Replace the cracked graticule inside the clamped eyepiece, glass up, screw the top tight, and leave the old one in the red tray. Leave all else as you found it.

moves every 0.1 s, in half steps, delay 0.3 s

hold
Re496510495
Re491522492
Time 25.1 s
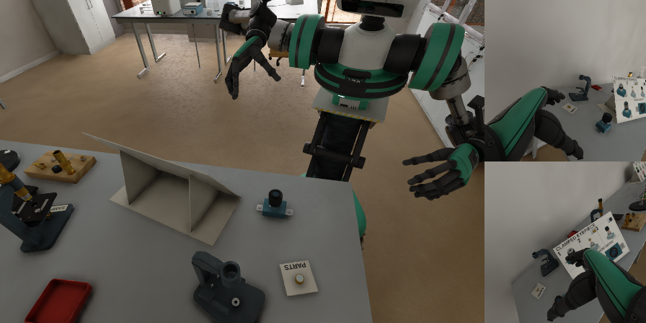C544 R507569402536557426407512465096t515488623i521606624m504606625r487607622l472604602e487560525 L600609357421558519541526587096t515512623i521394624m504394625r487393622l472396602e692634426

Re489530488
hold
Re494518495
hold
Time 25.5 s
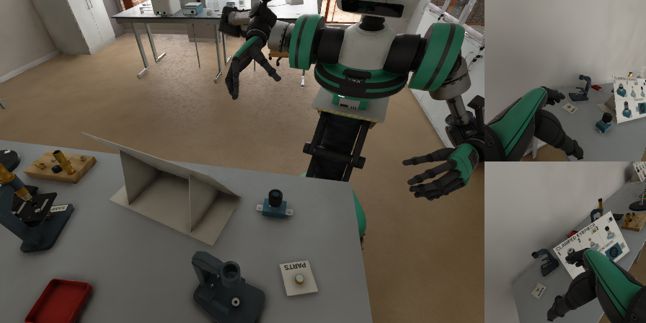C544 R507569402536557426407512464096t515488623i521606624m504606625r487607622l472604602e487563524 L600609357421558519541526587096t515512623i521394624m504394625r487393622l472396602e692634426

R498500501e495514494
Re496512495
hold
hold
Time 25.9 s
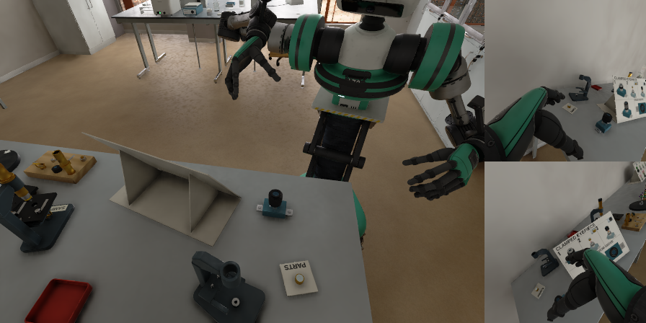C544 R507569402536557426407512464096t515488623i521606624m504606625r487607622l472604602e485566522 L600609357421558519541526588096t515512623i521394624m504394625r487393622l472396602e692634426

Re498504497
hold
hold
Re496502498
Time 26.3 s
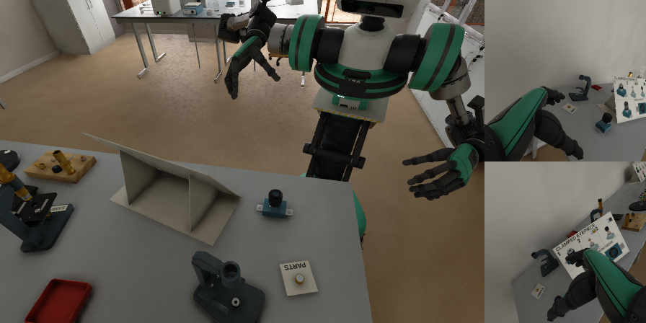C544 R507569402536557426407512464096t515488623i521606624m504606625r487607622l472604602e485568522 L600609357421558519541526588096t515512623i521394624m504394625r487393622l472396602e692634426

hold
hold
hold
hold
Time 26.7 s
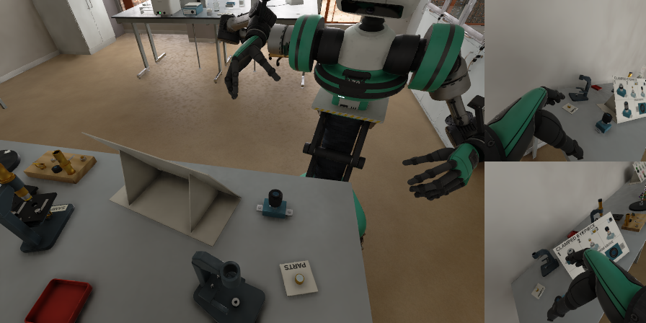C544 R507569402536557426407512464096t515488623i521606624m504606625r487607622l472604602e485569521 L600609357421558519541526587096t515512623i521394624m504394625r487393622l472396602e692634426

hold
Lr500503501
Li501500500m501500500r500525500l501510505
Li502500500m502500500r501555484l504540505
Lr502559458l507562484
Lr502539446l506553457
Li501500500l503525456
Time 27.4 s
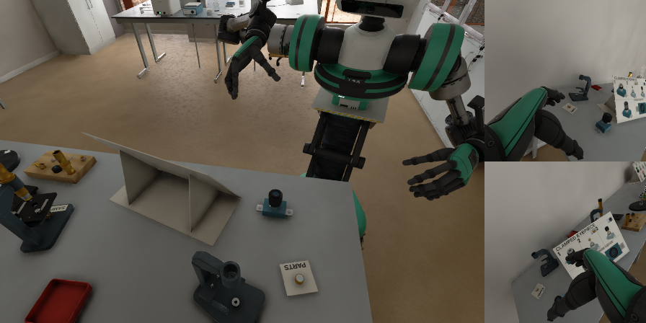C544 R507569402536557426407512464096t515488623i521606624m504606625r487607622l472604602e485569521 L600609357421558519541526587096t515512623i521394624m504394625r487400623l472397603e692634426

Lr501502484l500503472
Lr501500496l500500493
Ll501500498
Ri499500500m500491500r500498500 Lr500500499l501500498
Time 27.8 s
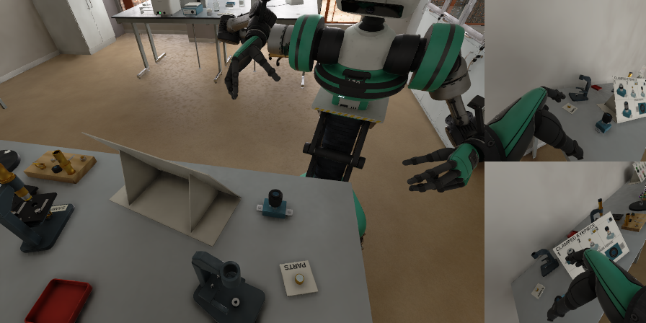C544 R507569402536557426407512464096t515488623i521606624m504606625r487607622l472604602e485569521 L600609357421558519541526588096t515512623i523394624m506394625r489460571l479462570e692634426

Ri497500500m500470494r500475500l501490505 Ll501500498
Ri495500500m501447474r501445484l504460505
Ri495500500m502449453r502440459l507438484 Ll500499499
Rm502469457r502461446l506447457 Ll500499499
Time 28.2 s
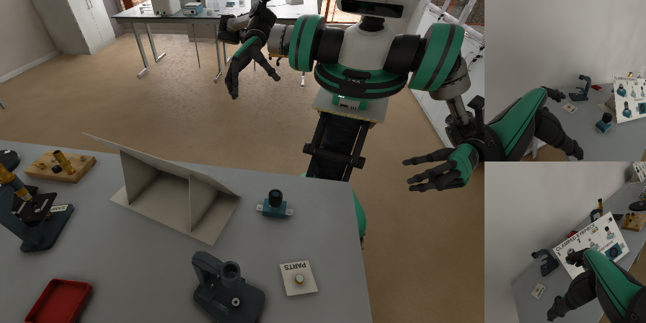C544 R507569402536557426407512464096t515488623i521606624m504601625r487605622l472604602e485569521 L600609357421558519541526588096t515512623i524395624m506394625r490460567l479461561e692634426

Rr502486464l503475456
Rr501498487l500497472
Rm500500498r500500498l500500493
Rm500500499r500501496l500501496
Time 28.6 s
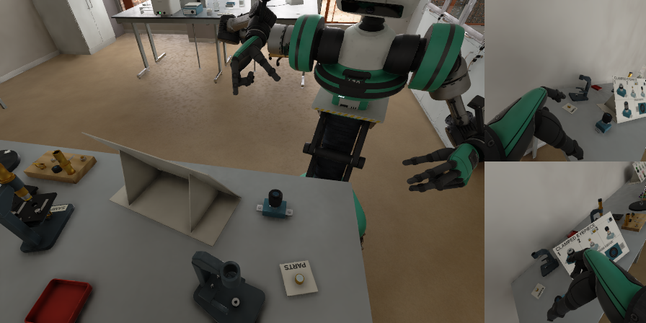C544 R507569402536557426407512464072t515488623i515605624m506544579r489540575l479538577e485569521 L600609357421558519541526587096t515512623i524395624m506394625r490460566l479461560e692634426

hold
Rr500500498l501500498
Rr500500499l501500499
R501494502 L501492502
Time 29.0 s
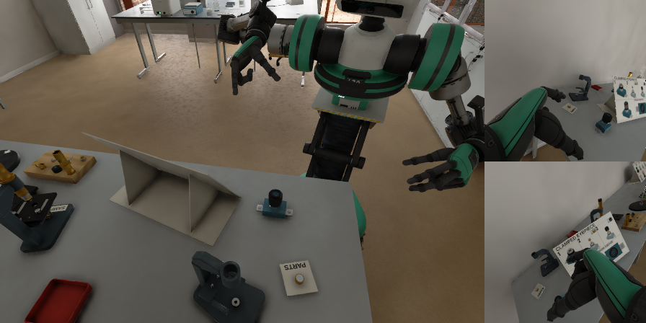C544 R507569402536557426407512464072t515488623i515605624m506544575r490540568l478539561e485569521 L600609357421558519541526587096t515512623i524395624m506394625r490460566l479461560e692634426

R502478503e504474505 L501478502e507476500
R502460503498500501500e508446511 L501460502498500501500e510454500
R502442503e511426514 L501446502e512440499
R502444503e511422512 L502444503e511442494
R500452500e510426510 L500450500e509446496
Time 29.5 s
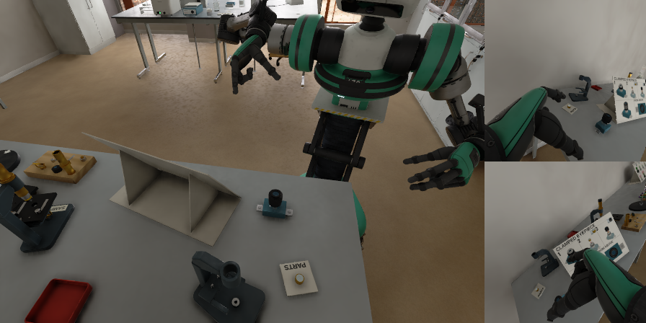C544 R507568402536557427407513464072t515488623i515605624m506543575r490540566l479539559e485567522 L600608357421558520541526588096t515512623i524395624m506394625r490460566l479461560e692633425

R498460497e511430512 L499460498e506450501
R498468497e511430512 L499466498e505452504
R499476498e510434510 L499476498502500499500e506454508
R500490500502500499500e508458507 Le505472506
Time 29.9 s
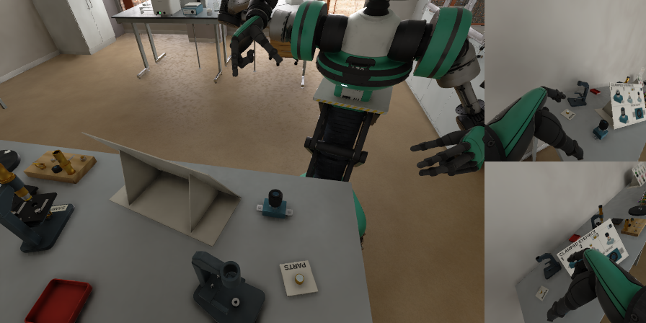C544 R508556403536557426407512464072t515488623i515605624m506543575r490540566l479539559e487552524 L600596358420557519540527587096t515512623i524395624m506394625r490460566l479461560e695621425

R500500500 L500500500
hold
hold
hold
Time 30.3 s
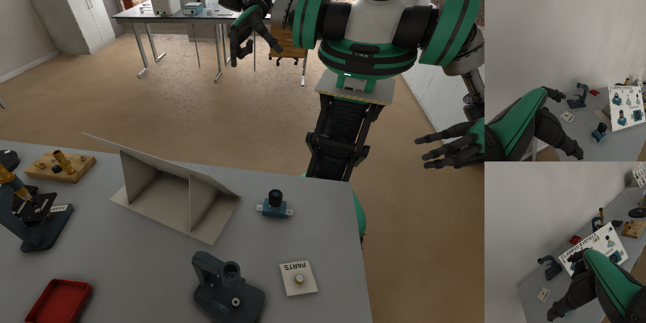C544 R507551402536557426407512464072t515488623i515605624m506543575r490540566l479539559e489539526 L600591357421558519541527587096t515512623i524395624m506394625r490460566l479461560e696612426

hold
L501498502
hold
hold
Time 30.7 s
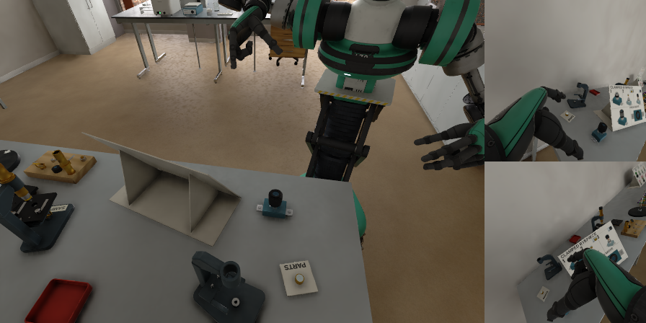C544 R507552402536557426407513464072t515488623i515605624m506543575r490540566l479539559e489540526 L599592357421558520541526587096t515512623i524395624m506394625r490460566l479461560e696612426

B500498501
B502492503
B504483507
B506473512
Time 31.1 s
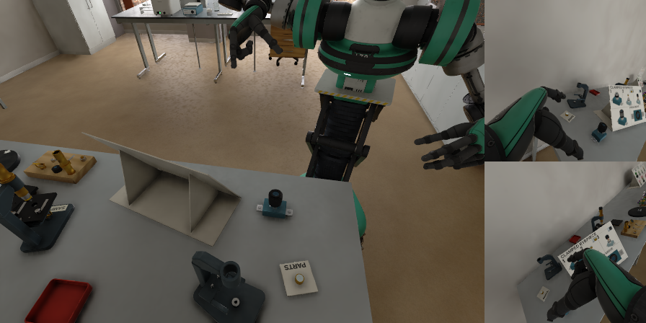C544 R507552402536557426407513464072t515488623i515605624m506543575r490540566l479539559e489540526 L600592357421558520541526587096t515512623i524395624m506394625r490460566l479461560e696612426

B508463516
B510455519
B512448522
B513442525
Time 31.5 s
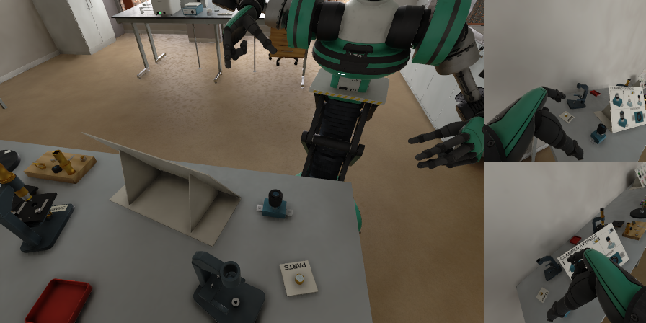C544 R502551401538558427408512462072t515488623i515605624m506543575r490540566l479539559e482539526 L596592359420557518538526588096t515512623i524395624m506394625r490460566l479461560e691612429

B514437527
B515434528
B516433529
B516433529
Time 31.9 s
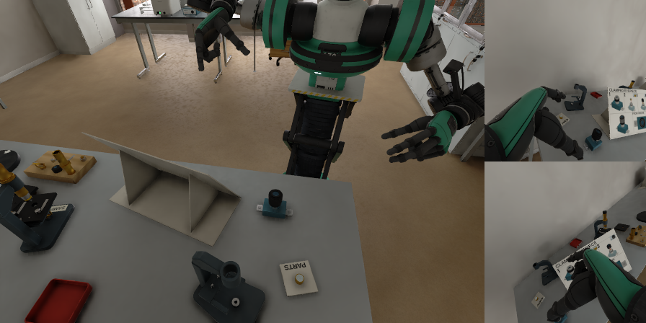C544 R485551400542557430411512456072t515488623i515605624m506543575r490540566l479539559e459539523 L581592364419558512533526591096t515512623i524395624m506394625r490460566l479461560e673612439

B515435528
B514439526
B513444524
B512450521
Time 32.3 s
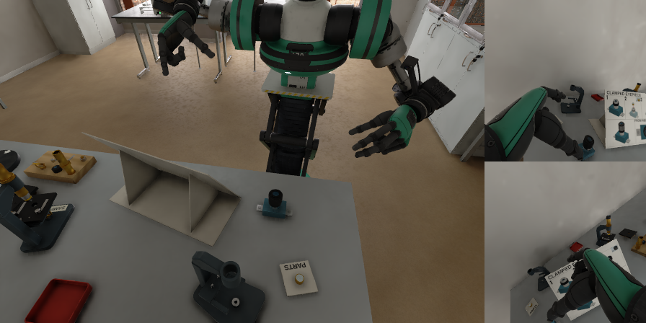C544 R464552397548557434415513449072t515488623i515605624m506543575r490540566l479539559e429539517 L563592368419558506525526593096t515512623i524395624m506394625r490460566l479461560e649612451

B510458518
B507467515
B505476511
B503486506
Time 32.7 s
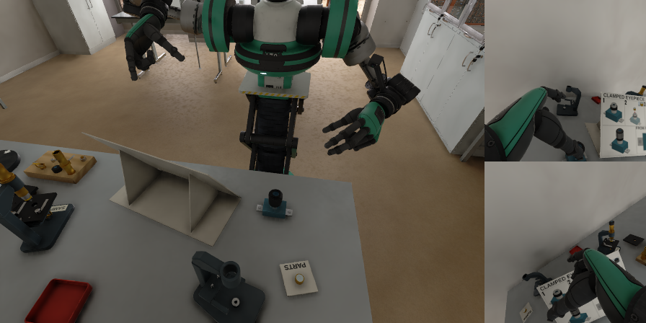C544 R448552393552557437418513444072t515488623i515605624m506543575r490540566l479539559e404540510 L548592371419558500519526595096t515512623i524395624m506394625r490460566l479461560e628612459

hold
hold
hold
hold
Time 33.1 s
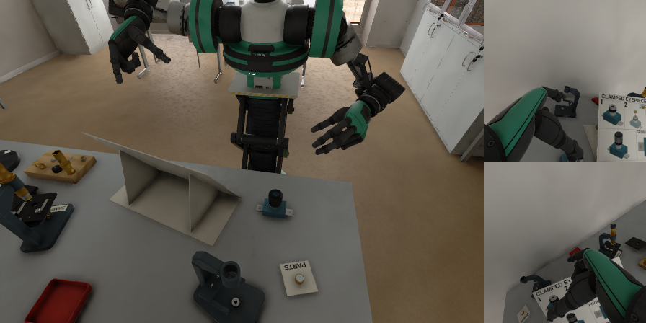C544 R441552391554557438420513441072t515488623i515605624m506543575r490540566l479539559e393540506 L542592372419558498517526595096t515512623i524395624m506394625r490460566l479461560e618612463

hold
hold
hold
hold
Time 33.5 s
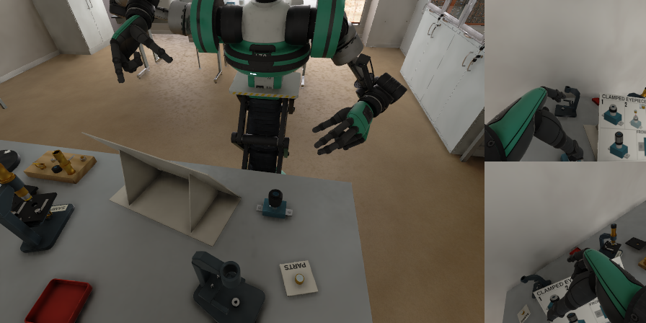C544 R443551391554557438420513442072t515488623i515605624m506543575r490540566l479539559e392540506 L543592372418558498516526595096t515512623i524395624m506394625r490460566l479461560e618612463

hold
hold
hold
hold
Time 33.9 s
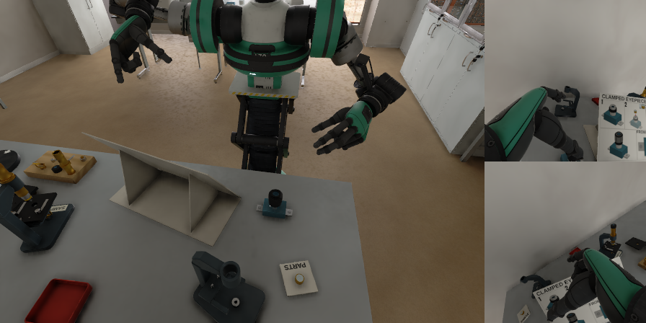C544 R442552391554557438420513442072t515488623i515605624m506543575r490540566l479539559e392540506 L543592372418558498517526595096t515512623i524395624m506394625r490460566l479461560e618612463

hold
hold
hold
hold
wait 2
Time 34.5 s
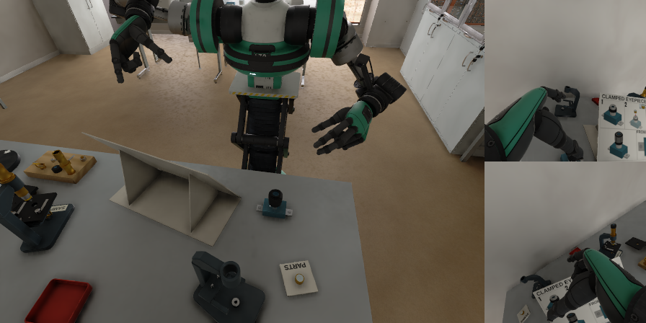C544 R442552391554557438420513442072t515488623i515605624m506543575r490540566l479539559e393540506 L543592372418558498517526595096t515512623i524395624m506394625r490460566l479461560e618612463

hold
R492500499500502500500
R476504498499504498500
R460508497499506498500e493536508
R449516495499508498500e492548509
R444524492499510498500e491562502
R446536488500510497500e492574493 Le499498498
R457546482502506496500e495582486
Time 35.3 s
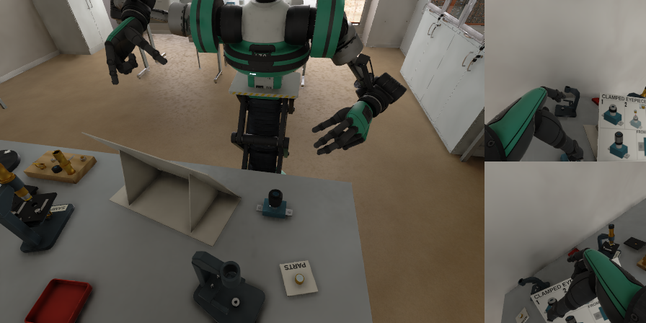C544 R438552390553557437419513443072t515488623i515605624m506543575r490540566l479539559e392544507 L543592372418558498517526595096t515512623i524395624m506394625r490460566l479461560e618612463

R478552474503500498500e499590468
R500564466507496500500e504590452
R528562454507490502500
R556556448506484505500
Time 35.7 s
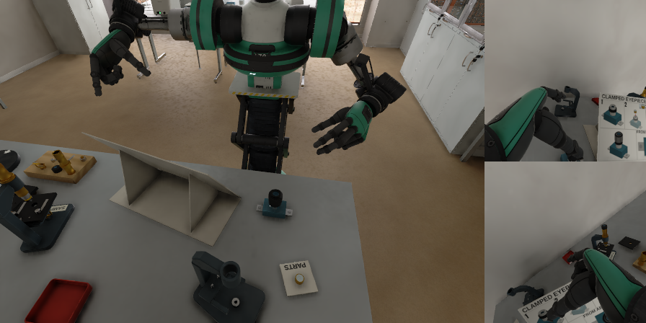C544 R428559388551555434416514448072t515488623i515605624m506543575r490540566l479539559e390558506 L543592372418558498517526595096t515512623i524395624m506394625r490460566l479461560e618612463

R582550447506480511500e524560411
R596540449506476515500e528542407
R606528455504474519500e531528407
R604520463503474520500e533516413
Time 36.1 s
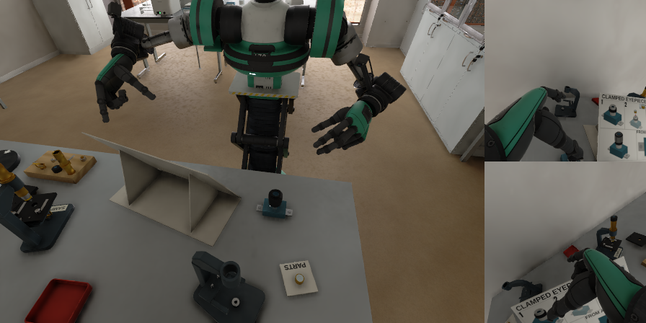C544 R432571379554559440420516443072t515488623i515605624m506543575r490540566l479539559e392576493 L543592372418558498517526595096t515512623i524395624m506394625r490460566l479461560e618612463

R597514470501478522500e531508425
R582506480500482520500e528500437
R562504487499486516500e521498455
R540502493500490510500e513496471
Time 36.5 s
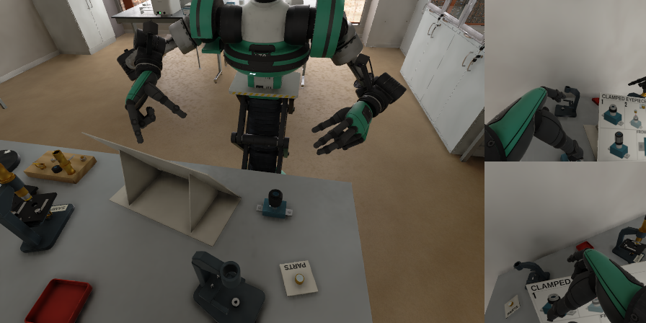C544 R453578370556568452430509430072t515488623i515605624m506543575r490540566l479539559e399582474 L543592372418558498517526595096t515512623i524395624m506394625r490460566l479461560e618612463

R520500497
R504498499498498501500
hold
R498500501
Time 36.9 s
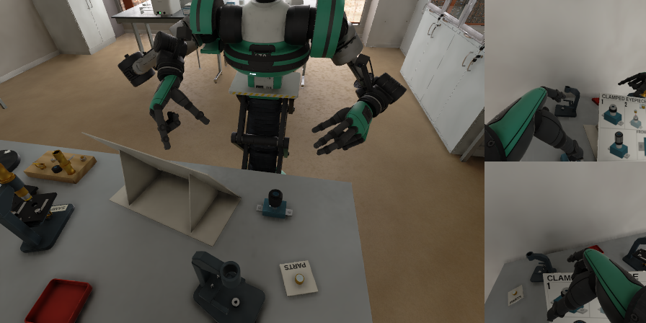C544 R466580367552574458437501422072t515488623i515605624m506543575r490540566l479539559e404582464 L543592372418558498517526595096t515512623i524395624m506394625r490460566l479461560e618612463

hold
hold
hold
hold
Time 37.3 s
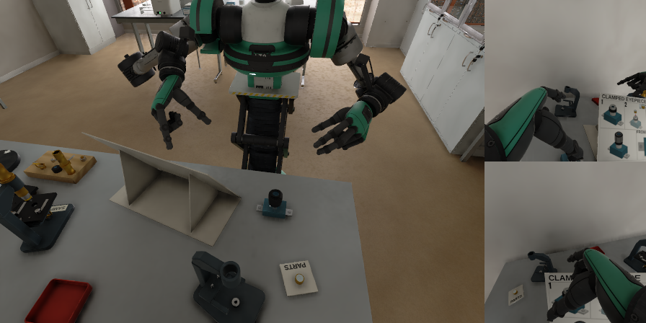C544 R467580367552574458438500422072t515488623i515605624m506543575r490540566l479539559e404582463 L543592372418558498517526595096t515512623i524395624m506394625r490460566l479461560e618612463

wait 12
Rt500504501i500491502 L497502500497506500500t500496501i500507501m500504500
Rt500509502i500485502 L496506498493514498500t500491501i500512501m500509500
Rt500511501i500484501 L492514496486524495500t500489501i500514501m500512500
Rt500513500i500488500 L488520494482534493500t500487500i500512500m500512500
Rt500510500i500489500 L481524491477546492500t500489500i500504500m500512500
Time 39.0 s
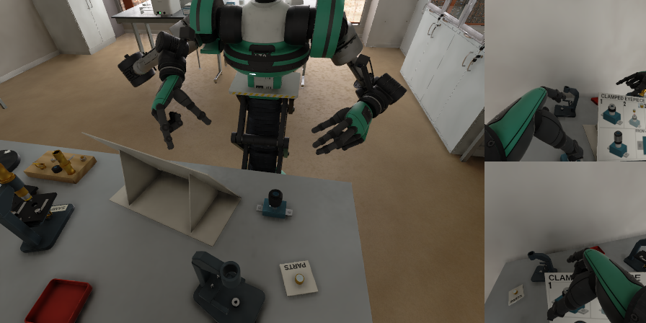C544 R467580367552574458438500422067t515490624i515600625m506543575r490540566l479539559e404582463 L543592372419558500519527594096t515510624i524399625m506396625r490460566l479461560e618612462

Rt500511500i500495500 L477528489471554491500t500494500i500504500m500505500
Rt500505500i500495500 L476532491468558491500i500499500m501500500
Rt500504500 L476532491470560490500t500493500i500504500m500501500r500500499
Rt500503500 L474530492470560490500t500498500i500501500m500502500r500499500
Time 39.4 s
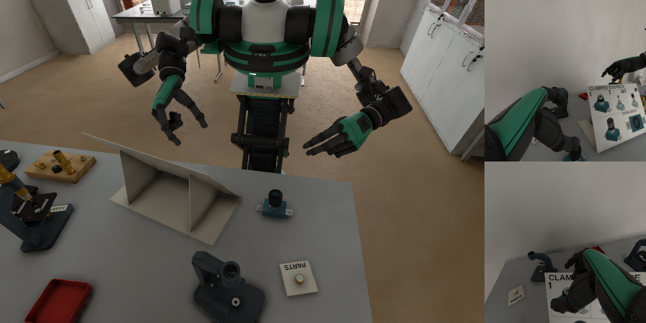C544 R467580367552574458438500422044t515504625i515583626m506543575r490540566l479539559e404582463 L540597371423563513545538581069t515495624i524412626m506411625r490460566l479461560e617612456

Rt500503500 L474530492468560491500t500493500i500503500m500504500r500500499
Rt500504500 L474532492467560489500t500502500i500499500m500502500r500500501
Rt500504500i500494500m500500499r500500499 L472532493467560489500r499500500
Rt500501500i499500500r500500499 L474532495467560489500i500499500r500500501
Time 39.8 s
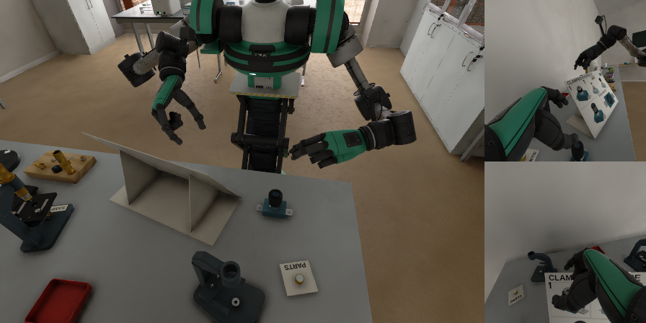C544 R467580367552574458438500422037t515510625i515580626m506543575r490540566l479539559e404582463 L535604370437572529575548545062t515491624i524414626m506413625r490460566l479461560e609610441

Ri500501500r500500501 L474532495467560489500r500499500
Rr500500501 L474530495469560488500r501500500
Rm500500501 L470530497469562488500r500500499e445450442
L470530497467562489500e455442446
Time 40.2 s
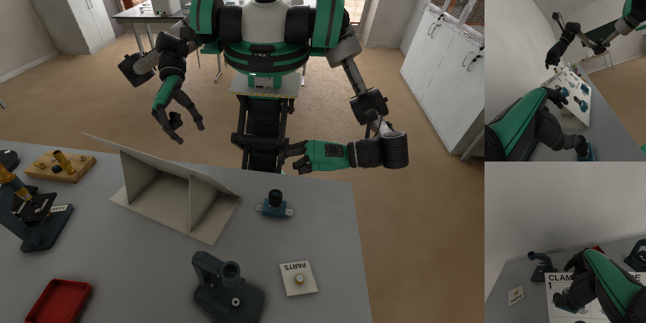C544 R467580367552574458438500422032t515513625i515578626m506543574r490540566l479539559e404582463 L531611369456583534588548498063t515492624i524413626m506414625r490460566l479461560e599605426

Rt500501500 L473532497467560489500e458440454
L473532497467560489500e456444460
L472532499468560491500e453448467
L474532499468560491500e452456476
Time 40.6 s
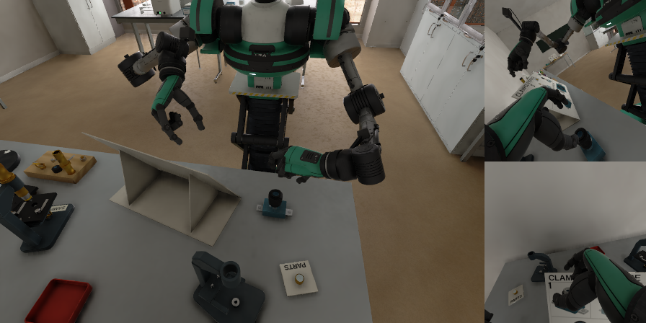C544 R467580367552574458438500422034t515513625i515580626m506543575r490540566l479539559e404582463 L526618367477593530580536451064t515492624i524413626m506414625r490460566l479461560e588595414

L474530499468558491500e457462482
L478526501473550490500e463470487
L483522500477540492500e472482493
L490514500484530495500e480492497
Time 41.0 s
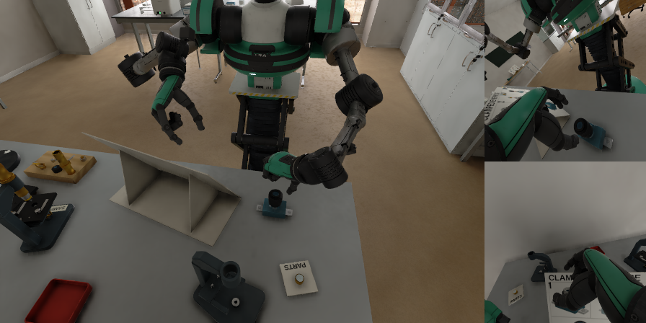C544 R467580367552574458438500422033t515513625i515580626m506543575r490540566l479539559e404582463 L521625366493599515552516416064t515492624i524413626m506414625r490460566l479461559e578584407

L491510502490520497500e487496499
L496506501494510499500
hold
L500500500500500500500
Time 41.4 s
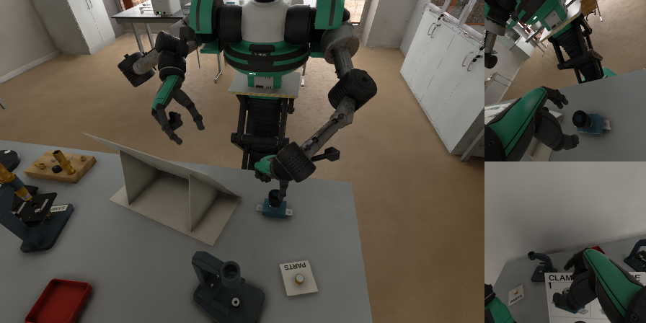C544 R467580367552574458438500422033t515513625i515580626m506543575r490540566l479539559e404582463 L519629366500600501529501404064t515492624i524413626m506414625r490460566l479461559e572580406

hold
hold
L502504503t500497500i500502500m500503500
L505512506t500495500i500504500m500505500
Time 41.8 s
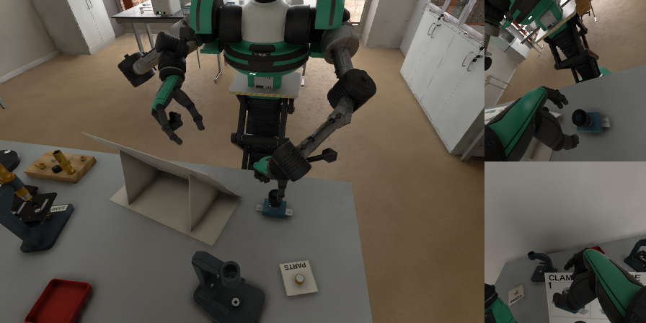C544 R467580367552574458438500422033t515513625i515580626m506543575r490540566l479539559e404582463 L518630366500600500526500403064t515492624i524413626m506414625r490460566l479461559e571580405

L506522508t500495500i500504500m500505500
L506530508t500495500i500504500m500505500
L506536508t500501500i500501500m500501500
L504538509t500491499i500504499m500504499l500500499
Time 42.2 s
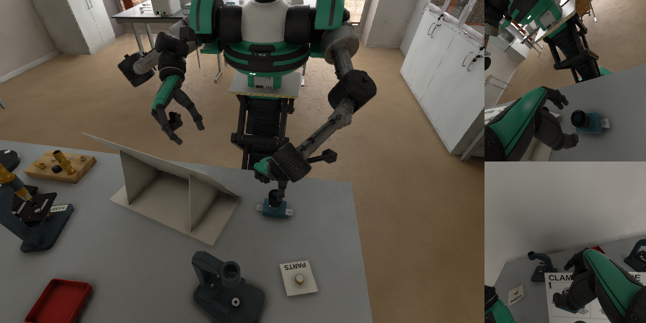C544 R467580367552574458438500422033t515513625i515580626m506543575r490540566l479539559e404582463 L519631367500600500526500403058t515489624i524416626m506417625r490460566l479461559e572581406

L503534508t500499500i500502500m500501500l500501500
L502528503t500493500i500504500m500504500l500500499
L501520502t500502500i500501500m500499500r500500501l500500501
L500512500m500499500
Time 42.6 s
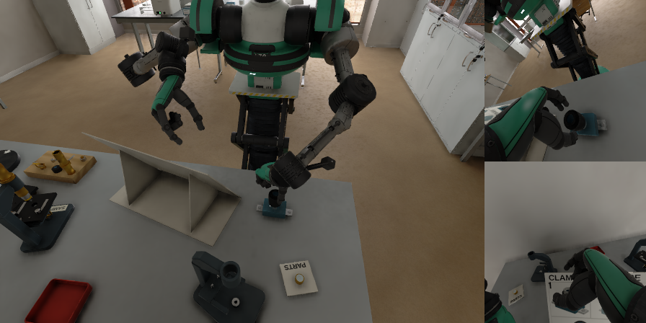C544 R467580367552574458438500422033t515513625i515580626m506543575r490540566l479539559e404582463 L520639368500600500526500403049t515484624i524420625m506421625r490460566l479461559e573584407

hold
hold
hold
L500500500500494500500t500494500i500505500m500505500
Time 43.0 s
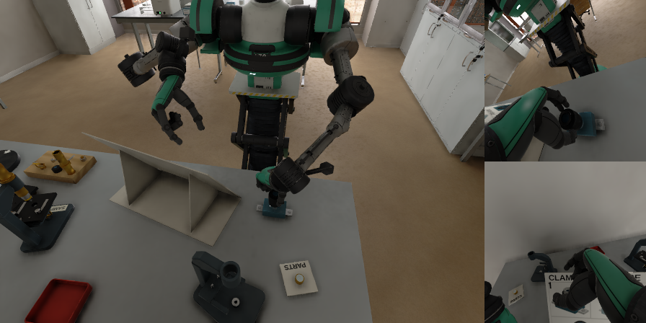C544 R467580367552574458438500422033t515513625i515580626m506543575r490540566l479539559e404582463 L520643368500600500526500403048t515484624i524422625m506422625r490460566l479461560e573586408

L500500500500488500500t500489500i500511500m500511500
L500500500500486500500t500495500i500502500m500502500r500500499l500500499
L501498502500478500500t501484497i499506499m500506498r500500497l500500498
L501498502500444500500t503470490i498513496m500511495l501500497
L501500502500408500500t505460484i498518495m499517493r500500497e592530527
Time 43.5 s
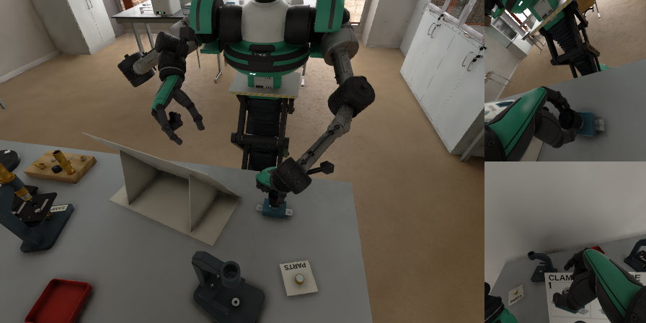C544 R467580367552574458438500422033t515513625i515580626m506543575r490540566l479539559e404582463 L520643368500600500531500405037t515480624i524427625m506428625r490460566l479461560e574586408

L501498502500386503500t507462485r500500497l501499497
L501496502500382503500t510461485i498520495m499519494r500500497
L501496502500380503500r500500497l500500498
L500496503501380502500r500500497l500500498
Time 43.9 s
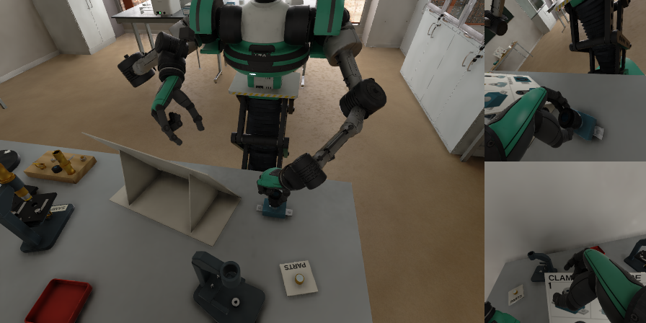C544 R467580367552574458438500422033t515513625i515580626m506543575r490540566l479539559e404582463 L520643368501600500570499428033t510476623i524429625m506429624r490460563l479461557e584590411

L500496503501384502500m500517493l500500498
L498498504500388503500t507465487i497518495m500515494r500499497l500499498e545526551
L498498504498388501500t507467488i497517495m500514495l500499498e515546551
L498498504498386501500t507469489m500513495
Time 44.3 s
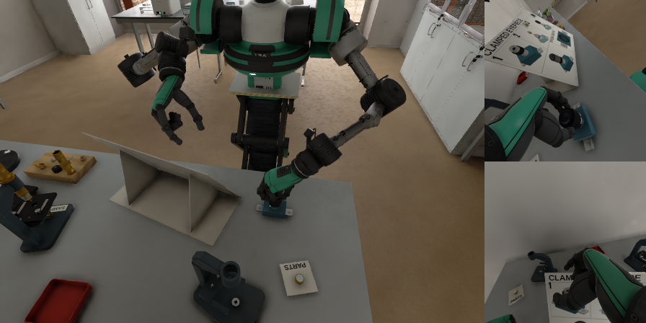C544 R467580367552574458438500422033t515513625i515580626m506543575r490540566l479539559e404582463 L520643368501600500600499504033t513476624i525428625m505430625r490460559l479460554e604595421

L497498502500384500500i497516496r499499499l500499499
L497498502500382500500l500499499
L497498502499382498500i498517496r500499499
L496498501499382498500t505467488r500498499
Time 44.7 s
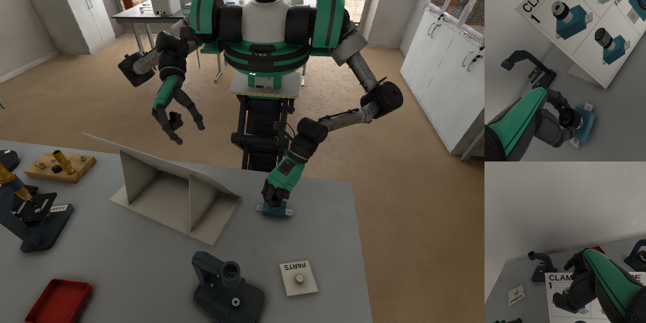C544 R467580367552574458438500422033t515513625i515580626m506543575r490540566l479539559e404582463 L520643368500600501568499574033t514477624i524428625m505430624r490459557l478459552e609601430

L497498500499380498500
L496498498499382498500
L496498498499418498500
L498498497499462498500
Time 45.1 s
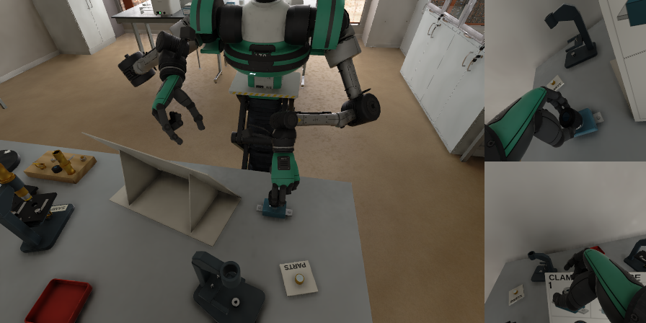C544 R467580367552574458438500422033t515513625i515580626m506543575r490540566l479539559e404582463 L520643369499600501492499600033t515477624i524428625m505430624r490458556l478458551e596611432

Lt506468489
hold
L500500500500500500500
hold
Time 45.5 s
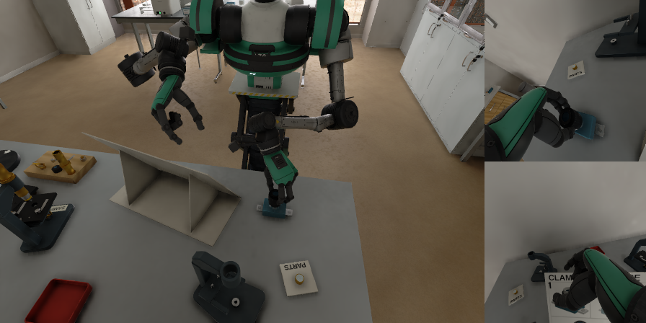C544 R467580367552574458438500422033t515513625i515580626m506543575r490540566l479539559e404582463 L520642369500600500447500585033t514477624i524428625m505430624r490457556l478458551e579615432

hold
hold
L500500500
hold
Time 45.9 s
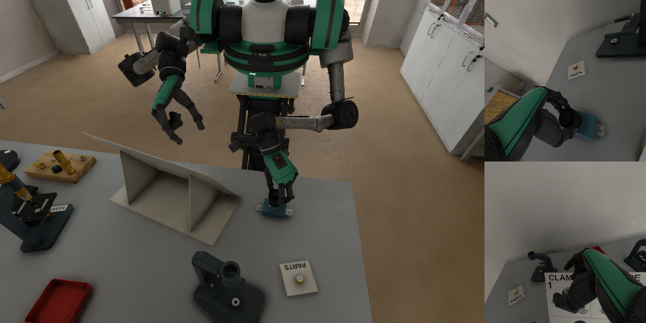C544 R467580367552574458438500422033t515513625i515580626m506543575r490540566l479539559e404582463 L520642369499600500447500585033t514477624i524428625m505430624r490457556l478458551e579616432

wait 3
L499500498500494500500t503482496i498510498m501507498
L498498497502492499500t500498500i500501500m500501500
L498498497500508497500t500501500i500499500m500499500
L498500497499534498500t500501500i500498500m500499500
L499500498500572500500t501501500i500498500m500498500
L502500499500600500500t501501500i500497500m500497500e602478507
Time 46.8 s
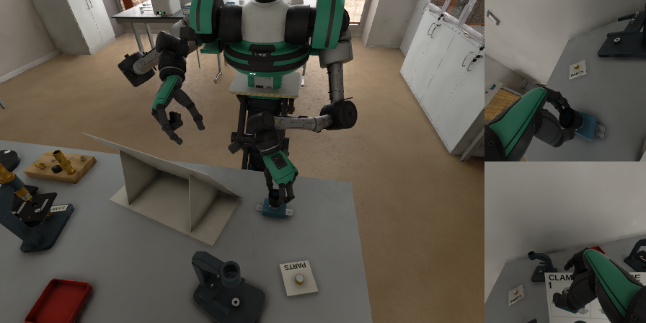C544 R467580367552574458438500422033t515513625i515580626m506543575r490540566l479539559e404582463 L520642369500600500444500583036t514479624i524428626m505429625r490457556l478458551e578616431

L503498500500616500500t500507499i500493500m500492500r500501502l500501501
L503498500500618500500t500507499i500495500m501493500r500502506l500500503
L501496502501618502500t500505500m501496501r500501504l500501504
L500496500500618503500t500501501r500503504l501502506
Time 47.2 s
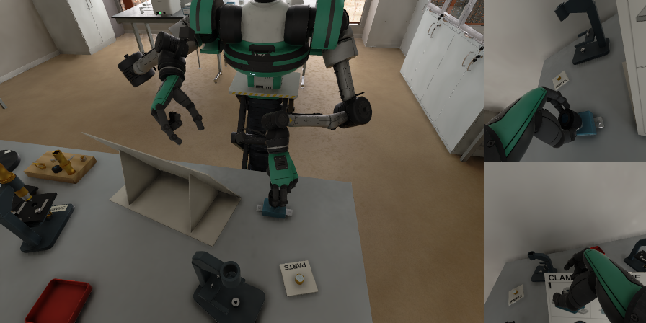C544 R466580367552574458438500422033t515513625i515580626m506543575r490540566l479539559e404582463 L520643368501600500495500600041t515482625i524425626m505426625r490457556l478458551e590613432

L500496500500616503500t500499501r500502504
L500498497500614503500m500501500l500500502
L500498497501612502500l500500502
L500498497502612503500t500499500r500500502
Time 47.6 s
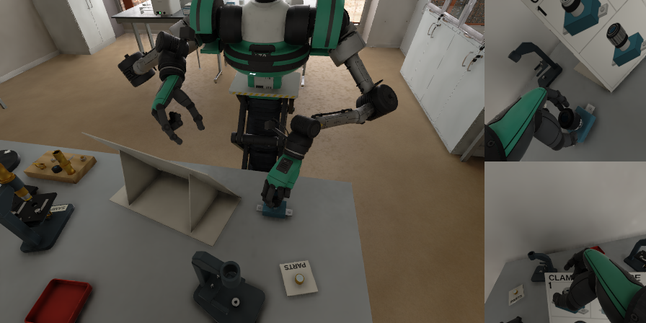C544 R467580367552574458438500422033t515513625i515580626m506543575r490540566l479539559e404582463 L520643369502600500571499571052t515487624i524420626m506420626r490460561l478460556e607604431

L500498500501616502500r500499501
L498498501501618502500r500499501
L497498502501618502500r500499501
L497500502503620500500
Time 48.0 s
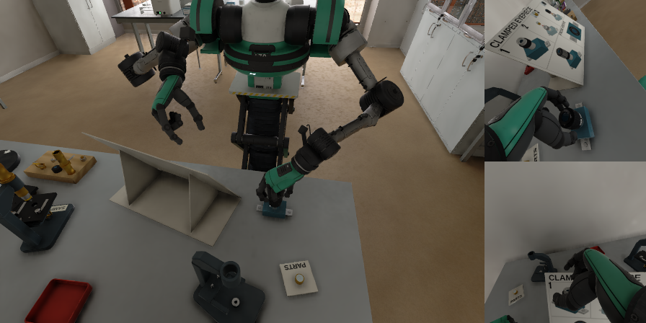C544 R467580367552574458438500422033t515513625i515580626m506543575r490540566l479539559e404582463 L520643368501600500600499500050t515486625i524420626m506421626r490461565l478461559e605598424

L497500502502620499500
L498498501500616497500
L498496501500582497500
L500496503502538499500
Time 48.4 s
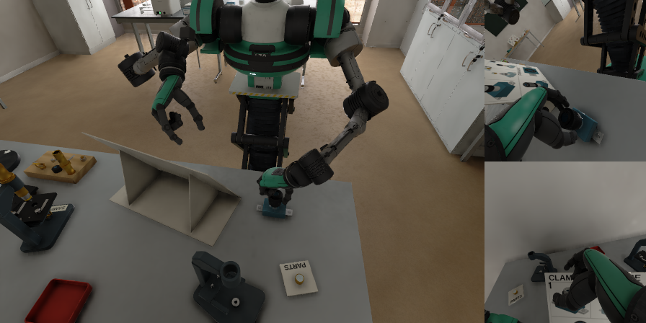C544 R467580367552574458438500422033t515513625i515580626m506543575r490540566l479539559e404582463 L520643368500600500567500426050t515486625i524420626m506421626r490460566l478461559e588593414

hold
hold
L502500499499494498500t500498500i500502500m500502500
L499500498499488498500t500493500i500508500m500508500
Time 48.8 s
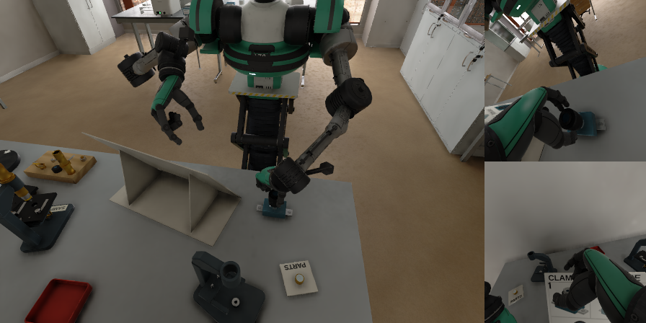C544 R466580367552574458438500422033t515513625i515580626m506543575r490540566l479539559e404582463 L520642368500600500526500403050t515486625i524420626m506421626r490460566l478461559e572587408

L500500500500486500500t500496500i500505500m500501500
L500498500500478500500t501488498i499505499m500506498r500500499l501500499
L501500502500444500500t500498500i500502500m500503500r499500500l501500500
L501500502500408500500t500501500i500505500m500505500r500500501e589532529
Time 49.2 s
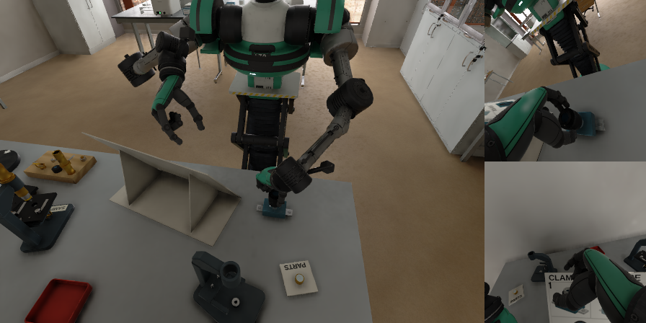C544 R467580367552574458438500422033t515513625i515580626m506543575r490540566l479539559e404582463 L520642368500600500531500405042t515482625i524425626m506425626r490460566l478461559e573588408

L504498502501388502500i500499500m500504501r500500501
L503496500500382503500t502486497i499505499m500505498r500500499
L503498500500380503500t504469491i498511497m500512495r500500497l500500498
L503498500500380503500t505457483i498520494m499519491
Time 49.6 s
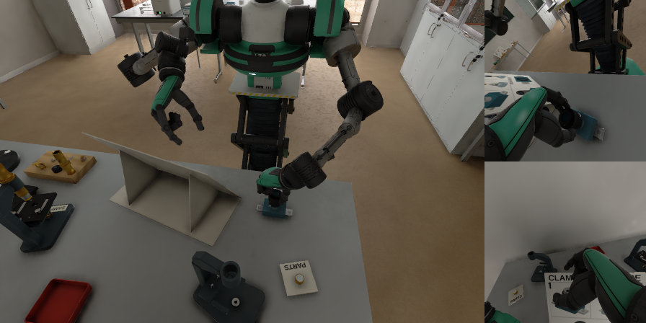C544 R466580367552574458438500422033t515513625i515580626m506543575r490540566l479539559e404582463 L520643368501600500570499428038t514481625i524428626m506428626r490460566l479461559e583592411

L501496502500384503500t505460484i498520494r500500497l501500497
L500496503500386503500i498521494m500520492r500500497e547520550
L500496503500388503500t504463486r500500497l501499498
L498498501498388501500t504467488i498518495m500517493r500500497l500500498e497540537
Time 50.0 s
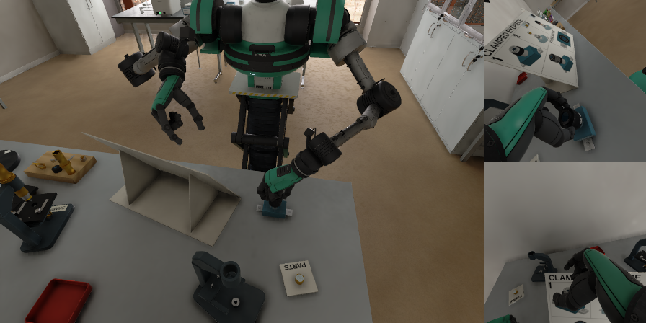C544 R467580367552574458438500422033t515513625i515580626m506543575r490540566l479539559e404582463 L520643368501600500600499504033t514477624i524428625m505429625r490460564l479461557e602598422

L498498501500386500500t503471491i498515496m499515495r500500497l500500498
L500498500500382500500t503474493i498513497m499513496l500500498
L500498500500380500500t503477494r500499497l500499498
L500498500499380498500t503478494i498512497m501512496l500499498
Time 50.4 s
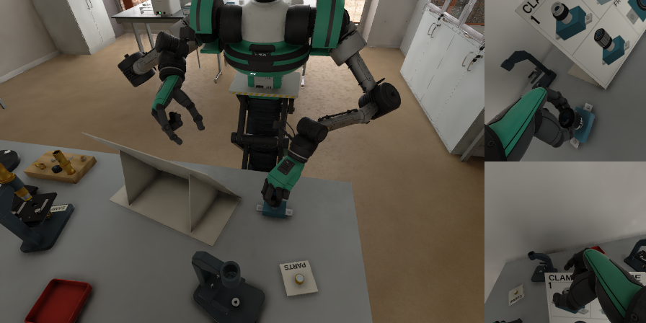C544 R467580367552574458438500422033t515513625i515580626m506543575r490540566l479539559e404582463 L520643368500600501568499573033t514477624i524428625m506429625r490460560l479460555e608603431

L500500500499380498500t502479495i499511498m500511497
L500500500499384498500t502477494m500511496r500499499l500499499e386524487
L500500500500418497500t502474493i499512498m500512496l500499499
L500500500499462496500i498512497r499499499
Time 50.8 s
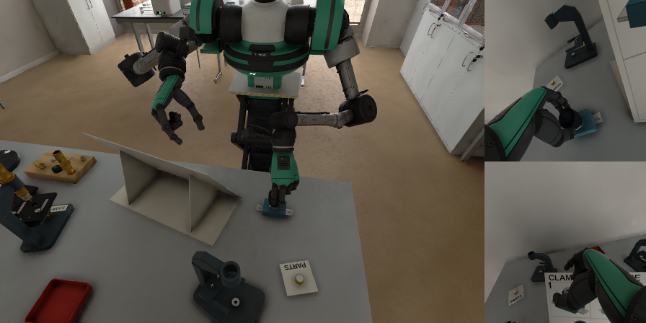C544 R467580367552574458438500422033t515513625i515580626m506543575r490540566l479539559e404582463 L520642369499600501491499600034t515478624i524428625m506429625r490459557l479459552e594613434

Lt503475493r499499499
Li498511497
Lt503479495i499509498m499510497
L502500499500494500500t501491499i499504500m500504499
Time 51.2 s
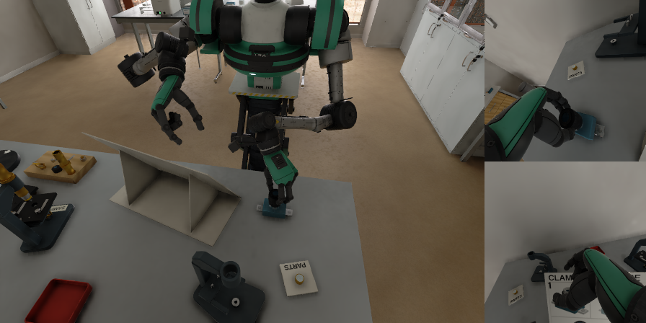C544 R466580367552574458438500422033t515513625i515580626m506543575r490540566l479539559e404582463 L520642369500600500447500585034t514478624i524429625m506429625r490458556l478458551e579616432

L502500499500490500500t499500500i500499500m500499500
L502500499500504500500t499501500
L500500500500528500500t500501500i500498500m500498500
L500500500500564500500t500501500i500498500m500498500
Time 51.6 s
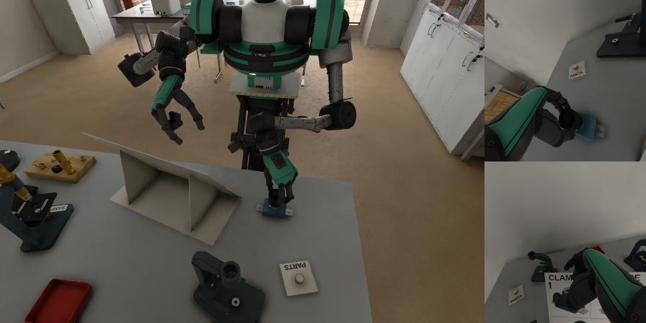C544 R467580367552574458438500422033t515513625i515580626m506543575r490540566l479539559e404582463 L520642368500600500445500583036t514479625i524429626m506429625r490458556l478458551e578616432

L502500499500596500500t500504500i500496500m500495500r500501501l500500501
L503498500500614500500t501505500i500495500m500495500r500501502l500500503e611466505
L501496502500618500500r500501506l501502505
L498496501498620501500t501501500l500501503
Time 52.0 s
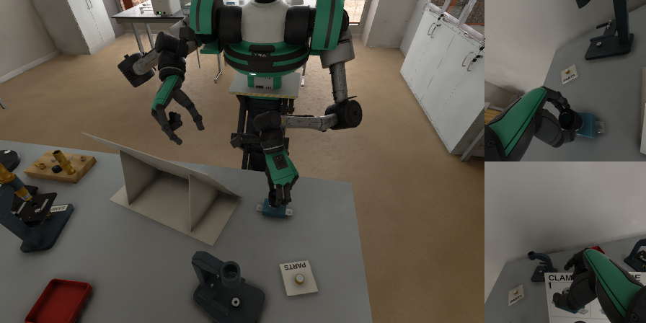C544 R466580367552574458438500422033t515513625i515580626m506543575r490540566l479539559e404582463 L520642368501600500471500596040t514482625i524426626m506427625r490458556l478458551e583616433

L498498501500620503500l501502505
L500496500500616503500r500500502
L500496497500614503500r500500502
L499498498501614502500r500500502l500500502
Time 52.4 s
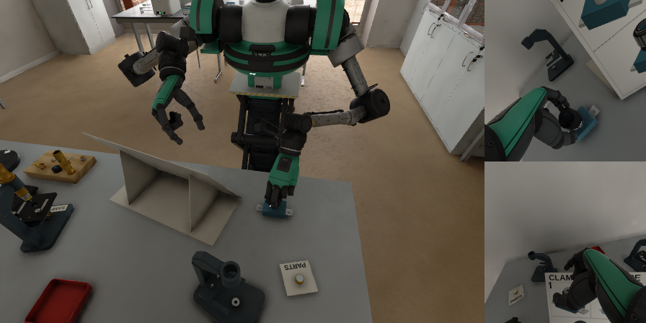C544 R467580367552574458438500422033t515513625i515580626m506543575r490540566l479539559e404582463 L520643369502600500551499586049t514486625i524422626m506422625r490459562l478460555e603608433

L499498498501616502500r500500502
L497498500502618503500r500500502
L497496500502620503500
L496496501501620502500
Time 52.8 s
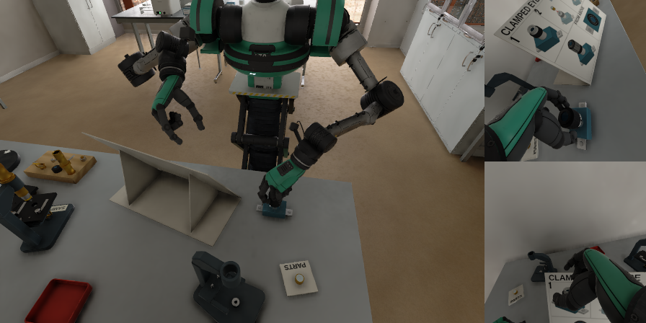C544 R467580367552574458438500422033t515513625i515580626m506543575r490540566l479539559e404582463 L520643369502600499597498523048t515485625i524422626m506422625r490459564l478461559e608600427

L496498501500620500500
L497498502502620499500
L497498502502618499500
L498496501502586499500
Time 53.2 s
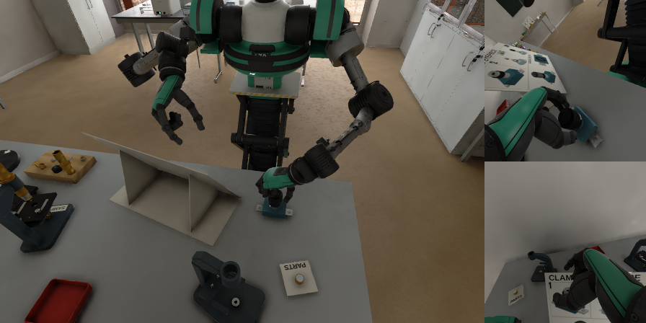C544 R467580367552574458438500422033t515513625i515580626m506543575r490540566l479539559e404582463 L520642368500600499582499443048t515485625i524422626m506422625r490459566l478461560e593596417

L498496501502540499500
L501498502500510497500
hold
Lt500498500i500502500m500501500
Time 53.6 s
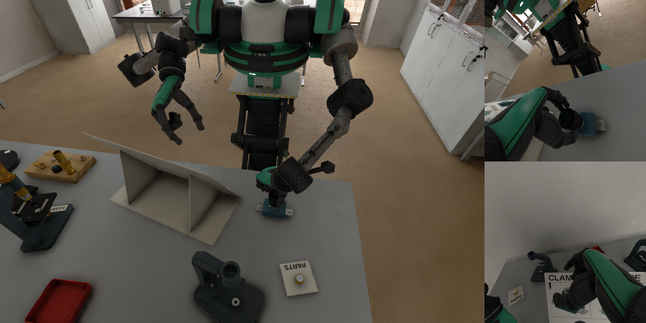C544 R466580367552574458438500422033t515513625i515580626m506543575r490540566l479539559e404582463 L520642368500600500528500404048t515485625i524422626m506422625r490459566l478461560e573588409

L500498500500496500500t500494500i500505500m500505500
L498498501500490500500i500505500
L500500500500486500500t500495500i500506500m500505500
L500500500500484500500t500500499i500506500m500505500
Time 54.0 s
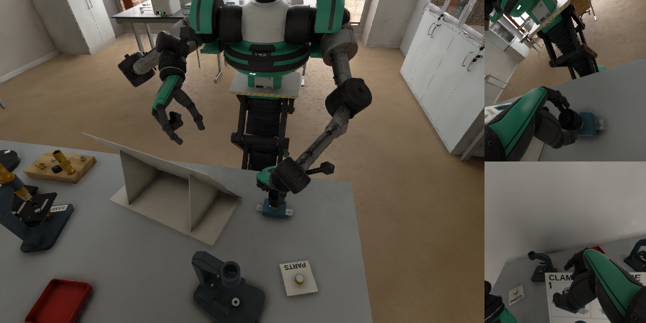C544 R467580367552574458438500422033t515513625i515580626m506543575r490540566l479539559e404582463 L520642368500600500526500404047t515484625i524423626m506423625r490459566l478461560e572587408

L501500502500456500500t501496499i499502499m500502499
L503500500498418501500t502481496i499508498m500507498r500500498l501500498
L503498498498390501500t504467490i498514496m499512495r500500497e604538540
L504498499501382502500t505458484i498520494m499518493l501500497
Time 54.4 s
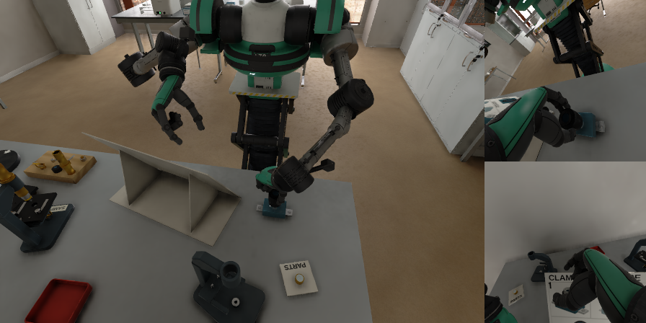C544 R467580367552574458438500422033t515513625i515580626m506543575r490540566l479539559e404582463 L520642368501600500537500407038t514481624i524429626m506429626r490459566l478461560e574588409

L503498500501382502500t505461485r500500497
L501496502498382501500i497521494m500519493r500500497l501500498
L500496500498382501500t505465487i497520494m500518493l501500498
L501496502500386503500t505469490i497517496m500515495r500500497l500500498
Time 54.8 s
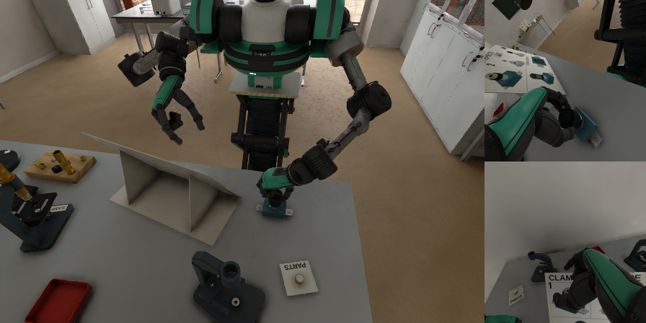C544 R467580367552574458438500422033t515513625i515580626m506543575r490540566l479539559e404582463 L520642368501600500590499457033t514477624i525429625m505429625r490460563l479461557e592595416

L500498503500386503500t504474492i497515497m500513496l500500498e530530547
L500498503498384501500t504477494i497513497m500511497r500499497l500500498
L500498500498382501500t503480495i498512497m500510497l500499498
L500498500500382500500t503483496i498511497m500509497r500499498l500499498
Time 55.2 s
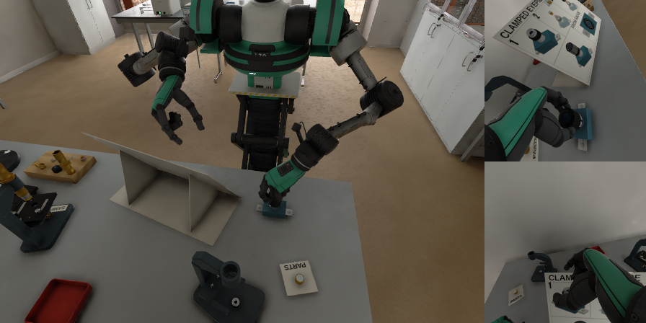C544 R467580367552574458438500422033t515513625i515580626m506543575r490540566l479539559e404582463 L520642368501600501593499536033t514477624i525428625m506429625r490460560l479460555e607599427

L500498500499380498500t502483496r500499498
L500500500499380498500l500499499
L500500500499380498500t502478494i498513497m500510497r500499499l500499499
L500500500500382497500t502474492i498514496m500511496r499498499
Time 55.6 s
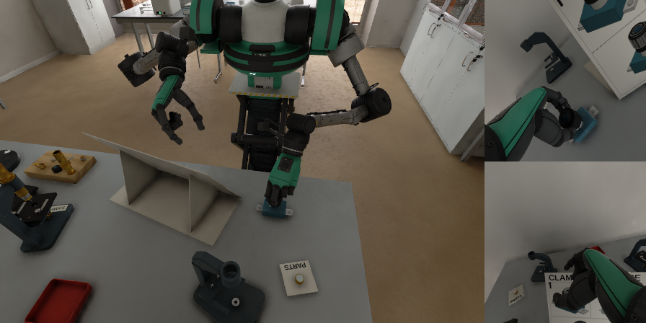C544 R467580367552574458438500422033t515513625i515580626m506543575r490540566l479539559e404582463 L520642368499600501536499593034t515478624i524428625m506429625r490459557l478460552e604608433

L500498500500410497500t502472491i498515496m500512496
L500498500500454497500t502471491
hold
Lt503476493i498513497m500511496
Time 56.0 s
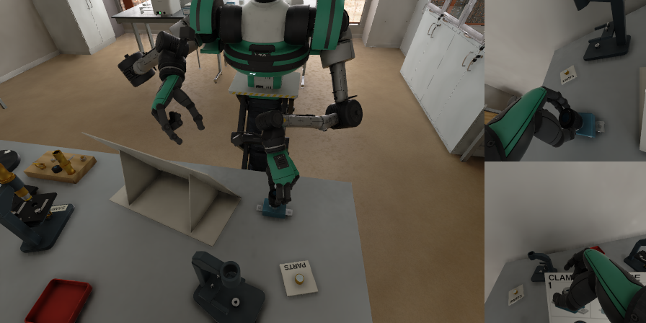C544 R467580367552574458438500422033t515513625i515580626m506543575r490540566l479539559e404582463 L520642369499600500457500590034t515478624i524429625m506430625r490457556l478458551e584616434

Lt503481496i499510498m500508498
L502500499499496498500t501491498i499505499m500504499
L502500499500490500500t499500500i499500500m499500500
L500500500500500500500t499500500i500499500m500499500
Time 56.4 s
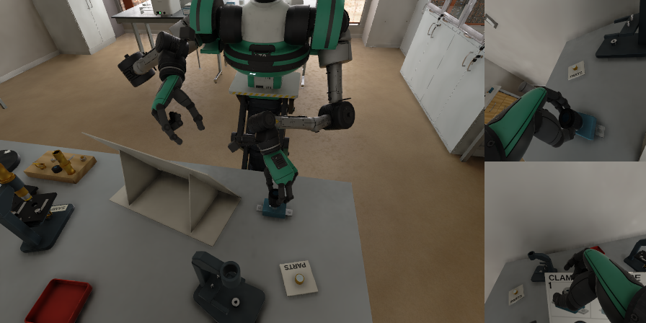C544 R467580367552574458438500422033t515513625i515580626m506543575r490540566l479539559e404582463 L520642368500600500447500585034t514478624i524429625m506430625r489457556l478458551e577617433

L500500500500522500500t500501500i500498500m500498500
L501500502500558500500t500501500i500498500m501497500
L503500500500590500500t500502500i500497500m500497500e594484506
L501498502500612500500t500505500i500495500m500494500r500501502l500500502
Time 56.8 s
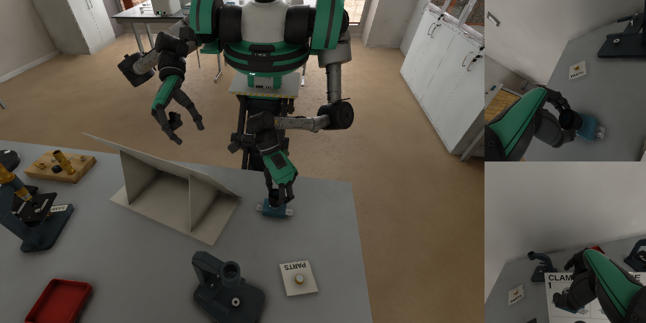C544 R466580367552574458438500422033t515513625i515580626m506543575r490540566l479539559e404582463 L520642368500600500447500584038t514481624i524428625m506429625r489457556l478458551e576617433

L500498500500618500500t500504500m500496500r500502506l500501504
L498498501500620500500t501502500m500497500r500502504l501502506
L498498501500620503500r500502506l501501504
L500496500500618503500r500501505l500500503
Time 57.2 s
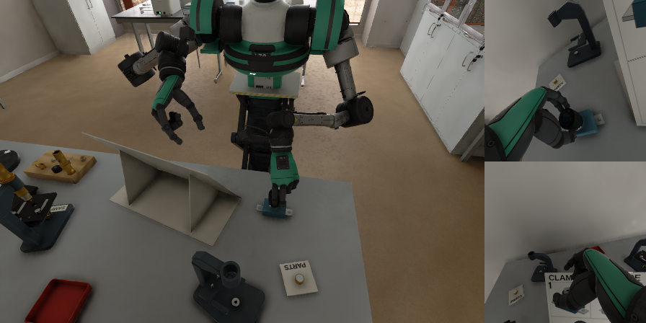C544 R467580367552574458438500422033t515513625i515580626m506543575r490540566l479539559e404582463 L520642368501600500508500600045t514484625i524424625m506424625r490457557l478458552e592614434

L502496499500618503500r500501505l500500502
L499498498501618502500r500500502
L499498498502618503500r500500501
L497498500502618503500l501500501
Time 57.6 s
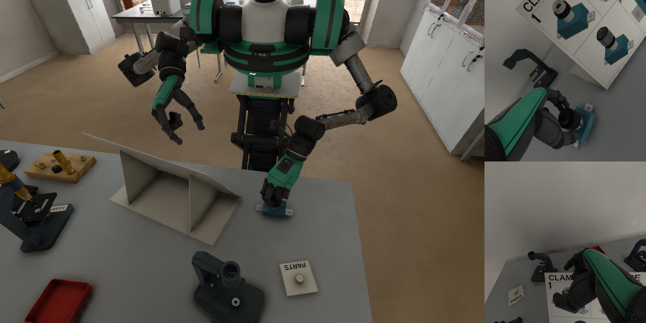C544 R467580367552574458438500422033t515513625i515580626m506543575r490540566l479539559e404582463 L520642369502600500579499562048t515485624i524422625m506422625r490460564l478460557e607605432

L497498500501620502500
L497498502501620502500l501501501
L497498502501620502500
L497500502500620500500
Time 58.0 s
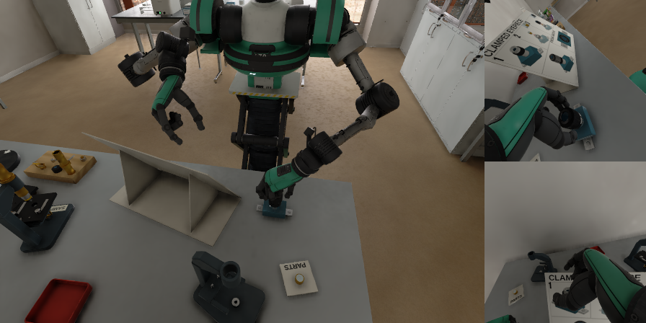C544 R467580367552574458438500422033t515513625i515580626m506543575r490540566l479539559e404582463 L520642368501600500599499484048t515485624i524422625m506422625r490460566l478460559e602599423

L497498502502620499500
L497496502502590499500
L498496501502546499500
hold
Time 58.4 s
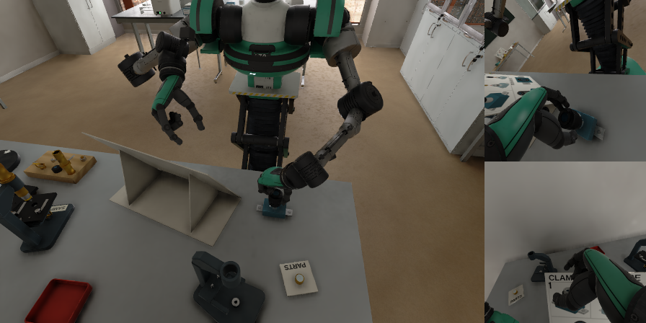C544 R467580367552574458438500422033t515513625i515580626m506543575r490540566l479539559e404582463 L520642368499600499554500416048t515485624i524422625m506422625r490460566l479461559e583592412

hold
L501500502499498498500t500499500
L500500500499494498500t500495500i500505500m500505500
L500500500500488500500
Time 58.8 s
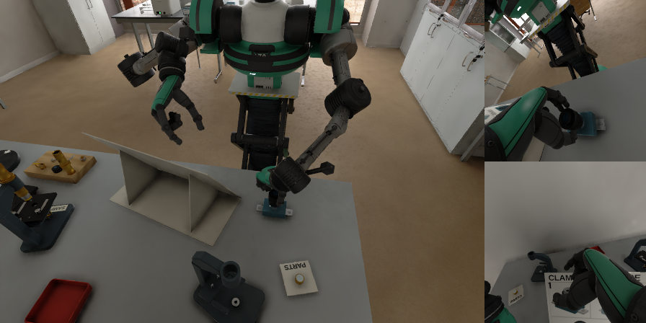C544 R467580367552574458438500422033t515513625i515580626m506543575r490540566l479539559e404582463 L520642368500600500526500403048t515485624i524422625m506422625r490460566l479461559e572588408

L500498500500486500500t500495500i500505500m500505500
L501500502500478500500t500495500i500505500m500505500
L501500502500444500500t500501500i500505500m500505500
L500500500500408500500t501485497i499506499m500506498r500500499l500500499e586534529
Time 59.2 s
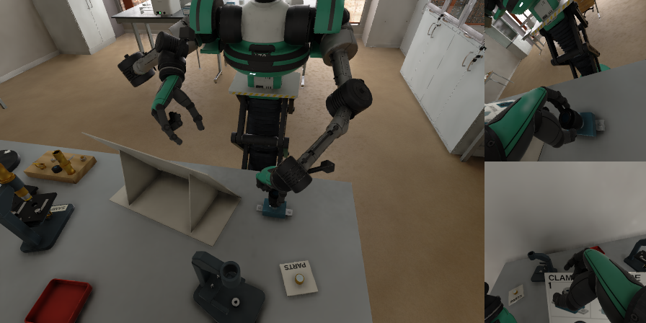C544 R466580367552574458438500422033t515513625i515580626m506543575r490540566l479539559e404582463 L520642368500600500531500405040t515481625i524426625m506426625r490460566l479461559e573588409

L503498500500386500500t504469490i498513496m500512495r500500497l500500497
L504498499500382503500t505458484i497518494m500517493l501500497
L503496500500382503500t505462486r500500497
L501496502500382503500t505463486i497520494m499519493r500500497l501499498
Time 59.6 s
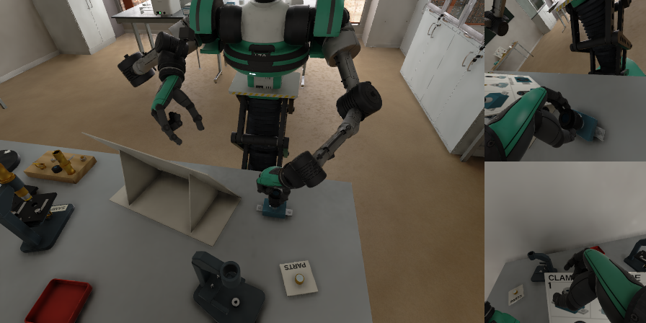C544 R466580367552574458438500422033t515513625i515580626m506543575r490540566l479539559e404582463 L520642368501600500570499428036t514480624i524429625m506429625r490460565l479461559e582592412

L500496500498384501500t505465487i498519494m499518493l501500498
L501496502498386501500t505469490i498517496m500516495r500500497l500500498
L500496500500386503500t504473492i498515497m501514496r500499497l500500498
L500496500500386503500t504477494i498512497m500512496l500500498
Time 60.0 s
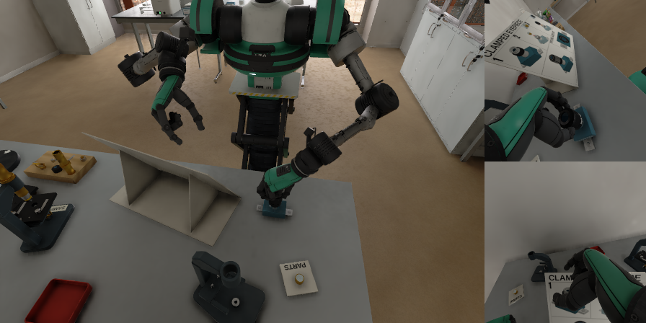C544 R467580367552574458438500422033t515513625i515580626m506543575r490540566l479539559e404582463 L520642368501600500600499503033t514477624i524429625m505429625r490460562l479460556e602599423

L500498500498386501500t504480495i498511497m500510496r500499497l500499498
L500498500499384498500t503482496i498510498m500509497r500499498
L500498500499382498500t502483496l500499499
L500498500500380500500t502479495i498512498m500510497r500499499l500499499
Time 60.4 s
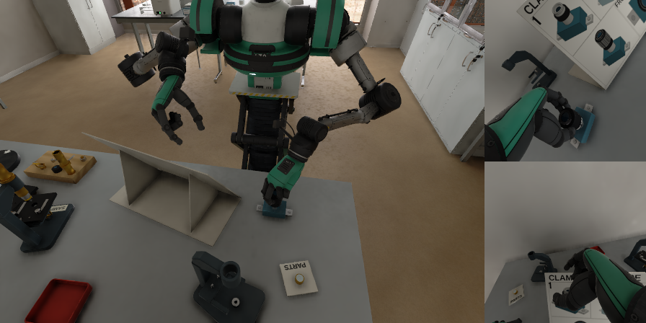C544 R467580367552574458438500422033t515513625i515580626m506543575r490540566l479539559e404582463 L520642368500600501567499574034t515478624i525429625m506429625r490460559l479460553e608603431

L500498500500380500500t502475493i498513497m500512496r500499499
L500500500500382497500t503474493l500499499
L498498501499418496500m500511496r499499499e416508487
L498498501499462496500t503475494
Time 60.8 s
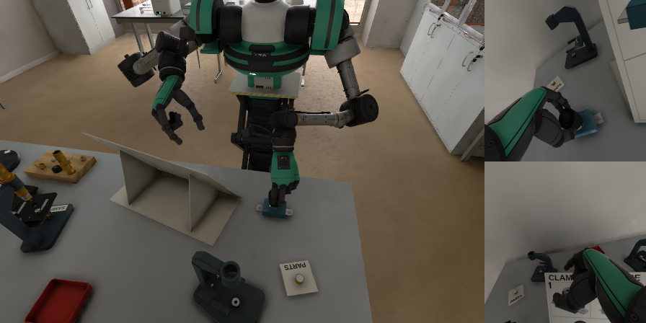C544 R467580367552574458438500422033t515513625i515580626m506543575r490540566l479539559e404582463 L520642368499600501491499600034t515479624i524429626m506430625r490459557l478459552e595612433

hold
hold
L500500500500494500500t503480495i498509497m500509497r500499500
L500500500500492500500t501491498i499504499m500504499
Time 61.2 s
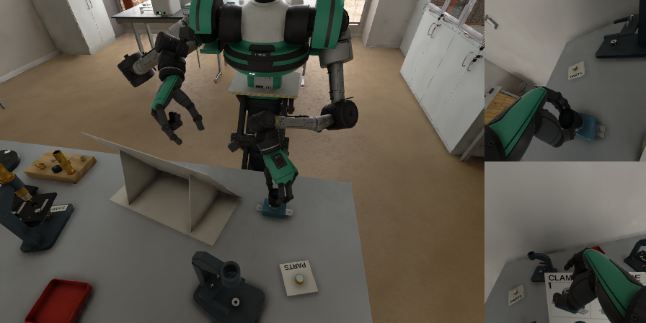C544 R467580367552574458438500422033t515513625i515580626m506543575r490540566l479539559e404582463 L520642368500600500447500585034t515479624i524430626m506430625r490458556l478458551e579615431

L500498500500508500500t499500500i500499500m500499500r500501500
L502498499500534500500t500501500m500499500r500501500
L502500499500572500500t500502500i500499500m500498500
L500500500500600500500t500502500i500498500m500498500
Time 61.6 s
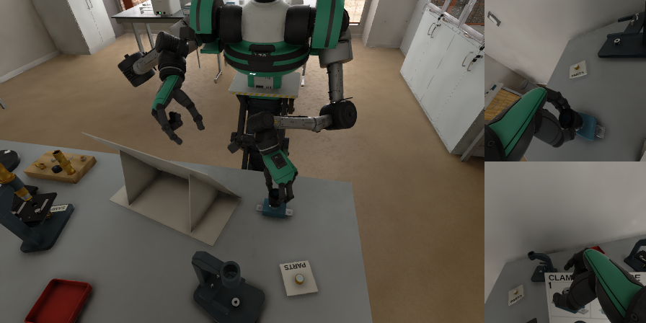C544 R467580367552574458438500422033t515513625i515580626m506543575r490540566l479539559e404582463 L520642368500600500444500583035t515479624i524429625m506429625r490457556l478458551e578615431

L501498502500616500500t500503500i500495500m500496500e609466507
L501496502498618501500t500504500i500494500m500495500r500502503l500501501
L500498500498618501500t500502500r500501506l501502505
L500498500501618502500i500498500r500501505l501501504
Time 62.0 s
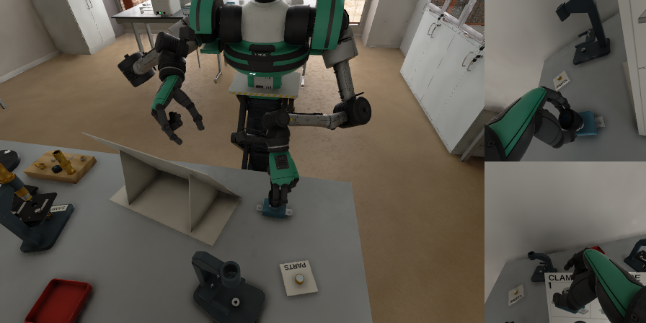C544 R467580367552574458438500422033t515513625i515580626m506543575r490540566l479539559e404582463 L520642368501600500495500600040t515482625i524427626m506427625r490458556l478458551e590614432

L500496500501616502500m500499500l501501506
L500496500500614503500r500500502
L500498497500614503500r500500502l500501504
L500500497501614502500r500500502l500500502
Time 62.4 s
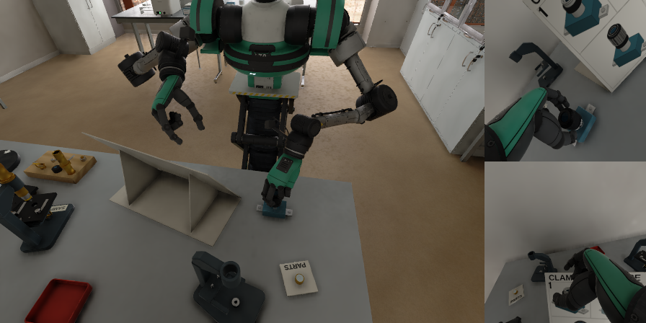C544 R467580367552574458438500422033t515513625i515580626m506543575r490540566l479539559e404582463 L520642369502600500570498571048t515485625i524422626m506422625r490459561l478460555e607604431

L499498498501614502500r500500502
L498498501501616502500r500500502l501500501
L497500502503618500500r500500502
L497500502503620500500
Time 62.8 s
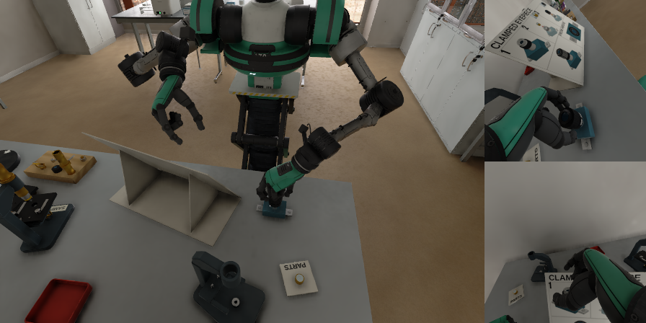C544 R467580367552574458438500422033t515513625i515580626m506543575r490540566l479539559e404582463 L520642368501600499600499499048t515485625i524422626m506422625r490460564l478461559e605598424

L497498502502620499500
L497498502502618499500
L498498501502582499500
L500498503500538497500
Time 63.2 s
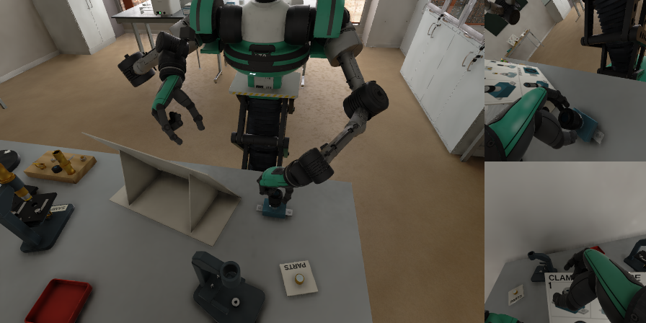C544 R467580367552574458438500422033t515513625i515580626m506543575r490540566l479539559e404582463 L520642368500600499567500426048t515485625i524422626m506422625r490460566l479461560e588593414

hold
hold
L500498500500494500500t500498500i499502500m500502500
L499498498500488500500t500495500i499505500m500505500
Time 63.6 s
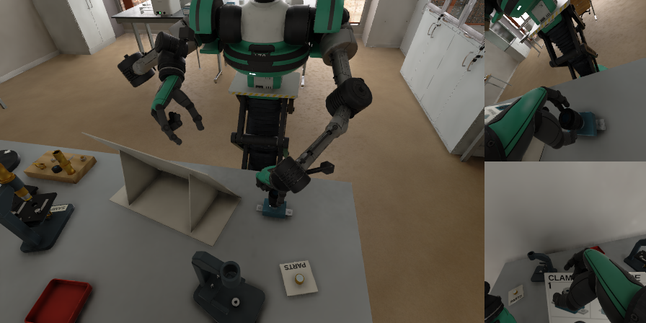C544 R466580367552574458438500422033t515513625i515580626m506543575r490540566l479539559e404582463 L520642368500600500526500403048t515485625i524422626m506422625r490460566l479461560e572587408

L500498500500484500500t500495500i500505500m500505500
L501500502500478500500t500495500i500505500m500505500
L503500500500444500500t500499500i500505500m500505500
L502500499500408500500t501496499i500502499m500502499e586532529
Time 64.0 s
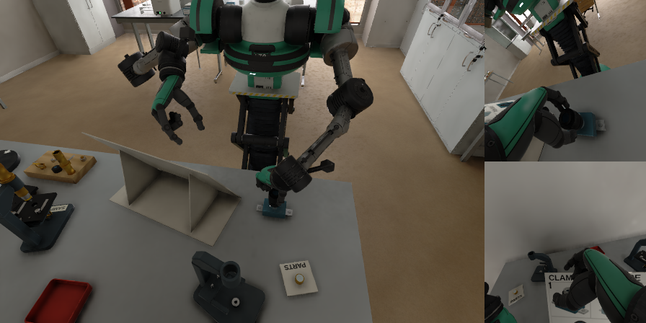C544 R467580367552574458438500422033t515513625i515580626m506543575r490540566l479539559e404582463 L520641368500600500531500405042t515482625i523425626m506425625r490460566l479461560e573587408

L504500499501386502500t503480495i499508498m500507497r500500498l500500498
L503498500500382503500t504466489i498516496m499514494r500500497l500500497
L503496500500382503500t505460484i498520494m499519492
L501496502500382503500t505462485r500500497l501500497
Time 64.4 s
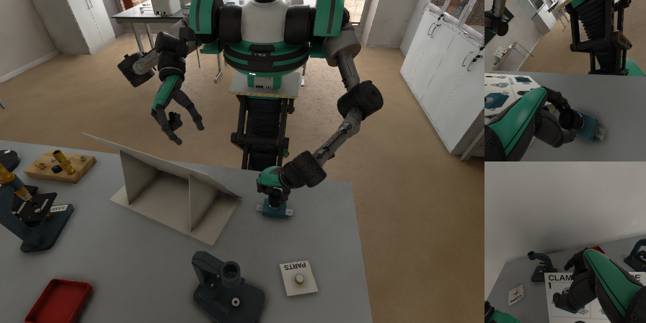C544 R466580367552574458438500422033t515513625i515580626m506543575r490540566l479539559e404582463 L520642368501600500570499428037t514480624i524428625m506429625r490460566l479461560e583592411

L501496502500382503500t505461485i497522494m500520493r500500497
L500496503498386501500t505465487i497521494m500519493l501499498
L500496503498386501500t505468489i497519495m500517494r500500497l500500498e520532545
L500498500498384501500t505472491i497515496m500514495l500500498
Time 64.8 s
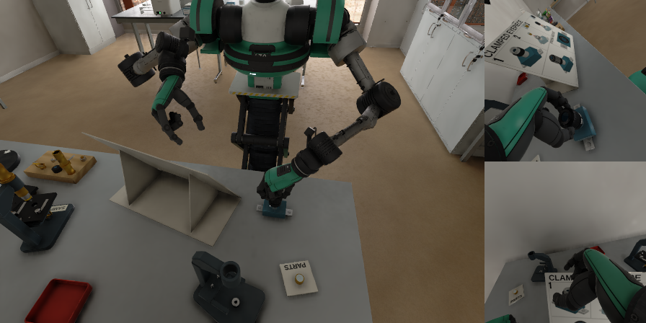C544 R467580367552574458438500422033t515513625i515580626m506543575r490540566l479539559e404582463 L520642368501600500600499503033t514477624i525429625m505429624r490460562l479461556e602598422

L500498500500380503500t505476493i497513497m500512496r500499497l500500498
L500498500500380500500t504479495i498512498m500511497l500499498
L500498500500380500500t503480495i498512497r500499498l500499498
L500498500499380498500t502481495m500510497r500499499
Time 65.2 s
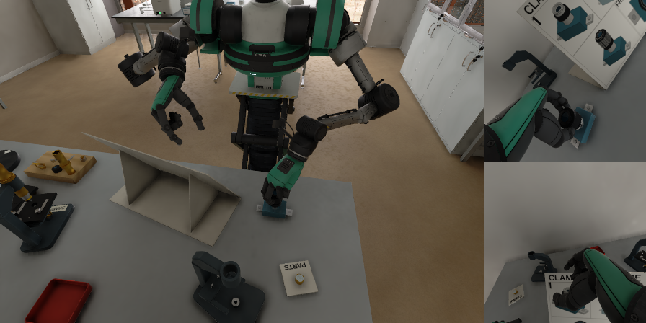C544 R467580367552574458438500422033t515513625i515580626m506543575r490540566l479539559e404582463 L520642368500600500567499575033t514477624i524429625m506429625r490460559l479460554e608603431

L500500500499380498500t502481495i498511497m500509497r500499499l500499499
L500500500500386497500t502479495i499511497m500510497
L500498500500422497500t503474493i499513497m500511496r499499499
L500498500500466497500t503470491i498514496m500513495r499499499
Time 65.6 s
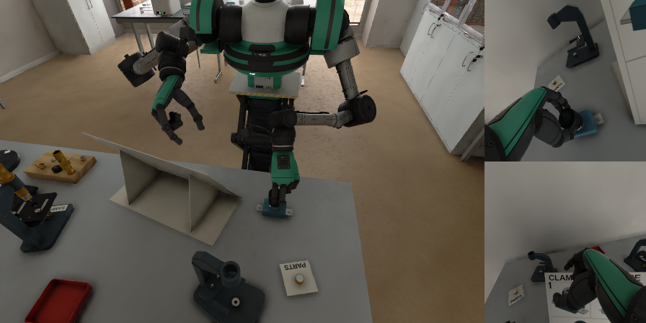C544 R467580367552574458438500422033t515513625i515580626m506543575r490540566l479539559e404582463 L520642368499600500489500599034t514479624i524429625m506430625r490459557l478459552e594613433

L500498500499492498500i498515496
Lt504477494i498511497m500510497l500499499
Lt504480496i498510498m500508498
Lr500499500
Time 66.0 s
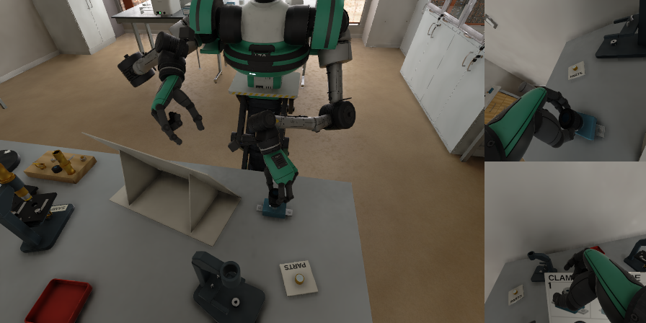C544 R466580367552574458438500422033t515513625i515580626m506543575r490540566l479539559e404582463 L520641368500600500447500585034t513479624i524430625m506430625r490458556l478459551e578616433

Lt503480496i498509498
L500500500500498500500t502489498i499506499m500505499
L502500499500492500500t500499500i500501500m500501500r500501500
L502500499500498500500t500501500i500499500m500499500
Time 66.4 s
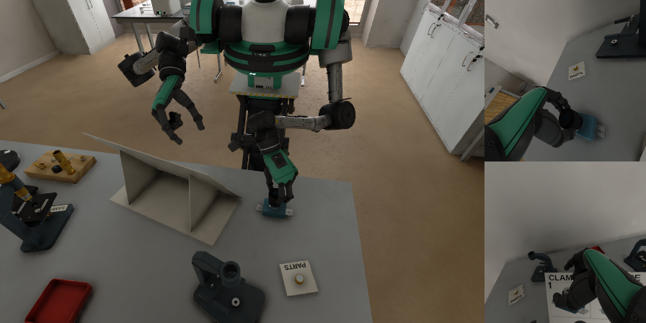C544 R467580367552574458438500422033t515513625i515580626m506543575r490540566l479539559e404582463 L520641368500600500447500585034t514479624i524429625m506430625r490457556l478458550e577616432

L500500500500518500500t500501500i500499500m500498500e522496496
L500500500500548500500t500501500i500498500m500498500
L500500500500584500500t500502500i500497500m500497500
L501500502500608500500t500505500i500495500m500494500r500501502l501502503
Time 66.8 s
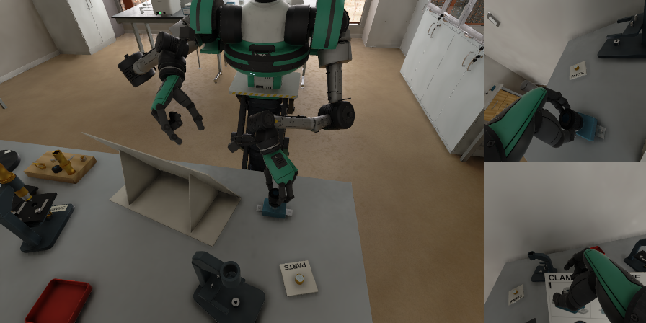C544 R466580367552574458438500422033t515513625i515580626m506543575r490540566l479539559e404582463 L520641368500600500446500584038t514481625i524428626m506429625r490458556l478458550e577616432

L501498502500618500500t501504500m500495500r500502506l500501503e608462505
L501498502500618500500t501502500i500497500r500501505l500501504
L500496500500618503500l500501503
L498498501500618503500r500500502l501502504
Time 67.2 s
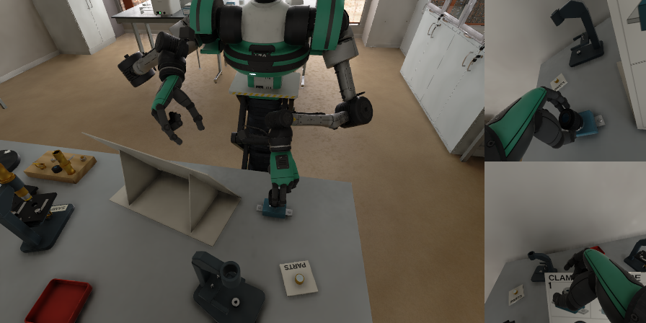C544 R467580367552574458438500422033t515513625i515580626m506543575r490540566l479539559e404582463 L520642368501600500503500600045t514484625i524424626m506424626r490458557l478459552e591614433

L499496498500616503500t500499500r500500502
L500498500501614502500r500500502l501501504
L502498499501616502500r500500502l501500502
L499498498501618502500r500500502
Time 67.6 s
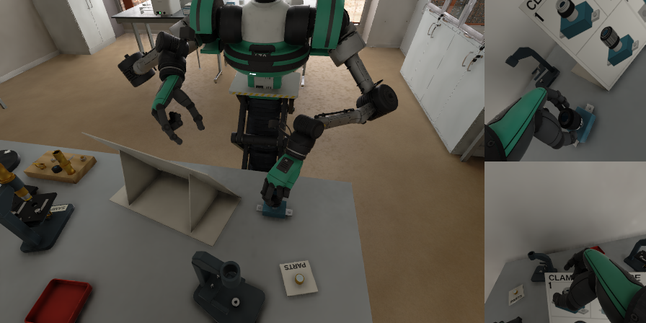C544 R467580367552574458438500422033t515513625i515580626m506543575r490540566l479539559e404582463 L520642369502600500576499565048t515485625i524422626m506422626r490459562l478461556e607604431

L497498500502618503500r500500502l500500501
L496498501502620503500r500500502
L497498502501620502500
L497498502500620500500
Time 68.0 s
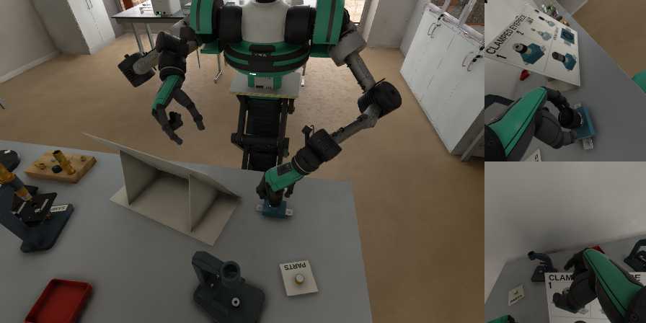C544 R467580367552574458438500422033t515513625i515580626m506543575r490540566l479539559e404582463 L520642368502600499599498489048t515485625i524422626m506422626r490459564l479461559e603598423

L497498502502620499500
L497498502502602499500
L498496501502560499500
L501498502
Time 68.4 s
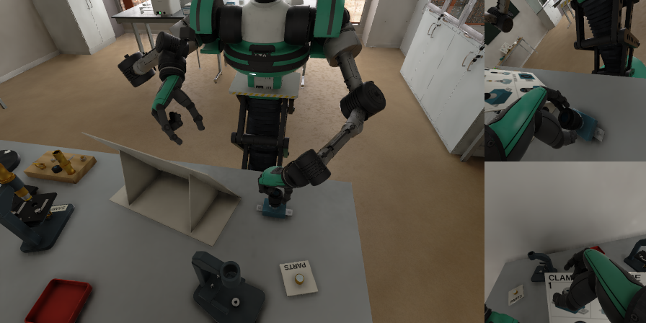C544 R467580367552574458438500422033t515513625i515580626m506543575r490540566l479539559e404582463 L520642368500600499559500419048t515485625i524422626m506422626r490459566l478461560e585593412

hold
hold
L498500501500494500500t500495500i500505500m500505500
L498500501500488500500
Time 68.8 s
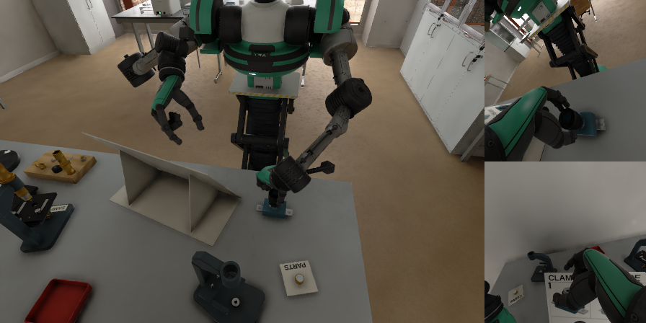C544 R466580367552574458438500422033t515513625i515580626m506543575r490540566l479539559e404582463 L520641368500600500526500403048t515485625i524422626m506422626r490459566l478461560e572587408

L500500500500486500500t500495500i500506500m500505500
L502498499500480500500t500500499i500506500m500506500
L500500500500448500500t501495499i499502499m500502499
L501500502500414500500t502480495i499509498m500508497r500500498l501499498e582532527
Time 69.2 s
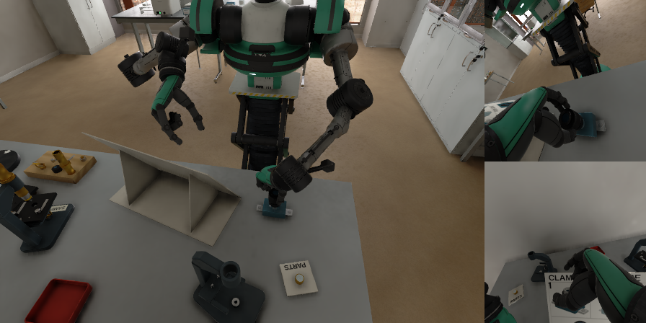C544 R466580367552574458438500422033t515513625i515580626m506543575r490540566l479539559e404582463 L520641368500600500531500405040t515481625i524426626m506426626r490459566l478461560e573588409

L504498499500394500500t504464489i498515496m500514494r500500497
L503498500500390500500t505459484i498519494m499518493l501500497
L503496500500388503500t506461485i497520494r500500497l501500497
L501496502500388503500t506461485i497522494m499520493r500500497
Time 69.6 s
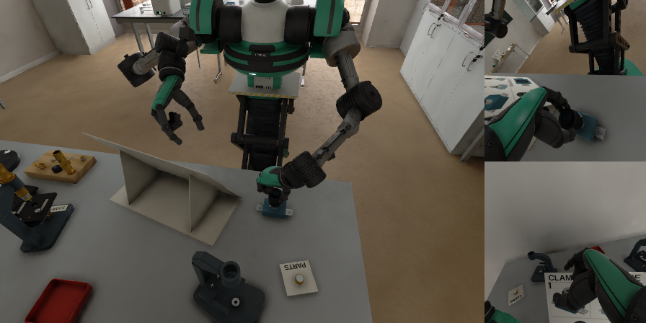C544 R466580367552574458438500422033t515513625i515580626m506543575r490540566l479539559e404582463 L520642368501600500568499426035t514479624i524429625m506429625r490459565l479461559e582592411

L501496502498390501500t506464487i497521494m500518493l500500498
L501498502498390501500t505468489i498519495m501516494r500500497l500500498
L500498503498390501500t505473491i498515496m501513495l500500498
L500498503500390503500t504477494i498513497m501511497r500499497l500499498
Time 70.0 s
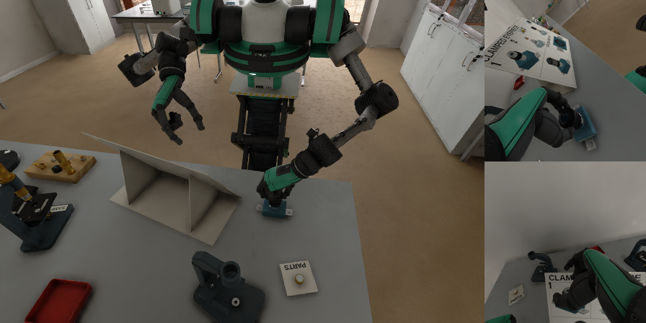C544 R467580367552574458438500422033t515513625i515580626m506543575r490540566l479539559e404582463 L520642368501600500600499495033t514477624i524429625m505430625r490459561l479460555e600598422

L500498503498390501500t503480495i498511497m500510497r500499497l500499498
L500498503500390500500t503482496i499510498m500509497l500499498
L498498501500390500500t502483496m500509497r500499498
L498498501500388500500t503482496i499512498l500499499
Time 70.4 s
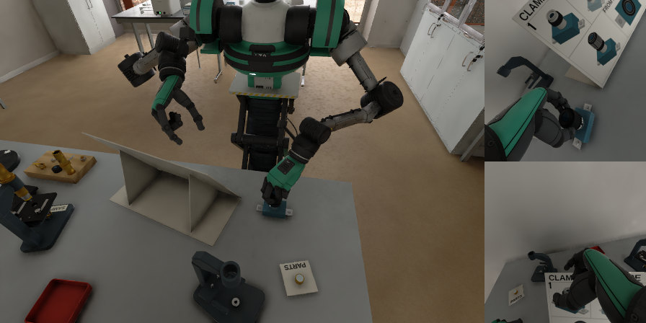C544 R467580367552574458438500422033t515513625i515580626m506543575r490540566l479539559e404582463 L520642368500600500575500566034t514478624i524428626m506429625r490459558l479460553e609601430

L498500501499388498500t503477494i498513497m500511496r500498499
L500500500499388498500t503475493i498514496m500512496
L500500500500390497500e392520488
L498498501500396497500
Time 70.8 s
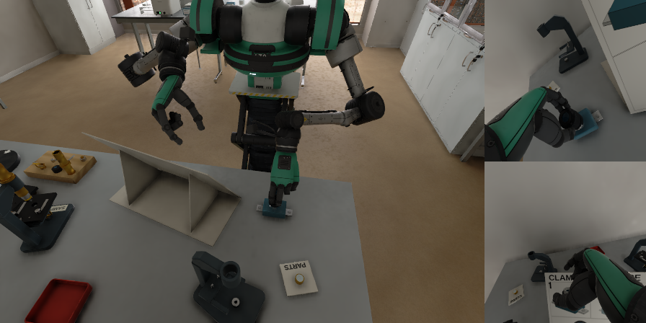C544 R467580367552574458438500422033t515513625i515580626m506543575r490540566l479539559e404582463 L520641368499600501507499600034t514478624i524429626m506429625r490458556l478459551e599610432

L498494501500432497500t503474493
L500490500
L500492500
Lt503477494i498512497m500510497r499500500
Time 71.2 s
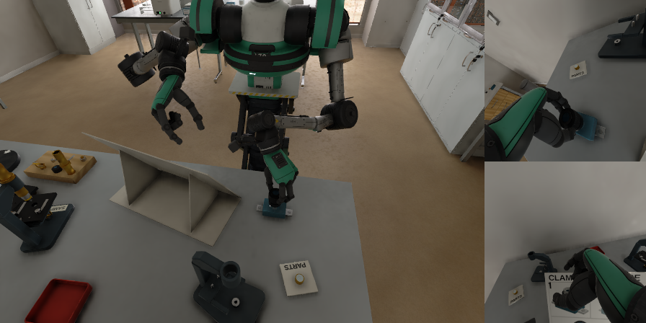C544 R467580367552574458438500422033t515513625i515580626m506543575r490540566l479539559e404582463 L520641369499600500438500579034t514479624i524429625m506430625r490457556l478458551e578615431

Lt502482496i498509498m500507498
L500500500500498500500
hold
Lt502481496i499510498
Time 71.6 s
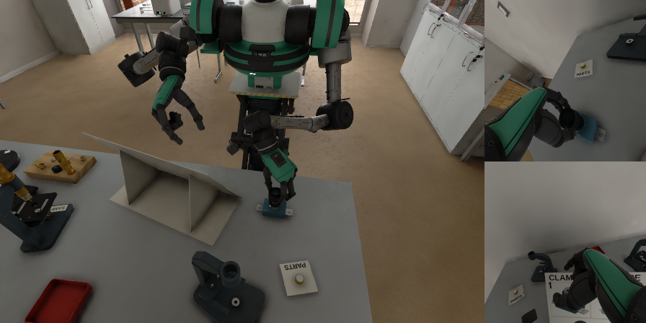C544 R467580367552574458438500422033t515513625i515580626m506543575r490540566l479539559e404582463 L520640368500600500435500576034t515479624i524429625m506430625r490457556l478458551e574615430

L500498500
L497492500e482512516
L500486500e465526533
L501480502t502480495i499511497m500509497e458526538
L501472502499502498500t502477494i498512497m500510497e461518531
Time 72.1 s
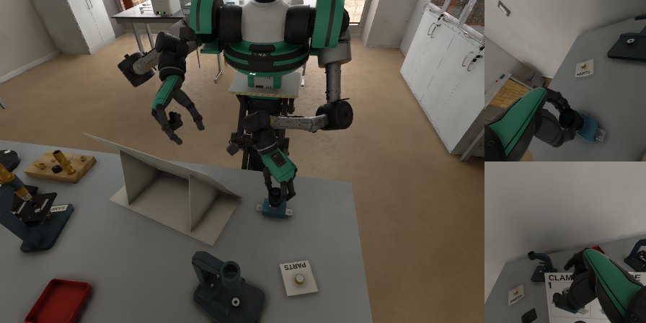C544 R467580367552574458438500422033t515513625i515580626m506543575r490540566l479539559e404582463 L520640368500600500434500575035t515479624i524429625m506430625r490457556l478458551e574615430

L500464497499508498500t501480495i498511497m500509497e473506515
L502462493502516499500m499507498e490500500
L502464486504528499500t502481496i499510498
L501468482504540499500m500507498
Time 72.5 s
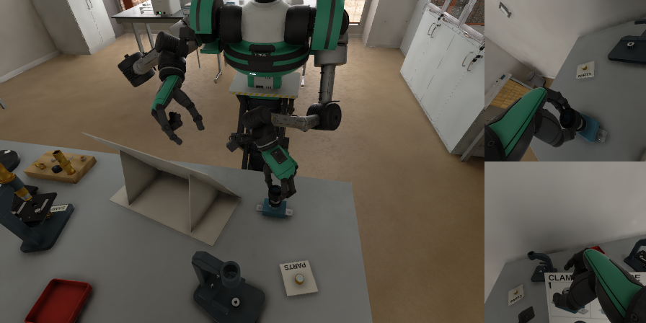C544 R466580367552574458438500422033t515513625i515580626m506543575r490540566l479539559e404582463 L520636368500600500435500576034t515479624i524429625m506431625r490457556l478458551e567619436

L503474473506552498500i499511498
R503500500 L503478470506560498500e545482474
R511504502 L502482469507564500500t502480495e555474467
R522510503 L502484469507566500500t502478494i498512497m500508497e552474469
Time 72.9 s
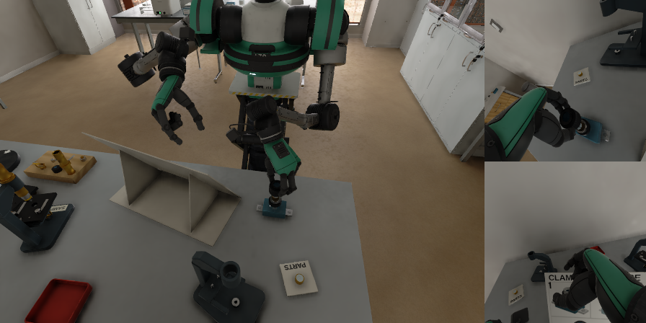C544 R467580367552574458438500422033t515513625i515580626m506543575r490540566l479539559e404582463 L520629366501600502450498586034t515478624i524429625m506430625r490457556l478458551e567618435

R539522506500502500500 L502484469507566500500t502477494i498513497m500509497
R554530510 L503484468506566501500t502476494m500510497
R574540513500502500500 L503482468501564502500
R587548513500502500500 L503482468495564504500t503477494
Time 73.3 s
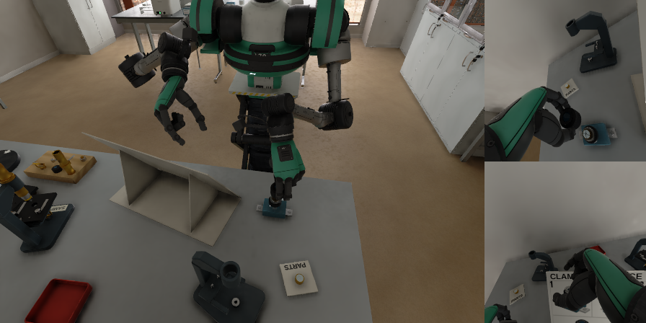C544 R469581367552574458438500422033t515513625i515580626m506543575r490540566l479539559e404583462 L521625360504600507491494599034t515478624i524429626m506430625r490457556l478458551e576614429

R592556514500504500500 L505480466489562508500m499509497
R589562514500504500500e552534469 L507480462484562512500t503478494
R583570511500504500500e549534476 L507480462481562514500t502479495
R573578508500504500500e550536483 L507478462476560515500
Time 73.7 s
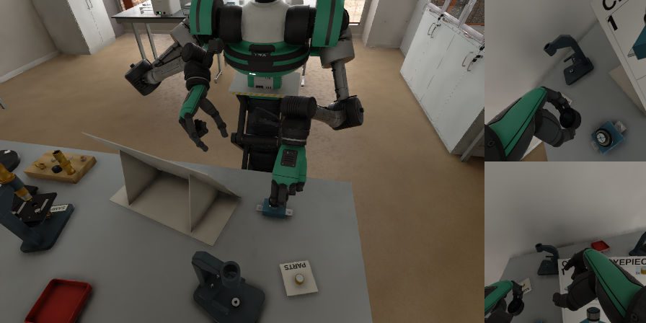C544 R482589369551574457436500423033t515513625i515580626m506543575r490540566l479539559e411588457 L521622353508600506536492593034t514478624i524429626m506430625r490457556l478458551e582610425

R566588506500506500500e548542492 L509478461470554517500
R560592503500506500500e548542497 L508478460466550518500i498512497m500508497
R555596504499506498500e546540501 L509478458461542518500
R551594502499506498500e544538502 L511478457455534520500
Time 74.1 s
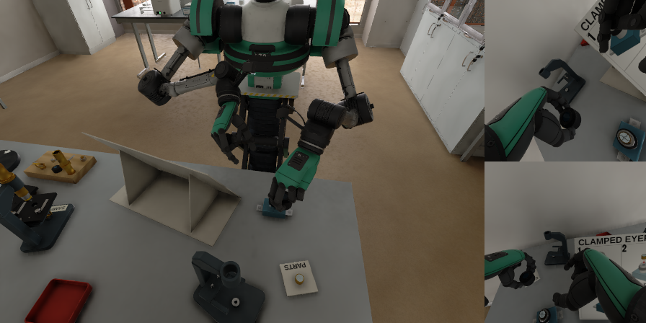C544 R499603371550575456434500425033t515513625i515580626m506543575r490540566l479539559e422596452 L522618345499600491572507569033t514478624i524429626m505431625r490457556l478458551e588607424

R546580501500504500500e541532502 L511480457448524521500
R537564503500504500500e537524503 L511482457447516522500t503478494i499513497
R527546503 L507484462453512520500
R517532503 L506486468459508515500
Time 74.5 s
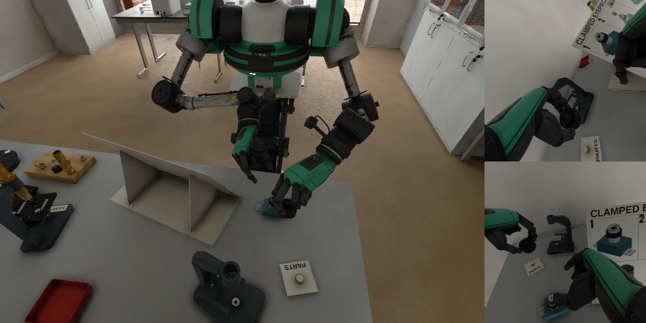C544 R511623371548574454431500428033t515513625i515580626m506543575r490540566l479539559e431604452 L523613336480593468587532538034t514478624i524429625m505431625r490457556l478458551e592607425

R508514501 L503492478471506511500t502481495i498511497m501507498
L504494485480504507500t502484496m501505498
L502498493491502504500t502485497i498510498m501505499
L502498499496500501500t502483496
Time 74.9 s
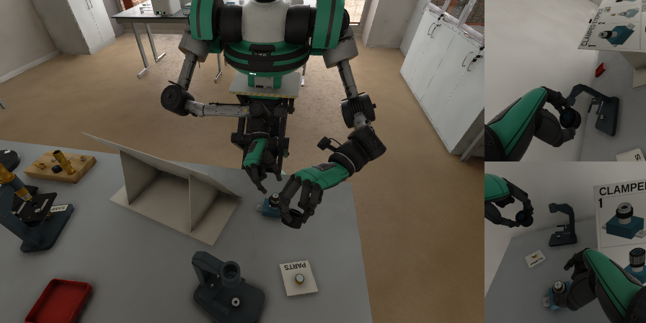C544 R517633372548574453429500429033t515513625i515580626m506543575r490540566l479539559e437608452 L524609327464574443584552516033t515478624i525429625m505431625r490457556l478458551e592610429

Lt502481496i498510498m500506498
Lm500507498
Lt502482496
Li499511497
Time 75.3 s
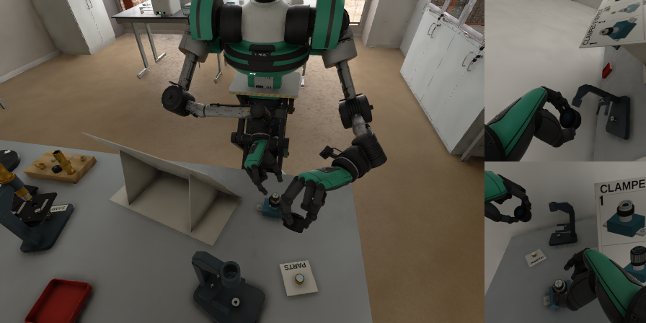C544 R517634372548574453429500429033t515513625i515580626m506543575r490540566l479539559e437608452 L524608324461567437582557509034t515479624i524429625m506430625r490457556l478458551e591612430

R500500500 L498498501
L497498502
hold
hold
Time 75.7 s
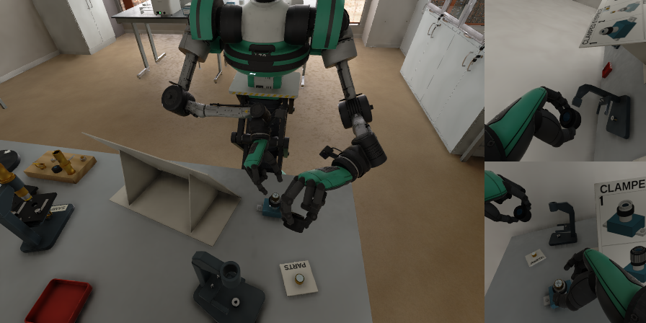C544 R517634372548574453429500429033t515513625i515580626m506543575r490540566l479539559e437608452 L525608324461567437582556509034t515478624i524429625m506430625r490457556l478458551e591612430

hold
R502502499t500505500i500495500
R502506496
R502512493t500505500i500495500
R503518490t500504500i500494500
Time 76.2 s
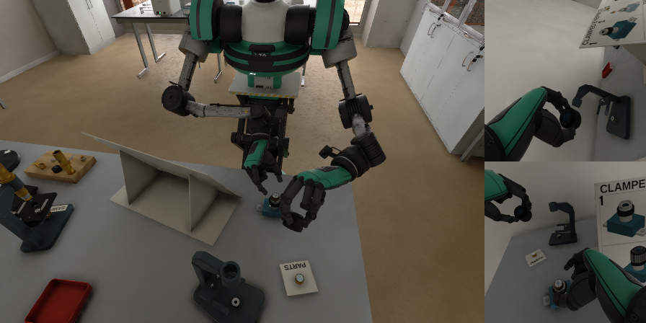C544 R517634372548574453429500429033t515513625i515580626m506543575r490540566l479539559e437608452 L524608325461567437582556509034t515478624i524429625m506430625r490457556l478458551e591612430

R503522490t500504500i500494500
R506524491t500504500i500494500
R507520492t500505500i500494500
R505516494t500505500i500494500
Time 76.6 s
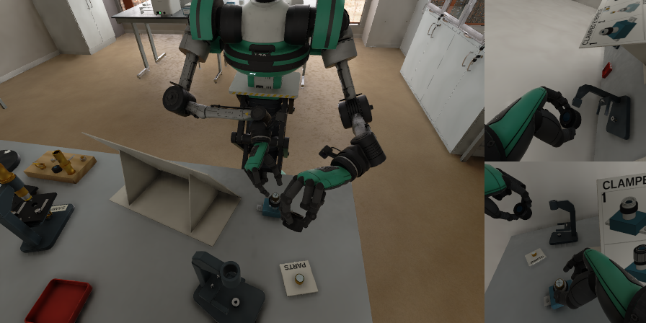C544 R518636370548574453429500429025t515519625i515574626m506543575r490540566l479539559e438609452 L524608325461567437582556509034t515478624i524429625m506430625r490457556l478458551e591612430

R504510495t500505500i500494500
R502506496t499505500i500494500
R502502499t499505500i500494500
Rt500505500i501494500
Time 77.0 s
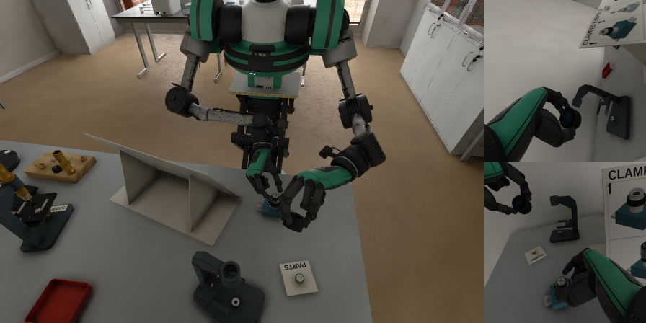C544 R519641368548574453429500429016t516524625i515567626m506543575r490540566l479539559e440610452 L524608325461567437582556509034t515478624i524429625m506430625r490457556l478458551e591612430

Rt500503499i500496499m500500499r500500499
Rt501509497i501491496m500500498r500500498l500500499
Rt501514495i502486494m500500497r500500497l500500497
Rt501515496i502485495m500500497r500500497
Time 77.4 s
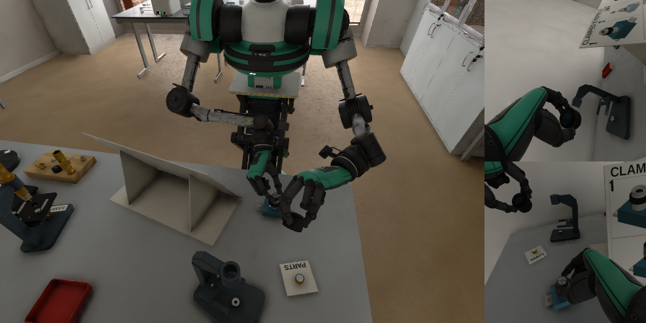C544 R519642368548574453429500429009t515528625i515562626m506543575r490540566l479539559e441610452 L524608325461567437582556509034t515478624i524429625m506430625r490457556l478458551e591612430

Rm500500497r500500497l501500497
Rm500500497r500500497l501501498
Rm500500497r500500497l501501498
R500496500m500500497r500500497l500500498
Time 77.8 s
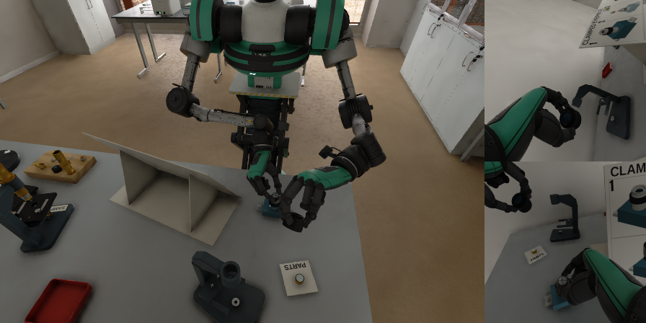C544 R519642368548574453429500429008t515529624i515561625m506544572r490540564l479539557e441610452 L524608325461567437582556509034t515478624i524429625m506430625r490457556l478458551e591612430

R498490501
R498480501m500500497r500501497l500500498e496492491
R496472501e493488490
R488458497500502500500e490486490
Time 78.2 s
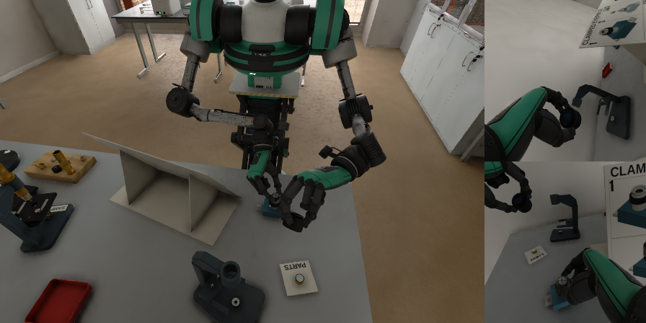C544 R519641368548574453429500429008t515529624i515560626m506544568r490540560l479540554e441610452 L524608325461567437582556509034t515478624i524429625m506430625r490457556l478458551e591612430

R481442494m500500497r499501498l500501499e486484491
R471428494e477478489
R461416491500502500500e472472489
R452408488m500501499r500502499l500501499e469468488
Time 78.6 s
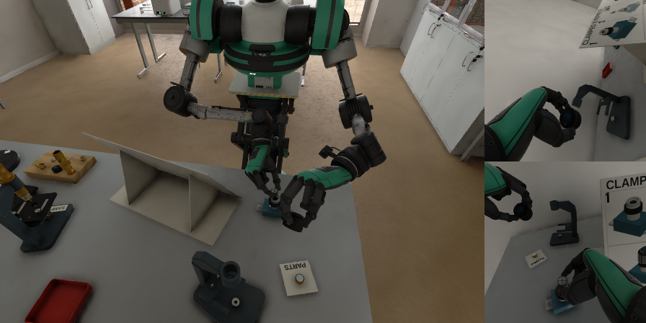C544 R517634368547574452429500430008t515529624i515560626m506544566r490541558l479540552e440608451 L524608325461567437582556509034t515478624i524429625m506430625r490457556l478458551e591612430

R447404489500504500500e468466487
R444402489e469464488
R446402488501504502500e473462487
R446400488e475460486
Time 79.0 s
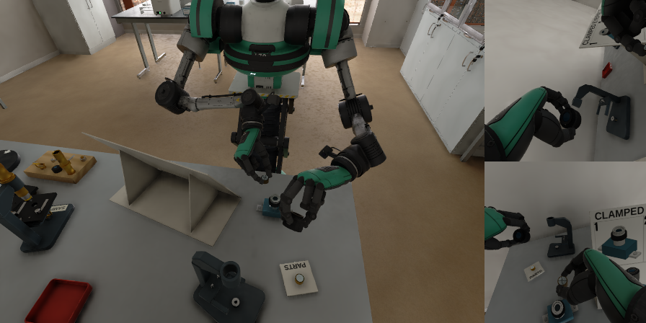C544 R509617366547574452428500431008t515529624i515560626m507545563r490542556l478542551e434603449 L524608325461567437582556509034t515478624i524429625m506430625r490457556l478458551e591612430

R447400489500504500500e475460486
R444402489e476460488
R442406488500504500500e478458491
R435420486500504500500e474462499
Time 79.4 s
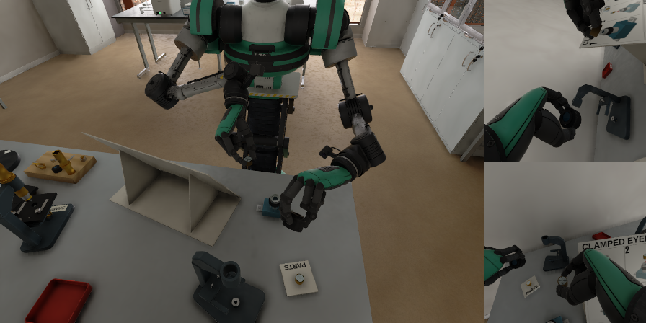C544 R498597364545574451426500432009t515529624i515560626m507545563r490543556l478542551e428595446 L524608325461567437582556509034t515478624i524429625m506430625r490457556l478458551e591612430

R427436485500504500500
R415460483500504500500
R407478482500506500500
R397496479500508500500
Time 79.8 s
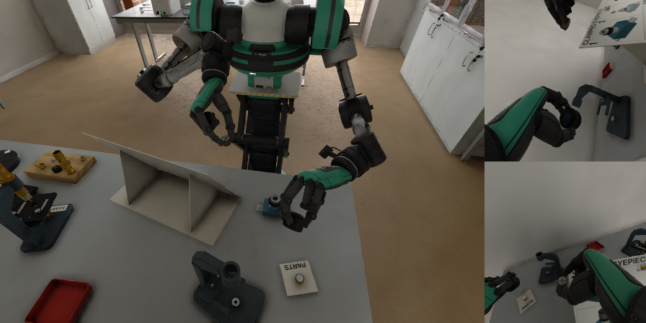C544 R486579361544574449425500434009t515529624i515560626m507545563r490543556l478542551e423587445 L524608325461567437582556509034t515478624i524429625m506430625r490457556l478458551e591611430

R392504478500508500500e455494540 Lt503481496
R389508480500506500500e455492543
R389508480500506500500e461492541
R390506479500506500500e470492537
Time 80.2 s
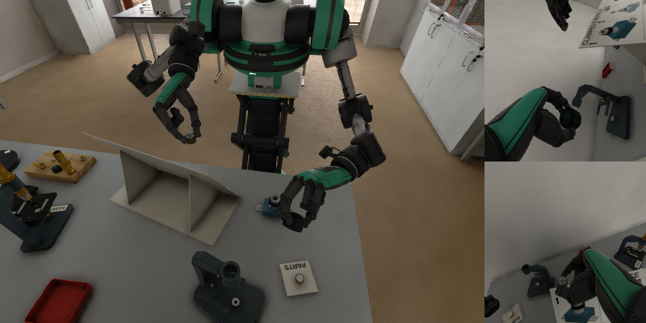C544 R466575357542574448422500438009t515529624i515560626m507545563r490543556l478542551e415584450 L524608325461567437582556509034t515478624i524429625m506430625r490457556l478458551e591612430

R390502479498508501500e474490532
R391502481500508503500 L500500500
R394502481501506502500
R407500482500506500500
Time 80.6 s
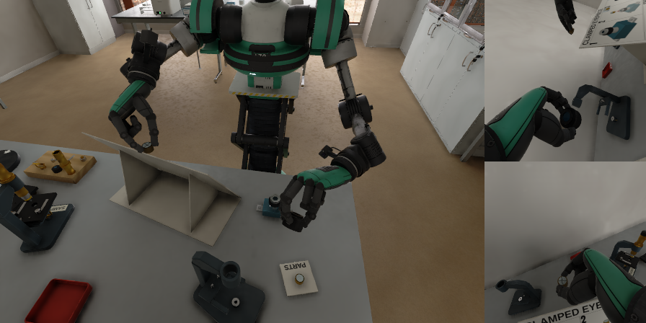C544 R443576352540574446419501441009t515529624i515560626m507545563r490543556l478542551e407583458 L524608325461567437582556509034t515478624i524429625m506430625r490457556l478458551e591612430

R425500486
R446500490500504500500
R465498493 Lt501482496
R483498497
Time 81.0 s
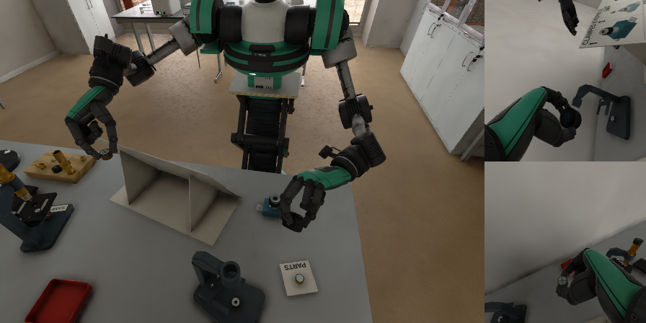C544 R423577348537574445417500444009t515529624i515560626m507545563r490543556l478542551e404581462 L524608325461567437582556509034t515478624i524429625m506430625r490457556l478458551e591612430

R496498501498502501500
hold
hold
Rt502515496
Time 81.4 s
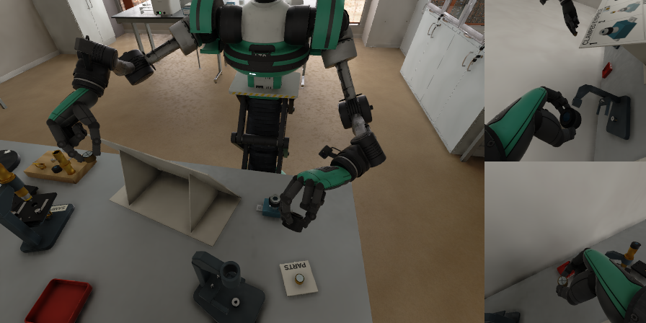C544 R416576347537574444416500445009t515529624i515560626m507545563r490543556l478542551e403580463 L524608325461567437582556509034t515478624i524429625m506430625r490457556l478458551e591612430

B499498502
B498493507
B496488512
R497500502 B495483517
B493478521
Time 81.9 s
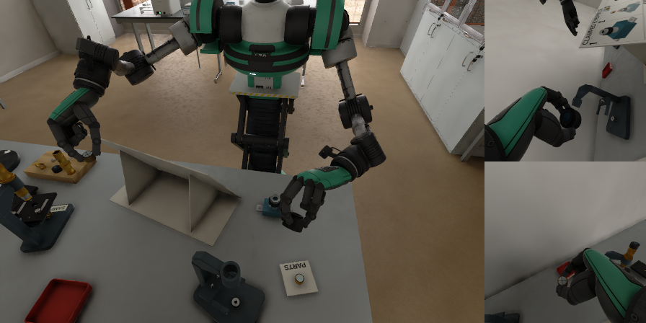C544 R417576347536574444416500446008t515529624i515560626m507545563r490543556l478542551e403580463 L524608325461567437582556509034t515478624i524429625m506430625r490457556l478458551e591612430

B492473526
B490469530
B489464535
B488460539
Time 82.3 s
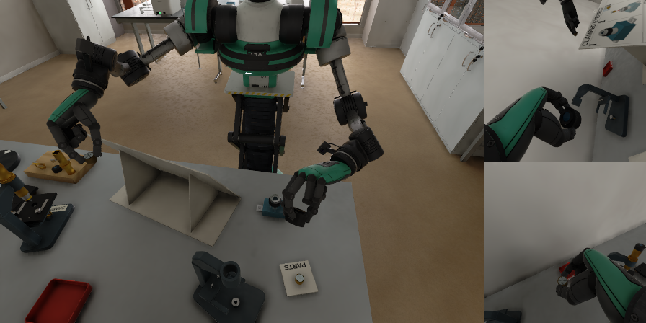C544 R418576346539574445419500442008t515529624i515560626m507545563r490543556l478542551e398580461 L526608328464567435581556513034t515478624i524429625m506430625r490457556l478458551e587612437

B488456542
B487453545
B486450548
B485449550
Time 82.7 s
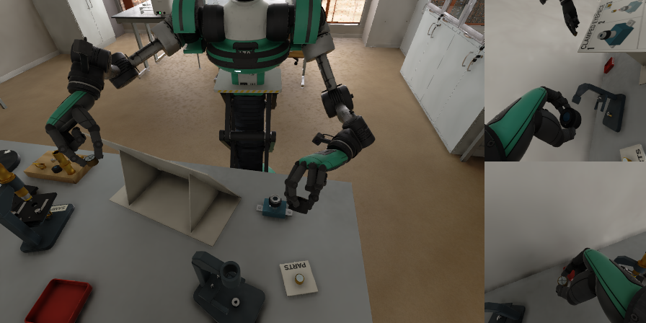C544 R419576344544574449424500434008t515529624i515560626m507545563r490543556l478542551e389580457 L529608337470567432580557521034t515478624i524429625m506430625r490457556l478458551e579612451

B485447551
B484445553
B484443554
B484443555
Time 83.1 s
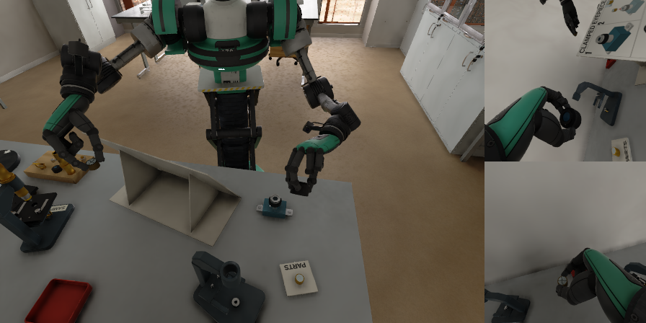C544 R421577341550574456434500425008t515529624i515560626m507545563r490543556l478542551e377580449 L531608349480567429576556531034t515478624i524429625m506430625r490457556l478458551e566612468

B484443555
B484444554
B485445553
B485447552
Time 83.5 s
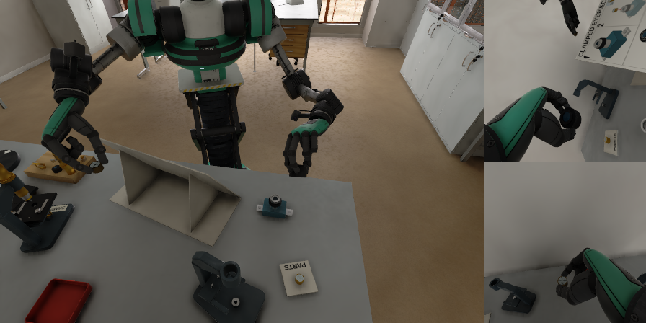C544 R424576339556574464446500416008t515529624i515560626m507545563r490543556l478542551e364580438 L531608363491567426571556543034t515478624i524429625m506430625r490457556l478458551e548612486

B485449550
B486451547
B487454544
B488457541
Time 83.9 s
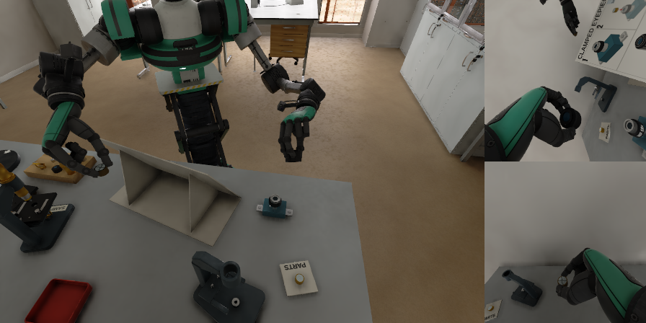C544 R428576336561574473460500409008t515529624i515560626m507545563r490543556l478542551e353580426 L530608377502567426563556553034t515478624i524429625m506430625r490457556l478458551e528612501

R502500499 B489461538
B490465534
B490470529
B492474525
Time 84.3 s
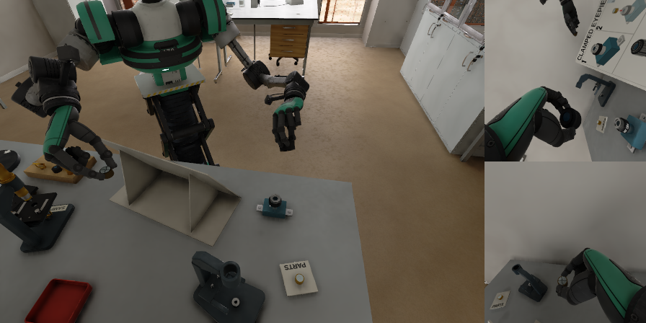C544 R431577335564574481472500404008t515529624i515560626m507545563r490543556l478542551e345580414 L527608388512567427556556561034t515478624i524429625m506430625r490457556l478458551e509612511

B493479521
B495484516
B496489510
B498494505
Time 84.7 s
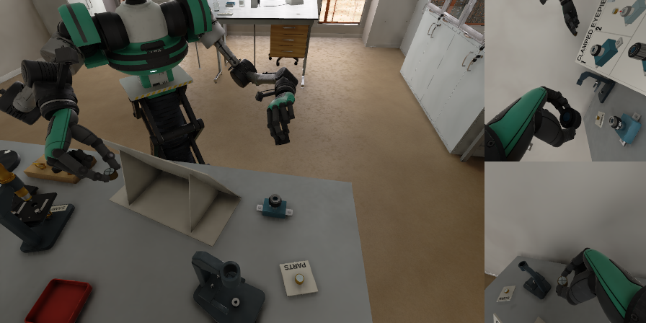C544 R433577334566574487480500402008t515529624i515560626m507545563r490543556l478542551e341580405 L525608395518567428551556565034t515478624i524429625m506430625r490457556l478458551e496612516

hold
hold
hold
hold
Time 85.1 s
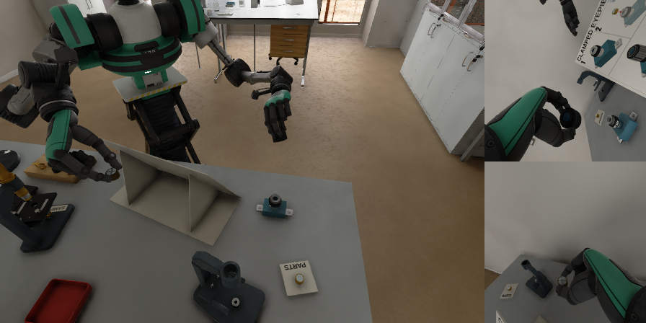C544 R434577334566574489483500401008t515529624i515560626m507545563r490543556l478542551e340580402 L523608398520567429548556567034t515478624i524429625m506430625r490457556l478458551e490612518

hold
R494508495500496497500
R489520488499490496500
R480538480495484494500
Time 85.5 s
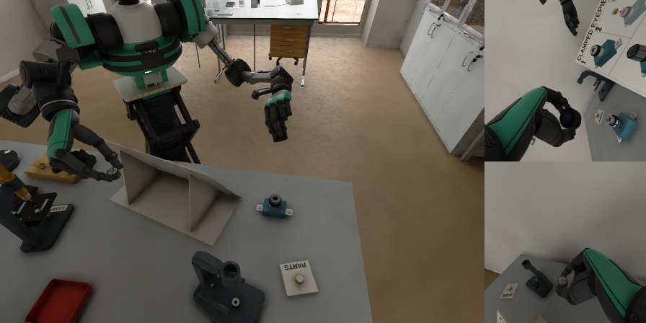C544 R435577334566574489483500401008t515529624i515560626m507545563r490543556l478542551e340580402 L524608398520567429548556567034t515478624i524429625m506430625r490457556l478458551e490612518

R473552470491480492500
R468570459484476492500
R464582452474476495500
R465588449463480497500
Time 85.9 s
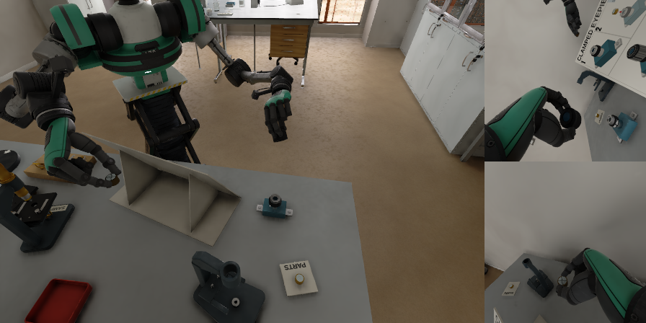C544 R433580332569572492490499401008t515529624i515560626m507545563r490543556l478542551e336582403 L524608398520567429548556567034t515478624i524429625m506430625r490457556l478458551e490612518

R465586449458486501500
R465582449459496505500
R464580447462506506500
R462576448472518506500
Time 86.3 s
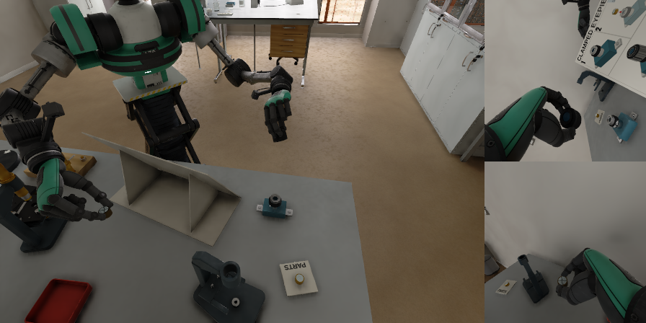C544 R426596322573568491505482402008t515529624i515560626m507545563r490543556l478542551e329586408 L523608398520567429548556567034t515478624i524429625m506430625r490457556l478458551e490612518

R459572451485526506500
R452570456496534505500
R447568462508538504500
R440568469518540504500
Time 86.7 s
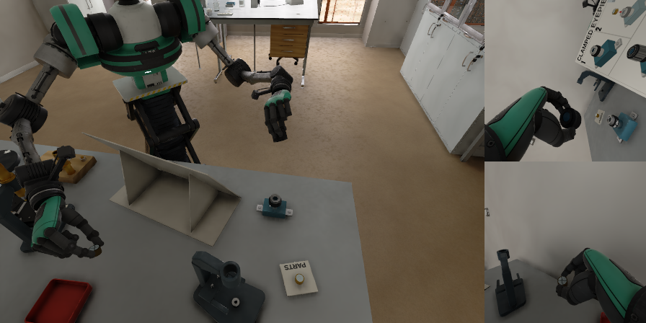C544 R419612310569566472504458409008t515529624i515560626m507545563r490543556l478542551e330593411 L523608398520567429548556567034t515478624i524429625m506430625r490457556l478458551e490612518

R436562477525540504500
R434560484530538503500
R433556490534534502500
R434550494536530501500
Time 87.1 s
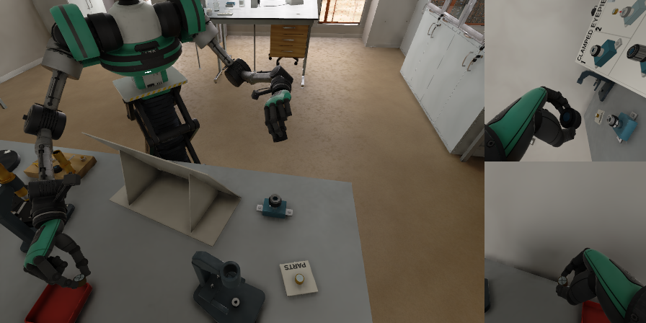C544 R408626302559570460483462409008t515529624i515560626m507545563r490543556l478542551e338604416 L524608398520567429548556567034t515478624i524429625m506430625r490457556l478458551e490612518

R439544498533526501500
R447538499528520501500
R458530501524516502500
R471518501517510500500
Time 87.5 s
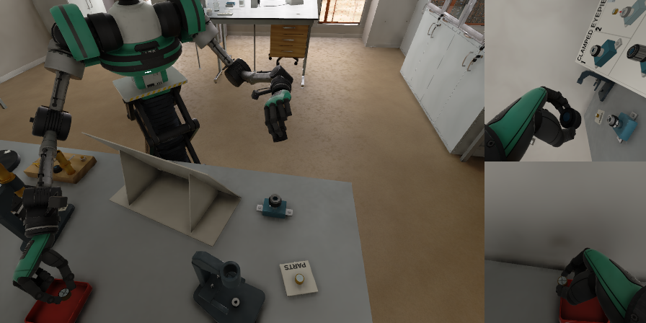C544 R394638299549580464462482409008t515529624i515560626m507545563r490543556l478542551e341605416 L524608398520567429548556567034t515478624i524429625m506430625r490457556l478458551e490612518

R481512501512506499500
R491504502506504501500
hold
hold
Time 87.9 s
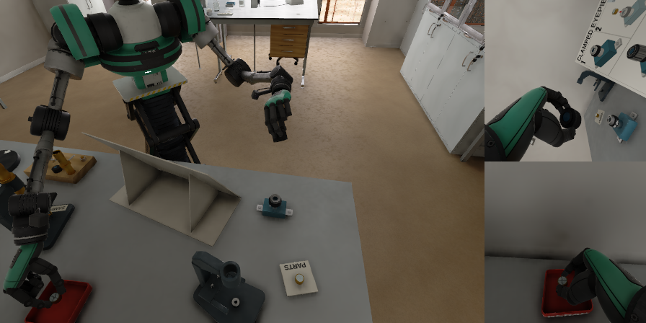C544 R385645299546585473452498412008t515529624i515560626m507545563r490543556l478542551e342603414 L523608398520567429548556567034t515478624i524429625m506430625r490457556l478458551e490612518

hold
R504504499
R510512497
R516522495
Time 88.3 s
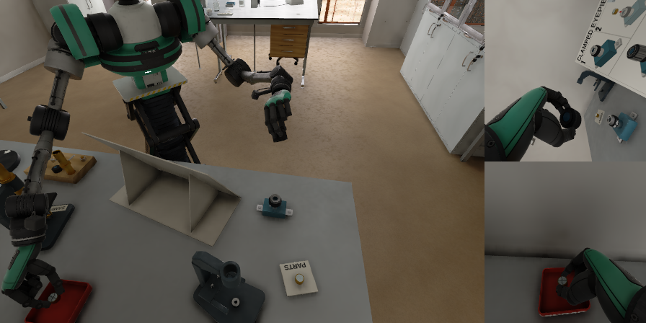C544 R384646300545586475451500413008t515529624i515560626m507545563r490543556l478542551e343603414 L523608398520567429548556567034t515478624i524429625m506430625r490457556l478458551e490612518

R519528496500498500500
R519530496
R515530497
R510526497
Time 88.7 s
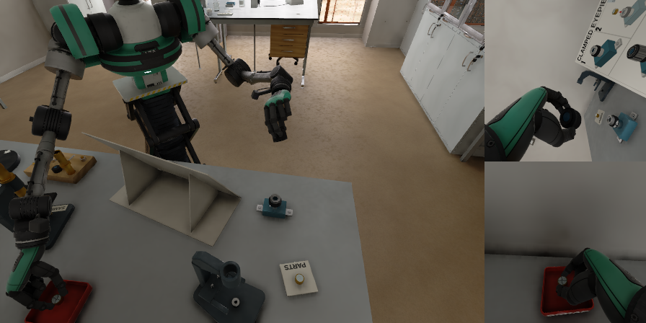C544 R386648299545586475451500413008t515529624i515560626m507545563r490543556l478542551e345602413 L523608398520567429548556567034t515478624i524429625m506430625r490457556l478458551e490612518

R504520499
R503510500
R500508503
R498508501
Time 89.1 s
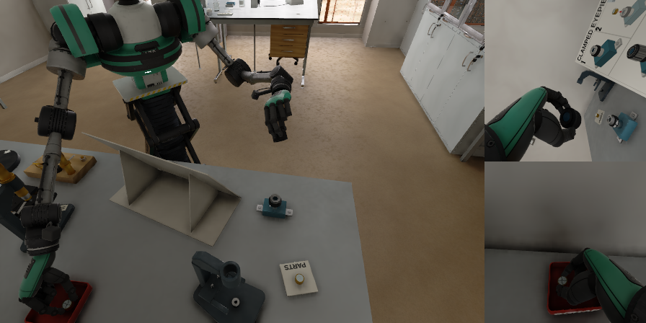C544 R389654298545586475451500413008t515529624i515560626m507545563r490543556l478542551e350602412 L524608398520567429548556567034t515478624i524429625m506430625r490457556l478458551e490612518

hold
hold
hold
Rt500511497i502489496
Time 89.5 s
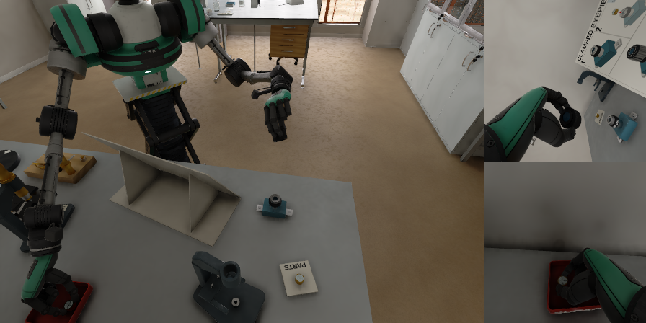C544 R389655298545585474451500413008t516529624i515560626m507545563r490543556l478542551e351602412 L523608398520567429548556567034t515478624i524429625m506430625r490457556l478458551e490612518

R500504500t500504499i501496499
Rt500499500i500501500
R500502500t500499500i500501500
R498498501t500498500i499502500
R497490502t500498500i499502500
R495482504t500495500i499507500m500500502r500499501l500499501
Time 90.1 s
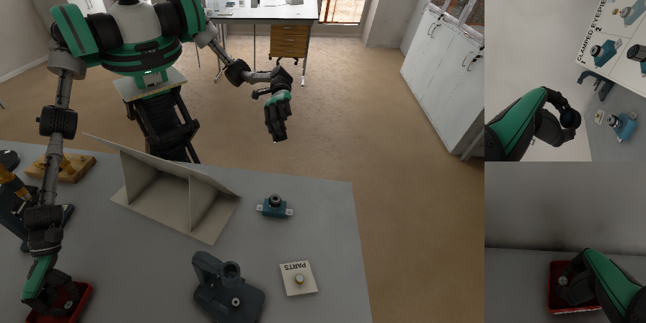C544 R389655298545586475451500413010t516528624i516561626m507545563r490543556l478542551e351602412 L523608398520567429548556567034t515478624i524429625m506430625r490457556l478458551e490612518

R496474505t500490500i500512500m500501504r500499502e478498501
R500464510502496499500t499486500i500516500m500500505r500498506l501498505
R505456516503492498500t499490500m500498507r500499504l501499503
R515446527505488496500t499495500m500498507r500497504l501499506
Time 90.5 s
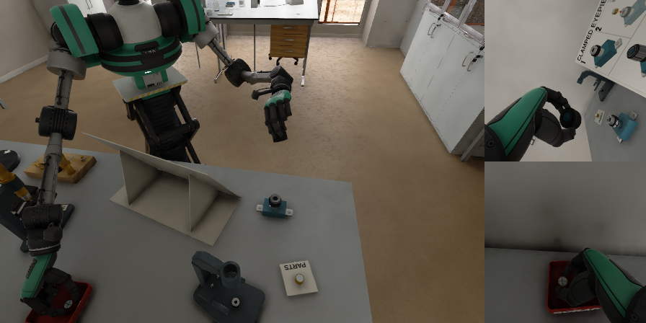C544 R389654298545586475451500413014t516526625i515564626m507545563r490543556l478542551e350602412 L524608398520567429548556567034t515478624i524429625m506430625r490457556l478458551e490612518

R522440536508484497500r500498503
R532434546508480497500m500500503r500499503l500499504
R538430552506478495500r500500502l500500502
R540428555505476494500r500500502
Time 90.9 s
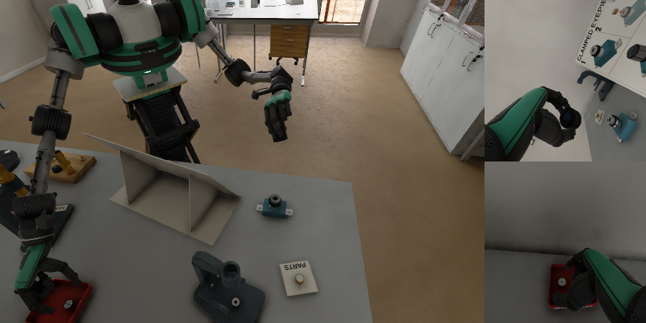C544 R390646302547586478455502411033t515513625i515580626m507543571r490541561l479540555e343602413 L523608398520567429548556567034t515478624i524429625m506430625r490457556l478458551e490612518

R540426555502478493500r500501502
R539424556502480493500
R539424556500482493500
R539424556498482494500e477490499
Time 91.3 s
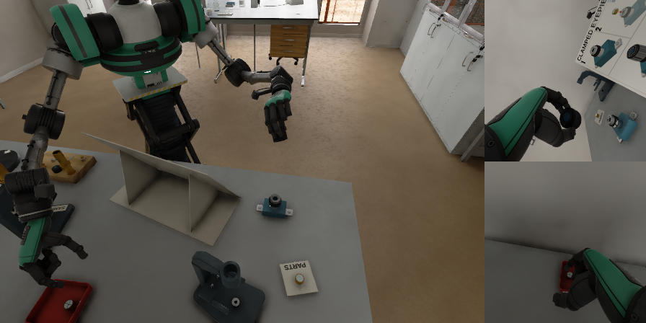C544 R397632313552585489469506405034t515513625i515580626m507543574r490539564l478539559e337602415 L523608398520567429548556567034t515478624i524429625m506430625r490457556l478458551e490612518

R538422554497482492500
R539422556497484492500
R537422557497484492500
R541422559495484494500
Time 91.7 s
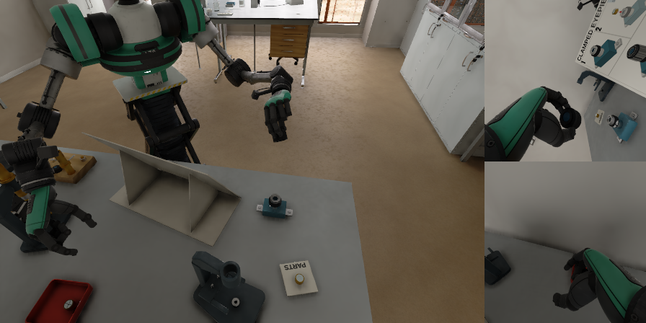C544 R405617325556583495482506402034t515513625i515580626m507543574r490540566l479539559e332602416 L523608398520567429548556567034t515478624i524429625m506430625r490457556l478458551e490612518

R541422559494484495500
R542424561492484493500
R542428561492482493500
R543434562492482493500
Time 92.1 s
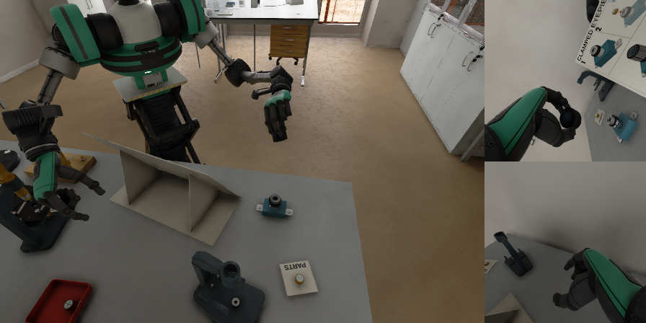C544 R413601337560580499493504400034t515513625i515580626m507543574r490540566l479539559e330600416 L523608398520567429548556567034t515478624i524429625m506430625r490457556l478458551e490612518

R545440564492484496500
R546448566492486496500
R547458567492486499500
R548472569493486500500
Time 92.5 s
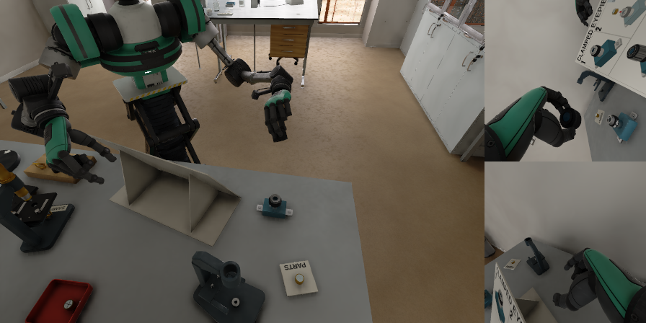C544 R422586350563578501505498400034t515513625i515580626m507543574r490540566l479539559e332599414 L523608398520567429548556567034t515478624i524429625m506430625r490457556l478458551e490612518

R549486570494486502500
R551504572495488504500
R549518573498492507500
R549532576500498507500e527512503
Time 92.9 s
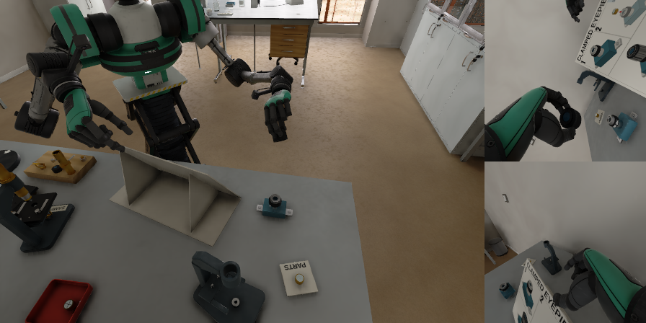C544 R431578364563578503514492401034t515513625i515580626m507543574r490540566l479539559e336599412 L523608398520567429548556567034t515478624i524429625m506430625r490457556l478458551e490612518

R547540577502502506500
R545550578505506506500
R544554580505508506500
R543556582505512506500
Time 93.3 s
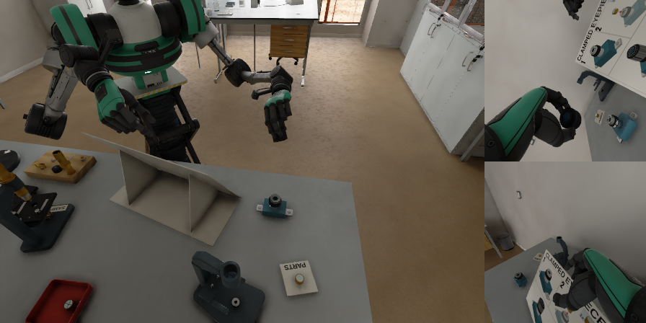C544 R441581379560580504520491402034t515513625i515580626m507543574r490540566l479539559e342601412 L523608398520567429548556567034t515478624i524429625m506430625r490457556l478458551e490612518

R544556584506514505500
R544554587507516502500
R544554587506518498500e553528531
R542552588505518496500
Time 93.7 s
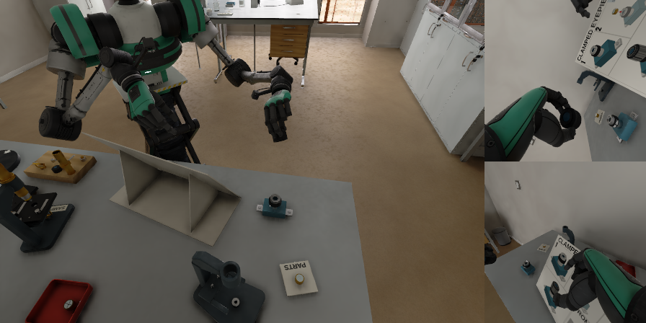C544 R450592395556583503514494401034t515513625i515580626m507543574r490540566l479539559e350606415 L523608398520567429548556567034t515478624i524429625m506430625r490457556l478458551e490612518

R541552586504516495500
R543552585503516490500
R543552582501516487500
R536548573501512487500e528522541
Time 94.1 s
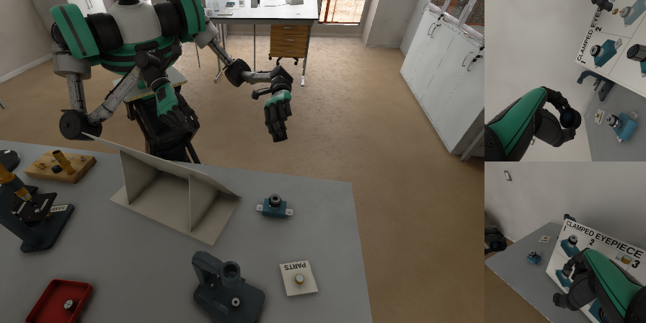C544 R459604412557582500502498400034t515513625i515580626m507543574r490540566l479539559e361612422 L524608398520567429548556567034t515478624i524429625m506430625r490457556l478458551e490612518

R529540560499508488500
R521530542500506490500
R516520528500504493500
R507510512499502496500
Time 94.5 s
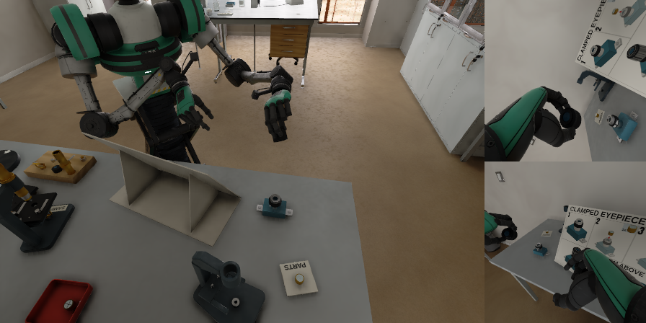C544 R468614428563578494491500400034t515513625i515580626m507543574r490540566l479539559e369618432 L524608398520567429548556567034t515478624i524429625m506430625r490457556l478458551e490612518

hold
hold
hold
B502503497
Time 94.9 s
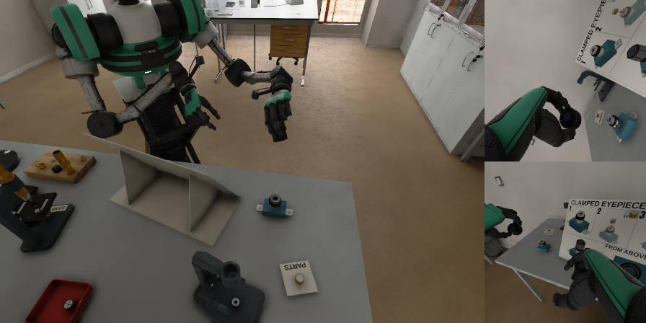C544 R472619435566574492488500401034t515513625i515580626m507543574r490540566l479539559e371620436 L524608398520567429548556567034t515478624i524429625m506430625r490457556l478458551e490612518

B506510492
B511518486
B515525480
B519531475
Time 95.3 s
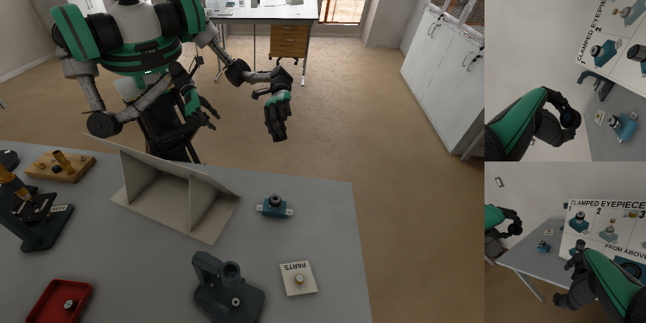C544 R471619434567574491487500401034t515513625i515580626m507543574r490540566l479539559e371620436 L523608397520567429549556567034t515478624i524429625m506430625r490457556l478458551e491612518

B523538469
B527544464
B531549460
B534553457
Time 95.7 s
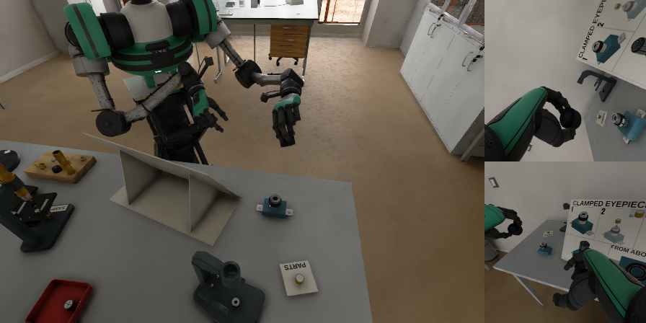C544 R480619431566574487481500402034t515513625i515580626m507543574r490540566l479539559e378620438 L530608391516567427553556564034t515478624i524429625m506430625r490457556l478458551e502612514

B537557453
B539560450
B540562449
B540563448
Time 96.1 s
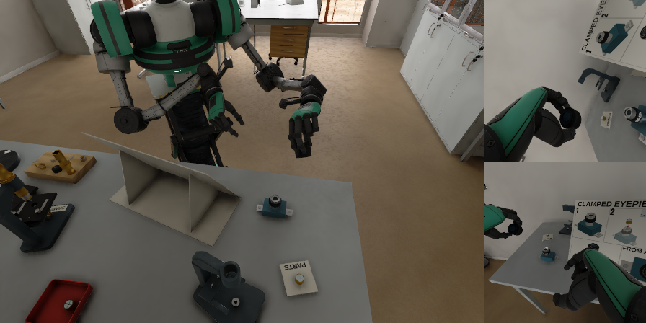C544 R494619422564574480470500405034t515513625i515580626m507543574r490540566l479539559e393620441 L539608377507567426560556557034t515478624i524429625m506430625r490457556l478458551e525612503

B541563448
B541562448
B540561450
R499500498 B538559451
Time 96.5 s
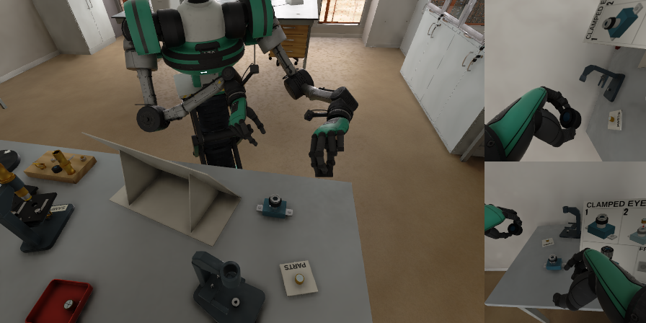C544 R511619409560574471457500410034t515513625i515580626m507543574r490540566l479539559e413620443 L549608358496567426567556548034t515478624i524429625m506430625r490457556l478458551e553612485

B535556454
B532552458
B529547462
B526541466
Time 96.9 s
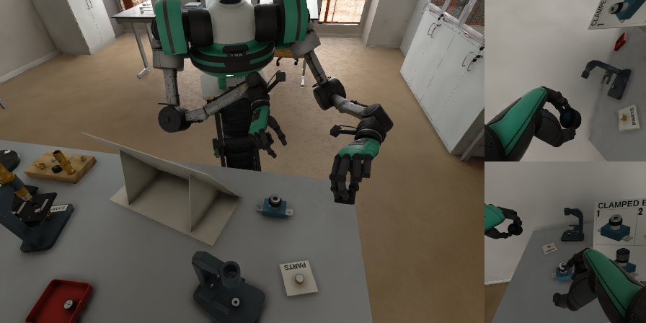C544 R526619394555574462444500417034t515513625i515580626m507543574r490540566l479539559e434620441 L555608338486567427573556538034t515478624i524429625m506430625r490457556l478458551e578612463

B522535471
B518529476
B514522482
B509515488
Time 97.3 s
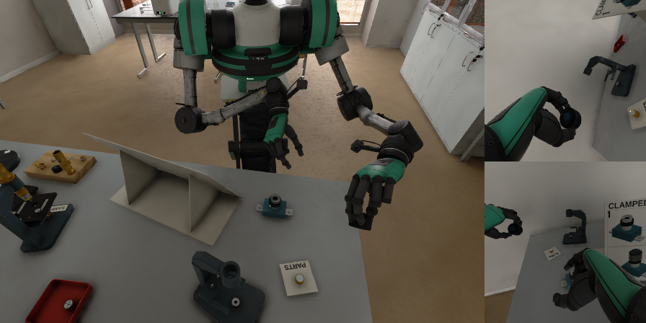C544 R535619382551574457436500423034t515513625i515580626m507543574r490540566l479539559e449620439 L559608323478567429577557530034t515478624i524429625m506430625r490457556l478458551e594612444

hold
hold
hold
hold
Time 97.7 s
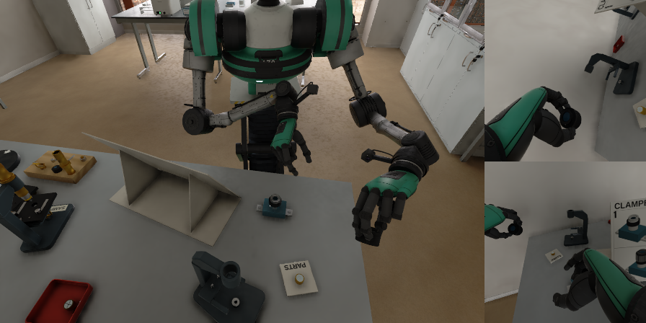C544 R538619376549574455432500426034t515513625i515580626m507543574r490540566l479539559e456620436 L559608316475567430578557526034t515478624i524429625m506430625r490457556l478458551e602612434

hold
hold
hold
hold
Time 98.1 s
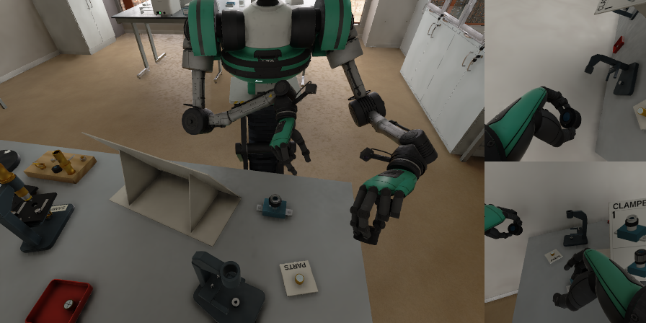C544 R538619377549574454432500426034t515513625i515580626m507543574r490540566l479539559e457620436 L558608317475567430578556526034t515478624i524429625m506430625r490457556l478458551e602612433

R496502491
R494506475500498500500
R492514452501496502500
R489520434501494502500
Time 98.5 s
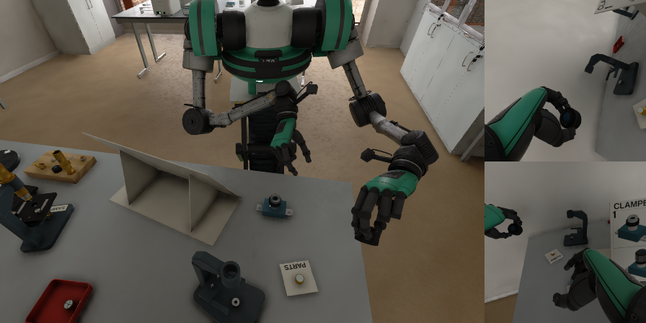C544 R538619376549574454432500426034t515513625i515580626m507543574r490540566l479539559e457620436 L559608317475567430578556526034t515478624i524429625m506430625r490457556l478458551e602612433

R484524415501492502500e482484479
R481528400500492500500e481478471
R479530391500492500500e487476469
R478532389501492502500e496476471
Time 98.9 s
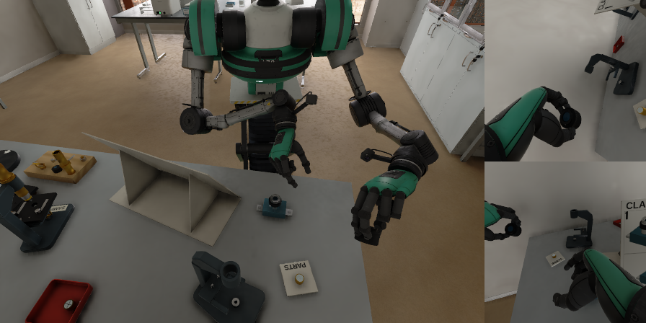C544 R536622366550575457435500424034t515513625i515580626m507543574r490540566l479539559e455619435 L559608317475567430578556526034t515478624i524429625m506430625r490457556l478458551e602612433

R479538391501492502500e500476470
R480546395501492502500
R482554401501492502500
R482558409500492500500
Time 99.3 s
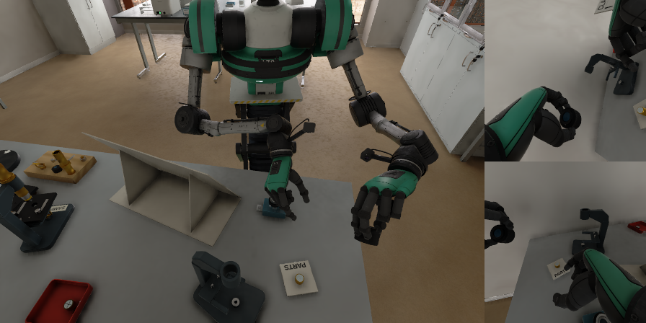C544 R532629344552576460439500421034t515513625i515580626m507543574r490540566l479539559e453614429 L559608316475567430578556526034t515478624i524429625m506430625r490457556l478458551e602612433

R485558422498492501500
R487550438498494501500
R491536457
R494524472500498500500
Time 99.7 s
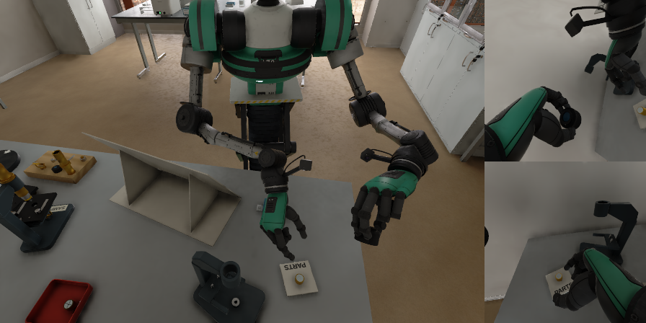C544 R529640324554576464443501418034t515513625i515580626m507543574r490540566l479539559e456610423 L559608316475567430578556526034t515478624i524429625m506430625r490457556l478458551e602612433

R498512487
hold
hold
hold
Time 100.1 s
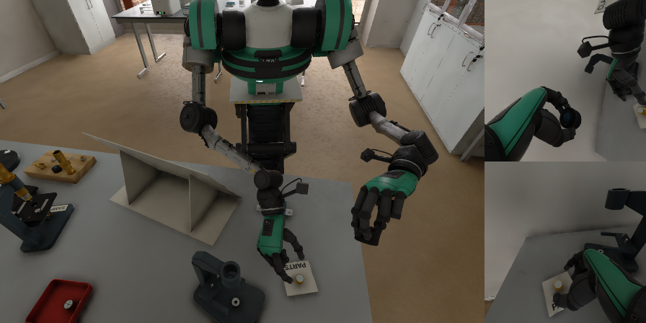C544 R527647315554576465446500416034t515513625i515580626m507543574r490540566l479539559e460607420 L559608316475567430578556526034t515478624i524429625m506430625r490457556l478458551e602612433

R502504499t500503500i500497500
R503508498t500505500i500495500
R505516496i500495500
R506520495t500505500i500494500
R510524493t500504500i500494500
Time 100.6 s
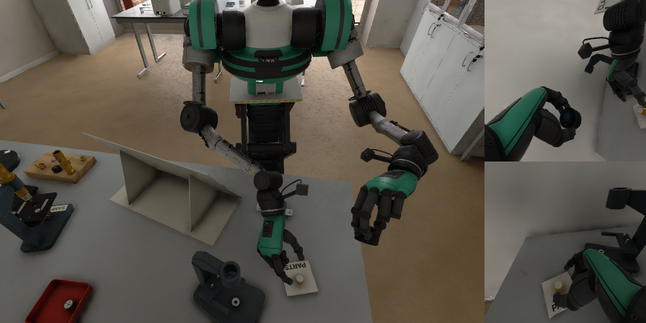C544 R527647315554576465446500416033t515513625i515580626m507543574r490540566l479539559e461607420 L559608317475567430578556526034t515478624i524429625m506430625r490457556l478458551e602612433

R510524493t500504500i500494500
R508522494t500505500i500494500e515492494
R508518497t500505500i500494500
R503512498t500505500i500494500
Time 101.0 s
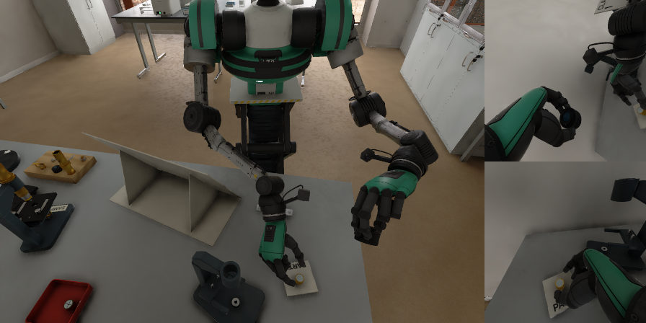C544 R529651314554576465446500416024t515519625i515573626m507543574r490540566l479539559e464607420 L559608317475567430578556526034t515478624i524429625m506430625r490457556l478458551e602612433

R502508499t500505500i500493500
R502502499t500505500i501493500
Rt500506500i501493500
Rt500502499i500497499
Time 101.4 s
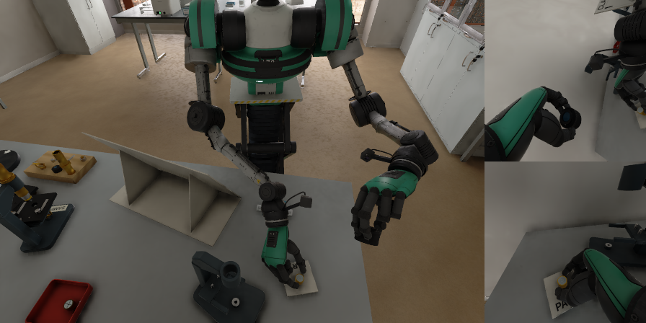C544 R530655313554576465445500416015t515525625i515566626m507543574r490540566l479539559e467606419 L559608316475567430578556526034t515478624i524429625m506430625r490457556l478458551e602612433

Rt501507498i501492497m500500499r500500499l500500499
Rt501513496i502487495m500500497r500500497l500500497
Rt502516496i503485495l501500497
Rm500500497r500500497
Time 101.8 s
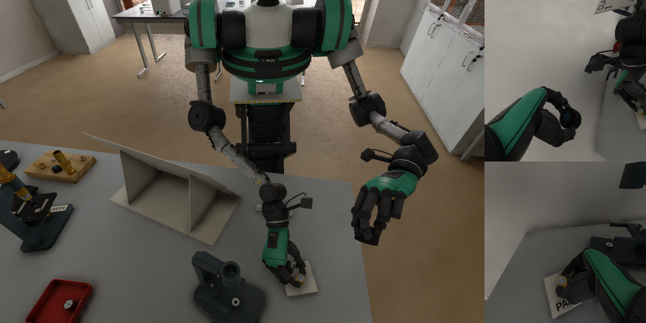C544 R530655313554576465445500416010t515527625i516561627m507543574r490540566l479539559e468605419 L559608316475567430578556526034t515478624i524429625m506430625r490457556l478458551e602612433

Rm500500497r500500497l501501498
Rm500500497l501500498
R500496500m500500497r500500497l500500498
R498490501m500500497r500500497l500500498
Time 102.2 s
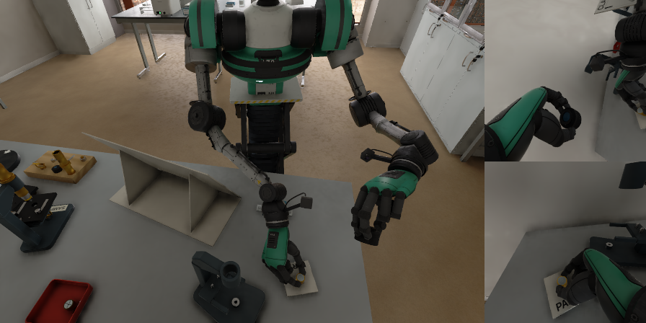C544 R530655313554576465445500416008t515528624i516560626m507544571r490540563l479539557e468605419 L559608316475567430578556526034t515478624i524429625m506430625r490457556l478458551e602612433

R498478504
R498466507m500500497r500501498l500501498
R495448514500502500500
R492432523
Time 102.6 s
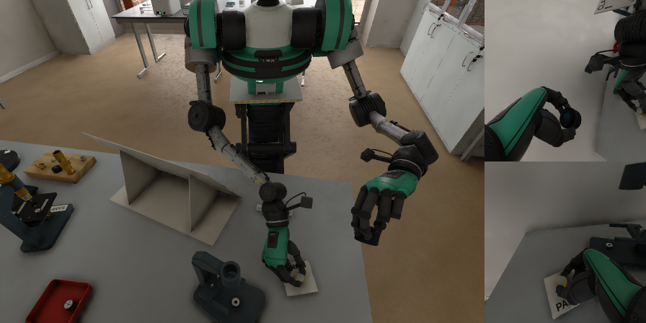C544 R530654313554576465445500416008t515529625i517560626m507544567r490540560l479540554e467605419 L559608316475567430578556526034t515478624i524429625m506430625r490457556l478458551e602612433

R490424537500504500500m500501498r499501499l500501499e454506509
R485424551500506500500e449508512
R480432567500506500500
R476442582500508500500r500501499
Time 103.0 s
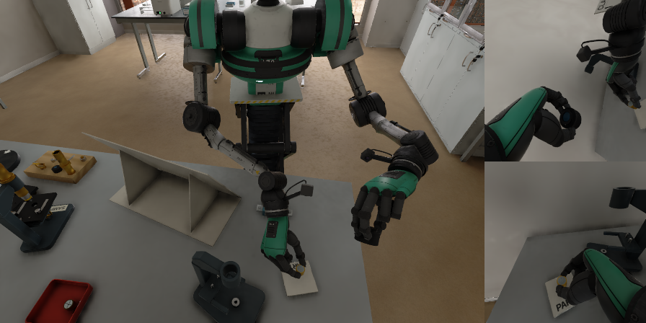C544 R529645315554576464445500417008t515529625i517560626m507544565r491541558l479541552e462607419 L559608316475567430578556526034t515478624i524429625m506430625r490457556l478458551e602612433

R473456595500508500500
R471466603500510500500e451522541
R469472607500510500500t503515496r500501499l500500499e452520543
R469474607502510499500e456518542
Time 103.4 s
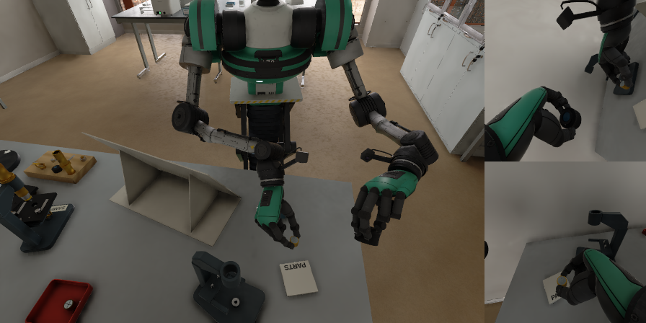C544 R525631329552576462441500419009t515529625i517560626m507545563r490542557l478542552e452610424 L559608316475567430578556526034t515478624i524429625m506430625r490457556l478458551e602612433

R470480604502510499500e462518543
R472490600500510500500e466516545
R476508592501508502500e468514548
R478526581501508502500e471512549
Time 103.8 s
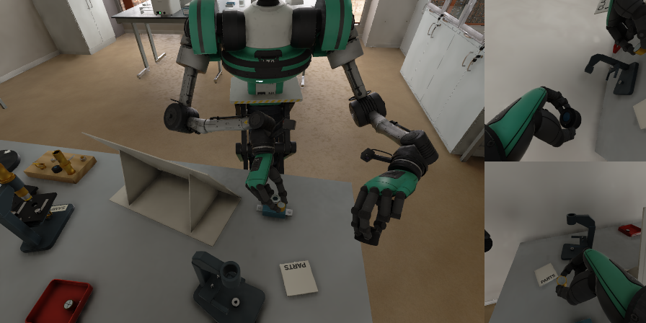C544 R519625350549576458436500424009t516529625i517560626m507545563r490543556l478542551e442614433 L559608317475567430578556526034t515478624i524429625m506430625r490457556l478458551e602612433

R483540565
R488548548502504499500
R493542530
R494530519500502500500
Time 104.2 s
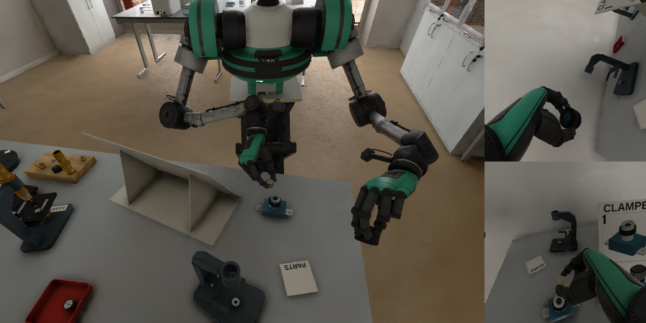C544 R514626368546576455431499428009t516529625i517560626m507545563r490543556l478542551e435617442 L559608317475567430578556526034t515478624i524429625m506430625r490457556l478458551e602612433

R497516510
hold
hold
hold
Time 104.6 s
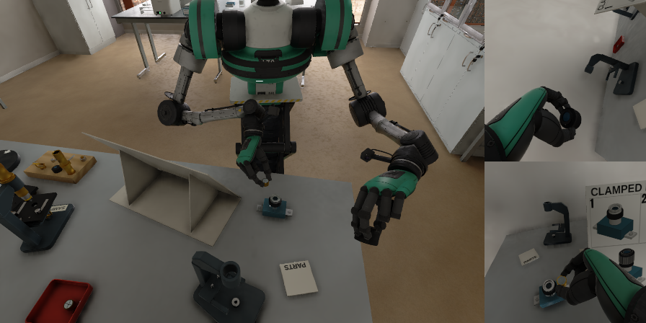C544 R512634376546576455429500429009t516529625i517560626m507545563r490543556l478542551e432618449 L559608317475567430578556526034t515478624i524429625m506430625r490457556l478458551e602612433

R505500496
R508504491
R515508484
R522510479
R527512475
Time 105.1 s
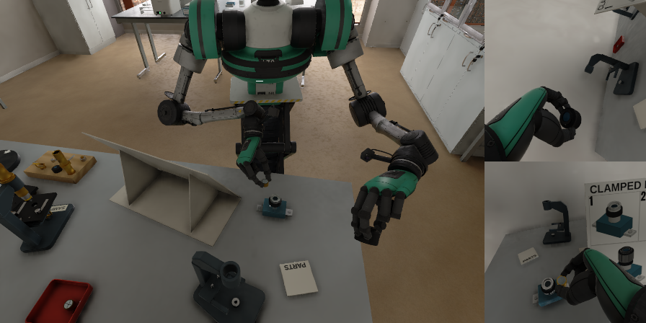C544 R512635376546576454429500429009t516529625i517560626m507545563r490543556l478542551e432619449 L559608317475567430578556526034t515478624i524429625m506430625r490457556l478458551e602612433

R527516475
R522516479e520502483
R514514485
R508512491
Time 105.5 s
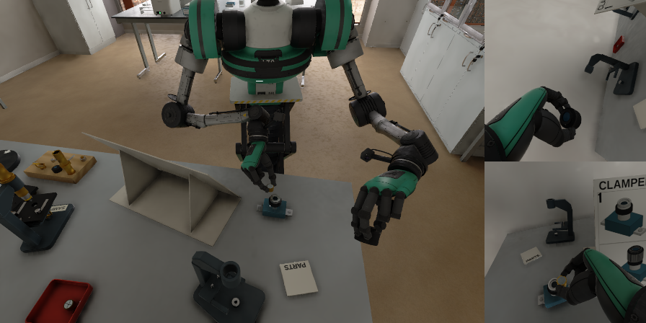C544 R516637372545576454429500429009t516529625i517560626m507545563r490543556l478542551e436620447 L559608317475567430578556526034t515478624i524429625m506430625r490457556l478458551e602612433

R503512498
R500510500
R498508501
hold
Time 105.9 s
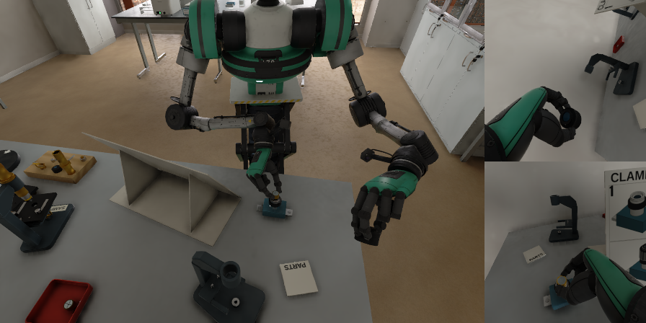C544 R519640368545576454429500429009t516529625i517560626m507545563r490543556l478542551e440620445 L559608316475567430578556526034t515478624i524429625m506430625r490457556l478458551e602612433

R500504500
hold
hold
hold
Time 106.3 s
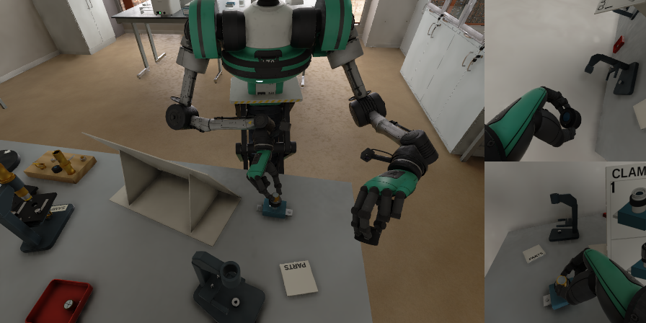C544 R519642368546576454429500429009t517529625i517560626m507545563r490543556l478542551e440621445 L559608317475567430578556526034t515478624i524429625m506430625r490457556l478458551e602612433

Rt501508498i500492498
R500498500t501500500i500499500
Rt500499500i500501500 Lt503481495i498511498m500506498
R500498500t500498500i500501500
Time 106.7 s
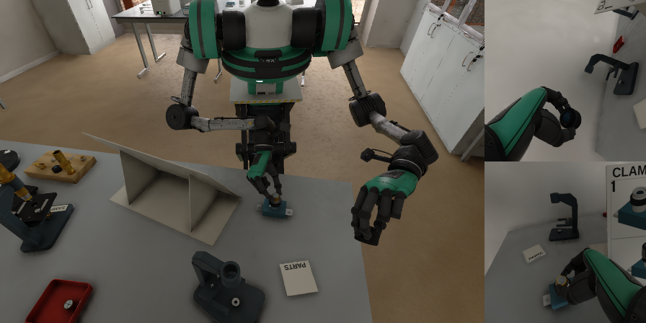C544 R519642368546576454429500429009t517529625i517560626m507545563r490543556l478542551e440621445 L559608317475567430578556526034t515478624i524429625m506430625r490457556l478458551e602612433

R500494503t500498500i500502500
R500488503t500497500i500502500
R497480502t500493500i500510499m500498503r500499504l500499503 L495500506507500500500
R496470501t499488500i499514499m500497505 L491502514514500499500
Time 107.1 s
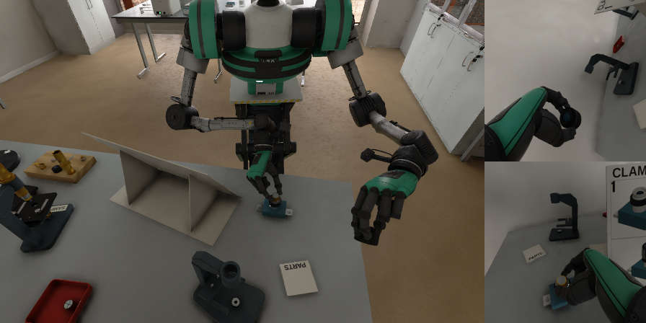C544 R519642368546576454429500429012t517527625i516562626m507545563r490543556l478542551e440621445 L559608316475567430578556526034t516478624i524428626m506430625r490457556l478458551e602612433

R496452495500502500500t499488500i499515500m499499509r500498507l501498506 L484506522526500498500
R497438485t499493500i499510500l501499503e510490473 L478508531538500497500t501482495
R496422471500504500500m500501505r500500504e515484459 L471510541549498496500t501481495i498513497m500507498
R489418458500504500500m500501503r500500502l500500502e518480454 L464514549556496496500
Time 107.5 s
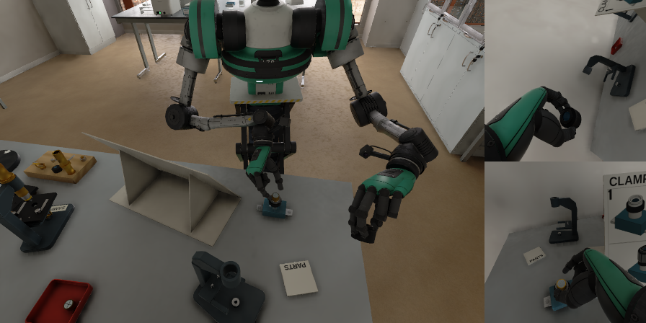C544 R519637368546576454429500429025t516518625i516573625m507542567r490542559l478541553e439620445 L558609319475572435579554530034t516478624i524428626m506430625r490457556l478458551e603611433

R480414445500506500500r500500502e517476453 L459518555559490496500t501477493i498515496m500509497
R471416437500506500500r500500502e513472451 L457518556558484495500t502474492i498516496m500511496
R465418432500506500500r500500502l500500502e510468450 L457518556553474491500t502473492
R458420429500508500500e507464452 L455520558548464487500t503473492i497516496
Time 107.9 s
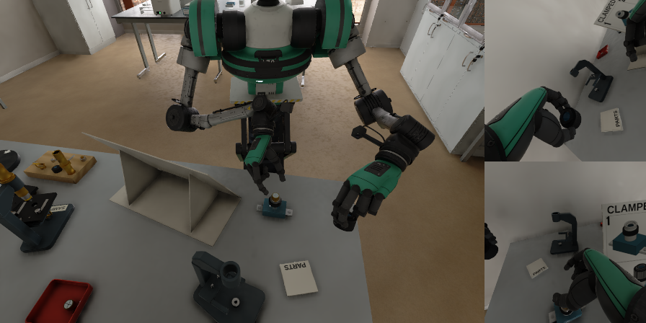C544 R517622362544576453427500431034t515513625i515580626m506543574r490541564l478540557e442618438 L551612328479590463579538548034t515478624i524428626m506430625r490457556l478458551e605608430

R457420428500508500500l501500501 L457520559542454486500t503474492
R457420428500508500500 L457520559537450486500
R457424428500506500500 L458522558529446486500t503476493i498515496m500510497
R455428429500506500500 L460520557521442487500
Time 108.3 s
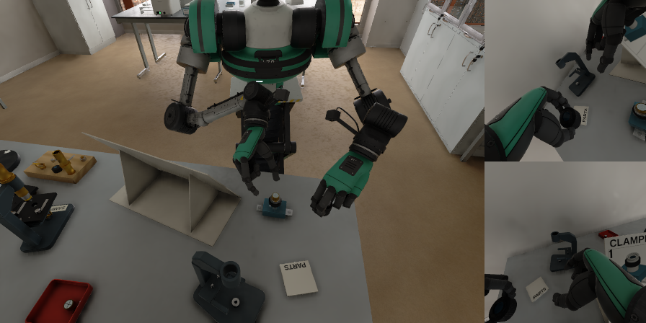C544 R509605348542576451424500435034t515513625i515580626m506544574r490541566l478539559e444611428 L543617341490599494568511573033t514477624i524428625m507430625r490457556l478458551e603607427

R447444432500506500500 L461520558510438490500
R441464437498506501500e486466478 L462518560501438492500
R431490444498506501500e474478492 L464518559495438494500t503477494i498514497m500509497
R425510449e470490503 L466518555491440494500t503478494
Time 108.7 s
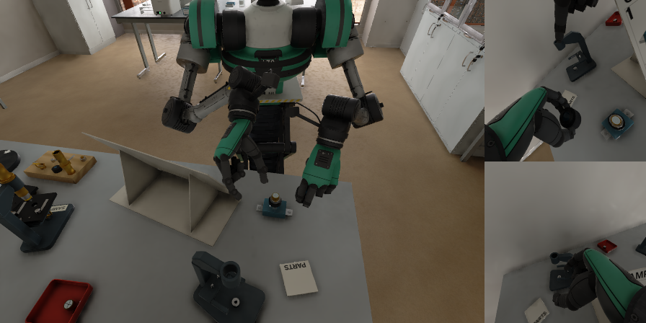C544 R500589333540577450421501438034t515513625i515580626m506544574r490541566l479540559e446603419 L536621354497599510534491594033t515477624i524428625m507430625r490457556l478458551e597609427

R429524458499504498500e469500513 L470516547489446496500
R438530466 L474514539491456494500
R456526478 L481510529495468496500
R472518486 L488508521498480497500
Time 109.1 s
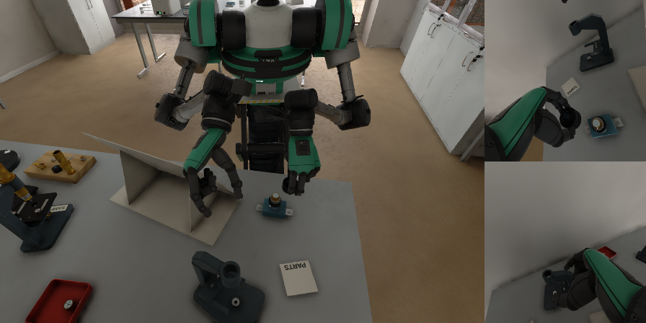C544 R486588321538577448419500441034t515513625i515581626m506544574r490541566l479540559e442598416 L529625365498600504491496599033t515478624i524428626m507430625r490457556l478458551e590615431

R485508493 L494504509499490498500
Lt501486497i498510498m500505499
hold
hold
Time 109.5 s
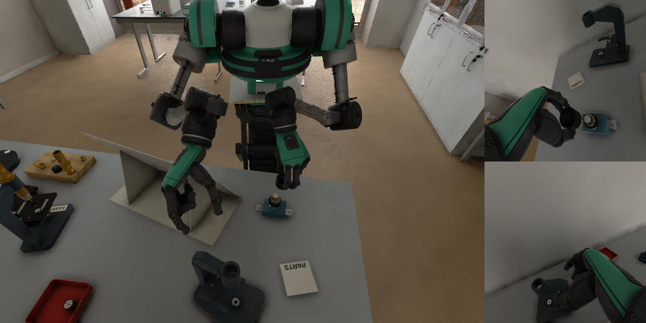C544 R478593316538576448419501442034t515513625i515581626m506544574r490541566l479540559e438599419 L525627370500600500470500596033t515478624i524428626m507430625r490457556l478458551e584617433

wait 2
L503500500t502483496i499511497m500506498
hold
L503500500m500507498
Lt502482496i498512498
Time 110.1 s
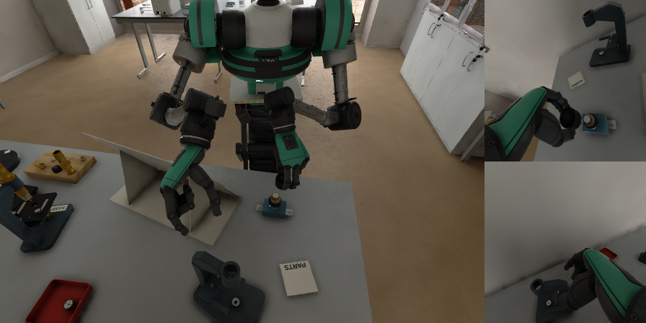C544 R478593316538576448419500442034t515513625i515581626m506544574r490541566l479540559e438599419 L525627370500600500470500595034t515478624i524428626m507430626r490457556l478458551e583617433

R500500500 Lt502481496
L500500500t502481495i498512497
L497504500500496500500i498512497
L492510499500490500500t502482496
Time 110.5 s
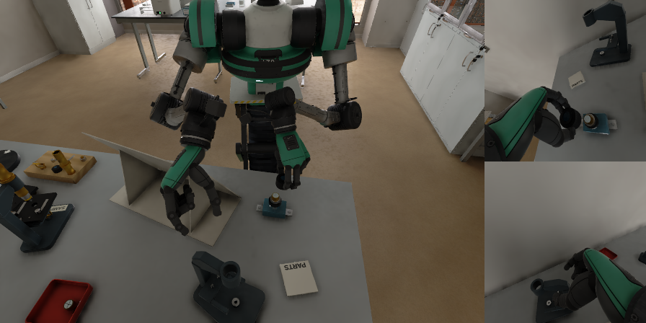C544 R478593316538576448419500442034t515513625i515581626m506544574r490541566l479540559e438599419 L526627370500600500470500595034t515478624i524428625m507430625r490457556l478458551e584617433

L486520498500482500500
L482528496500476500500
L482536496500474500500
L483538497500476500500
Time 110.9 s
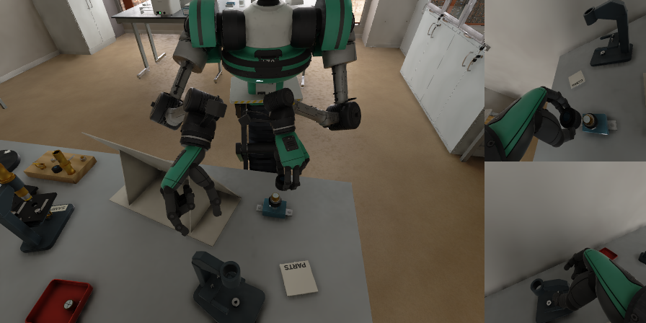C544 R478593316538576448419500442034t515513625i515581626m506544574r490541566l479540559e438599419 L525628370500600500467500594034t515478624i524428625m507430625r490457556l478458551e583618433

L487536499500484500500
L493532500500490500500
L497524500
L500518500
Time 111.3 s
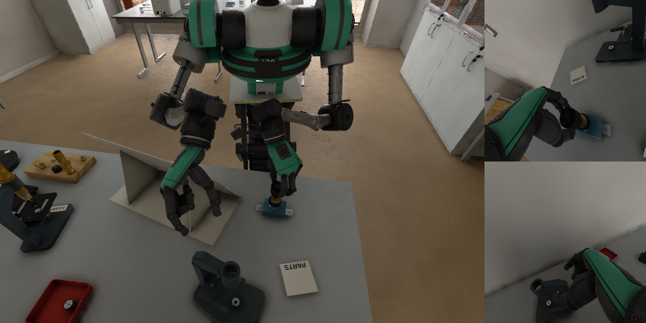C544 R478593316538576448419500442034t515513625i515581626m506544574r490541566l479540559e438599419 L521635369500600500452500588034t515478624i524428625m507430625r490457556l478458551e576619434

L500510500
L500506500
L500506500t502479495m500507498
Lt502476494i498513497m500509498
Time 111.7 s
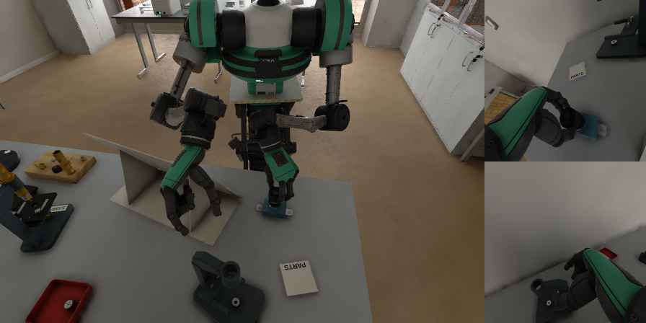C544 R478593316538576448419500442034t515513625i515581626m506544574r490541566l479540559e438599419 L520640369500600500448500585034t515478624i524428625m507430625r490457556l478458551e575620436

Lt502474492i498515496m499510497
hold
Lm500509497
L500502500t503475493
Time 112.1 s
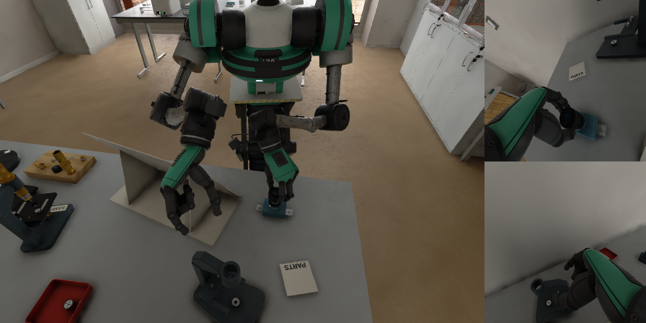C544 R478593317538576447419500442034t515513625i515581626m506544574r490541566l479540559e438599419 L520640369500600500448500585034t515478624i524429625m506431625r490457556l478458551e575620436

L500500500
L502496499
L503492500t503476494i498514497
Lt503480495i498512497m500506498
L500498500t502484497i498510498m500504499
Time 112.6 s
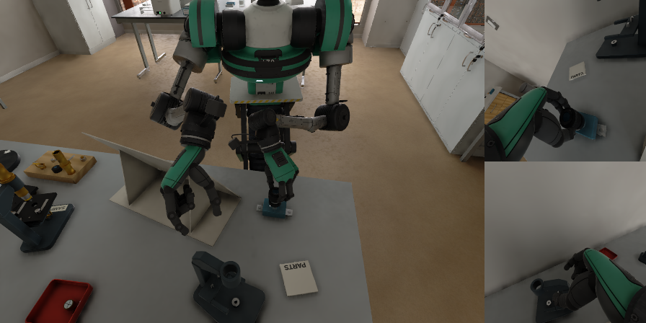C544 R478593316538576448419500442034t515513625i515581626m506544574r490541566l479540559e438599419 L520640369500600500448500585033t514478624i524429625m506431625r490457556l478458551e575620436

L500504500
L500506500t502485497i499510498
L500508500
L500506500
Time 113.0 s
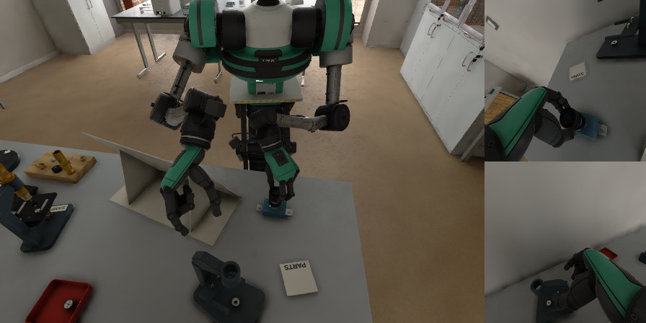C544 R478593316538576448419500442034t515513625i515581626m506544574r490541566l479540559e438599419 L521639369500600500448500585034t515478624i524429625m506430625r490457556l478458551e575620435

hold
hold
L503500500500514500500
L502500499500536500500
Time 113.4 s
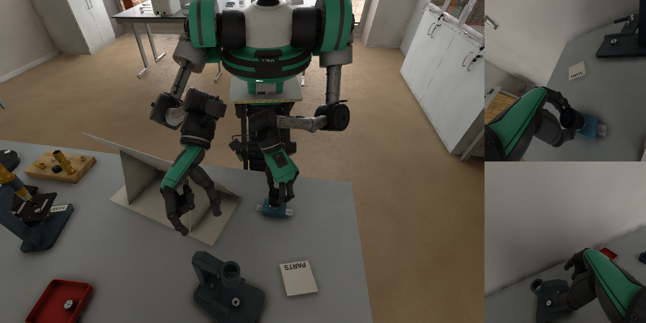C544 R478593316538576448419500442034t515513625i515581626m506544574r490541566l479540559e438599419 L521641369500600500448500585034t515479624i525429625m506430625r490457556l478458551e575620436

L502500499500570500500t501483496i498510498m500505498
L500500497500598500500t501481495i498511497m500506498e596488502
L500498497500614500500t502478495i498513497m500507498
L500498497501618502500t502476493i498514496m500508497
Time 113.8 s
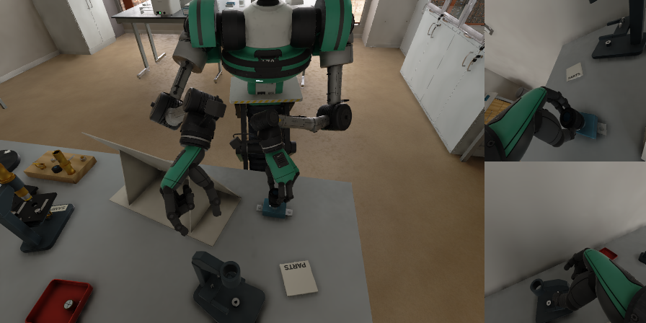C544 R478593316538576448419500442034t515513625i515581626m506544574r490541566l479540559e438599419 L521641369501600500458500591034t515479624i525429625m506431625r490457556l478458551e578620436

L498498497501618502500t502475493i498515496m500509497
L498498497500616503500
L498498497500616503500
L496498498501616502500
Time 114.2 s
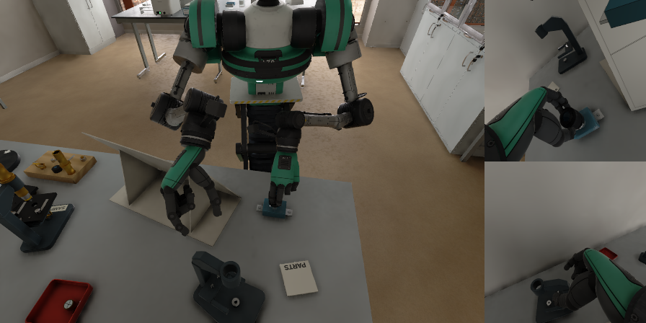C544 R478593316538576448419500442034t515513625i515581626m506544574r490541566l479540559e438599419 L521641368501600500530499595033t515478624i524428625m506430625r490457556l478458551e597616436

L496498498501618502500
L494498499501618502500
L496498501501618502500t503477494i497514497m500508498
L494498502501618502500
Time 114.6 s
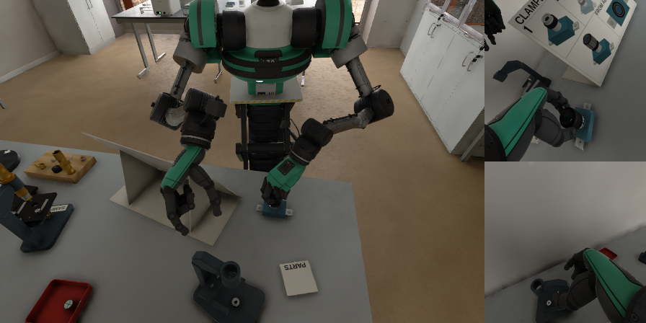C544 R478593316538576448419500442034t515513625i515581626m506544574r490541566l479540559e438599419 L520642368501600500590499543033t514478624i525429625m506431625r490457556l478458551e605607430

L494498502500618500500
L494498505500618500500t502478494e406444440
L495500506500618500500i499514497m500507498e407428444
L495498506502610499500t501478494i499513497e411424454
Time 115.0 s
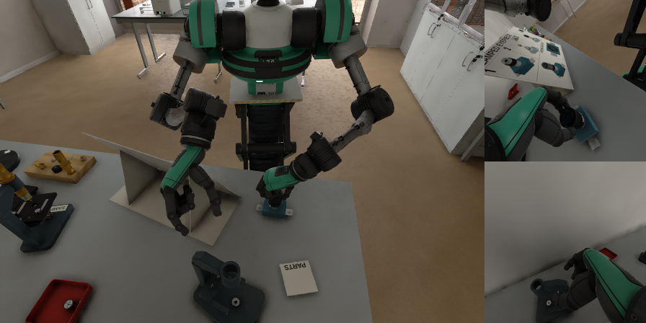C544 R478593316538576448419500442034t515513625i515581626m506544574r490541566l479540559e438599419 L520642368500600500593499463033t515478624i524428625m506431625r490457556l478458551e595600417

L495498504502572499500t501478494m500506498e438448473
L497498502t501479495i498512497
L498498501500506500500m500505498
Lt500480495
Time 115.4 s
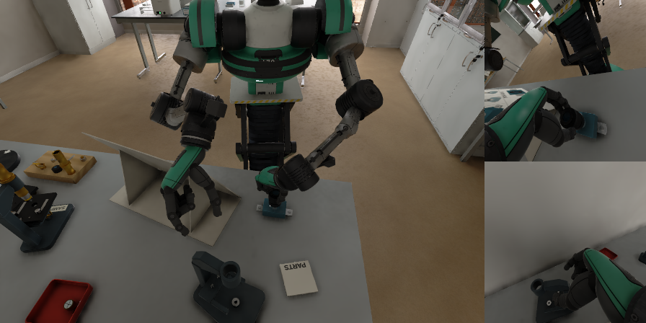C544 R478593316538576448419500442034t515513625i515581626m506544574r490541566l479540559e438599419 L519641368500600500538500407033t515478624i524429625m506431625r490457556l478458551e577587407

hold
L497498502499502498500t500485497i499509498m500504499
L497498502499506498500t500495499i500503499m500501499
L497498502500508500500t500501500i500499500m500499500
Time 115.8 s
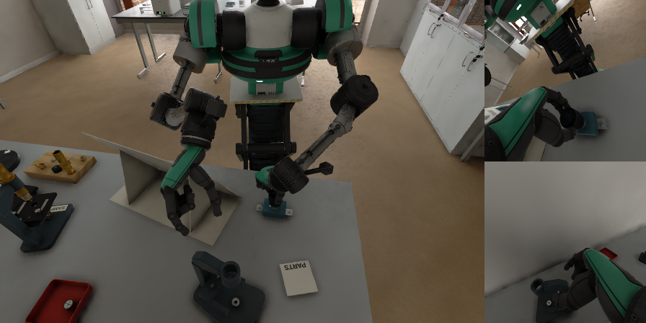C544 R478593316538576448419500442034t515513625i515581626m506544574r490541566l479540559e438599419 L519641368500600500525501403033t515478624i524429625m506431625r490457556l478458551e574584405

L498498501500490500500t500501500
L498498501500466500500t500501500i499498500m500498500
L503500500500430500500t500501500i500497500m500497500
L504500499500400500500t500504500i500494500m500493500r500501501l500501501
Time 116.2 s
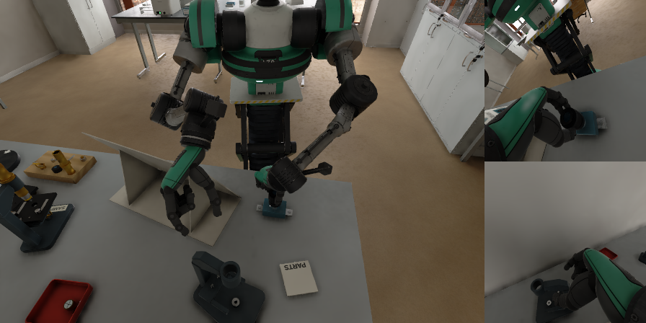C544 R478593316538576448419500442034t515513625i515581626m506544574r490541566l479540559e438599419 L519641368500600500522500402036t516480625i525428625m506431625r490457556l478458551e573584405

L507500500500384500500t501504499m500493500r500501502e614538540
L504498502498380501500i500497500r500502506l501502505
L504498502500380503500t500501500r500501504l501501504
L501498502500382503500t500499500l501502504
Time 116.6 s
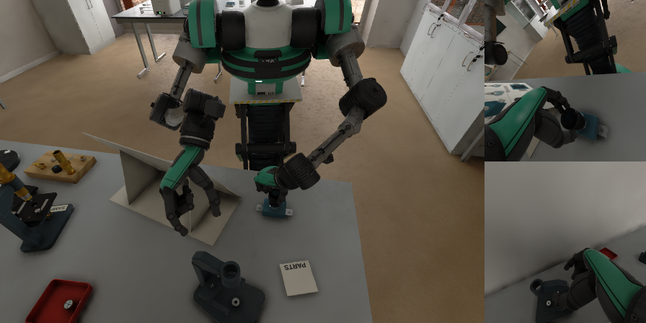C544 R477593316538576448419500442034t515513625i515581626m506544574r490541566l479540559e438599419 L519641368501600500561499421042t515483625i524425625m506427625r490457556l478459551e585589408

L501498502500386503500r501502503l500500504
L501498502500390503500m501500500r500502503
L501500502500390503500r500501503e526526538
L501500502498390501500r500500502l501500501
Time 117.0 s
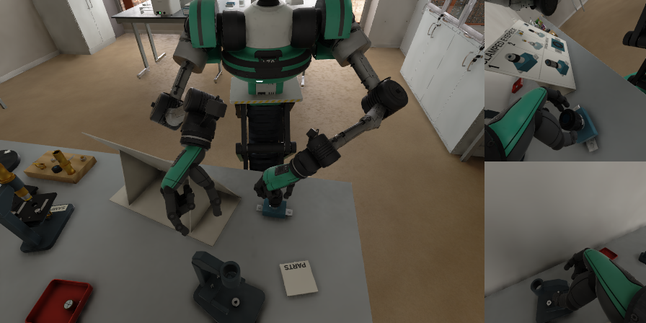C544 R478593316538576448419500442034t515513625i515581626m506544574r490541566l479540559e438599419 L519642368501600500600499492049t515486624i524422625m506422625r490459561l478461556e605594418

L500500500498386501500
L499498498500382500500r500499501
L500500500500380500500r500499501
L500498500499380498500
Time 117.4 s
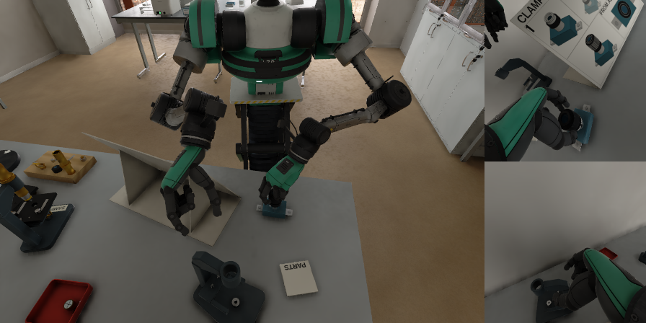C544 R478593316538576448419500442034t515513625i515581626m506544574r490541566l479540559e438599419 L520642369500600501577499564048t515485624i524422625m507422625r490461564l478461559e611599426

L502500499499380498500
L500500500500382497500e386524487
L500500503499414496500
L500498503499458496500
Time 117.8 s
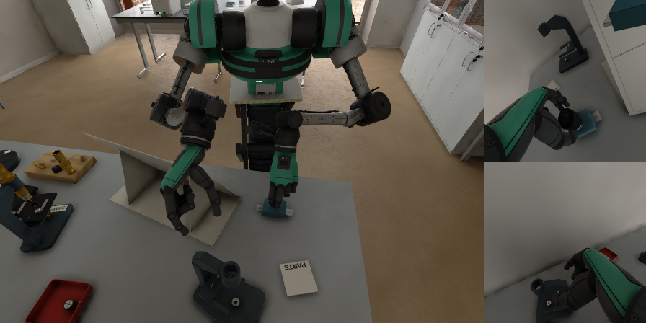C544 R478593316538576448419500442034t515513625i515581626m506544574r490541566l479540559e438599419 L520642369499600501505499600048t515485624i524422625m507422625r490460566l479461559e599609428

hold
hold
L502500499499506498500t500499500i499501500m500501500
L500500500500512500500t500493500i499505500m500506500
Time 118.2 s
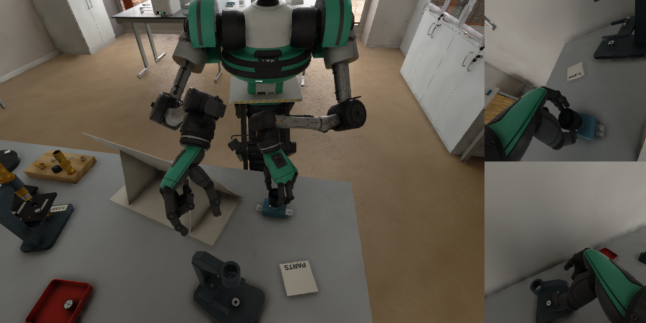C544 R478593316538576448419500442034t515513625i515581626m506544574r490541566l479540559e438599419 L520641369500600500448500585048t515485624i524422625m507422625r490460566l479461559e582613426

L500500500500516500500t499490500i500505500m500509500
L500498500500522500500t499496500i500505500m500505500
L500498500500556500500t500502500i500505500
L500500500500592500500i500505500m500499500e591478505
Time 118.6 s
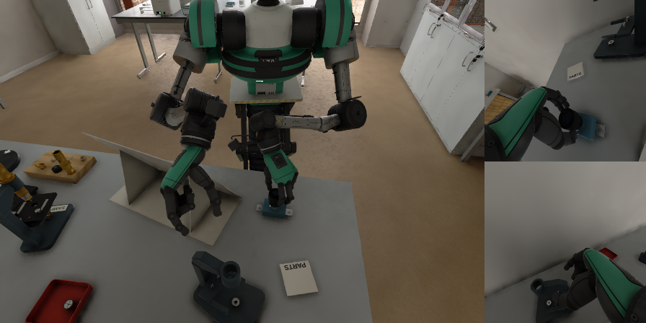C544 R478593316538576448419500442034t515513625i515581626m506544574r490541566l479540559e438599419 L520641368500600500451500587045t516483624i523423625m507424625r490460566l479461559e583612426

L500498500500614500500t501484497i499506499m499507498r500500499l500500499
L501498502500618500500t502468491i498513496m499515495r500500497l500500497
L500498503500618503500t504458484i498520493m499521492
L500496500500618503500r500500497
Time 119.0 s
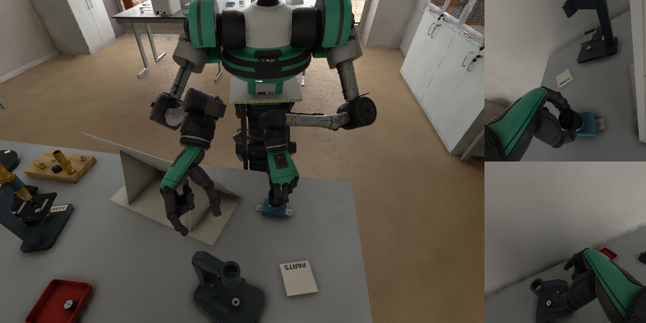C544 R478593316538576448419500442034t515513625i515581626m506544574r490541566l479540559e438599419 L520642368501600500486500599039t515482624i524428626m507427625r490460566l479461559e594610427

L500496500500614503500i498522494m500521492r500500497l501499498e541444482
L499496498500610503500t503464486i498520494m500520492l501499498
L499496498501608502500t502467488i498518495m499518493r500500497l501499498
L499496498501608502500t502471491i498515496m499516495r500500497l500500498
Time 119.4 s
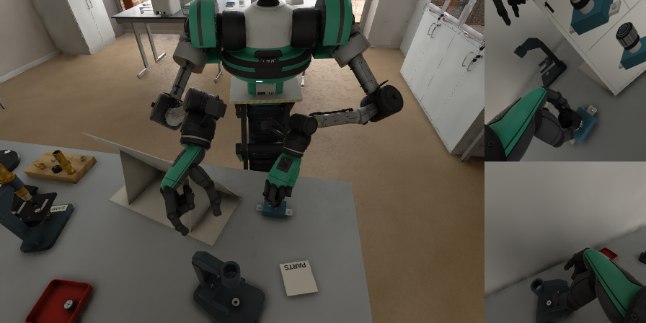C544 R478593316538576448419500442034t515513625i515581626m506544574r490541566l479540559e438599419 L520642369501600500564499577033t516477624i524429625m506429625r490460563l479461557e610602427

L499496498501610502500t501476493i498512497m499513496l500500498
L499498498501614502500t501479494i498511497m500512496r500499498l500500498
L497498500501618502500t501480495l500499498
L498498501501620502500t500482496i498510498m500511497r499499499e400464445
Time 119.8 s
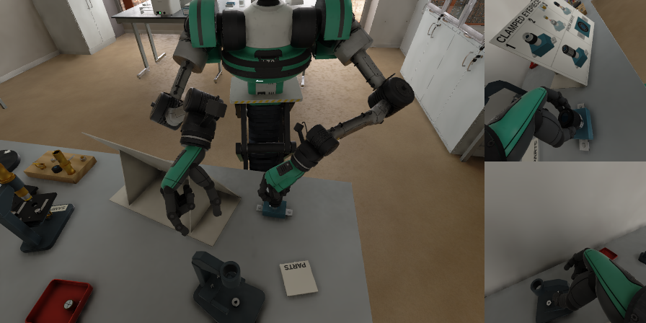C544 R478593316538576448419500442034t515513625i515581626m506544574r490541566l479540559e438599419 L520642368502600500599498511034t515477624i524429625m506429625r490460559l479460554e609594421

L498498501500620500500t500479494i499512497m500512496r499499499
L498498501500620500500t501475493i499513497m499513496l500499499
L498498501502590499500t501473492i498514496m499515495r500499499e409464475
L498498501502546499500t502470490i498515496m499516494r500499499
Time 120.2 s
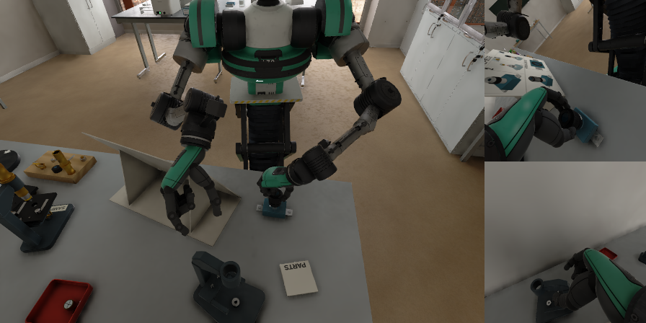C544 R478593316538576448419500442034t515513625i515581626m506544574r490541566l479540559e438599419 L520642368500600500577500436035t516479624i524429625m506429625r490459557l479459552e592590411

Lr500498499
hold
Lt501474493i498513497m500514496
Lt500480495i498510498m500511497
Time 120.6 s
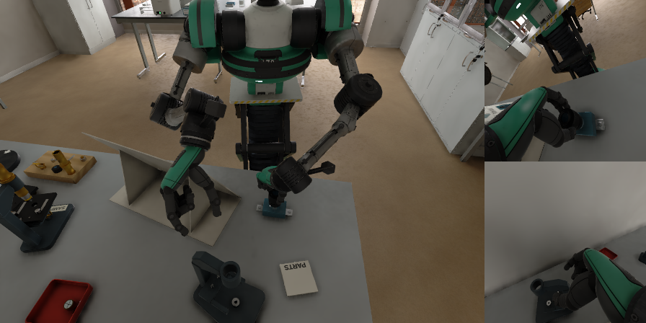C544 R478593316538576448419500442034t515513625i515581626m506544574r490541566l479540559e438599419 L520642368500600500526500403034t516478624i524429625m506429625r490458556l478458551e576583405

hold
L497496502i499510498
Lt500479494i499511497m500511496
Lt500476494i499512497m500512496
Lt500475493
Lt500473492i498513497m499513495
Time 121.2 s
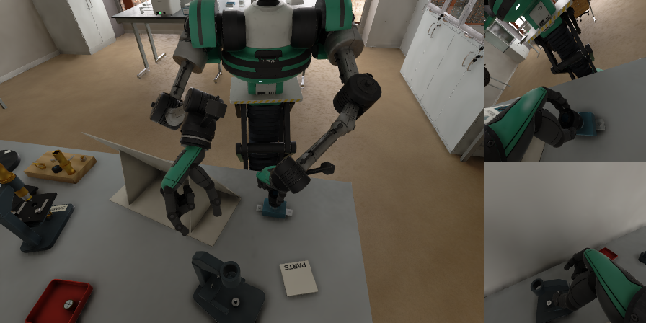C544 R478593316538576448419500442034t515513625i515581626m506544574r490541566l479540559e438599419 L520642368500600500525500403035t516479624i524429625m506429625r490457556l478458551e575583405

L497496502500502500500t500480495i499509498m499510497
L497496502500506500500t500494499i500503499m500503499
L497496502500506500500t500501500i500499500m501499500
L498496501500490500500t500501500i500498500m501498500
L498498501500462500500t499501500i500498500m500498500
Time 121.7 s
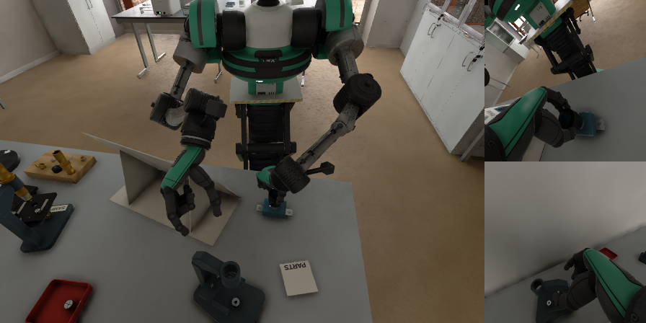C544 R478593316538576448419500442034t515513625i515581626m506544574r490541566l479540559e438599419 L520642368500600500524500403035t516479624i524429625m506429625r490457556l478458551e575583405

L500500500500426500500t499501500i500497500m500497500
L502500499500398500500t500504500i500495500m500494500r500501502l500501501e600530528
L504498499500384500500t500504500m500495500r500502504l500502504
L504498502501382502500t500502500r500504505l501503504
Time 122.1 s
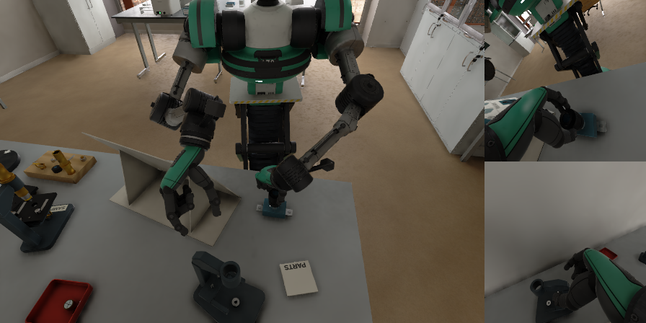C544 R477593316538576448419500442034t515513625i515581626m506544574r490541566l479540559e438599419 L519641368500600500539500408040t516482625i524427625m507427625r490457556l478458551e578584405

L503498500500382503500r500502506l501501505
L501498502500382503500r500500504
L500498503500388503500r500499503l500500502
L500500503500394503500r500500502l500500502
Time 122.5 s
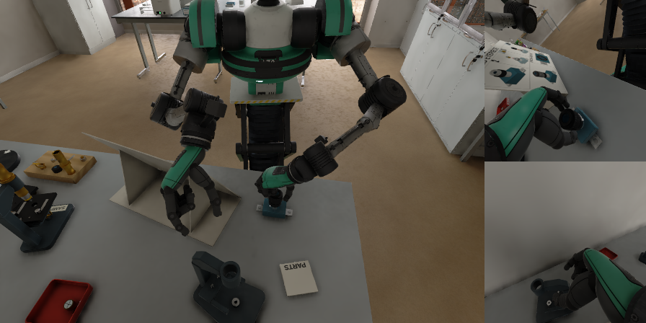C544 R478593316538576448419500442034t515513625i515581626m506544574r490541566l479540559e438599419 L520642368501600500593499464048t515486625i524423625m507422625r490460560l478461554e598590412

L500500500498396501500r500500502
L500500500500396500500r500500502l500500502
L500500500500394500500
L498500501498388501500
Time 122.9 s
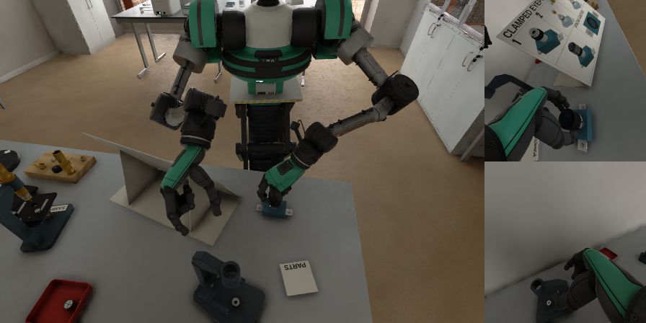C544 R478593316538576448419500442034t515513625i515581626m506544574r490541566l479540559e438599419 L520642369501600501592499539048t515485625i524423625m507422626r490460564l478461558e612592422

L500500500497382500500
L499498498499380498500t500499500
L499500498499380498500
L500500500500382497500
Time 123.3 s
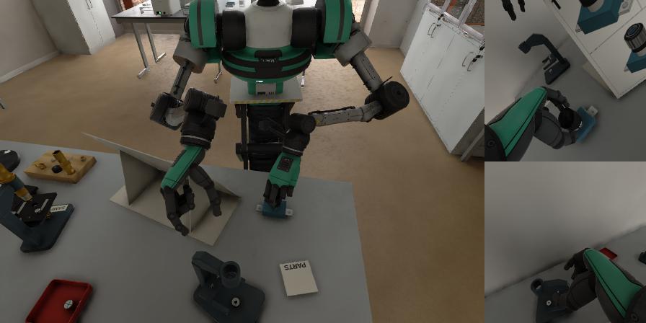C544 R478593316538576448419500442034t515513625i515581626m506544574r490541566l479540559e438599419 L520642369499600501539499592048t515485625i524423625m507422626r490459566l478461559e610599425

L500500503500406497500
L500500503500450497500
hold
L503500500
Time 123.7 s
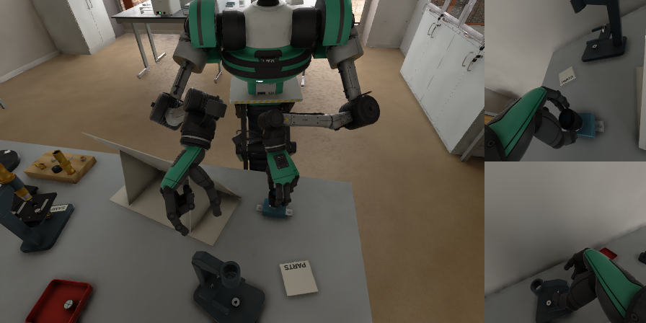C544 R478593316538576448419500442034t515513625i515581626m506544574r490541566l479540559e438599419 L520641368499600500459499591047t516485625i524423625m507422626r490459566l478461559e591609424

hold
hold
hold
L502500499
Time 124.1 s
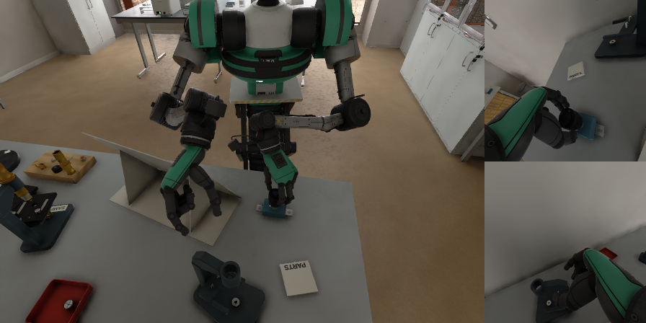C544 R478593316538576448419500442034t515513625i515581626m506544574r490541566l479540559e438599419 L520641369500600500448500585047t516485625i524423625m507422626r490459566l478461559e584610424

L502500499
hold
L500500500
hold
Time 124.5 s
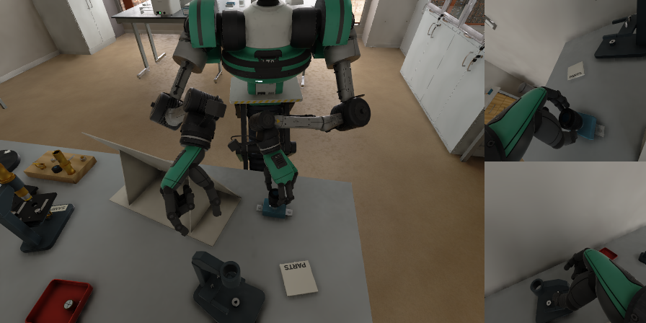C544 R478593316538576448419500442034t515513625i515581626m506544574r490541566l479540559e438599419 L520642368500600500448500586047t516485625i524423625m507422626r490459566l478461559e584610424

Lt499497500i500503500m500503500
L500500500500504500500t499495500i500505500m500505500e506494495
L500500500500510500500t500495500m500505500
L500498500500514500500t500495500i500505500m500505500
L501498502500522500500t500501500i500505500m500505500
L500498500500556500500t501486497i499507499m499506498r500500499l501500499
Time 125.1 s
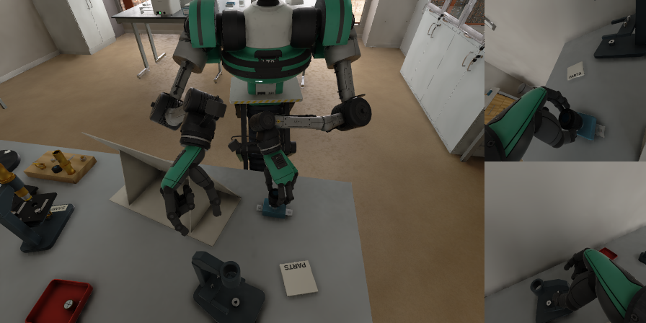C544 R478593316538576448419500442034t515513625i515581626m506544574r490541566l479540559e438599419 L520642368500600500450500586041t515482625i524426625m507425625r490459566l478461559e585610423

L500500500500592500500t502470491i498513497m499513495r500500497l501500498
L500498500498614501500t504459484i497518494m499517492l501500497e604462510
L501498502498618501500t504462486m500516494r500500497
L500498500498620501500i498519494m500517493r500500497l501500498
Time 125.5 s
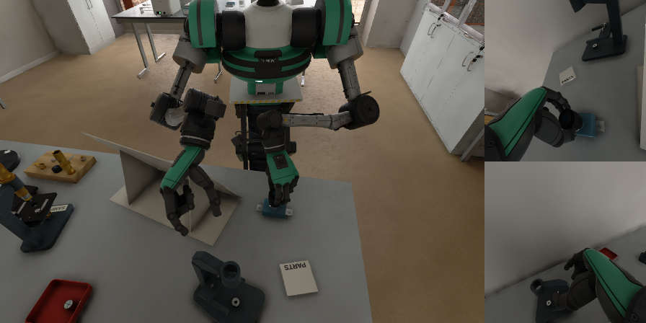C544 R478593316538576448419500442034t515513625i515581626m506544574r490541566l479540559e438599419 L520642368501600501476500597035t515480624i524429625m506429625r490459565l479461559e591608424

L500498500500618500500t502465488i498519495m500517494l500500498
L500498500501614502500t502468489i498517495m500516494r500500497l500500498e539438482
L498498501501610502500t501473492i498514497m500513496l500500498e522422462
L500498500500606503500t501477494i498512498m500511497r500499497l500499498e500428456
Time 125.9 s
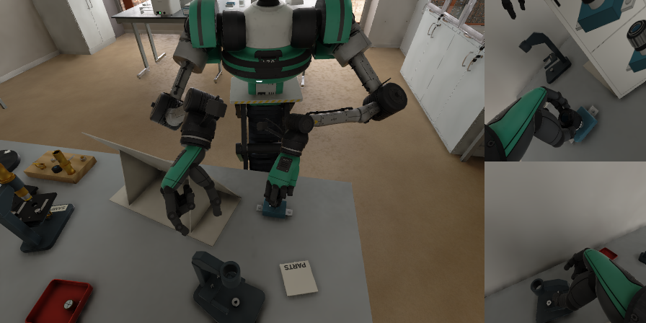C544 R478593316538576448419500442034t515513625i515581626m506544574r490541566l479540559e438599419 L520642368501600500556499583033t516477624i524429625m506430625r490460562l479461556e609600425

L500496497500600503500t501479495i498511498m500510497l500499498
L499498498501602502500t501481495i498510497m500509497r500499498l500499498
L499498498501610502500t501483496i499510497r500499498
L499498498501616502500t500484497i499509498m500508498l500499499
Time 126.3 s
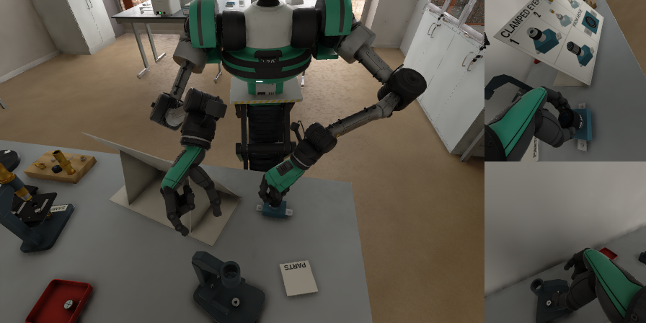C544 R478593316538576448419500442034t515513625i515581626m506544574r490541566l479540559e438599419 L520642368501600500598499521034t515478624i524429626m506429625r490459558l479460553e613586419

L497498500500618500500t501479495i499512498m500511497r499499499
L498500501500620500500t501475493i498514497m500512496r499499499e384470454
L498500501500620497500
L498498501500598497500t500477493i498513497
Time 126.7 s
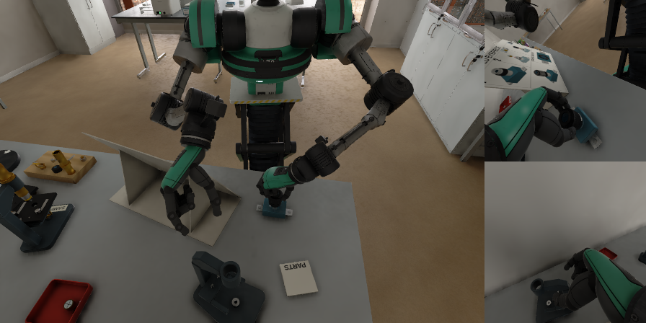C544 R478593316538576448419500442034t515513625i515581626m506544574r490541566l479540559e438599419 L520642368500600500585500447034t515478624i524429625m506429625r490458556l478459551e600586411

L498498501502554499500t500478494i498512497m500511496
Lt500479494
Lm500510497
L498498501499502498500i498511497
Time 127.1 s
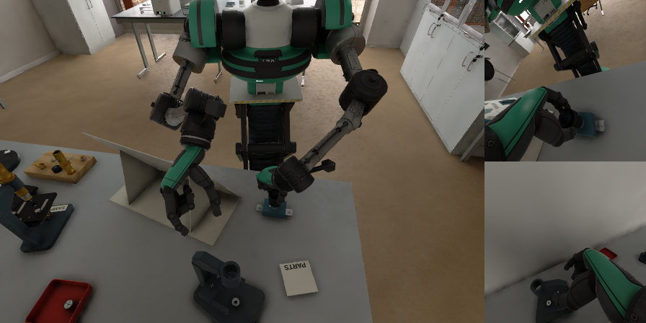C544 R478593316538576448419500442034t515513625i515581626m506544574r490541566l479540559e438599419 L520642368500600500528500404034t515478624i524429626m506430625r490457556l478458551e579581404

hold
hold
L498498501500506500500t500487498i499507499m500506499
L498498501500508500500t500499500i500501500m500501500
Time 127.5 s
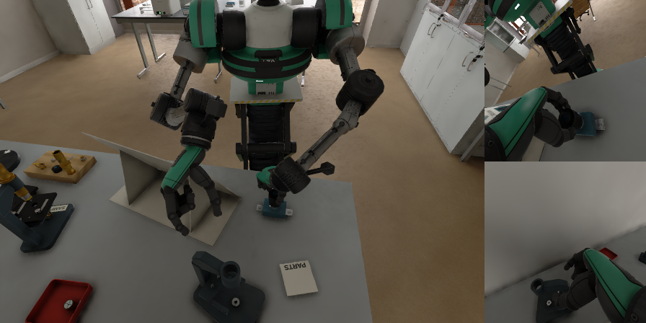C544 R478593316538576448419500442034t515513625i515581626m506544574r490541566l479540559e438599419 L520642368500600500525500403034t515478624i524429625m506430625r490457556l478458551e576580404

L498500501500492500500t500501500i500499500m500499500
L500500500500466500500t499501500i500498500m500498500e534502502
L500500500500428500500t499501500i500498500m500497500
L502498499500400500500t500502500i500498500m500497500
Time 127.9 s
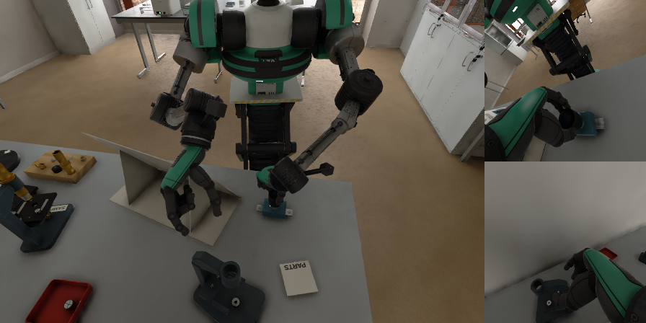C544 R478593316538576448419500442034t515513625i515581626m506544574r490541566l479540559e438599419 L520642368500600500522500402036t516480625i524429626m506429626r490457556l478458551e575580404

L504498499501384502500t501505500i500495500m500494500r500502502l500501502e619520534
L503498500500382503500r500502506l500501503
L501498502500380503500t500502500r500500505l501503504
L501498502500382503500r500500503l501501505
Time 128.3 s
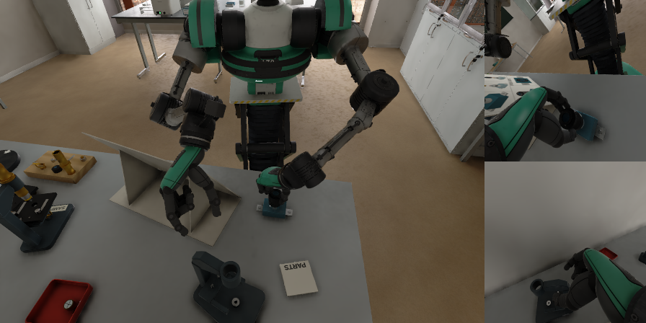C544 R478593316538576448419500442034t515513625i515581626m506544574r490541566l479540559e438599419 L520642368501600500569499427041t515482625i524426626m506426626r490457556l478458551e587582406

L501498502501392502500i499500500r500500502
L500500503501402502500r500500502l500500503
L500500503500408503500r500500502
L500500503498408501500r500500502l500500502
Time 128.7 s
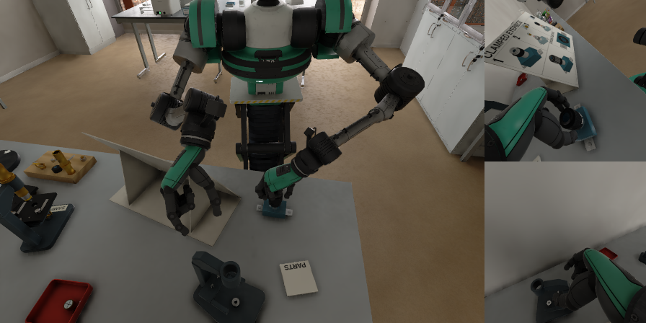C544 R478593316538576448419500442034t515513625i515581626m506544574r490541566l479540559e438599419 L520642368501600500600499502048t515485625i524422626m506422626r490459561l479461556e608584415

L498500501500406500500r500500502
L499500498500398500500r500500502
L499500498497388500500
L500500500497382500500r500501501l501500500
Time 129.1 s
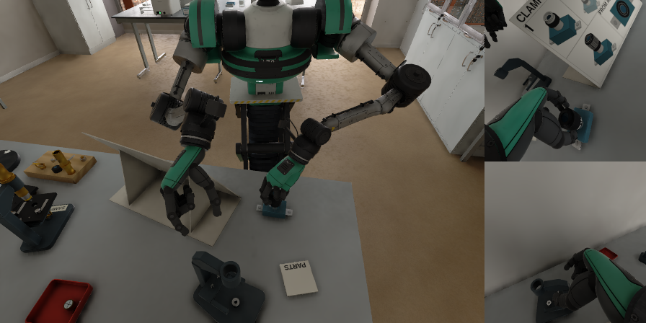C544 R478593316538576448419500442034t515513625i515581626m506544574r490541566l479540559e438599419 L520642369501600501578499563048t515485625i523422626m506421626r490459564l478461559e615584419

L500498500499380498500
L502500499500380497500e397542479
L500502500500386497500
L500500503500422497500
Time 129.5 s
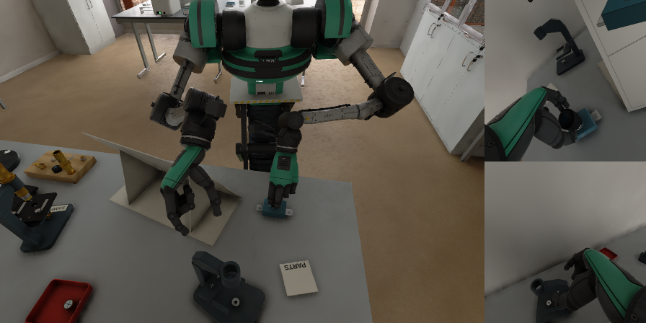C544 R478593316538576448419500442034t515513625i515581626m506544574r490541566l479540559e438599419 L520642368499600500511500599048t515485625i523422626m506421626r490459566l479461560e608593419

L501500504500466497500
L503500500500492497500
hold
hold
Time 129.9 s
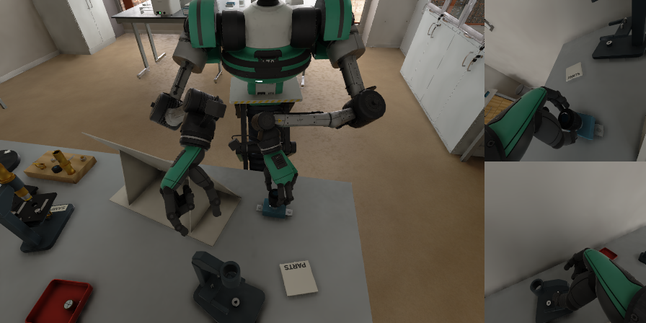C544 R478593316538576448419500442034t515513625i515581626m506544574r490541566l479540559e438599419 L520642368499600500449500586048t515485625i523422626m506421626r490460566l479461559e590601417

L498500501500506500500t500497500i500503500m500503500
L498500501500512500500t500494500i500505500m500506500
L501498502500516500500i500505500
L503498500500522500500t500495500i500506500m500506500
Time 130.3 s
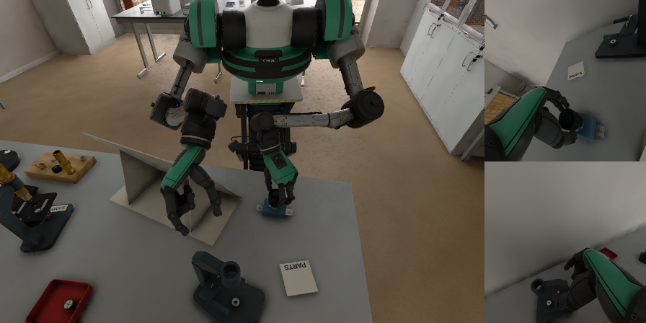C544 R478593316538576448419500442034t515513625i515581626m506544574r490541566l479540559e438599419 L520642368500600500448500585048t515485625i523422626m506421626r490460566l479461559e588601416

L500498500500556500500t500499500i500501500m500501500e553478501
L499500498500592500500t501484496i500508498m500507497r500500499l500500499
L500500500500614500500t502468490i499515496m500514494r500500497l500500497
L501498502500618500500t504459484i498519494m500518492e591452520
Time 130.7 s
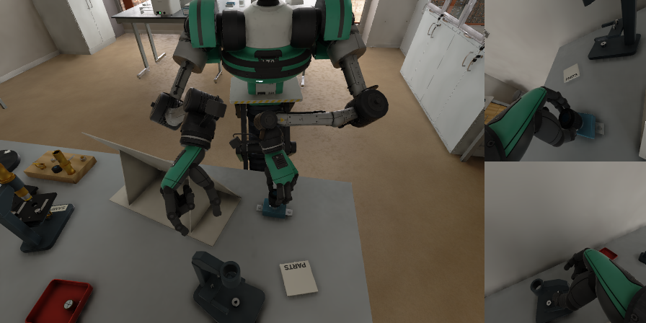C544 R478593316538576448419500442034t515513625i515581626m506544574r490541566l479540559e438599419 L520642368500600500461500592038t515480625i523428626m506428626r490460566l479461559e591600417

L501498502498616501500t503461485m500517494r500500497
L500498500498614501500i497520494m500519493r500500497l501499498
L500498500500606503500t502465487i498519495m500518494l501499498e532442493
L499498498501596502500t502468489i498517496m500516495r500500497l501499498
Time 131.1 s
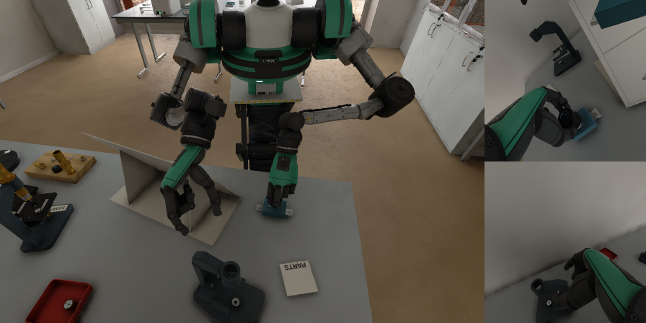C544 R478593316538576448419500442034t515513625i515581626m506544574r490541566l479540559e438599419 L520642369501600501537499593033t516477624i524429625m506429625r490460563l479461557e608593419

L500498497501592502500t501473492i498514497m499513496r500499497l500500498
L499498498501592502500t501476493i498512497m499512496l500500498
L499498498500592503500t500480495i498511498m500510497r500499497l500500498
L499498498501598502500t500483496i498510498m501509498l500499498
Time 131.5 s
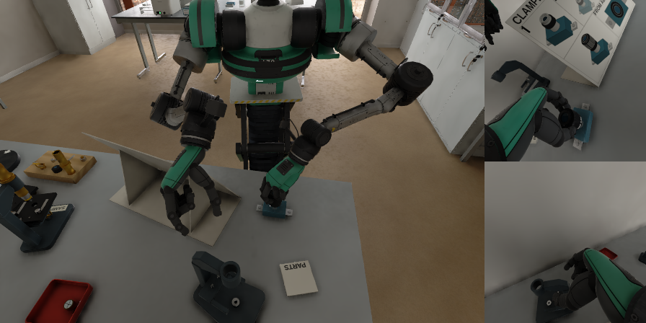C544 R478593316538576448419500442034t515513625i515581626m506544574r490541566l479540559e438599419 L520642368502600500589499545034t516478624i525429625m506429625r490460560l479460554e615582418

L499498498500608500500t499483496i498509498m500508498r500499498
L497500500500616500500t499482496i498510498l500499499
L497500500500620500500t499480495i498511497m500510497r500499499
L497500500502620499500t500477494i499513497m500511496r499498499e378476459
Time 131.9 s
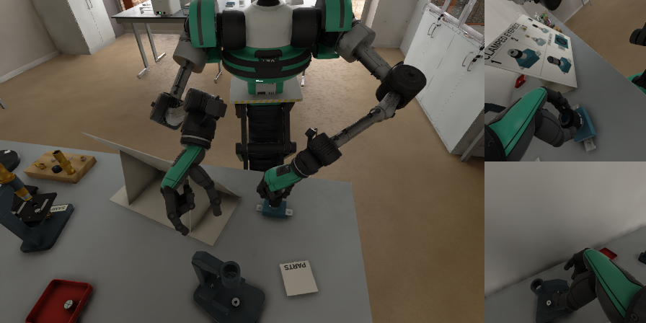C544 R478593317538576448419500442034t515513625i515581626m506544574r490541566l479540559e438599419 L520642368501600500598499480035t516478624i524429626m506429625r490459557l478459552e609582414

L497500500502618499500t500476493m500512496
L497498500502586499500t500475493
L498498501502542499500i498513497
hold
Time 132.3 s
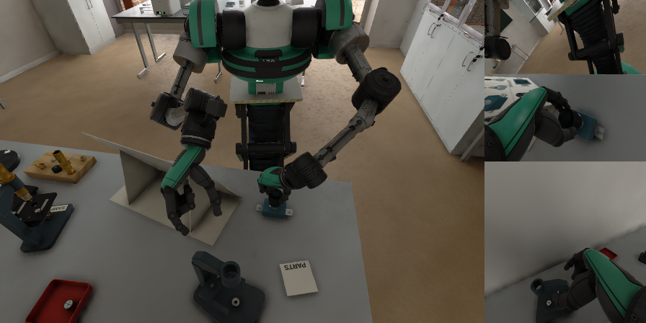C544 R478593316538576448419500442034t515513625i515581626m506544574r490541566l479540559e438599419 L520642368500600500551500414034t516478624i524429625m506429625r490457556l478458551e588581406

hold
hold
hold
hold
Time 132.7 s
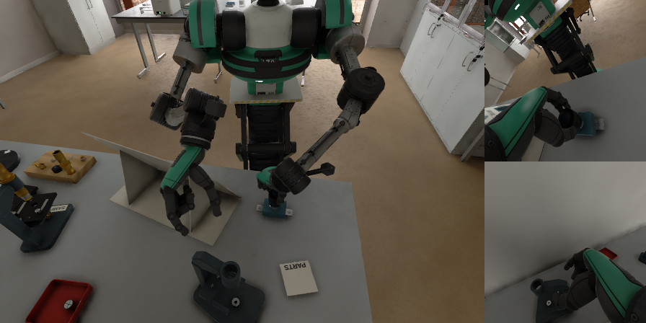C544 R478593316538576448419500442034t515513625i515581626m506544574r490541566l479540559e438599419 L520642368500600500525500403034t517478624i524429625m506429625r489457556l478458551e576579403

L497498502
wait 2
L497498502498506501500t499484496i498508498m500507498
L497498502498508501500t500496500i500502500m500502500
L497498502500492500500t500501500i500499500m500499500e506494498
L497498500500466500500t500501500i500498500m500498500
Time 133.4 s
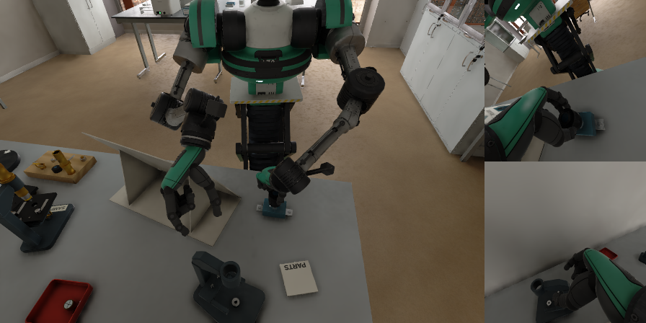C544 R478593316538576448419500442034t515513625i515581626m506544574r490541566l479540559e438599419 L520642368500600500525500403034t516478624i524429625m506429625r489457556l478458551e576579403

L499498498500430500500t499501500i500498500m500497500
L503500500500400500500t499501500i500498500m500497500e604516520
L504498502501384502500t500504500i500495500m500495500r500501502l500501501
L504498502501382502500t499503500r501504503l500500503
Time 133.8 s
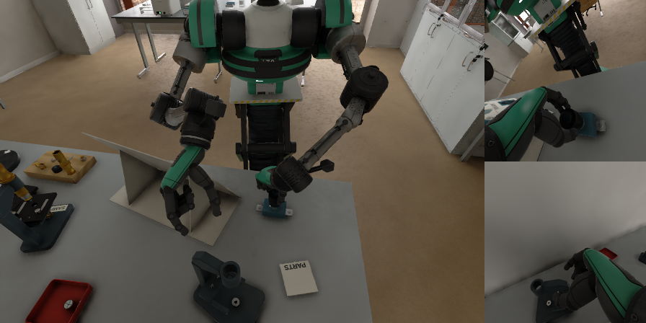C544 R478593316538576448419500442034t515513625i515581626m506544574r490541566l479540559e438599419 L520642368500600500537499407039t517481625i524427626m506428625r489457556l478458551e578578403

L501498502500384503500m500497500r500501505l501502505e605500542
L500498500500386503500i499499500r500501503l501501503
L500498500500396503500r500499505l501502504
L501498502500406503500r500501505
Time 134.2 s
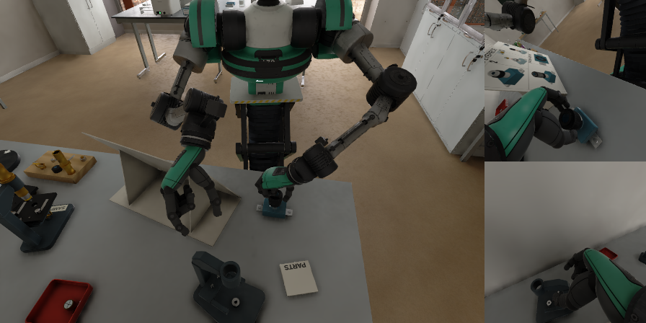C544 R478593316538576448419500442034t515513625i515581626m506544574r490541566l479540559e438599419 L520642368501600500592499462047t516485625i524423626m506423625r490459558l478459553e599581409

L500500503498412501500l501501503
L500500503500414500500r500500502l500500502
L498498501500412500500r500500501
L498500501500406500500r500500501
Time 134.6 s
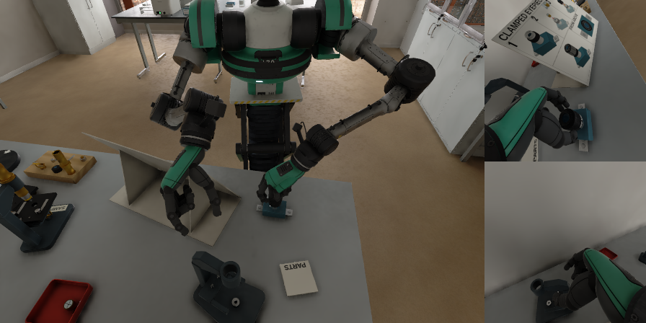C544 R478593316538576448419500442034t515513625i515581626m506544574r490541566l479540559e438599419 L520642368501600500595499532048t515485625i523422626m506422625r490460564l479461558e614578415

L500500500498394501500
L499500498498384501500
L500500497499380498500
L500500500500380497500
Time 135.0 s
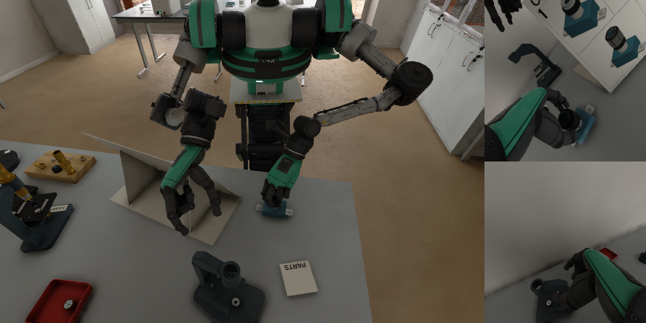C544 R478593316538576448419500442034t515513625i515581626m506544574r490541566l479540559e438599419 L520642369500600501557499582048t515485625i523422626m506422625r490460566l478461559e615581417

L501502502500380497500e394542481
L500502503500406497500
L500500503500450497500
hold
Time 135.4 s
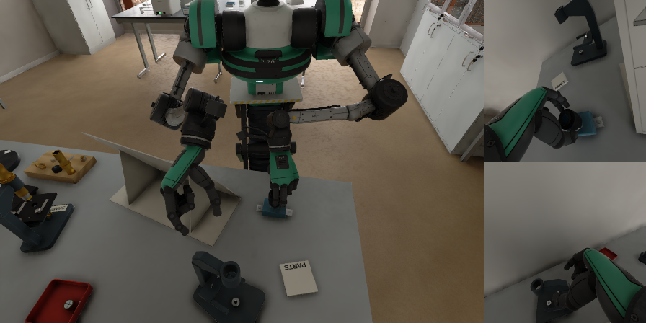C544 R478593316538576448419500442034t515513625i515581626m506544574r490541566l479540559e438599419 L520642368499600500478500597048t515485625i523422626m506422625r490460566l478461559e601592415

hold
hold
hold
L500500500
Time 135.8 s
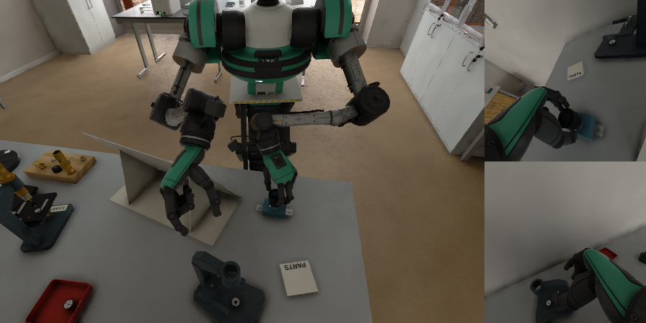C544 R478593316538576448419500442034t515513625i515581626m506544574r490541566l479540559e438599419 L520642368499600500447500585048t515485625i523422626m506422625r490460566l478461559e590596413

L502500499
hold
hold
hold
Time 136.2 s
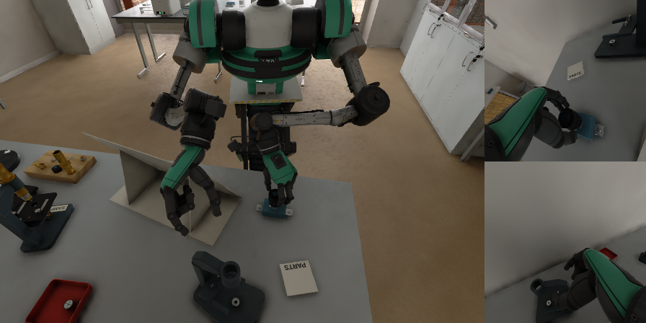C544 R478593316538576448419500442034t515513625i515581626m506544574r490541566l479540559e438599419 L520642368500600500448500585048t515485625i523422626m506422625r490460566l478461559e589596413

L500500500500506500500t500496500i500503500m500503500
L500500500500512500500t500494500i500505500m500505500
L500498500500514500500i500505500m500505500
L500498500500522500500t500495500i500506500m501505500
L500500500500556500500t500499500i500503500m501502500e551478505
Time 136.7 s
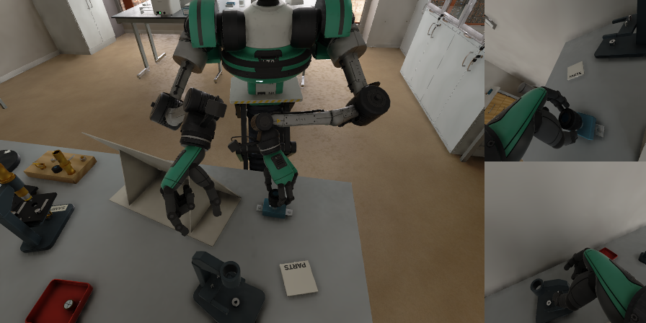C544 R478593316538576448419500442034t515513625i515581626m506544574r490541566l479540559e438599419 L520642368500600500449500586047t515485625i523423626m506423625r490460566l478461559e590596413

L500500500500592500500t500484496i500507498m500507497r500500499l500500499
L501498502500612500500t502469490i499514496m499514495r500500497l501500497
L501498502498618501500t503460485i498517495m499518493e588454522
L501498502498618501500t503463486m499517494r500500497
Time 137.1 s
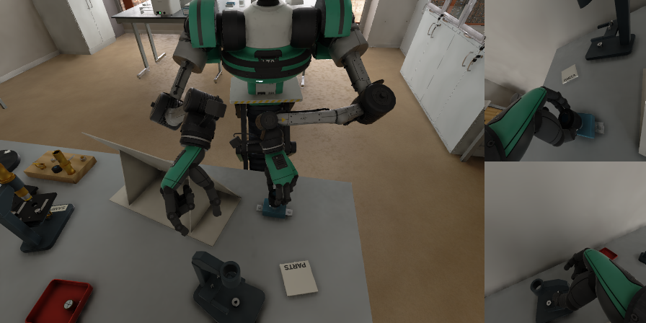C544 R478593316538576448419500442034t515513625i515581626m506544574r490541566l479540559e438599419 L520642368500600500468500595037t516480625i524428626m506428626r490460566l478461559e595594414

L501498502500614500500i498518495m500518493r500500497l501499498
L502498499501604502500t502466488i498518495m500517494l501499498e529444496
L500498497500592503500t501469490i498516496m500516495r500500497l500500498
L500498497500584503500t501472491i498514496m499514495r500500497l500500498
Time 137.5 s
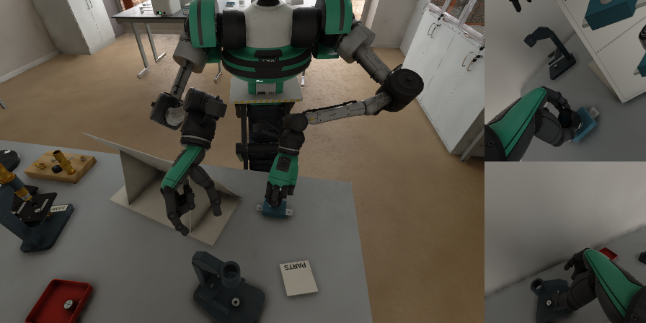C544 R478593317538576448419500442034t515513625i515581626m506544574r490541566l479540559e438599419 L520643369501600500546499589033t516477624i524429625m506429625r490460563l479461557e612585417

L500498497501584502500t500475492i499512497m500512496l500500498
L500498497501584502500t500478494i499511498m500511497r500499497l500499498
L499498496501590502500t499480495i499510498m500510497l500499498
L499498498500602500500
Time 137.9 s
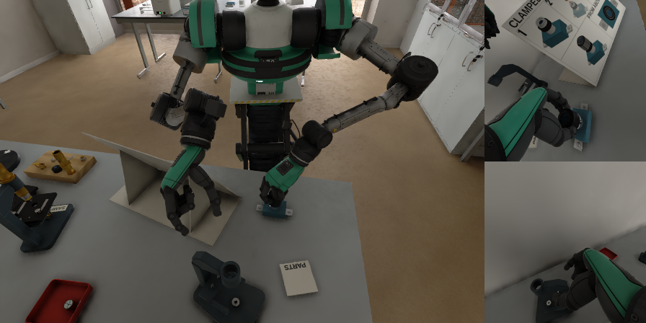C544 R478593316538576448419500442034t515513625i515581626m506544574r490541566l479540559e438599419 L520643369501600500592499540034t516477624i523429625m506429625r490460560l479460554e615576416

L499498498500614500500t499481495r500499499l500499499e412508461
L496500498501618502500t499479495m500511497
L496500498501618502500t500477493i498512497m500512496r499498499
L497500500500618500500t500475493i498513497m500513496e376480467
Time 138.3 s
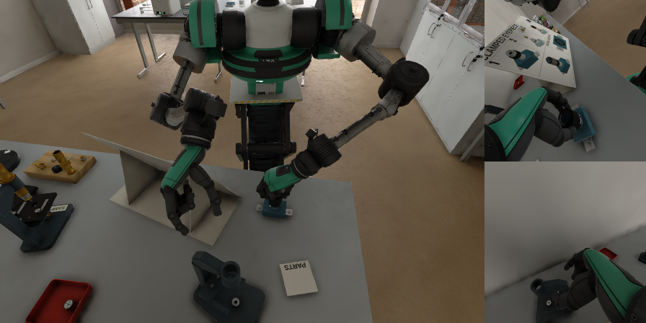C544 R478593317538576448419500442034t515513625i515581626m506544574r490541566l479540559e438599419 L520643369501600500597499477034t517478624i524429625m506428625r490459557l478459552e606579411

L496498501500602500500
L496498501500560497500t500473492
L496498501500522497500
Lt499473492
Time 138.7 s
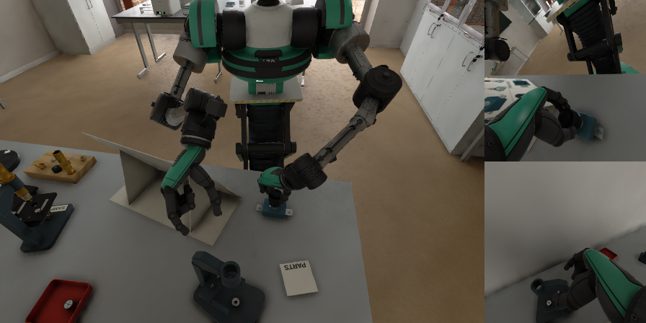C544 R478593316538576448419500442034t515513625i515581626m506544574r490541566l479540559e438599419 L521643368499600500550500413034t517478624i524429625m506429625r490458556l478459551e585578404

hold
L496498501500502500500t499484496i499508498m499508497
L496498501500508500500t500497500i500501500m500501500
L496498501500504500500t500501500i500499500m500499500
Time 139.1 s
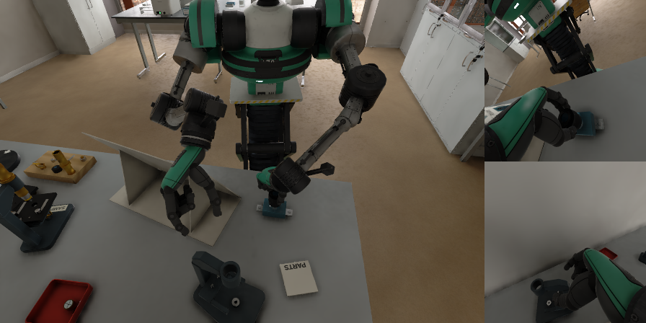C544 R478593316538576448419500442034t515513625i515581626m506544574r490541566l479540559e438599419 L521642368500600500525500403034t517478624i524429625m507429625r490457556l478459551e576576403

L496498501500484500500t500501500i500499500m500499500
L498500501500456500500t499501500i500498500m500498500e545502504
L500500500500420500500t499502500i500498500m500497500
L503498500500394500500t499505500i500495500m500495500r500501502l500501501
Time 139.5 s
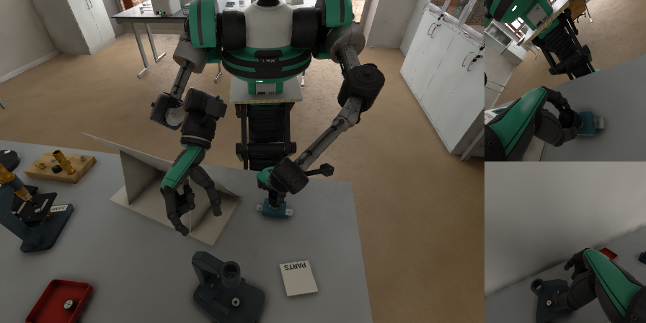C544 R478593316538576448419500442034t515513625i515581626m506544574r490541566l479540559e438599419 L520642368500600500522500403037t518479625i524428626m506428625r490457556l478459551e575576403

L503498500501382502500t499505500r500501504l500501503e621506533
L501498502500382503500t498503500r501503505
L501498502500386503500r500501506l501501505
L500498503500394503500r500500504e579480533
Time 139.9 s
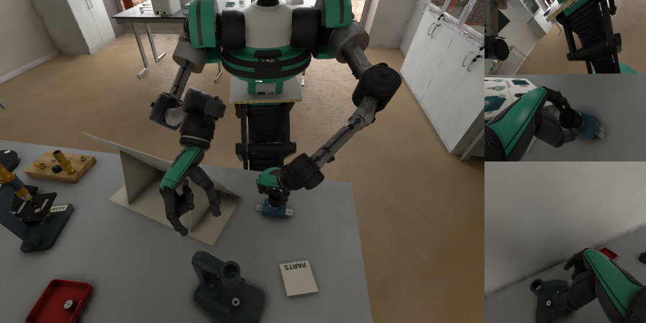C544 R478593316538576448419500442034t515513625i515581626m506544574r490541566l479540559e438599419 L520643368501600499566499425043t517482625i524425626m506424625r490458556l478459551e590578405

L500498503500404503500t500499500r500500504l500500503
L500498503501414502500r500500502l500500502
L500498503501420502500r500500502l500500502e525490514
L498500504500422503500
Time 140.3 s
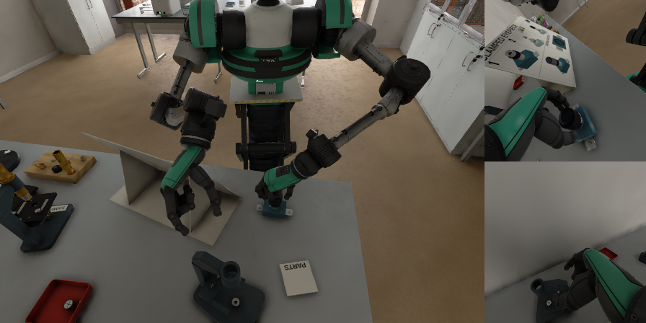C544 R478593316538576448419500442034t515513625i515581626m506544574r490541566l479540559e438599419 L520643368502600499600498495048t515485625i524422626m506422625r490460563l479460556e609576412

L498500501500420503500r500500501
L498500501500414500500l501501501
L499500498500400500500
L500500500500388500500e452546486
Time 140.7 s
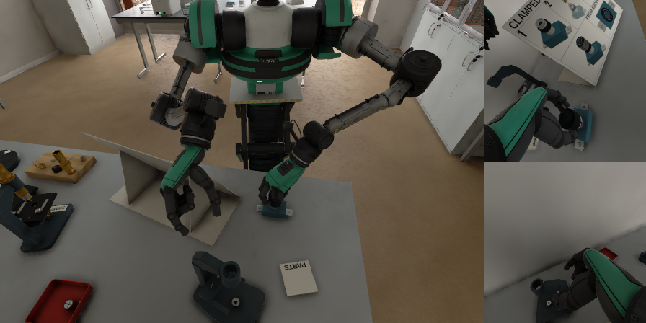C544 R478593316538576448419500442034t515513625i515581626m506544574r490541566l479540559e438599419 L520643368501600500586499551048t515485625i524422626m506422625r490459566l478460559e615573415

L500500500500382500500
L500500500500380497500
L500500500500380497500e398542476
L500500503500394497500
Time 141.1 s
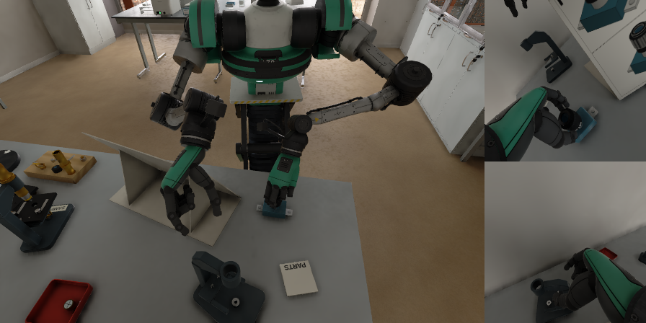C544 R478593316538576448419500442034t515513625i515581626m506544574r490541566l479540559e438599419 L520643368499600501535500594048t515484625i524422626m506422625r490460566l479461560e611581415

L500500503500436497500
hold
hold
hold
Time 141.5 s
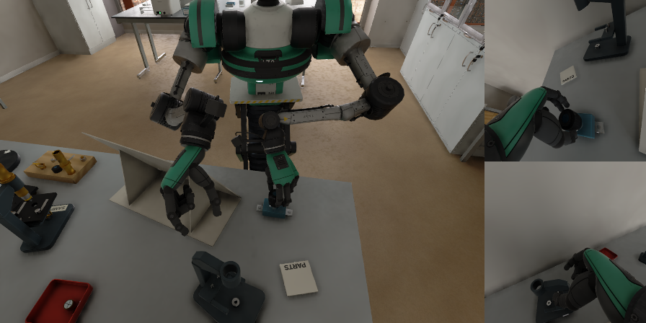C544 R478593316538576447419500442034t515513625i515581626m506544574r490541566l479540559e438599419 L520642368499600499457500590048t515484625i524422626m506422625r490460566l479461560e593589411

hold
L498500501502506499500t500496500i500504500m500504500
L498500501500512500500t500490500i500510500m500510500
L500500500500514500500t500496499i499502499m500502499
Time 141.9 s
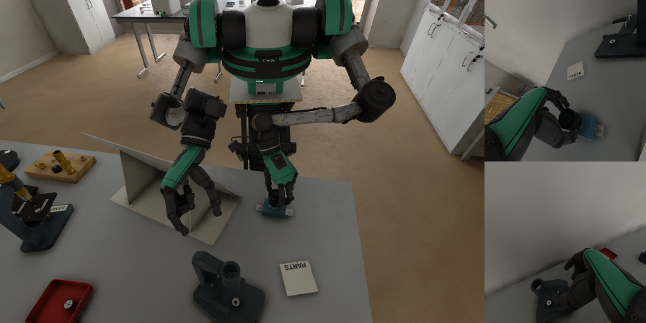C544 R478593316538576448419500442034t515513625i515581626m506544574r490541566l479540559e438599419 L520642368500600500448500585048t515484625i524422626m506422625r490460566l479461560e590591410

L502498499500520500500t501483496i499508498m500508497r500500498l500499498
L500498500500550500500t502469490i498514497m499513495r500500497l500500497e544478502
L500498500500582500500t503460484i498520495m499519493
L502498499498600501500r500500497l501500497
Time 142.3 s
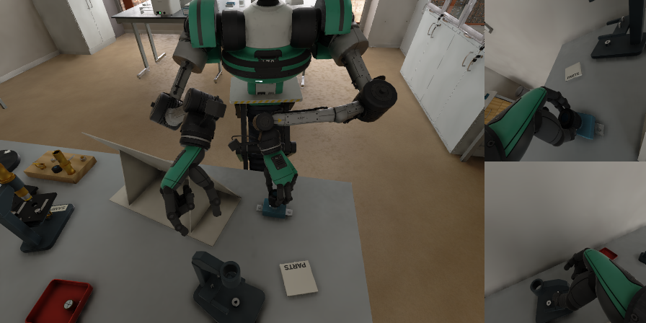C544 R478593316538576448419500442034t515513625i515581626m506544574r490541566l479540559e438599419 L520643368500600500453500588037t515480625i524428626m506427626r490460566l479461560e592590411

L502498499498604501500t504460483i498520494m500519493r500500497e581460522
L502496499498604501500l501499498
L500496500500602500500r500500497l500500498
L499498498500598500500t503461484l500500498e536456508
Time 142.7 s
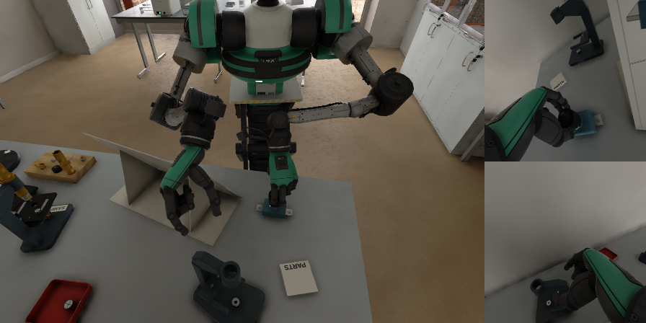C544 R478593316538576448419500442034t515513625i515581626m506544574r490541566l479540559e438599419 L520643368501600500500500600033t516477624i524429625m505429624r490460563l479461557e604585413

L499498498500592503500e516446495
L499496498500584503500r500499497l500499498
L499496498500578503500
L498498497500576500500
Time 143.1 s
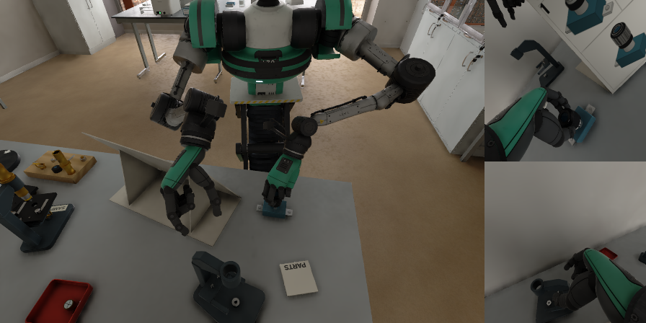C544 R478593316538576448419500442034t515513625i515581626m506544574r490541566l479540559e438599419 L520643369502600500566499575033t516477624i524429625m505428624r490460560l479460554e614577416

L498496497500568503500
L496496498500560503500t503462484r499499499l500499499
L496496498501554502500
L496496498500552500500t503462485m500518494r500499499
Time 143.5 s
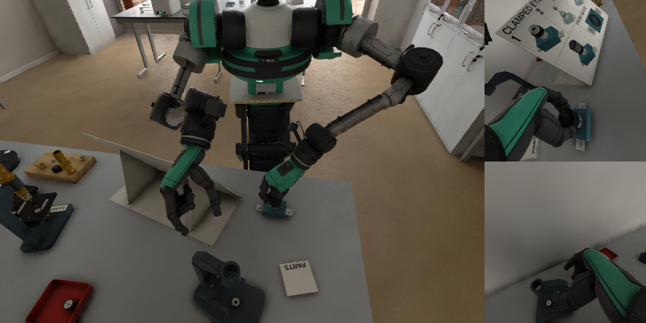C544 R478593316538576448419500442034t515513625i515581626m506544574r490541566l479540559e438599419 L521643369501600500596499528033t516477624i524429625m506429624r490459557l479460552e614571413

L497496500500552500500
L497496500500552500500
L496498501500552500500t499462485i497519494m500517494r500499500e456504480
L497498502500550500500
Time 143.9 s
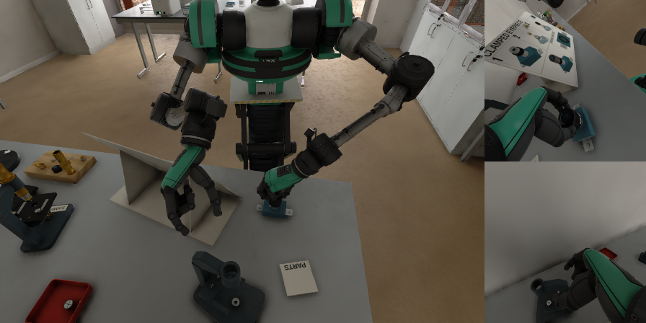C544 R478593316538576448419500442034t515513625i515581626m506544574r490541566l479540559e438599419 L520643368500600500599500489033t517477624i524429625m505429625r490458556l478459551e609575411

L498498501500540500500t497463485m500515494
L500500500500494500500
hold
Lt495463486
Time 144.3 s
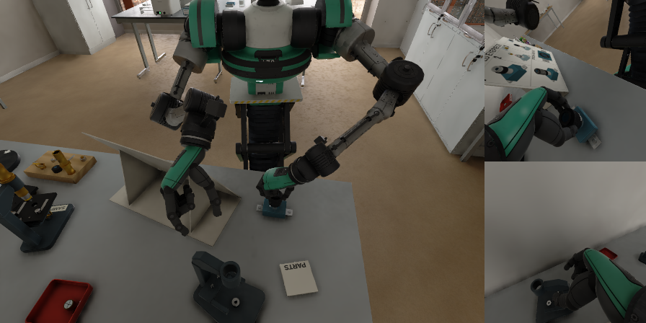C544 R478593316538576448419500442034t515513625i515581626m506544574r490541566l479540559e438599419 L520643368500600499589499455033t519477624i523429625m505430625r490457556l478459551e601576408

hold
hold
L497498500500506500500t498470490i499515496m501513496
L497498500501508502500t498488498i500506499m501505499
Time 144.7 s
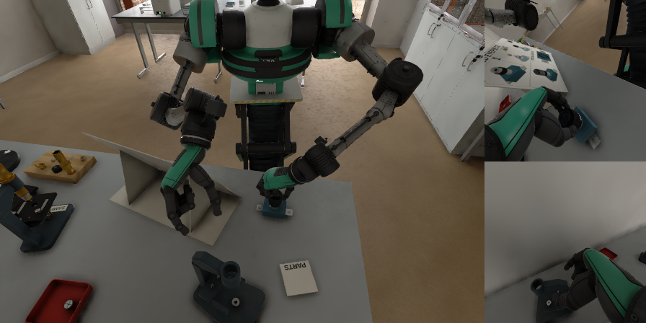C544 R478593317538576447419500442034t515513625i515581626m506544574r490541566l479540559e438599419 L520643368500600499591499458033t518477624i523429625m505429625r490457556l478459551e602577409

L499498498501492502500t499500500i500499500m500499500
L500498500500468500500t499501500
L500500500500438500500t499501500i499498500m499498500e549484519
L498498501500420500500t500501500i499498500m500498500
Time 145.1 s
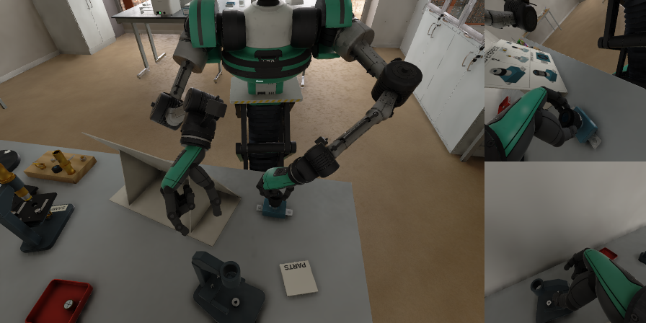C544 R478593316538576448419500442034t515513625i515581626m506544574r490541566l479540559e438599419 L520643368500600500589500455034t519478624i524429625m505429625r490457556l478459551e601577408

L500498503501442502500t500504499i500495500m500495500r500500501l500500501
Lt499506499i500493500m501494500r500501502l500501503
Lt498505499i501496500m501496500r500502506l501503504
L500500500500500500500t498502500i501500500r500501504l501502505
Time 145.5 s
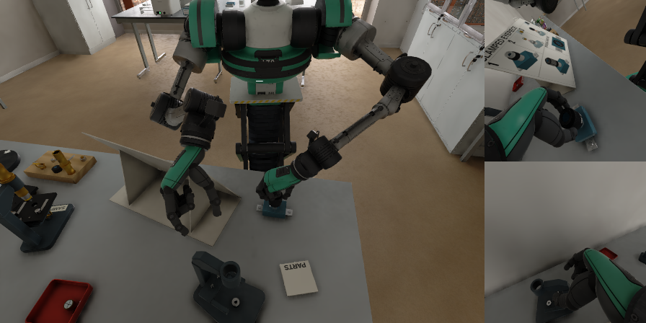C544 R478593316538576448419500442034t515513625i515581626m506544574r490541566l479540559e438599419 L520643368501600500600499491039t517481625i523426625m505427625r490457556l478459551e609574411

Li500502500l500501503
L500498500t499499500i500501500r500500502l500500502
Lt499496500i500502500m500502500r500501505l500500504
L500500500500506500500t500491500i500508500m500508500
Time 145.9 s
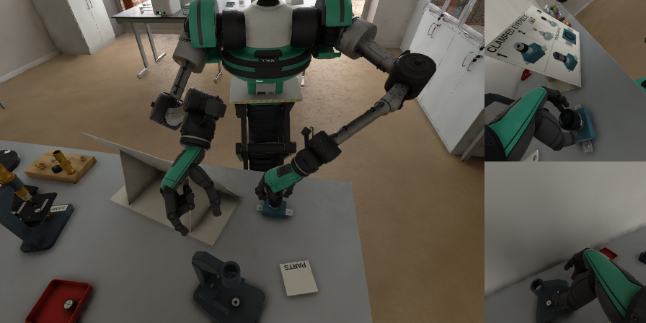C544 R478593316538576448419500442034t515513625i515581626m506544574r490541566l479540559e438599419 L520643368500600500600500502050t516486624i524421625m506422625r490459561l479461555e611574412

L500500500500510500500t500488500i500512500m500512500
L498500501500514500500t500496500i500504500m500504500
L500498500500516500500t501490498i499502499m500502498r500500499l500500499
L500500500500528500500t502473493i498509497m500509496r500500497l501500497
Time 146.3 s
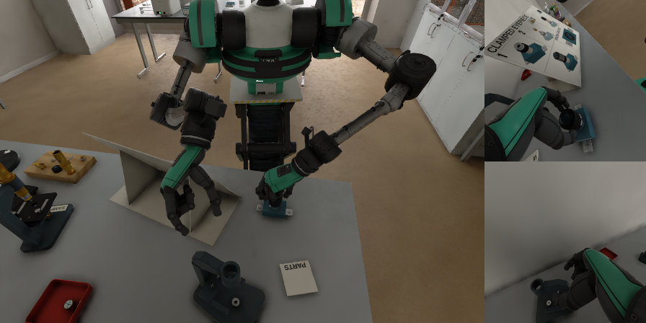C544 R478593316538576448419500442034t515513625i515581626m506544574r490541566l479540559e438599419 L520643368500600500600500501043t515482624i524424625m506424625r490460565l478461559e610574412

L498500501500540500500t503460485i498518495m500516493
L498498501500548500500t501462485i498519494m500517493r500500497l501499497
L497498502500550500500t499460484i498522494m500519493r500500497l501500497e461502481
L496498505500550500500t497461484i498523493
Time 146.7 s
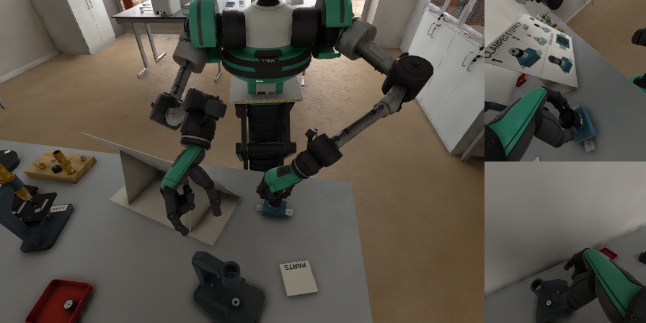C544 R478593316538576448419500442034t515513625i515581626m506544574r490541566l479540559e438599419 L520643368500600500599500488035t517478624i523428625m506428625r490460565l479461559e608575411

L500498503500488500500t494461484m500517494r500500497l500500498
Lm500515494r499500497l500500498
L504498505t491460483l500500498
Lr500499498l500499498
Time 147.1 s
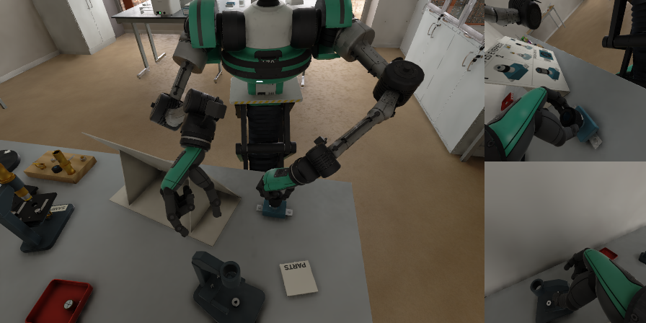C544 R478593316538576448419500442034t515513625i515581626m506544574r490541566l479540559e438599419 L520643367500600500590500456032t524477624i522427625m505432624r491460561l479461555e601576408

hold
Lt497473492i500515497m501511496
L501498502500496500500t499493499i500504500m500503500r500501501l500501501
L500498500500492500500t500501500i500499500m500499500l500501501
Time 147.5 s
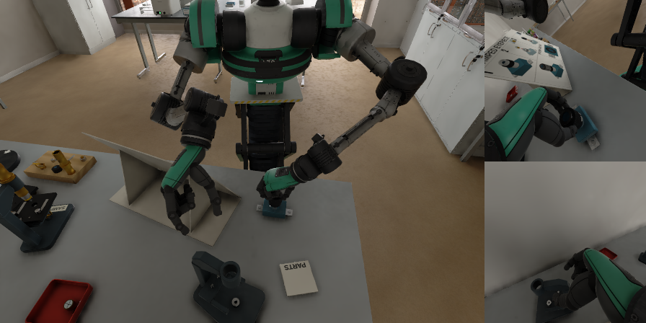C544 R478593317538576448419500442034t515513625i515581626m506544574r490541566l479540559e438599419 L520643368500600500595500470033t519477624i522428625m505431625r490460558l479460553e604576410

L500500500500494500500t500501500i499499500m500499500
L501498502t499501499i500498499m500498499
Lt499501500i500498500m500498500
L500492500t498507500i500493500m500493500r500500502l500500502
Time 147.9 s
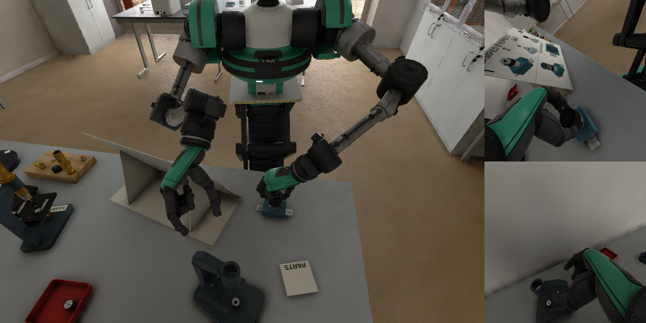C544 R478593316538576448419500442034t515513625i515581626m506544574r490541566l479540559e438599419 L520643368500600500596500473036t520479625i523427626m505430625r491460558l479461553e605576410

L500484500t497512500i501488500m501488500l500500504
L500476500t497515500i501484500m501484500r499499504
L501468502497500502500t498513500i501486500m501486500r500499504l501500504
L504460505492500509500i500493500l500500502
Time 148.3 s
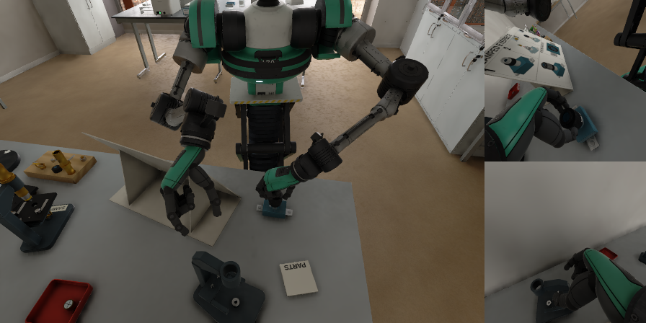C544 R478593316538576448419500442034t515513625i515581626m506544574r490541566l479540559e438599419 L520642368500600500596500474042t519482624i522423625m505426625r491460559l478461553e606576410

L506454508483500517500t499503500i500499500r500500502l500500502
L508452511476500528500i500502500r500500502l500500501
L511456514467500537500
L515462517462500543500
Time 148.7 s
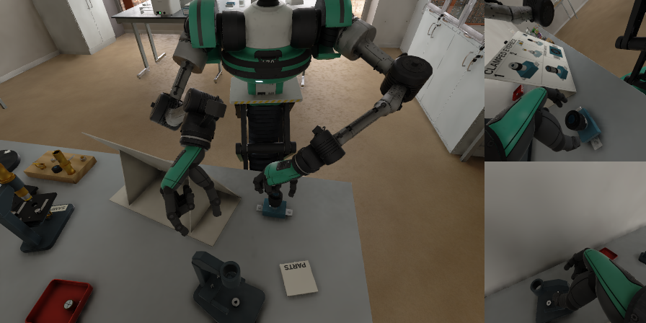C544 R478593316538576448419500442034t515513625i515581626m506544574r490541566l479540559e438599419 L520636368498600497596502474075t516497625i523406625m506409625r490460564l479461558e608574411

L516466518457500546500
L513470518459500545500e559528576
L511474514462500540500e541528566
L508480511469500533500
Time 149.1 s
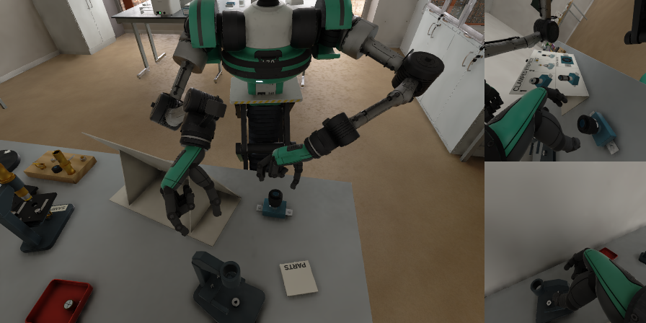C544 R478593316538576448419500442034t515513625i515581626m506544574r490541566l479540559e438599419 L521627370474594476594519471075t515498624i523408625m506408625r490460566l479461559e622576421

L506488508479500523500
L502494503487500517500
hold
L500500500
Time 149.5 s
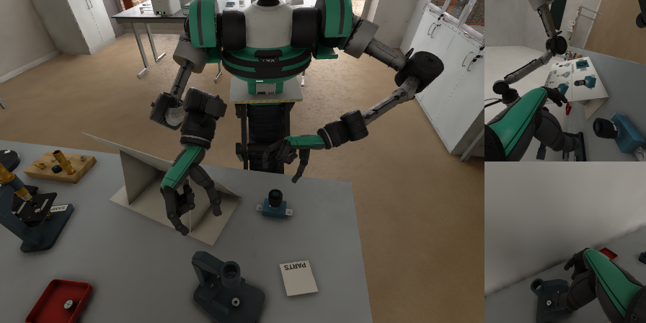C544 R478593316538576448419500442034t515513625i515581626m506544574r490541566l479540559e438599419 L523620372450574454586536464075t515498624i523408625m506408625r490460566l479461559e631582435

hold
hold
hold
hold
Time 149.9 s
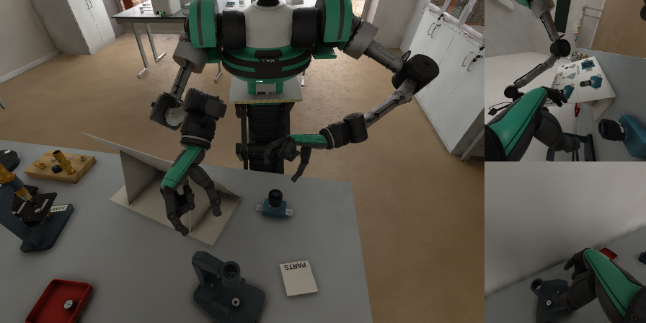C544 R478593316538576448419500442034t515513625i515581626m506544574r490541566l479540559e438599419 L523619372445567450584540462075t515498624i523408625m506408625r490460566l479461559e632585438

hold
hold
hold
hold
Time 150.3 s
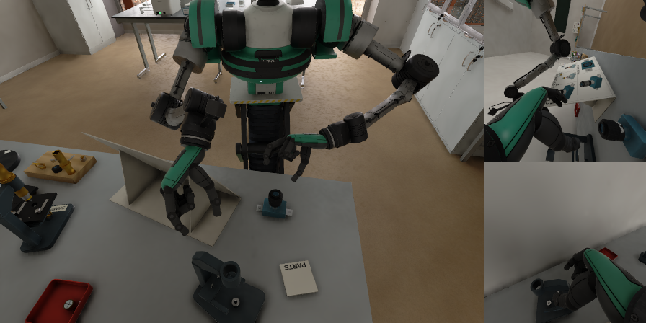C544 R478593316538576448419500442034t515513625i515581626m506544574r490541566l479540559e438599419 L523619372445567450583540462075t515498624i523408625m506408625r490460566l479461559e632585438

hold
hold
hold
hold
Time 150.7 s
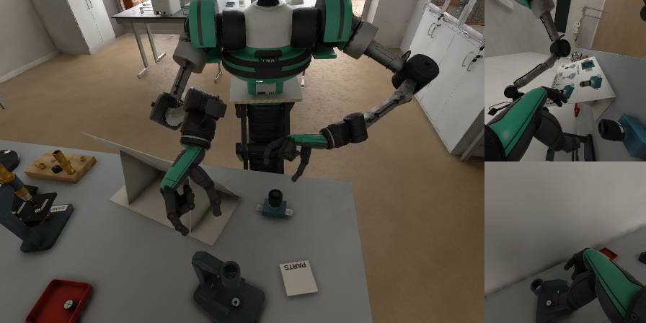C544 R478593316538576448419500442034t515513625i515581626m506544574r490541566l479540559e438599419 L523619372445567450583540462075t515498624i523408625m506408625r490460566l479461559e632585438

done
